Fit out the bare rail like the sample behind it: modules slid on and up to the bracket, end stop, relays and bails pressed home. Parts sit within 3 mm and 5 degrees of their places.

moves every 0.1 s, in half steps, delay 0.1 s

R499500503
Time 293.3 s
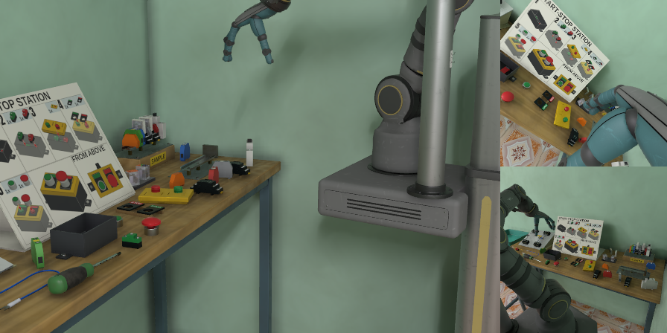C514 R500533624500600500414500551081t513490603i518589604m503590605e600499632

R502500508500504500500t500506501i500494501m500494500
R503504514500510500500t500511501i500489501m500488500
R506508526500520500500t500511501i500488501m500488500
R508514534500530500500t500512500i500489500m500488500
R513518543500538500500t500511500i500489500m500488500e502502495
R516522550500544500500t500512500i500490500m500488500e499502494
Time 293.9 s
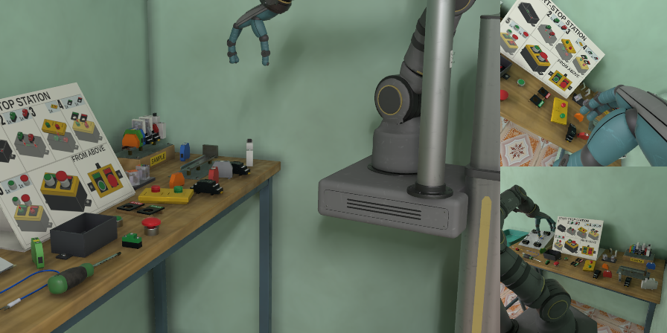C514 R501534627500600500419500558061t513502605i518576606m503576605e600499630

R517524556500550500500t500502500i500497500m500495500e496498500
R519526560500552500500t501516498i500492499m500496499e494498501
R519526560500554500500t500501500i500497500m500497500e489496505
R520526562500554500500t500503500i500496500m500496500e486492512
R518526563500554500500t501513497i500490498m500494499
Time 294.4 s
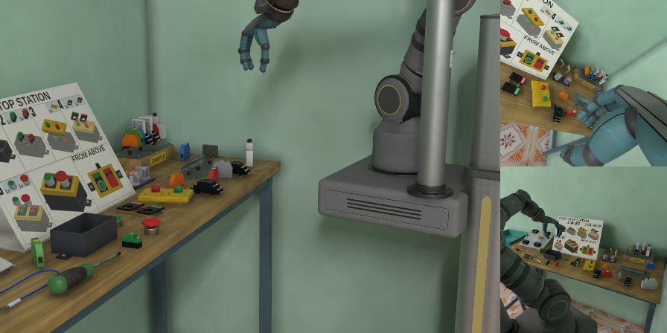C514 R505538636500600500441500581035t513517604i518564605m503565605e599499630

R517526561500554500500t503533489i499478494m500489497
R519526560500554500500t500506499i500496499m500497499e479492506
R519526560500554500500t499488503i500509502m500503501e476492510
R519526560500554500500t498480505m500506502
R520526562499554498500
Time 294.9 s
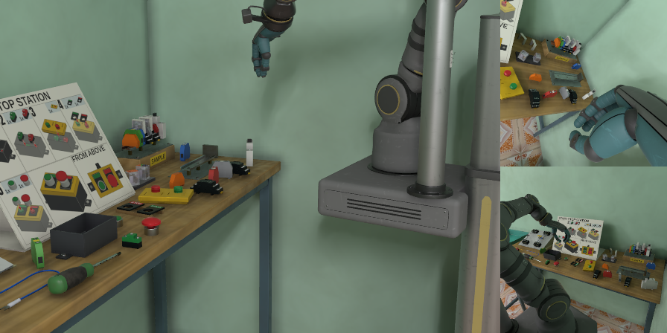C514 R508543647500600500474500596015t514529602i517555604m503559604e596498631

R519526560499554498500
R519526560502552499500
R519526560502552499500
R519526560500552500500
R519526560500554500500e462500495
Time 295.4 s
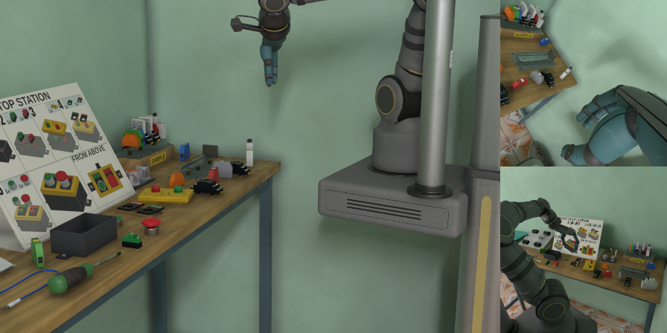C514 R512548659500600500509500600033t512517604i517562605m503562605e591497631

R519526560500554500500e460500496
R519526560500554500500e457500499
R519526560500554500500
R519526560500554500500
R519526560500554500500
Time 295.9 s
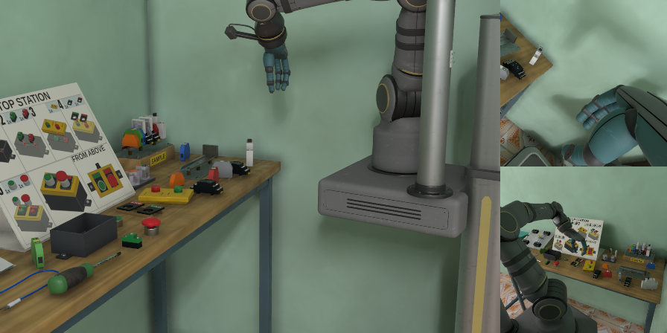C514 R516554670500600500544500590033t512517604i517562605m503562605e583497631

R519526560500554500500
R519526560500554500500
R519526560500554500500
R519526560500552500500
R519526560500552500500
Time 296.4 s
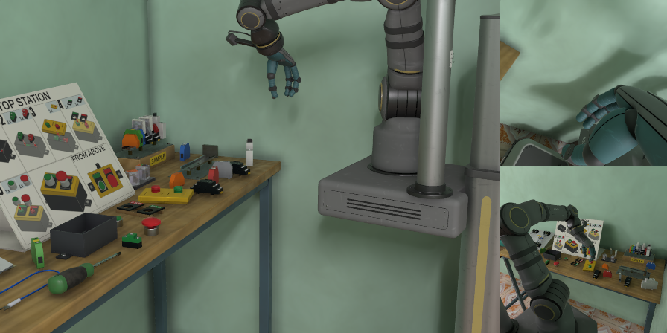C514 R519559681500600500573500569033t512517604i517562605m503562605e574496635

R519526560500552500500
R519526560500554500500
R519526560500554500500
R520526562500554500500
R519526560500554500500
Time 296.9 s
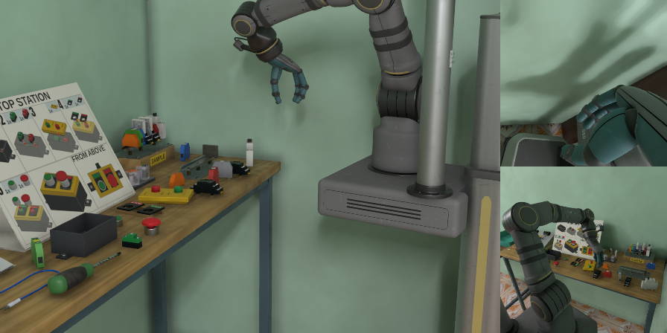C514 R523564692500600500592500539033t512517604i517562605m503562605e563499637

R519526560500554500500
R519526560500554500500
R518524558500550500500
R518524554500548500500
R515520548500540500500e457522539
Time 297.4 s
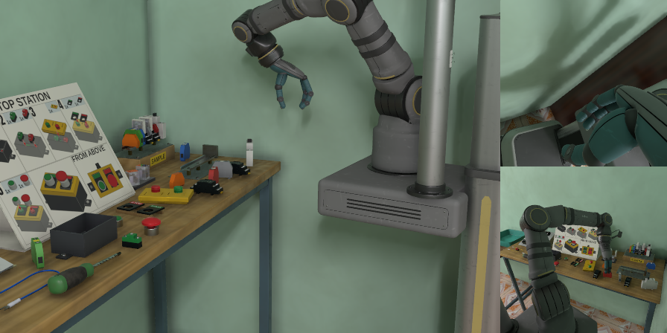C514 R526569703500600500600500504033t512517604i517562605m503562605e550504642

R514518540500534500500
R510512529501524502500
hold
hold
R501500502500502500500
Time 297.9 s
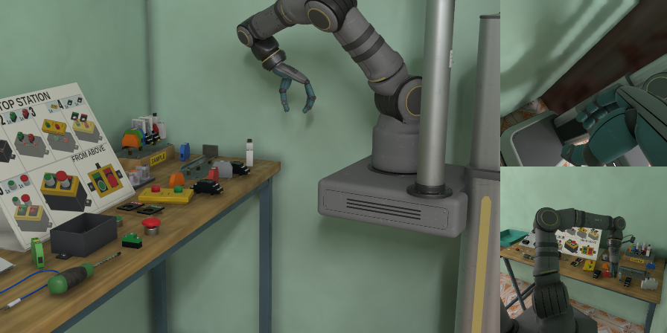C514 R529572710500600500598500482033t512517604i517562605m503562605e543508648

R501500502
hold
hold
B505502505
B516507517
B531514532
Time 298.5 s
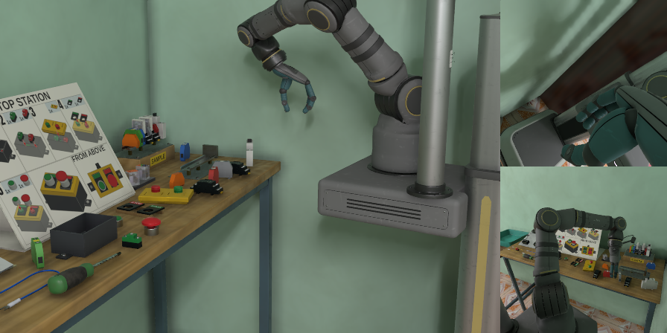C514 R529572710500600500598500481033t512517604i517562605m503562605e542508648

B543520544
B549522549
B545521546
B535516536
B519509520
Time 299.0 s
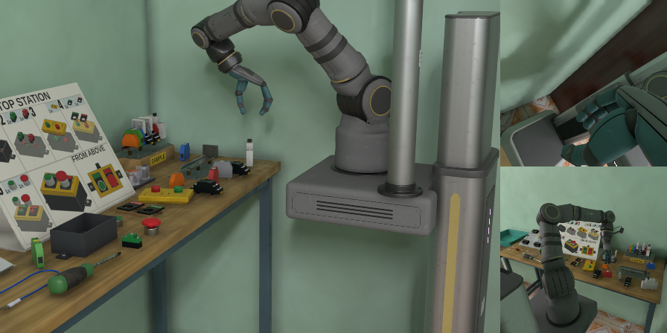C514 R498573702500600500600500495033t512517604i517562605m503562605e522508642

hold
hold
hold
hold
hold
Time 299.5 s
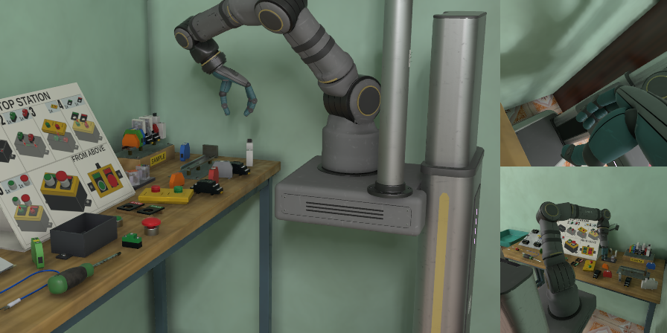C514 R492572699500600500600500499033t512517604i517562605m503562605e517508640

hold
R503506516
R504512528
R505512530
R502508522
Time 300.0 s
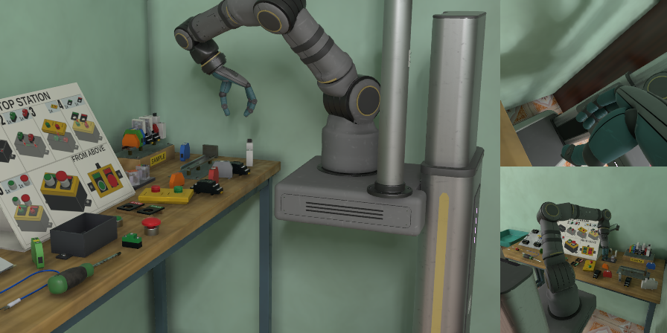C514 R492573700500600500600500499033t512517604i517562605m503562605e516509640

hold
hold
hold
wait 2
R500496500500494500500
R500494500500486500500
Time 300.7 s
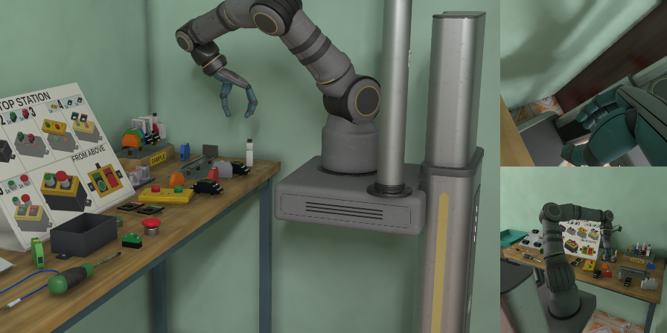C514 R493574703500600500600500499033t512517604i517562605m503562605e515509642

R500490500500476500500
R501486502500468500500
R501482502500460500500
R501480502500454500500e543472489
R501478502500450500500
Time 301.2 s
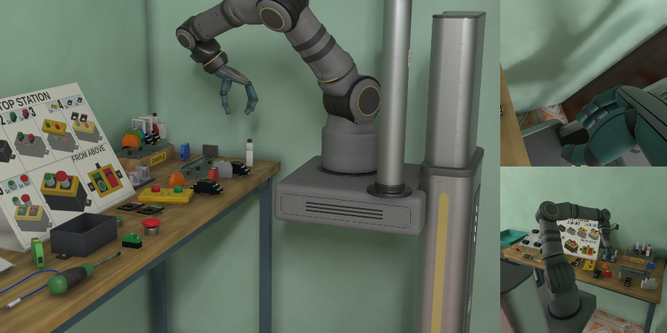C514 R493572703500600500599500517033t512517604i517562605m503562605e518507640

R500478500500448500500
R498480501500450500500
R498482501500456500500
R499484502500464500500
R501488502500472500500
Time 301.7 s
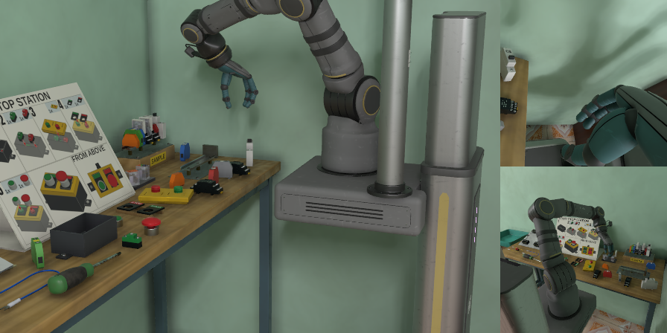C514 R492568703500600500588500548033t512517604i517562605m503562605e527502638

R501492502500482500500
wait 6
R501498502
hold
hold
hold
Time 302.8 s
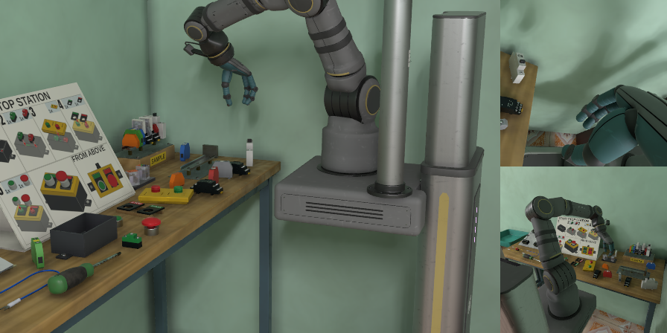C514 R493566703500600500583500556033t512517604i517562605m503562605e531500638

hold
R497496505501500502500
R493484506500500506500
R488466510500500515500e524486516
R484446515499502523500e538478524
R482428522497504532500e550474533
R482416532495508539500e559472543
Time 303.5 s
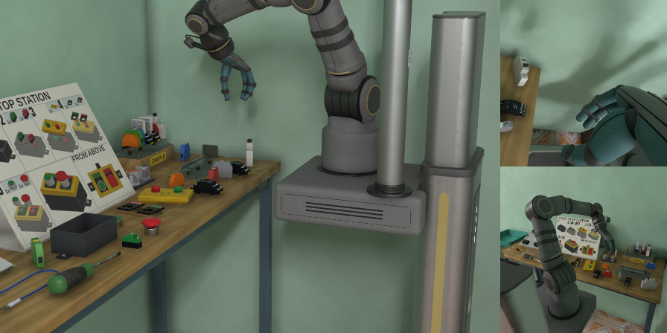C514 R491563704494600500583505556033t512517604i517562605m503562605e534498640

R486408544493512546500e565472558
R492410559487516548500e568474574
R502422577483520547500e563478592
R511444595477524542500e553486609
R518476611473528535500e540498622
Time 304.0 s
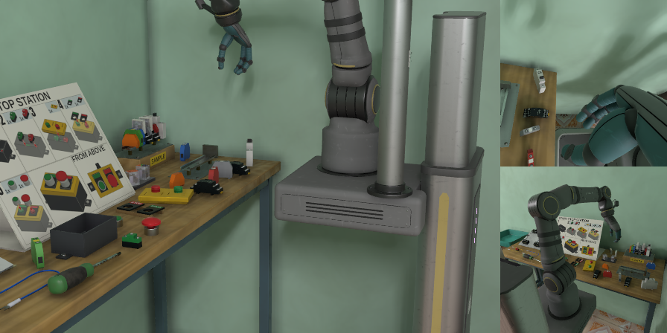C514 R488546712465594496581532549033t512517604i517562605m503562605e546493651

R522514623468532526500e520512632
R522554629467534514500e496526635
R523594627469536501500e473540633
R523624618473536485500e451552623
R522644604477534473500e432562608
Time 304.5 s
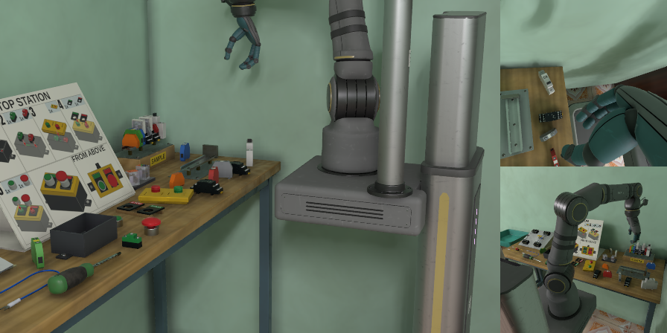C514 R491547734448585487581553523033t512517604i517562605m503562605e550495676

R522650589485530463500e415570592
R524648574493526454500e406574570
R524634560502520449500e402576550
R521616550510514449500e405574532
R518592540514508450500e411570516
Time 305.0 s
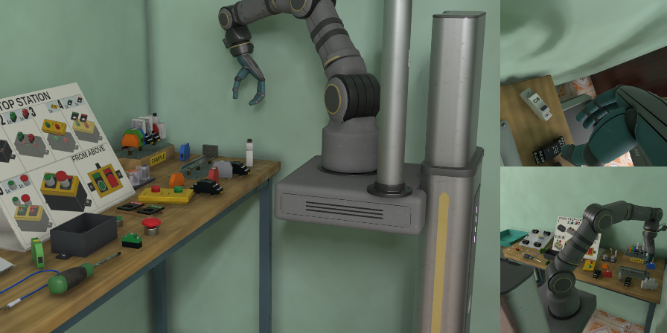C514 R496575751466593486594534500033t512517604i517562605m503562605e534508694

R514570533518504455500e422562504
R510550526518502461500e432554497
R506534519516500470500e448542493
R502520514512500478500
hold
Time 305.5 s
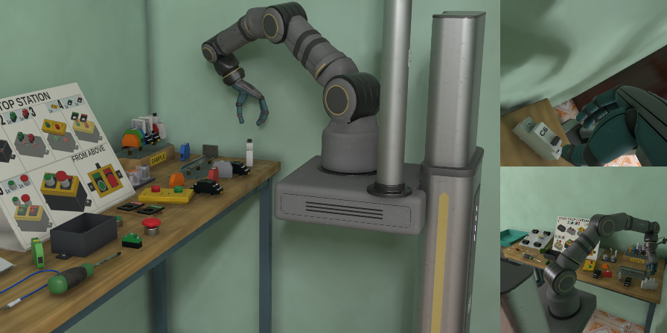C514 R499589758492600495600508498033t512517604i517562605m503562605e520520696

R501504504504500493500
hold
hold
hold
hold
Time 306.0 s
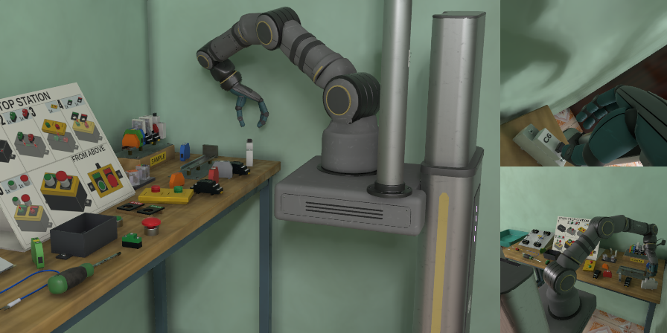C514 R500591759500600500600500499033t512517604i517562605m503562605e517523695

R500514500
R500528500500498500500
R500542500
R500546500
R500534500
hold
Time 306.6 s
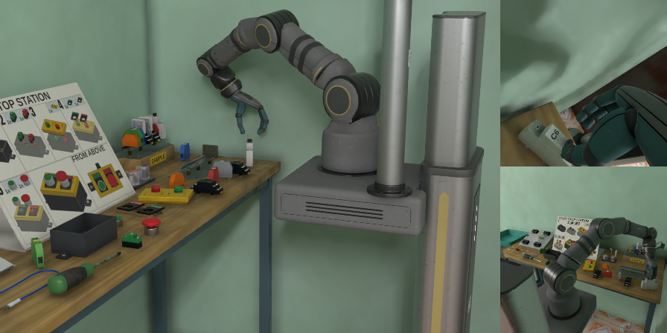C514 R500596759500600500600500499033t512517604i517562605m503562605e516524696

hold
R500502500
hold
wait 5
R497502505
R496504507500498500500
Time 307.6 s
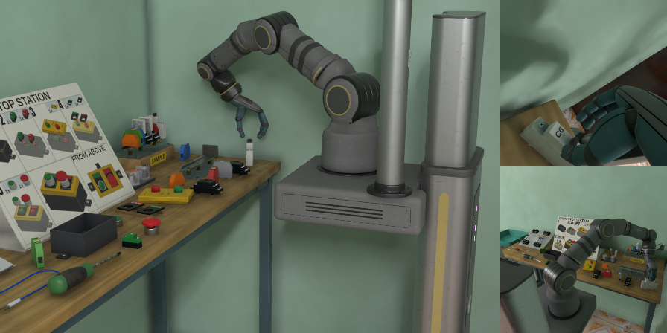C514 R500599759500600500600500499033t512517604i517562605m503562605e516525696

R496504507
hold
hold
hold
R500512500
R501526502
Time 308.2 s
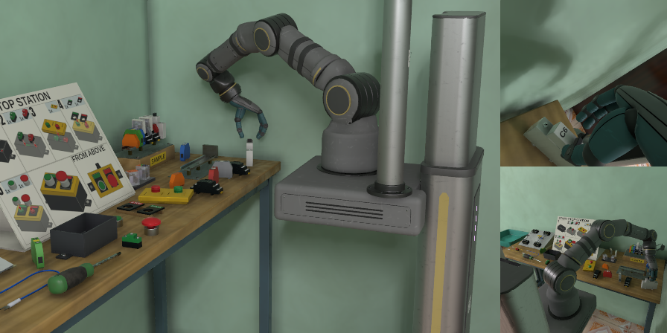C514 R499599760500600500600500500033t512517604i517562605m503562605e515526697

R501542502
R501552502
R500554500
R500552500
R498542501
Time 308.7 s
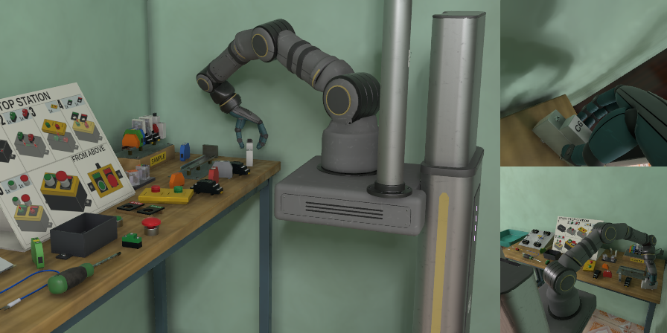C514 R499608760500600500600500500033t512517604i517562605m503562605e514530698

R500532500t500503500i500497500m500497500
R500520500t500505500i500495500m500495500
R500512500t500505500i500495500m500495500
Rt500504500i500495500m500495500
Rt500504500i500495500m500495500
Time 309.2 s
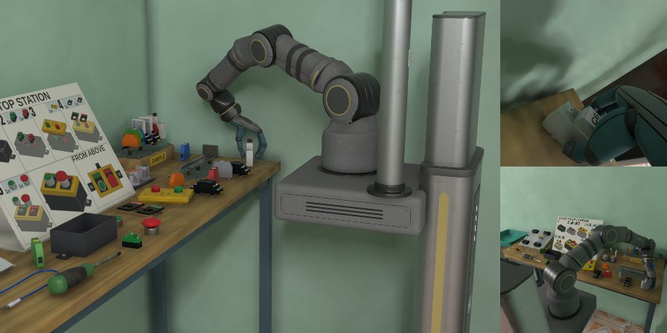C514 R499613760500600500600500500024t513521604i517558605m503558605e513533699

Ri500495500m500495500
Rt500504500i500495500m500495500
Rt500504500i500495500m500495500
Rt500499500m500499500
Rt501508498i500495498m500498499
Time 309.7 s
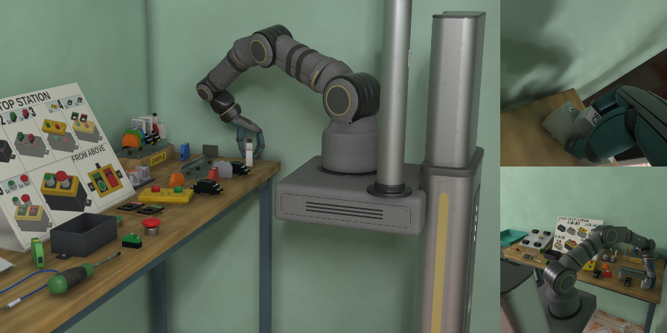C514 R499613760500600500600500500015t513524605i517552606m503551606e513533699

Rt502516494i500491496m500496497
Rt502523492i500488495m500494497
hold
R500496500i499486495m500493497
R500480500
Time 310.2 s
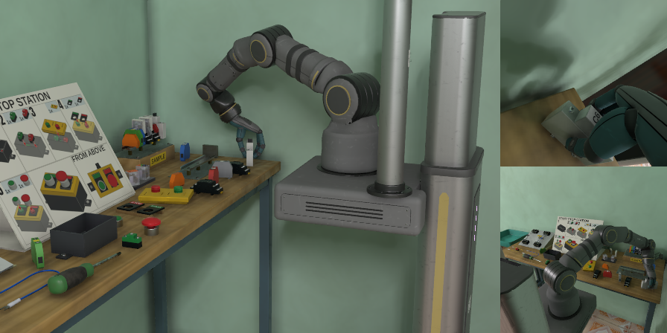C514 R499613760500600500600500500013t513526604i519551605m503551605e513533699

R499458498
R496432495502498499500
R490414488502494499500
R474412474502480499500
R459420460499466498500
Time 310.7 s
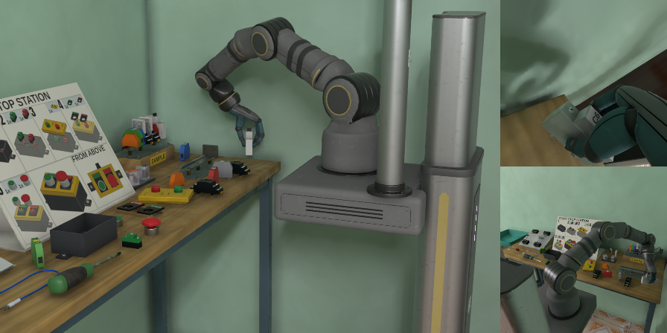C514 R498603759500600501600500502013t513526604i518550605m503551605e514529697

R445438448499454498500
R437452442499448496500
R434466438501446496500
R433478436501446496500
R433488436501446498500
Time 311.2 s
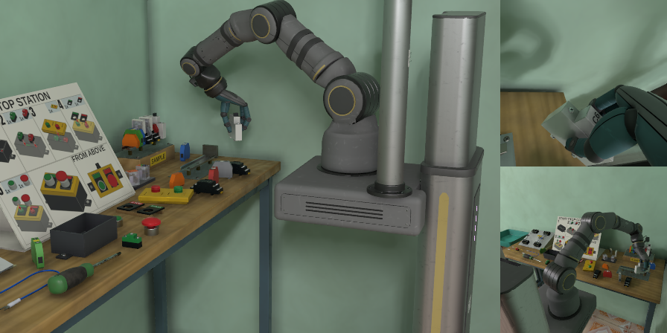C514 R488593749502600501595498532013t513526604i518550605m503551605e514518687

R433494436501446498500
R433498436501446498500
R433500436501446498500
R433500436501446498500
R433502436501446498500e501486468
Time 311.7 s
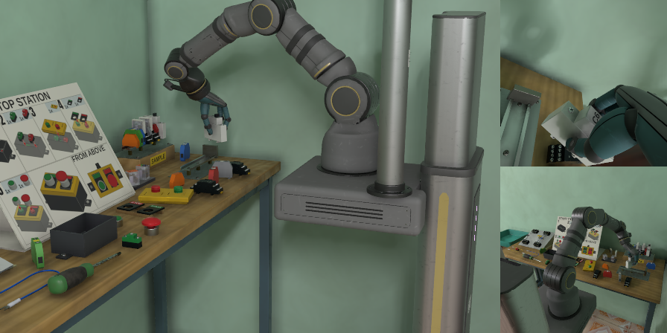C514 R475592737503600503577496563013t512526604i518550605m503551605e513513677

R434508438503446497500
R434514438504448499500
R439518441504450499500
R444520446502454499500
R453518454502460499500
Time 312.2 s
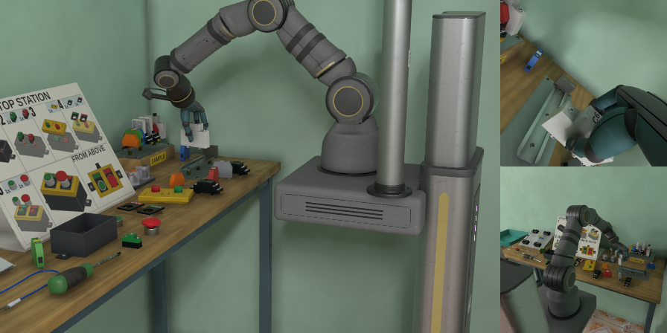C514 R462594725503600506551493586013t512526604i518550605m503551605e513511671

R462514463500468500500
R474508476500480500500
hold
R495502497500496500500
R500500500
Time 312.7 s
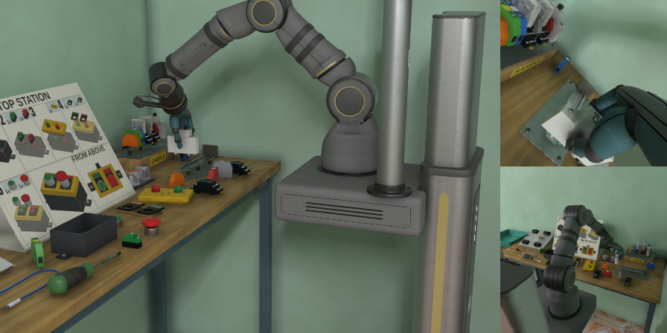C514 R456597719502600507535493593013t512526604i518550605m503551605e512511668

hold
hold
R501512504502500499500
R500528506502502499500
R498544509504502499500
R498550509504504499500
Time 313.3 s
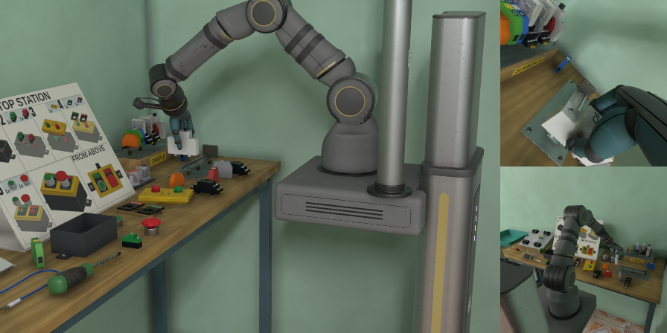C514 R456598720502600508535492593013t512526604i518550605m503551605e511512668

R500546506
R501538504
R501524504
R502514506
R502508506
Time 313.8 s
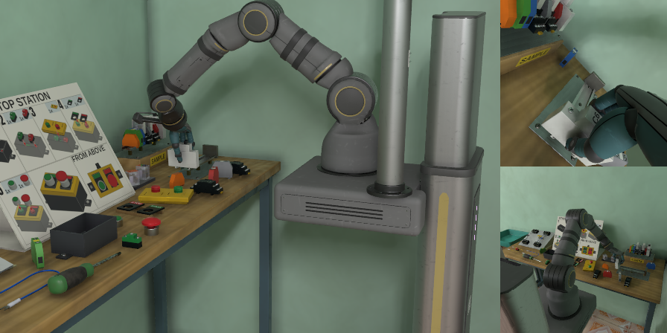C514 R456607721503600509536490593013t512526604i518550605m503551605e507516668

R502506506
R502504506
R501504504
R501504504
R503504503
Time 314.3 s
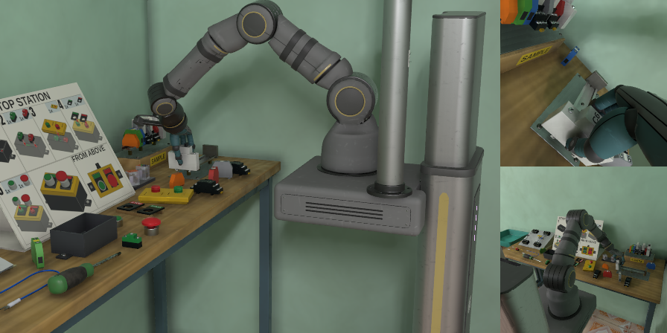C514 R456608722503600509536490593013t512526604i518550605m503551605e507517669

R504502505498500501500
R504502507
R505500511496500501500t503521492i499486494m501493498
R506498515494500502500
R507498517492500502500
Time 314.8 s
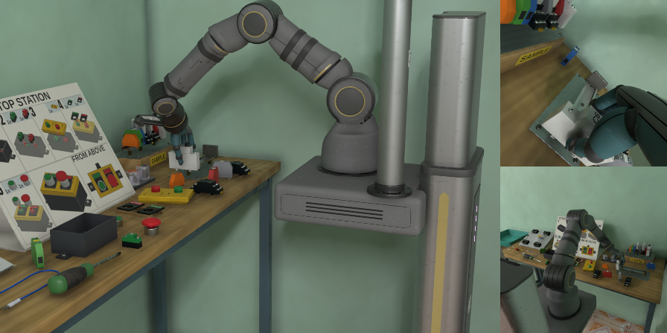C514 R457608722503600509536491593013t512525604i518550605m503551605e507517669

R506496519492500502500
hold
hold
hold
hold
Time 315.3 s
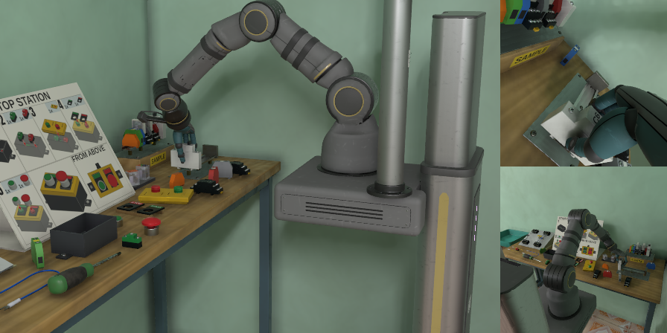C514 R457608725501600505537495593013t513526604i518550605m504551605e508516671

R505498509
R508498521
R514498533
R517498545
R521500556
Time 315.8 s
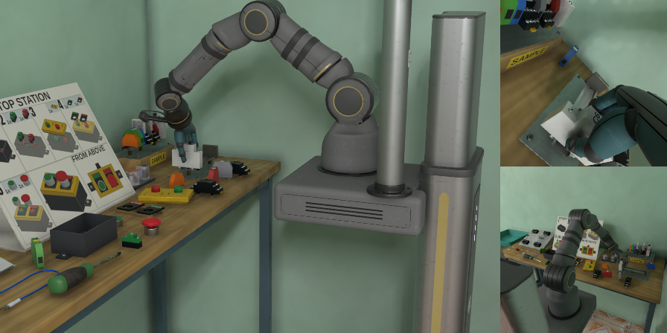C514 R458608727501600505537495593013t513525604i518550605m504551606e508516672

R523500564499500498500
R525500572
R526498574
R527498571e509508537
R525498563
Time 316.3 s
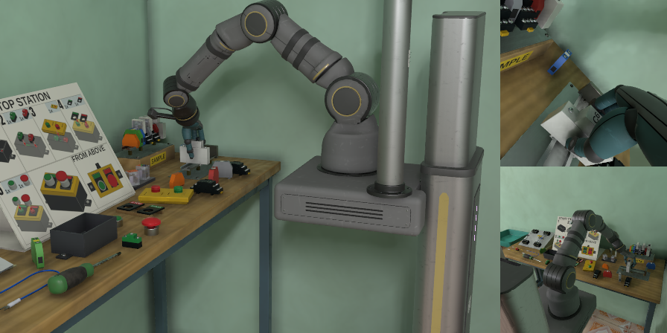C514 R463608739502600504537495593012t513526604i518550605m504551605e509517677

R520498554
R517498545
R513500536
R510498526
R505498517
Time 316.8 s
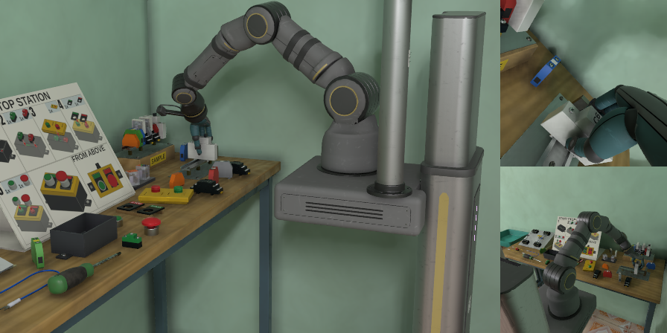C514 R467608749502600504536495593013t513526604i518550605m504551606e511519682

R502498508499500498500t503516495i498489496m500495498
R501498504t501506499i499496499m500498499
Rt500499500i501500500m500501500
Ri501501500m500502500
R500498500t500499500i501502500m500502500
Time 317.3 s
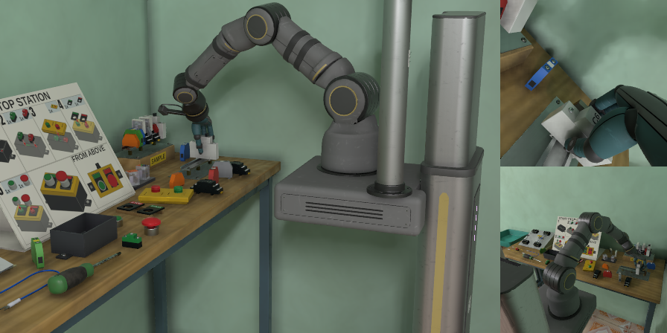C514 R467608751503600504536495593015t513524605i518551606m504552606e511519683

Rt500498500i500502500m500503500
Rt500495500i500506500m500506500
Rt500496500m500505500
Rt500499500i499504500
R500496500
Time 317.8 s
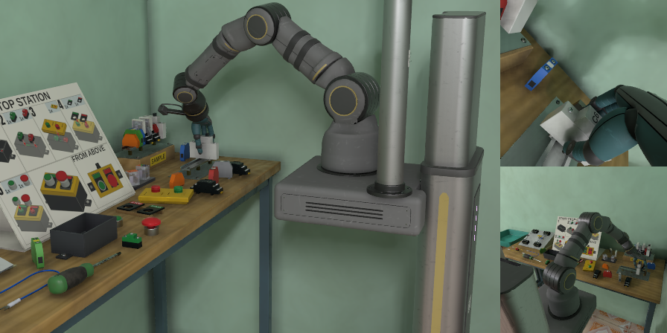C514 R467607751503600504536495593025t513520605i519557606m504558606e511519683

R500482500
R500462500t500499500i500502500m500502500
R501436496t500493500i500507500m500507500
R503416491499498498500t500487500i500513500m500512500
R506394479496496495500t500483500i500516500m500516500
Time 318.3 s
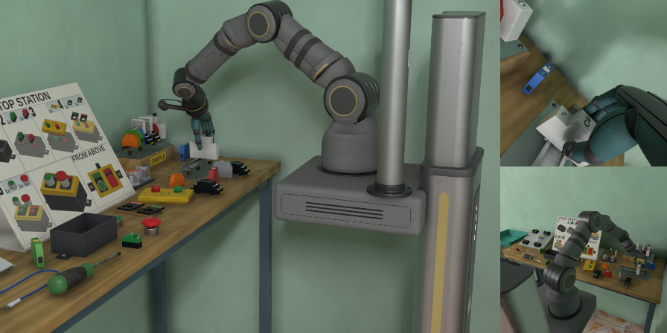C514 R467603751503600504536495593029t513519605i518560606m504561606e512517682

R507380469495494491500t500483500i500516500m500516500
R507368460492492488500
R509366453492490486500
R511374440490488482500
R514396429489484478500
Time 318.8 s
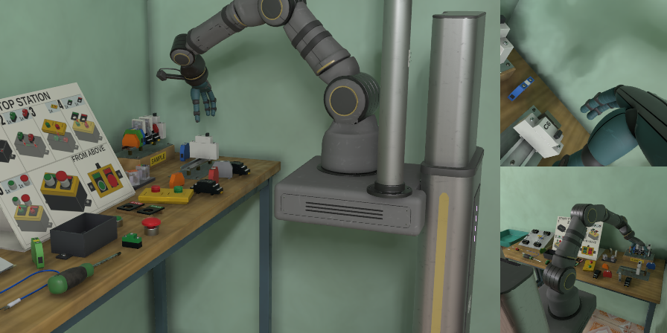C514 R468583746507600502533496594069t513499605i518580606m503580606e519508677

R514458421488484474500
R513526419488484474500
R512584428491486476500
R511614438492488479500
R509620452495490483500e470522505
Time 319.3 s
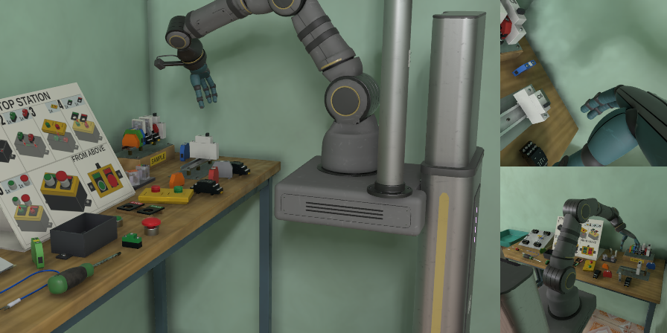C514 R472574731523597496522498598071t513497605i518581606m503581606e523503672

R509614460496490487500
R507598467495492491500
R505578474496494493500
R503552482
hold
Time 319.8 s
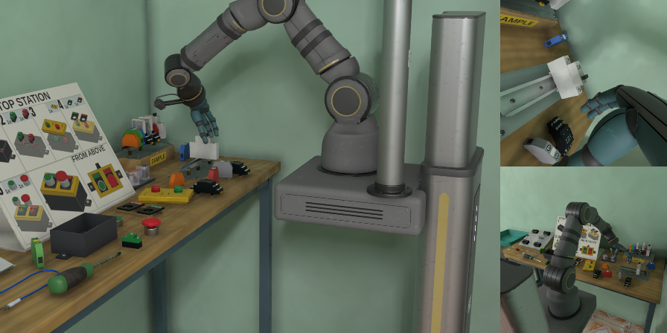C514 R473595723532594495516500599070t513497605i518581606m503581606e518507672

hold
hold
hold
B499501500
B494508500
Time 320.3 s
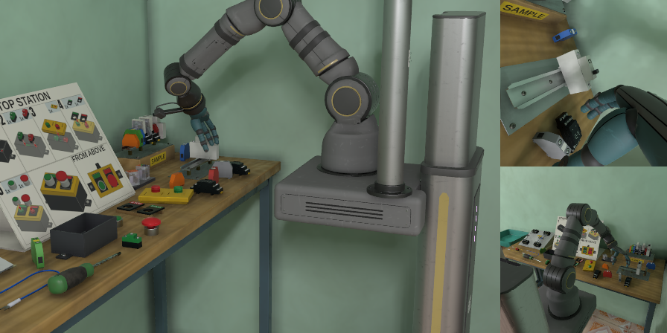C514 R474598722533594495515500599070t513497605i518581606m503581606e516509672

B486521500
B479533500
B476537500
B480532500
B488519500
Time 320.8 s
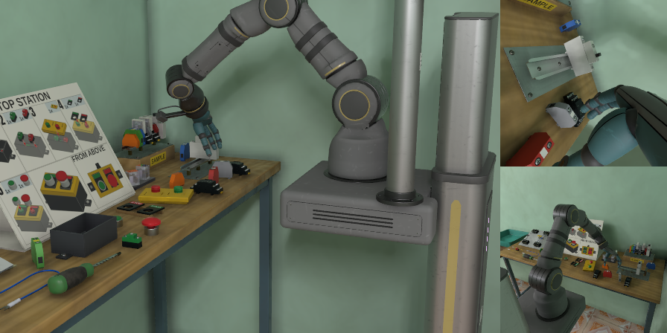C514 R477598706533594495515500599070t513497605i518581606m503581606e519509660

hold
hold
hold
hold
hold
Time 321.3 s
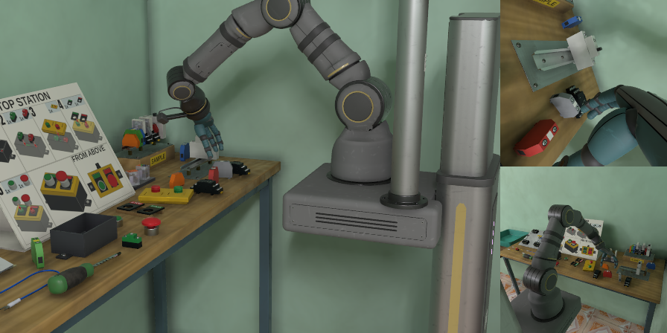C514 R477598704533594495515500599070t513497605i518581606m503581606e520509654

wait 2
Rm500498499
Rt500498500i498503500m500484496
Rt500495499i497506499m501464481
Rt500493499i496507498m501462466
Ri497505498m501474464
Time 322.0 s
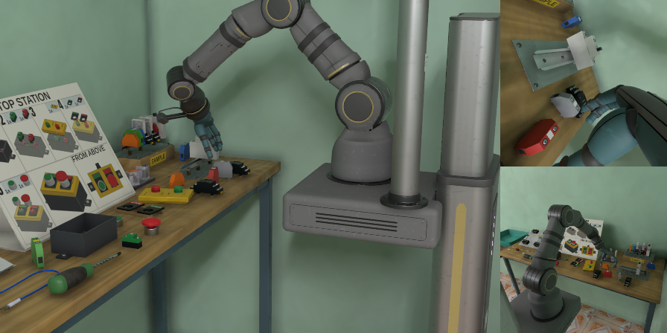C514 R477598703533594495515500599065t513496605i516584606m504562600e520509654

Rt500496499m500490479
Rm501497492
Rm500499495
hold
Rt500505501i499497501m500500497
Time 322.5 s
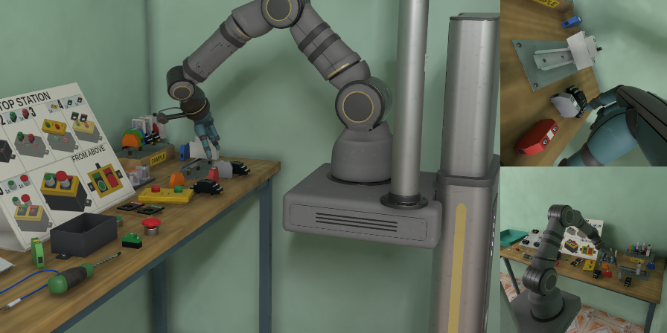C514 R477598703533594495515500599061t513489603i513589604m505536565e520509654

R500508500500502500500t500506502i499493502
R499522498500504500500t500510503i500488503m500500499
R499540498500506500500t500505501i500494501
R499554498499508498500t500504501i500496501
R499560498t500508501i500492501m500500498
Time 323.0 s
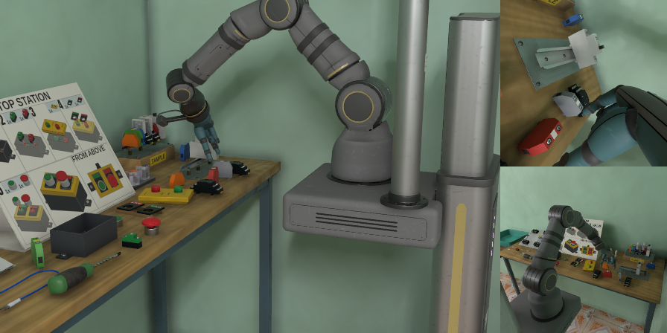C514 R477601703533594494517500599047t513498606i513579606m505536562e519510655

R500560500t500499499i500501499m500500501
R500552500t500499500i500499500m500500501
R501540502t500493499i500506499
R501526502t500500499i500499499
R501516502t500501499i500499499
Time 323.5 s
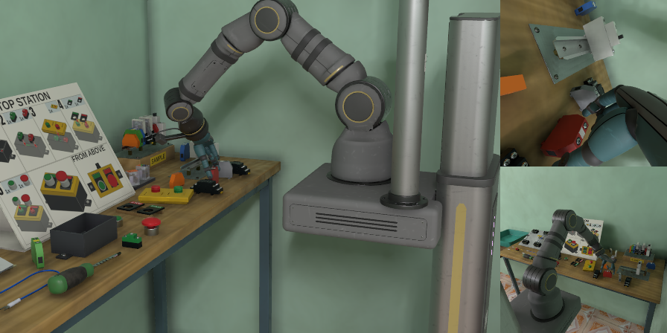C514 R477611703534594493520500598047t513498606i513578606m505536562e514515656

Ri500497499
Rt500502499i500495500
R500500500t500504500i500494500
Rt500504500i500494500
Rt500505500i500495500
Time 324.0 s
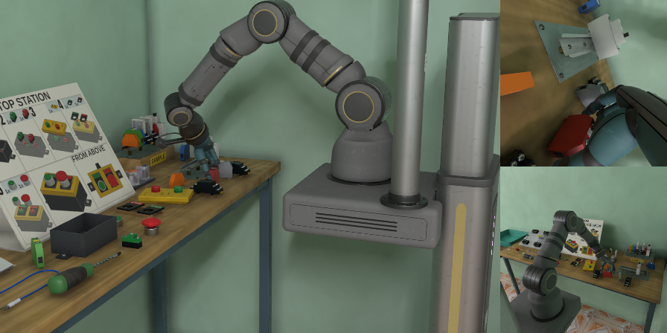C514 R477613703534594493519500598041t513501604i513573605m505536562e513516656

Ri500495500
Rt500504500i500495500
Ri500496500
Rt500509500i501491499m500500498
Rt500516499i501485498m501500497
Rt501517499i502484498
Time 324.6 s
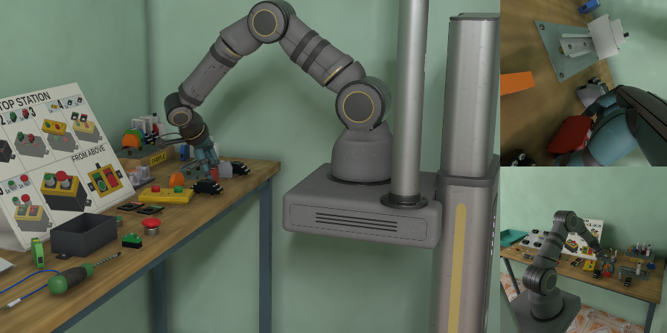C514 R477613703534594493519500598035t513504605i513568605m505536562e513516656

R500486500t501518498i502483497m500500497
R500468500i502482497m500500497
R499442502
R497420503500498500500m500500497
R492416507500488500500
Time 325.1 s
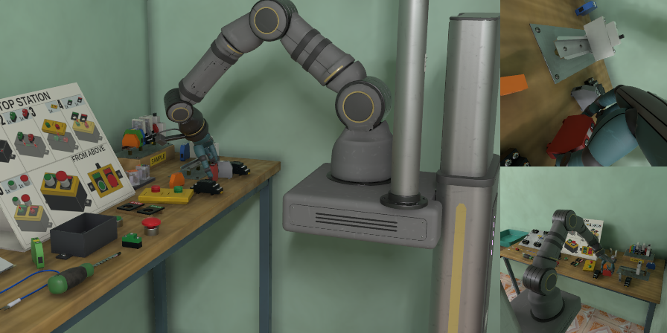C514 R477610703534594493519500598033t513506604i513567605m505537557e514514656

R486424510499474498500
R481442514499460496500m500500498
R476454518501452496500
R474464518501448496500
R472468519501448496500m500501499
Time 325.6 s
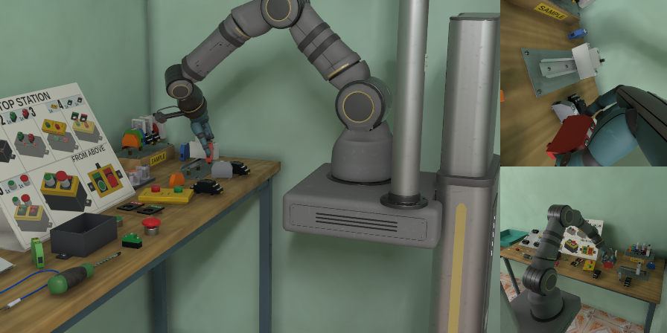C514 R475596705536593499503500600033t513506604i513567605m505537554e520508654

R474468518501448496500
R474468518501448496500
R474468518501448496500
R472466519501448498500
R473466521503450497500
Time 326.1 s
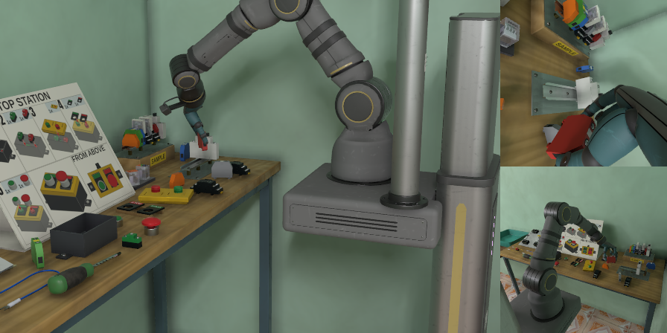C514 R469590709537592512468500595034t513506604i513567605m505538553e525505653

R475466520503450497500
R475466520503448497500
R475468520503448497500
R475466520503448497500t502518499
R475468520503448497500
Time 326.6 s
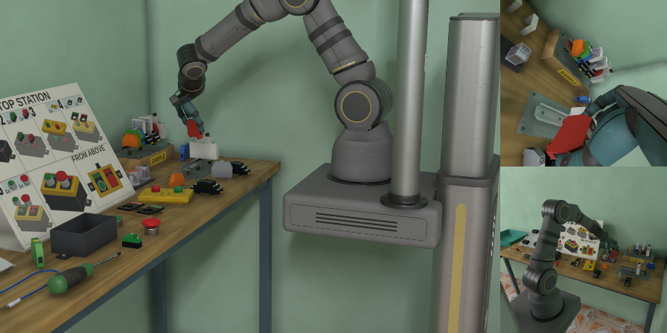C514 R464584713532591526438500579034t513506604i513567605m505538553e530502653

R475466520503450497500
R475468520503450497500
R477468519504452499500
R478470517504454499500
R482474516502460499500
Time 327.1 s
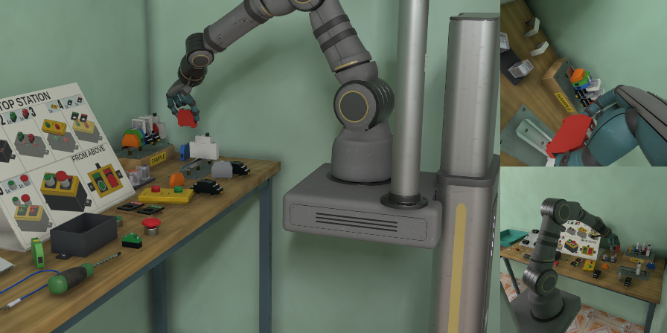C514 R459577717524590537416500554034t514506605i513567605m505538553e534500655

R485480513502468499500
R490486509502478499500
hold
R497496503500494500500
R498498501
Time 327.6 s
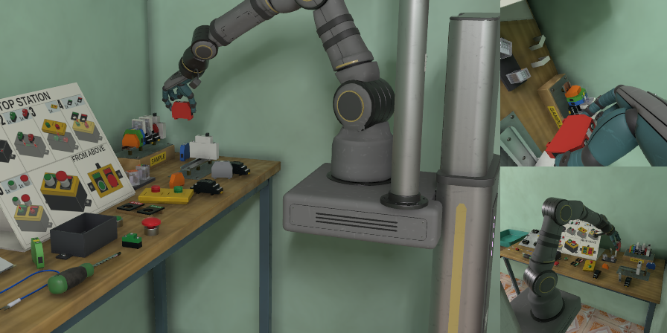C514 R456574719516589543406500535034t514506605i513567605m505538553e537499657

hold
hold
hold
R500506500e503506503
R501518502e503518503
R501538502e501536504
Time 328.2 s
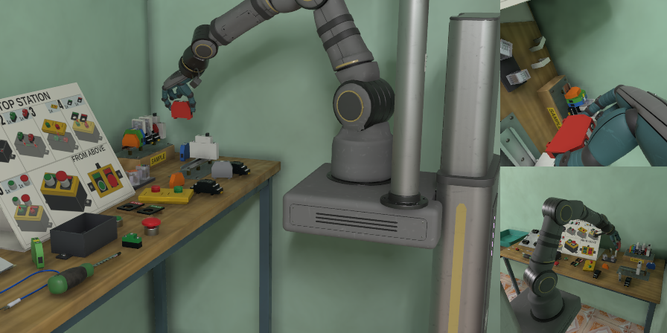C514 R456574719515589543406500534034t514506605i513567605m505538553e537499657

R501556502e499550502
R500568500e496558501
R500566500e498560501
R500562500e498560501
R500556500e500558500
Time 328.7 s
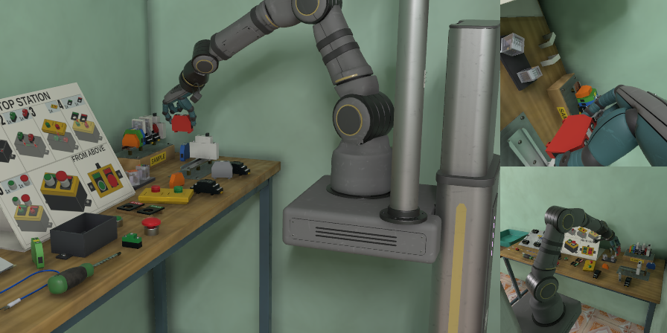C514 R456584719515589542406500534034t514506605i513567605m505538553e536508658

R500556500e500558500
R500554500e500558500
R500548500e504556499
R501532502e504544499
Re504526499
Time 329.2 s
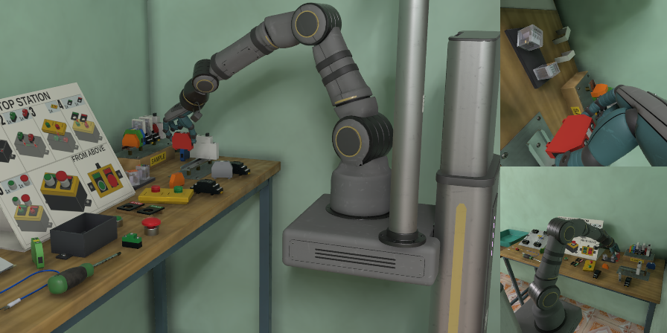C514 R456595719515589543406500534034t514506605i513567605m505538553e537519658

hold
R500502500
hold
hold
R499516504t501521498i501480496
R500532506t501523497i501478495
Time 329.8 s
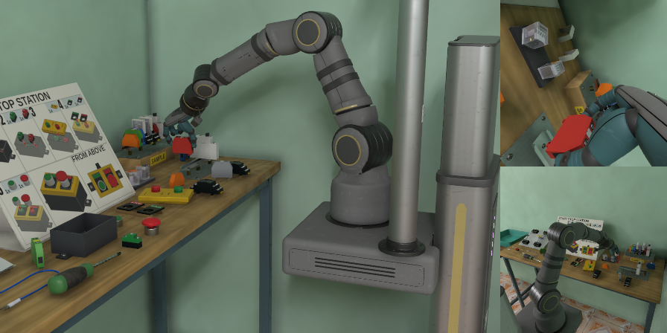C514 R456597719515589543406500534034t514506605i513567605m505538553e537522658

R498546509i502477495
R498552509499502498500
R500548508t501523497
R500540506
R502526506
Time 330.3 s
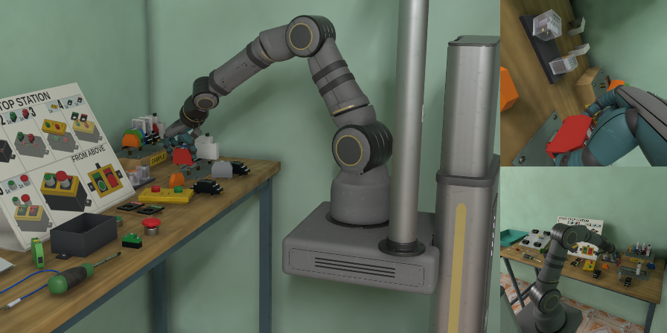C514 R456605721516589542406500535033t514506605i513567605m505538553e534525659

R502516506
R502508506
R502504506
R502504506
R501504504
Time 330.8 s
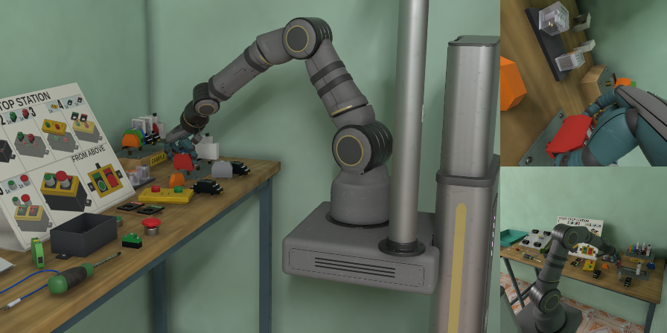C514 R456608722516589542406501535033t514506605i513567605m505538553e532526660

R501506504
R501506504498500501500
R504504507
R505504509496500501500
R506502513494500502500
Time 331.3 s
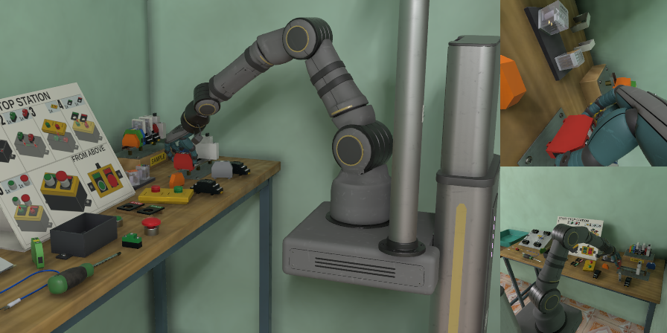C514 R456608722516589542406500535033t513506605i513567605m505538553e532526660

R507502517490500503500
R508500519488500503500
R508500521488500503500
hold
R503500510494500502500
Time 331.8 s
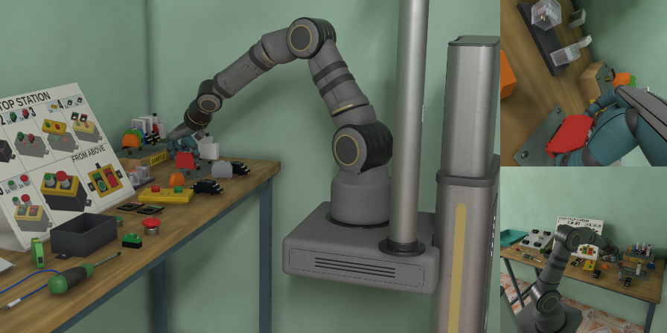C514 R457608725514592536406500535033t513506605i513567605m505538553e534526663

hold
hold
hold
hold
R503500512
R509500522
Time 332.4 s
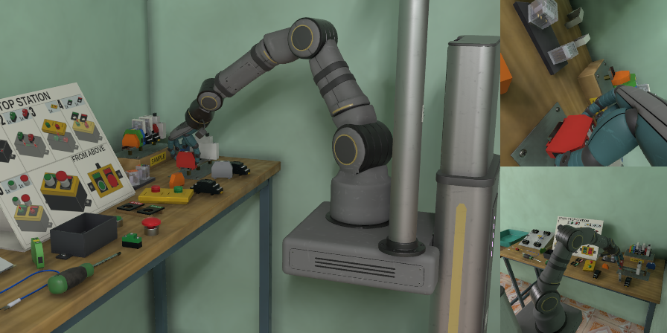C514 R458608725514593535406501535033t513506605i513567605m505538553e535526665

R513500538502500499500
R518500547
R521500558502498499500
R524500566502498499500
R527500569
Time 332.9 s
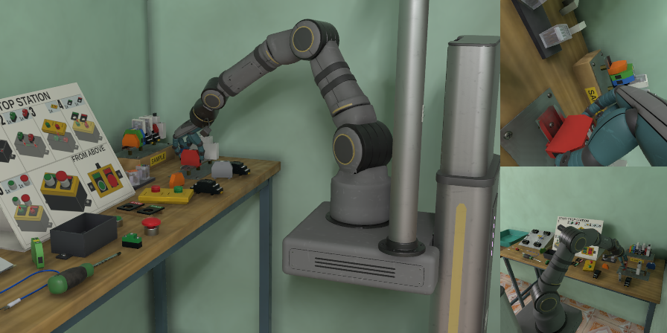C514 R460608733514592536406501535033t513506605i513567605m505538553e536528669

R524500566502500499500
R521500558502500499500
R519500549502500499500
R513500538
R511500530502500499500
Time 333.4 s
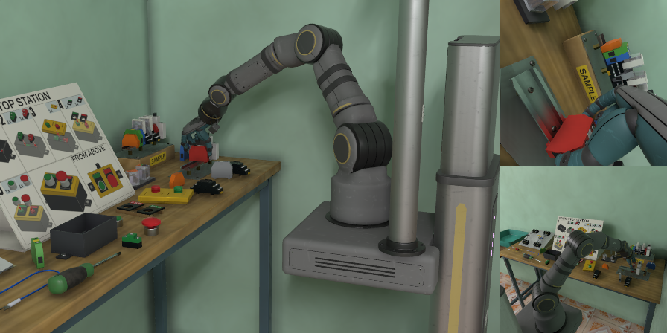C514 R465608744514592537406501534033t513506605i513567605m505538553e539531675

R508500519
Rt500518499i501483497
Rt500506500i500494500
R500498500t500499500i500501500
R500498500t500499500
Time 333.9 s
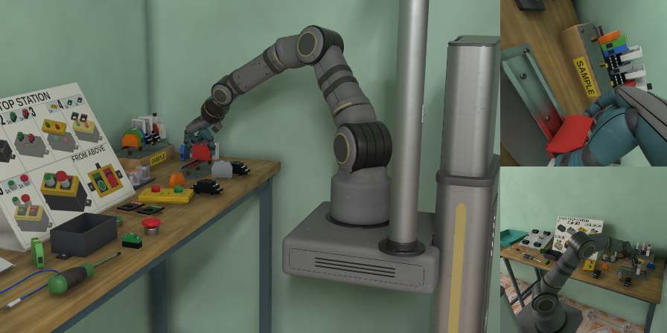C514 R466608747514592537406500534034t513505605i512568605m505538553e540532677

Rt500498500i500501500
Rt500498500i500502500
Rt500495500i500507500m500500501
Rt500494500i501510500m500499505
Rt499497500i500507500m500499506
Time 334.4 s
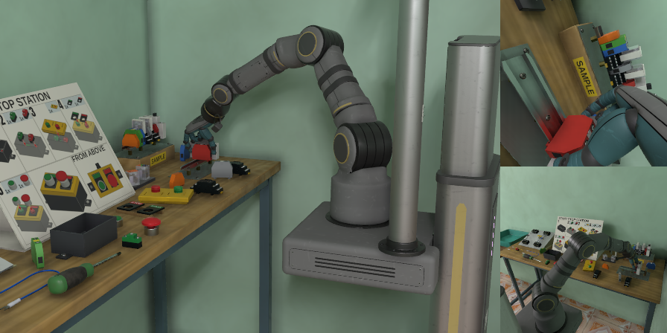C514 R466608747514592537406500534042t513501605i513573605m505537554e540532677

R500496500t499500500m500499506
R500480500m500500505
R500462500
R500448492498506501500t500501500
R503444480496514501500
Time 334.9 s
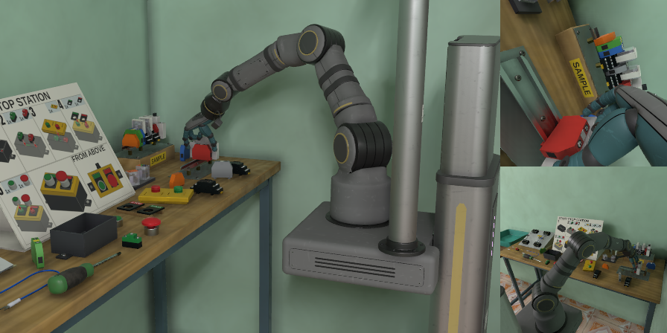C514 R466604747514592537406500534045t512500605i513578605m505536562e541532677

R502454466495526504500
R505472453491536505500
R506484444491544505500
R507492439490550507500
R508494437490552507500
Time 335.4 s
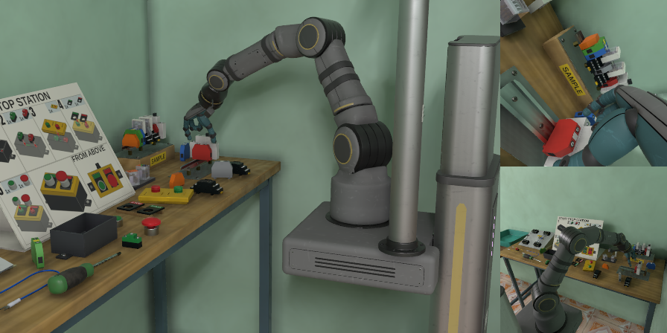C514 R467598740518594530415500552045t513500605i513578605m505536562e540527669

R508496435490552509500e493482456
R508496435490552509500
R508498435490552509500
R508498435493552511500
R508500435493552511500
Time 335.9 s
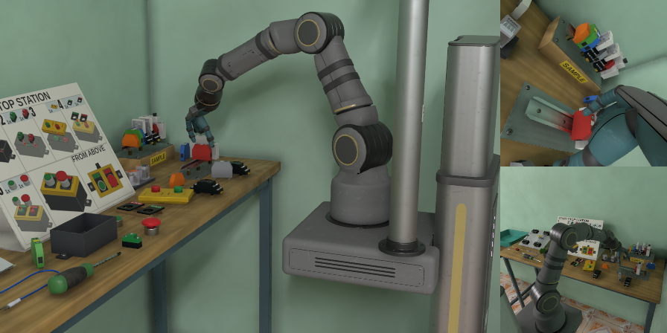C514 R468597727521596517437500578045t513500605i513578605m505536562e538523660

R510500435493552511500
R510498436493552512500
R510500435495550512500
R510498435495550512500
R510500435497552511500
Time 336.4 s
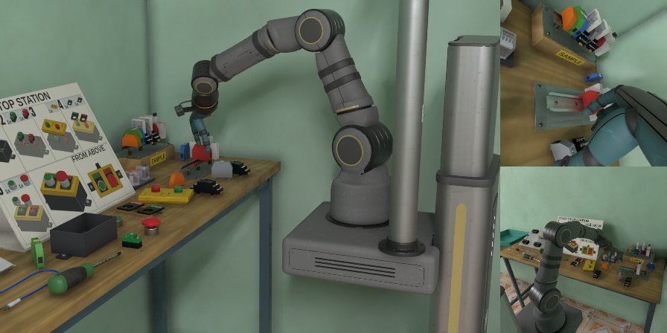C514 R470597714517598506467500594045t513500605i513578605m505536562e538521654

R510500436498552513500
R510504435498552513500
R510506435500552513500
R510510435500550513500
R510514435501550512500
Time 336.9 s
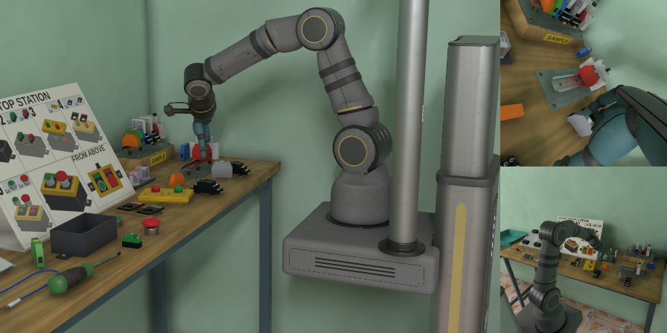C514 R472598701509600500501500600045t513500605i513578605m505536562e538520650

R511516438501548512500
R510516443501544510500
R509514452500536508500
R506510463502530506500
R503508476
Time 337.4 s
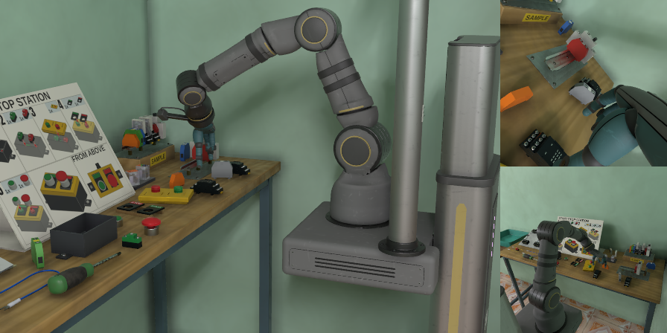C514 R473601689501600500530500596045t513500605i513578605m505536562e537520647

R500504487501510502500
hold
hold
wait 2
Rt500499500i501502500m500500504
Rt500496500i502505500m499504519
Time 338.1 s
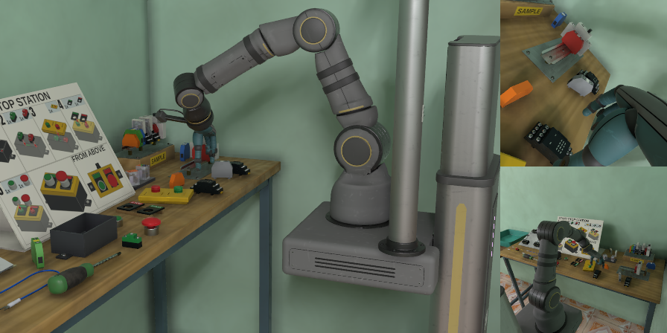C514 R474601687500600500536500593045t513500605i513578605m505536562e536520647

Rt500492499i504509499m498524537
Rt500491499i504508499m498544537
Rt500493499i503506499m499545523
Rm500533506
Rm500516500
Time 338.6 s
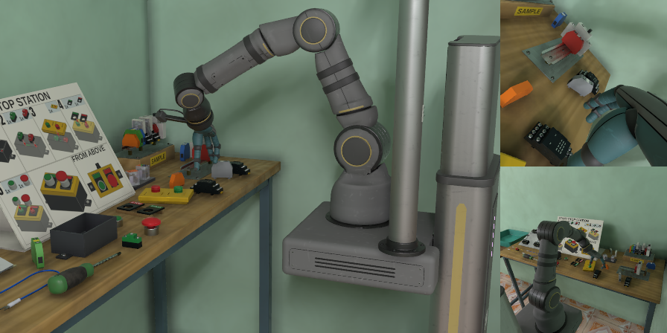C514 R474601687500600500536500593081t513490603i517589604m503579606e536520647

hold
hold
R501506502t500507501i500497501m500496500
R500514500t500513501i500491501m500490500
R500522500t500515501i500489501m500488500
R500524500t500512500i500488500m500488500
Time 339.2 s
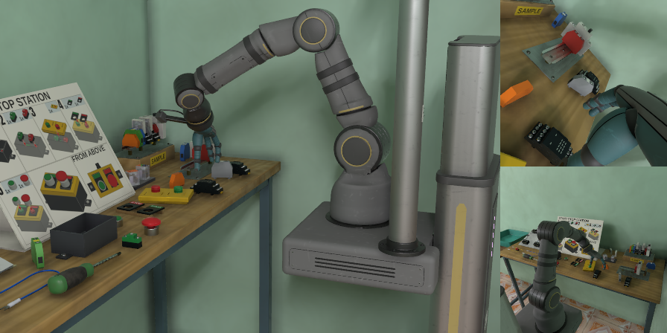C514 R474602687500600500536500593077t513496604i518586605m503585605e536521647

R501524502t500512500i500489500m500488500
R501524502500498500500t500507500i500488500m500488500
R500524500t500507500i500489500m500490500
R500524500t500505500i500495500m500495500
R500524500i500496500m500497500
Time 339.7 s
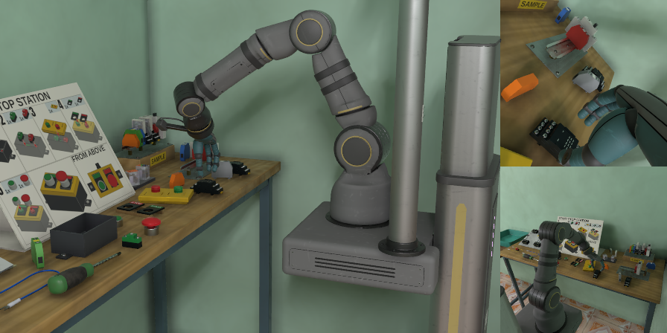C514 R474607687500600500535500594042t513512605i517567605m503566605e534521648

R501524502t500504500i500497500
R501524502t500501500i500498500
R501524502t500506499i500496499m500498499
R500524500t500499500i500501500m500499500
R500524500t500499500i500501500
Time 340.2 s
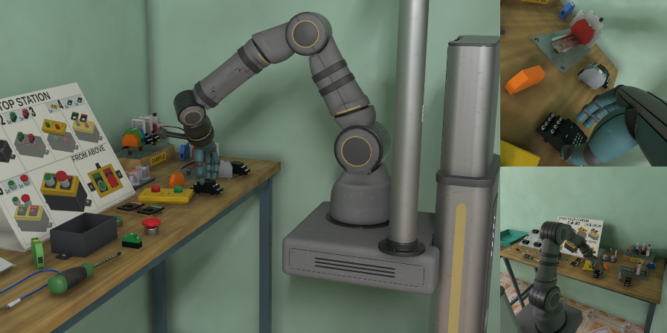C514 R474611687500600500535500594033t513517604i517562605m503563605e532522648

R500524500
R500520500t500502500i500497500m500498500
R501516502t500505500i500495500m500495500
hold
Rt500504500i500495500m500495500
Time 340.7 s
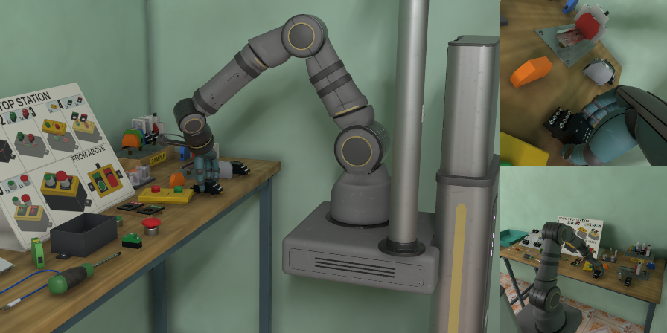C514 R474616687500600500535500594030t513518604i517560605m503561605e530524649

Rt500504500i500495500m500495500
Rt500501500i501500500m501500500
Rt501509498i500496499m500499499
Rt502517495i500491497m500496498
Rt502522493i499487496m500493498
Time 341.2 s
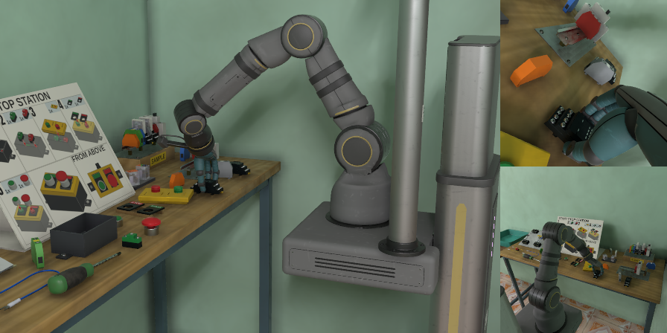C514 R474616687500600500535500594023t513521604i518557605m504558605e530524649

Rm500493498
R498500501i499486495m500492497
hold
R498498501i500486496
R500482500
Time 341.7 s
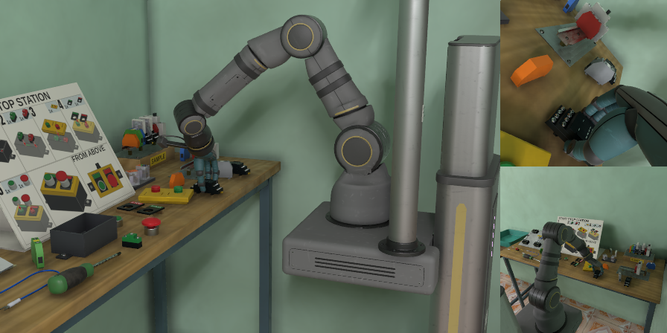C514 R474616687500600500535500594021t513522604i517556605m503556605e530524649

R501460502
R496434507
R491416519
R476412545
R460418575502500499500
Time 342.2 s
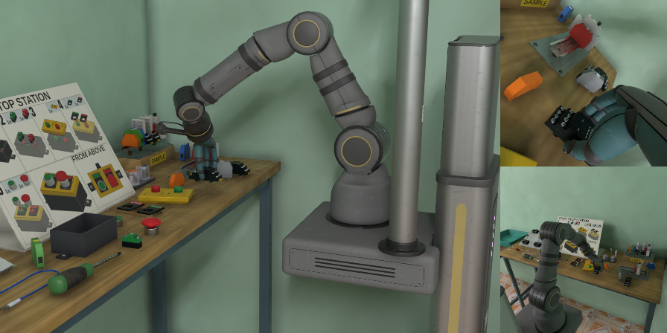C514 R473607688500600500535500594022t513522604i518556605m503556605e533522648

R442440601504500499500
R434462616506500498500e446542549
R435488617
R439504610506500500500
R449514594
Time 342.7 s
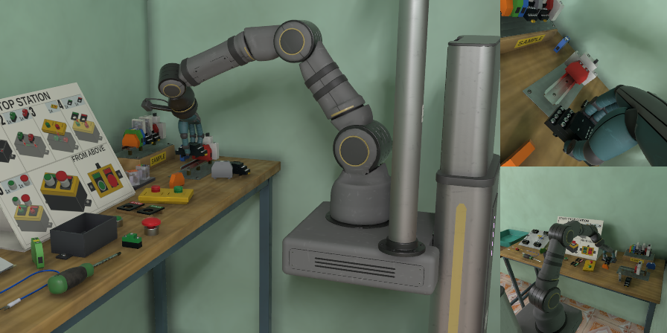C514 R462597707501600502535497594022t513522604i518556605m503556605e527527654

R458516575504500501500
R473512550
hold
hold
hold
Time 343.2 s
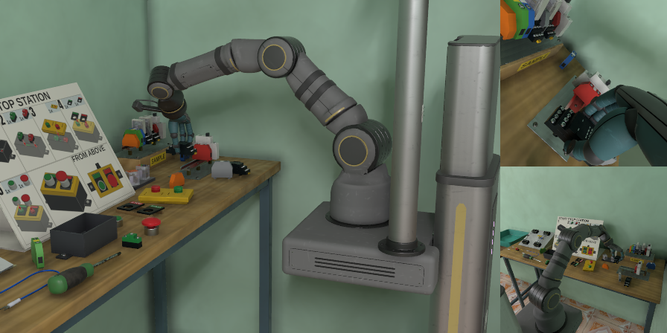C514 R455600719501600504535496594022t513522604i518556605m503556605e518536661

hold
R501514502
R503528503501498502500
R504544505
R504550505502498501500
R503546503
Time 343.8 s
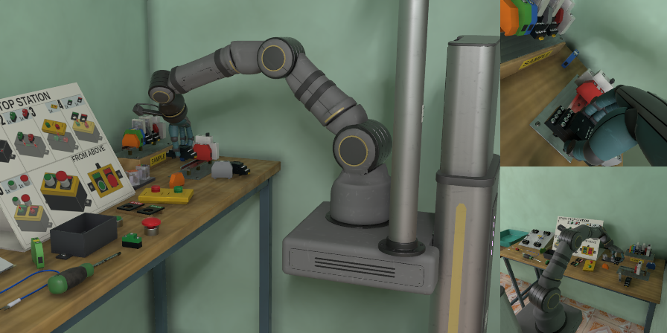C514 R455602719501600504535496594022t513522604i518556605m503556605e518536661

R502538501
R501526504
R502514506
R502508508
R502504506
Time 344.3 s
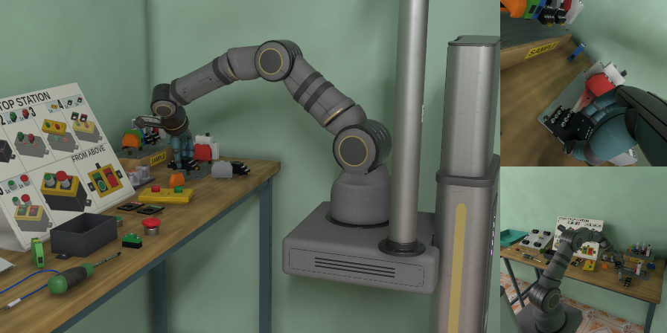C514 R456610720501600506534495594022t513522604i518556605m503556605e517538662

R503506503
R501506504
R501506504
R501504504498500501500
R502504506
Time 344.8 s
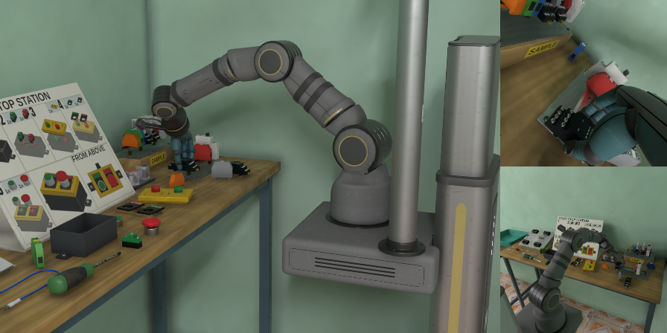C514 R456611721500600506534495594022t513522604i518556605m503556604e517538662

R502502508t501522493m501494499
R505500511496500501500
R506500513
R506498515494500502500
R506498515
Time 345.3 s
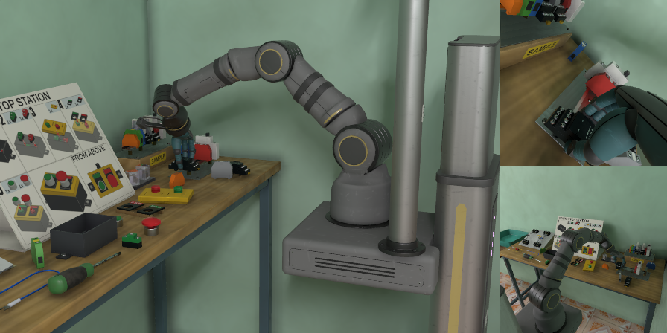C514 R457611722500600504534496594022t512522604i518556605m504557605e517538663

R503498512
hold
hold
Rt503521493m500492497
hold
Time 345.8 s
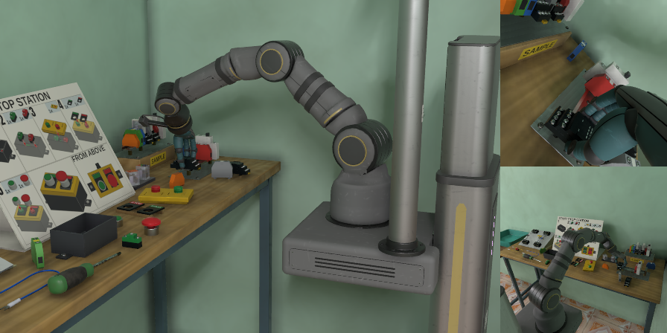C514 R457611724499600502534498594022t512522604i518556605m504557605e518538664

hold
R503500512
R508500521500502500500
R512500534
R516498541502504501500
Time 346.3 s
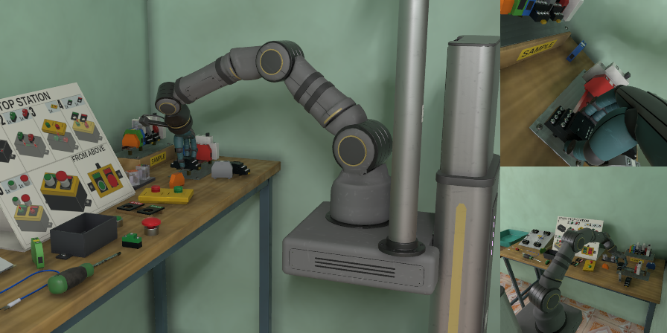C514 R458611725499600502534498594022t513522604i518556605m504557605e518538664

R517498543502504501500
R517500543502504499500
R513500536502504499500
R510500528
hold
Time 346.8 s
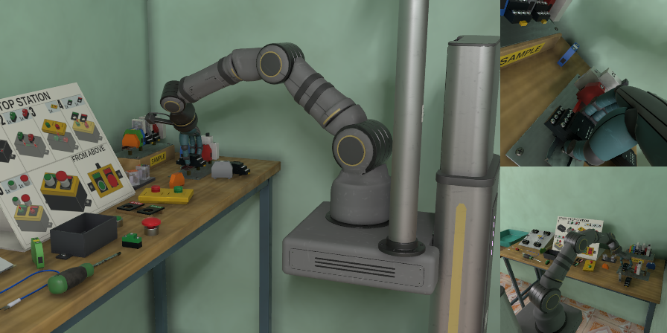C514 R460611732499600503536497593022t513522604i518556605m504557605e518540667

Rt502516495i499490497m500495498
R501498504t501506499i500496499m500498500
Rt500499500i500501500m500501500
Rt500499500i500501500
Rt500499500i500502500m500502500
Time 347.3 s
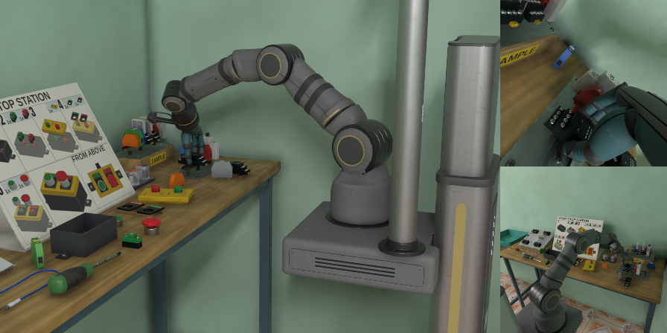C514 R461611734499600504537497593025t513520605i518557605m504558605e518541668

Rt500498500i500502500m500503500
R500498500t500495500i500505500m500505500
hold
Rt500497500
R500496500
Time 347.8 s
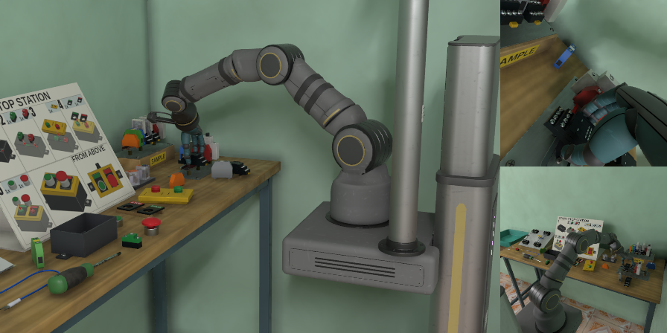C514 R461610734499600504537497593034t512516605i518562605m504563605e518541668

R500480500
R500462500t500498500i500502500m500502500
R504446499500494500500t500493500i500508500m500508500
R506442498500486500500t500487500i500513500m500513500
R511454495500474500500t500485500i500515500m500515500
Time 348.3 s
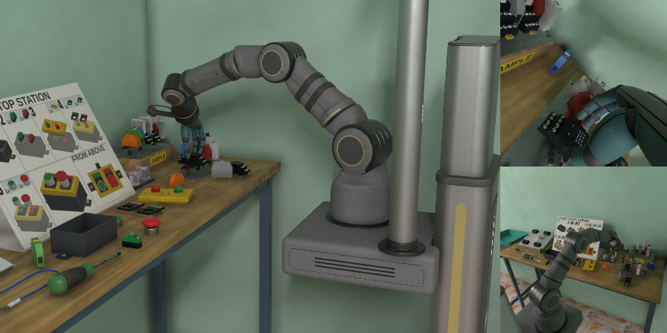C514 R461605734499600504536497593043t512512605i518568606m504568606e519539667

R514470492498462501500
R517484489498454499500e553454490
R519492488498450499500
R519496486499448498500
R519496486500448500500
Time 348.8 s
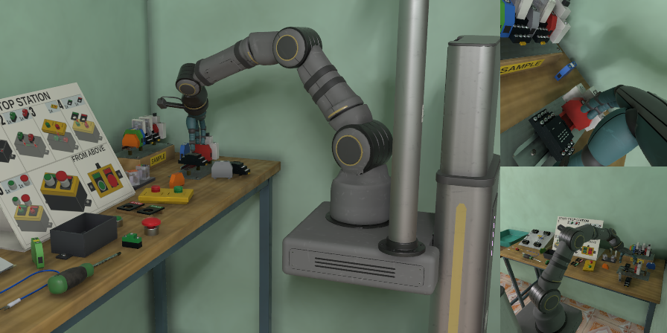C514 R464600733499600503511497599069t512498605i518580606m504580606e527531665

R519496486500448500500
R519496488500448500500
R519498488498448501500
R519498488498448501500
R519500488498448499500
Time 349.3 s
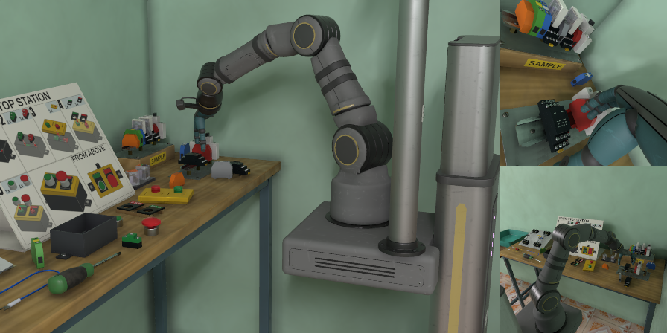C514 R468600730498600502476497597069t512498605i518580605m504581606e536525662

R519498488499448498500
R519500488499448498500
R519500488500448500500
R519500488500448500500
R517500489500448500500
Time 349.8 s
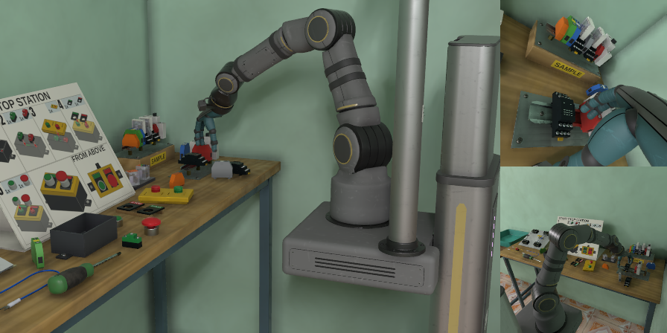C514 R472600727498600501444498583069t512498605i518580605m504581606e544522662

R517500489499448498500
R517500489499446498500
R517500489499446498500
R519498488500446500500
R519498488500446500500e557518544
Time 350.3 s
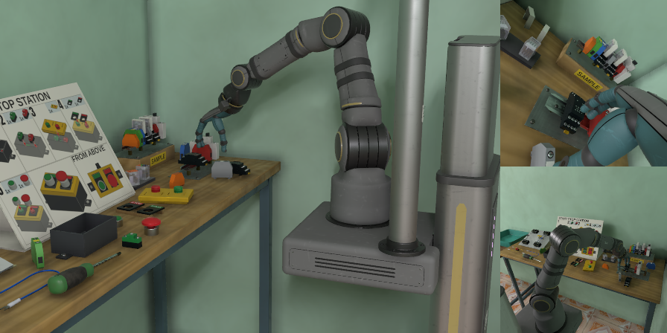C514 R475600725499600500419499559069t512498605i518580605m504581606e552521665

R519498488500448500500
R518498490500448500500
R518498490499448498500
R518498490500450500500
R516498489500454500500
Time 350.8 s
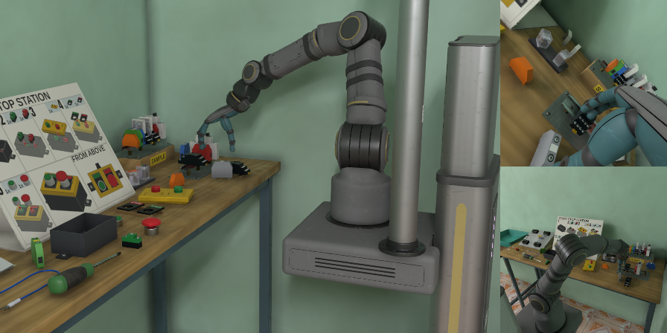C514 R479600723500600500404500528069t512498605i518580605m504581606e563525673

R514498492500462500500
R510498493500470500500
hold
R503500497500490500500
hold
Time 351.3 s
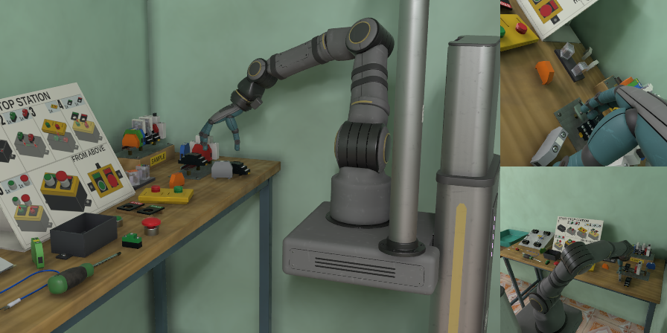C514 R481599721499600500400499506069t512498605i518580605m504581606e568529678

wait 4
R498500501
R498500499499500498500
hold
hold
hold
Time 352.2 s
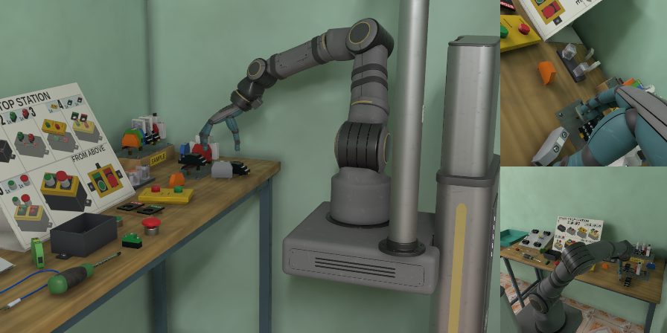C514 R481599721500600500400500505069t512498605i518580605m504581606e568529679

hold
Rt500499500i499502500m500495499
Rt500496500i497505500m500477493
Rt501493499i496507499m500464478
Rt501493499i496506499m501466465
Rm503479466
hold
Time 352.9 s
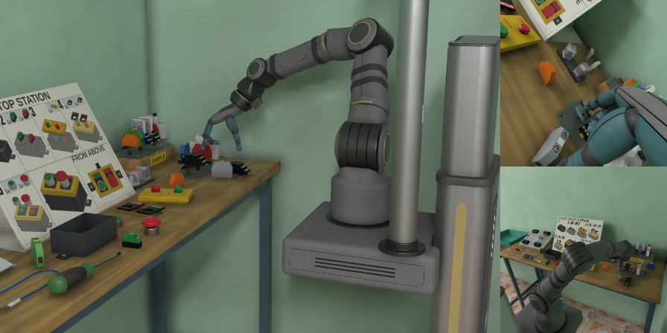C514 R481599721500600500400500505062t513492604i514588605m504545584e568529679

Rm500497491
hold
R498502501t500502501i500497501m500500498
R500514500t500504501i500495501m500500499
R501526502500498500500t500504501i500495501
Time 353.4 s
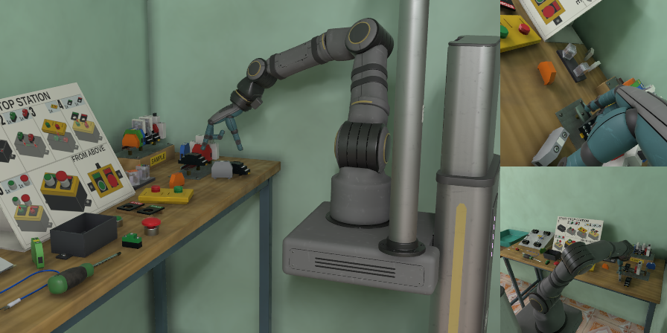C514 R481599721500600500400500505058t513491604i513586605m505537563e568529679

R501542502t500505501i500496500
R500550500
R500554500t500504500
R500552500t500502500i500498500
R498542501t500506501i500492501m500500498
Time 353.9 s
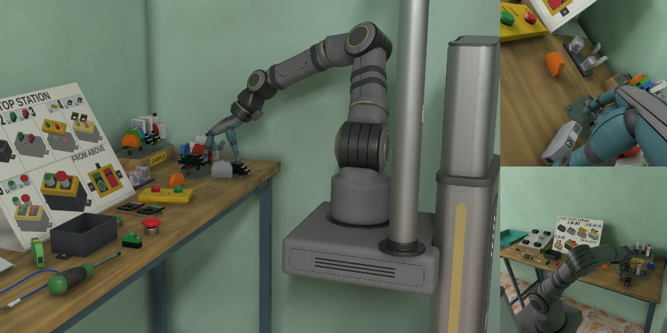C514 R481608721500600500400500504048t513498605i513580605m505537562e568532682

R498532501t499500499i499498500m500499500
R500520500t500502499i500497499m500500501
R500512500t500501499i500499499m500500501
Rt500503500i500496500
Rt500505500i500494500
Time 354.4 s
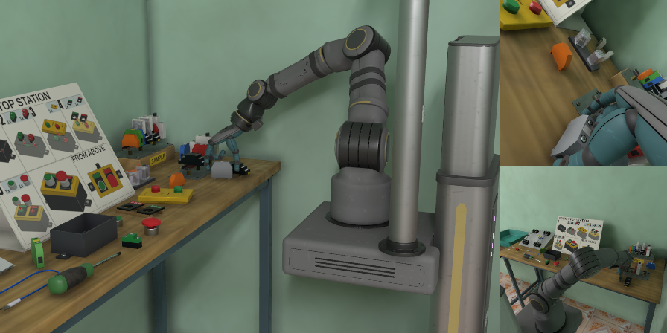C514 R481613721500600500400500504042t513501604i513575605m505536563e567534684

hold
Rt500504500i500495500
Rt500504500i500495500
Rt500502500i500496500
Rt500509500i500491499m500500498
Rt501515499i501485498m500500497
Rt501517499i502484498
Rt501518498i502483497m500500497
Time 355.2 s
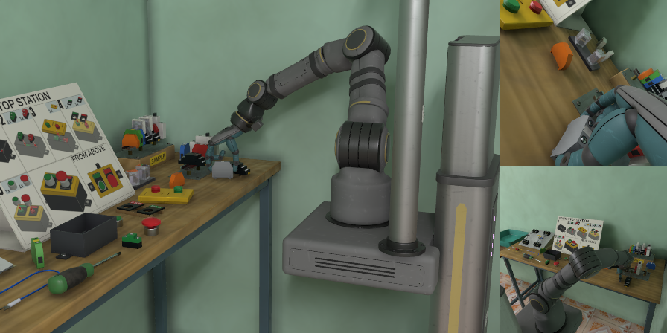C514 R481613721500600500400500504034t513506605i513568605m505537561e567534684

R500496500
R500480500i501483497m500500497
R498460499
R489434499500502500500
R477416499502506499500m500500498
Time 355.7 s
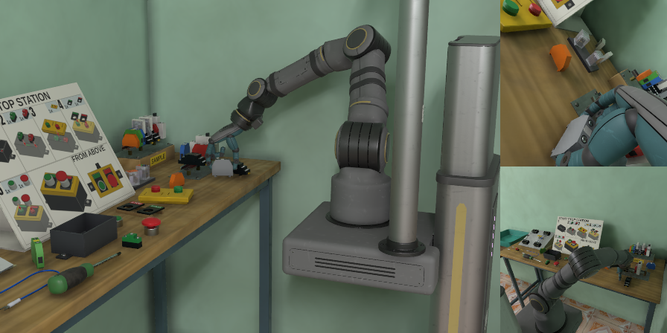C514 R481611721500600500400500504033t513506604i513567605m505537557e567533683

R445414498506518500500
R415424494512530499500
R391450493514538498500m500500498
R387474492516540497500
R398492493514536498500
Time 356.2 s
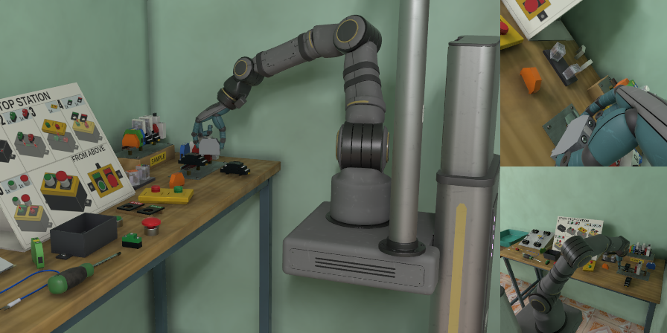C514 R471597721501600504401501517033t513506604i513567605m505537555e559527676

R417502493512528499500m500501499
R444504496508518500500
R470504498506510500500
hold
hold
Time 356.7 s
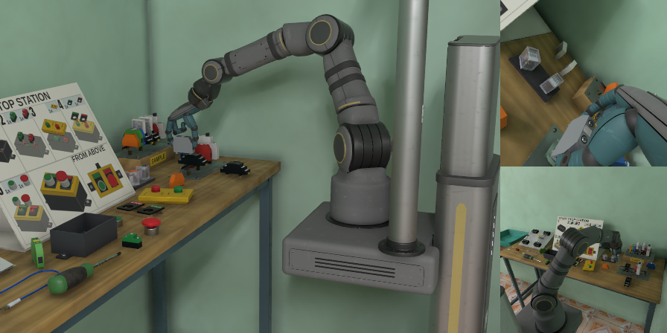C514 R456596720504599511406500534033t513506604i513567605m505538553e545526671

hold
hold
R501514502t501521498i502480496
R501530504t501523497i502478495
R501546504
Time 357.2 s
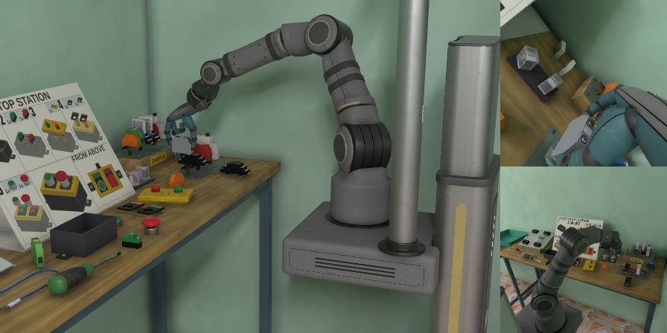C514 R456597720504599512406500535033t513506604i513567605m505538553e544526671

R501552504
R501548504
R501540504
R501526504
R502514506
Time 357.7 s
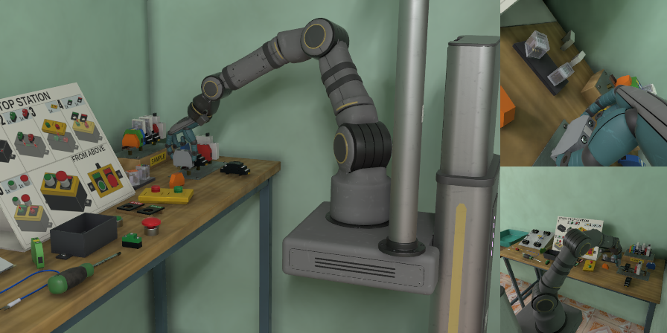C514 R456606721504599512406500535033t513506604i513567605m505538553e543528673

R502508506
R502506506
R501504504
R501504504
R501504504
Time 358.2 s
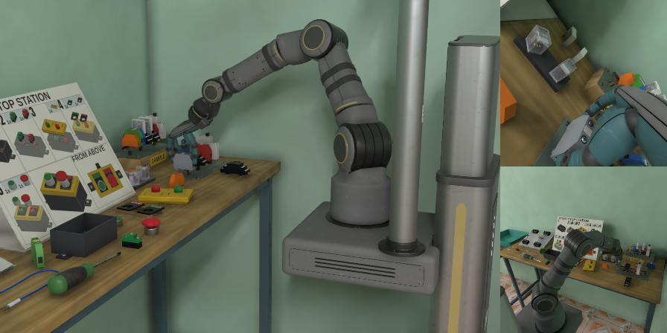C514 R456608721504599512406500535033t513506604i513567605m505538553e542529674

R501504504498500501500
R502502506
R505502509496500501500
R506500513494500502500
R506500515490500503500
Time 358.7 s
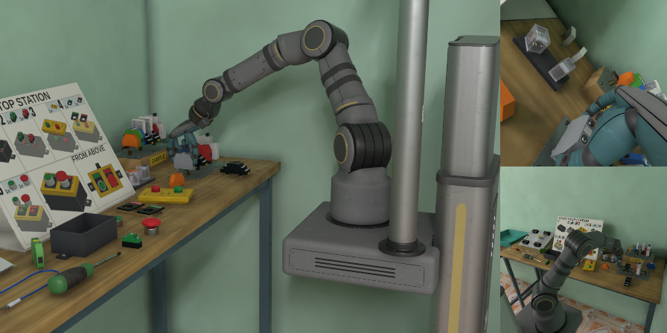C514 R456608722504599511406500535033t513506604i513567605m505538553e542529675

R507498517488500503500
R507498517488500503500
R505498515
hold
hold
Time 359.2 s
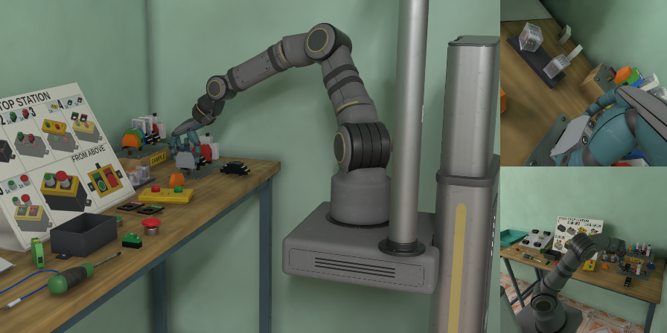C514 R457608725502600504406500534033t513506604i513567605m505538553e545532679

hold
hold
R503500510
R508500519
R509500524502500499500
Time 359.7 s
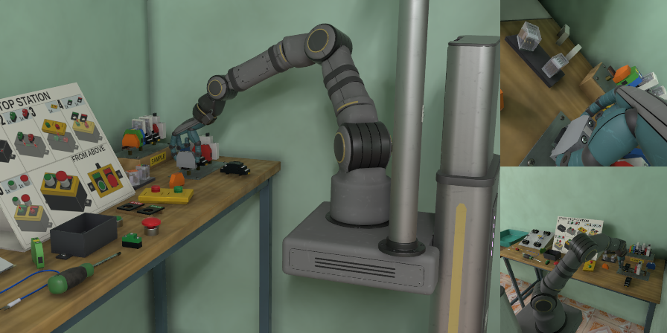C514 R458608726502600504406500535033t513506604i513567605m505538553e545532679

R510500526502498499500
R509498522
R509498524
R509500524
R510500528t500523497i503478496
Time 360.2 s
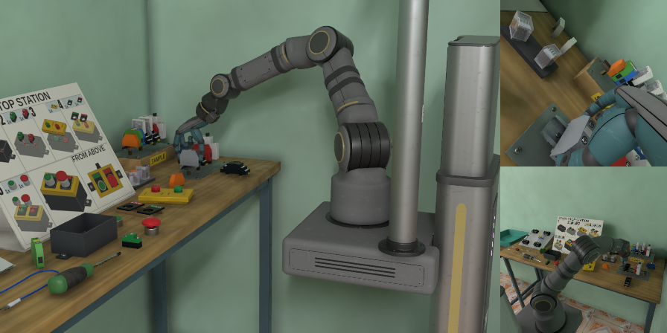C514 R460608730502600505406500534033t513506604i513567605m505538553e546534682

R511500530e510516518
R512500534
R513500536
R513500536
R513500536
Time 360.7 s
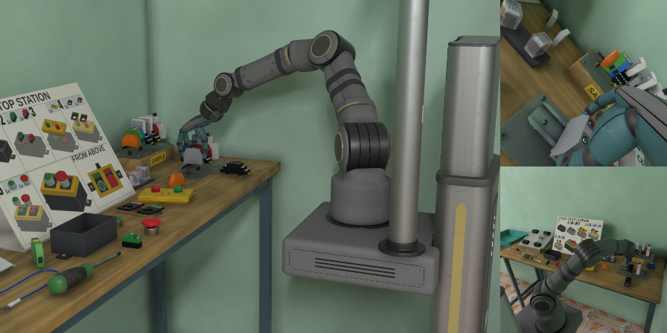C514 R462608736502600505406500534033t512506604i514567605m505538553e548536685

R515500535
R512500534
R511500530
R509500524
R508500519
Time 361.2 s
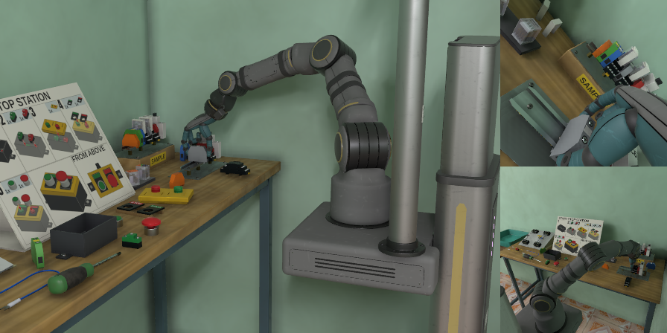C514 R464608742502600505406500534033t512507604i514567605m505538553e548539688

hold
Rt501518498i500483497
Rt500506500i500494500
R501498502t500499500i500501500
Rt500499500i501501500
Rt500498500i501501500
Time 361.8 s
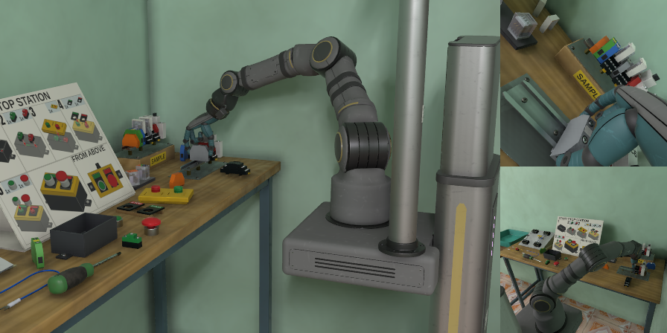C514 R465608744502600505406500534036t513505604i514569606m505538553e549540689

Rt500498500i501502500
Rt500495500i500507500m500500501
Rt500495500i499508500m500499505
Rt500498500i498506500m500500505
R500496500m500500505
R500480500m500500505
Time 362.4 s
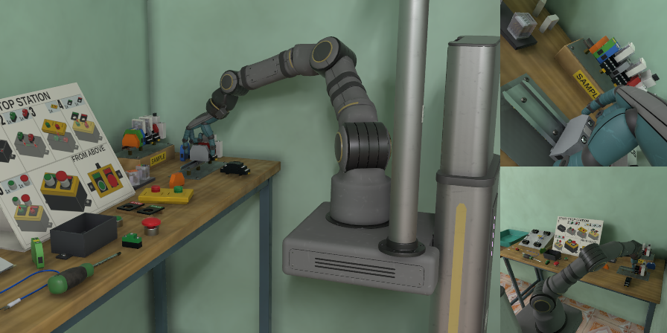C514 R465608744502600505406500534045t513500604i513578606m505537557e549540689

R500462500500502500500
R504446499500506500500
R507440496500514500500m500500501
R512450492500526500500m500500501
R518464490498536501500
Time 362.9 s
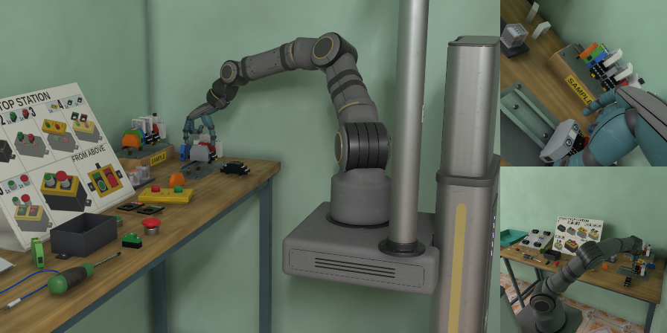C514 R466600744502600505407500537044t513501604i513578606m505537562e549538686

R522478489498546501500
R526484488498550501500
R526486488498552501500
R528486488498552501500
R528486488500550500500
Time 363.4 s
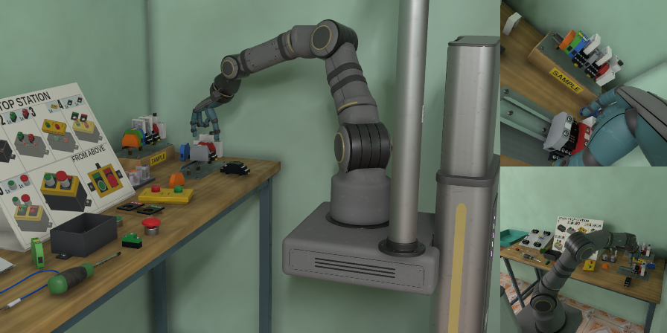C514 R470596742503600503423500563044t513501604i513578606m505537562e548529677

R528486488500552500500
R528488488501552502500
R528490488499552502500
R528494488499552502500
R528496490499552502500
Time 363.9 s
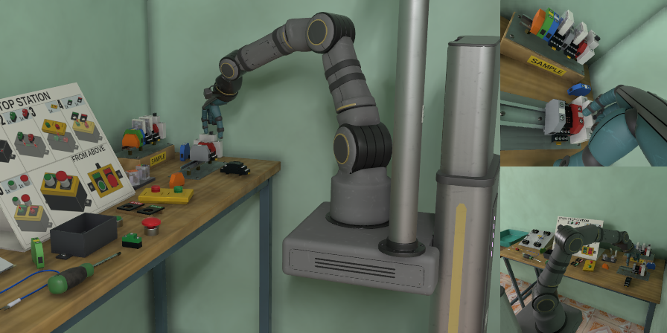C514 R475593739502600502448500586044t513501604i513578606m505537562e545524667

R526500490501552502500
R528504490500552500500
R528510488500552500500
R528514488500552500500
R528518488501552502500
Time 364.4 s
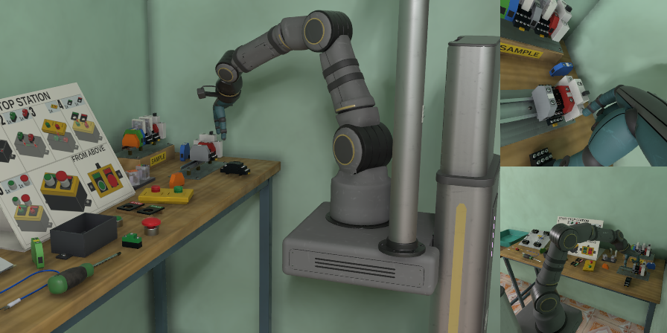C514 R481594737502600500481500598044t513501604i513578606m505537562e543522662

R528520488501552502500
R528522488501552502500
R526522488501550502500e489504505
R524522491500548500500
R522520489500542500500
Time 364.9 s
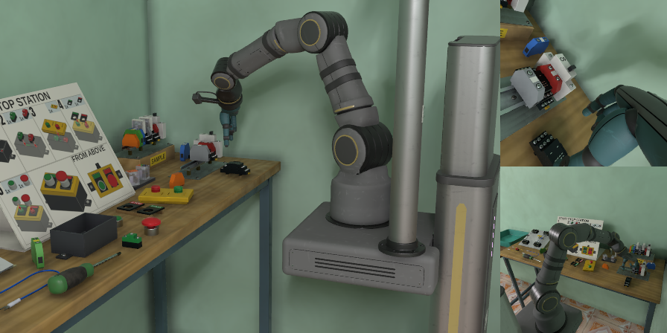C514 R486598735500600500515500599044t513501604i513578606m505537562e540522660

R521518492500536500500
R517514493500530500500
hold
R504504499
R502502499500504500500
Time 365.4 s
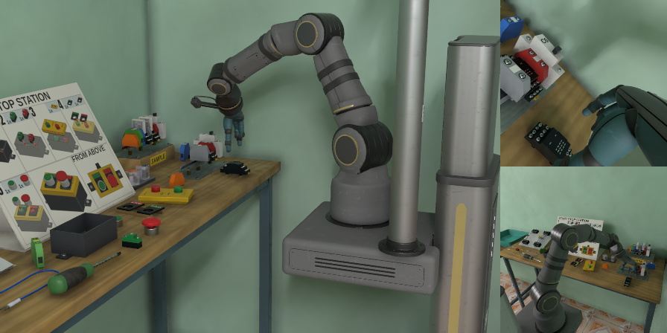C514 R489601733500600500535500594044t513501604i513578606m505537562e538523661

hold
hold
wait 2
Rt500499500i500501500m500500504
Rt500496500i502505500m499503518
Rt500492499i504509499m498521535
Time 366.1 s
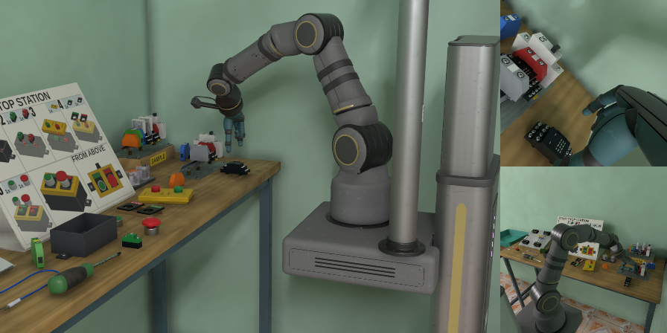C514 R489601733500600500536500593045t513500604i513579606m505537565e538524661

Rt500490499i505509499m499541537
Ri503506499m499548524
Rm500532507
Rm500518500
hold
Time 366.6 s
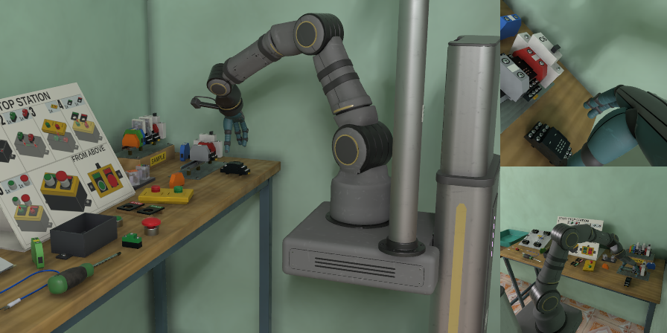C514 R489601733500600500536500593081t512490603i518589604m503584605e538524661

hold
R500506500t500507501i500497501m500495500
R500514500t500513501i500491501m500488500
R500522500t500515501i500489501m500487500
R500524500t500512500i500488500m500488500
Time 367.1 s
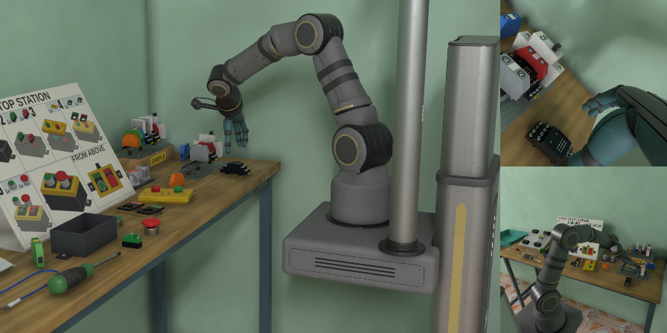C514 R489602733500600500536500593071t513499605i517582606m503581605e538524661

R498524501t500510500i500489500m500488500
R498524501t500506500i500490500m500495500
R498524501t500504500i500496500m500495500
R500524500t500501500i500501500m500499500
R500524500t500507500i500498500m500498500
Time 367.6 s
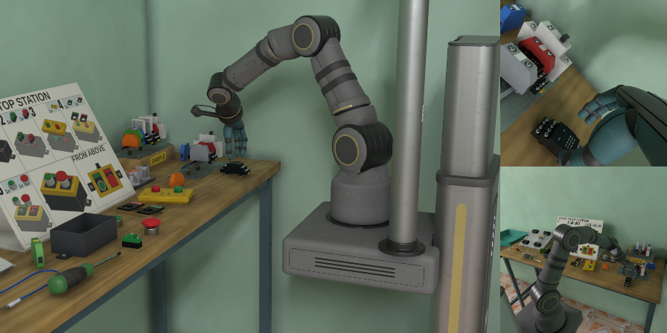C514 R489607733500600500536500593046t513510605i517569606m504569605e536525663

R500524500t500501500
R501524502t500506500i500495500m500497500
R501524502t500498500i500499500m500499500
R501524502
R500524500
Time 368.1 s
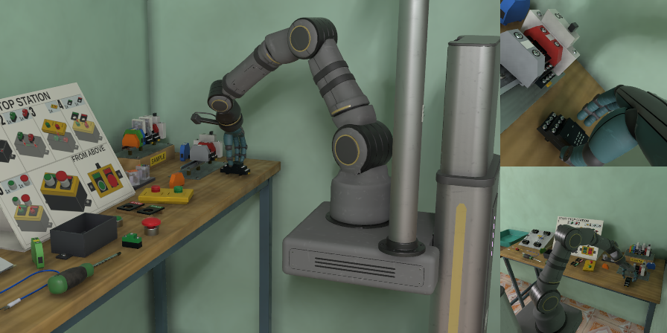C514 R489612733500600500536500593040t513514605i517566606m504567605e535526664

R500522500
R500520500t500503500i500497500m500497500
R500516500t500505500i500495500m500495500
Ri500495500
Rt500505500i500494500m500495500
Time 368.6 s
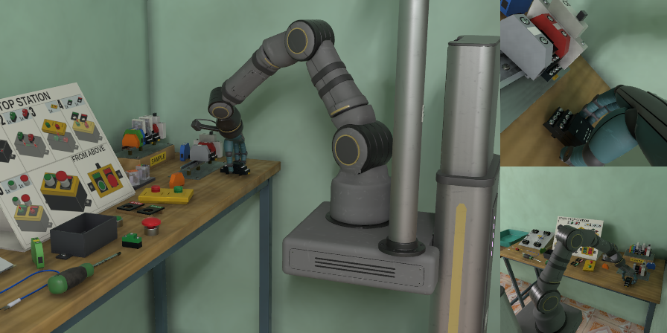C514 R489616733500600500536500593036t513515605i517564606m504564605e533527665

Rt500504500i500494500m500495500
Rt500504500i500494500m500495500
Rt500504500i500494500m500495500
Rt500505500i500494500m500495500
Rt500500499i500499500m500495500
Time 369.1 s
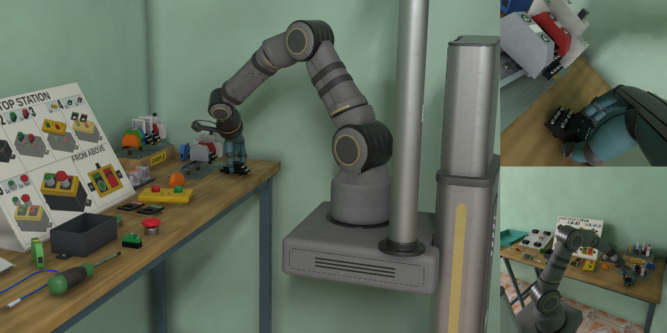C514 R489616733500600500536500593025t513519605i517556606m504557605e533527665

Rt500506498i500495498m500499499
Rt501515496i500490497m500498499
Rt502524493i500486495m500496497
Ri499486495m500494498
R500498500i499485495
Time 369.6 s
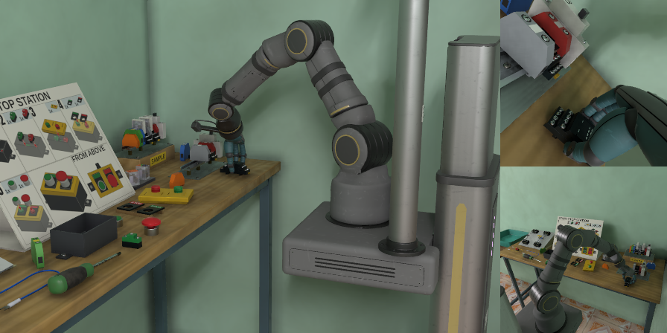C514 R489616733500600500536500593022t512521604i518555606m504556605e533527665

R500482500t503522493m500493498
R498462501
R493434498
R481416493
R453410481
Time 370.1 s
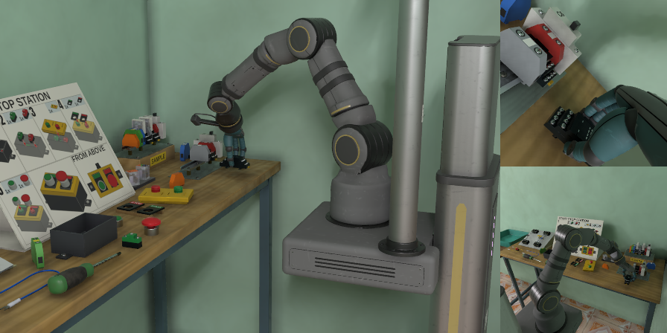C514 R489610733500600500536500593022t512521604i518555606m503556605e534526664

R422418469502500499500
R393438457504498499500
R376462449
R376488447504498499500
R385506451504498499500
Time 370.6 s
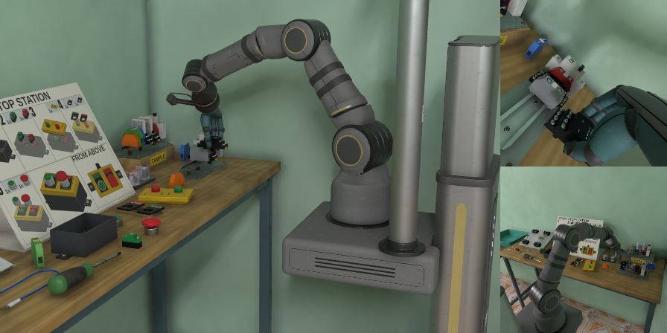C514 R472597726501600502536498593022t512521604i518555606m503556605e531527661

R402514458504498499500
R421514467504498499500
R450510479
R474506489
hold
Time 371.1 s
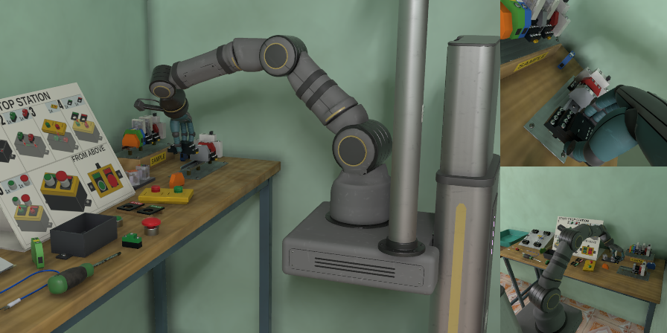C514 R456599719502600504535496594022t512521604i518555606m503556605e519535662

hold
hold
R501514502
R502528506502502499500e497510509
R502544508
R504550507504502501500
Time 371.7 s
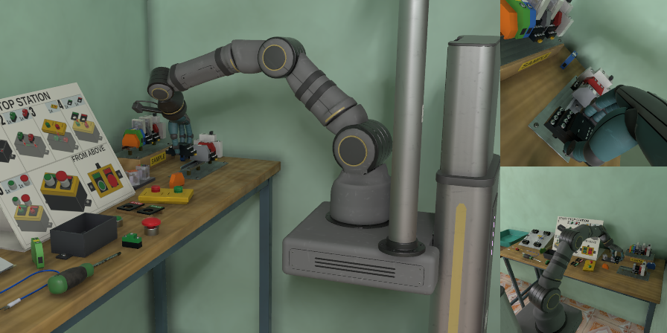C514 R455601719501600504535495594022t512521604i518555606m503556605e518536662

R504546505
R503538503
R501526504
R502516506
R502508506
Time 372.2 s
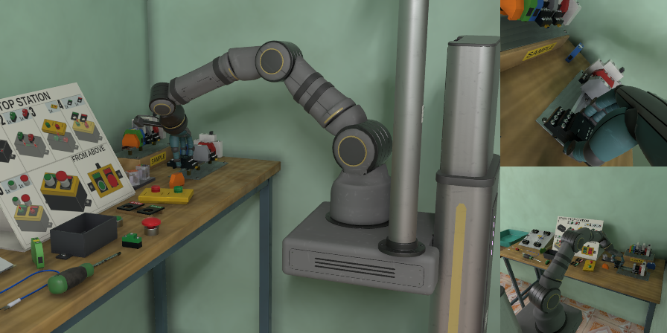C514 R456610720501600506536494593022t512521604i518555606m503556605e517539663

R504504507
R504504505
R501506504
R501506502
R501504502
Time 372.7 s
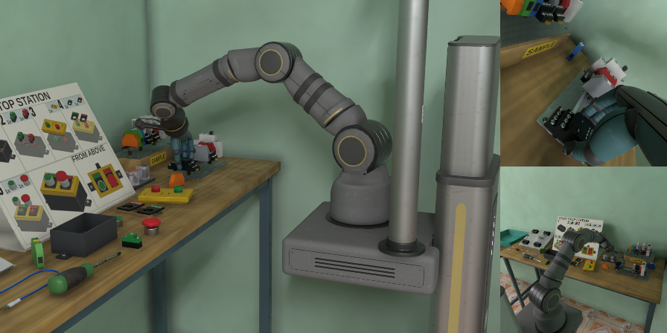C514 R456611721501600506536494593022t513521604i518555606m503556605e517539664

R502504506
R502502508498500499500
R503500512496500501500
R504498513
R506498515494500502500
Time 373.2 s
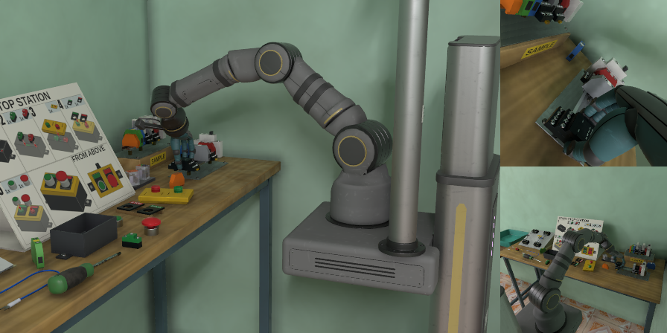C514 R456611722501600506536494593021t513521604i518555605m503555605e517539664

R506498515
R504498513
R502498508498500501500
hold
hold
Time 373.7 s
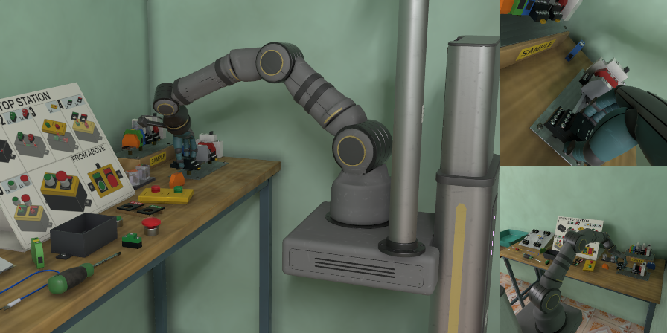C514 R457611724501600503536497593022t513521604i518555606m503555605e518539665

hold
R503498512
R508498521498500501500
R512498532
R513500538
R513500536
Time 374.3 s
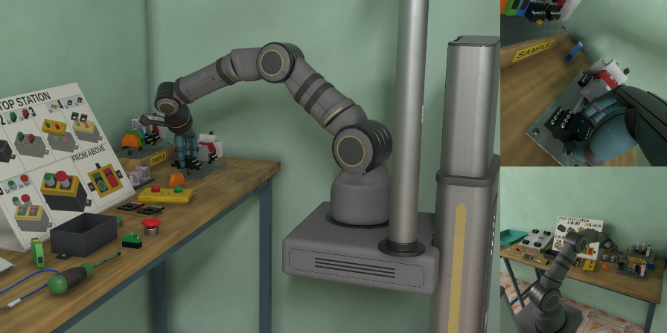C514 R458611726500600503536498593022t513521604i518555606m503555605e518540666

R510500528
R507498517498498501500
R503498510t502517496i499488497m500495498
Rt501506499i500496499m500498499
R501496502t500499500i500501500m500501500
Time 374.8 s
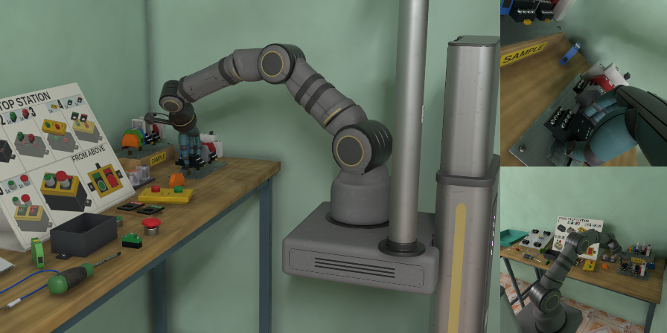C514 R460611731500600502535499594022t513521604i517555606m503555605e519540668

Rt500499500
Rt500499500i500502500m500502500
Rt500498500i500502500m500503500
Rt500495500i500507500m500506500
R500500500
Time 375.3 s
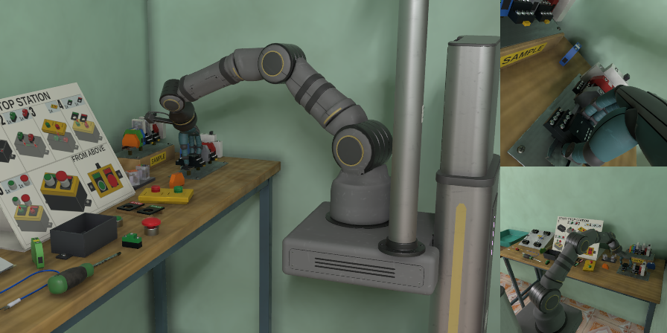C514 R460610731500600501535499594027t512518605i517557606m503558605e519540668

Rt500498500
R500498500
R500484500
R501466502t500499500i500501499m500502500
R499442504501500502500t500493500i500507499m500508500
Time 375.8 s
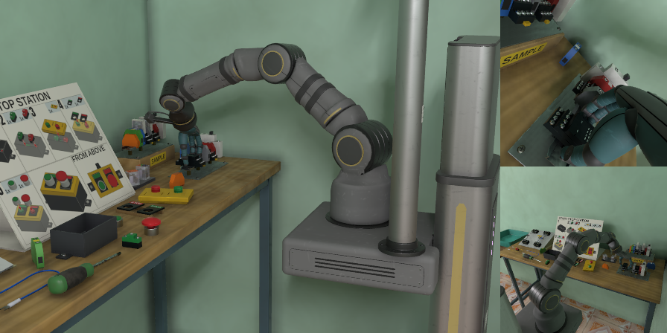C514 R460610731500600501535499594036t512515605i518564606m503563605e519540668

R497426511501498504500t500488500i500512500m500513500
R492410523502494508500t500485500i500515500m500515500
R487404539504488513500
R482426553505484517500
R479456564504480522500
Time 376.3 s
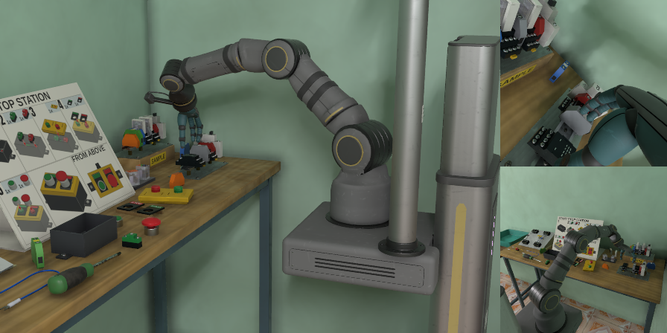C514 R459596734497600502533499594065t512500605i518579605m503579605e521538668

R481490562504480520500
R483512555503484518500
R487516535501488512500
R493514519
R498506507501498504500
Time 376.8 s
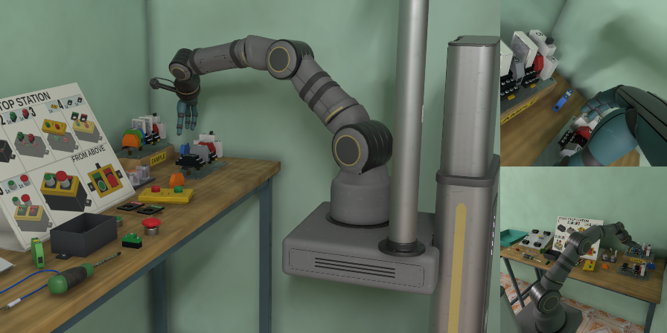C514 R455593745484599503522500598069t512498605i518580605m503580605e523539672

hold
hold
hold
B501499500
B504491500
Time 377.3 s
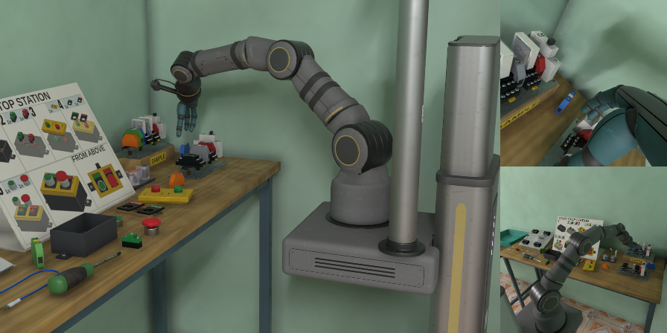C514 R455593746483598504521500598069t512498605i518580605m503580605e523539672

B510478500
B517463500
B521454500
B522453500
B519459500
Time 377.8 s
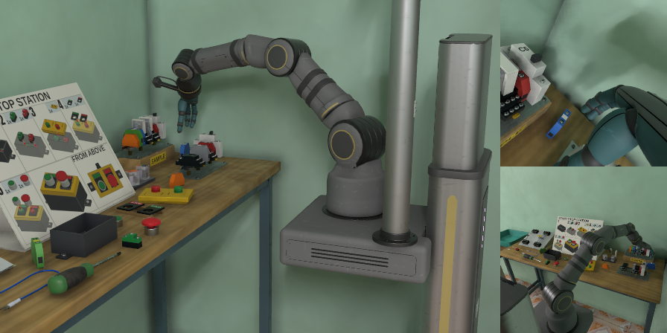C514 R454594762483598504521500598069t512498605i518580605m503580605e522539686

B513473500
B505488500
hold
hold
hold
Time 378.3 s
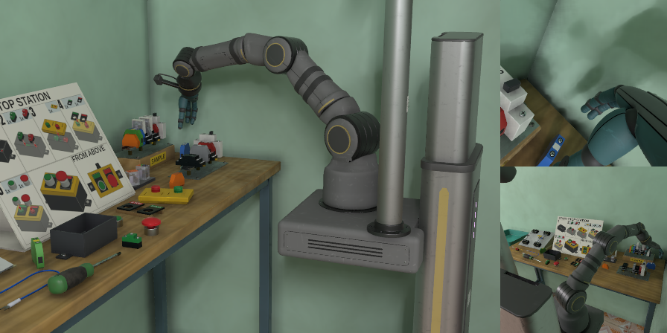C514 R453593772483598504521500598069t512498605i518580605m503580605e522539699

hold
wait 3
Rt500499500i499502500m500493499
Rt501496500i498505500m500476491
Rt500493499i496507499m501461473
Rt500493499i496506499m502466461
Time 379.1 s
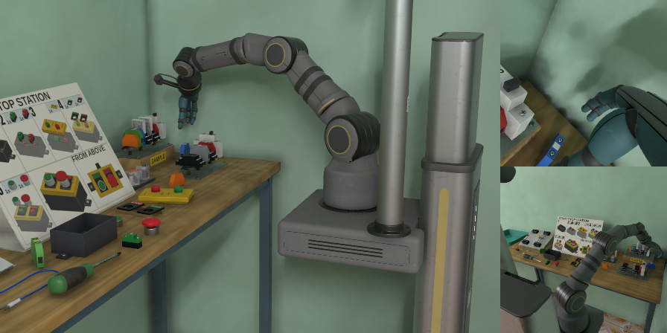C514 R453593772483598504521500598068t512497605i517583605m503571603e522539699

Rm502481468
Rm501494483
hold
Rm500500498
hold
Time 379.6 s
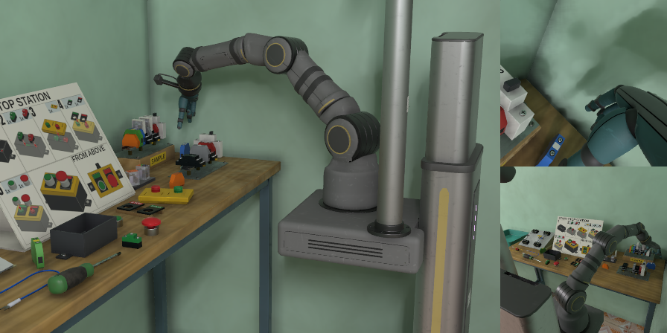C514 R453593772483598504521500598060t512490603i513587604m505537563e522539699

R500506500t500508501i500496501
R499522502i500495501
R499542504i500495501
R498562507500502500500t500504501m500500499
R498576507t500501500i500505499
R499580504t500501500i500503499
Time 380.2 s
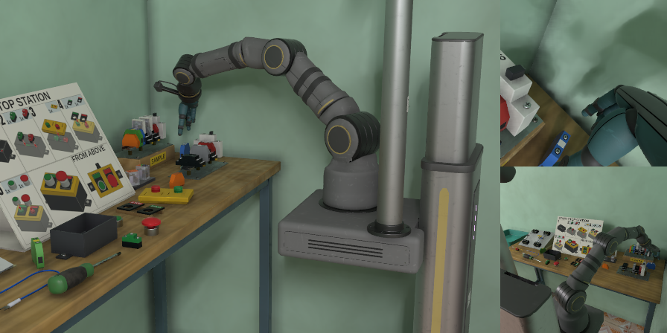C514 R453600773483598504521500598047t513498605i513578607m505537562e521540699

R501574502t500507500i500499500m500500499
R500560500t500514501i500489502m500500497
R500544500t500502500i500501499m500500501
R500526500t500502499i500502498
Rt500495499i500505498
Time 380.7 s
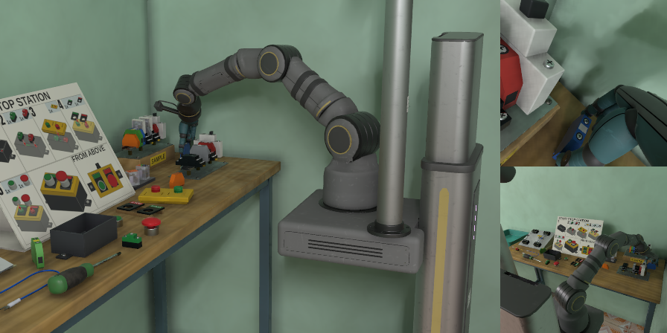C514 R452612773483598504522500598038t513506605i513577607m505537561e518544701

R500504500
Ri500498499
Ri500496500
Ri500496500
Ri500495500
hold
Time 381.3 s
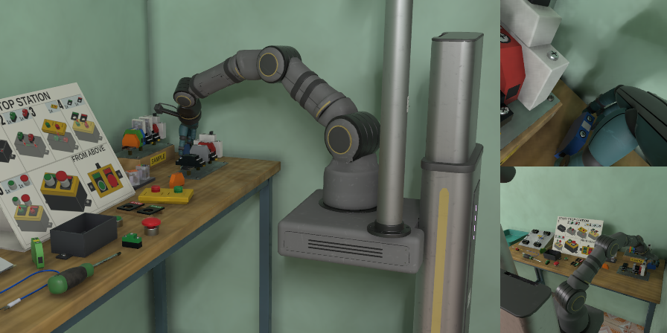C514 R452613773483598504522500598042t513502604i513576605m505537563e518544701

Ri500495500
Ri500495500
Ri500495500
Ri500495500
Ri500495500
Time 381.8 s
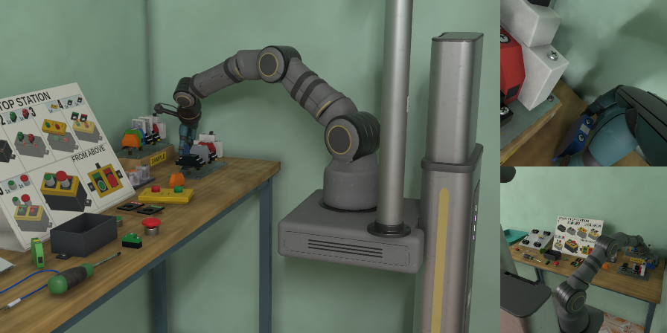C514 R452613773483598504522500598038t513502604i513568605m505537563e518544701

Ri500495500
Rt500506501
R502498499t501514500i501492499m500500497
Rt501520499i501486497
Ri502485497
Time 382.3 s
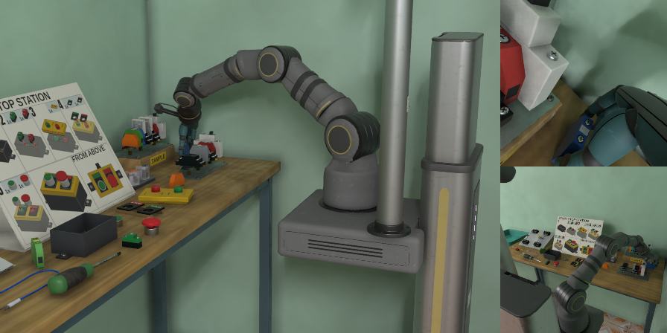C514 R453613773483598504522500598035t513504605i513566606m505537561e518544701

Rt501518499i502482497m500500497
hold
Rm500500497
Rm500500497
R500484500
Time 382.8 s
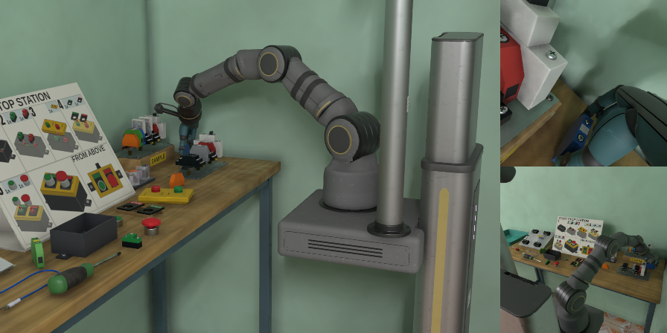C514 R453613773483598504522500598034t513505605i514566606m505537557e518544701

R500466500
R499438498m500500498
R502420491499496498500
R502418479499484498500
R504426463499470496500m500501499
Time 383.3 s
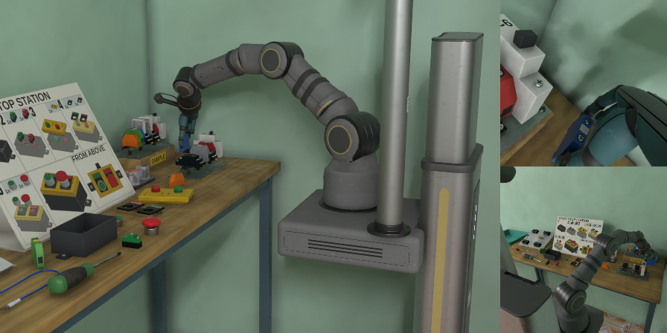C514 R453604773483598504521500598034t513505605i514566606m505537554e519542700

R504442451499458496500
R503456441499452496500
R504466436501450496500
R503472434501448496500
R503480434501448496500
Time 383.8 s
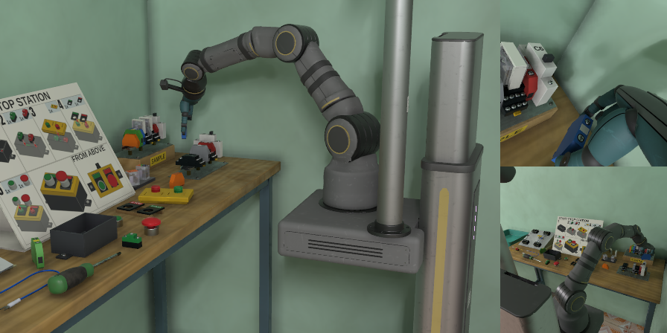C514 R453594763485599499494500600034t513505605i514566606m505538553e527532695

R503486434501448496500
R503492434501448496500
R503496432501448496500
R503498432501448496500
R503500434501448496500e539482491
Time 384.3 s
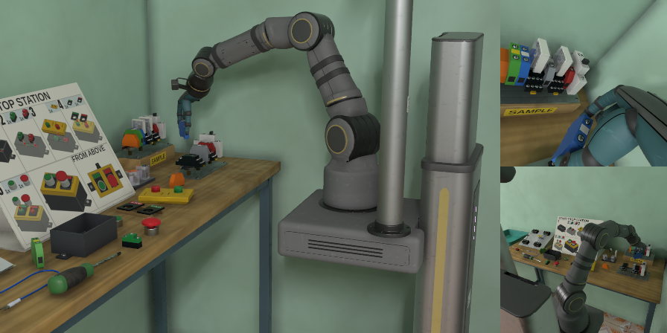C514 R454592751488599496463499593034t513505605i514566606m505538553e536524690

R503500434501448496500
R503502434501448496500
R503504434501448496500
R503506432503448497500
R503512434503448497500
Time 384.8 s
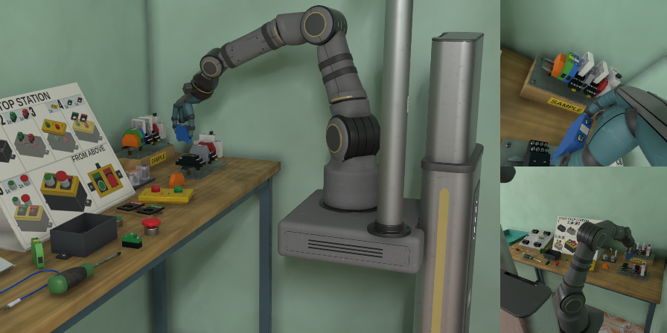C514 R455593737494600494431500572034t513505605i514566606m505538553e543521687

R503514434503448497500
R502518437501450498500
R501516441501454498500
R502514451502460499500
R501510460502468499500
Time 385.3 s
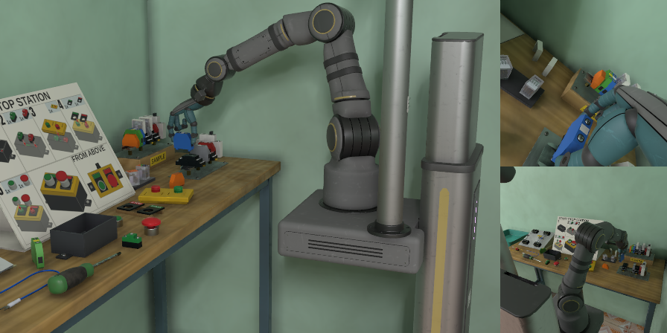C514 R456595724497600495411500546034t513505605i514566606m505538553e547520687

R501506475502478499500
R500504485
hold
hold
hold
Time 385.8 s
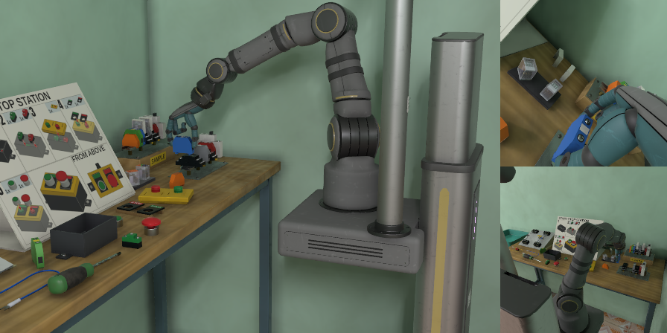C514 R456597720498600495406500535034t513505605i514566606m505538553e549520687

R501514502
R499530504t502522498i501479495
R500544506t502523497i501478494
R500550506502502499500
R499546504
R501538502
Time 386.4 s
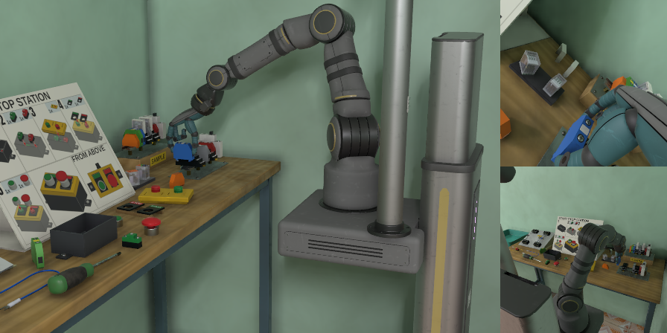C514 R456602721498600495406500535034t514505605i512565605m505538553e548521690

R501524504
R502514506
R502508506
R502506506t500524497
R502506506
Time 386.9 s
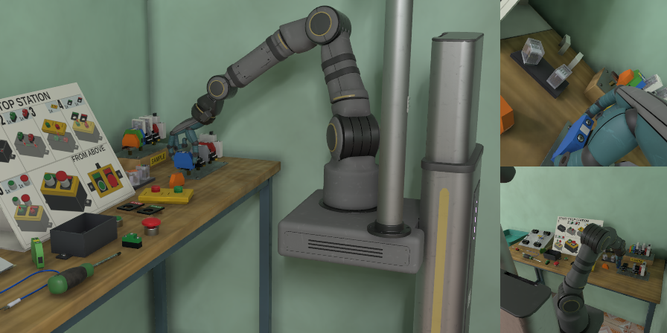C514 R456607721498600496407500536034t514504604i512565605m505538553e546522691

R502508506
R502508506498500501500
hold
R502506508t498525498i503479496
R503506510496500499500
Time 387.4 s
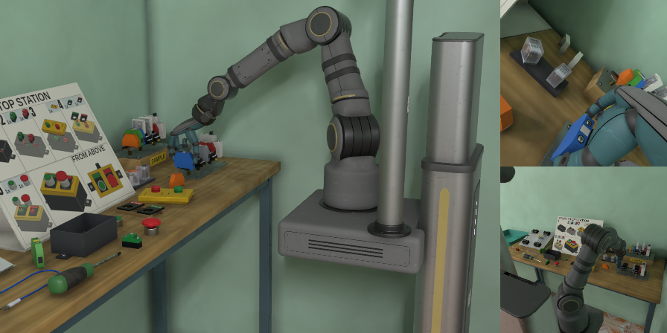C514 R456607722498600496407499535035t514504604i512564605m505538553e546522692

R504504513494500500500
R506504515490500501500
R508504519488500503500
R508502519487500504500
R505502517
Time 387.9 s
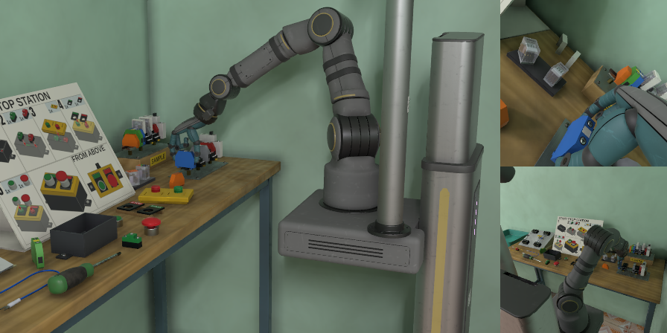C514 R457607723497600492406500535034t512504605i513565605m505538553e548523695

R503504512
hold
hold
hold
R499504498t500523498i502480496
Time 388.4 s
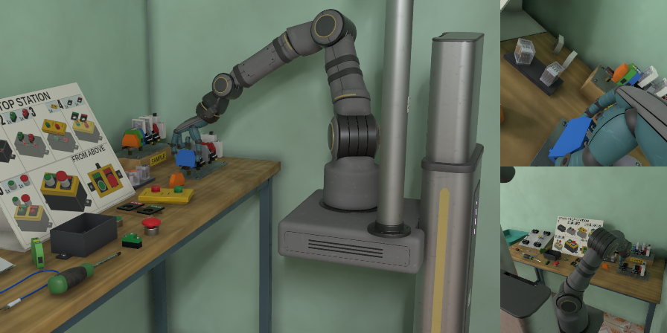C514 R457607725495599488406500535035t512504605i513565605m505538553e549525698

R498504492t500522498i502481496
R497504488t500521498i502482496
R494504487t500520498i502483496
R494504485
R494504485t500519499i501483497
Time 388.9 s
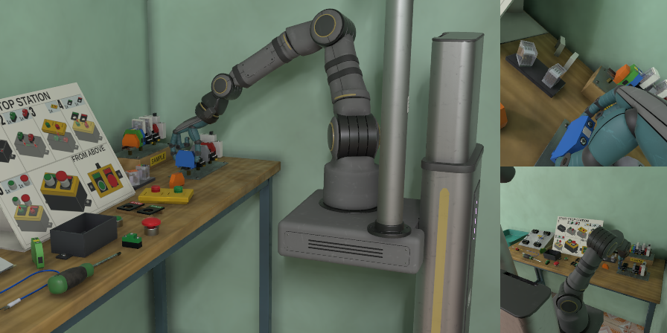C514 R457607724495599488407500536035t512504604i513565605m505538553e549524697

R493502483t501519499i501484497
R493500483
R496494487
R498486492
R499472498
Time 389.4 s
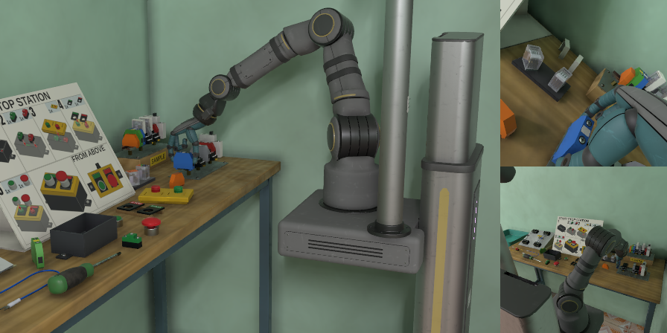C514 R456607720495599488407500535035t511504604i513565605m505538553e548524695

R500462500
R498456501
R498458501
R500470500
hold
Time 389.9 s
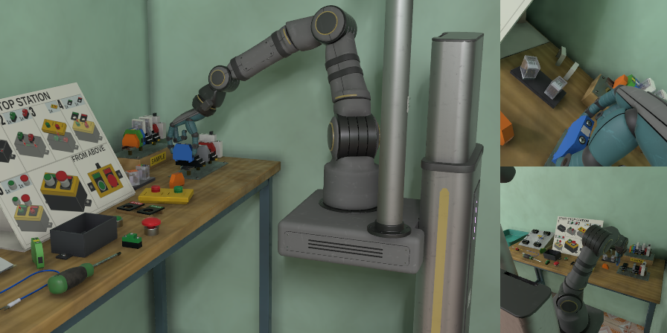C514 R456601720495599488407500535035t511504604i513565605m505538553e549522693

hold
hold
hold
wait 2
R498500501t503519499
R499500502
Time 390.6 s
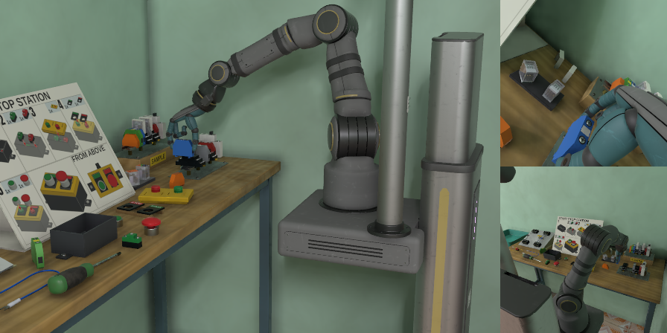C514 R456599720495599488407500535035t511504604i513565605m505538553e550522692

hold
R499500502
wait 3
R498506501504500499500t501523498i502480496
R499514502509500495500t501524497i502479495
R499522502515498494500
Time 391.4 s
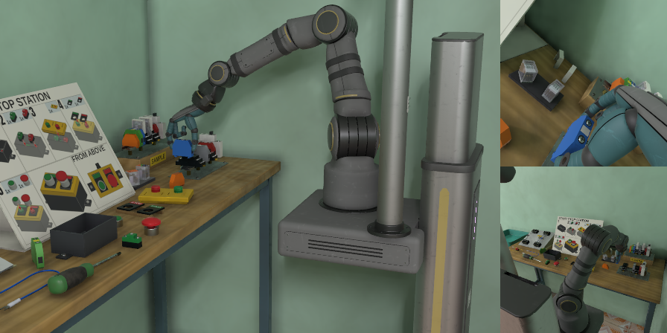C514 R455599720495599488407500536035t513504605i513565605m505538553e550522692

R499528502517498493500
R499530502517498493500
R496530501515498494500
R498528501
R498526501
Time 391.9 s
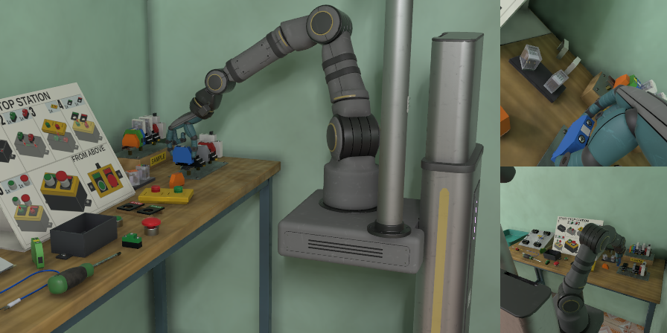C514 R455604721500600498406501535034t513505604i512565605m505538553e546522690

R501520504
R502512506
R502508508
hold
R502506506t500524497i503478495
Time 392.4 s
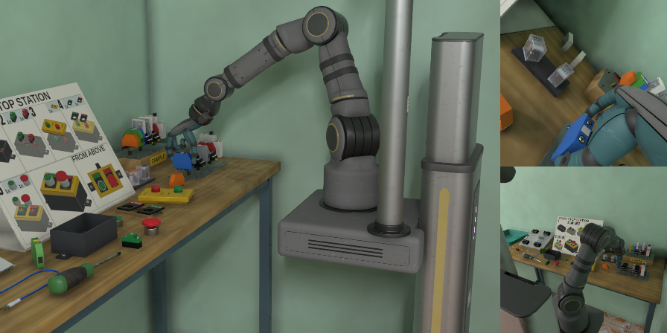C514 R455608722501600500406501534034t513505604i512565605m505538553e544522690

R501506504
R501506504
R502506506498500501500
R502504508
R503504510496500501500
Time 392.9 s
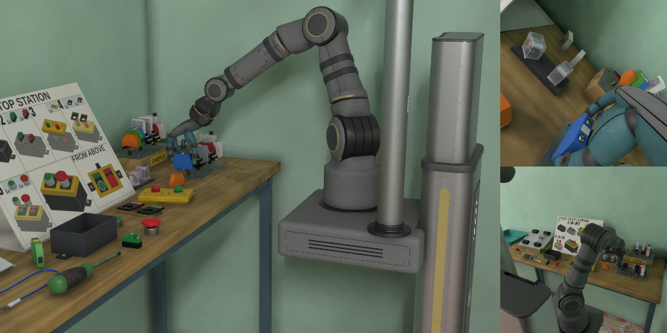C514 R455608722501600500406501534034t513505604i513565605m505538553e544522691

R504502513494500502500
R505502515490500503500
R508502519488500503500
R508500519488500503500
R505500517490500503500
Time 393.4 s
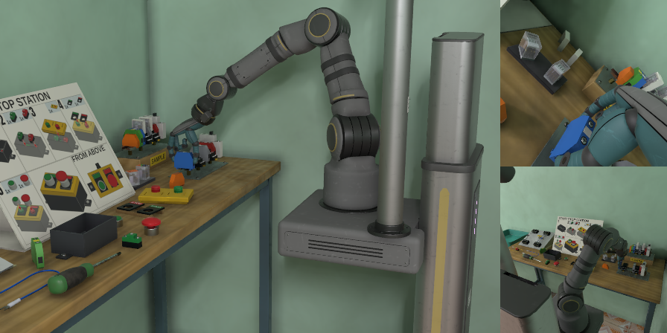C514 R456608724499600496406501534034t513505604i513565605m505538553e546523694

R503502512
Rt498524497
hold
hold
R498502501t497523497i502479495
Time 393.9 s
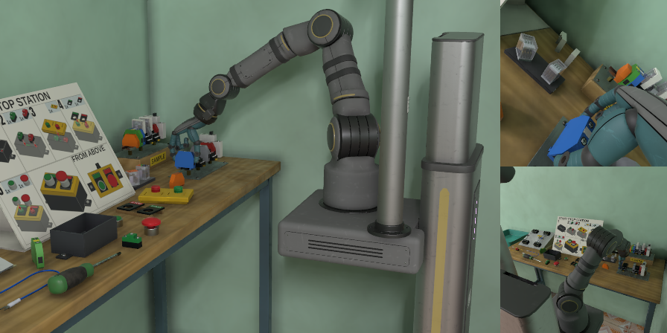C514 R457608725498600492406501534034t514504604i514565605m505538553e547525697

R497502497t497521498i502480496
R495502491t496520498i501481496
R494502487i501482496
R494502485t498519499i501483497
R493502483
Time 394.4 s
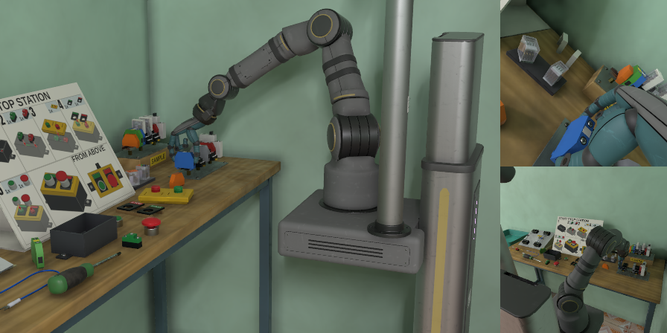C514 R456608724498600492406501534035t512504604i513565605m505538553e547524696

R493500483
R493500483
R494494487t503518499
R496484495
R499472498e511494495
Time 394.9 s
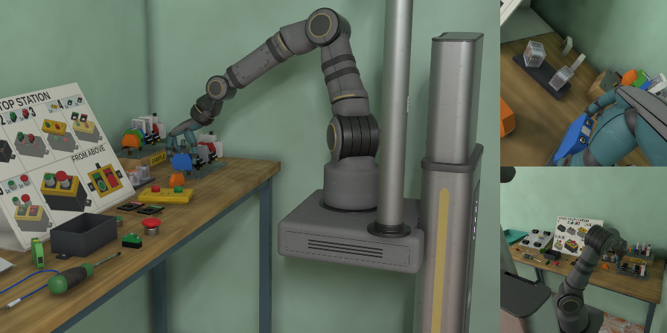C514 R455608721498600492406501534035t510504604i514565605m505538553e546524694

R500462500e515492494
R500458500e516492491
R500458500
R500470500
R500482500
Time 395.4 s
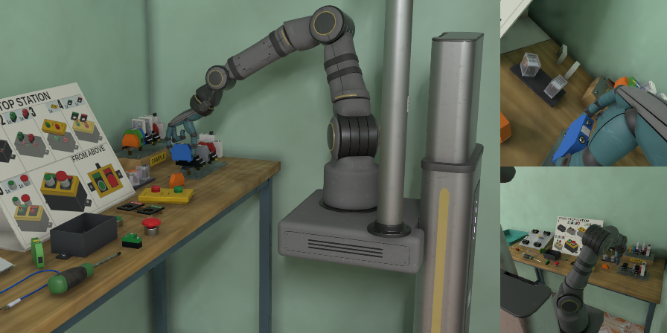C514 R455601720498600492406501534035t511504604i514565605m505538553e548522693

hold
Rt503518499i501484497
hold
hold
R501510502504504499500t502523498i501480496
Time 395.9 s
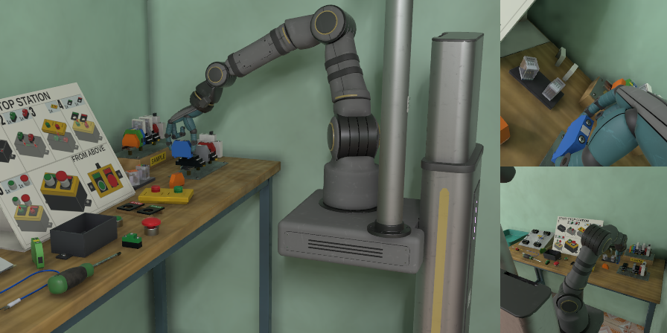C514 R455599720498600492406501534035t512504604i514565605m505538553e549522692

R501520502510506497500t502524497i501479495
R502530501513508496500t502525497i501478495
R502532501514508498500
R502532501
R502530501
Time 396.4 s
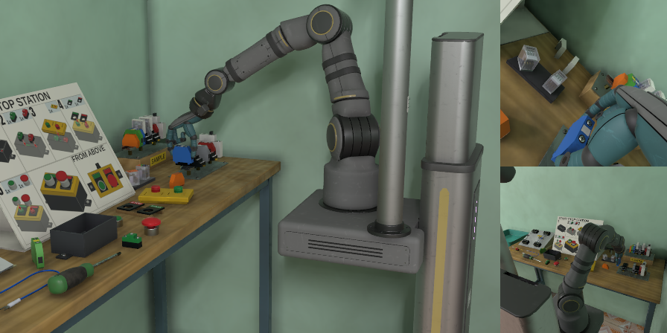C514 R455604721499600498407500538034t513505604i511565605m505538553e546521689

R501524504
R502516506
R502508506
R502504506
R502504506t500524497i504477495
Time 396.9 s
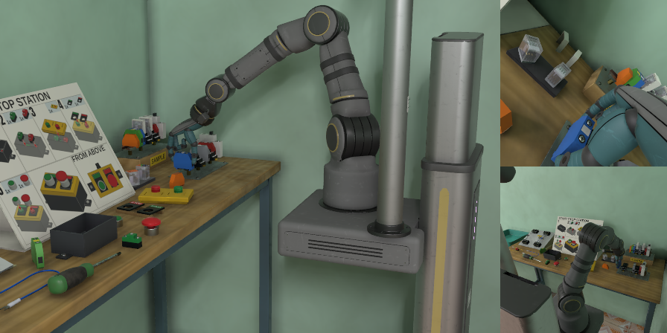C514 R456608721499600499408499539034t513505604i511565605m505538553e545522689

R501504504
R501504504
hold
R502502506498500501500
R502502508496500501500
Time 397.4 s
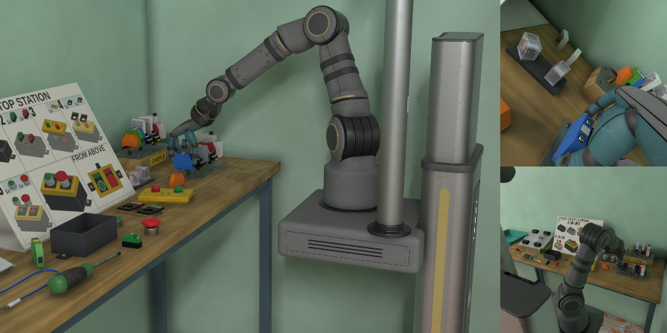C514 R456608722499600499408499539034t513505604i513565605m505538553e544522690

R503500512494500502500
R505500515490500503500
R505498517488500503500
R508498519488500503500
R506498515490500503500
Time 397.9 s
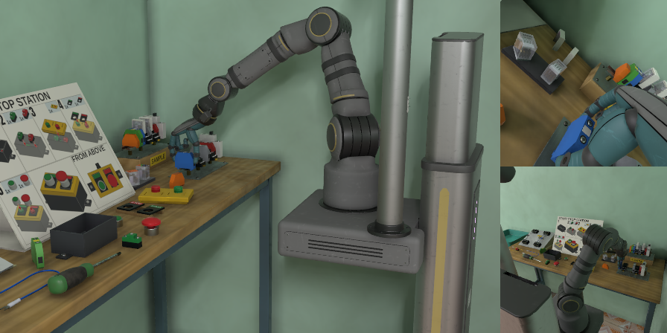C514 R457608724498600495408500539034t512505604i513565605m505538553e546523693

R503498510
hold
hold
hold
R502498508
R507498517
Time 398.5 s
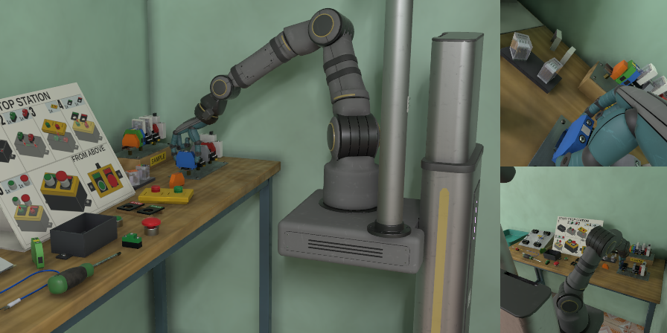C514 R457608725497600491408500539034t512505604i513565605m505538553e548524696

R509500524501498502500
R510500528
R512500532500496500500
R511500530
R512500532500496500500
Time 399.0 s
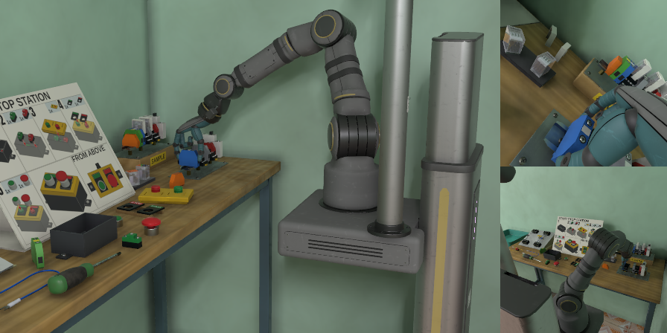C514 R459608730496600491407500538034t512505604i513566605m505538553e550525698

R511500530
R510500526
R506498521
hold
Rt501518499i502482497
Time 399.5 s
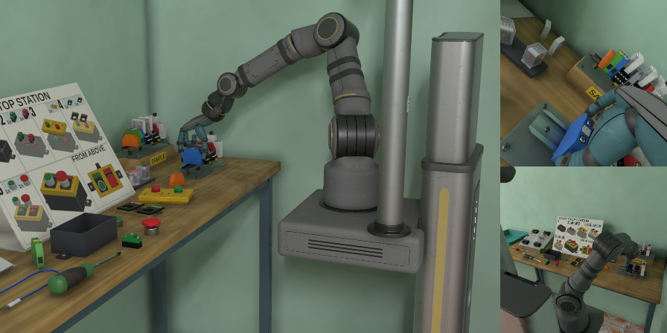C514 R461608735496600491407499536034t512505604i513565605m505538553e552527702

R501498502500498500500t500506500i500494499
Rt500499500i500501500
Rt500499500i500501500
Rt500498500i500501500
Rt500498500i500502500
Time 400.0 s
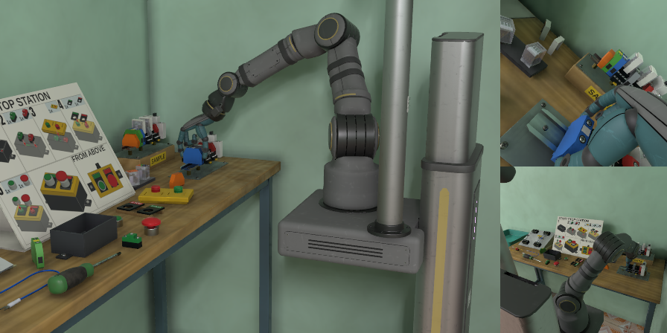C514 R461607735496600491406499535037t512503604i513568606m505538553e552527702

Rt500495500i500507500m500500501
Rt500493500i500512500m500499504
Rt501496500i500509500m500498506
R499496502t501501500m500499506
R501482502m500500505
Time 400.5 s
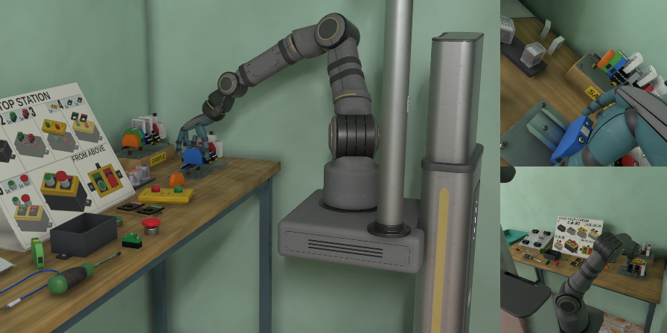C514 R461607735496600491407499535048t512496604i513579606m505536558e552527702

R500462500t500501500i500502500m500500504
R500438492500502500500
R500416479m500500501
R501400460502508499500
R504388443504512499500
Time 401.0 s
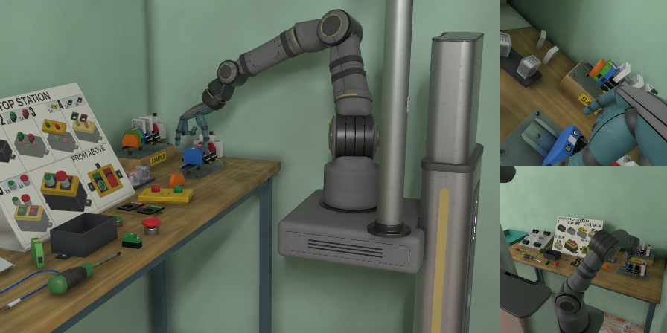C514 R461598734496600491407499536048t513498604i513581606m505536562e553525699

R506386423506516498500
R508394408505516496500
R507426404505516494500
R503454405503516495500
R500474410503516495500
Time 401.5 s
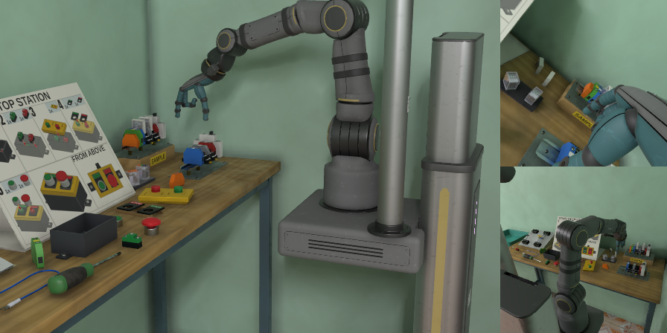C514 R463578719497600495411499546048t513498604i513581606m505536562e553516672

R500478400505518496500
R501482385507522496500
R496488368507526496500e498558344
R491492359507528496500e500570352
R485496356507528494500
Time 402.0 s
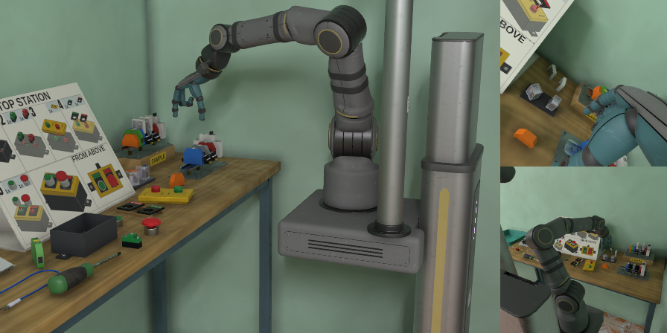C514 R462575698499600500418500557048t513498604i513581606m505536562e547521640

R478500356508528493500
R472502356508528491500
R466502358508530491500
R458502360506530492500e469578438
R453504364506530492500
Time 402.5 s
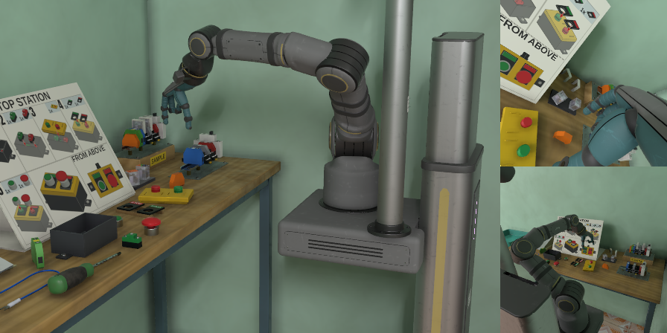C514 R458574670504600505430499572048t513498604i513581606m505536562e547536618

R446514368506530492500
R441526371505530490500
R442550384503526491500
R447574399504524493500
R457592417502520493500
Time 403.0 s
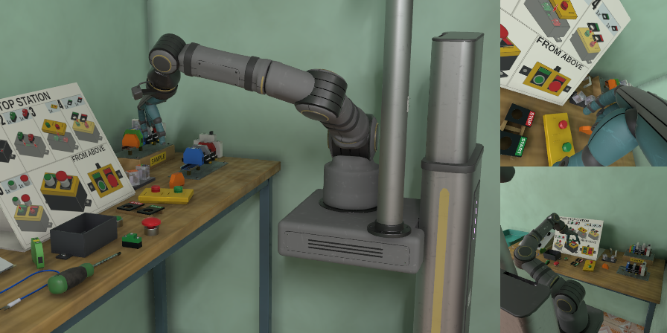C514 R448579645511599508446500584048t513498604i513581606m505536562e536549612

R463598432501516496500
R470590448501512496500e464540504
R477576459499508498500
R486552473499506498500
hold
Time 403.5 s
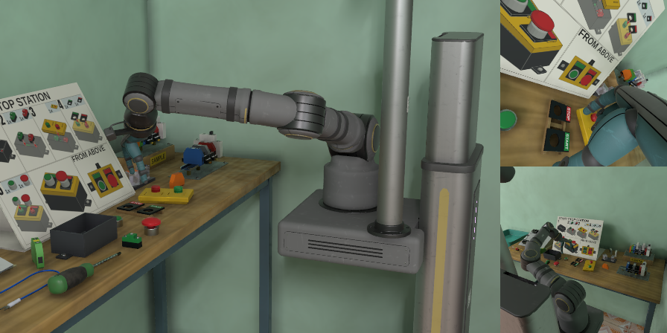C514 R441596632515598508454500589048t513498604i513581606m505536562e527559612

hold
R498502501
hold
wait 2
B501504500
B502513500
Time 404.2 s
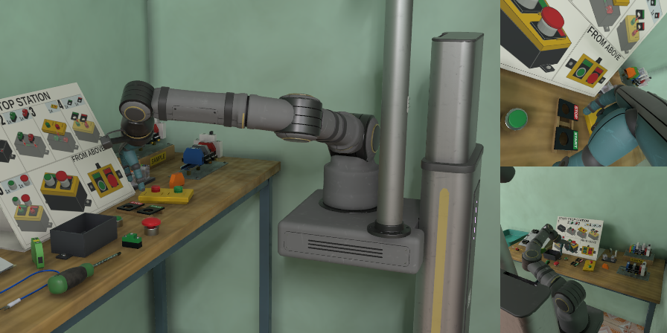C514 R441598631516598508455500589048t513498604i513581606m505536562e525561612

B504527500
B506540500
B508550501
B510558501
B511564501
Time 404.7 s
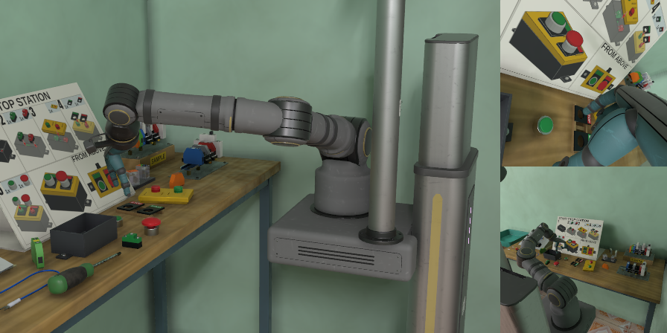C514 R434598618516598508455500589048t513498604i513581606m505536562e518561600

B512569500
B511569500
B511567500
B510562501
B509556501
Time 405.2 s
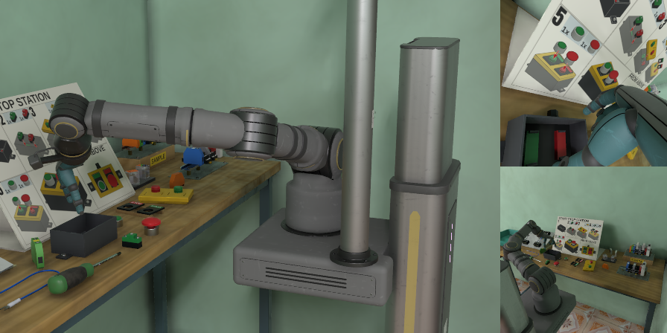C514 R416598589516598508455500589048t513498604i513581606m505536562e501561570

B507546501
B506535500
B504522500
hold
hold
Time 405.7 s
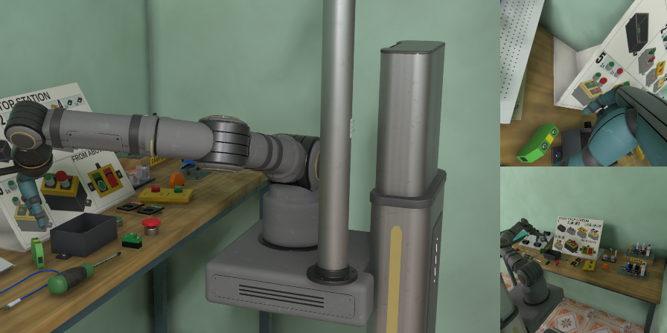C514 R406598570516598508455500589048t513498604i513581606m505536562e490561552

hold
hold
hold
hold
R501502502
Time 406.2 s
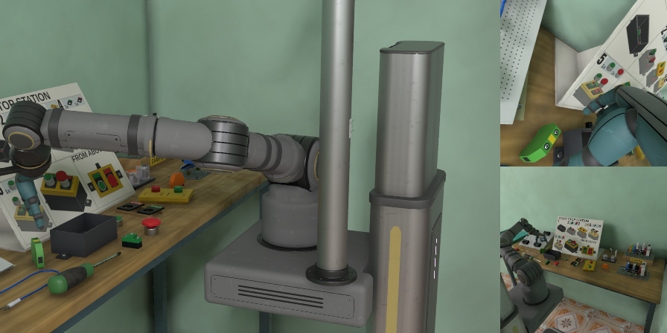C514 R406598570516598508455500589048t513498604i513581606m505536562e490561551

R499512498e502500499
R499526496e502498499
R498542494e504502499
R501554496e503504497
R499558496e506504498
R500556500e501506498
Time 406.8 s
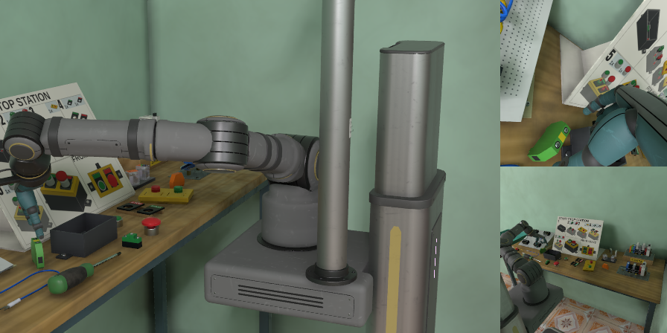C514 R405604569516598508455500589048t513498604i513581606m505536562e491561551

R500546500
R501536502t500503500i500498500
R501524502t500505500i500496500
Rt500505500
Rt500505500i500497500
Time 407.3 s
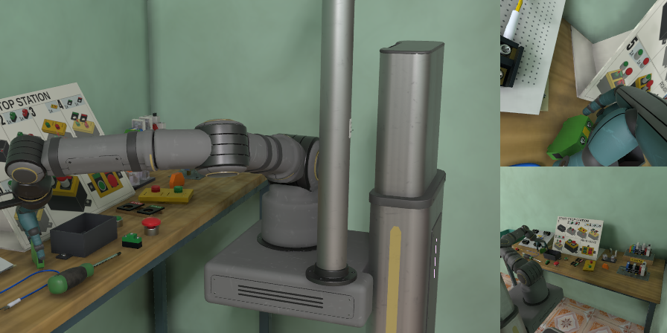C514 R406613568516598508455500589044t513500604i513579606m505536562e491562551

R501502502t500504500i500497500
Rt500504500i500497500
Rt500504500i500497500
Rt500504500i500497500
Ri500497500
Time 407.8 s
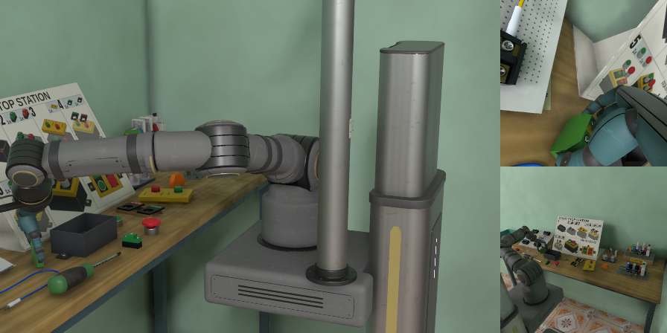C514 R406613568516598508455500589035t513507604i513573606m505536562e491563550

Rt500503500i500497500
Ri500498500
Rt500509500i500492500m500500498
Rt501515499i501485499m500500497
Rt501515498i501484498
Rt501516498i501483498m500500497e498484507
Rm500500497e496466516
Rt501517497e493452525
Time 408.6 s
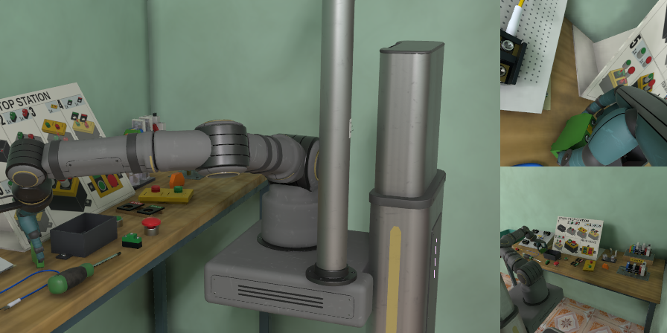C514 R406613568516598508455500589031t513510605i513571605m505536559e491562551

Rm500500497e490448530
R500492500e490452530
R500472500e495460524
R501448504t501517498m500500498e502464520
R504424513e509462518
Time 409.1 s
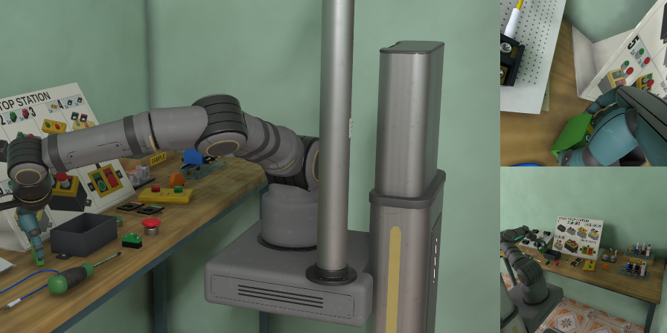C514 R406612568516598508455500589031t513510604i512571605m505536555e489553556

R510410535500496500500e518452520
R522410569502490499500m500501499e536436523
R532422601501484498500e550424529
R541440626501482498500e556420536
R547458638501480496500e556422542
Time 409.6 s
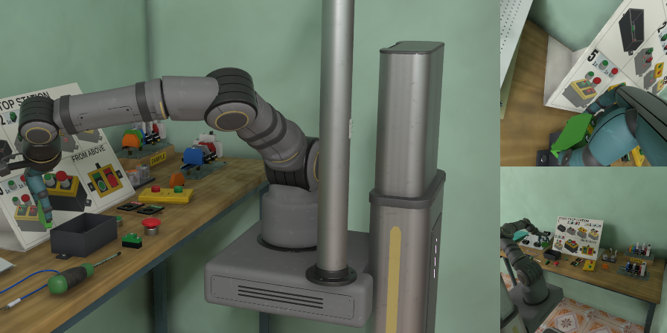C514 R409596578515598509450500587032t513510604i512571605m505537553e494543560

R548476644503480497500e551428547
R551490647503480495500
R551498647503480497500
R551500647503480497500
R550500648503478497500
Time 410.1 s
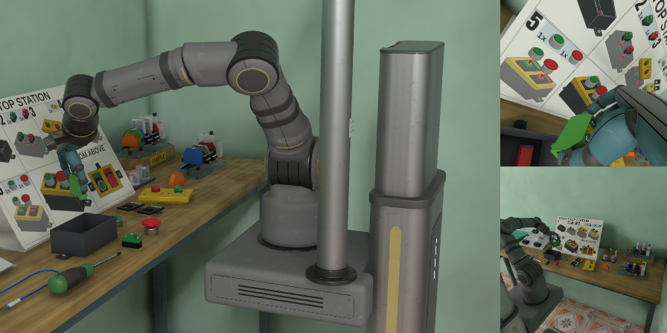C514 R418592606516598512439500579032t513510604i512571605m505537553e504529569

R550500648503478497500
R550500650503478497500
R550502648503480497500
R550502650503480497500
R550502648503480497500
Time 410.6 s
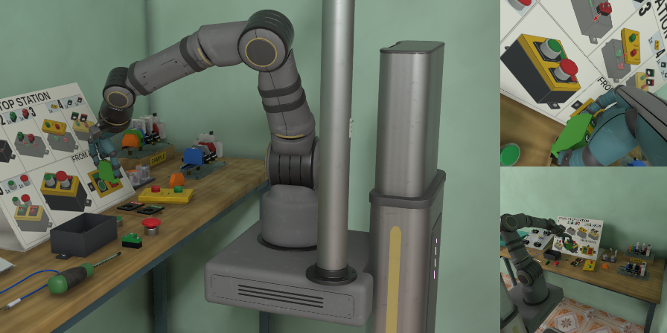C514 R427592635516597516428500570032t513510604i512571605m505537553e509521582

R550500650503480497500
R550500648503480497500
R552500649503480497500
R550500648504478499500e547494632
R550498648504478499500
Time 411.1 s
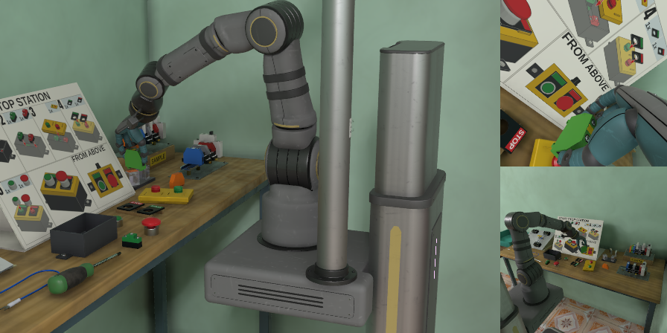C514 R437592663515597520419500559032t513510604i512571605m505537553e513516600

R550500648502478499500
R550502648504480499500
R550504648504480499500
R550508648504480499500
R548514644503480497500
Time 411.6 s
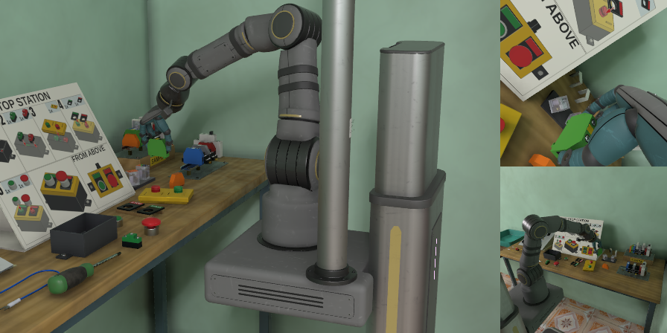C514 R446592692512596524412500547032t513510604i512571605m505537553e524519626

R547520634503482497500e548570607
R541524619504484499500e540570593
R534522601504486499500
R524518576
R515512546502494499500
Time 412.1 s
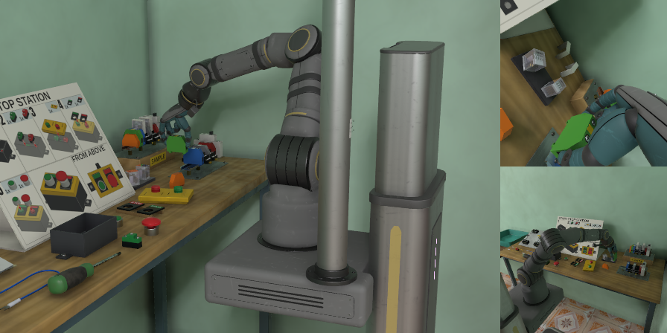C514 R454595716511596527407500536032t513510604i512571605m505537553e533531646

hold
hold
hold
hold
R501514502t500517498
R503530503t500521496i502479497
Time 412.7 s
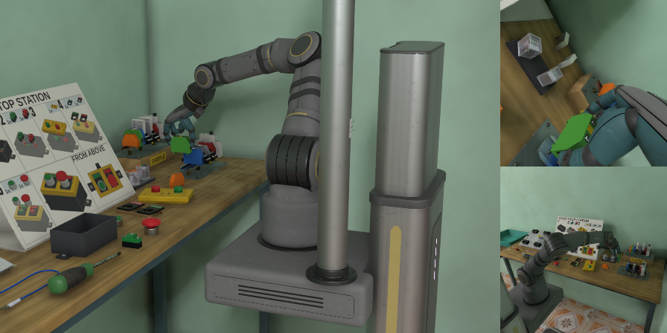C514 R456597720510596528406500535032t513510604i512571605m505537553e534535650

R506546505t500522496i502478497
R506552505t501524495i502477496
R503548503
R502538501
R501526502
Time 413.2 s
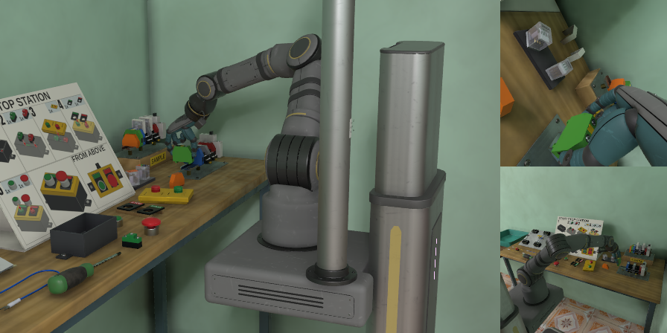C514 R457604721510596528406500535031t512510604i513571605m505537553e534537652

R501514504
R502508506
R502504506
R502506506499502498500
R502508506
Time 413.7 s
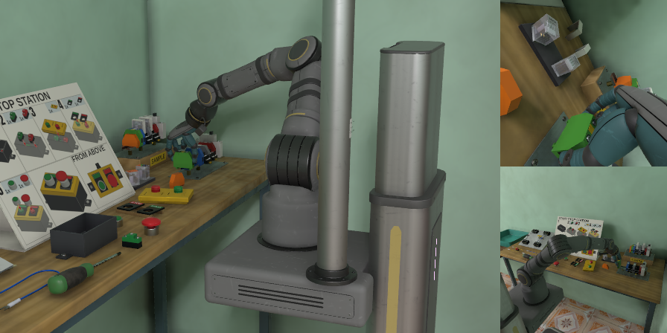C514 R457607721510596528406500535031t512511604i513571605m505537553e534538653

hold
R502508506498500501500
R502508508
R503506510496500501500t503523496
R506506513492500502500
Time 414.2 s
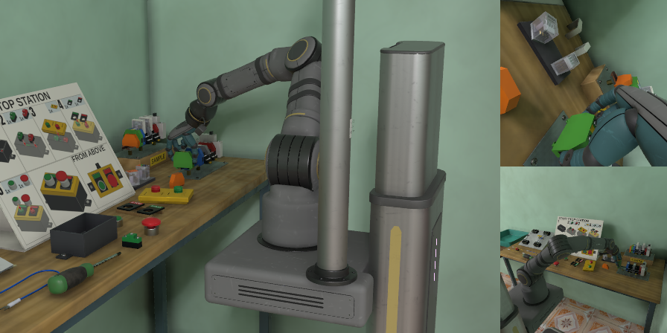C514 R457607722511596527406500535031t511511604i513571605m505537553e533538653

R506504515490500503500
R508502519489500505500
R508502519489500505500
R506504515491500505500
hold
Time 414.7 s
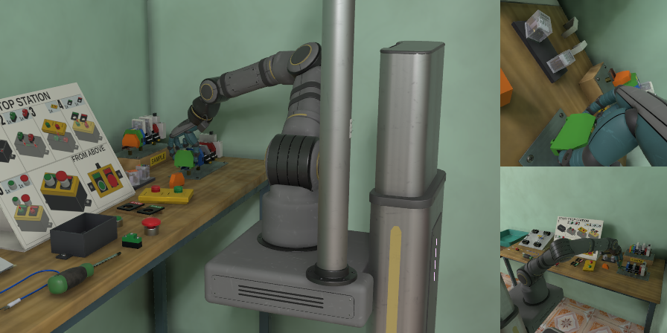C514 R458607724509597522406500535031t513510604i513571605m505537553e535542656

hold
hold
hold
R499504498t501522497i502478497
R498504492t501521497i502479497
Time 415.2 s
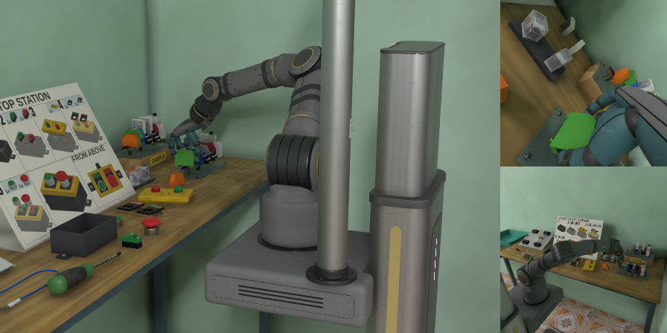C514 R458607725507598519406500535031t513511604i513571605m505537553e535543657

R497504488t501520497i502480497
R496506485t501519497
R494506485i501481498
R493504483
R493504483t501518497
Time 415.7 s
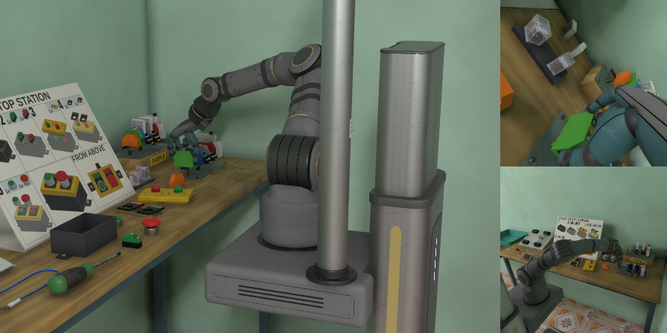C514 R457607723507598519406500535031t512511604i513571605m505537553e535542656

R493502483
R494496487
R496486493
R497472497
R499462498
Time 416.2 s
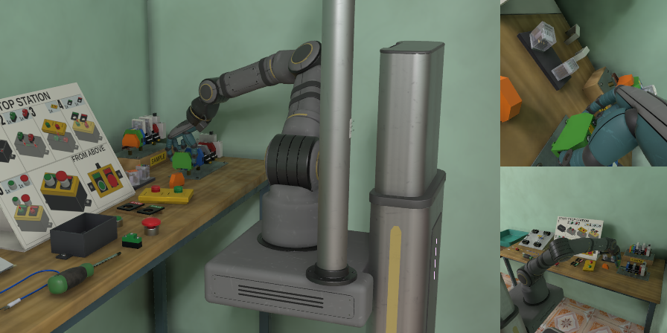C514 R456607720508598519406500535031t512511604i513571605m505537553e535540654

R500456500e507494494
R500458500
R500470500
hold
hold
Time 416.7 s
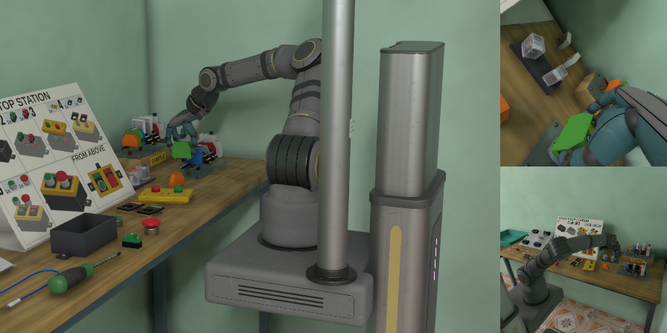C514 R456600720507598519406500535031t512511604i513571605m505537553e536539653

hold
hold
R498506501506500498500t503520497i502478497
R500512500510500497500t503522496i502476496
R500522500515502494500t503523496
R500526500519502492500
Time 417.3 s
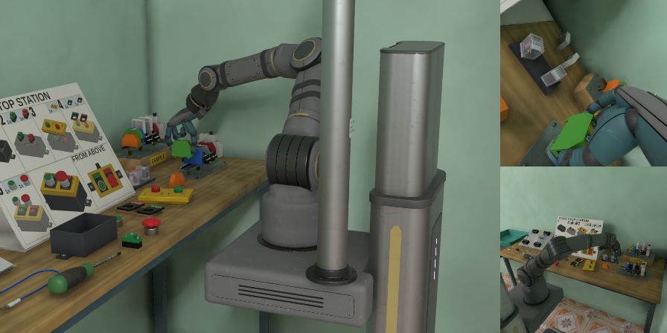C514 R456600720508597521406500535031t513510604i513571605m505537553e536538653

R500530500519502494500
R500528500515502496500
R500528500
R500526500506500498500
R501520502
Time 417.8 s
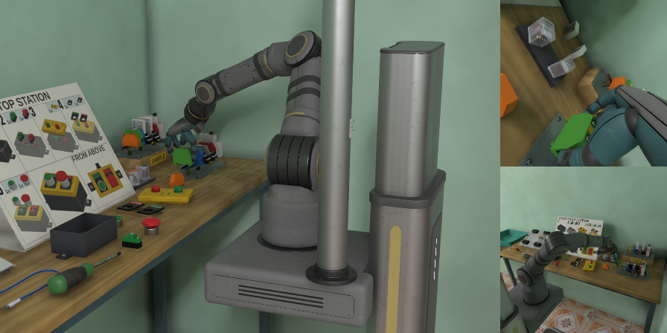C514 R457605720512594531407499537031t513510604i513571605m505537553e532534650

R501514504
R502508506
R502506506
R501504504
R501504502
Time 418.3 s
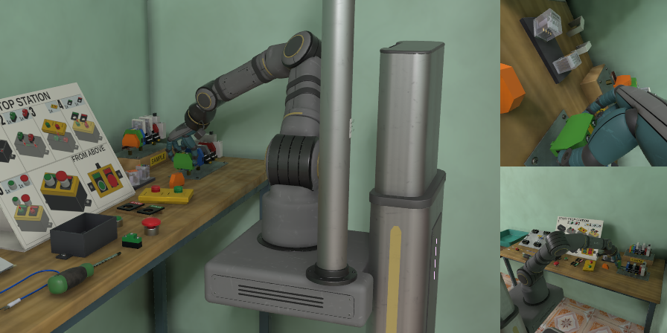C514 R457608721512594533407499536031t513510604i513571605m505537553e531535650

R501504502498500501500t501524495
R501504504
R502502506
R502502508496500501500
R503500512494500502500
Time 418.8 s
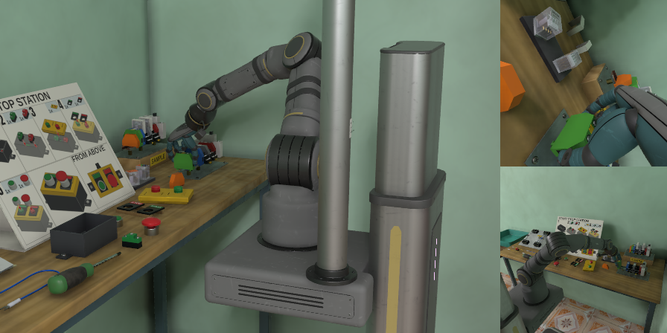C514 R457608722512594532407499536031t513511604i513571605m505537553e532535651

R504498515490500503500
R506498519488500503500
R505498517489500505500
R506498513491500505500
hold
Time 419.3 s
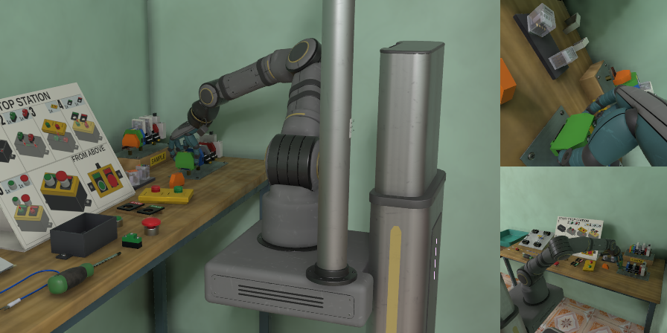C514 R458608724510596527407500536031t513511604i513571605m505537553e534539654

hold
hold
hold
R501500510
R506500521501498498500
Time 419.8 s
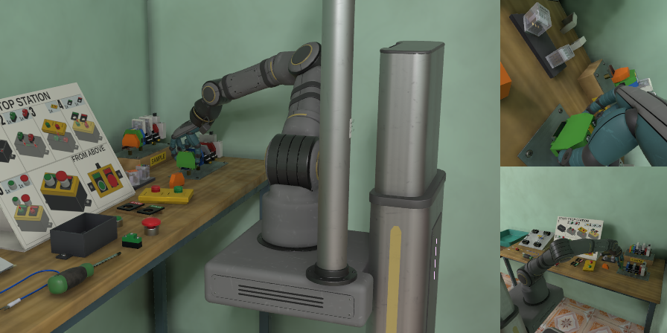C514 R459608725509597524407499536031t513511604i513571605m505537553e535541655

R510500533503498497500t500523495
R513500538503498497500
R512498534503498497500
R510500528
hold
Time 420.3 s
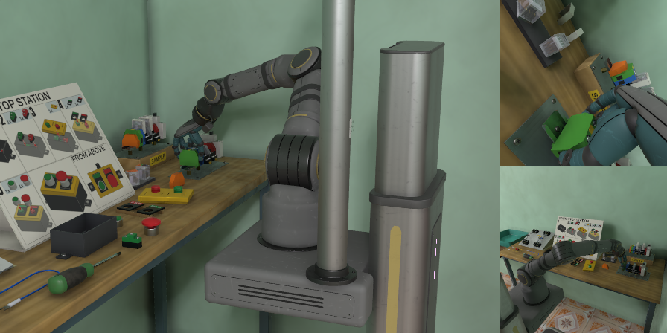C514 R460608730510596526406500535031t512511604i513571605m505537553e535544657

R503500510502498499500t501518497i501482498
R501498504t500506500i500494500
Rt500499500i500501500
Ri500501500
R498498501t499499500i500502500
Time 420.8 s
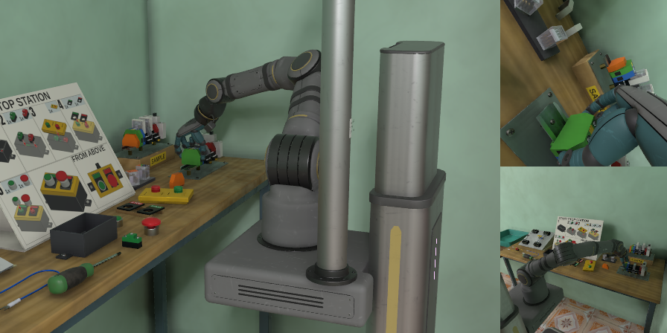C514 R461608732510596527406500534033t512509604i513572605m505537553e535545658

Rt499498500i500502500
Rt500493500i500505500m500500501
Rt500491500i500507500m500499505
Rt501493500i500504500m500499506
R500500500t501497500i500501500m500499506
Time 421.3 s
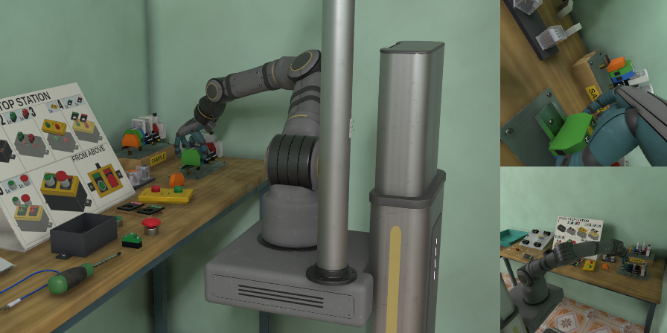C514 R461608732510596527406500534042t512503604i513578605m505537555e535545658

Ri500499500m500500505
R500490500i500499500
R500474500
R499456496500498500500
R497444490500492500500e510494493
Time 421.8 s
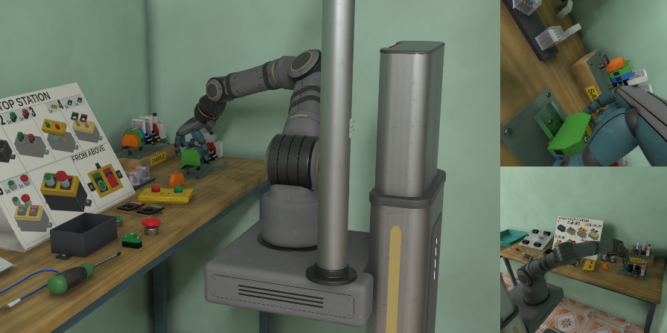C514 R461607732510596527406500534045t513500604i513579605m505536562e535545658

R497448482500482500500e518500497
R495464474502470499500e525510501
R495482468502460499500t500503500i500497500e531520506
R493496462504454499500t500511501i500490501m500500499e532526509
R493500460504452499500t500505500i500496500m500501500
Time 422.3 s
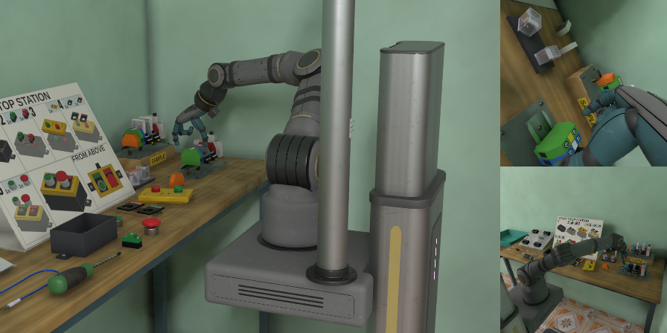C514 R461598729507596529402500522044t513500604i513578605m505536562e538545657

R492500459504450501500t500498500i500502500m500500501
R494502458502450501500m500500501
R494500458502450501500t500496500
R494500458502450501500
R492500459502450499500
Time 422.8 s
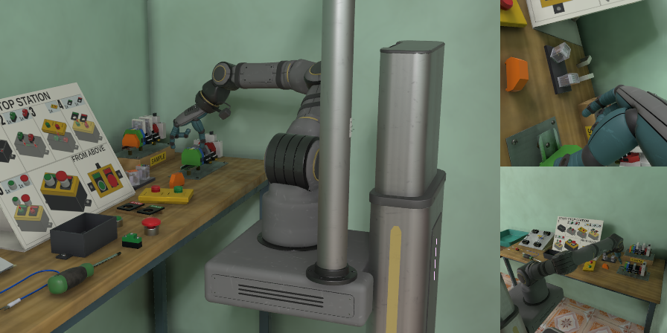C514 R459598721497595532401500490042t513502605i513577606m505537562e544551659

R492500459502450499500
R492500459502450501500
R492500459502450501500
R494502458502450501500
R494504458502450501500
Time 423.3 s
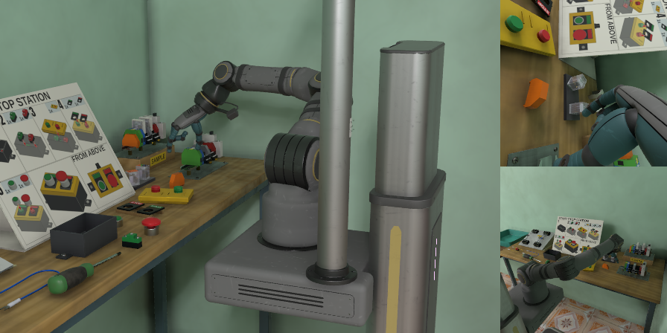C514 R458598713486594531409500458043t513501605i513577606m505537562e545556661

R492506459502450501500
R493506460502450501500
R493506460501450502500e486530515
R493508462501452502500
R494508464501456502500
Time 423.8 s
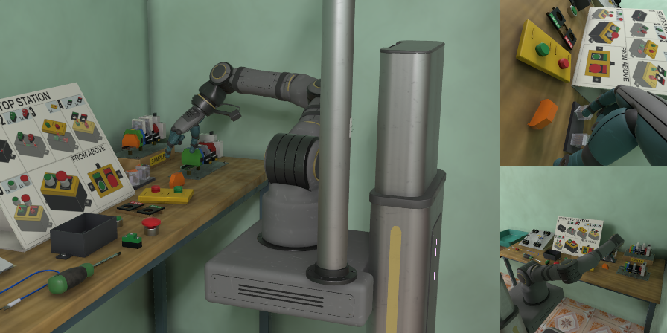C514 R456599705475593526428500430043t513501605i513577606m505537562e544561663

R493508469501462502500
R495506474501468502500
R496506480501476502500
hold
hold
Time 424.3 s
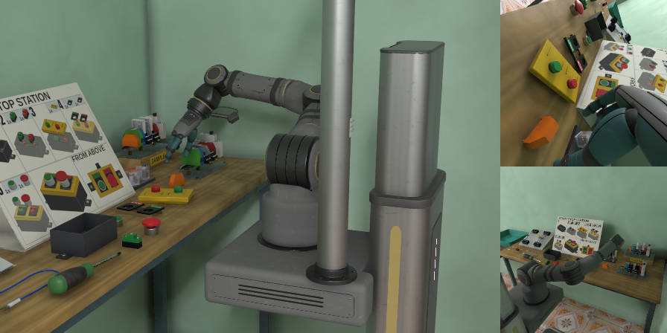C514 R455601700468593520447500415043t513501605i513577606m505537562e541564665

hold
hold
R498512501
R498526501
R498544501
R500554500
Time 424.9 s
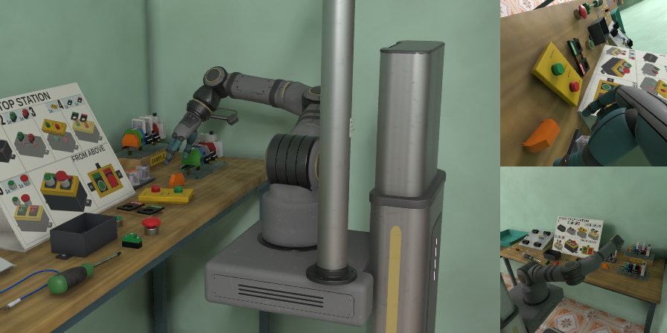C514 R455602699467593518451500413043t513501605i513577606m505537562e541565666

R500558500
R500556500
R500548500
R500536500t500502500i500499500
R500522500t500504500i500497500
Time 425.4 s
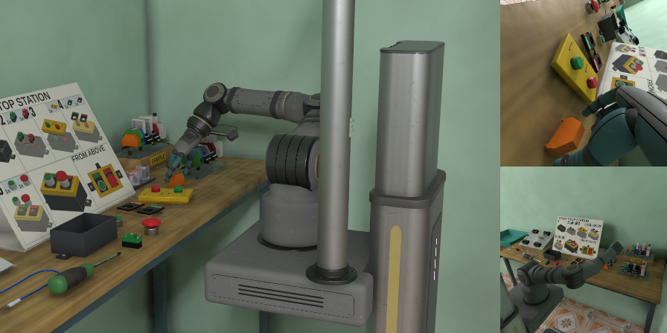C514 R455613699467593518451500413043t513501605i513577606m505537562e542569666

R500512500
Rt500503500i500496500
R498502501t500503500i500497500
Rt500503500i500496500
Rt500503500i500497500
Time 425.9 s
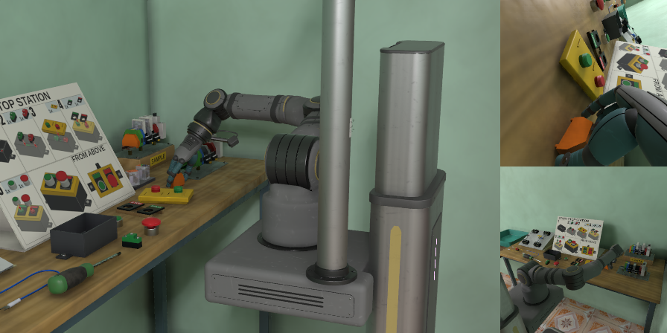C514 R455616699467593518451500413036t513506605i513572606m505537562e542570666

Rt500503500i500496500
Rt500503500i500496500
Rt500503500i500496500
Rt500504500i500495500
Rt500502500i500497500
Rt501508499i501492499m500500498
Rt501515498i502486497m500500497
Rt501516498i502484497
Rt500518497i501482496m500500497
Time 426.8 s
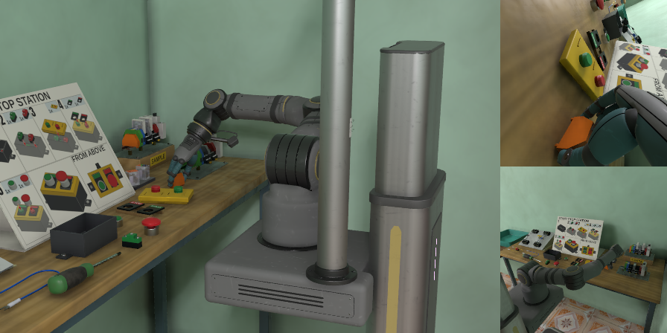C514 R455616699467593518451500413028t513511605i513565605m505537561e542570666

Rt501518497i501483497m500500497
hold
Rm500500497
hold
hold
R499482498m500500498
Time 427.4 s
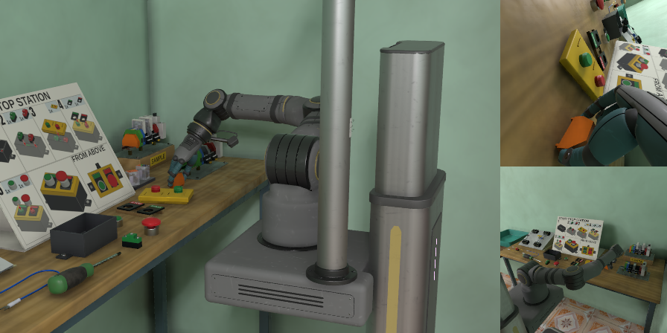C514 R455616699467593518451500413027t513511604i513565605m505537556e542570666

R500462500
R501434502e495478497
R500420506500504500500m500501499e494472495
R500424513500516500500e500472494
R501438518500532500500
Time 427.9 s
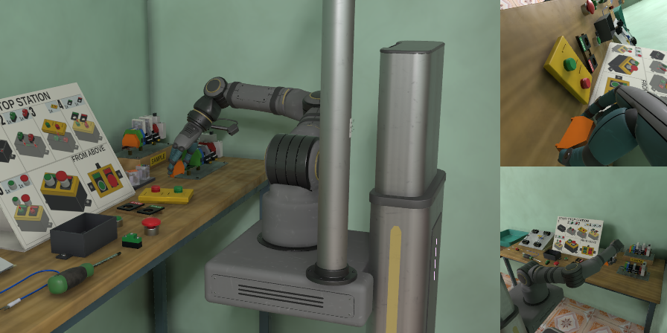C514 R455607699468593519450500413027t513511604i513565605m505537554e542568666

R502456527500544500500
R503470530500548500500
R502478535500550500500
R502482535500550500500
R502484535500552500500
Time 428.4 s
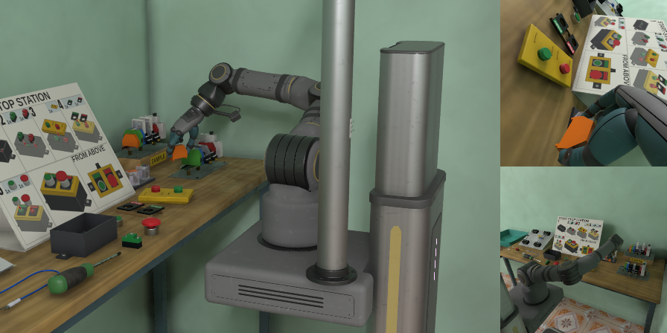C514 R456599705474593527428500431027t513511604i513565605m505538553e544562663

R504486534500552500500
R504490534500552500500
R502494537502552499500
R502496537502552499500
R502498537502552499500
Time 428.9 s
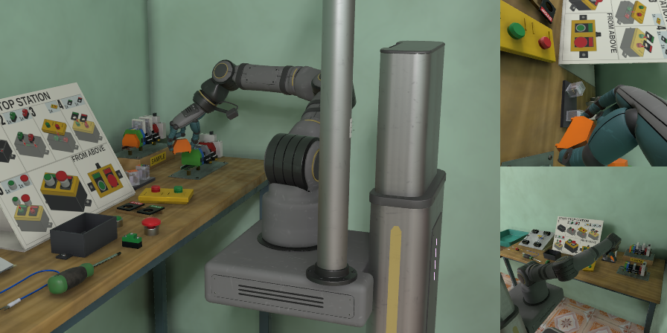C514 R457597712485593534409500460027t513511604i513565605m505538553e547555660

R502502537500552500500
R502504535501550502500e487464485
R500506535500550500500e481462485
R502508537500550500500e475460484
R502508537500552500500e466456483
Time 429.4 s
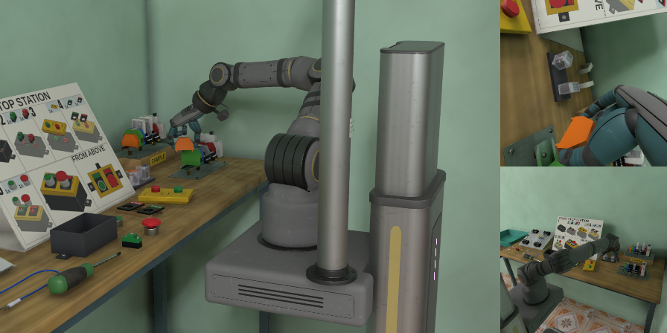C514 R458597719498593537400500493027t513511604i513565605m505538553e545547657

R502508537500552500500
R502504535502548499500
R501502531502544499500
R502502527502536499500
R500502521502530499500
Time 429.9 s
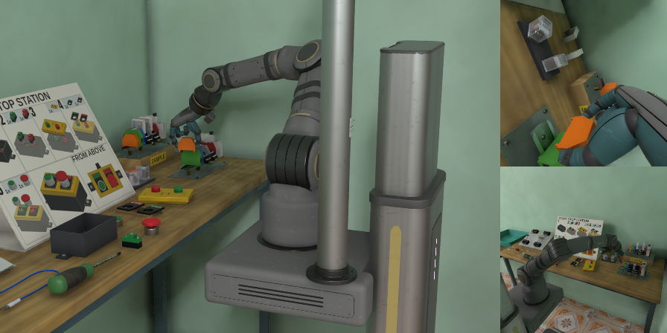C514 R459599726510593536403501525027t513511604i513565605m505538553e537539653

R500500515
hold
hold
hold
R500500500
hold
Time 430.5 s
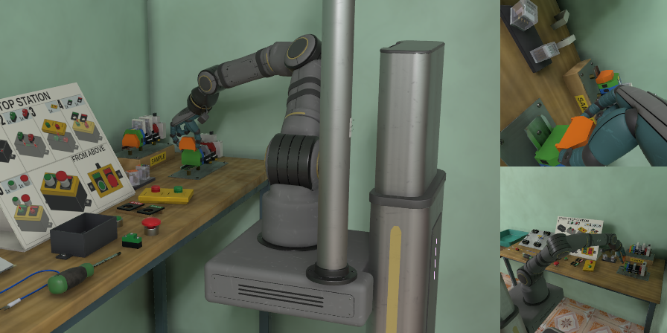C514 R459599728514593535406501535027t513511604i513565605m505538553e533537652

R500502500t502519497i502480496m500500499
R501510502498502501500t502521496i502479495
R501522504496502501500
R502534506496504499500i502479495
R502544506496502499500
R501546504t501521496
R501544504
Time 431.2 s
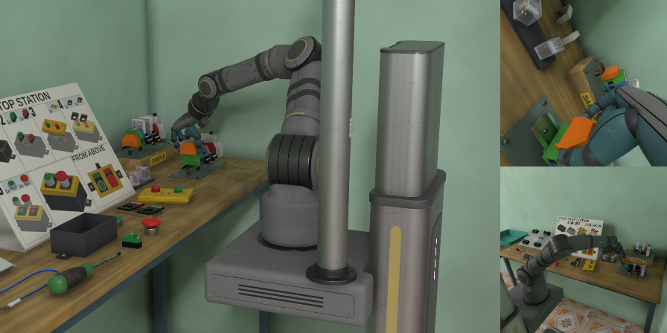C514 R459603729514593533407501536027t513511604i512565605m505538552e532538653

R501536502
R500528500
hold
R500510500
hold
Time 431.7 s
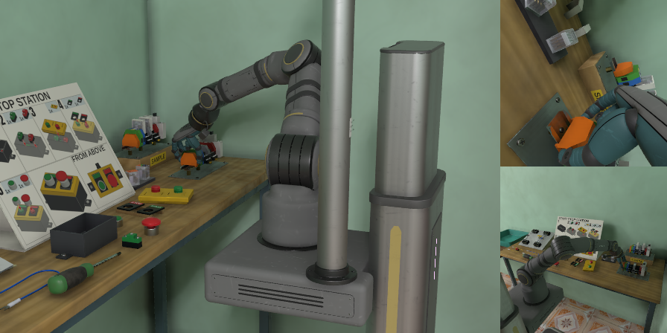C514 R459610729514593533407501536027t513511604i512565605m505538552e531540655

hold
hold
R500506500500502500500t501524495i504476494
R500512500t501525494i504475493
R498516501500504500500
R498520501
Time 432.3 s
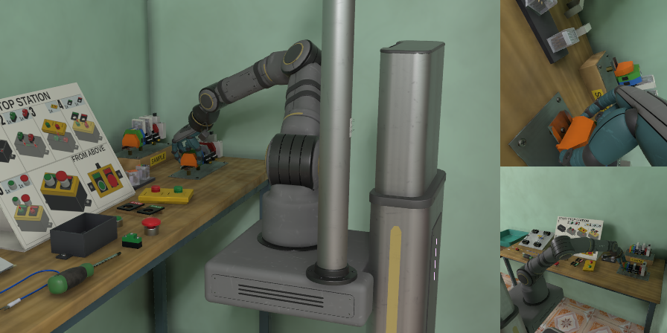C514 R459610729514593533407501537027t511512604i513565605m505538552e531540655

R500522500
R501524502498502499500t506526495i502476494
R502524501498502499500
Rt506526495
hold
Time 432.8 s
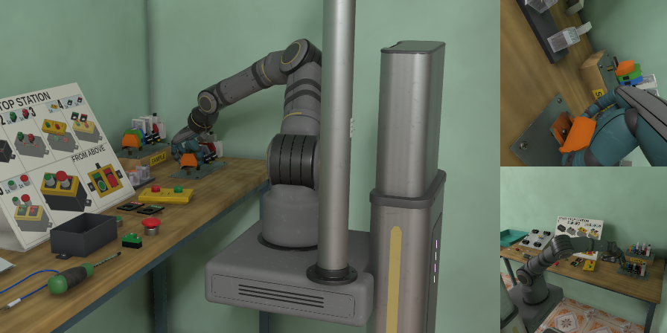C514 R459611729514593533408501538027t508511604i512564605m505538552e530539655

hold
R502526501t507529493i504473492
R503530503t507531492i504471490
R503534503t507532492i504470490
R503534503
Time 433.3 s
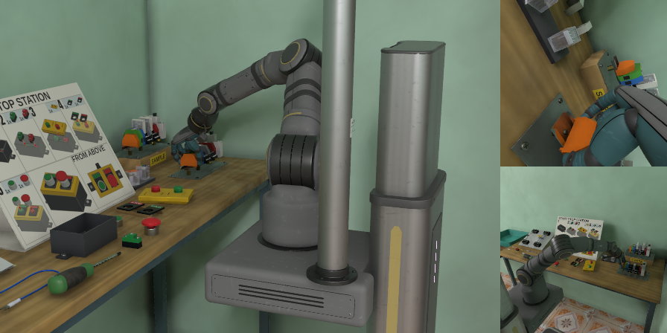C514 R459612729514593533408500538027t508511604i512564605m505538552e529539655

R503534503i505471491
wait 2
R503526503
R503516503
R503506503
R503498503t506525495i504478494
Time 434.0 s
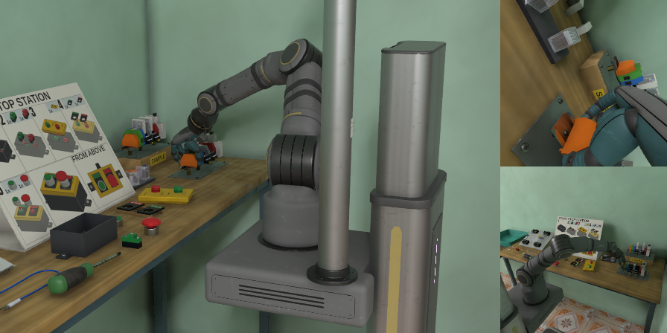C514 R459612729514593533408500539027t508510604i512563604m505538551e529539655

R503496503t501509499i501492499
Rt499499500i499500500m500500499
Rt499499500i499501500
Rt499498500i500501500
Rt499498500i500501500
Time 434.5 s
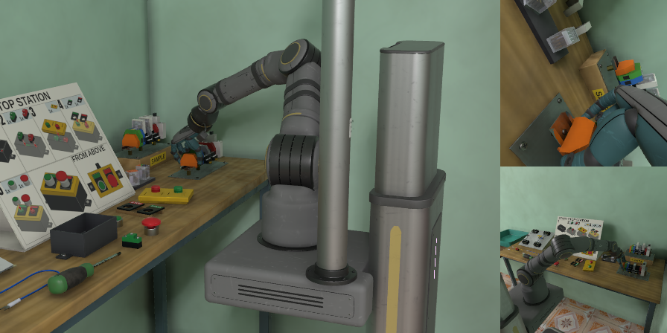C514 R459611729515593532408501538031t508508604i511566605m505538551e530539655

Rt500495500i500505500m500500502
Rt502495500i500509500m500499505
Rt504497500i501509500m500498506
Rt504500500i501504500m500498506
R500494500m500500505e506504500
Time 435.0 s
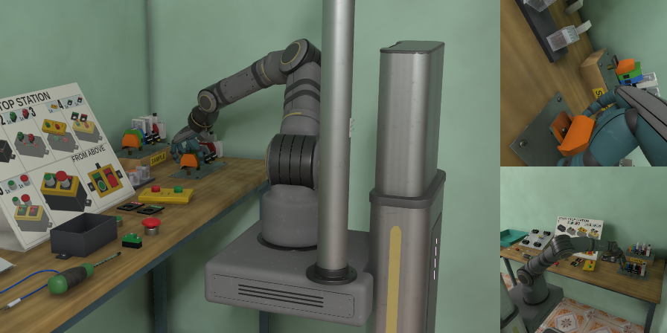C514 R459611729515593532408501539039t510503604i512575605m505536556e530539655

R500480500m500501505e508500498
R498464499i500499501e509496495
R488446493496500501500
R472440483493500504500
R447442470484498509500
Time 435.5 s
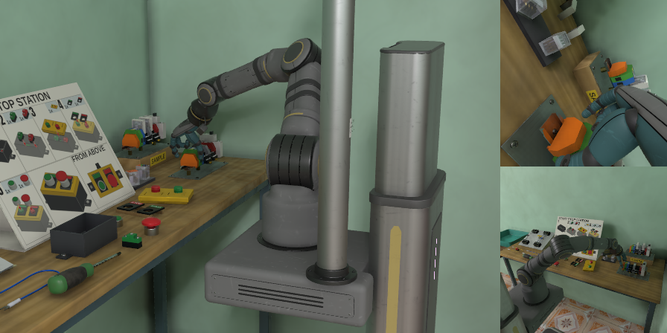C514 R459606729515594532408501538039t512504604i512574606m505537562e531539654

R425450457474498512500t500505501i500498500
R408460448467496514500t500506501i500497500
R401468446465496514500t500505500
R405474446467496514500i500497500
R415478452470498513500t500502500i500496500
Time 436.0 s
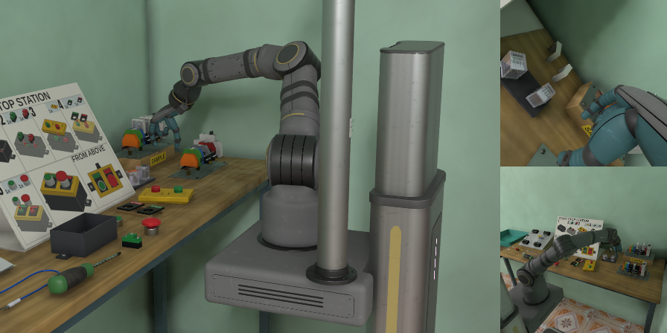C514 R444597720507599515407501537032t512510605i512571606m505537562e527540656

R429482458476498511500
R445486468482498509500t501506500i501495500
R465492479487498506500t500499500i500500499
Rt500499500i500500499
Rt500498500i500501500
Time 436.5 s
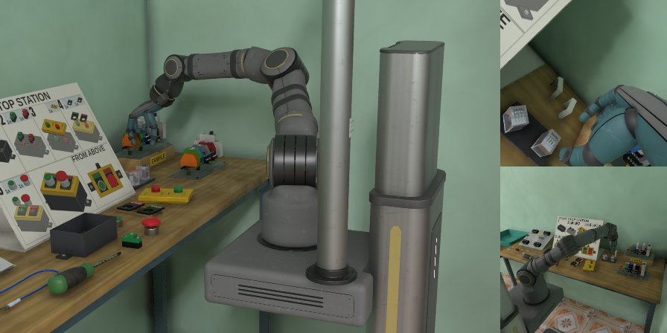C514 R432594712501600501406500535027t513512605i513567605m505537562e520544658

hold
hold
R499514502500502500500
R499532502500506500500
R499552502500508500500
R498566501500508500500e503514510
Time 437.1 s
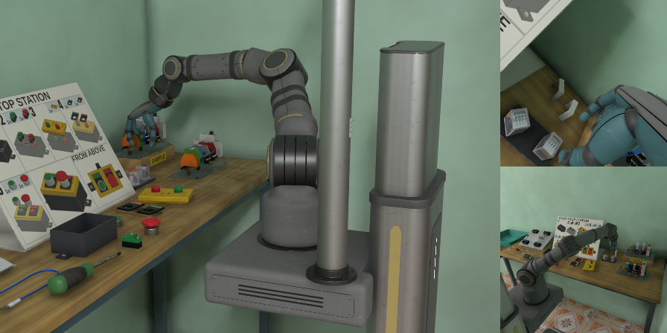C514 R431596712500600500407500536028t513511605i513567605m505537562e519545659

R498570501e503520512
R498568501
R498556501
R498542501t500503500i500497500
R500526500t500505500i500495500
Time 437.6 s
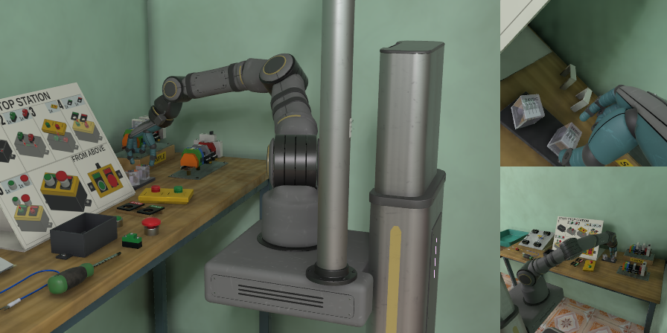C514 R431608713500600500408500539028t513511605i513567605m505537562e519548661

R500514500t500505500i500495500
Rt500505500i500495500
Rt500504500i500495500
Rt500504500i500495500
Rt500504500i500495500
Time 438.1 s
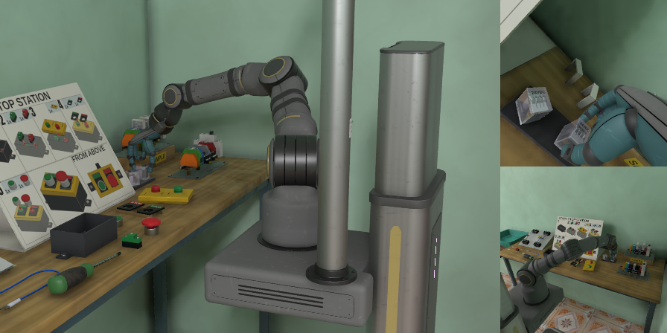C514 R431611713500600500408500539019t513517605i513561605m505537562e519549661

Rt500505500i500495500
Rt500501500i500498500
Rt500507498i500493498m500500499
Rt501513496i502487496m500500497
Rt501517495i502484495
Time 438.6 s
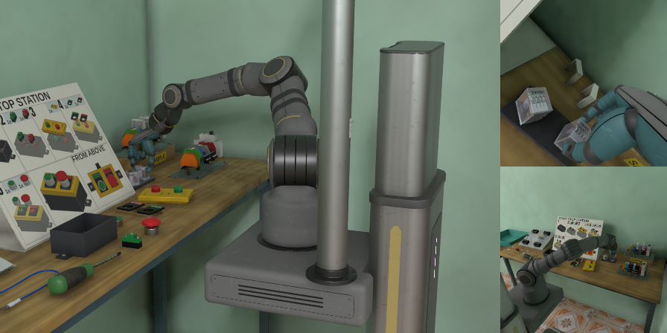C514 R431611713500600500408500539014t513520605i513557605m505537562e519549661

Rm500500497
R500498500t501516496i502484495m500500497
R500482500
R500464500m500500497
R508438500
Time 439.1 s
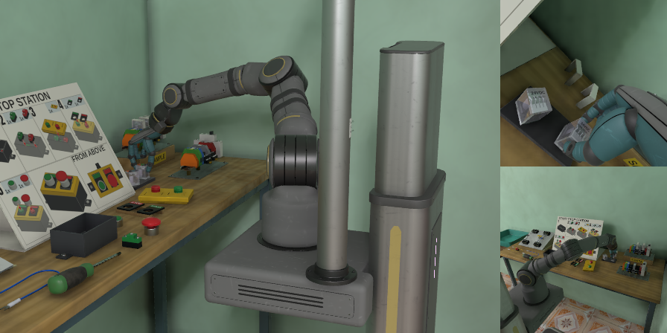C514 R431611713500600500408500539013t513521604i512556605m506537557e519549661

R522422498
R551414497m500500498
R580418495500498500500
R607424494500496500500e589464468
R619434492500494500500m500501499
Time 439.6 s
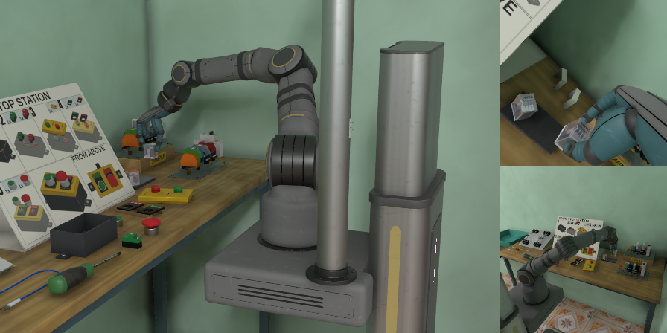C514 R439596712500600500408500539013t513521604i512556605m506537554e524543658

R619440492500494500500
R609446495
R593454496500496500500
R574464497
R547476497
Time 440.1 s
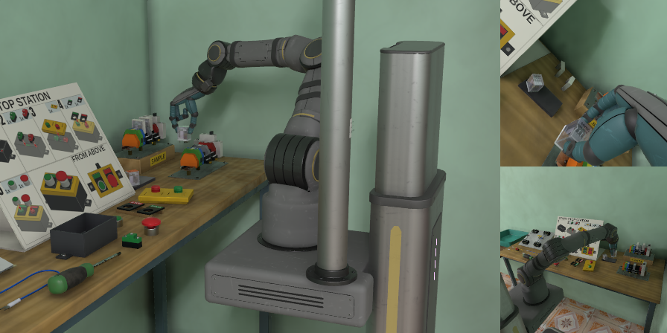C514 R460585711499600500407499536013t513521604i512556605m506538553e541538651

R525488499499498498500
hold
hold
hold
B500499500
B502492500
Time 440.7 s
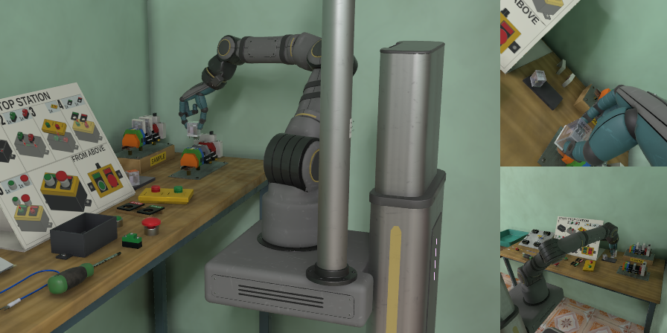C514 R464583711500600500406500535013t513521604i512556605m506538553e544537648

B507478500
B512462500
B515450499
B517443499
B517442499
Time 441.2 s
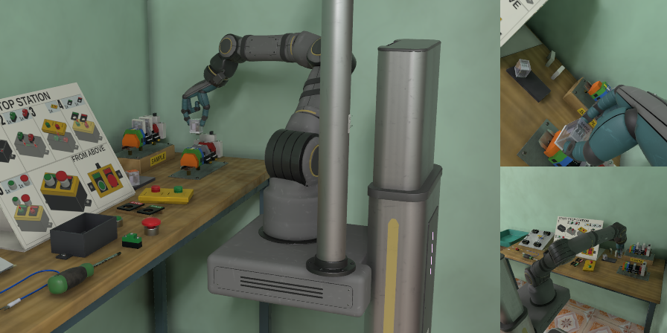C514 R465583724500600500406500535013t513521604i512556605m506538553e545537662

B516447500
B513457500
B509471500
B504486500
hold
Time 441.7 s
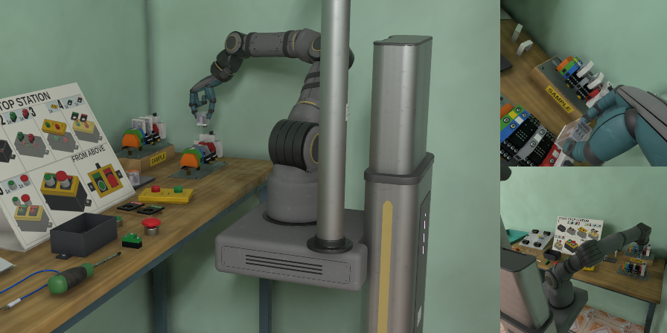C514 R467584750500600500406500535013t513521604i512556605m506538553e547537687

hold
hold
hold
hold
hold
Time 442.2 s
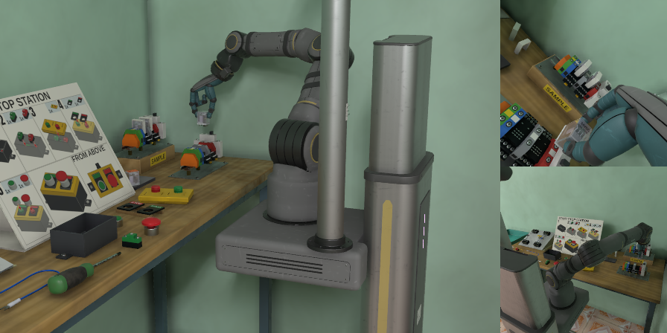C514 R467583750500600500406500535013t513521604i512556605m506538553e547537687

R498510499
R497522497
R496538495
R496550493498500499500
R496556495
R496560495
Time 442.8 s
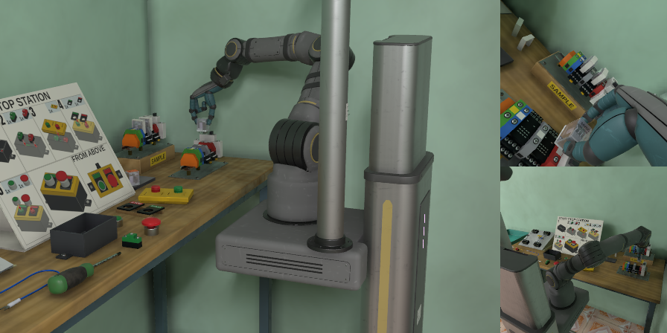C514 R467589749500600500406500535013t513521604i512556605m506538553e548537688

R499556496
R499552498t500516496
R500540500
R498532501
hold
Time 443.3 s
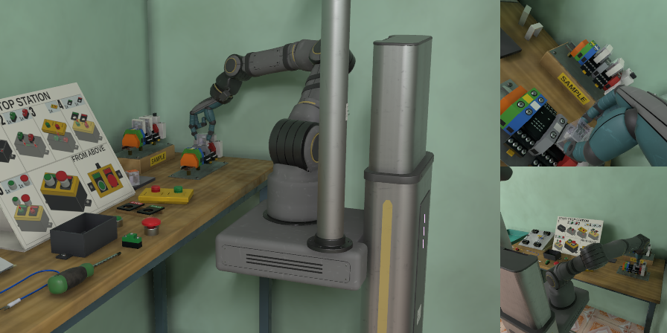C514 R467599749501600499406501535013t512521604i512556605m506538553e548539690

hold
hold
hold
R500502500500504500500
R500502500500508500500
hold
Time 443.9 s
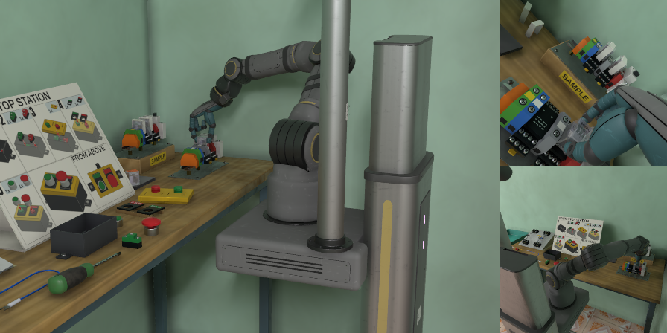C514 R467600749500600499407501536013t512521604i512556605m506538553e548540690

R500502500500506500500t501512497i502487497
Rt501504499i501496499
R498500501t500499500i500501500
Rt500499500i500501500
Rt500498500i500502500
Rt500498500i500502500
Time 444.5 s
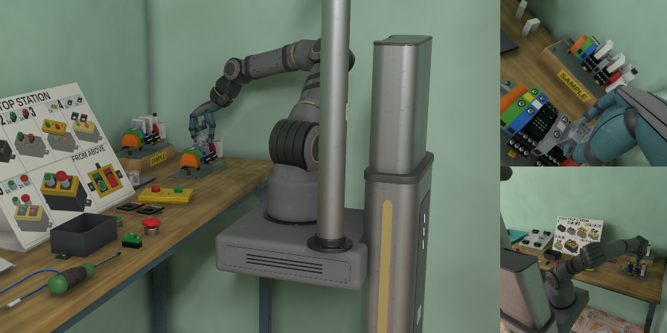C514 R467600749500600499408501539016t511519604i513558605m506538553e548539689

Rt501495500i500506500m500500501
Rt501495500m500499505
Rm500500505
Rt501499500m500500505
R500496500m500500505
R500480500
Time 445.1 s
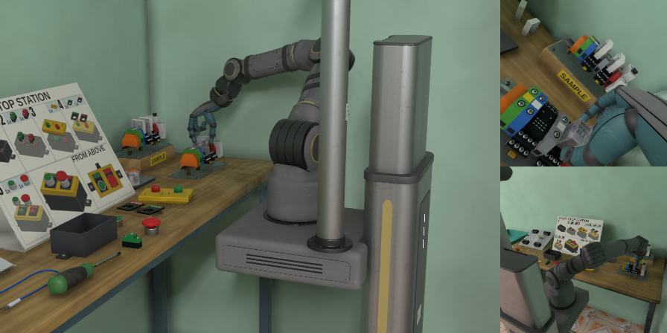C514 R467600749500600499408501539024t512514604i512564605m506537558e548539689

R499458498t500497500i500503500
R494432493500498500500
R487410485500492500500i500503500e496484487
R477392471500484500500e492484488
R467380460500476500500e487486491
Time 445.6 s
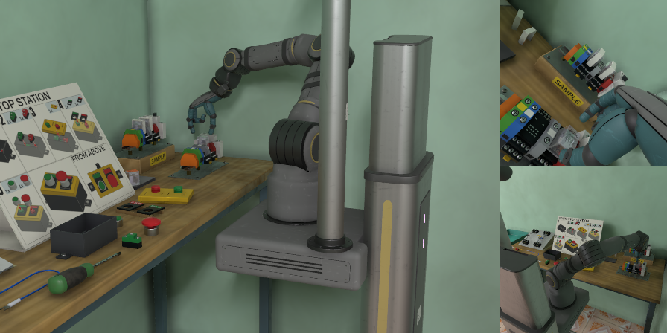C514 R466592748500600499408500538027t512512604i512567605m506537562e547537687

R460374449500470500500
R453376441500464500500
R446390430500460500500
R439414422500454500500
R433446413500450500500
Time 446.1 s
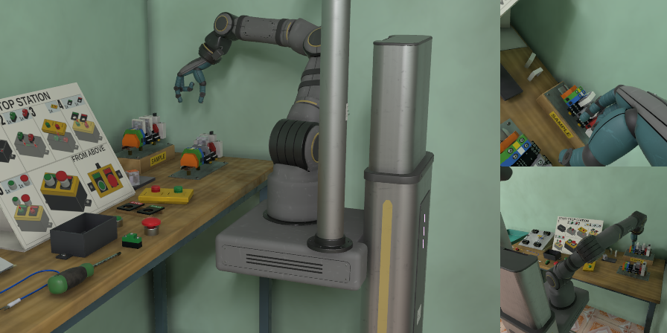C514 R459569739500600500402500520028t512511604i512567605m506537562e543534686

R430472412500448500500
R430490410498448501500
R430498410498448501500
R429508408498448501500e455518526
R430524410500448500500e454522528
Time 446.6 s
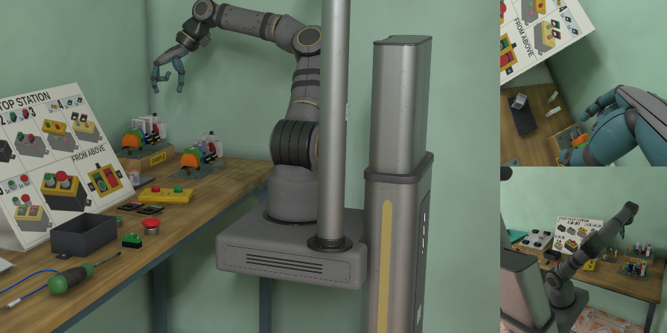C514 R446562722500600500401500486028t512511604i512567605m506537562e536534689

R436556419500452500500
R444588429500458500500
R452616437500464500500
R457626446501468502500
R463624452501472502500
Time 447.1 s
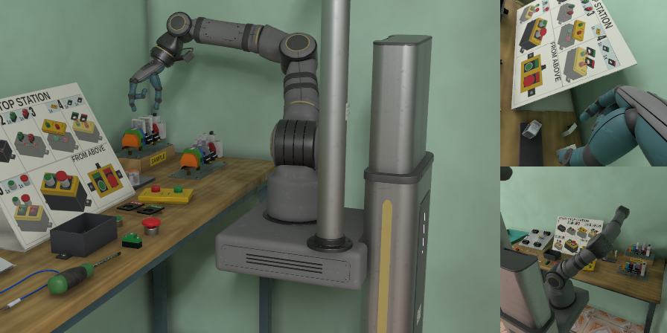C514 R434573707501600500410501457028t512511604i512567605m506537562e529539694

R469614459500476500500
R475596466500482500500
R482576474500486500500
R489548483
R493526492
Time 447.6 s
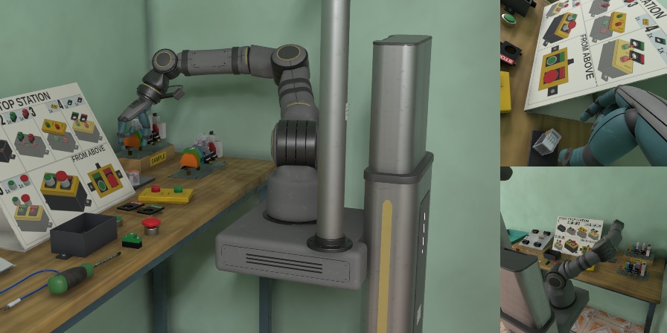C514 R428594699500600500418501443028t512511604i512567605m506537562e524546699

hold
hold
hold
R501502502t500501500i500499500
R499512502t500504500i500497500e500512506
R497524503t501509499i501492499m500500499
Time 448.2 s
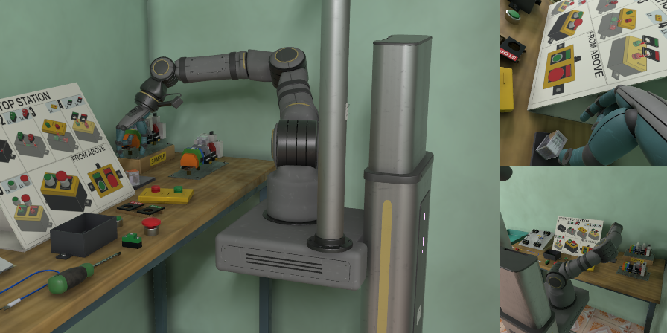C514 R427598698500600500419500442028t512511604i512567605m506537562e523547700

R494540502t500503500i500497500m500499500
R496550501t500498500i500501500m500500501
R498556499498502501500
R498552501
R500544500i500501500
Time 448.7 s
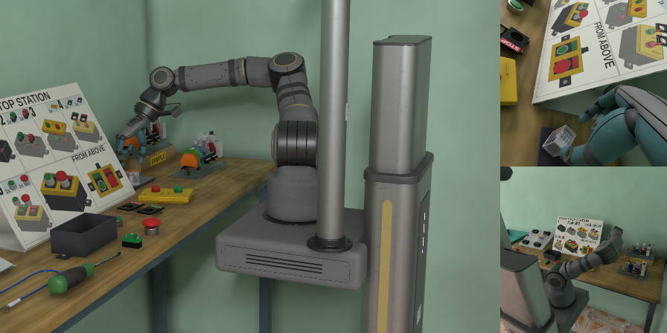C514 R427605698500600500419500442024t513514604i513564605m506537562e523551701

R500534500500500500500t500503500i500497500
R500522500t500505500i500495500
hold
Rt500504500i500495500
R500502500t500504500i500495500
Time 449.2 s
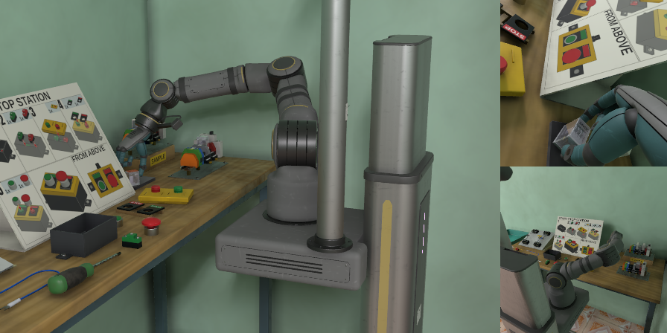C514 R427612698500600500418500442019t513517604i513561605m506537563e523553703

Ri500495500
Rt500504500i500495500
Ri501495499m500500499
Rt501510498i502489497m500500497
Rt501516496i502484495
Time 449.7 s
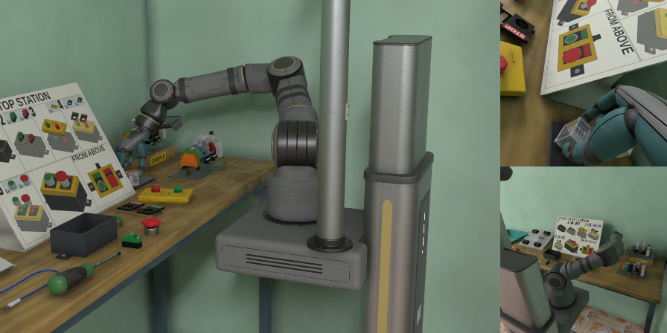C514 R427612698500600500418500442015t513520605i513557606m506537562e523553703

Ri502485495m500500497
R500496500t501517495i502484495m500500497
R500482500
R501464502m500500497
R504440507500502500500
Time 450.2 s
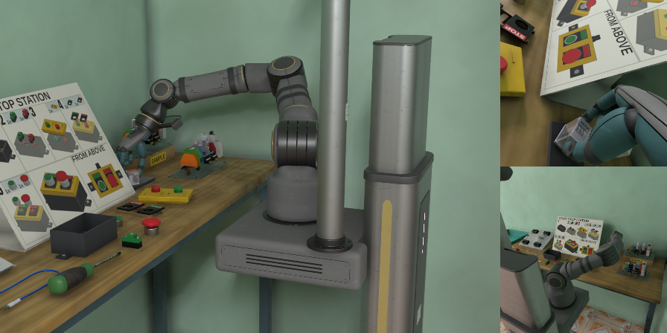C514 R427611698500600500418500442013t512521604i513556605m506537558e523553702

R510424514500506500500
R526422530500518500500t502516496m500500498
R538426545500532500500
R554442561500542500500e562464476
R560456568500548500500m500501498
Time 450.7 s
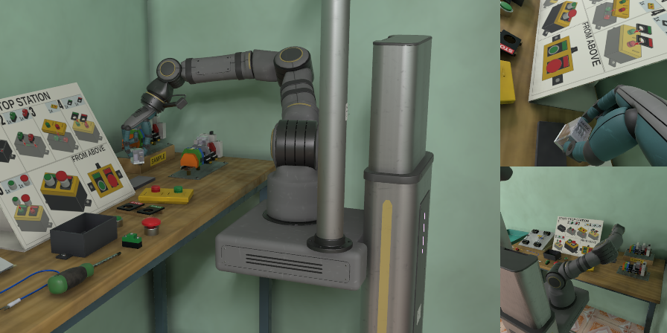C514 R431597703500600500413500451013t513521604i513556605m506537555e527547699

R563472573500548500500
R564484575500550500500
R564492575500550500500
R564496575500550500500
R566496574499550498500
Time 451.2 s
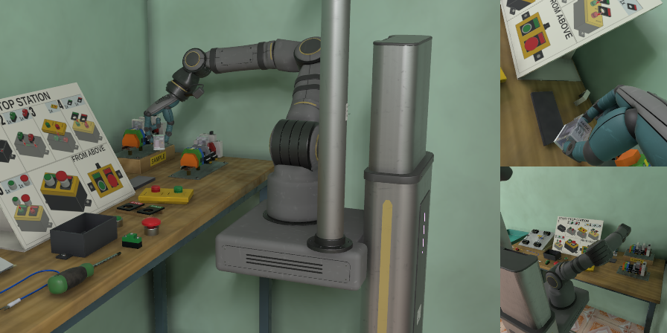C514 R443593717500600500402499481014t513521604i513556605m506538553e539541694

R566496574499550498500
R564494575499550498500
R563492573502548499500
R558488570502544499500
R554486563502540499500e516484477
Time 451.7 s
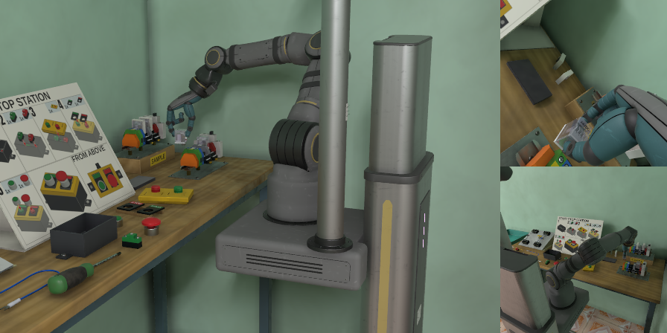C514 R455592731500600500401500514014t513521604i513556605m506538553e545536687

R545486553500534500500
R535490542500528500500
R522492527500518500500
hold
R504498505
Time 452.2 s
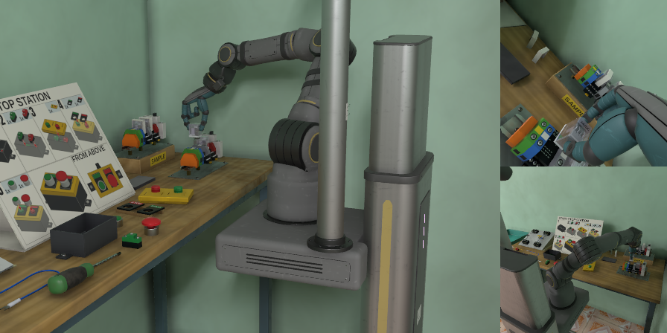C514 R463590740500600500406500534014t513521604i513556605m506538553e548533684

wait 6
R498500499
hold
hold
R498510499501500498500
R499520498t501516496
R499534498501500496500
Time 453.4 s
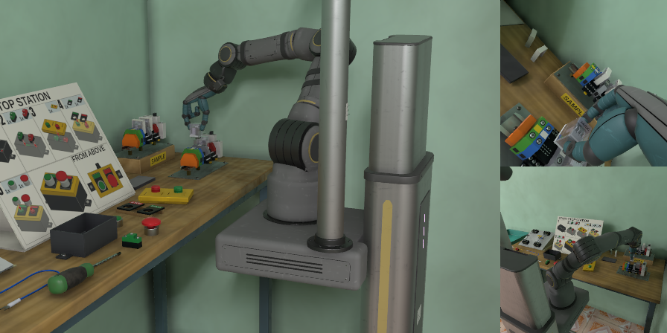C514 R463590740500600500406500534014t513521604i513556605m506538553e548533683

R500542500
R500546500501500498500
R500544500
R500536500
R498528499
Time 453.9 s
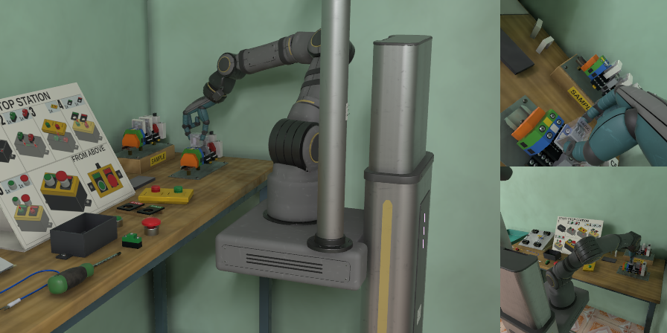C514 R463597740502600501406502534014t513521604i513556605m506538553e547534684

R498518501
hold
hold
hold
R500502500t500513497i502488497
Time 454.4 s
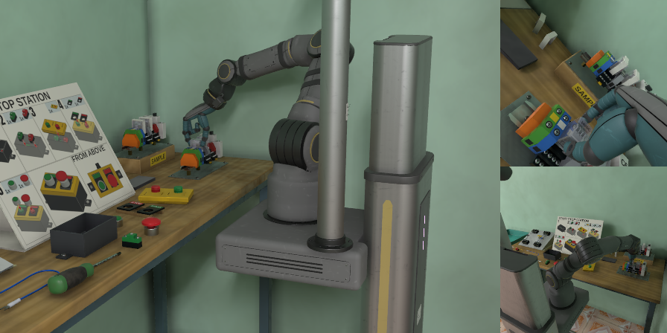C514 R463601740502600501406501534014t512521604i512556605m506538553e547534685

R500500500t500504499i501496499
Rt500499500i500501500
Ri500501500
Rt501498500i500501500
Rt500498500i500502500
Rt500494500i500506500m500500501
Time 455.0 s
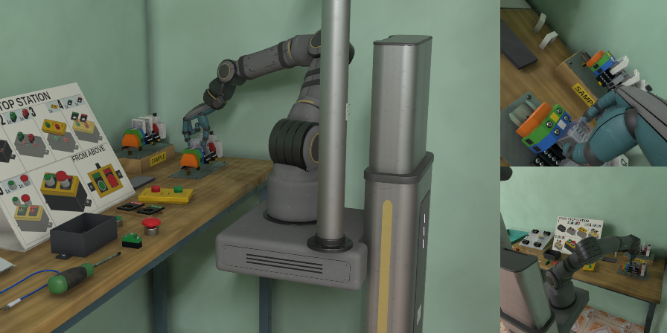C514 R463601740502600501406501534016t512519604i512558605m506538553e547534685

R498500501t500495500i500506500m500499504
Rm500500505
Rm500500505
R498498501t501500500m499500505
R500488500
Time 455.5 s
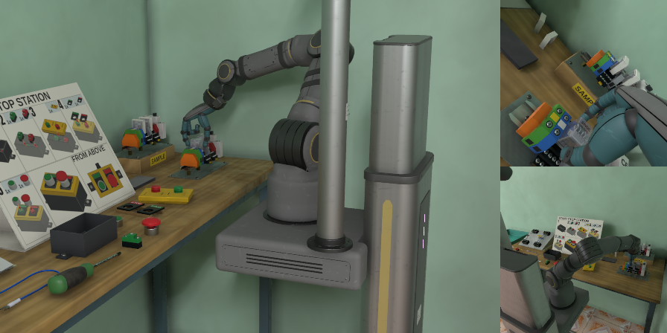C514 R463601740502600501406501534025t512514604i512564605m506538558e547534685

R500476500m500499503
R500462500
R501454502
R501452504499502502500
R501456504497502505500
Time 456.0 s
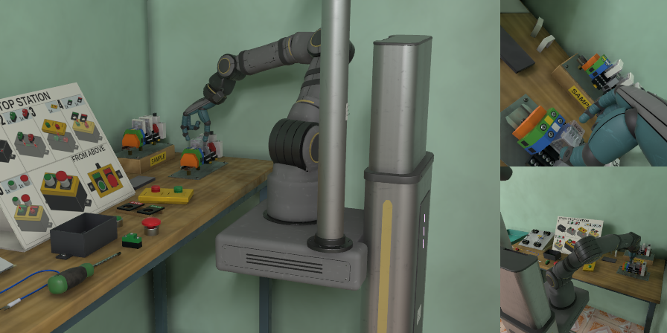C514 R464596740502600501406501534024t513514604i512565605m505537562e547533684

R501468504
hold
hold
hold
hold
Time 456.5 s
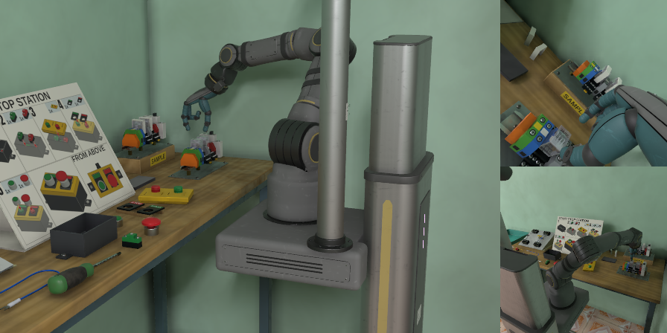C514 R464590740500600500406500535024t513514604i512565605m506537562e548533683

Ri500501500
Rt515507500i501509500m499500507
Rt536525493i503528495m498511529
Rt543543480i507546483m497549543
Rt529555466i507544478m499585520
Rt500553463i507527482m500577497
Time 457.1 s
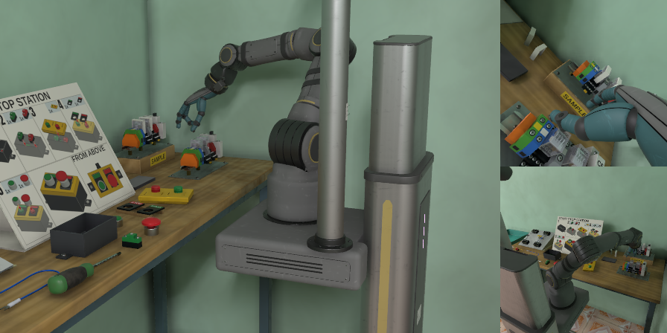C514 R464590740500600500406500535026t554542594i517601597m503562603e548533683

Rt489535474
Rt490516488i502504496m501512492
Rt496501500i497492508m500495504
Rt497487509i492466522m499460515
Rt489475511i493438523m500425498
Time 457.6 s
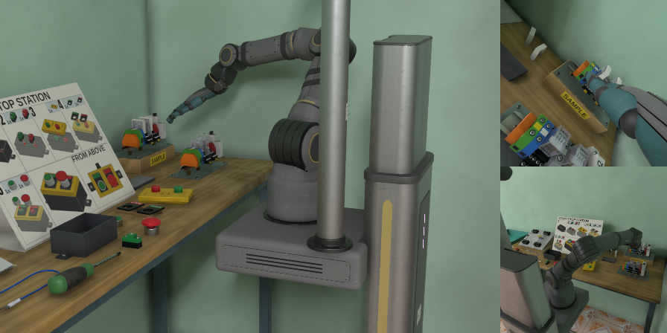C514 R464590740500600500406500535020t550584565i520614588m504619595e548533683

Rt479465506i496434512m502426471
Rt475465496i499455501m503455458
Rt480474493i500480498m502485471
Rt489486496
Rt495494498i500497499m500499496
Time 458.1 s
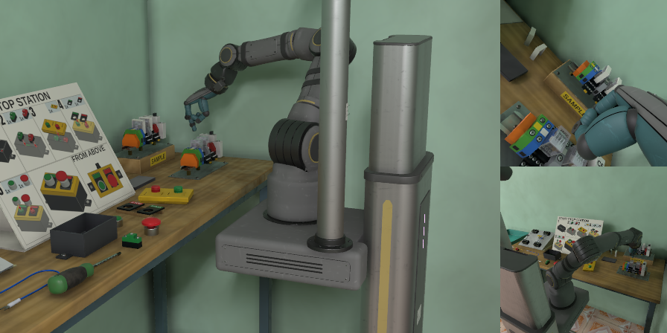C514 R464590740500600500406500535000t522541569i514545606m505537565e548533683

R498502501t497497499i501496499
R498510501
R500518500
R500526500
R500528500i500499500
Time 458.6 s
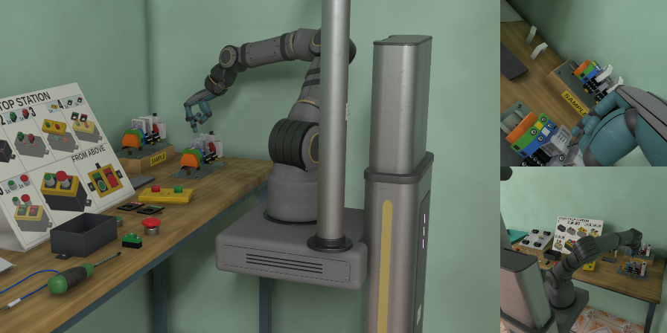C514 R464592740500600500406500535000t518537568i515541605m505536563e548533683

R498526499
R498522501
R498520501
R500520500
R500524500499500498500
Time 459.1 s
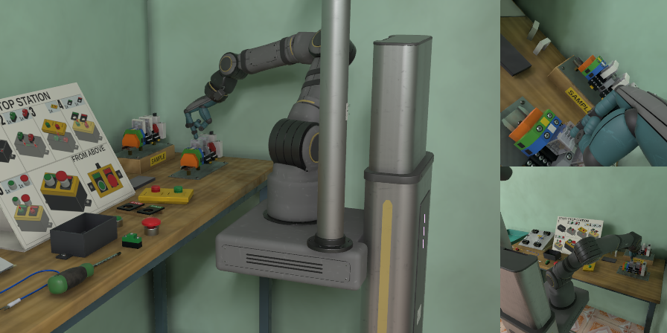C514 R464596740499600500406499535000t518537568i515539604m505536563e548534684

R502530499
R502534499i499502501
R502536499i499502501
Ri499503501
Ri499504502
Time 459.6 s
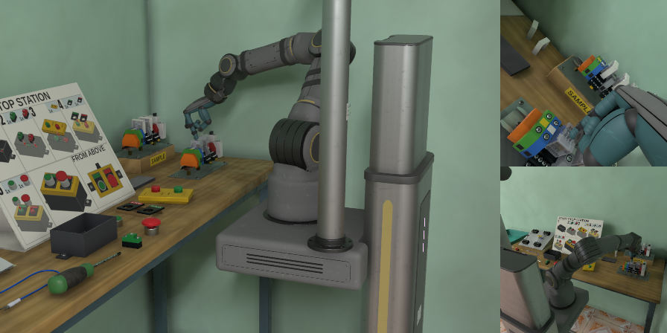C514 R463596741499600501407498536000t518537568i515536603m505536563e547534685

Ri499507502
Ri498508503
Ri498509503
hold
Ri498510503
hold
R507532496i498510504
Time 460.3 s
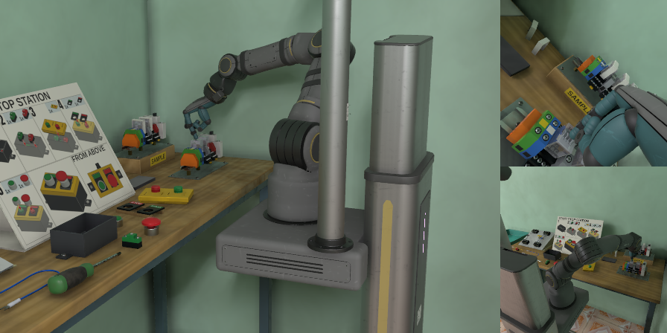C514 R463596741499600501407498535000t518537568i515536603m505536563e547534685

R507522496i498512504
R508508498i498513504
R507492504499500498500i498512504e510504499
R508478512501500502500i498509503e515506500
R513476530505500511500
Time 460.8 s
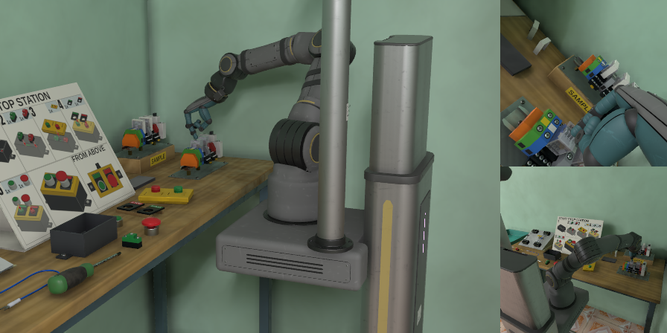C514 R464596740500600500406500535000t518537568i514541604m505536563e547534684

R519480544508500519500i500499500
R520496548508500521500
R519510542508500519500i501496499
R511518530i501495498
R505522515
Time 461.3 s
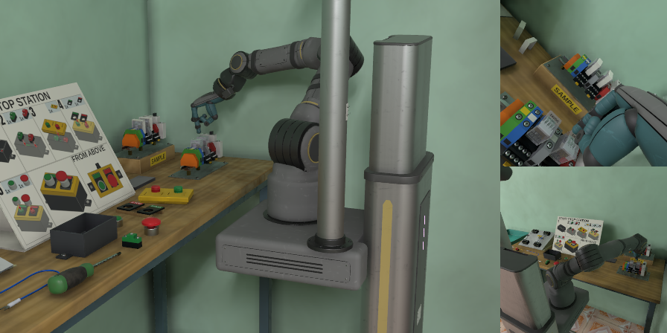C514 R467594747490599504407489535000t518537568i514545606m505536563e553539686

R502522506i500497499
R498522501i500497500
R500524500i500499500
R500530500i500499500
R500534500i500502501
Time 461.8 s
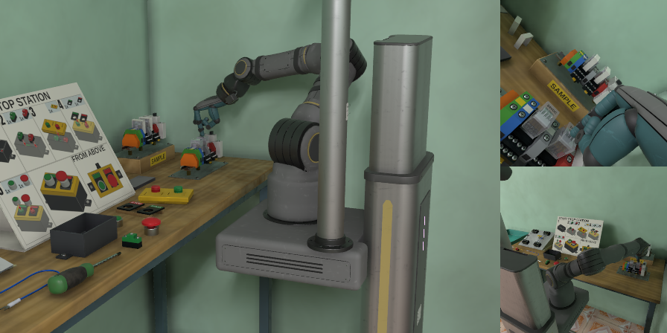C514 R467596749487599506407486535000t518537567i515539604m505536563e555541688

R502536499i500502501
R502536501
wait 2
R502532499i499503501
R502518499
R499500498
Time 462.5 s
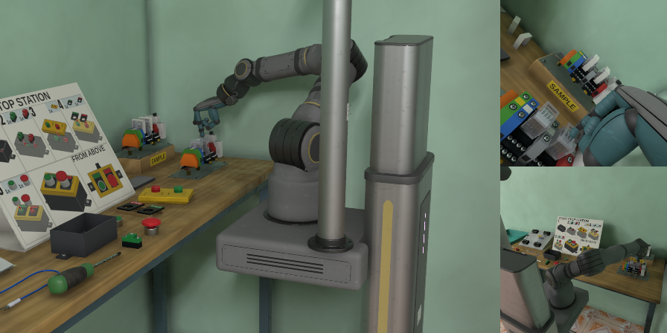C514 R467596750486599506408484535000t518537568i515538604m505536563e555541688

R492478486496498495500i499504501
R479454471i499504501
R457436446498494494500
R441432428498494492500i500502501
R419450415497492490500
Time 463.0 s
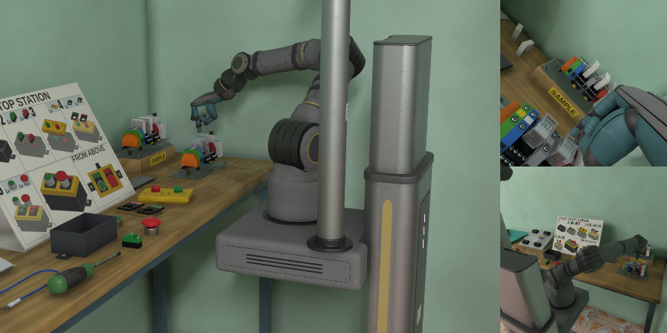C514 R465591746488599504407487534000t518537568i515539604m505536563e553538685

R402468414497492490500i500501500
R387484421497490490500
R379494429498492492500
R372502440498492492500i500499500e406494519
R370512449498492494500i500498500
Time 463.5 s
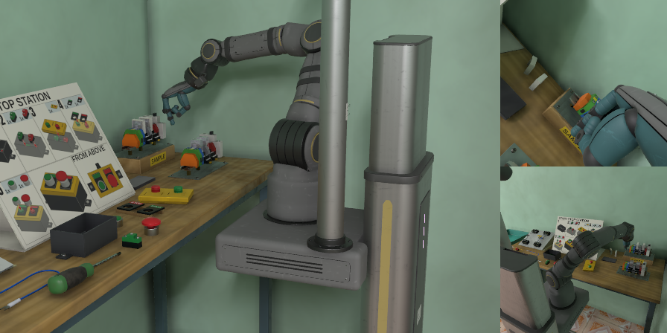C514 R447585731494600502405494529000t518537568i515540604m505536563e541530682

R369528457498494494500i500499500
R375544466498494494500
R385554471i500501500
R399558476499496496500
R417554481
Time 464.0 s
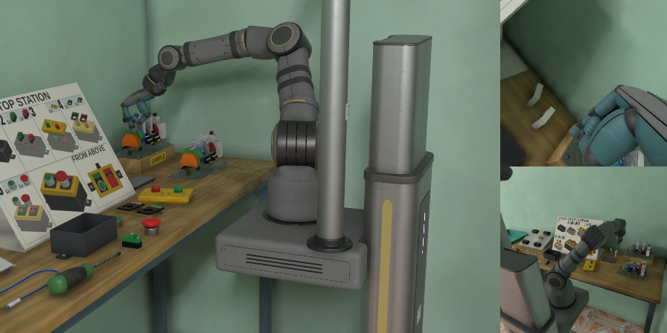C514 R423590722498600500403498525000t518537568i515539604m505536563e521533688

R435544484499496498500
R460530491i500501501
R478516496
hold
R498502501i499502501
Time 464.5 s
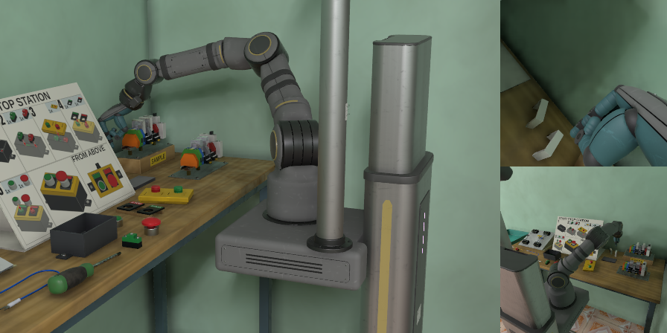C514 R411598719500600500403500523000t518537568i515539604m505536563e510538690

hold
hold
hold
hold
R501498502
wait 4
Rt500500507i499508502
Rt499493525i498524504
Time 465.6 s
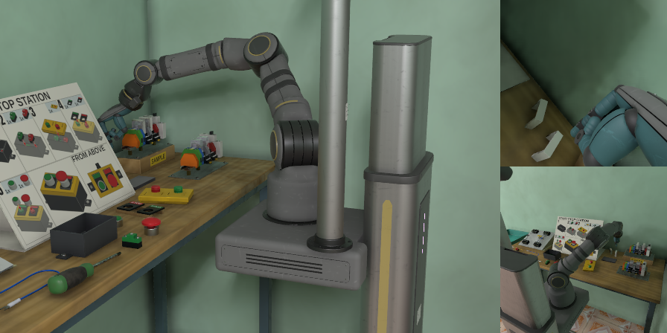C514 R411598719500600500403500523000t518537568i514540605m505536563e510538690

Rt496473536i497539502
Rt496457528i499542497
Rt497460513
Rt499475500
Rt499489498
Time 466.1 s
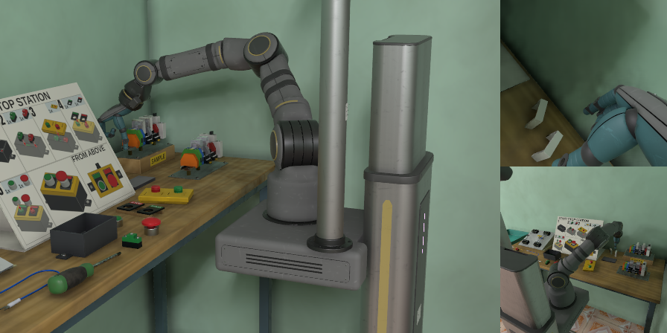C514 R411598719500600500403500523051t513496605i512583606m505536563e510538690

hold
hold
R502508499t500504501i500497500
R502516499500502500500t500510501i500492500
R500522500t500512501i500490500
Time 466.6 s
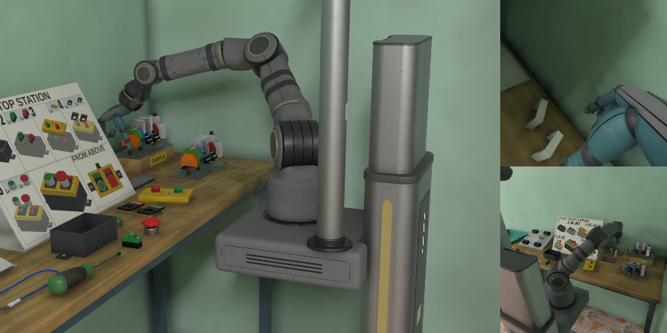C514 R411598719500600500403500523055t513492604i513582606m505536563e510538690

R500524500t500512500i500493499
R499526498t500503500i500502499
R500526500t500506500i500496500m500500499
R500526500t500502500i500498500
R500526500
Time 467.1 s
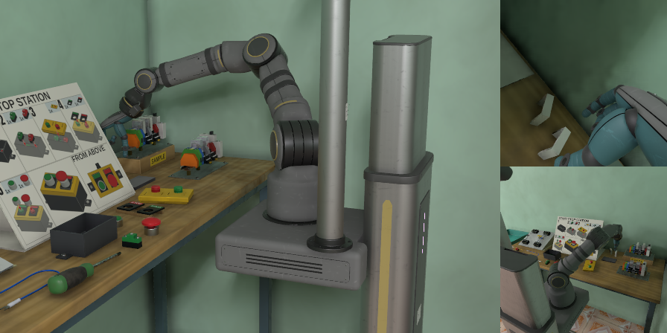C514 R411603719500600500403500524038t513505605i513574605m505536562e509539691

R500526500t500508500i500492500m500500499
R500526500t500499500i500499500m500500501
R501526502t500505500i500494500m500500499
R501524502t500499500i500502500m500500501
R500524500
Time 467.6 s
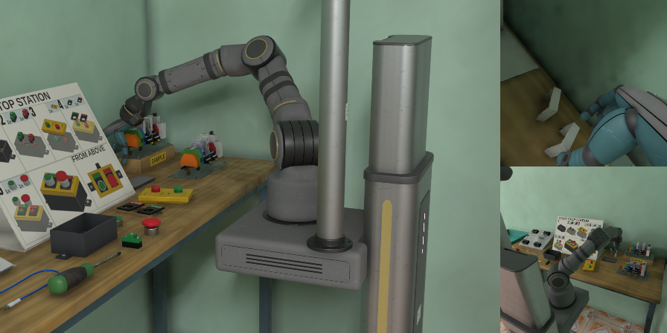C514 R411608719500600500403500524030t513509605i513568606m505536562e509540692

R500520500t500501500i500497500
R500516500t500504500
R500510500
Rt500505500i500495500
Rt500504500i500494500
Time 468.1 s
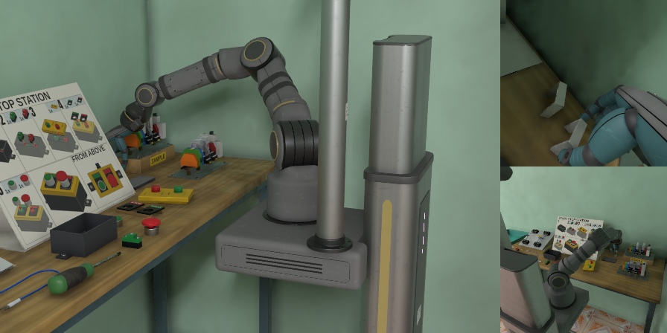C514 R411612719500600500403500524026t513512605i513565606m505536562e508541692

Rt500504500i500494500
Rt500505500i500494500
Rt500501500i500498500
Rt500507498i501492498m500500499
Rt501513497i502486496m500500497
Rt501517496i502484495
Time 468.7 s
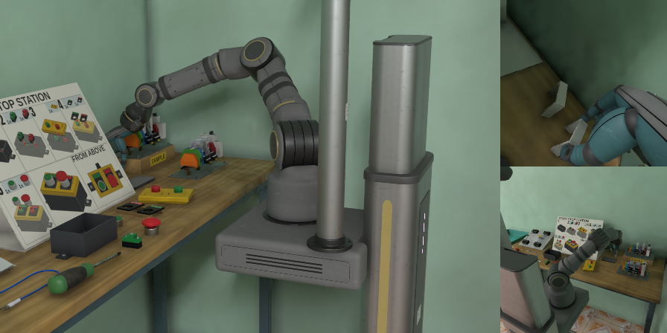C514 R411612719500600500403500524020t513515605i513560606m505536562e508541692

Rm500500497
Rt501518496i502484495m500500497
R500496500i502484496
R500482500m500500497
R500462500
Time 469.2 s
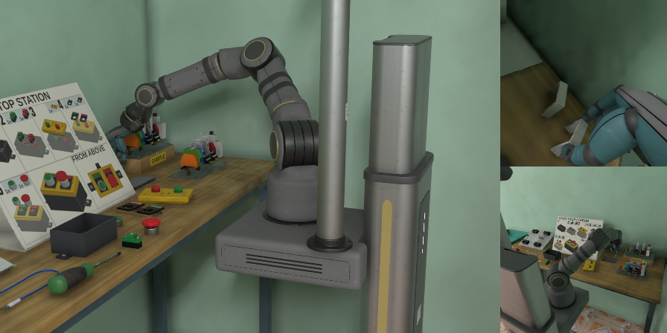C514 R411612719500600500403500524019t513516604i513558605m505536557e508541692

R503438503e513486494
R510418507m500500498e521482492
R528402517499502498500e534476488
R550396527499504498500e548470486
R574400539500506500500m500501498
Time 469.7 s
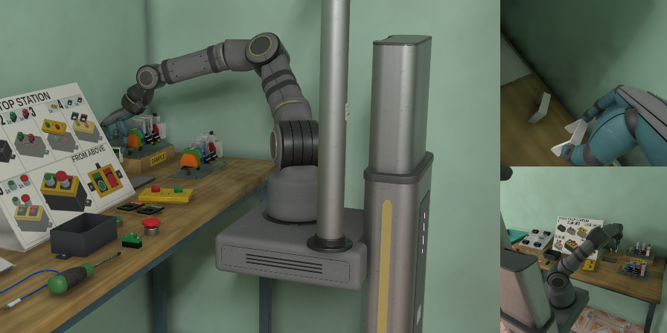C514 R413599721500600500403500524019t513516604i512559605m506537554e511538691

R594414550500506500500
R608438556500506500500
R619462563499506498500
R624480566499508498500
R626492567499508498500
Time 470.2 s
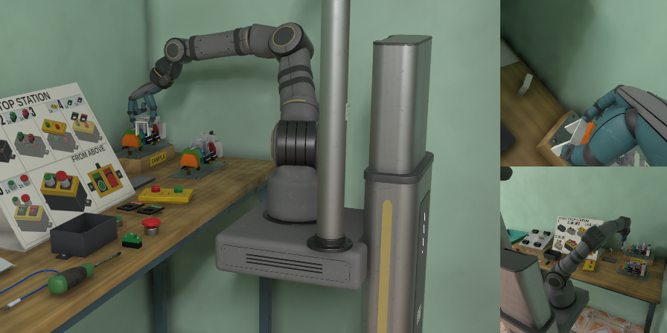C514 R432585731500600500404500528019t513516604i512559605m505538553e524533688

R626500567500508500500
R626508565500508500500e578512496
R616512562
R606516554500506500500
R589514547
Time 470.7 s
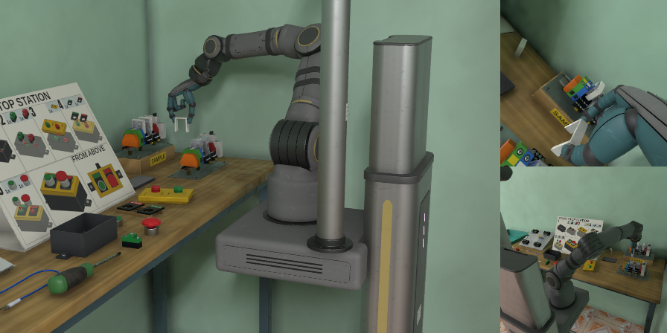C514 R456586743500600500406500533019t513516604i512559605m505538553e539533686

R571512537499504498500
R545508524
R523504514
hold
hold
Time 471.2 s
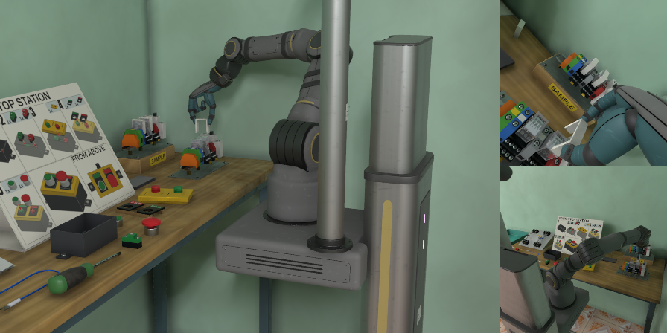C514 R467587749500600500406500535019t513516604i512559605m505538553e546535686

R500500500
hold
R499502498
R498510501501500502500
R498520501503500503500
R498526501
R500524500
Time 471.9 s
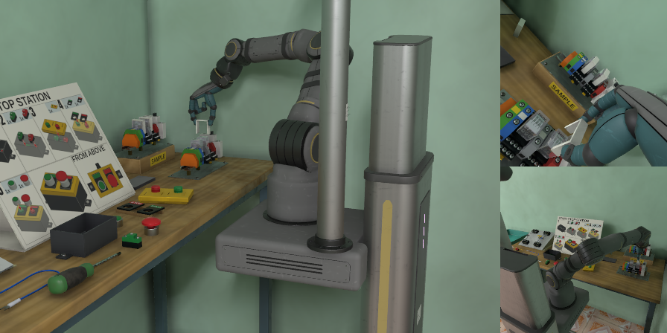C514 R467589749500600500406500535019t513516604i512559605m505538553e547536686

R500516500
hold
hold
hold
hold
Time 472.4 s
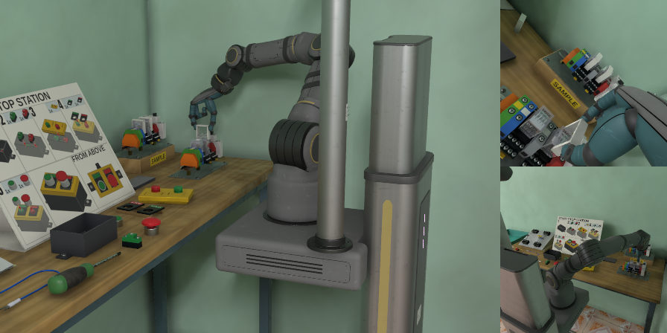C514 R467592749499600501406499535019t513516604i512559605m505538553e547536687

hold
hold
R498500499
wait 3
R498506501
R498514501498500501500
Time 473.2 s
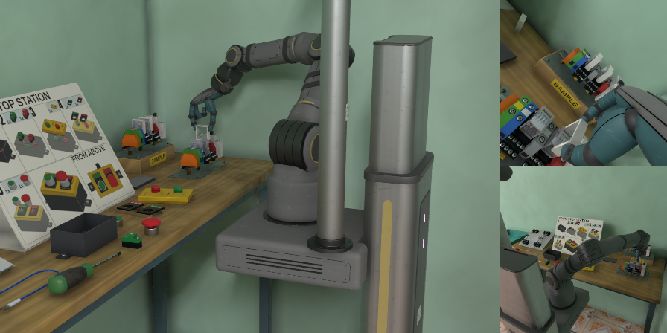C514 R467592749499600501406499535019t513516604i512559605m505538553e547536687

R498522501
R498526501496500501500
R498528501
R500526500
R500522500
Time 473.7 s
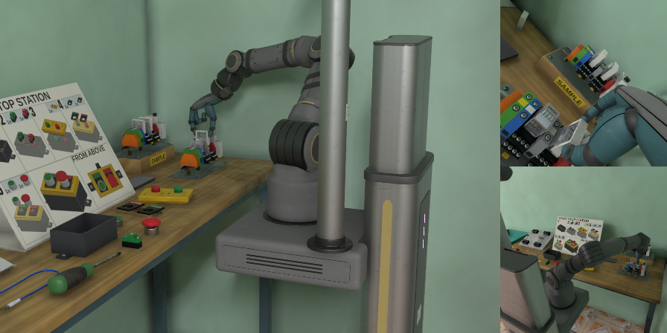C514 R467596749498600500406499535019t513516604i512559605m505538553e547537688

R500518500
hold
Rt501513498i502487497
Rt500504499i500496499
R500498500t500499500i500501500
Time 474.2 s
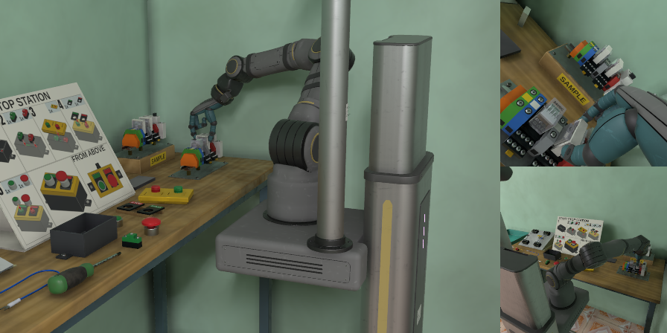C514 R467599749498600500406499535020t513516604i513559605m505538553e548538689

Rt500499500i500501500
Rt500498500i500502500
Rt500498500i500502500
Rt500495500i500507500m500500501
Rm500499505
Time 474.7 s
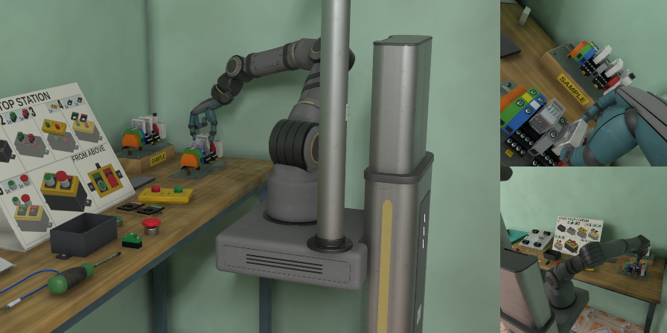C514 R467599749498600500406499535024t512513604i512562605m505538553e548538688

R498500501t500498500
R498496501m500500505
R498482501m500500505
R498464499500498500500t500498500i500502500
R490446488500496500500i500503500m500500503
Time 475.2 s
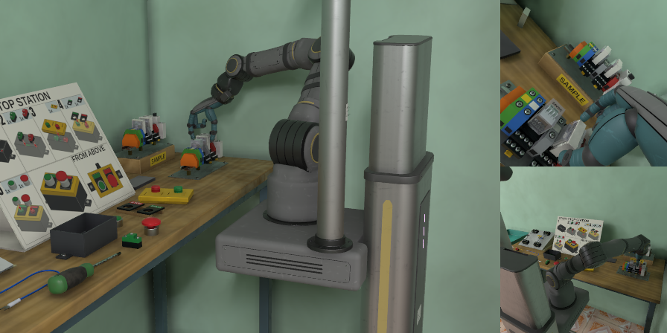C514 R467598749499600499406499535029t512510604i512568605m505537560e548538688

R479434473500492500500
R459438445500484500500
R439446422499476498500
R420464407499468498500e478486496
R409476402499466498500e470492505
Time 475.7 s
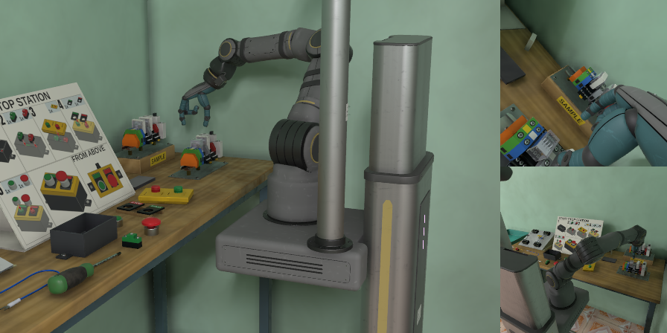C514 R461587741499600500404499527032t512508604i512570605m505537562e546534685

R398488407500466500500e459500516
R389494414500468500500
R383498420500470500500
R377500428500472500500
R373506437500472500500
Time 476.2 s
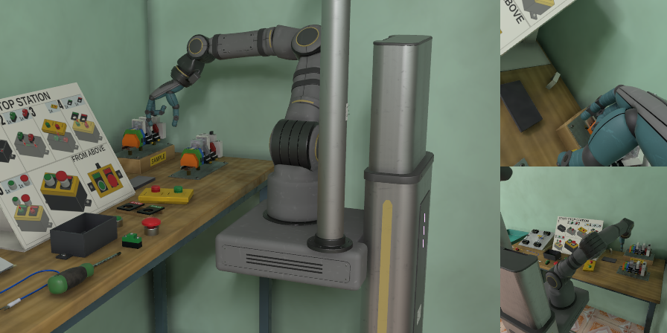C514 R441584724500600500400500505032t512508604i512570605m505537562e537534688

R371516444500474500500
R373530452500476500500
R376544455500478500500
R389554462502480499500
R403558468502484501500
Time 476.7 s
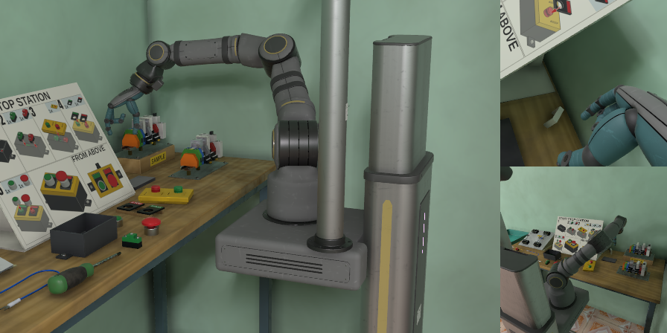C514 R417589714500600499401500488032t512508604i512570605m505537562e518539693

R422554475502488501500
R440546480501490502500
R461530487
hold
hold
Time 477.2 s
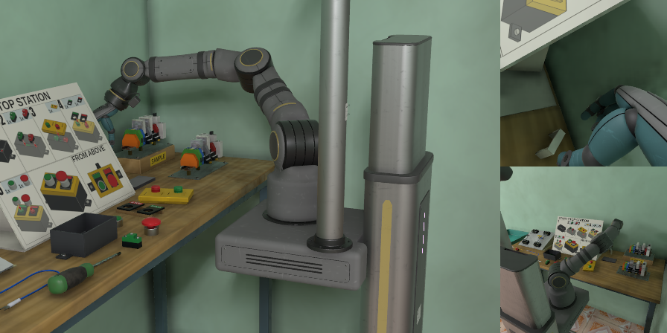C514 R403598709500600500402500480032t512508604i512570605m505537562e504547695

hold
R500500500
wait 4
R501498502
hold
hold
hold
R500512500
R498524501500498500500
R498542501
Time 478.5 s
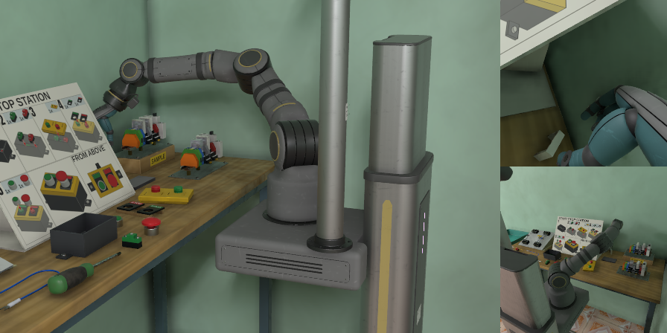C514 R403598709500600500402500480032t512508604i512570605m505537562e503548695

R498550501e498526515
R498552501500498500500e498526513
R501550502
R500540500
R500532500t500504500i500498500
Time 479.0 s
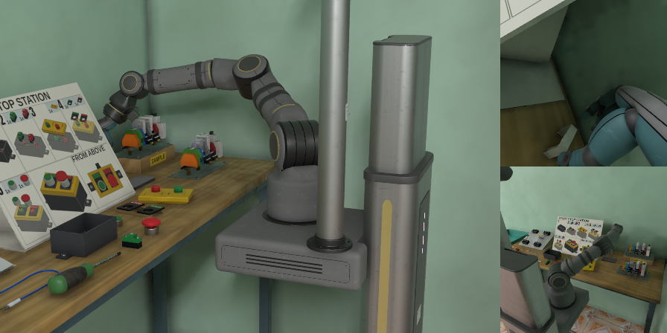C514 R403607709500600500402500479032t512508604i512570605m505537562e502552697

R500520500t500506500i500496500
R500512500i500496500
R500506500t500505500i500495500
Rt500504500i500495500
Rt500504500i500495500
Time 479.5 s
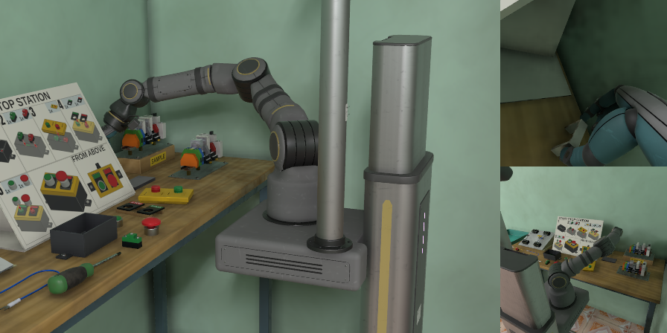C514 R403612709500600500402500479025t512514604i512566606m505537562e502553698

Rt500504500i500494500
Rt500504500i500494500
Ri501495499
Rt501509498i502490498m500500498
Rt501516496i502485496m500500497
Ri502485496
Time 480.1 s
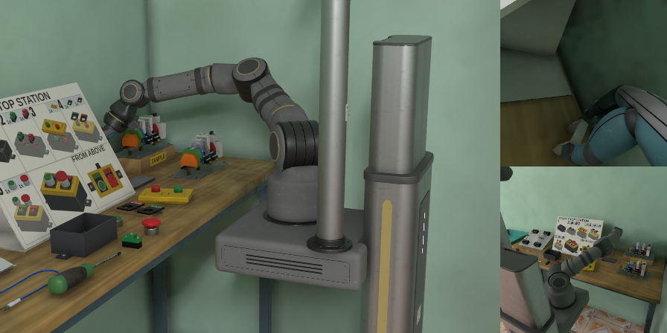C514 R403612709500600500402500479019t513517605i513561605m506537562e502553698

Rt501517496i502483496m500500497
R500496500
R500480500m500500497
R501460502t502517496
R505432503
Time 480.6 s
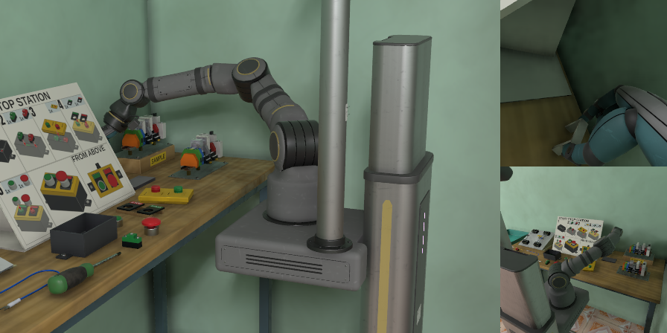C514 R403611709500600500402500479018t512518604i513560605m506537557e502553698

R513412509500502500500m500500498
R534398517500508500500
R558392529500516500500
R586402544500524500500m500501498
R605418551500528500500e593440483
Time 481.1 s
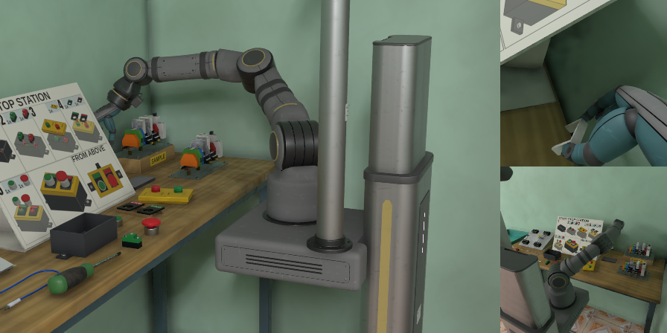C514 R406596712500600500402500482018t513518604i513560606m506537555e506546695

R619444559499532498500e603448482
R627466563499534498500
R632484567499536498500
R634496567500536500500
R634502567500536500500
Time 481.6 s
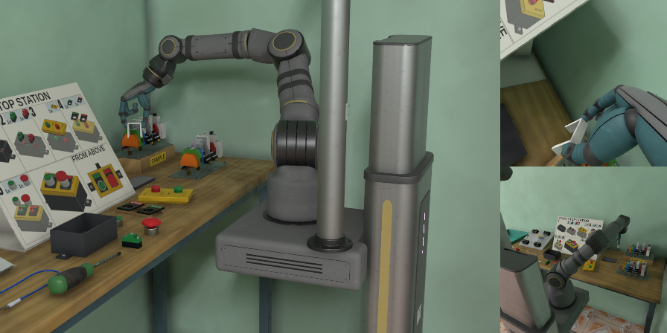C514 R428584722500600500400500503018t513518604i513560606m506538553e525536691

R632508565500536500500
R625512563499534498500
R615516558499530498500
R596516549499526498500
R576512538499520498500
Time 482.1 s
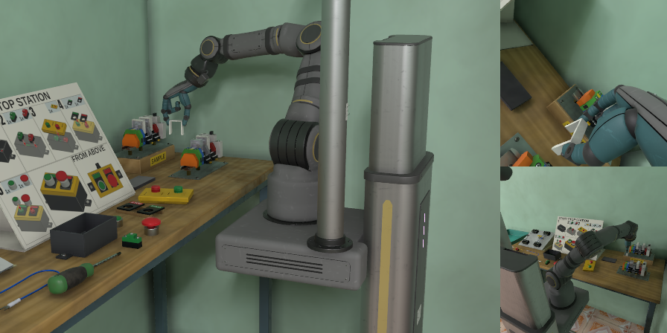C514 R453586735500600500403500526018t513518604i513560606m506538553e541531684

R549508523499514498500
R527504513
R510502505
hold
hold
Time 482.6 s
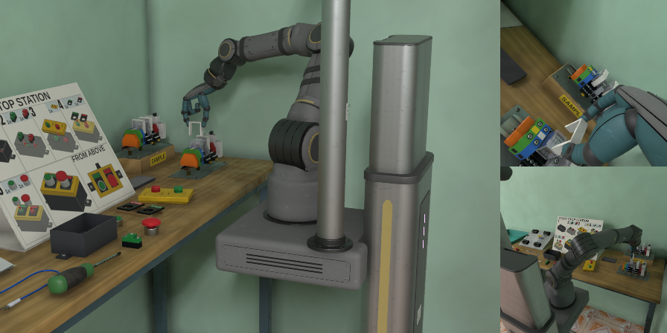C514 R464587740500600500406500535018t513518604i513560606m506538553e546530681

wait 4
R496500499
hold
hold
R498500501
hold
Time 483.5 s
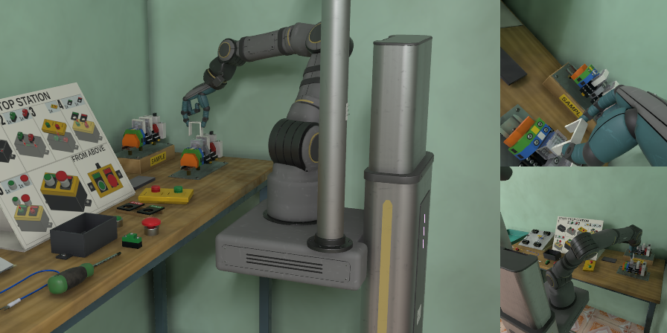C514 R463587740500600500406500535018t513518604i513560606m506538553e546530681

hold
R502510499505500503500
R502520499510498505500
R504526499
R502524499506498505500
R500518500
hold
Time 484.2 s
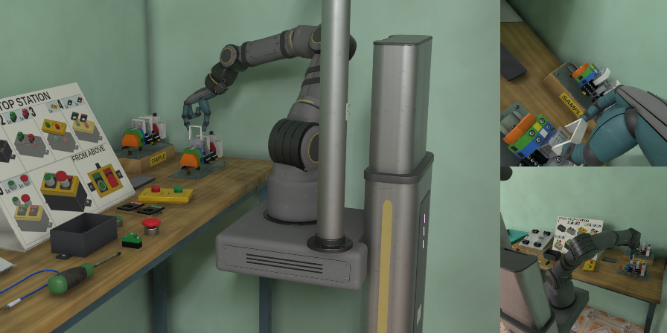C514 R464591740498600504406497534018t513518604i513560606m506538553e547531680

hold
hold
hold
R498506501499502498500
R500512500498502499500
R498520501495502497500
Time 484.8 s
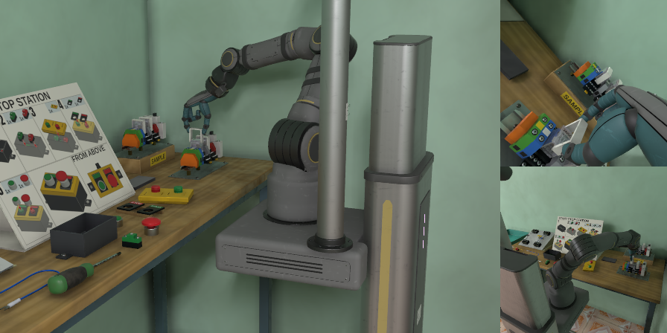C514 R464592740497600504406496534018t513518604i513560606m506538553e548531681

R500524500493502498500
R500528500495502497500
R500526500
R498522501e503510510
R498518501
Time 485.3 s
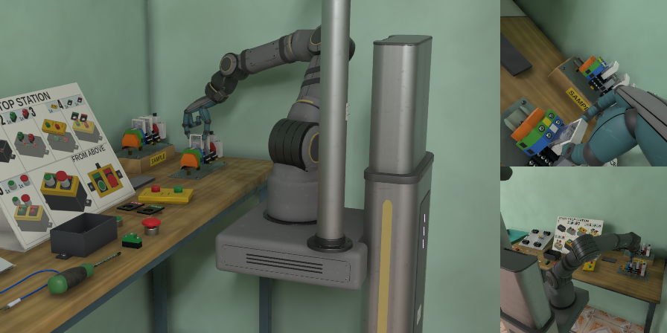C514 R464596740499600501406499535018t513518604i513560606m506538553e547532682

Rt503517496
Rt502513497i501487497
R500500500t500504499i500496499
Rt499500500i500501500
Rt499499500
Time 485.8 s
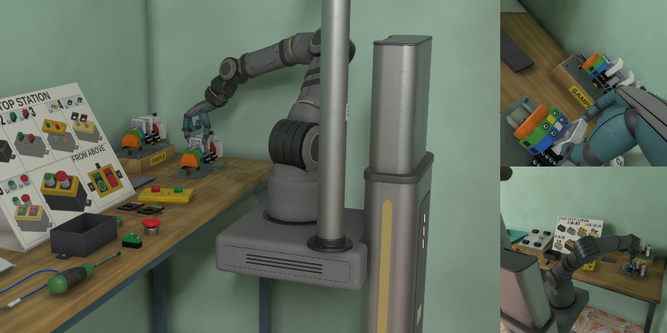C514 R464599740499600501407499536019t514517604i512560605m506538553e547533683

Rt500498500i501502500
Rt500498500
Rt500494500i500506500m500500501
Rt500495500m500499505
Rm500498506
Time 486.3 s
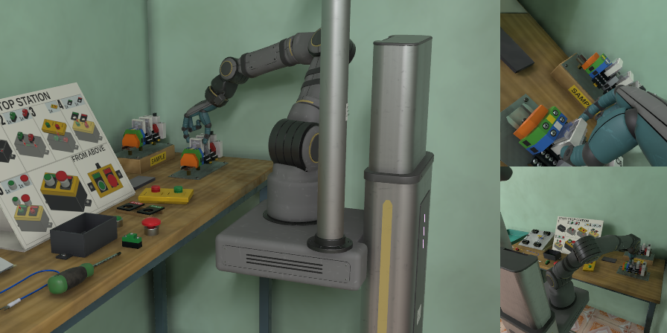C514 R464599740499600501407499536024t513514604i513564606m506538553e547533683

Rt500499500i500501500m500499506
Rm500500505
R498498501
R498492501
R498482501
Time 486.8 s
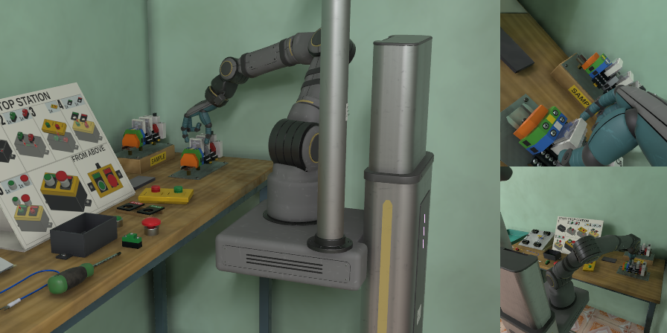C514 R464599740499600501407499536029t513511604i513568606m506536561e547533683

R500470500
R500460500
R499456502
R499458502498498499500
R499470502
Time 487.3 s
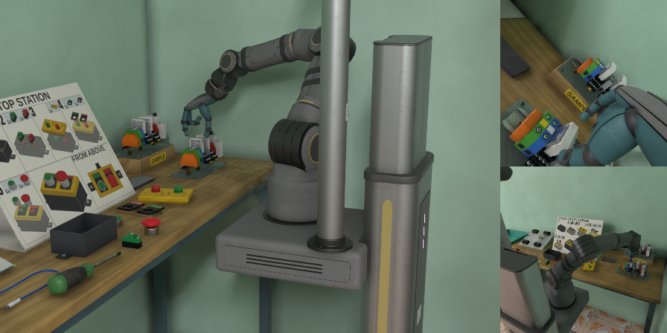C514 R464593740499600501407499536029t513511604i513568606m506537562e547532682

hold
hold
hold
hold
hold
Rt511505501i500507499m499500504
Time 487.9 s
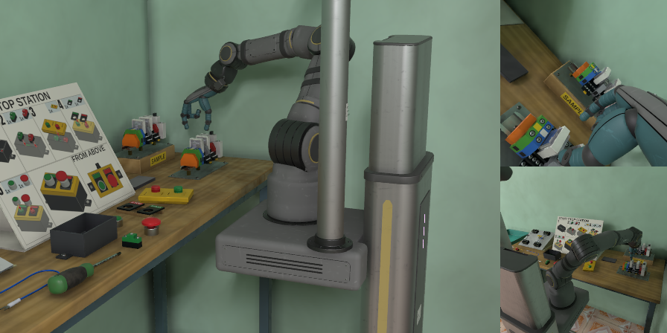C514 R464589740500600500406500535029t513511604i513568606m506537562e547532682

Rt533522495i502522496m499506524
Rt544542482i505539487m498540543
Rt534556468i507540481m499578529
Rt504558461i508530481m499581503
Rt487541471i505516487m499552484
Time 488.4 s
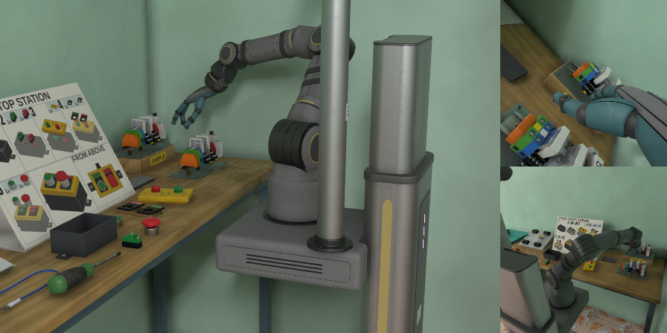C514 R464589740500600500406500535031t562557583i518610592m504590607e547532682

Rt488520486i503506494m500519487
Rt493505497i498494506m500500499
Rt498490507i493470521m499472513
Rt492478511i492443524m500430504
Rt483466508i495434514m501423475
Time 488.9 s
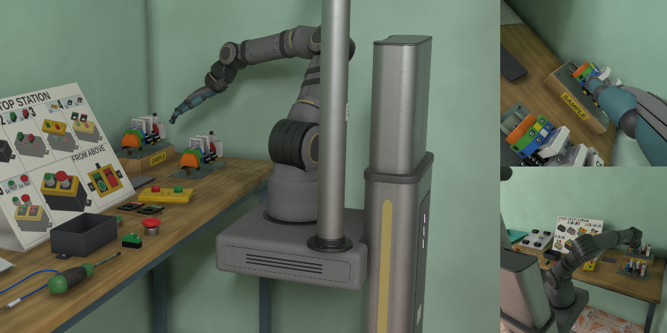C514 R464589740500600500406500535010t547581568i517603597m503606601e547532682

Rt473461498i499449502m502447460
Rt479472495m501480469
Rt486483495
Rt494493499m500499494
Rt497497499i500497499
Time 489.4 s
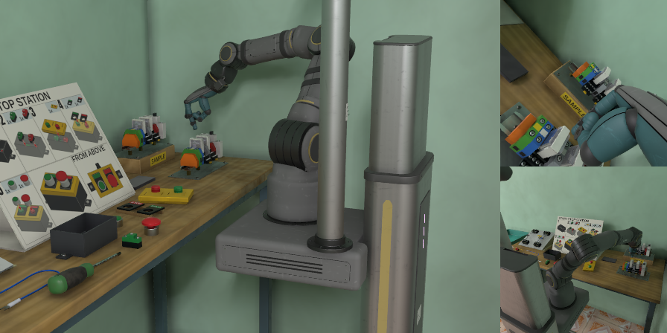C514 R464589740500600500406500535000t520540569i514542605m505537566e547532682

R498506501t499498499
R498516501
R498524501i500499500
R498528501
R500526500i500501500
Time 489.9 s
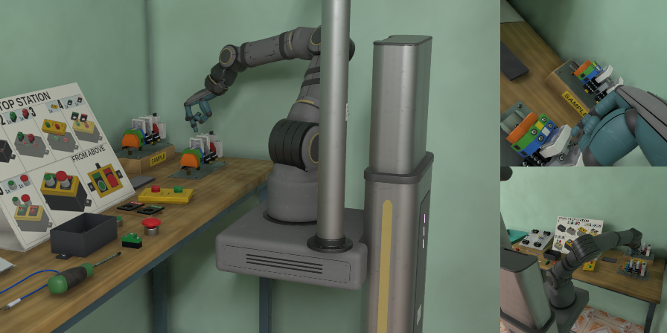C514 R464592740500600500406500535000t518537568i514540604m505537562e547532682

R500524500
R500520500
R498520501i500501501
R498520501
R500524500
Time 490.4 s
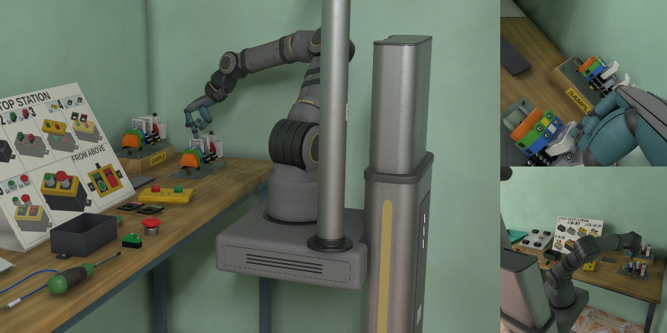C514 R464595740499600500406499535000t518537568i515538604m505537562e547533683

R500528500
R502532499i499504502
R504534499i499506502
hold
Ri499505502
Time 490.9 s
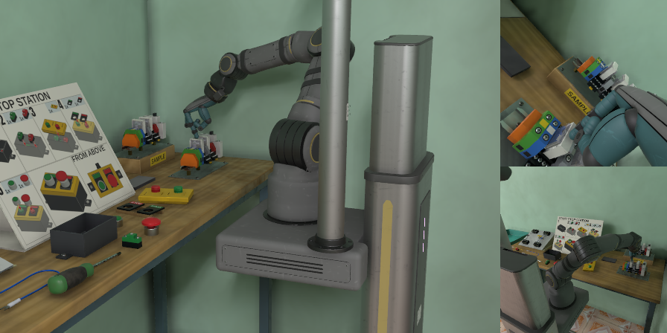C514 R463596740498600501406498535000t518536568i515535603m505537562e547533684

Ri499507502
R504532499
Ri498508503
Ri498509503
Ri498510503
hold
R504536499
R504538499i498511504
hold
Ri498512504
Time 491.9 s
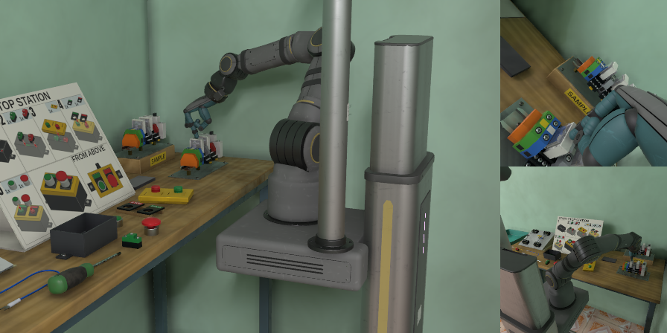C514 R463596740498600501406498535000t518536568i515535603m505537562e546533684

Ri497514504
Ri497515505
Ri497516505
Ri496519505
Ri497518505
hold
R504540499i497519505
Ri496519505
R504542499i496520505
Ri496521505
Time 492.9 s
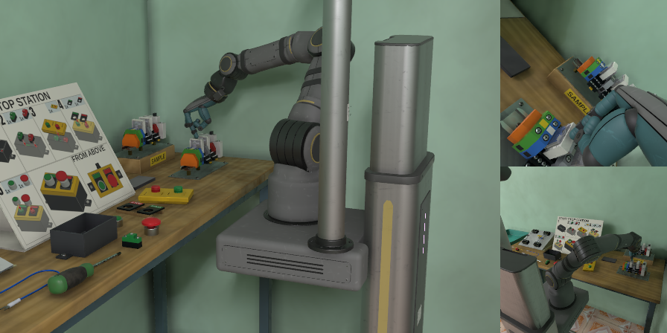C514 R463596740498600501406498535000t518537567i515535603m505537562e546533684

hold
Ri496522505
Ri496523505
Ri496525505
hold
Ri495526505
Ri495527505
R504540499i495528505
R504532499i495527505
R504518499
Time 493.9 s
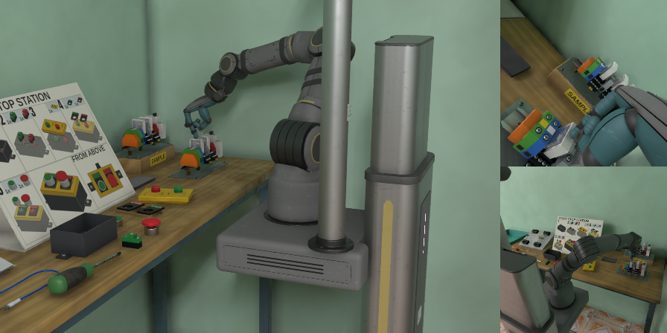C514 R463596740498600501406498535000t518537567i515536603m505537562e546533684

R502500499i495527505
R500482500i495527504
R499468502i496526503
R499458502i497519500
R500462500i501494499
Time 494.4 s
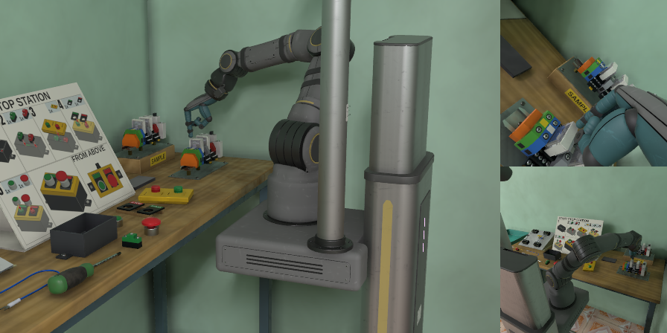C514 R464594740500600500406500535000t518537567i512560608m505537562e547532683

Ri502485498
Ri502484498
hold
Ri501494498
hold
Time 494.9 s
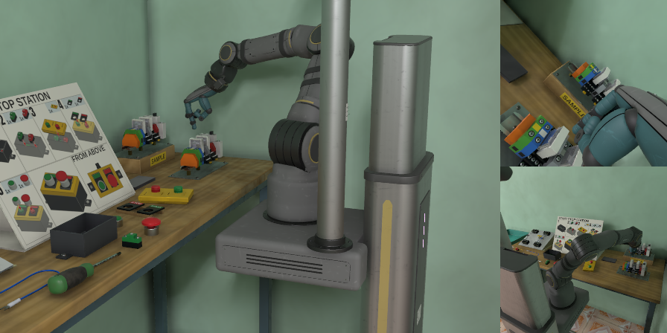C514 R464589740500600500406500535000t518537567i514542605m505537562e546531681

hold
Ri500498500
Ri500498500
R500502500
Ri500501500
Ri500501500
hold
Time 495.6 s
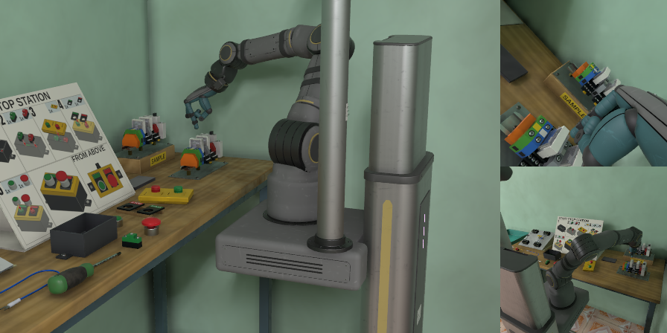C514 R464589740500600500406500535000t518537567i515538604m505537562e546531681

hold
R503500510501500502500i500501500
R508500519504500507500
R513506531506500513500i500501500
R518514541507500517500i500501500
R519524544508500519500
R516528541507500517500i500501500
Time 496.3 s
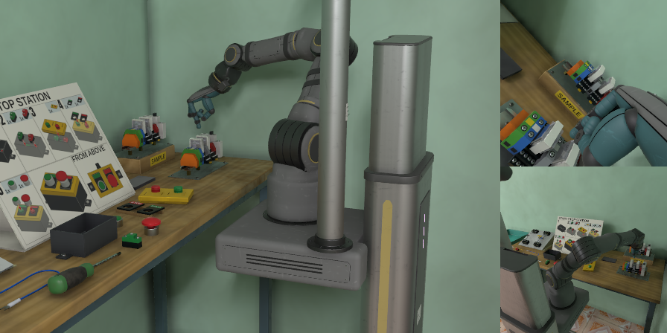C514 R465590744495600502406494535000t518537568i515537604m505537562e549533683

R510530528
R506530515
R502528506i500501500
R500524500
R498522501
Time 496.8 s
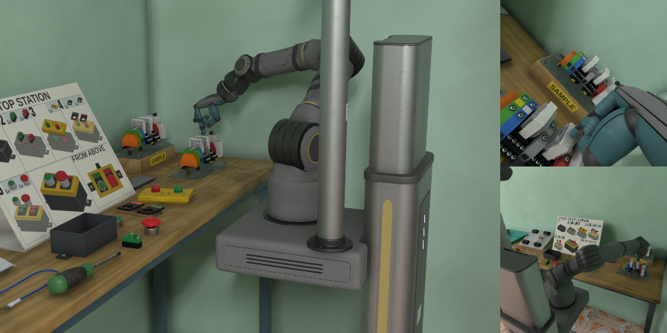C514 R468595749487599505407486534000t518536568i515537603m505537562e553539686

R500524500
R500530500i499502501
R500534500498500499500i499503501
Ri499504501
Ri499505502
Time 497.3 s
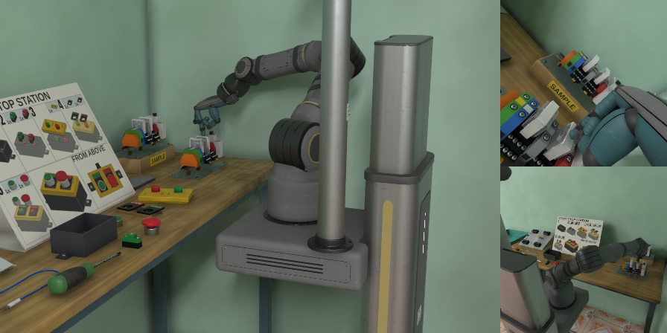C514 R467596749486599506407485534000t518536568i515536603m505537562e553539687

hold
Ri499506502
hold
Ri498507502
Ri498508503
Ri498509503
hold
R500538500
R500540500i498510503
hold
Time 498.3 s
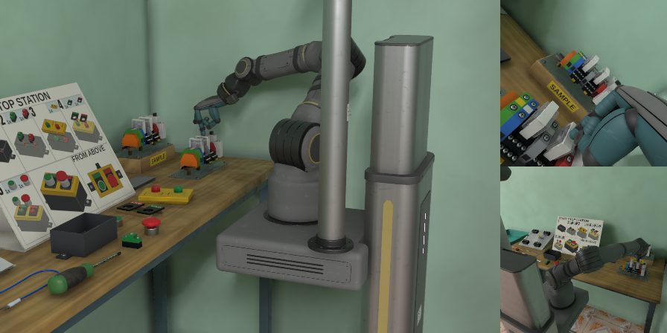C514 R467596749486599506408484535000t518536568i515536603m505537562e553539687

Ri498511503
Ri498512503
Ri497513504
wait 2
R500542500i497515504
Ri497516504
Ri497517504
hold
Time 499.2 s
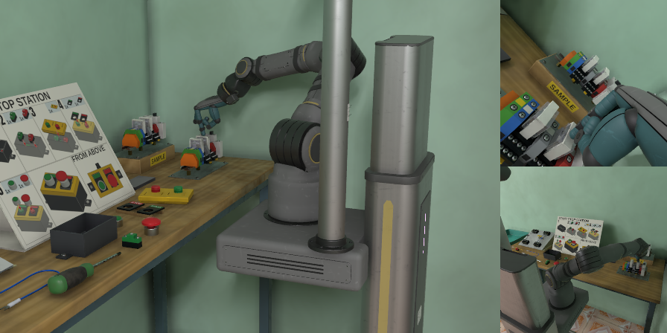C514 R467596749485599506408484535000t518537568i515537603m505537562e553539687

hold
Ri496519504
Ri496520504
hold
Ri496521504
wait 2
R499530502i496521504
R499518502
R497498503i497518504
R497480503i497518503e501494496
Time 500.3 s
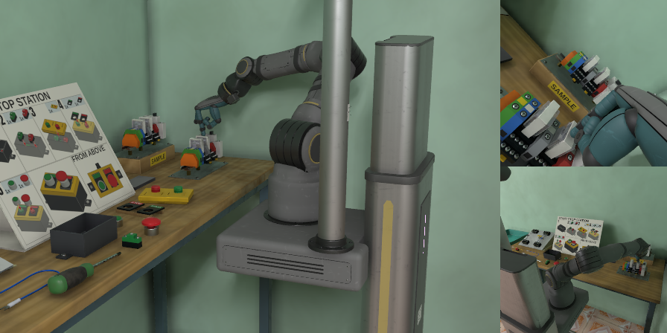C514 R468596749486599505407485535000t518537568i515539604m505537562e553539687

R497466503i497516502e500492494
R498456499i499507501
R499464498i501495499
Ri501492498
Ri502489498
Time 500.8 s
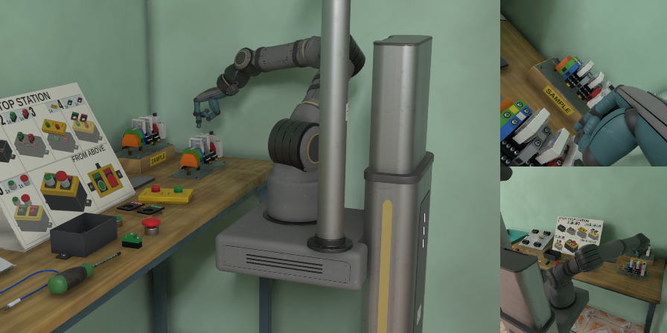C514 R467590749487599505407486535000t518537567i513548607m505537562e553538685

hold
hold
R498506501
R499512502
R499522502
R499530504
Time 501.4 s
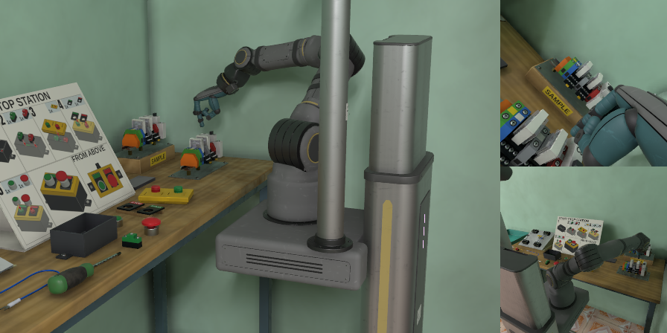C514 R467589749487599505407486535000t518537567i515540605m505537562e553538685

R499532502
R498530501
R498524501
R498520501
R498520501
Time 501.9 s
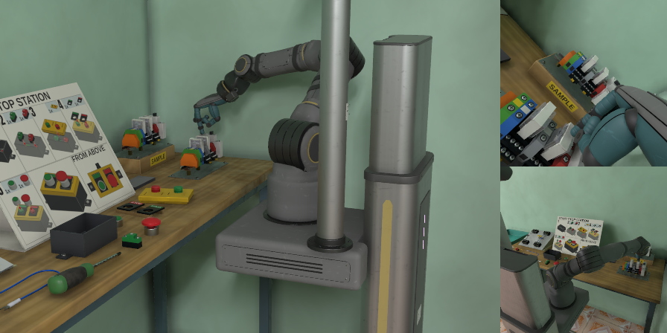C514 R467595750487599505407486535000t518537567i515540605m505537562e553539687

R500522500i500499500
R500528500i500499500
R500534500499500498500
R500538500i499502501
R500544500
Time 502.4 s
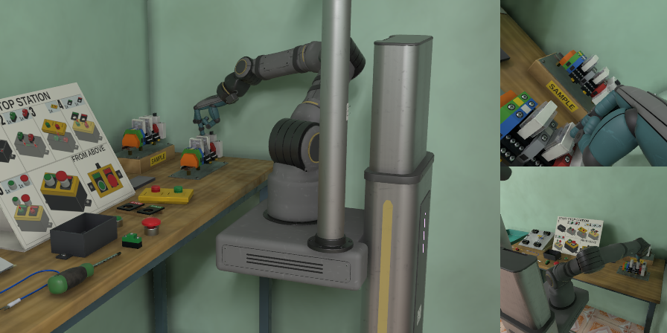C514 R467596750486599506407485535000t518537567i515538604m505537562e553540687

R502548499i499502501
R502550499
Ri499503501
R497504505500500500500i499504501
Ri499505502
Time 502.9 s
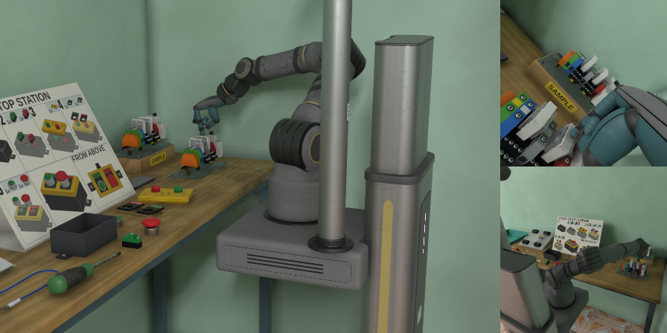C514 R467596750485599506408484535000t518537568i515537603m505537562e553540687

R497504505i499505502
Ri499505502
Ri498507502
R498504501i498508502
R498502501
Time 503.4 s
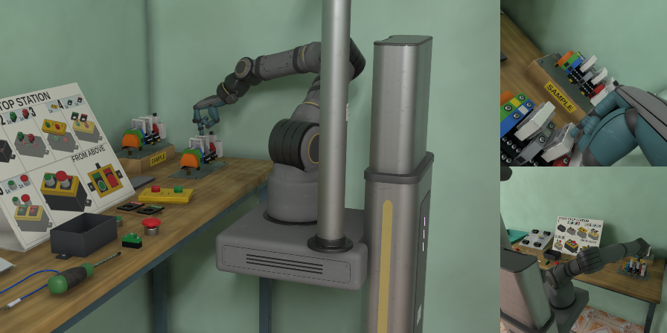C514 R467596750485599506408483535000t518537567i515539604m505537562e554540687

Ri498507502
R498496501499500498500
R499486498i499506502
R501474498497500497500i499503501
R501464496497500497500i500497499
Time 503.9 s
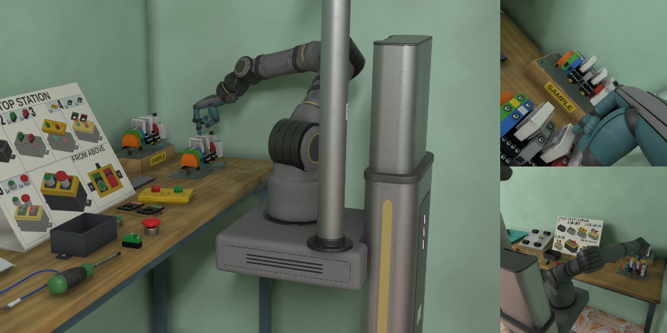C514 R467595750485599506408484535000t518537567i514546606m505537562e553540687

R501464498497500497500i501495499
Ri501495499
R500486500
hold
hold
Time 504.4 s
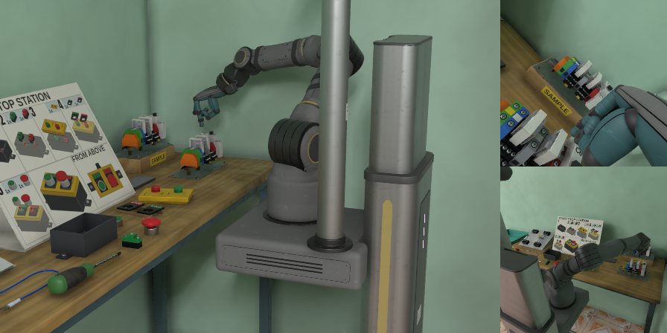C514 R467589750487599505407486535000t518537567i515540604m505537562e552538685

hold
R498490501499500496500
R498480499498500492500
R496470499496500487500
R495464497495500483500
R495464497492500481500
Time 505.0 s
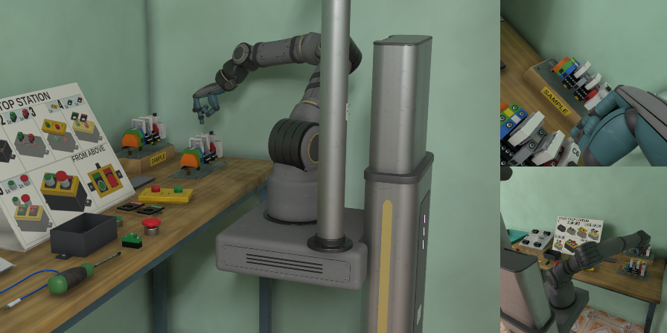C514 R467587750490599504407489535000t518537567i515539604m505537562e551536685

R495468497493498483500
R496478499494500487500
hold
R498496501499500496500
hold
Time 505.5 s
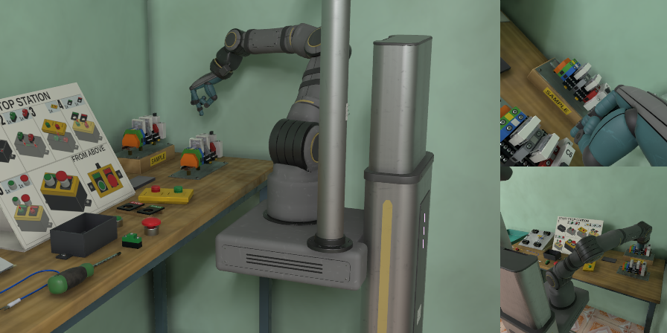C514 R467582749500600500406500535000t518537567i515539604m505537562e545534685

hold
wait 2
Rt500500506i499508502
Rt498493525i498524504
Rt496473536i498540502
Rt496457529i499543498
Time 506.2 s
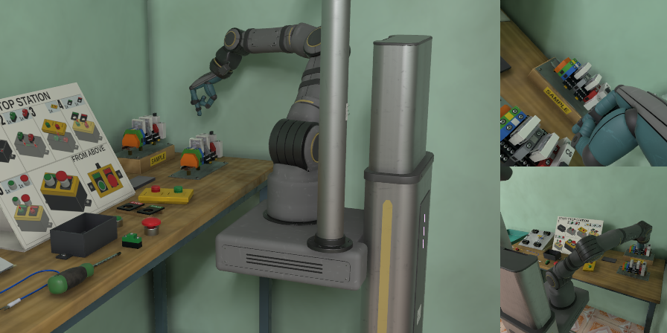C514 R467582749500600500406501535000t517535583i513552607m505537562e545534685

Rt497460513
Rt498475500
Rt499489497
hold
hold
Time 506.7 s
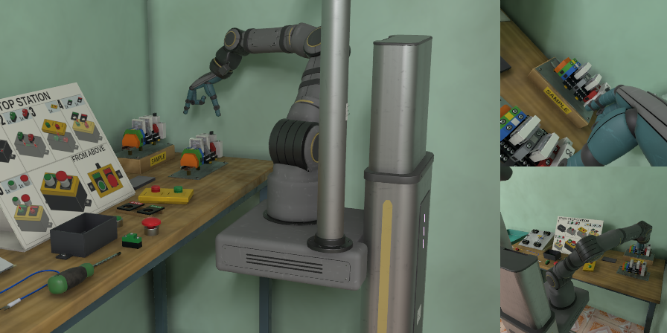C514 R467582749500600500406501535059t513491603i513588604m505537562e545534685

Rt500499500i500501500
Rt500505502i500498501
R498508501t500513501i500493501
R498520501t500516501i500488501
R498530501t500512500i500488500
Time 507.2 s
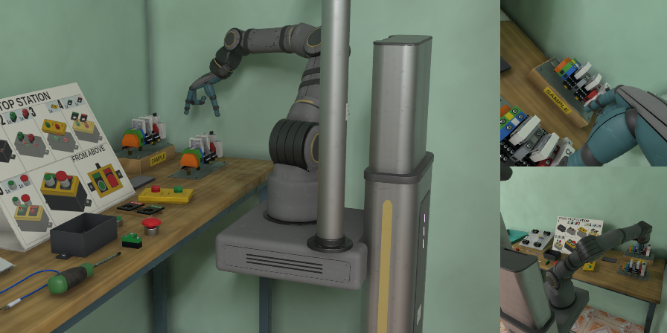C514 R467582749500600500406501535050t513498605i513583605m505537562e545534685

R500536500500502500500i500492500
R500536500t500504500i500495500
R500538500t500501500i500498500
R498538501t500501500i500497500
R498538501t500508500i500491500m500499498
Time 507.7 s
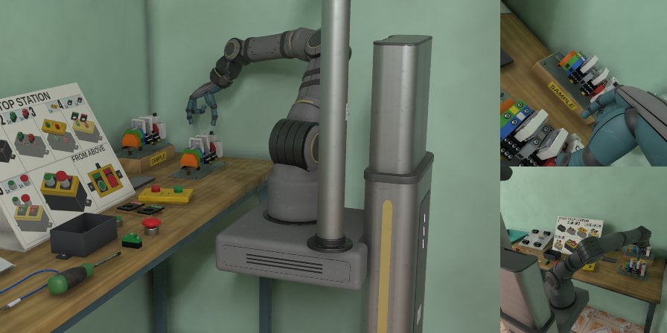C514 R467589749500600500407501536035t513507604i513572605m505537562e545535686

R498538501t500502500i500498500m500499500
R498536499
R500536500
R500532500
R500524500
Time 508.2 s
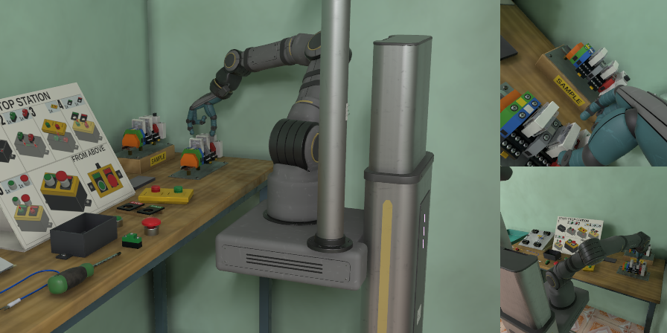C514 R467596750500600500407500536031t513509604i513569605m505536562e546536687

hold
R498506501
hold
hold
R500500500
Rt500501500i500498500
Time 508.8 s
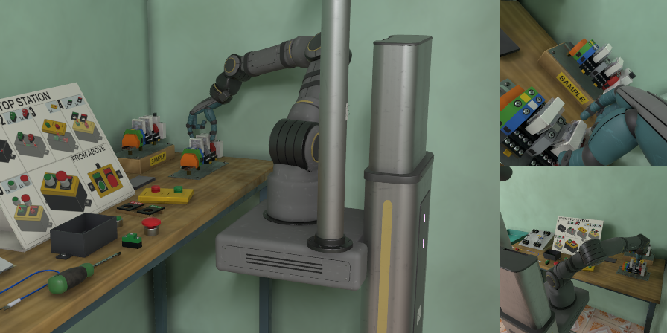C514 R467598749500600500407501536031t513509604i513570605m505536562e546537688

Rt500504500i500495500
hold
Rt500504500i500495500
Rt500504500i500495500
Rt500504500i500495500
Rt500504500i500495500
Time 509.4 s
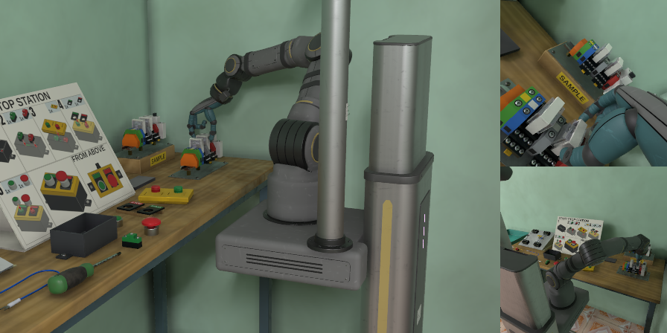C514 R467598749500600500407500536023t513514604i513563605m505536562e546537688

Rt500504500i500495500
Ri500496499
Rt501510498i501491498m500500498
Rt501516496i501485496m501500497
Rt501516496
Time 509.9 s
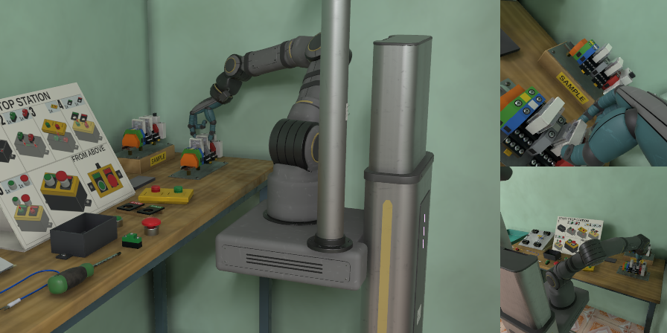C514 R467598749500600500407501536019t513517605i513560605m505536561e546537688

Rt501517496i502483496m500500497
Rm500500497
hold
Rm500500497
hold
hold
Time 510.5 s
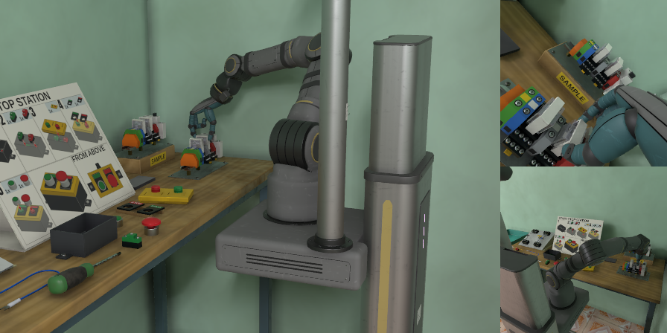C514 R467598749500600500407500536018t513517604i513560605m505536556e546537688

R500500500m500500498
R502500499
hold
Rm500501499
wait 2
R498500501
R496498501
R496496501
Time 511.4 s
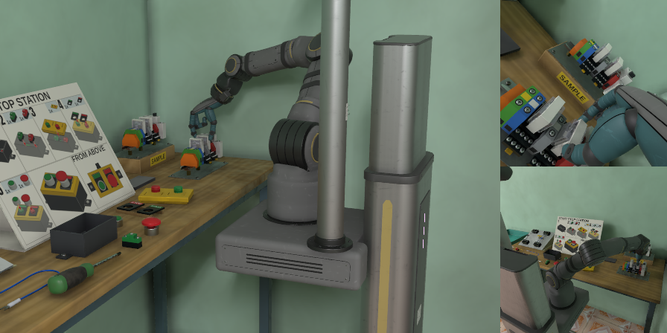C514 R467598749500600500407500536018t513517604i513560605m505537553e546537688

R496492501
R498492501
hold
hold
hold
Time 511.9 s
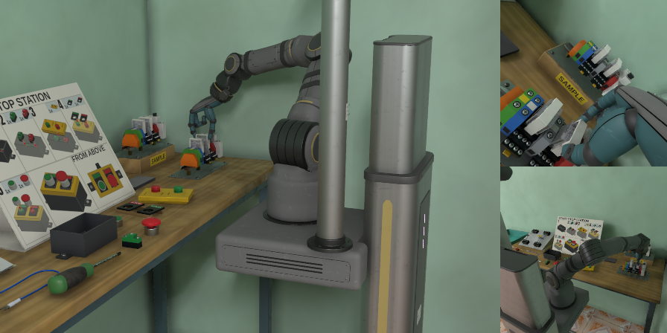C514 R467597749500600500407501536018t513517604i513559605m505537553e546536688

hold
hold
R502500499
R505500496
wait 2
R502500499
hold
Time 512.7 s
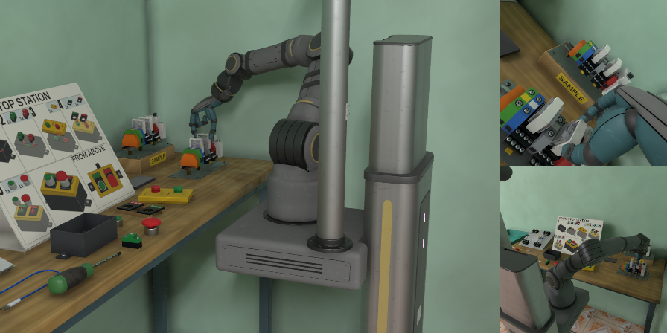C514 R467597749500600500407500536018t513517604i513560605m505537553e546536687

R500500500500502500500
hold
hold
R500500500500500500500
hold
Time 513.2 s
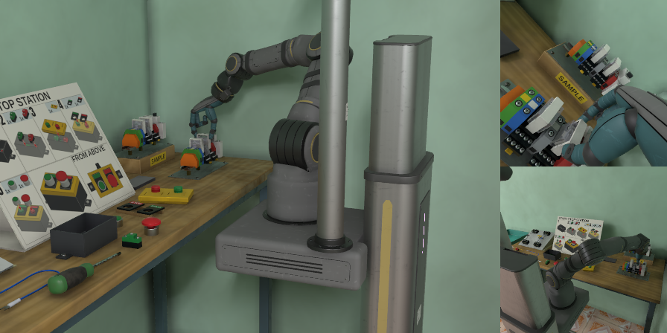C514 R468597749500600500407500536018t513517604i513560605m505537553e546536687

hold
R496500501
R494498502
R494490502
R494480502
R496466501
R498454501e501494496
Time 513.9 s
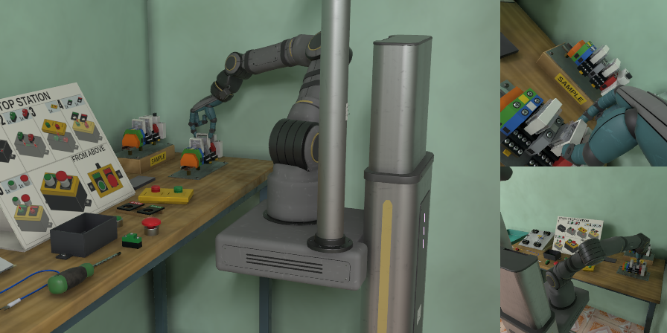C514 R467596749500600500407500536018t513517604i513560605m505537553e546536687

R498450499
R499452498
R498466501
hold
hold
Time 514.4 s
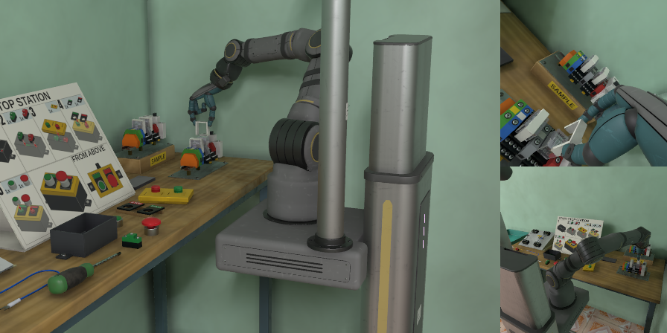C514 R467588749500600500407500536018t513517604i513560605m505537553e546534686

hold
hold
hold
R500488500
R500478500
R499478498500498500500
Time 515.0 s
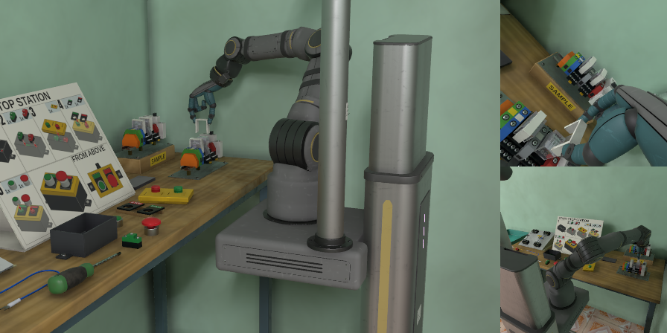C514 R467587750500600500407500536018t513517604i513560605m505537553e546534686

R499488498
R498508501499498498500
R498522501498498499500
R498524501
hold
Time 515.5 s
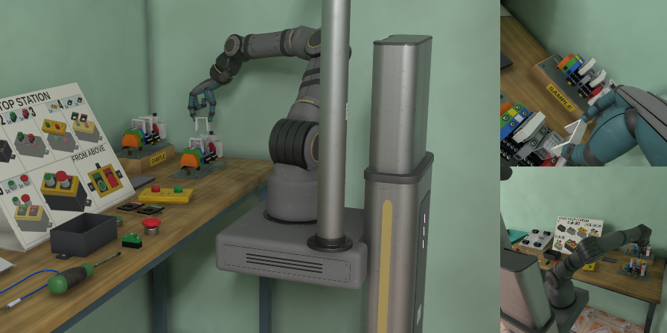C514 R467586749501600499406501535018t513517604i513560605m505537553e545534686

hold
hold
hold
R500510500503500503500
R502520499506500505500
R501526498
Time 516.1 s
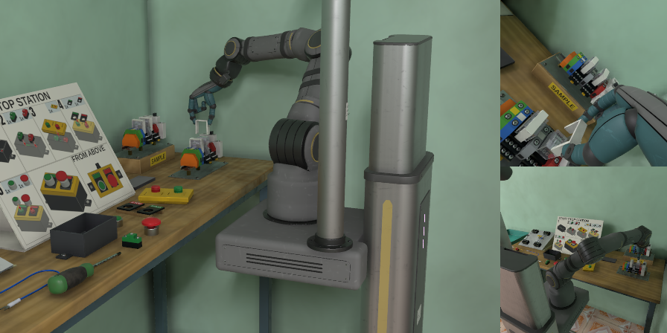C514 R467588749500600499406501535018t513517604i513560605m505537553e546535687

R500524500
R498516499501500502500
hold
hold
hold
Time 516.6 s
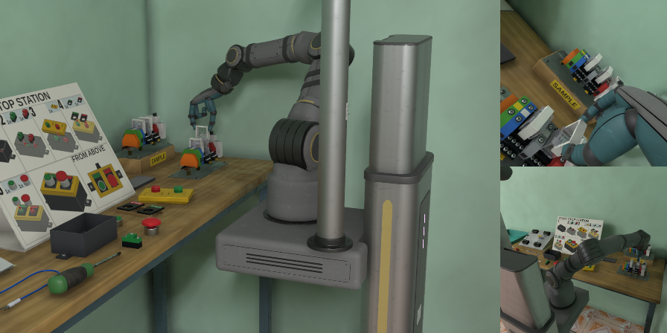C514 R467592749498600501406498535018t513517604i513560605m505537553e547536686

hold
R500506500
R500514500498502501500
R500522500
R498526501
R498526501498500501500
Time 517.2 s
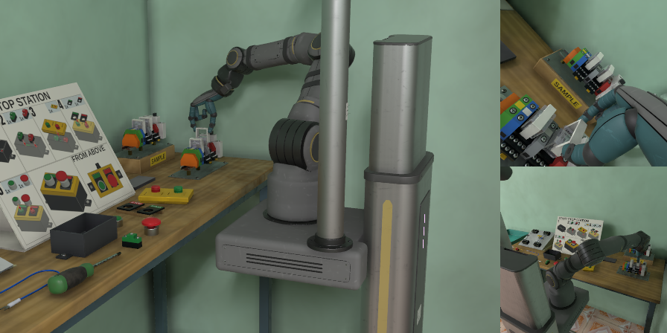C514 R467593749498600500407498536018t513517604i513560605m505537553e547536687

R498526501
R500522500
R500518500
hold
Rt500512498i501487497
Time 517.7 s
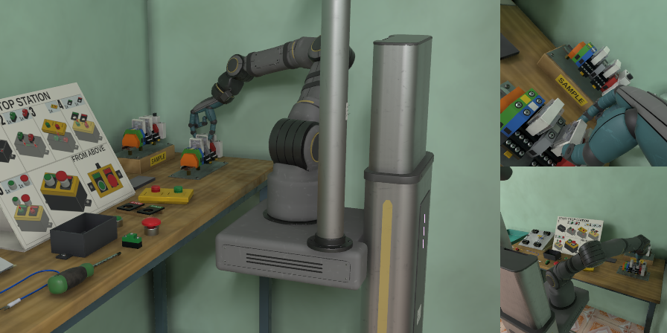C514 R467598749498600500407498536018t513517604i513560605m505537553e548537688

Rt500504499i500496499
Rt500499500i500501500
R499500502t500499500
Rt500498500i500502500
Rt500498500i500502500
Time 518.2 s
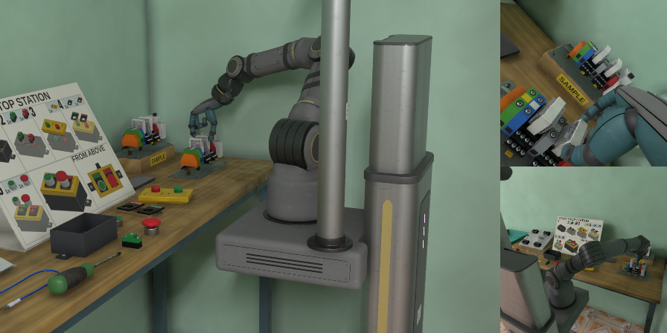C514 R467599749498600500407498536021t512515604i513561605m505537553e548537688

Rt500494500i500506500m500500501
Rt500495500i500506500m500499505
Rt500497500i500504500m500500505
Rm500500505
Rm500500505
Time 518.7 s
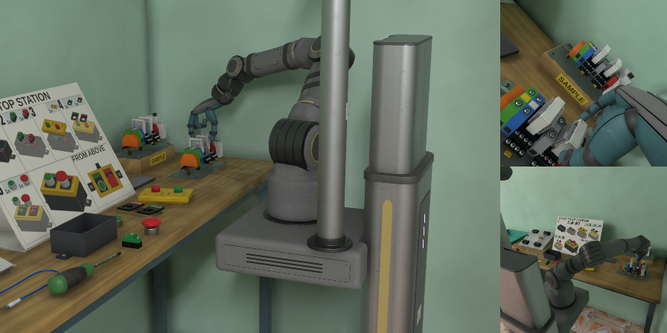C514 R467599749497600500407498536029t512510604i513568605m505537557e548538688

hold
R500498500
Rm500500501
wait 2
R498484499
R498470499
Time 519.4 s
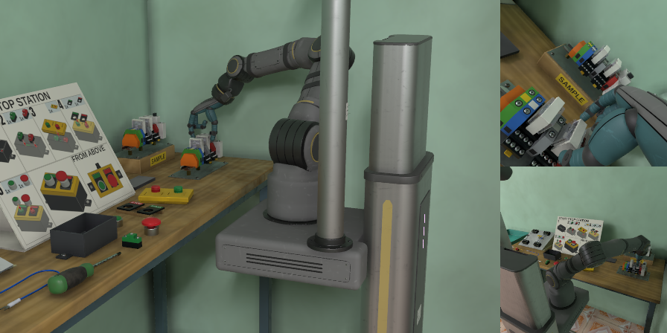C514 R467598749497600500407498536029t512510604i513568605m505536562e548537688

R500458500504500505500
R502456501505500511500
R504462501509500516500
R504470501509500518500
R502482499
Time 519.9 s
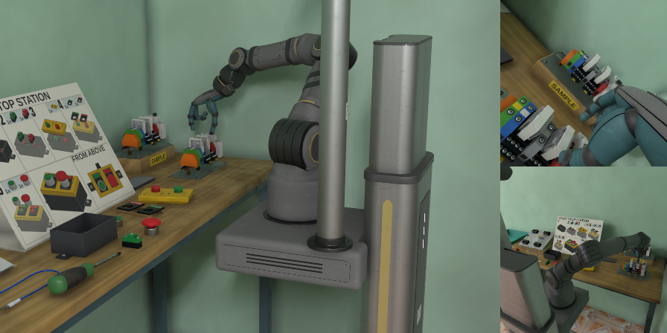C514 R467592749493600502407493536029t512510604i513568605m505536562e549536686

hold
R500496500501498504500
hold
hold
R498500501
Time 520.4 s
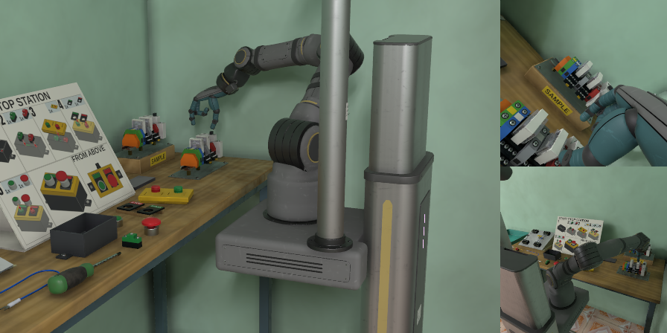C514 R467589749487599505407486535029t512510604i513568605m505536562e553537685

Ri500501500
Rt514507501i501508499m500500505
Rt535524495i503522497m499508526
Rt545543482i505539486m497544543
Rt532556467i507540481m498581525
Rt499558461i507528482m500580500
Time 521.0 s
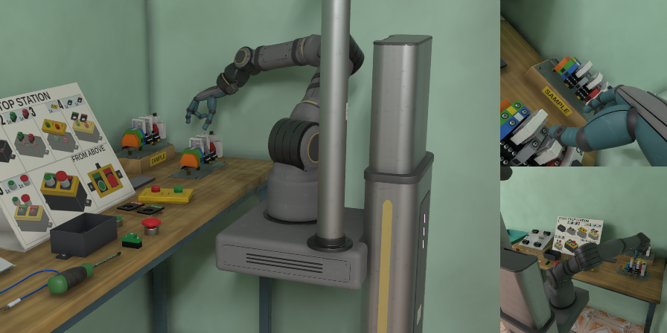C514 R467590750487599505407486534025t546530601i515590602m504545590e553537685

Rt488539472i505514488
Rt489519485i502504496m501516489
Rt497503498i498492508m500502498
Rt498489508i493467521m499465515
Rt491476512i492440522m500427502
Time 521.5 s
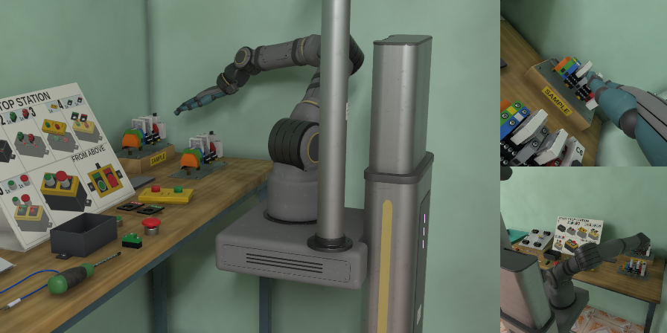C514 R467590750487599505407486534022t550585563i521616586m504623591e553537685

Rt480465507i496435511m501421472
Rt472462497i499456501m502449461
Rt479473493m501483472
Rt489485496
Rt496495498i500497499m500499495
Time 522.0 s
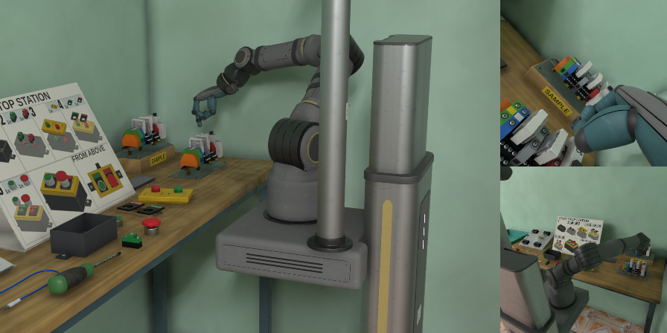C514 R467590750487599505407486534000t523544570i514545606m505537569e553537685

Rt498497499i500499500m500500495
R498508501t498498499
R498518501i500499500
R498526501i501496499
R500528500i500497499
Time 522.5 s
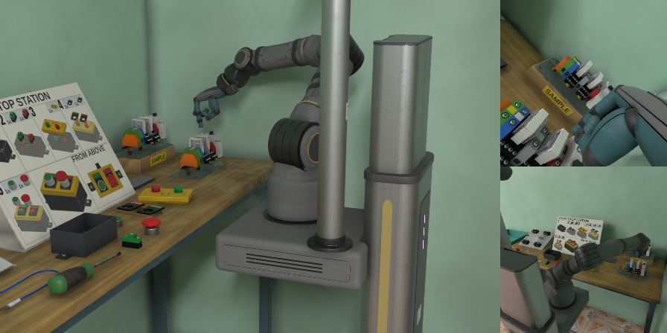C514 R467590750487599505407486534000t518538568i514543605m505537563e553537685

R500526500
R500524500
R498522499
R498520499
R498520501i500499500
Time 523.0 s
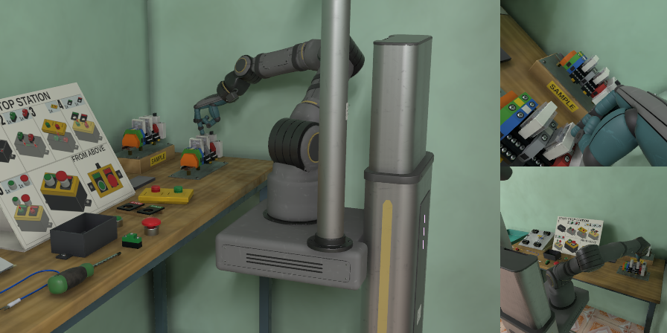C514 R467595750487599505407486534000t518537568i514540604m505537562e553539686

R500526500i500499500
R500532500i500499500
R500536500i500502501
hold
hold
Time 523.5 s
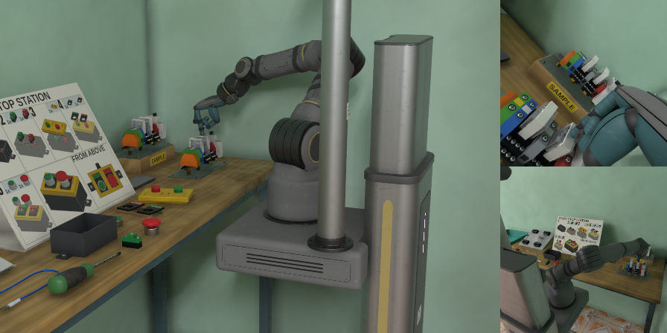C514 R467596750486599506407484535000t518537568i515538604m505537562e553539687

hold
R502538499
R502542499i499503501
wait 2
Ri499504501
hold
Ri499505502
hold
Ri499506502
Ri499506502
R502540499
R502530499i498509503
R502516499i499507502
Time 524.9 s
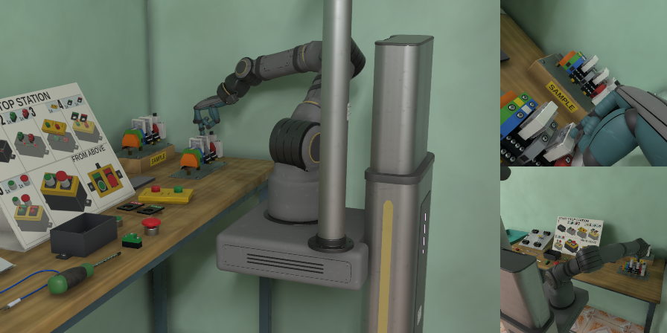C514 R467596750485599506408484535000t518537568i515538604m505537562e553539687

R500498500i499508502e503500497
R500480500i499508502
R498464501
R498454501i499505501
R500464500i500499500
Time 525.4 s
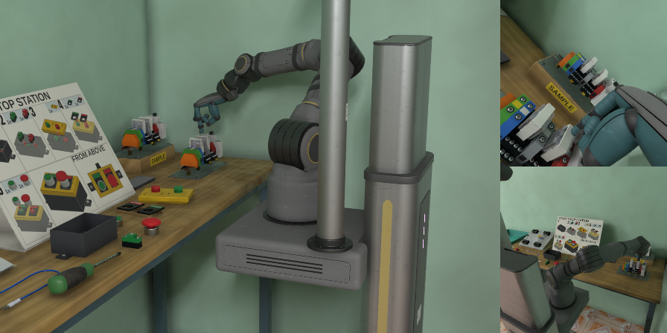C514 R467593750487599505407486534000t518537568i514542605m505537562e553539686

R500480500
Ri500499500
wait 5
R498502501
hold
hold
R496492493499502496500
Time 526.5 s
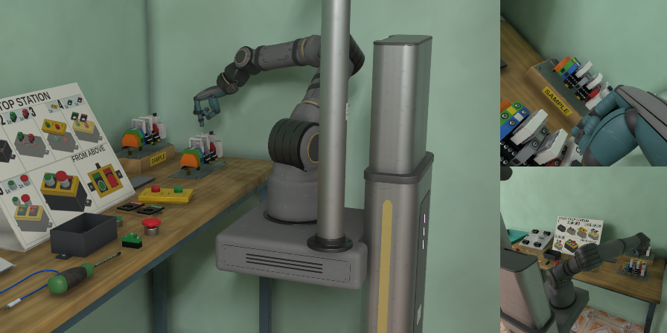C514 R467589750487599505407486534000t518537568i514541605m505537562e553537685

R491480484498502494500
R485470469494500487500
R479464456493500483500
R476464453492500481500
R476468455493500483500
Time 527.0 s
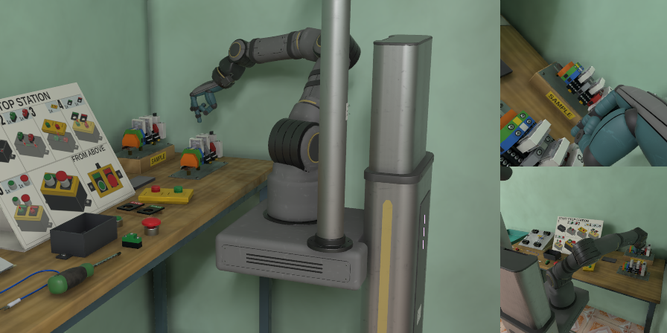C514 R466585745493600502407493535000t518537568i514541605m505537562e550534683

R483478470496500487500
hold
hold
hold
hold
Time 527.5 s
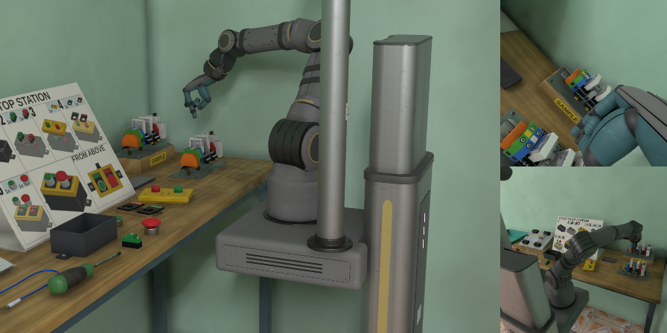C514 R463582740500600500406500535000t518537568i514541605m505537562e545529680

Rt500500502i500502501
Rt499498515i498514503
Rt497484532i498531503
Rt496465534i499542500
Rt496456521i500535496
Rt498468506
Rt499482498
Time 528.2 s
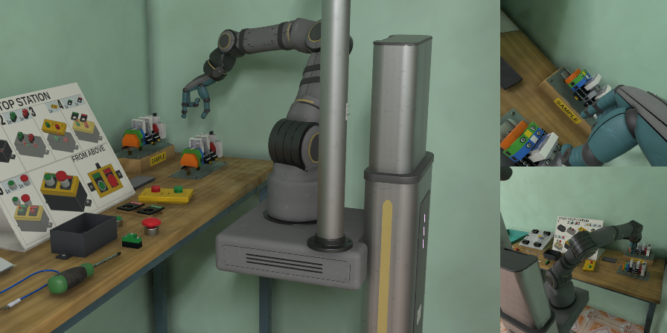C514 R463582740500600500406500535037t514508605i513579607m505537562e545529680

hold
hold
hold
hold
R499510498t500509501i500495500
R499522498t500514501i500490500
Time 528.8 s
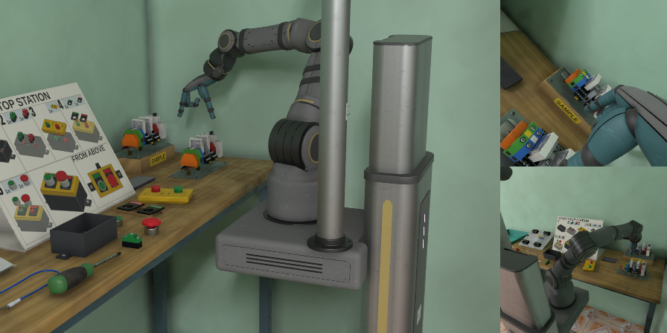C514 R463582740500600500406500535058t513490603i513586605m505537562e545529680

R499532498t500515501i500489500
R498536501t500511500
R498538501t500505500i500499499
R498538501t500501500
R500538500t500505500i500495500
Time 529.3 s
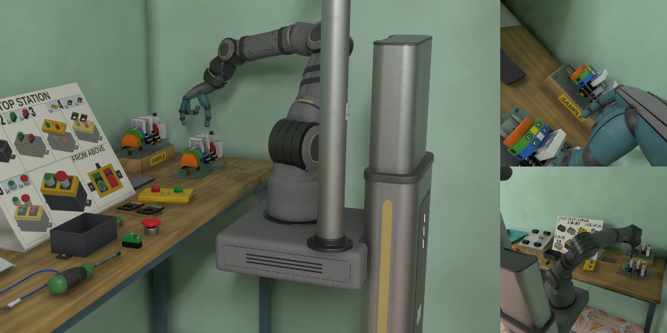C514 R463588740500600500406500535036t513507605i513574605m505537562e546530681

R500536500t500501500i500497500
R500538500t500503500i500495500
R498538501t501510499i501489499m500500498
R498536501t500499500i500499500m501500500
R498532501t500497500i500503500m500500501
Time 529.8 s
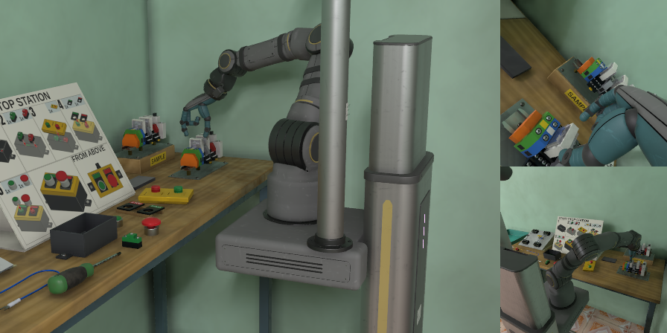C514 R463595740500600500406500535025t513514604i513565605m505537561e546531682

R500522500m500500501
hold
R500504500
hold
hold
Rt500506500i500495500
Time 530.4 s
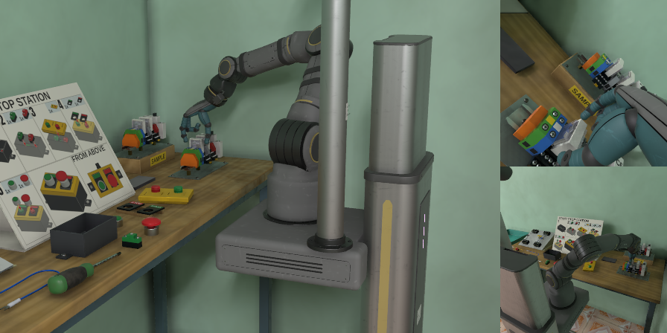C514 R463599740500600500406500535032t513509605i513570605m505537562e546532683

hold
Ri500495500
Rt500504500i500495500
Rt500504500i500495500
Rt500504500i500496500
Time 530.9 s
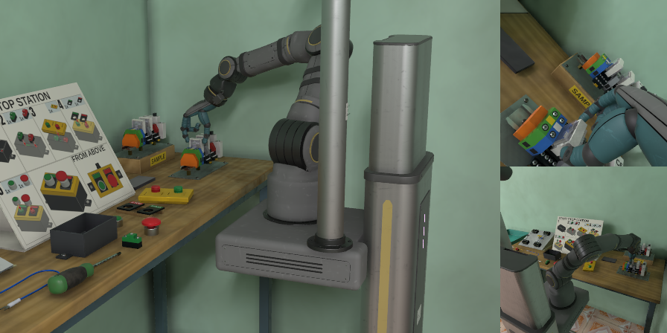C514 R463598740500600500406500535022t513515605i513563605m505537562e546532683

Rt500504500i500496500
Ri500497500
Rt501509498i501491498m500500498
Rt501515496i502485496m500500497
Rt501516496i502485496
Rt501517496i502484496m500500497
Ri501484496
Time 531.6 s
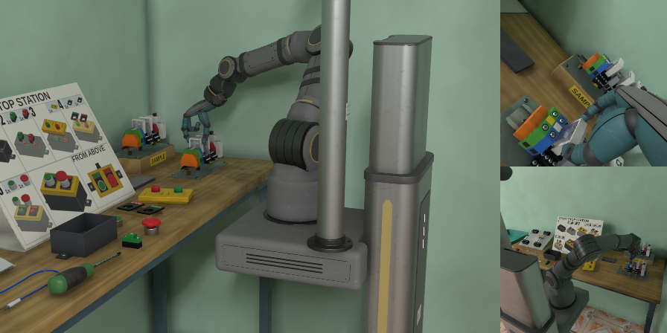C514 R463598740500600500406500535018t513518604i514560605m505537559e546532683

Rm500500497
hold
hold
R498498501498500501500m500500498
R498496501
R502494499
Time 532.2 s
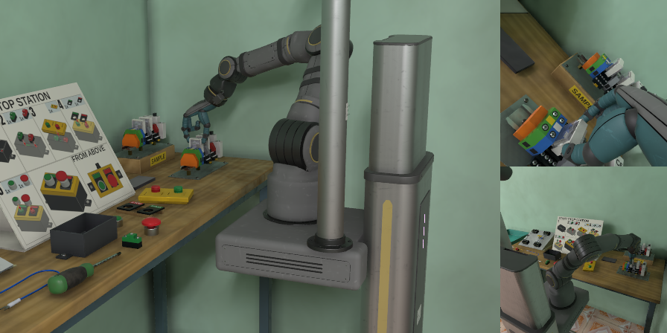C514 R463598740500600500406500535018t513518604i513560605m505537556e546532683

R506496498m500500498
hold
hold
hold
hold
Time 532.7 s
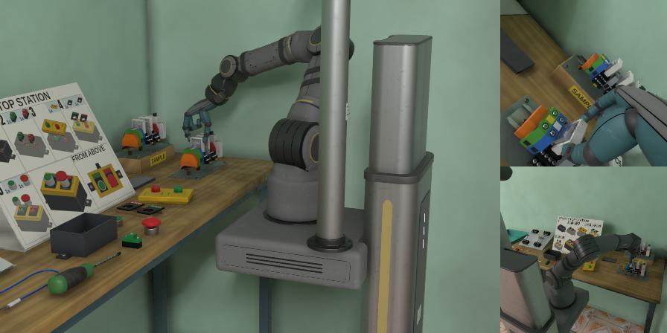C514 R464598740500600500406500535018t513518604i513560605m505537553e546532683

hold
R496500501
R494498502
R494490502
R496480501
R498464501502500499500
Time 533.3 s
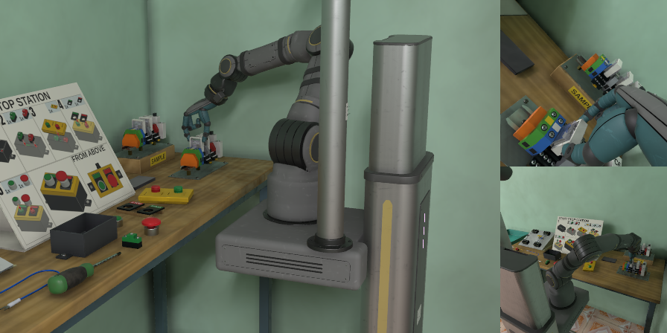C514 R464597740500600499406500535018t513518604i513560605m505537553e546532683

R498454501
R498448501
R498452501e502496493
R498466501
hold
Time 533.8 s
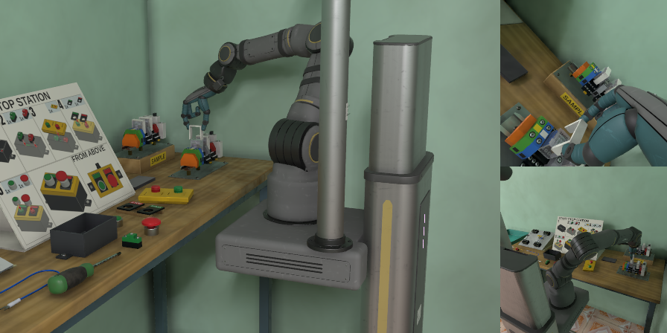C514 R463589740500600500406500535018t513518604i513560605m505537553e546530681

R498492501
hold
hold
hold
R500488500
R500478500
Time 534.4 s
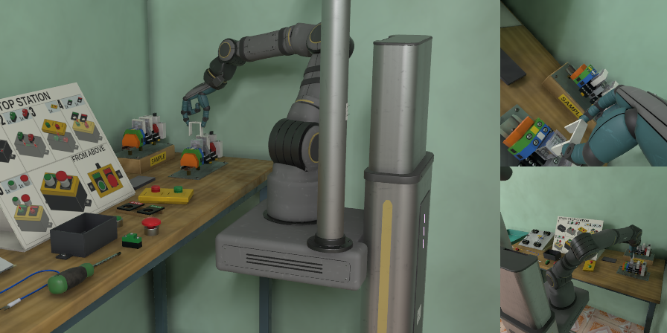C514 R463587740500600500406500535018t513518604i513560605m505537553e546531681

R500478500498500501500
R498488501
R499508502496498499500
R499522502t500516496m500501499
R499522502
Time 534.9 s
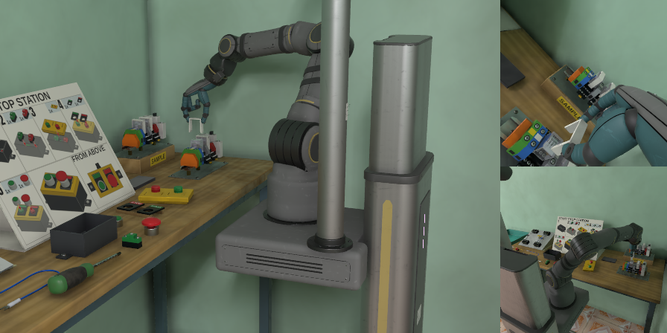C514 R463585740500600499406500535018t513518604i513560605m505537553e546530681

R500516500
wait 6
R498498501
hold
hold
hold
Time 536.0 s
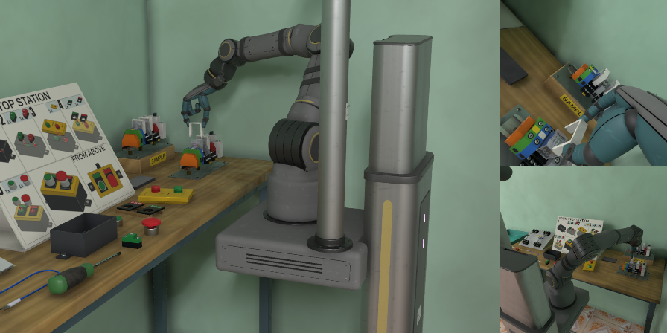C514 R463588740500600498406501535018t512518604i513560605m505538552e546531682

R500510500502502501500
R499518498505504503500
R499524498
R499524498
hold
hold
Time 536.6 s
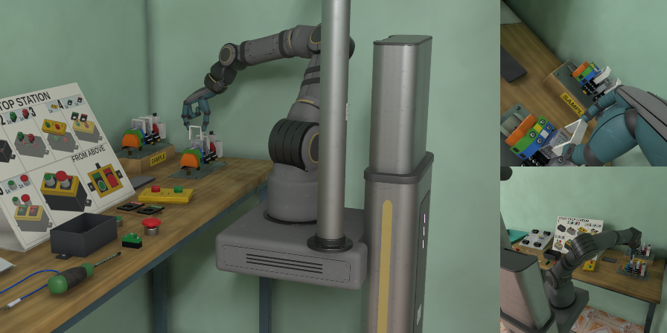C514 R463590740499600500407499536018t512518604i513560605m505538552e546531681

hold
hold
R498508501
R498514501
R498522501
R500526500
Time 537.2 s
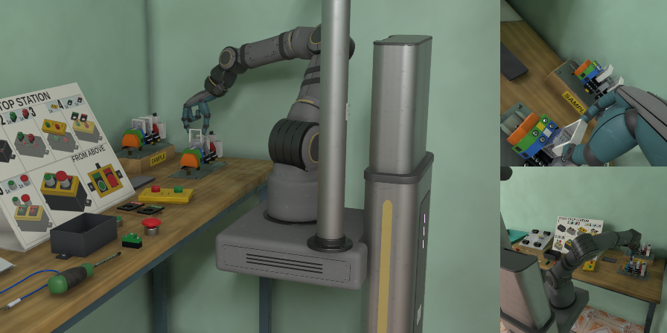C514 R463592740499600500407499536018t512518604i513560605m505538552e547531682

R500528500498500501500
R500526500
R499522502
R499518502
R498512501
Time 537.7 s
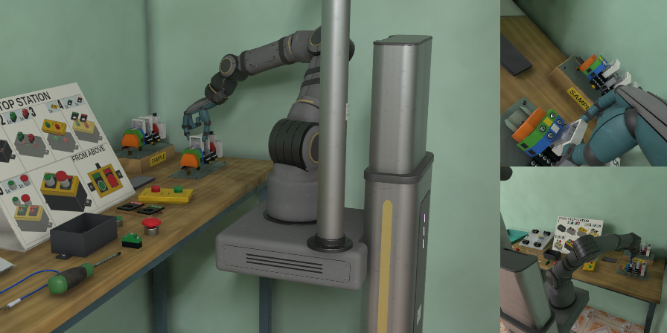C514 R464597740499600500407499536018t512518604i513560605m505538552e547532683

Rt502512497i502488497
Rt501504499i501496499
R500500500t500499500i500501500
Rt500499500i500501500
Rt500498500i500502500
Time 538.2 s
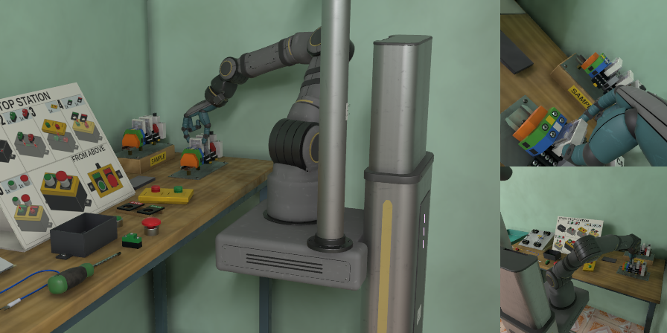C514 R463599740499600500407499536020t512517604i513561605m505538552e547533683

R498498501t500498500i500502500
Rt500495500i500505500m500500502
Rm500499505
hold
R500496500m500500505
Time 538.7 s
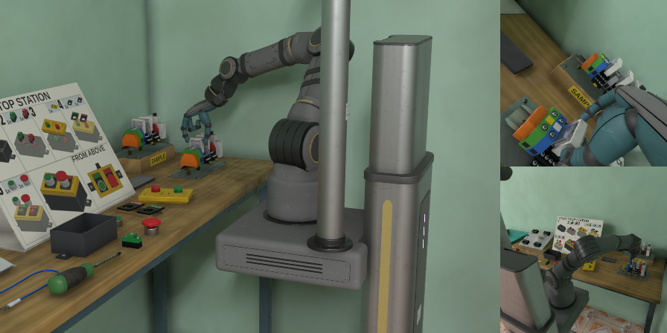C514 R463599740499600500407499536027t512512604i513566605m505537554e547533683

R500482500m500500505
R502464499502500499500t501498500i500502500m500500505
R511442495508500498500t501492500i500508500
R522428491513500494500i500508500
R519428494524500489500t500494500i500506500
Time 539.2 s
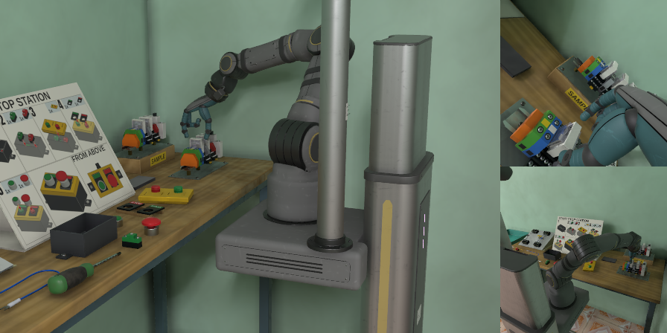C514 R464594740499600500407499536032t513509604i513570605m505537562e547531682

R500438500533500486500t500497500
R457452517537500483500
R415462531535498485500
R384468545530498487500e401498533
R369474551524498491500e399516553
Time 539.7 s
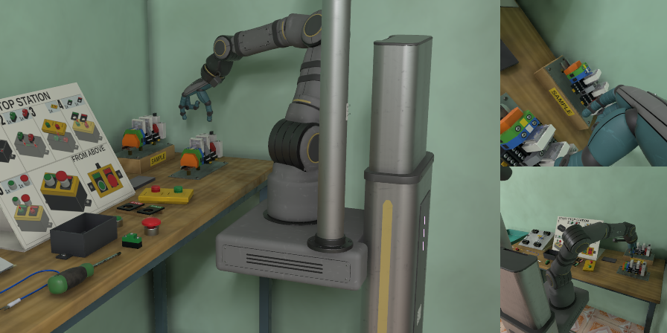C514 R462583742507598520407500536041t513503604i513576605m505537562e541524673

R371480550521500492500e401530560
R382486545517500495500
R399490538513500496500
R419494530512500497500
R447498520
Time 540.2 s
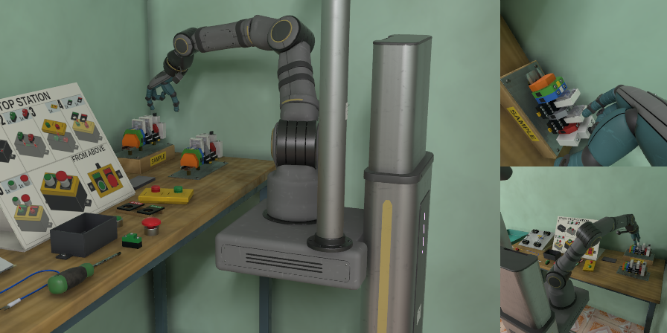C514 R439578751512594532406500535041t513503604i513576605m505537562e522529684

hold
hold
hold
hold
B499500500
B492503500
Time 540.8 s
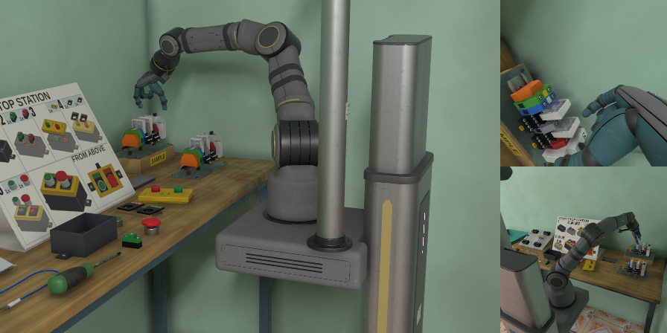C514 R433578753513593535406500535041t513503604i513576605m505537562e517532686

R500498500 B479509500
B463515500
B451520499
B445522499
B446522499
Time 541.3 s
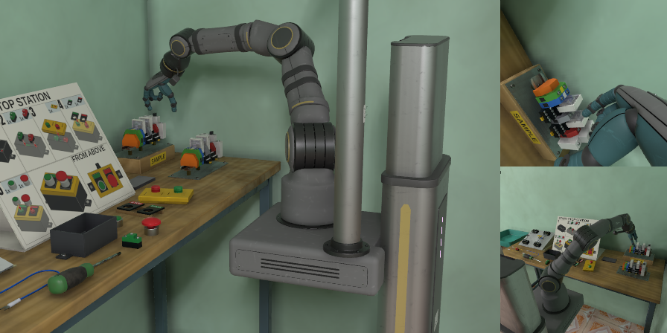C514 R442578744513593535406500535041t513503604i513576605m505537562e527532677

B452519500
B464514500
R497502503 B479508500
hold
hold
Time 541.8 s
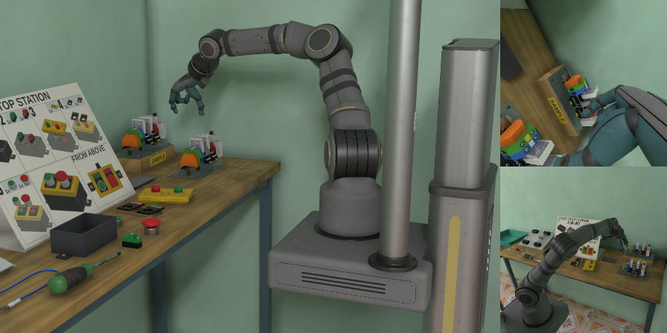C514 R460577729513593536407500535041t513503604i513576605m505537562e543532662

hold
hold
hold
hold
R500516500
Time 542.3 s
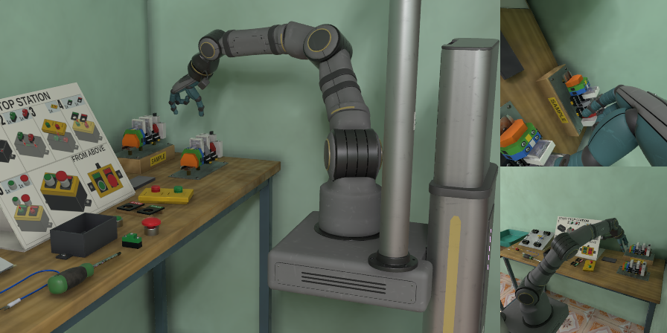C514 R459578729513593535407500535041t513503604i513576605m505537562e543532662

R500532500
R500554500
R498568499
R498570499
R499564498
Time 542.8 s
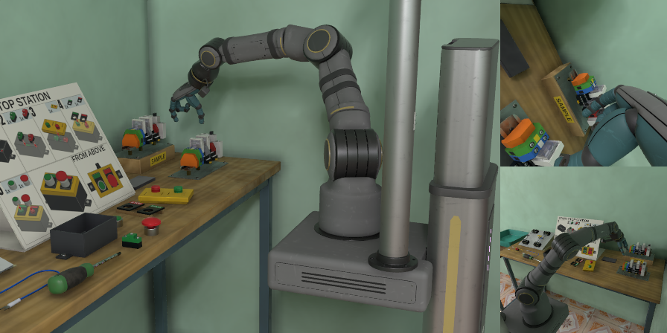C514 R459584729513593535407500536041t513503604i513576605m505537562e543532662

R499544498500498500500
R500524500
R500510500
hold
hold
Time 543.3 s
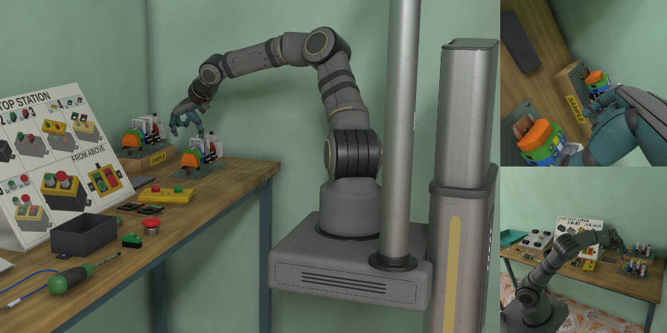C514 R459593729513593536406500535041t513503604i513576605m505537562e543533663

hold
R500510500
R500522500498498501500
R500534500498496501500
R500536500500494500500
R500538500500494500500
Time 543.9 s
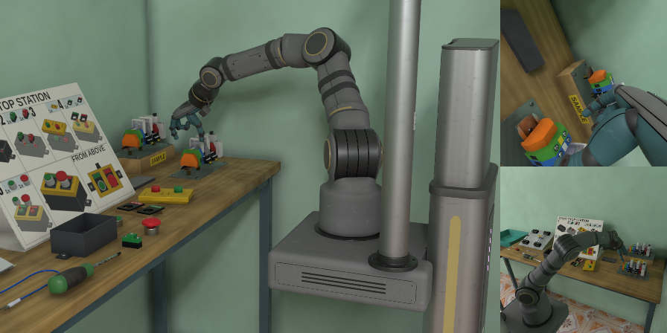C514 R459596729513593535406500534041t513503604i513576605m505537562e543534664

R500538500500494500500
R500538500
R499538498500496500500
R499538498
R499538498
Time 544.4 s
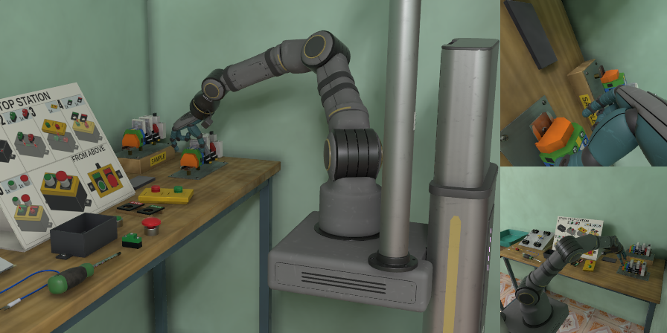C514 R459603729511593535405500531041t513503604i513576605m505537562e542536665

R500536500
R500532500
hold
R500512500
hold
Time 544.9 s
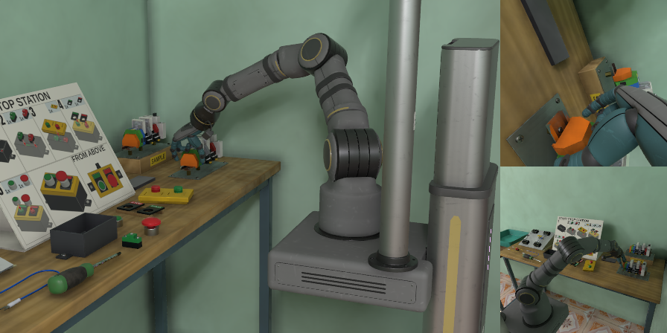C514 R459610729511593536405500530041t513503604i513576605m505537562e541537666

hold
hold
hold
Rt500506500i500494500
hold
Rt500506500i500494500
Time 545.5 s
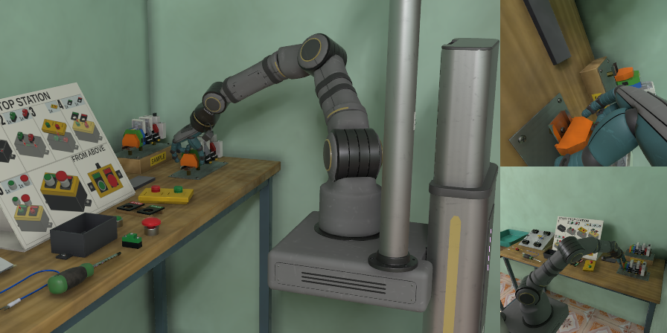C514 R459610729511593536405500530040t513504604i513575605m505537562e541537666

Rt500504500i500494500
Rt500504500i500495500
Rt500504500i500495500
Rt500500501i500499500
Rt501507500i501493500m500500499
Rt501515498i502485498m500500497
Rt501520496i502481496
Rm500500497
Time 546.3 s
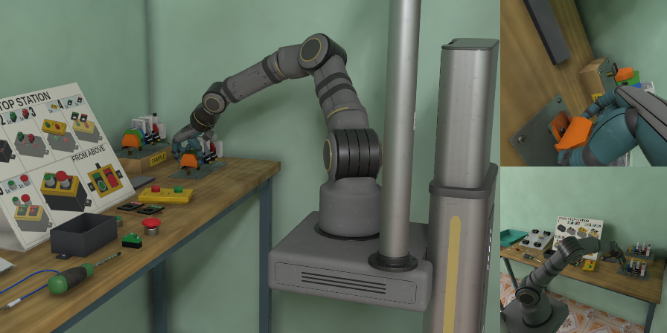C514 R459610729511593536405500530027t513511605i513566605m505537560e541537666

Rt501520496i502479495m500500497
Ri502480496
Rm500500497
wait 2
R500496500m500500498
R500492500e507504504
Re507502504
Rm500501498
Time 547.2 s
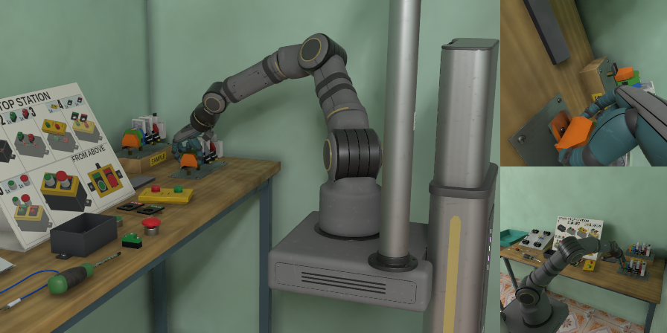C514 R459610729511593536405500530027t513512604i513566605m505537554e541537666

hold
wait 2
R499498498t501522496i502478495
R499502498500502500500t501523495i502477494
R499502498500514500500
R498502499500524500500
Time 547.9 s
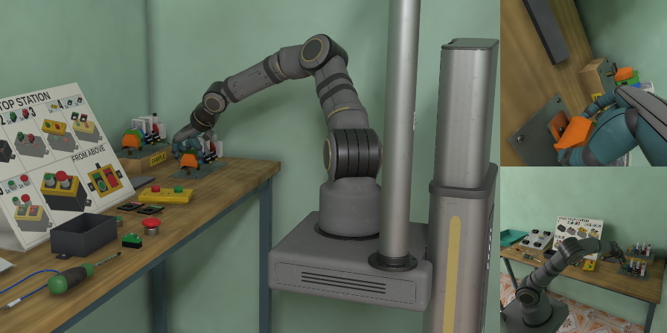C514 R459610729511593536405500530027t514512605i514565605m505538552e541537667

R498500501499524498500
hold
hold
R500498500500504500500
Rt506524495i501478495
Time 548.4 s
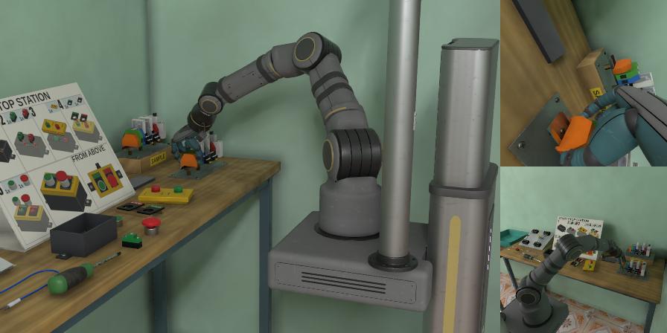C514 R459610729515593534409500541027t510511604i514565605m505538552e537536664

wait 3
Rt503512498i500489498
R502498499t499500500i500499500
R502496499499502498500t500499500i500501500
Rt500499500i500501500
Rt501498500i500502500
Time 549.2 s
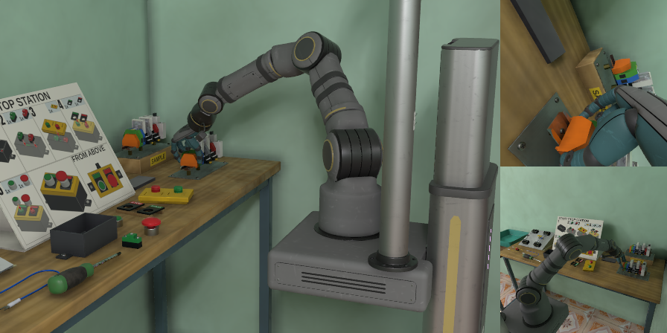C514 R459610729515593534409500541030t510510604i514566605m505538552e537535664

Rt500497500i500502500
R500500500t501493500i499507500m500499504
Rt502495500i499507500m500498506
Rt502497500i499504500m500498506
Rm500500505
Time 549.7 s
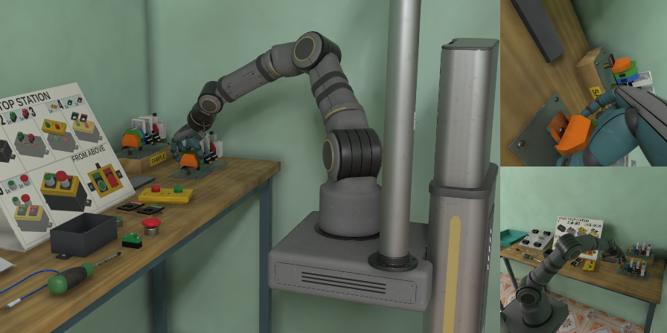C514 R460610729516593534409500542039t511504604i513574605m505536557e537535664

R500500500500498500500t501501500m500501504
R500502500500486500500
R500502500500476500500m500500502
R500502500500476500500
hold
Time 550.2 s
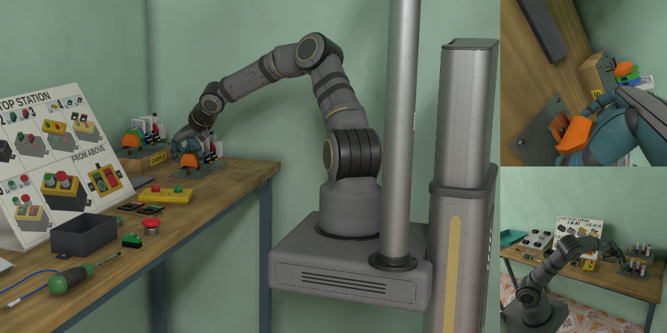C514 R459610729514593535406501535038t513505604i513574605m505537562e539536665

hold
hold
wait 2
Rt500505500i500495500
hold
Ri500495500
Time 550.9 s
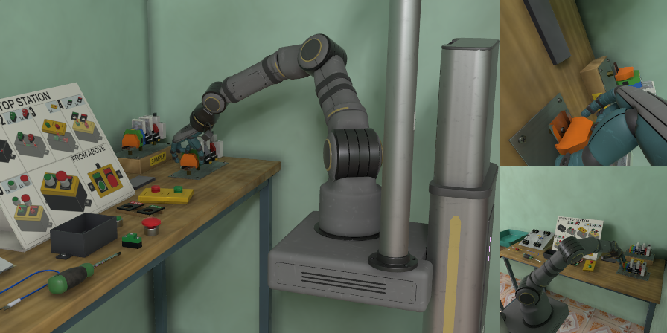C514 R459610729512593535405500531037t513505604i513573605m505536562e541537667

Rt500504500i500495500
Rt500504500i500495500
Rt500504500i500495500
Rt500504500i500495500
Rt501515498i501485498m500500498
Rt502526495i502475494m500500497
Rt502529493i503473492
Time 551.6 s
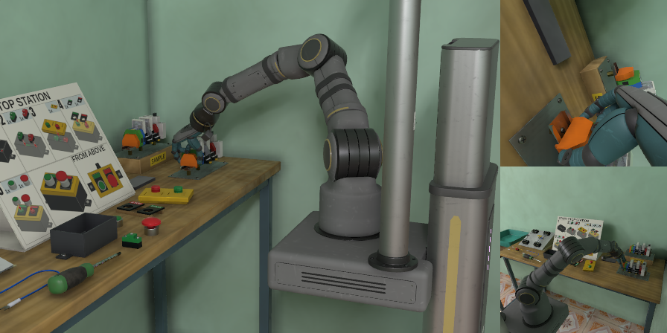C514 R459610729512593535405500531027t513511604i513565606m505537561e541537667

Rt502530492i503471491m500500497
Rt502530492
Rm500500497
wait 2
R501492502m500500498
R501488502
R501482502
R501478502502500501500i505471491m500501498
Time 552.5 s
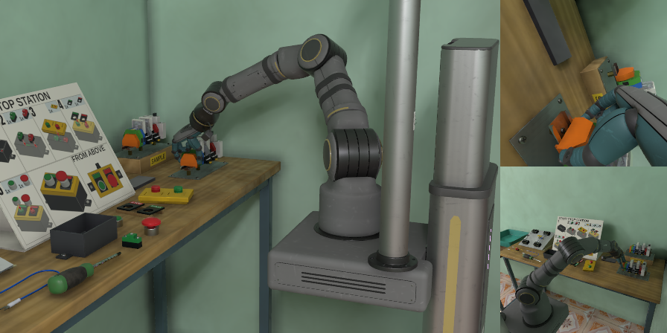C514 R459610729512593535405501530026t512512605i511565605m505537555e541537667

R501472502
R502472499
R500482500
R500482500
R500478500
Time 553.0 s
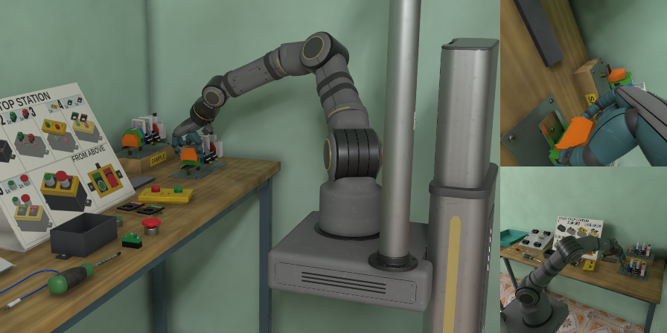C514 R459606729511593536405500531027t513512605i513565605m505538553e542536666

R500474500
R500468500
R500464500
R500470500
hold
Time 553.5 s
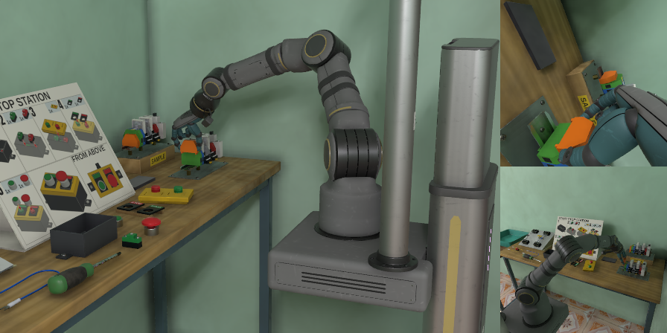C514 R459600729511592536405500530027t513512605i513565605m505538553e543535665

hold
hold
hold
Rt501528493i503473492
Rt500525494i503475494
Rt500523495i503477495
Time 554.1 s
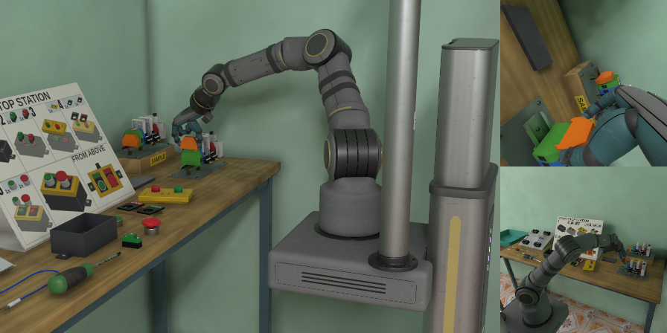C514 R460599729511593536405500530027t512512605i512565605m505538553e543534665

Rt501522495i503479495
Rt502521496i502479495
Rt502520496i501480495
Rt502519497i501480496
Rt503519497i502481496
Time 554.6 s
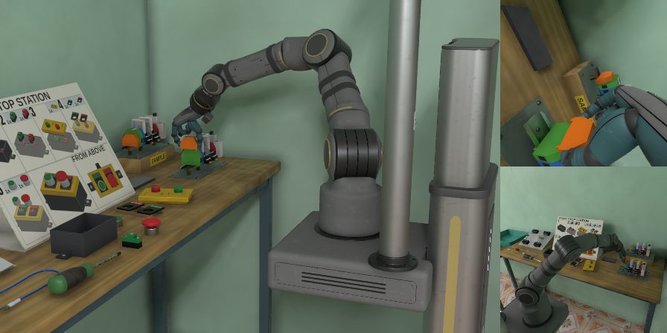C514 R460599729511593536405500530027t511512604i513566605m505538553e543534665

hold
R498498499498502501500i502482496
R498498499498504501500t502519497
R497498497496510501500
R497498497496512501500
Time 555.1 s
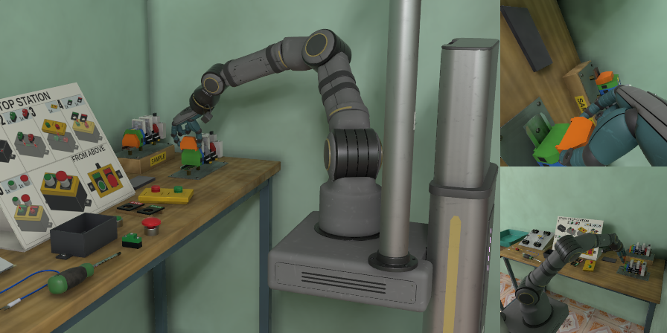C514 R459599729512593535405500531027t512511605i513565605m505538553e543534665

R497498497497514503500
R497498497497514503500
hold
hold
hold
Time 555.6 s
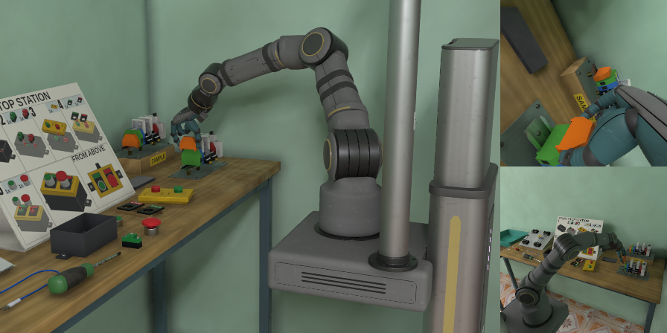C514 R459599728513594532408499539027t512511605i513565605m505538553e541533663

hold
R499510502499500498500t503521496i502481496
R499522502498500494500t503523495i502479495
R499538504
R499546504497500497500
R501548504
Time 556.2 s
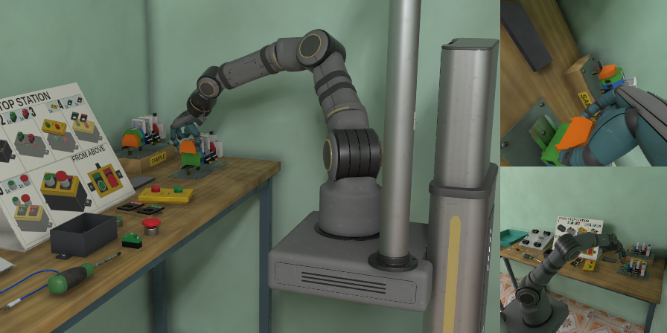C514 R459602728515594532408502540027t513512605i513565605m505538553e540534664

R501546504
R501536504e497514511
R501528502
R500518500
hold
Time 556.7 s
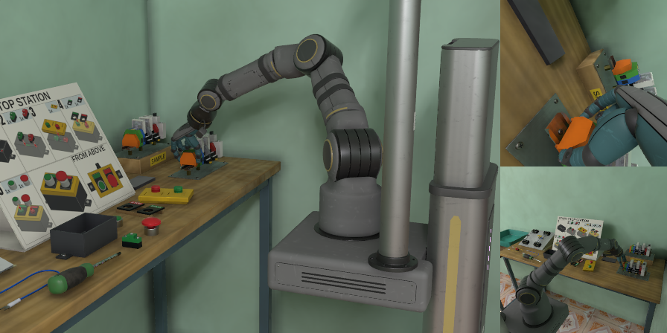C514 R459610729515594531408502540027t512512604i513565605m505538553e538537666

hold
hold
Rt502517497i501484497
R500502500t500506500i500494500
Rt500499500i500501500
R501500502t500499500
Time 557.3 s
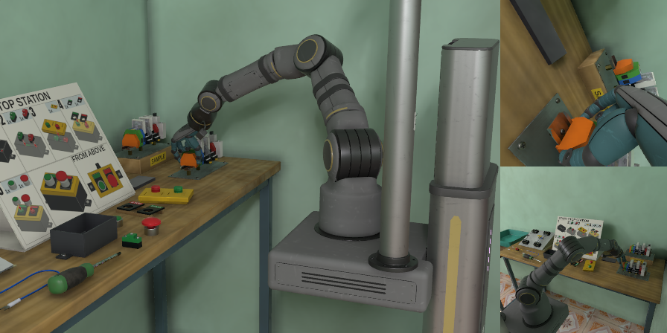C514 R459610729515594531408502540028t512511604i513565605m505538553e538537666

Rt501499500i501502500
Rt501498500i501502500
Rt500495500i500506500m500500501
Rt500494500i499506500m500499505
Rt500496500m500500505
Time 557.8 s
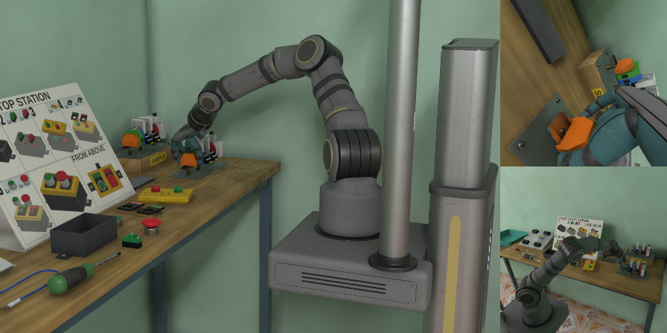C514 R459610729515594531408502540033t512507604i513569605m505538553e539538666

R500496500t501499500i500502500m500500505
R500484500m500500505
R500468500
R500448500
R500438500494498502500m500500501
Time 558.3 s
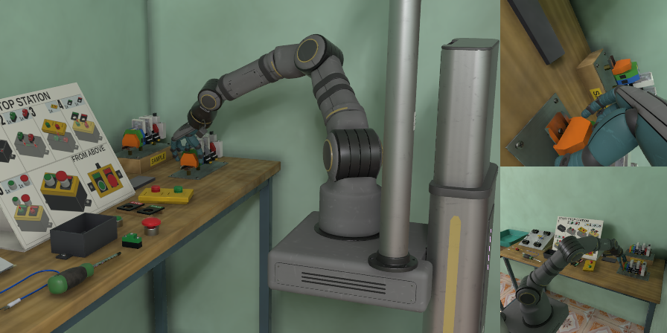C514 R459609729515594531408502540038t513504604i513574606m505537561e539537666

R501446502485498506500
R502460506474496512500
R504474507467494516500
R505480509467494516500
R504484507471494515500
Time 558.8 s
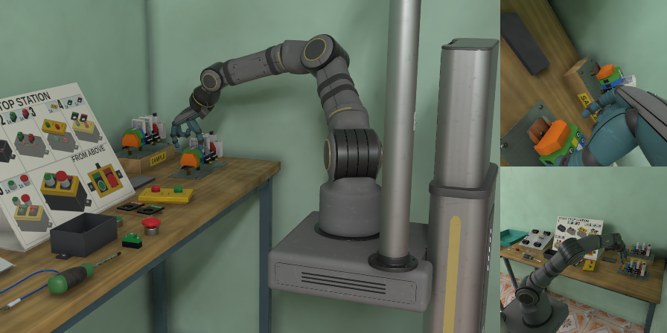C514 R459600729511597521407502538038t513504604i513574606m505537562e543538668

R504488505477496513500
hold
hold
hold
hold
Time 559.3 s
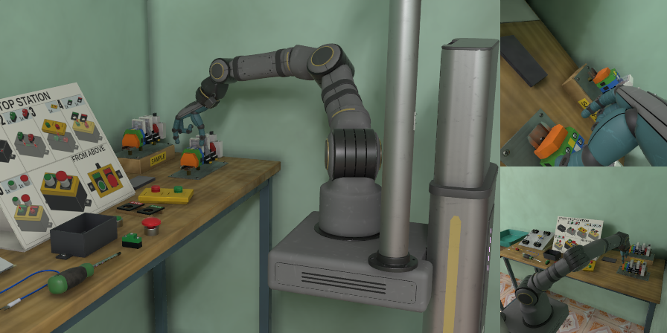C514 R460597730502600507406500535038t513504604i513574606m505537562e546543672

hold
Rt505503501i500504499m500500502
Rt528519499i501513498m499501515
Rt544540487i505530490m498528540
Rt541557472i507538481m498572534
Rt513563461i508531480m499588507
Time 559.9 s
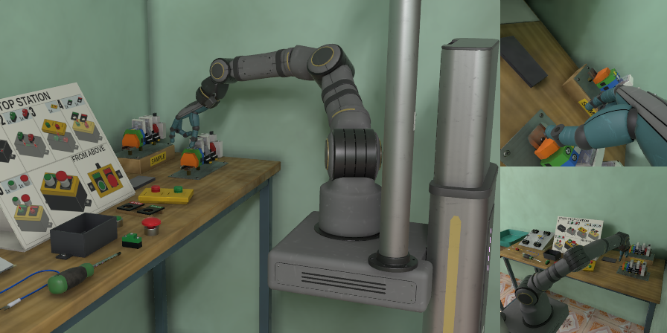C514 R460598730502600507406500535030t549528600i515595600m504547593e546543672

Rt492548468m500566484
Ri503505495m501522488
Rt493508495i500497503m501503497
Rt495495504i494478517m500481511
Rt493482510i492451523m499439510
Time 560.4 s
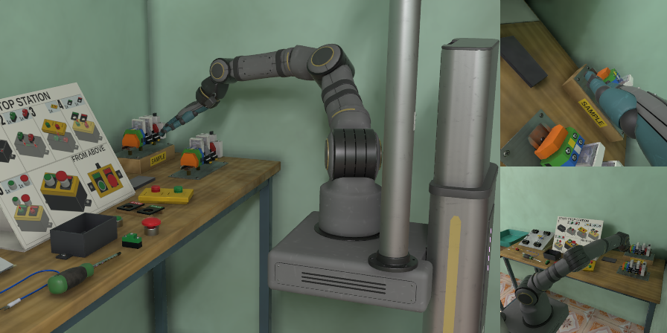C514 R460598730502600507406500535022t551584564i522616587m504622592e546543672

Rt484471509i494433516m501419481
Rt475463501i498446505m502438463
Rt477470495i500469498m502472463
Rt485480496
Rt492492496m500498493
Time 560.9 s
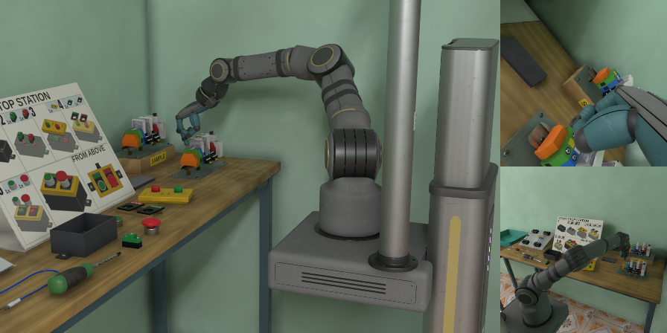C514 R460598730502600507406500535000t524544571i514545606m505538567e546543672

Rt497497499i500499500
R500504500t499499499i500498500
R500514500t499499499
R500522500499500498500t498498499
R500528500i500498499
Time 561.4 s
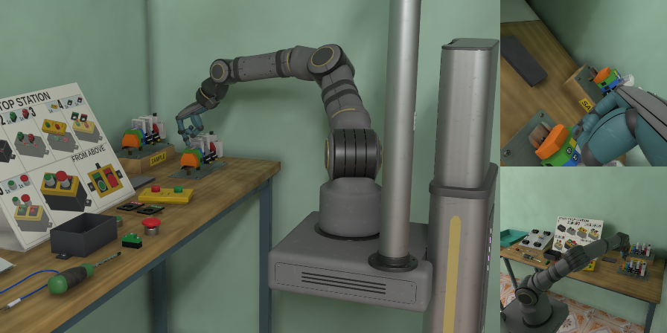C514 R460599730502600507406500535000t519539568i514542605m505537563e546543672

R500528500
R500524500i500498500
R500520500
R500518500
R499518498i500499500
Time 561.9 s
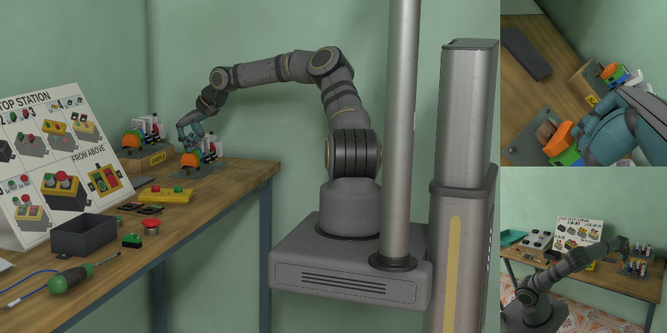C514 R460603730503600507406500535000t518537568i515540604m505537563e546545673

R500522500
R500524500
R500528500i499504501
hold
R502528501i499503501
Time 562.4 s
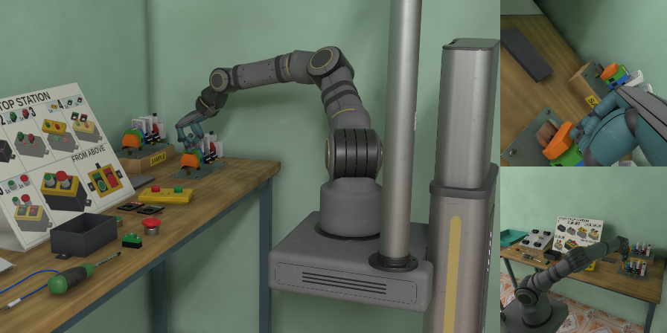C514 R459603729502600507406499535000t518537568i515536603m505537563e546545673

hold
Ri499504501
Ri499505502
Ri499506502
hold
Ri499506502
Ri499507502
R502516499
R502500499i499508502
R502472499i499508503e506496498
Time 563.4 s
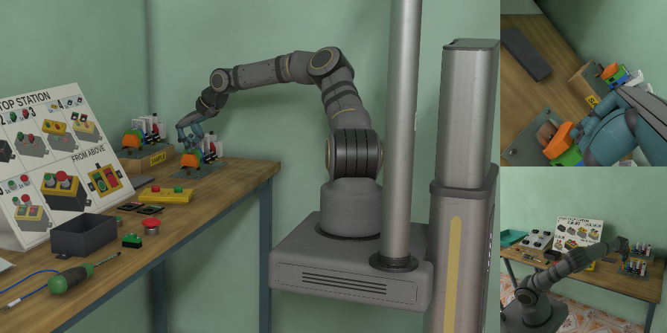C514 R460604730502600507406499535000t518537568i515537604m505537563e546545673

R501440502i499509503
R505422515496500501500i499507502
R514422540495500504500i500498499
R521446558491500505500i500495499
R524470566489500505500
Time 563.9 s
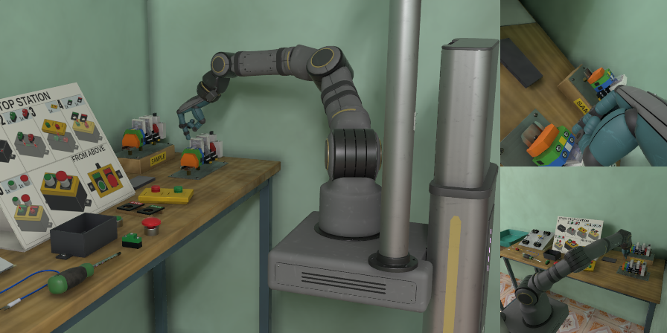C514 R461593732502600505406500535000t518537568i514544606m505537563e546545673

R520488553490500503500i500497499
hold
Ri500499500
hold
R501500502
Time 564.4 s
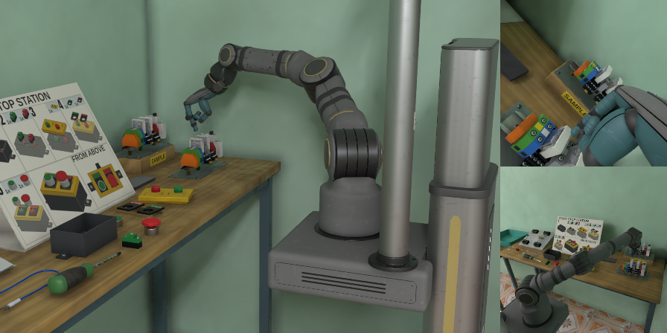C514 R464591740500600500406500535000t518537568i514540605m505537563e542551676

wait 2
R500500500501500502500
R500502500502500508500
R502506499505500515500
R504514499508500521500
R504520499509500522500
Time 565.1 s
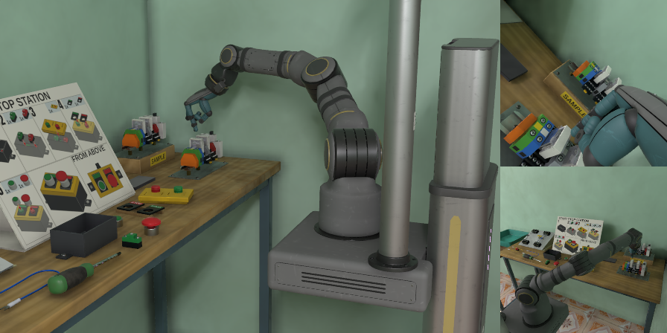C514 R464591740498600501406497535000t518537568i514540605m505537563e544551676

R502524499
R502526499503500510500
R500524500
R499520498
R500518500
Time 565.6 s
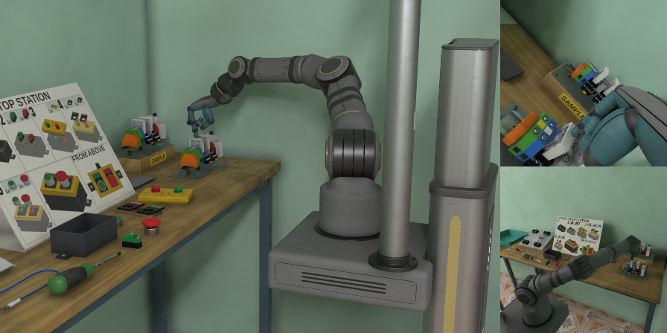C514 R464595740488599505407487535000t518537568i514540605m505537563e551550677

R500520500
R500526500
R500530500
R500534500
R500536500i500501500
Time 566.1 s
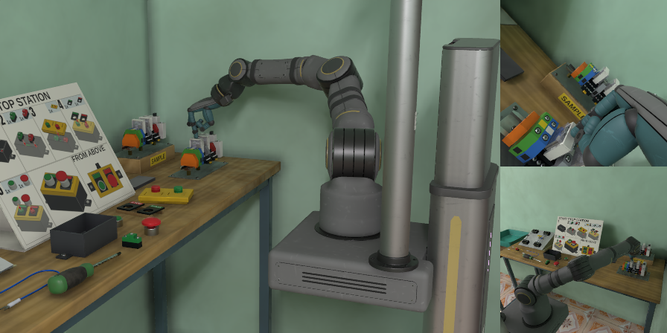C514 R464596740486599505408485535000t518537568i515539604m505537563e551551677

hold
hold
Ri500499500
Ri500501501
Ri500501500
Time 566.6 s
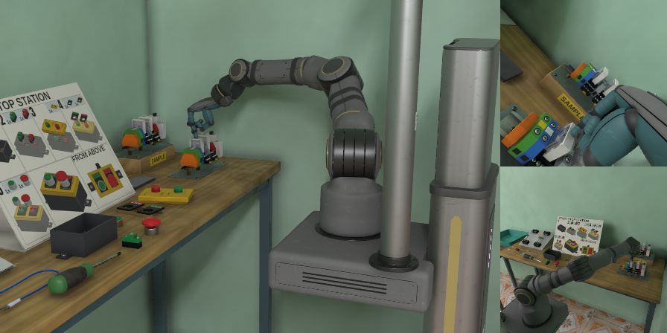C514 R464596740485599506408484535000t518537568i515539604m505537563e552551677

Ri500502501
R500536500i500502501
Ri500501501
Ri499503501
R500540500
R500544500
R500546500
R500548500i499504501
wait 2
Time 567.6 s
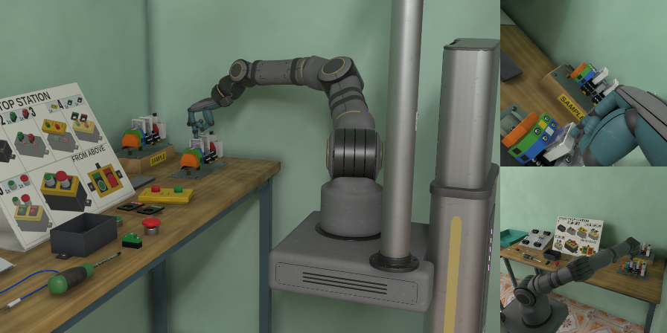C514 R464596740485599506408484535000t518537568i515539604m505537563e552551677

hold
R500534500
R500520500
R500500500
R500480500i499505502
R500464500
R500454500
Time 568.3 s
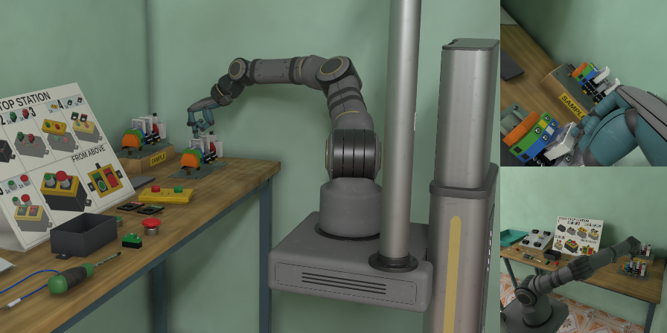C514 R464595740487599504407486535000t518537568i514541605m505537563e551551677

R500462500i500499500
Ri500497499
hold
hold
hold
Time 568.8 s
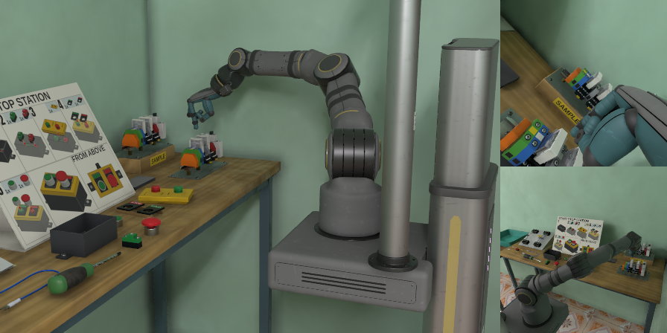C514 R464589740487599505407487535000t518537568i515539604m505537563e550549676

R510492493
R523484487499500498500
R545480476498500494500e544474485
R565478466498500492500
R585478456495500489500
R598476450494500487500
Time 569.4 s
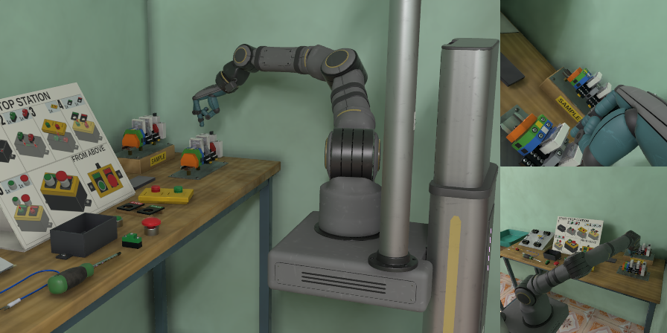C514 R469587738489599504407489535000t518537568i515539604m505537563e555545674

R599478448494500487500
R594480451494498487500
R581482457495498489500
R565486466495498491500
R541490477496500493500
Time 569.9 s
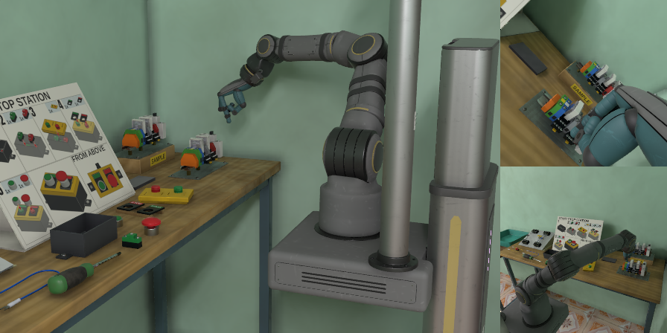C514 R488583728497600501406497535000t518537568i515539604m505537563e569536665

R521496487
hold
hold
hold
hold
B504499500
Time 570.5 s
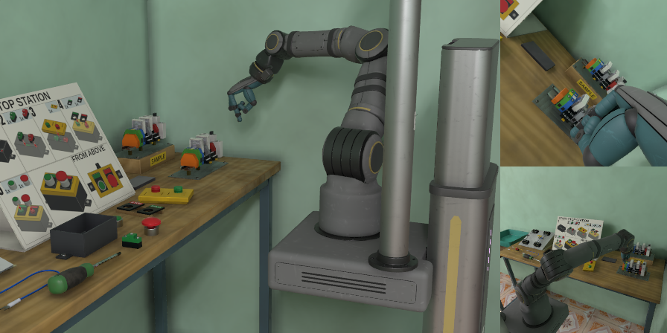C514 R493581726500600500406500535000t518537568i515539604m505537563e572534661

B515494500
B530488500
B544483500
B552480501
B555479501
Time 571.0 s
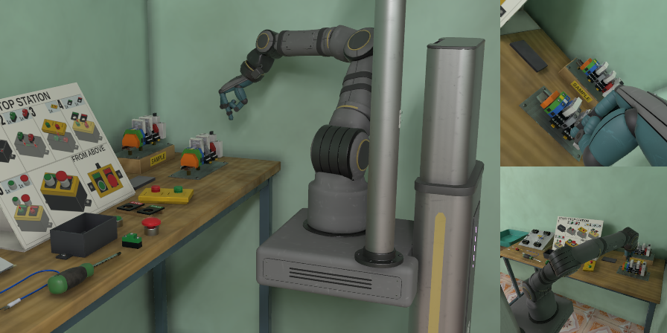C514 R485581733500600500406500535000t518537568i515539604m505537563e563534669

B551481500
B541484500
B526490500
B511496500
hold
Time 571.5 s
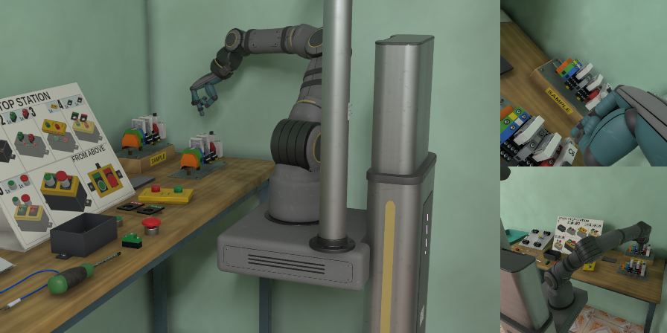C514 R466582749500600499406500535000t518537568i515539604m505537563e545534685

R503496495
hold
hold
R499500502
hold
hold
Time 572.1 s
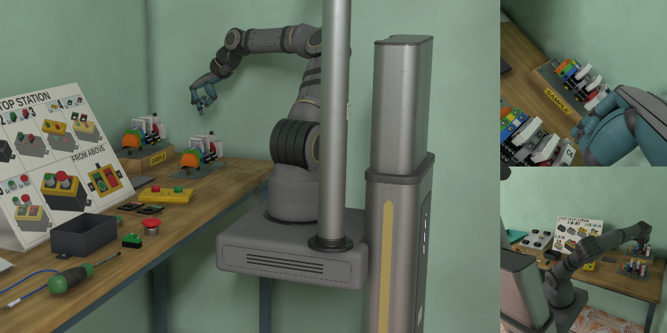C514 R467581749500600500406500535000t518537568i515539604m505537563e545534685

R499500502
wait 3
Rt500500502i500504501
Rt499498515i498516504
Rt497484532i497533503
Rt496464534i498543500
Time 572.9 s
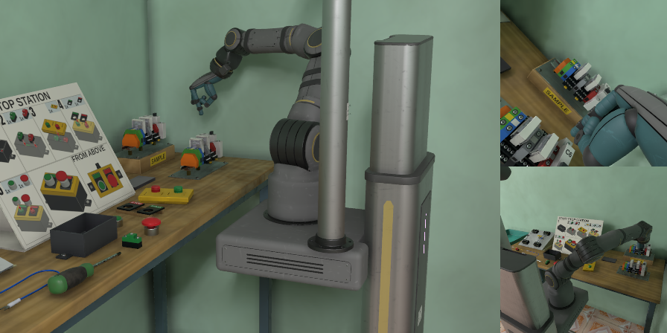C514 R467581749500600500406500535000t518537571i514542605m505537563e545534685

Rt496456521i500537496
Rt498468507
Rt499482498
hold
hold
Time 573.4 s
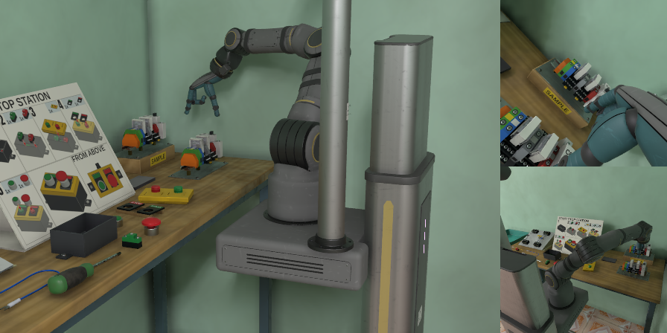C514 R467581749500600500406500535055t513493604i513585605m505537563e545534685

hold
hold
R498512501t500509501i500496500
R498522501t500515501i500490500
R498534501500502500500t500515501i500489500
R500536500t500511500
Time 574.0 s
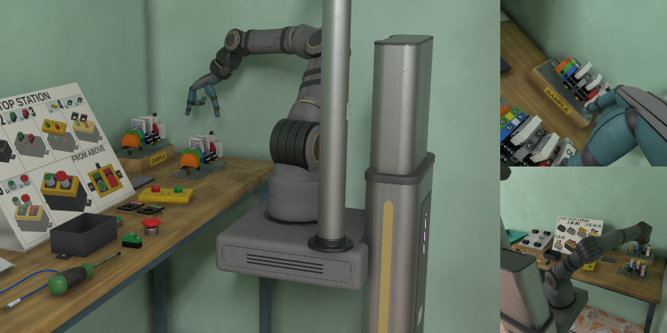C514 R467583749500600500406500535049t513497604i513580606m505537563e545534685

R500538500i500499499
R500538500500502500500t500502500
R498538501t500506500i500494500m500500499
R498538501t500501500i500497500m501500500
R498538501t500504500i500495500
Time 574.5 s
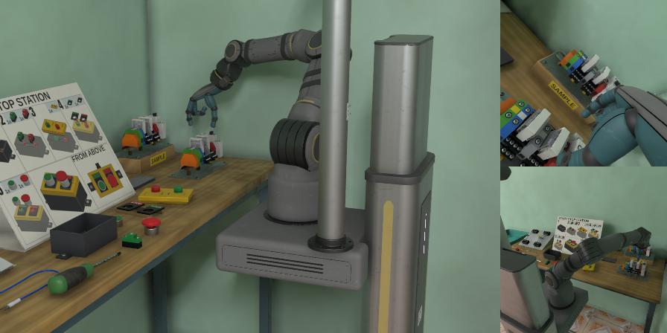C514 R467590749500600500407500536034t513508604i513573605m505537562e546535686

R500538500t500499500i499500500
R500536500
R498532499t500498500i500501500m499500500
R498522501
hold
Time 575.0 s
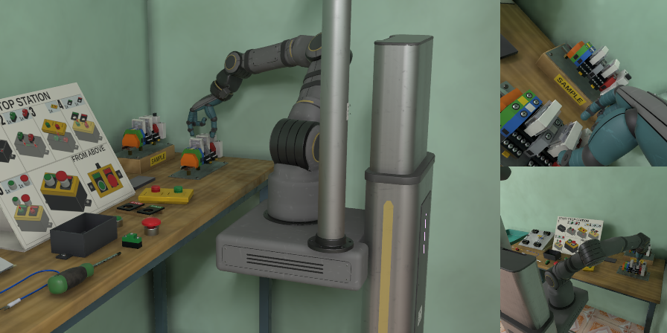C514 R467597749500600500407500536031t513509604i512570605m506536562e546537688

hold
hold
hold
Rt500505500i500495500
hold
Rt500505500i500495500
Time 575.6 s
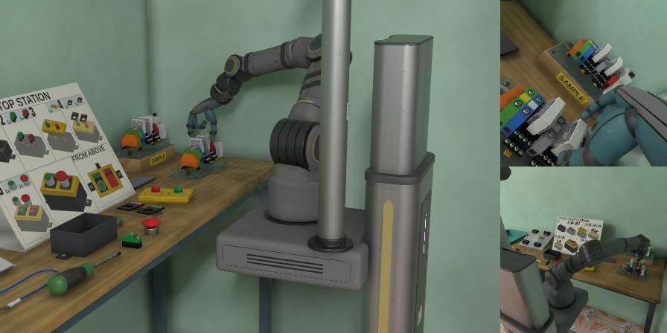C514 R467599750500600500407500536029t513511604i513568605m505536562e546537688

Rt500504500i500495500
Rt500504500i500495500
Rt500504500i500495500
Rt500504500i500495500
Rt499500500i500499500
Rt500506499i500494499m500500499
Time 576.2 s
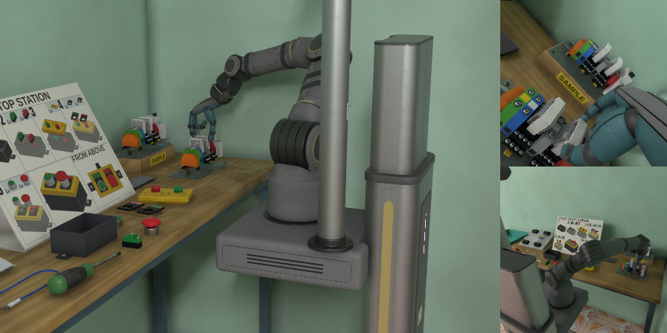C514 R467599750500600500407500536021t513516605i513561605m505536562e546537688

Rt501513497i501488497m500500497
Rt502517496i502484496
Rm500500497
Rt501517496i502483495m501500497
hold
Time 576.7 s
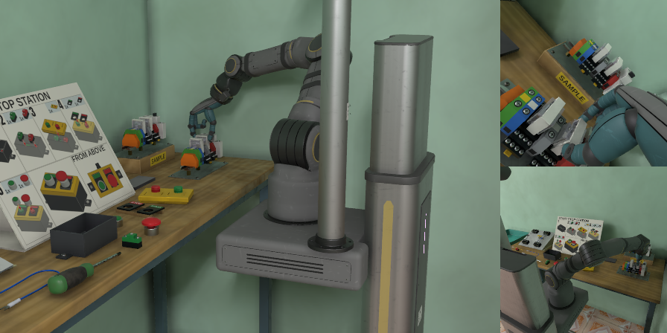C514 R467599750500600500407500536018t513518604i513560605m505536559e546537688

Rm500500497
hold
hold
Ri502484496m500500498
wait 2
R499490498m500501499
R499478498
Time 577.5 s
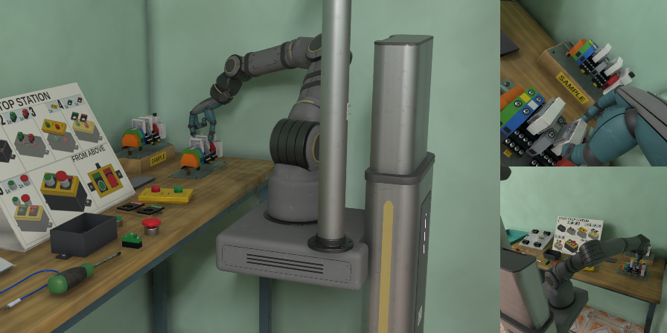C514 R467599750500600500407500536018t513517604i513560605m505537554e546537688

R500462500
R498450501
R498446501
R498448501
R500462500
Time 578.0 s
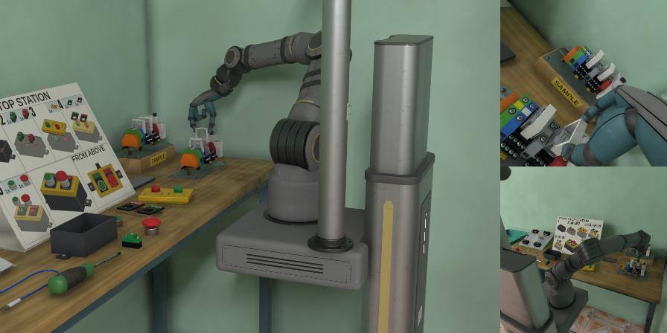C514 R467592749500600500407500536019t513517604i513560605m505537553e546536686

hold
hold
hold
hold
R498480501
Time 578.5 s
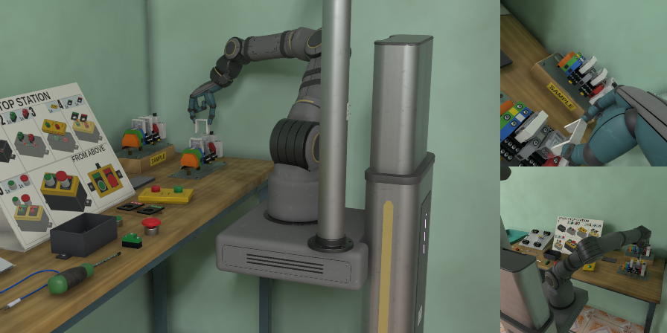C514 R467587749500600500407500536018t513517604i513560605m505537553e545534685

R500464500
R508454493502494499500
R523462487502484499500e521504494
R543496477500470500500
R560534470500458500500
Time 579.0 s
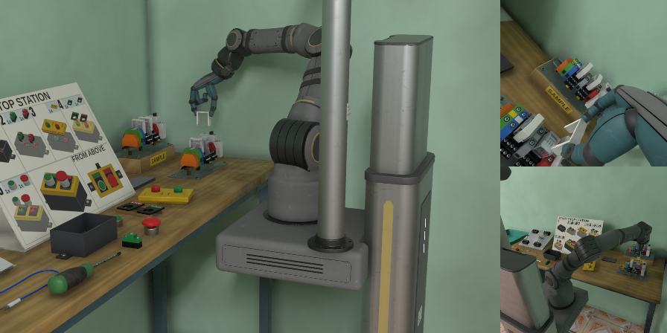C514 R469581748500600501405500532018t513517604i513560605m505537553e546533684

R571564464500452500500
R576576461500448500500
R572576462500450500500
R567570466500452500500
R556564471500460500500
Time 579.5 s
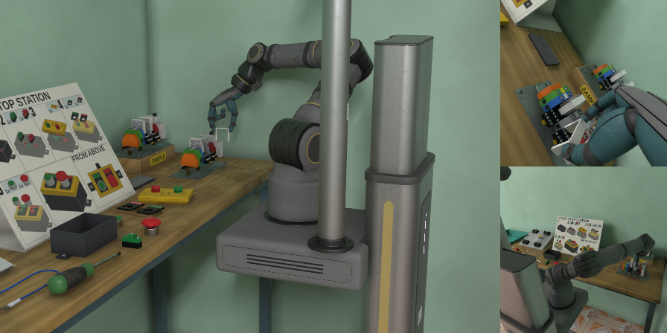C514 R482593742500600501400500502018t513517604i513560605m505537553e558541685

R543558477498468501500
R527540486498480501500
R514524492
hold
hold
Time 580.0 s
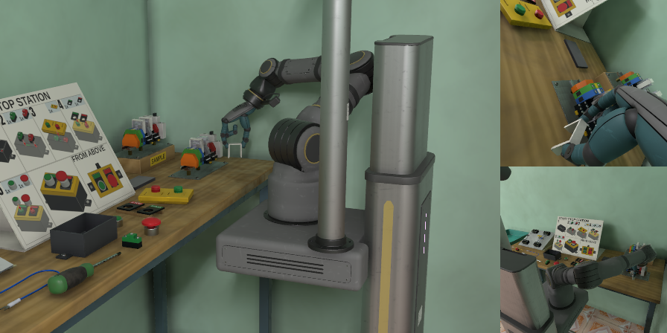C514 R489602738499600500401499484018t513517604i513560605m505537553e564548685

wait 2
R498510501
R498522501
R498536501
R498542501
R500540500
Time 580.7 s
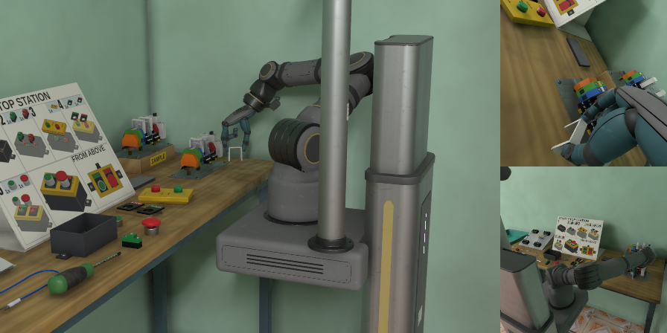C514 R489604738499600500401499484018t513517604i513560605m505537553e565549685

R498536499502500499500
R500528500
R498522501
hold
Rt500512497i501487497
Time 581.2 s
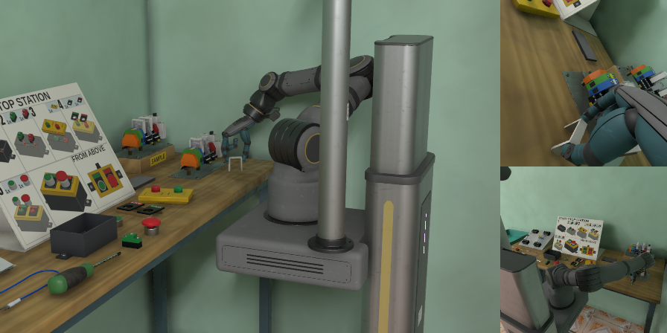C514 R489611738499600501401500484018t513517604i513560605m505537553e565551687

Rt500504499i500496499
Rt500499500i500501500
R500500500t500499500
Rt500498500i500502500
Rt500498500i500502500
Rt500495500i500506500m500500501
Rt500494500i500507500m500499505
Rm500499506
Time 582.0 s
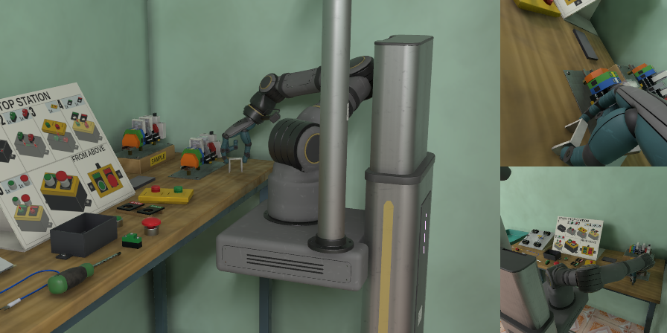C514 R490612738499600501401500484024t512514604i512564605m505537553e565551687

Rm500499506
R498496501m500500504
R498484501m500500503
R498466499e503494495
R499444496500504500500
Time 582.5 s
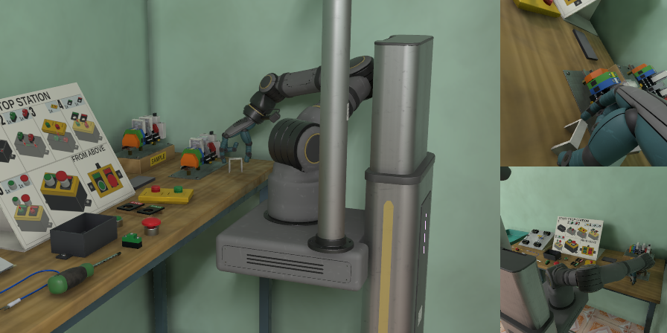C514 R489611738499600501401500484031t512509604i512569605m505536561e565551687

R500428494500510500500
R497422490500522500500
R490424486500532500500
R471428488498542501500
R452432493498546499500
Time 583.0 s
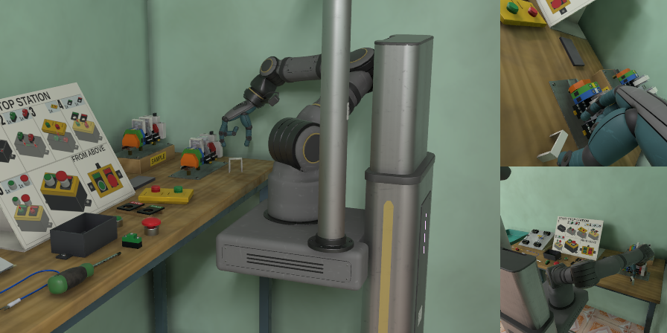C514 R489599737499600501400500493031t512509604i512569605m505536562e566545682

R426436503498546499500
R405440511500544500500
R397448518500538500500
R399456519500532500500
R414464519500526500500
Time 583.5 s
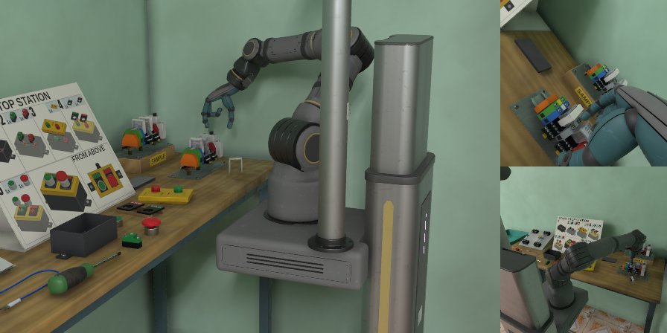C514 R476587737500600500402500522031t512509604i512569605m505536562e556533678

R430472517501520502500
R453482512
R475490505
hold
R496498501502502499500
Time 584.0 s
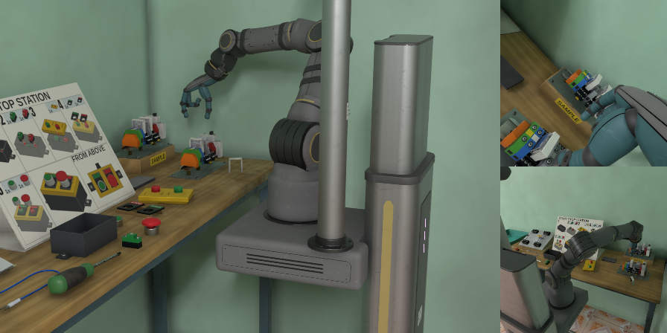C514 R463582740500600500406500534031t512509604i512569605m505536562e545529680

hold
hold
hold
R500512500
R500524500
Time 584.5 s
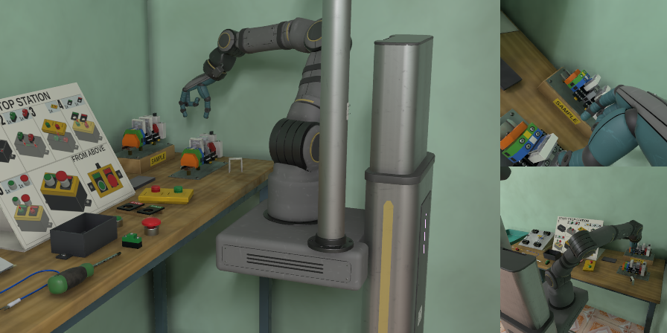C514 R463581740500600501406500535031t512509604i512569605m505536562e545529679

R500534500
R500536500498500501500
R498536501
R500538500
R498538501
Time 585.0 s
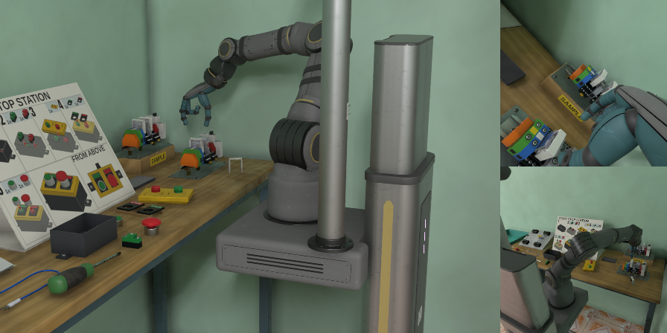C514 R463588740500600500406500535031t512509604i512569605m505536562e545530680

R500538500
R500538500
R500536500
R498534501
R498532499
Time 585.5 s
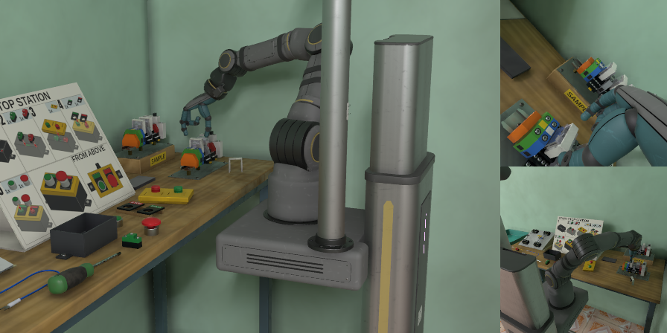C514 R463595740500600500406500535031t512509604i512569605m505536562e545531682

R498522499
hold
hold
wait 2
Rt500506500i500495500
hold
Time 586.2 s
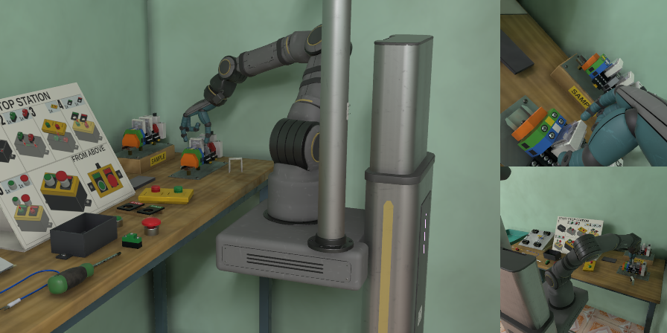C514 R463598740500600500406500535031t512509604i512569605m505536562e545532683

Ri500495500
Rt500504500i500495500
Rt500504500i500495500
Ri500495500
Rt500499500i500495500
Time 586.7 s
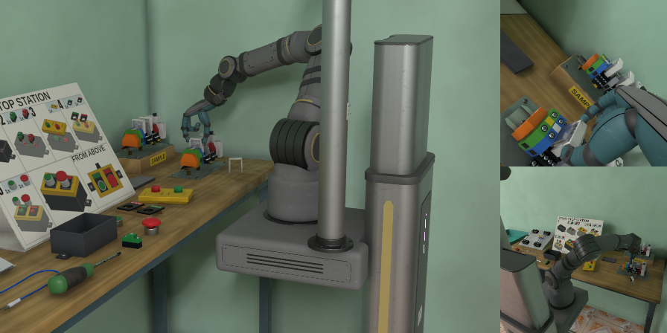C514 R463598740500600500406500535021t512515604i512562605m505536562e545532683

Rt501503500i501497500
Rt501510498i502491498m500500498
Rt501517497i502487497m500500497
Rt501517496i502486496
Rt501517497i501484496m500500497
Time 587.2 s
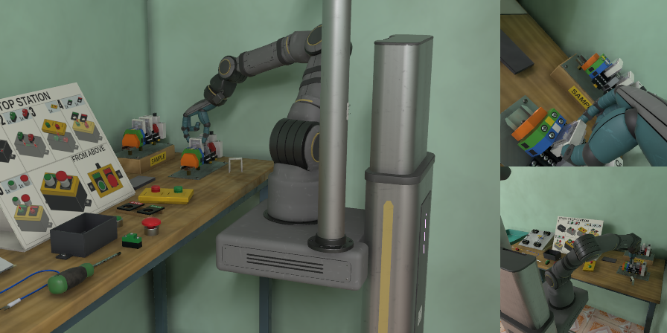C514 R463598740500600500406500535018t513517604i513559605m505536560e545532683

hold
Ri502484496m500500497
hold
hold
R500492500t501517496m500500498
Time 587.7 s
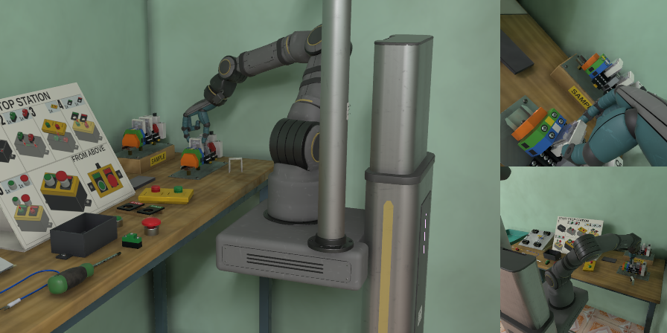C514 R463598740500600500406500535018t513517605i513559605m505536556e545532683

R500480500
R498462501e505498494
R498450501t502517496m500501498
R498444501
R500448500
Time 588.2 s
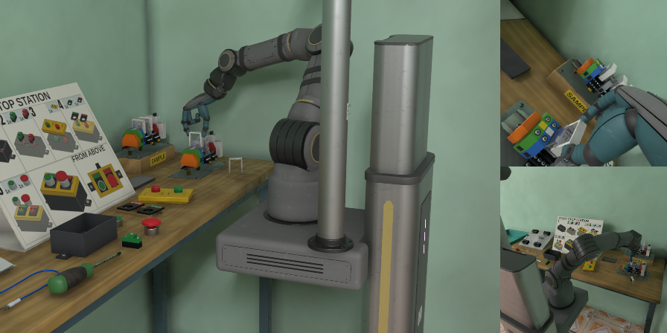C514 R463593740500600500406500535018t513517604i513559605m505537554e546532682

R500462500
hold
R498492501
hold
hold
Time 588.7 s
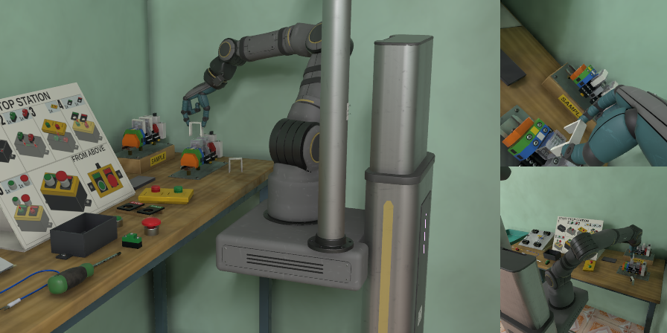C514 R463587740500600500406500535018t513517604i513559605m505537553e546531681

hold
R500484500
R501470504
R509472522
R514490542
R520512553
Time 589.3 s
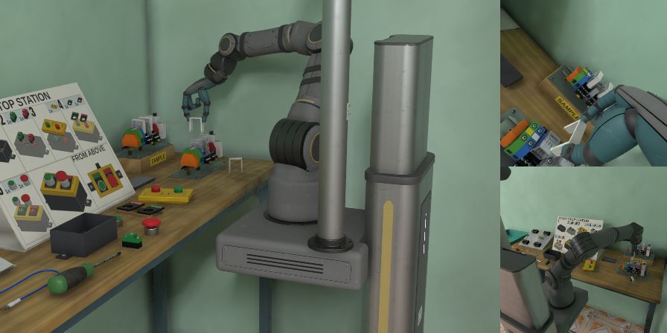C514 R464584741500600500406500535018t513517604i513559605m505537553e545530680

R520526553502502499500
R513524536
R508514521
R502506508
hold
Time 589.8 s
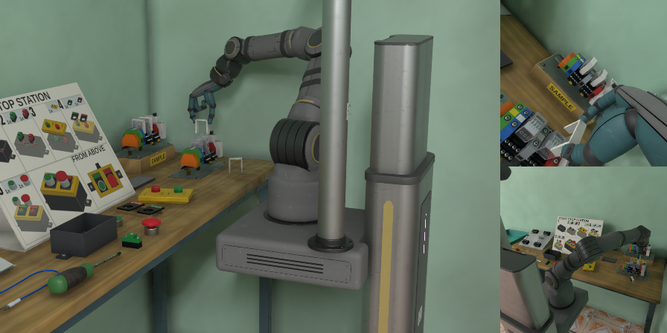C514 R467587749500600500407500536018t513517604i513559605m505537553e545534685

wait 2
R498510501501500502500
R498520501
R500526500
R500524500
R500516500
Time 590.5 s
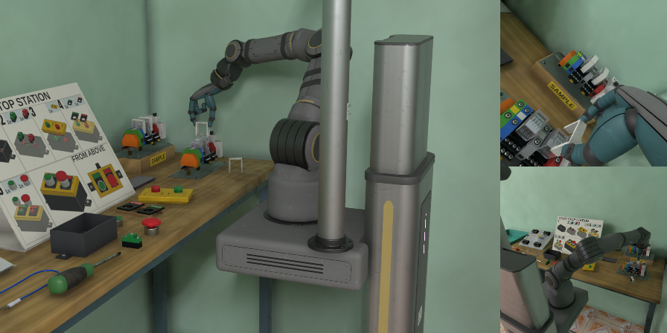C514 R467589749499600501407499536018t513517604i513559605m505537553e546535685

hold
hold
hold
hold
R498506501
R498514501
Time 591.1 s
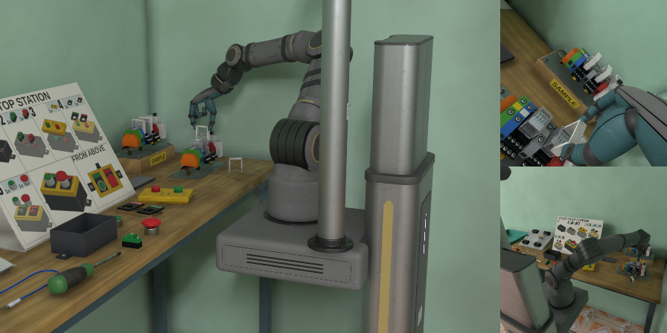C514 R467591749499600501407499536018t513517604i513559605m505537553e546535686

R498522499
R498526499
R498528499
R498526501
R500522500
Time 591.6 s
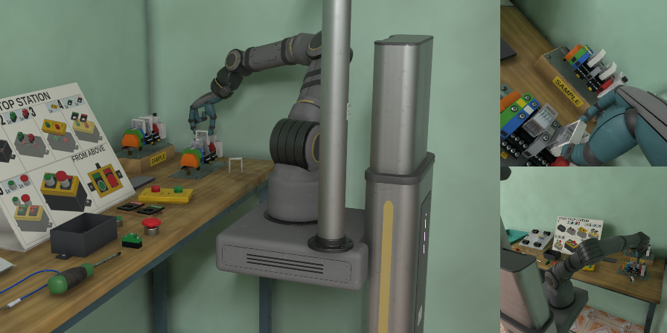C514 R467595749499600501407499536018t513517604i513559605m505537553e546536686

R500518500
hold
Rt502513497i501488497
R500504500498500501500t501504499i500496499
R501502502t500499500i500501500
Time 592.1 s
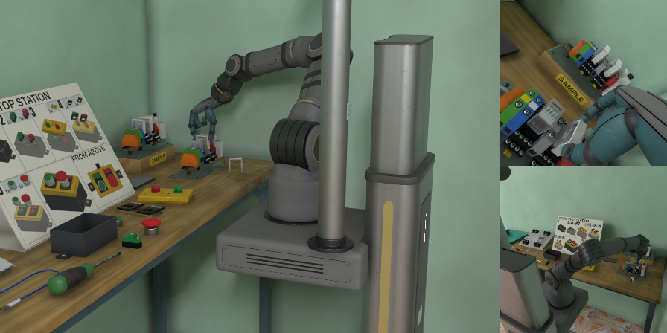C514 R467598749499600501407499536018t513517604i513559605m505537553e546537687

Rt499499500
Rt500498500i501501500
R498500501t500498500i501502500
Rt500495500i500506500m500500501
Rt500495500i500506500m500499505
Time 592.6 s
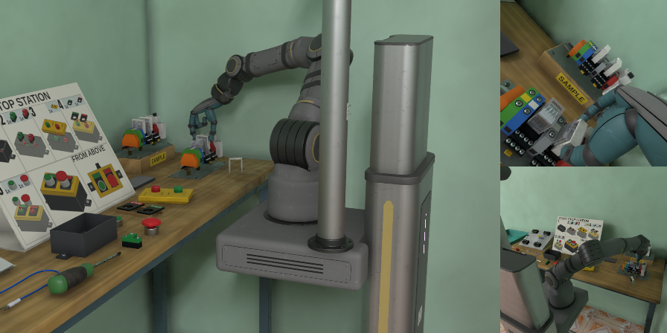C514 R467598749499600500407499536022t513515604i513562605m505537553e546537687

Rt500497500i499504500m500499506
R498496501m500499506
R500484500m500500505
R500470500501500502500
R502460499504500507500
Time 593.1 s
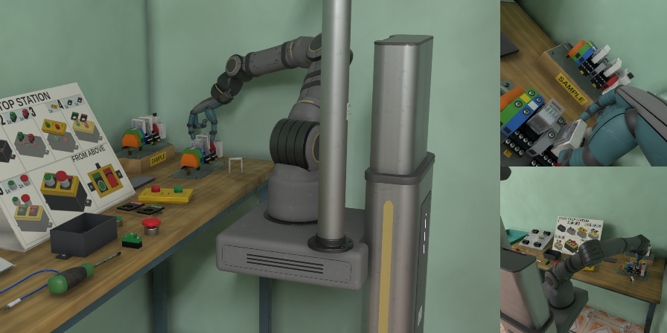C514 R467598749499600500407499536029t513510604i513567605m505536560e546537687

R502456499506498515500
R502462499508498519500
R504472501508498519500
R502484501506498515500
hold
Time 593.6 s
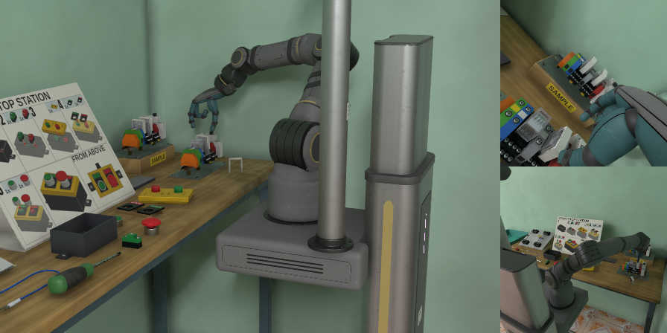C514 R467591749490599504407490535029t513510604i513568605m505536562e550536685

hold
hold
hold
Rt504502501i500504500m500500501
Rt524514499i501516498m499502515
Rt541533489i504533491m498523538
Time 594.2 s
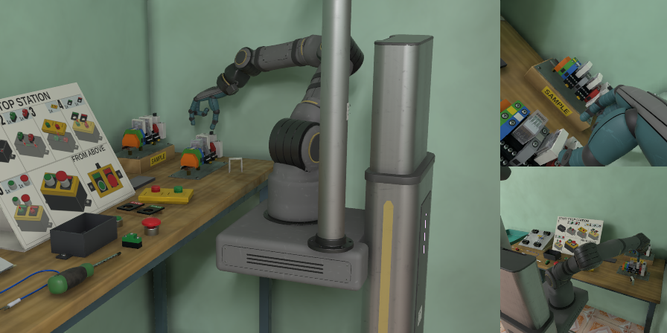C514 R467590750486599505407485534029t514511605i513568605m505536562e552537685

Rt541551474i507541482m498567537
Rt519559463i507532483m499584513
Rt494549466i507521484m500570485
Rt486528480i504510491m501535480
Rt494508494i501502498m501510491
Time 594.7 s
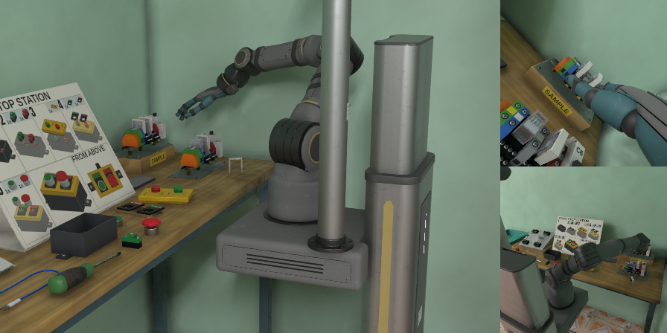C514 R467590750486599505407485534028t560575570i520615587m503616597e552537685

Rt497496504i495482515m500486510
Rt494483510i492453525m499439516
Rt484472510i494432519m501416488
Rt474463501i497442507m502431463
Rt475469495i500467499m503468461
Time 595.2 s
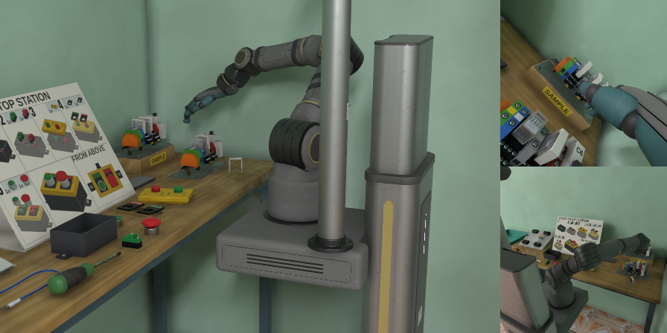C514 R467590750487599505407486534000t544570574i514578607m502569603e552537685

Rt483480495i500488498
Rt492491497i500496499m500499493
Rt496497497
R498504501t498498498
R500512500t498498499i500496499
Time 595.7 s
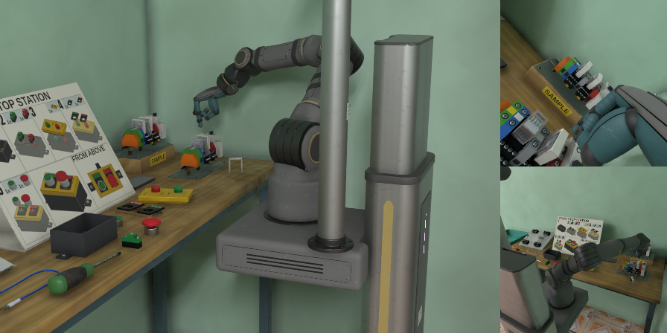C514 R467590750486599505407485534000t520539569i514544606m505537563e552537685

R500520500
R500526500
R498528501
R498524501
R498522501
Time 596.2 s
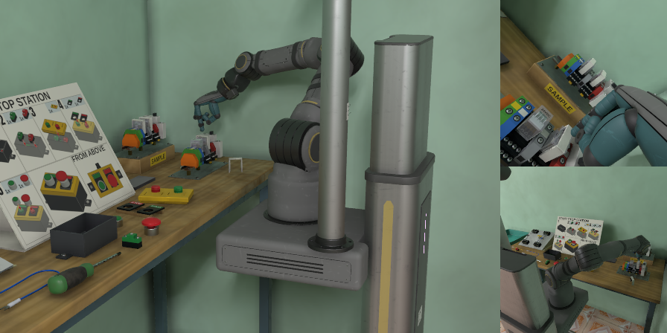C514 R467593750487599505407486534000t518538568i514540605m505537563e553538685

R500518500
R500516500
R500520500
R500524500
R500528500
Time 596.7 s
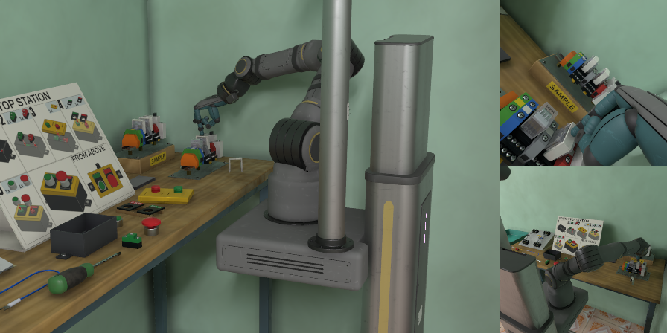C514 R467595750486599506407485534000t518537568i514540605m505537563e553539686

R500532500497500497500
R500536500
R500538500
hold
hold
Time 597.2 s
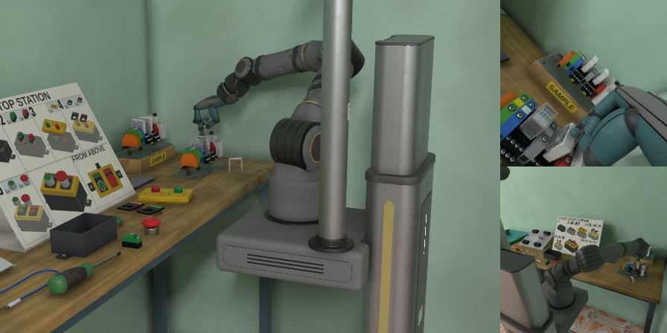C514 R467596750485599506408484535000t518537568i515539604m505537563e553539686

Ri500502501
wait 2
R502520499
R504502499i499503501e506502498
R511476495498494494500i499503501
R520448490498486494500
R534418482500476492500
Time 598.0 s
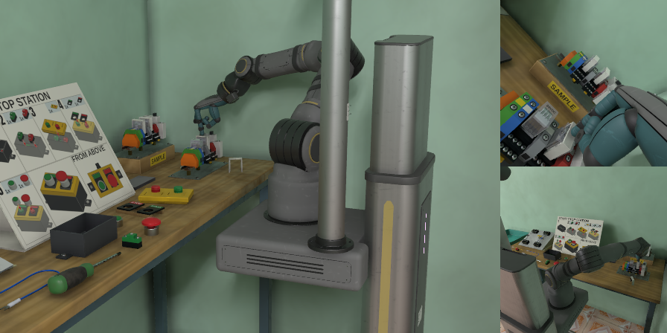C514 R468595749487599504407486534000t518537568i514541605m505537563e553539686

R546404474497466490500i500499500
R557420468497460488500
R563448465497456488500
R565498464499454488500
R561544467499454488500
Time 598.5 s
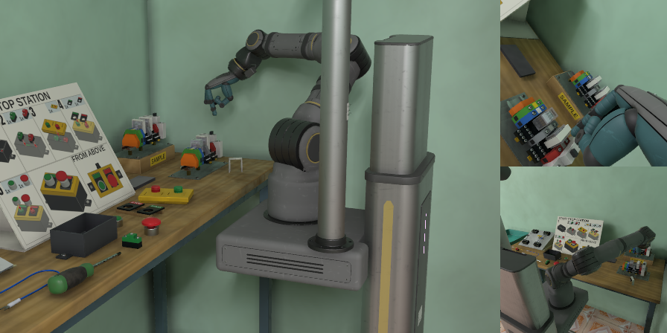C514 R478580744493600501401493512000t518537568i514541605m505537563e557539683

R554578470499460490500
R545590476499466490500
R536584479500474492500
R527568484500480494500
R517546489
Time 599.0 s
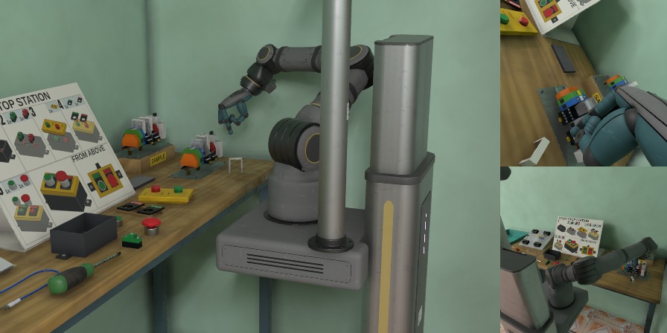C514 R488594739499600500401499487000t518537568i514541605m505537563e562545684

hold
R501510498
hold
hold
hold
hold
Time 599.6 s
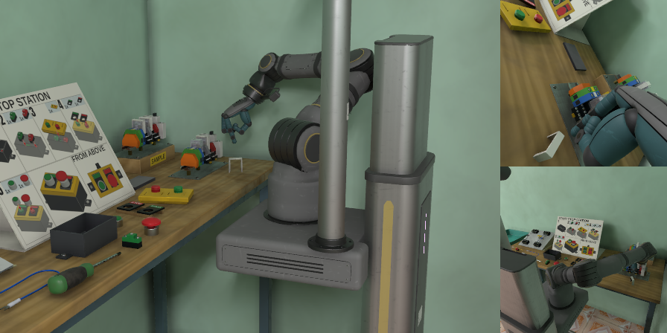C514 R489598738500600500401500484000t518537568i514541605m505537563e564546685

Rt500500507i499507502
Rt498493525i498523504
Rt496472535i498538501
Rt496457528i500540497
Rt497460513
Rt499475501
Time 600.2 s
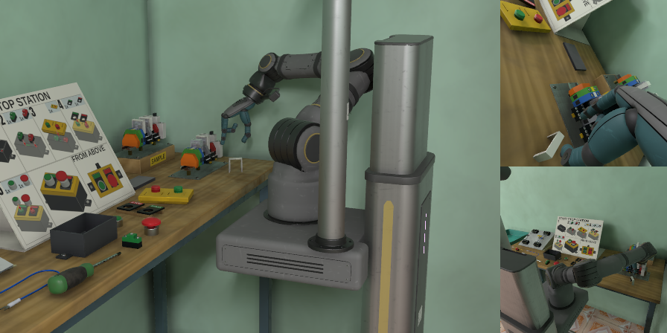C514 R489598738500600500401500484038t514507605i513578607m505537563e564546685

Rt500489498
hold
hold
R498508501t500507501i500496500
R499514502t500513501i500490500
R499522502t499516501i499489500
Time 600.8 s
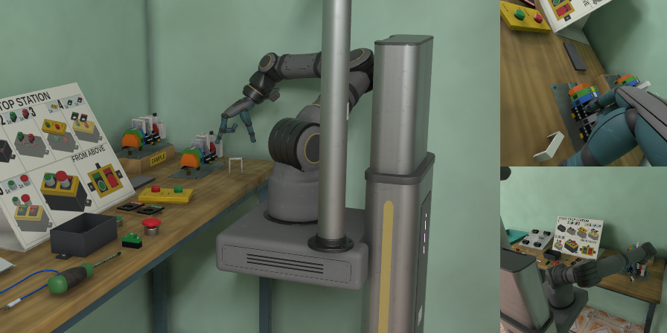C514 R489598738500600500401500484057t513491604i513585605m505537563e564546685

R499524502i499492499
R498526501i500498499
R498526501i500499500
R498526501t501507500i501494500m500500499
R500526500t500501500i500497500m500499500e506516507
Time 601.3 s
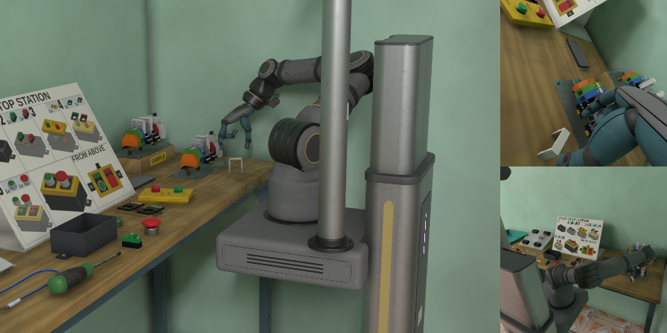C514 R489603738500600500401500484036t512507605i513574605m505537563e564548685

R500524500t500504500i500494500m500500499
R500524500t500498500i500501500m500500501
R498524501
R498526501
R498524501
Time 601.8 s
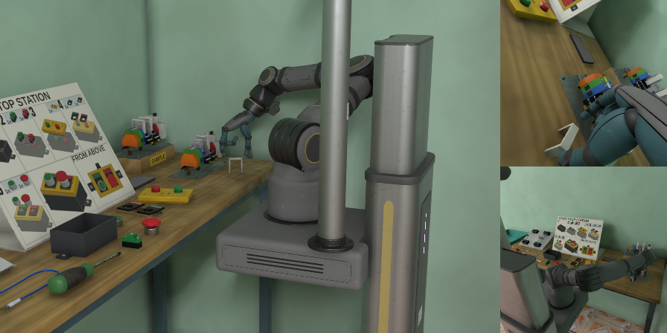C514 R489608738500600500401500484031t513509605i513570605m505537563e565550687

R500522500t500503500i500497500m500500499
R498516501t500505500i500495500
R498510501i500495500
Rt500504500i500495500
Rt500504500i500495500
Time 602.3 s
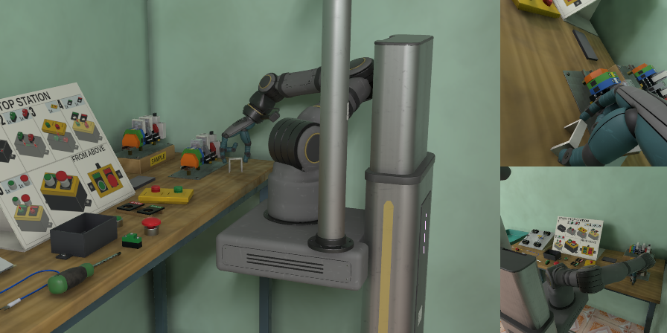C514 R489612738500600500401500484027t513512605i513566605m505537562e565552687

Rt500504500i500495500
Rt500504500i500495500
Rt500504500i500495500
Rt500503499i500497499
Rt501509498i501491498m500500498
Rt501515496i502485496m500500497
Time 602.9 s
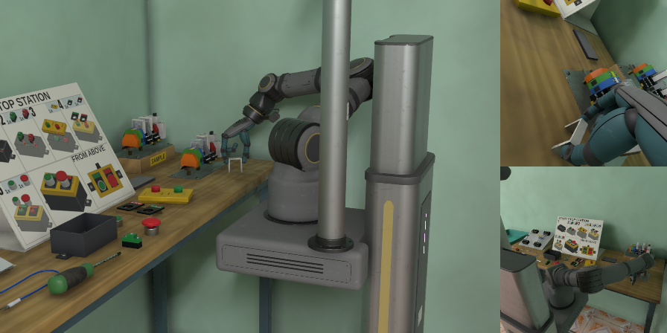C514 R489612738500600500401500484020t513516605i513561605m505537562e565552687

Rt501516496i502485496
Rt501516497i502484496m500500497
R500496500
R500482500m500500497
R498462501t501516496i501484496
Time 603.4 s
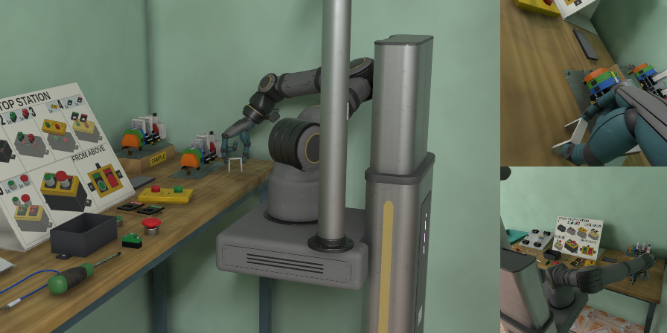C514 R489612738500600500401500484018t513517604i514560605m505537558e565552687

R496438499
R490416501m500500498
R477398500500510500500
R463384503500520500500
R442384502500534500500m500501498
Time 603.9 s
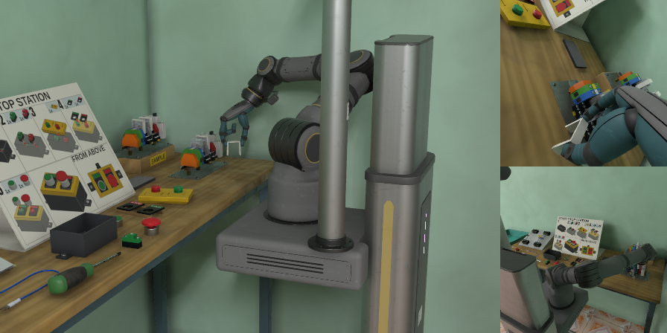C514 R488598739500600500401500486018t513518604i513560605m505537555e564547686

R428396505500542500500
R418432505500546500500
R414468507500548500500
R418504505500546500500
R426524505501542502500e455472497
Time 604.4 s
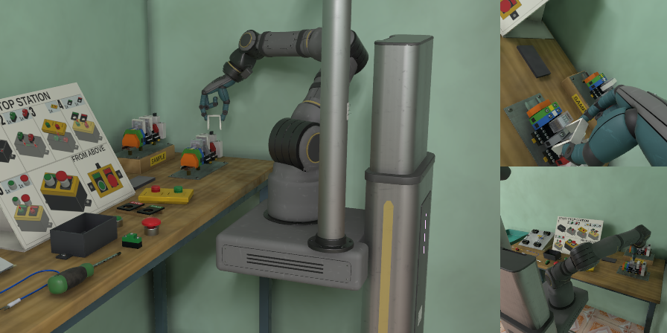C514 R474583739501600500401501514019t513518604i513560605m505538553e555536682

R438528504501536502500
R451524504501528502500
R468516503500518500500
hold
hold
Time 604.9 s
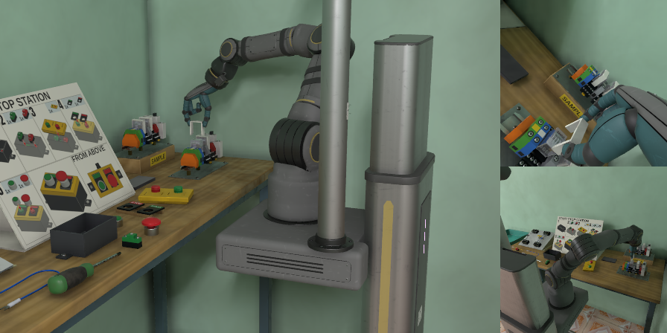C514 R464587740500600500406500534019t513518604i513560605m505538553e547531681

hold
hold
R500510500503498503500
R501520498506498505500
R501526498506498505500
R501524498
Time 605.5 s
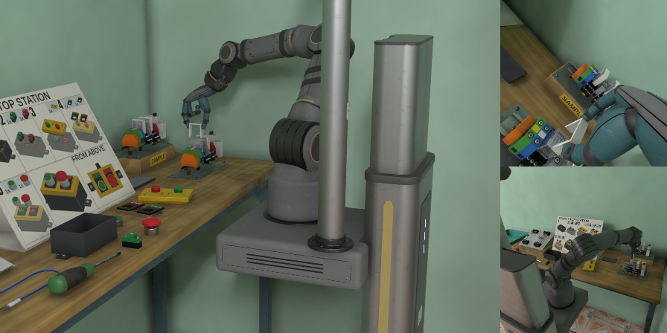C514 R464589740499600501406498534019t513518604i513560605m505538553e547531681

R500516500
hold
hold
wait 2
R500506500
R500514500
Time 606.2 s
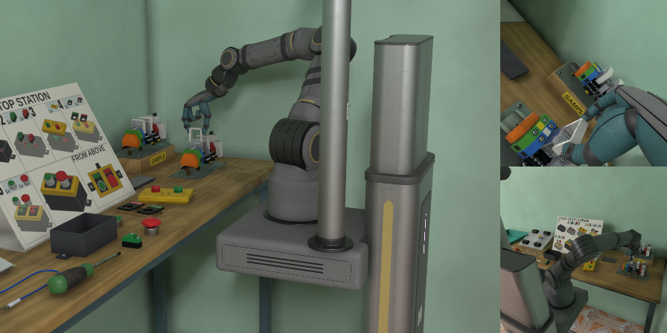C514 R464592740498600502406497534019t513518604i513560605m505538553e548532681

R500522500498500499500
R498526501
R498528501
R498526501
R500522500
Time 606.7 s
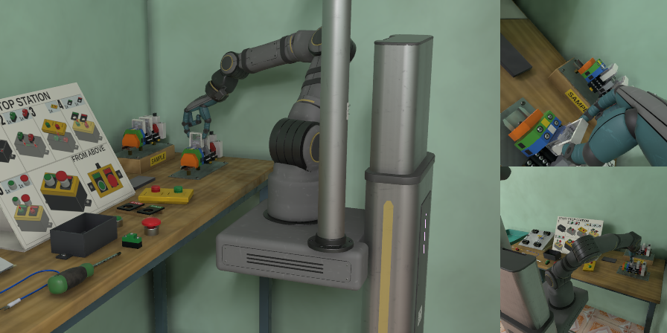C514 R464596740498600501406498534018t513518604i513560605m505538553e547533683

R500518500
hold
Rt500512497i502487497
Rt500504499i501496499
R498500501t500499500i500501500
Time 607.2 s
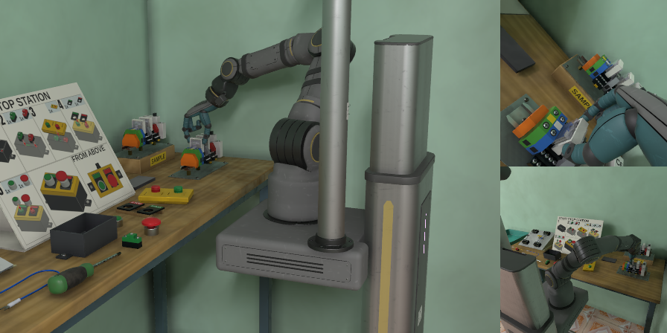C514 R464599740498600501406498534019t513518604i513560605m505538553e547533683

Rt500499500
Rt500498500i499501500
Rt500498500i500502500
Rt500494500i500506500m500500501
Rm500499505
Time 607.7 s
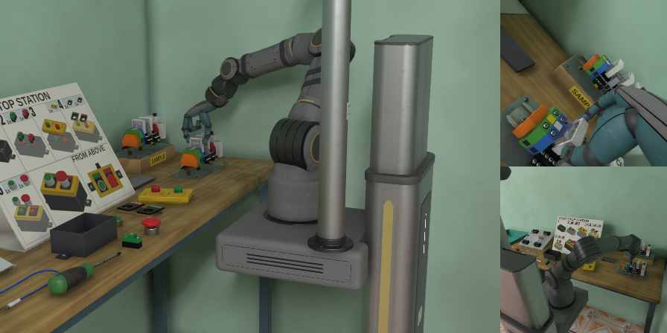C514 R464599740498600501406498534023t512515604i512563605m505538553e547533683

Rt500497500m500500505
R500498500i500501500m500500505
R500490500m500500505
R500480500
R500468500
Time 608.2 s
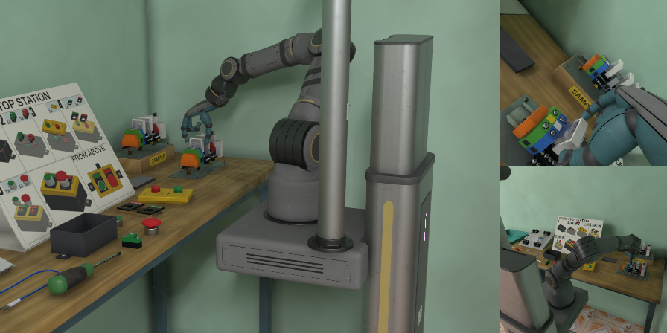C514 R464598740498600501406498534029t512511604i512568605m505537560e547533683

R498458501499502498500m500500501
R498456501
R499458502497504497500m500500501
R499470502
hold
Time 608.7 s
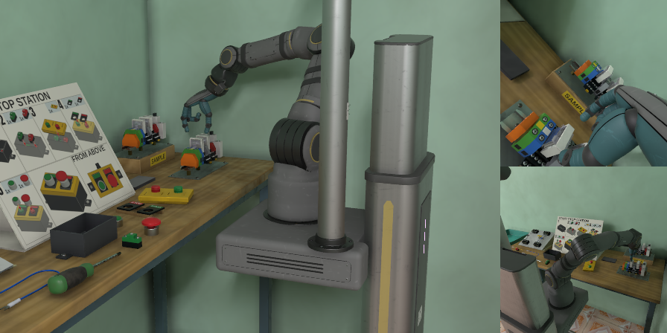C514 R464591740500600501406499535029t512511604i512568605m505537562e547531681

hold
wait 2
Ri500501500
Rt513507501i501509500m500500504
Rt535523495i503525495m499507525
Rt545542482i505540486m498543542
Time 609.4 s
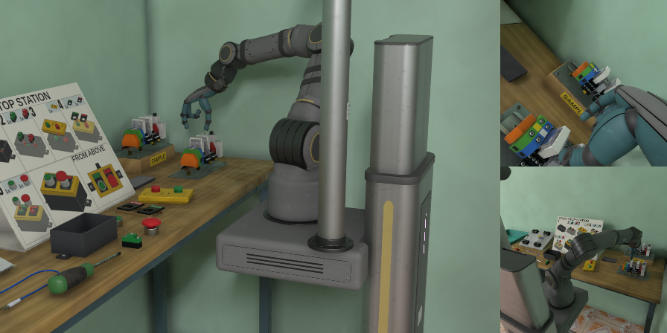C514 R464589740500600500406500535029t513511604i512568605m505537563e546531681

Rt532556467i507538482m498580526
Rt499559461i507527482m500580500
Rt488540471
Rt488519486i502503497m501520486
Rt496501500i498494506m500502499
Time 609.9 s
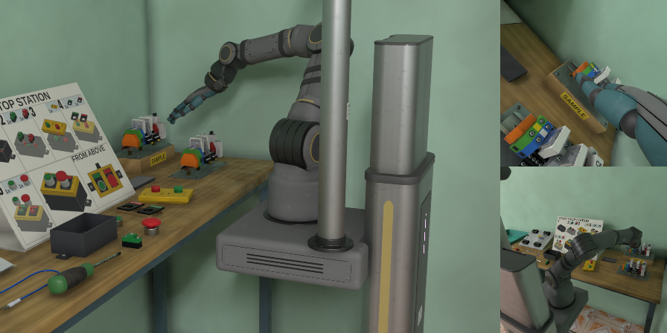C514 R464589740500600500406500535024t554582566i521617585m504620594e546531681

Rt498488509i493468521m499471515
Rt491476512i492440522m500428506
Rt481466507i496436513m501421476
Rt474463497i500452501m502445460
Rt479474495i501477497
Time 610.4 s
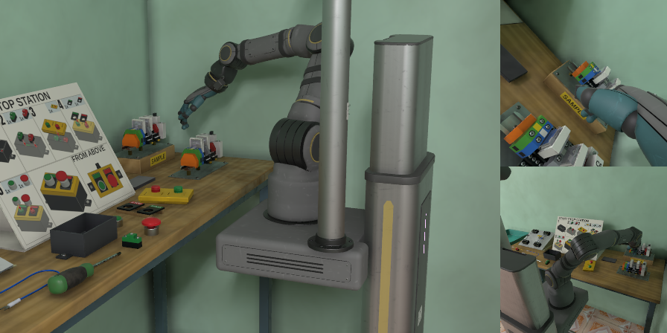C514 R464589740500600500406500535000t540565574i513565608m504557597e546531681

Rm501496488
Rt494493498i500497499m500499494
Ri500496499
R498508501t499499499i500498499
R498518501t499499498i500498500
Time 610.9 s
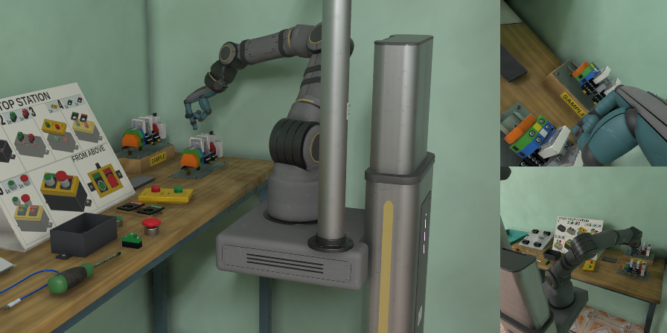C514 R464589740500600500406500535000t519538569i514542605m505537563e546531681

R498526501
R500530500
R501526502
R501524502
R500520500
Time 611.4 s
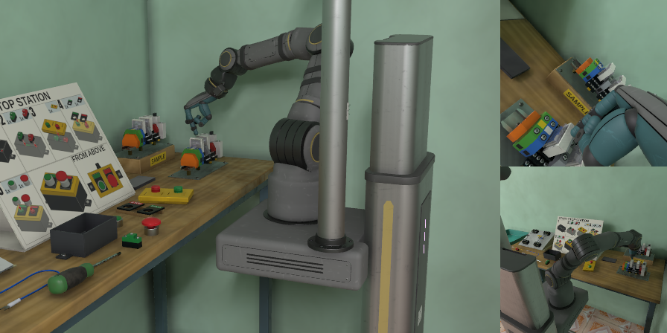C514 R464594740500600500406500535000t518537567i515540604m505537563e546532682

R500520500
R500524500
R500530500
R502534499
R504536499
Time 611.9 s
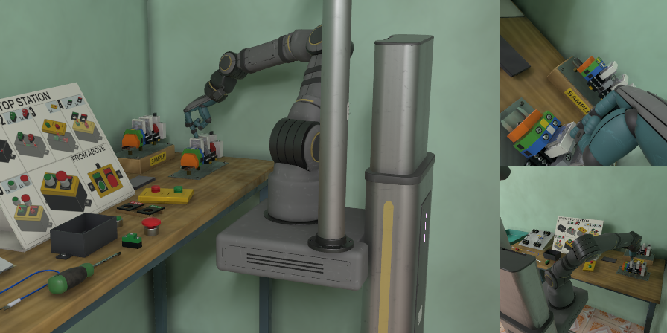C514 R463596740499600501407499535000t518537567i515537603m505537563e546532683

Ri499504502
Ri499505502
Ri499506502
Ri499506502
Ri499508503
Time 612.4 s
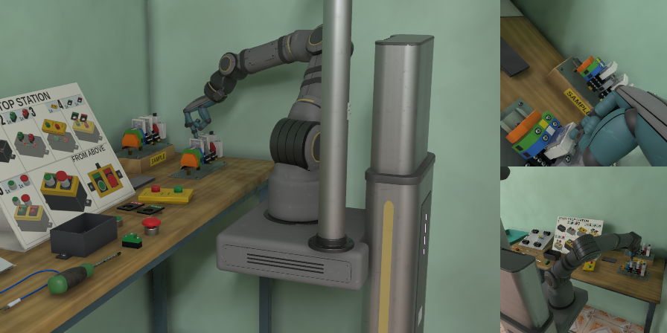C514 R463596741498600501407498536000t518537567i515536603m505537563e546532683

Rt500501500i498510503
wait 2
R504518499i498511503
R504500499
R504474499i498512503
R506446498e506492486
R517414495i499508502
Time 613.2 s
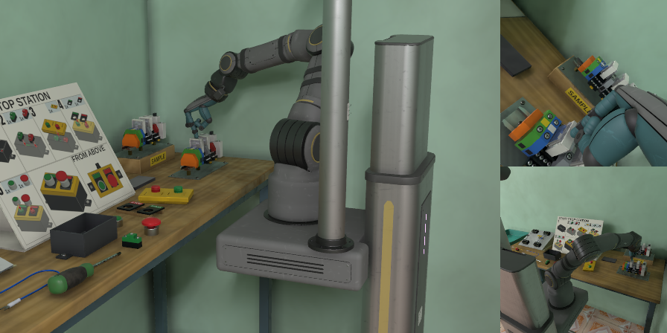C514 R464595740499600500407499535000t518537568i515538604m505537563e546532682

R538396487i500499500
R560398478i501497499
R577410471i500497499
R582424467
R578438469i500499500
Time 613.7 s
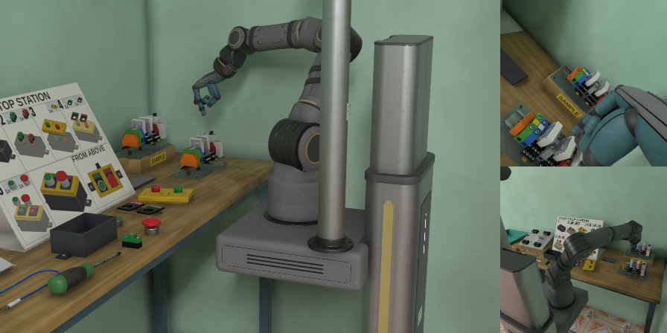C514 R471578738500600501407500536000t518537568i514541605m505537563e551528674

R565450474
R553462480
R534476488
hold
hold
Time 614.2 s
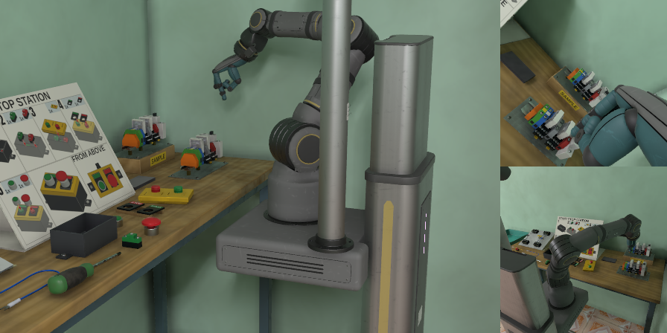C514 R484568733500600500406500535000t518537568i514540605m505537563e558527665

hold
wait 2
Rt500500506i499507502m500500503
Rt498493525i499523504m499503519
Rt496472536i500537502m499521536
Rt496457529i501537499m499541537
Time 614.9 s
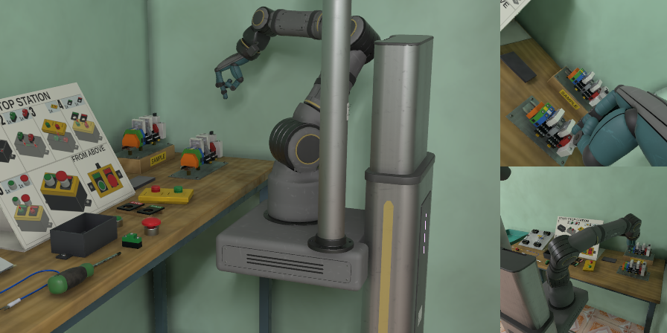C514 R485567732500600500406500535000t517537576i514548607m504536568e559527665

Rt497460513i502528496m500548523
Rt499475500i502515496m499531507
Rt499489498i503508498m500518501
Rm500507500
hold
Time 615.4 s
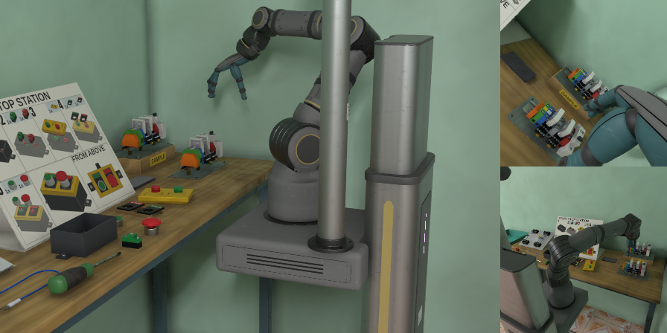C514 R485567733500600500406500535081t513491604i516586605m504585605e558527665

hold
hold
hold
hold
hold
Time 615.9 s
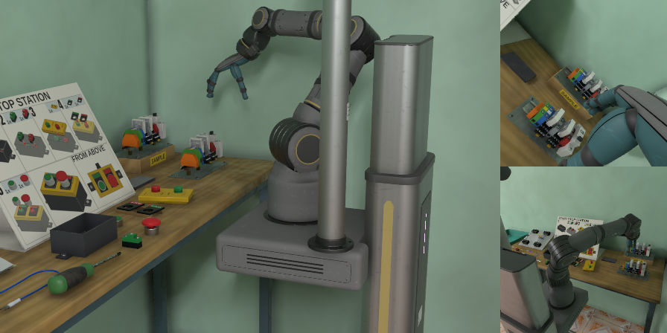C514 R485567733500600500406500535081t513490603i518589604m504589606e558527665

hold
hold
hold
hold
hold
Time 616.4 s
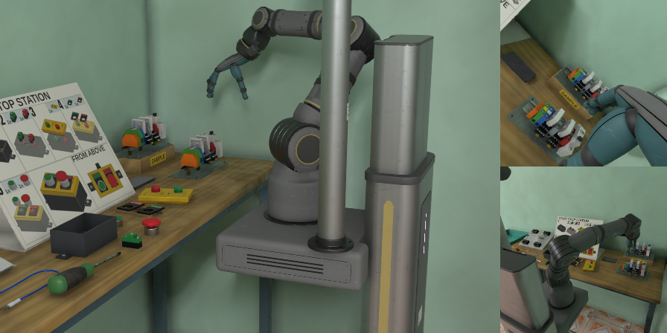C514 R485567733500600500406500535081t513490603i518589604m504589606e558527665

done
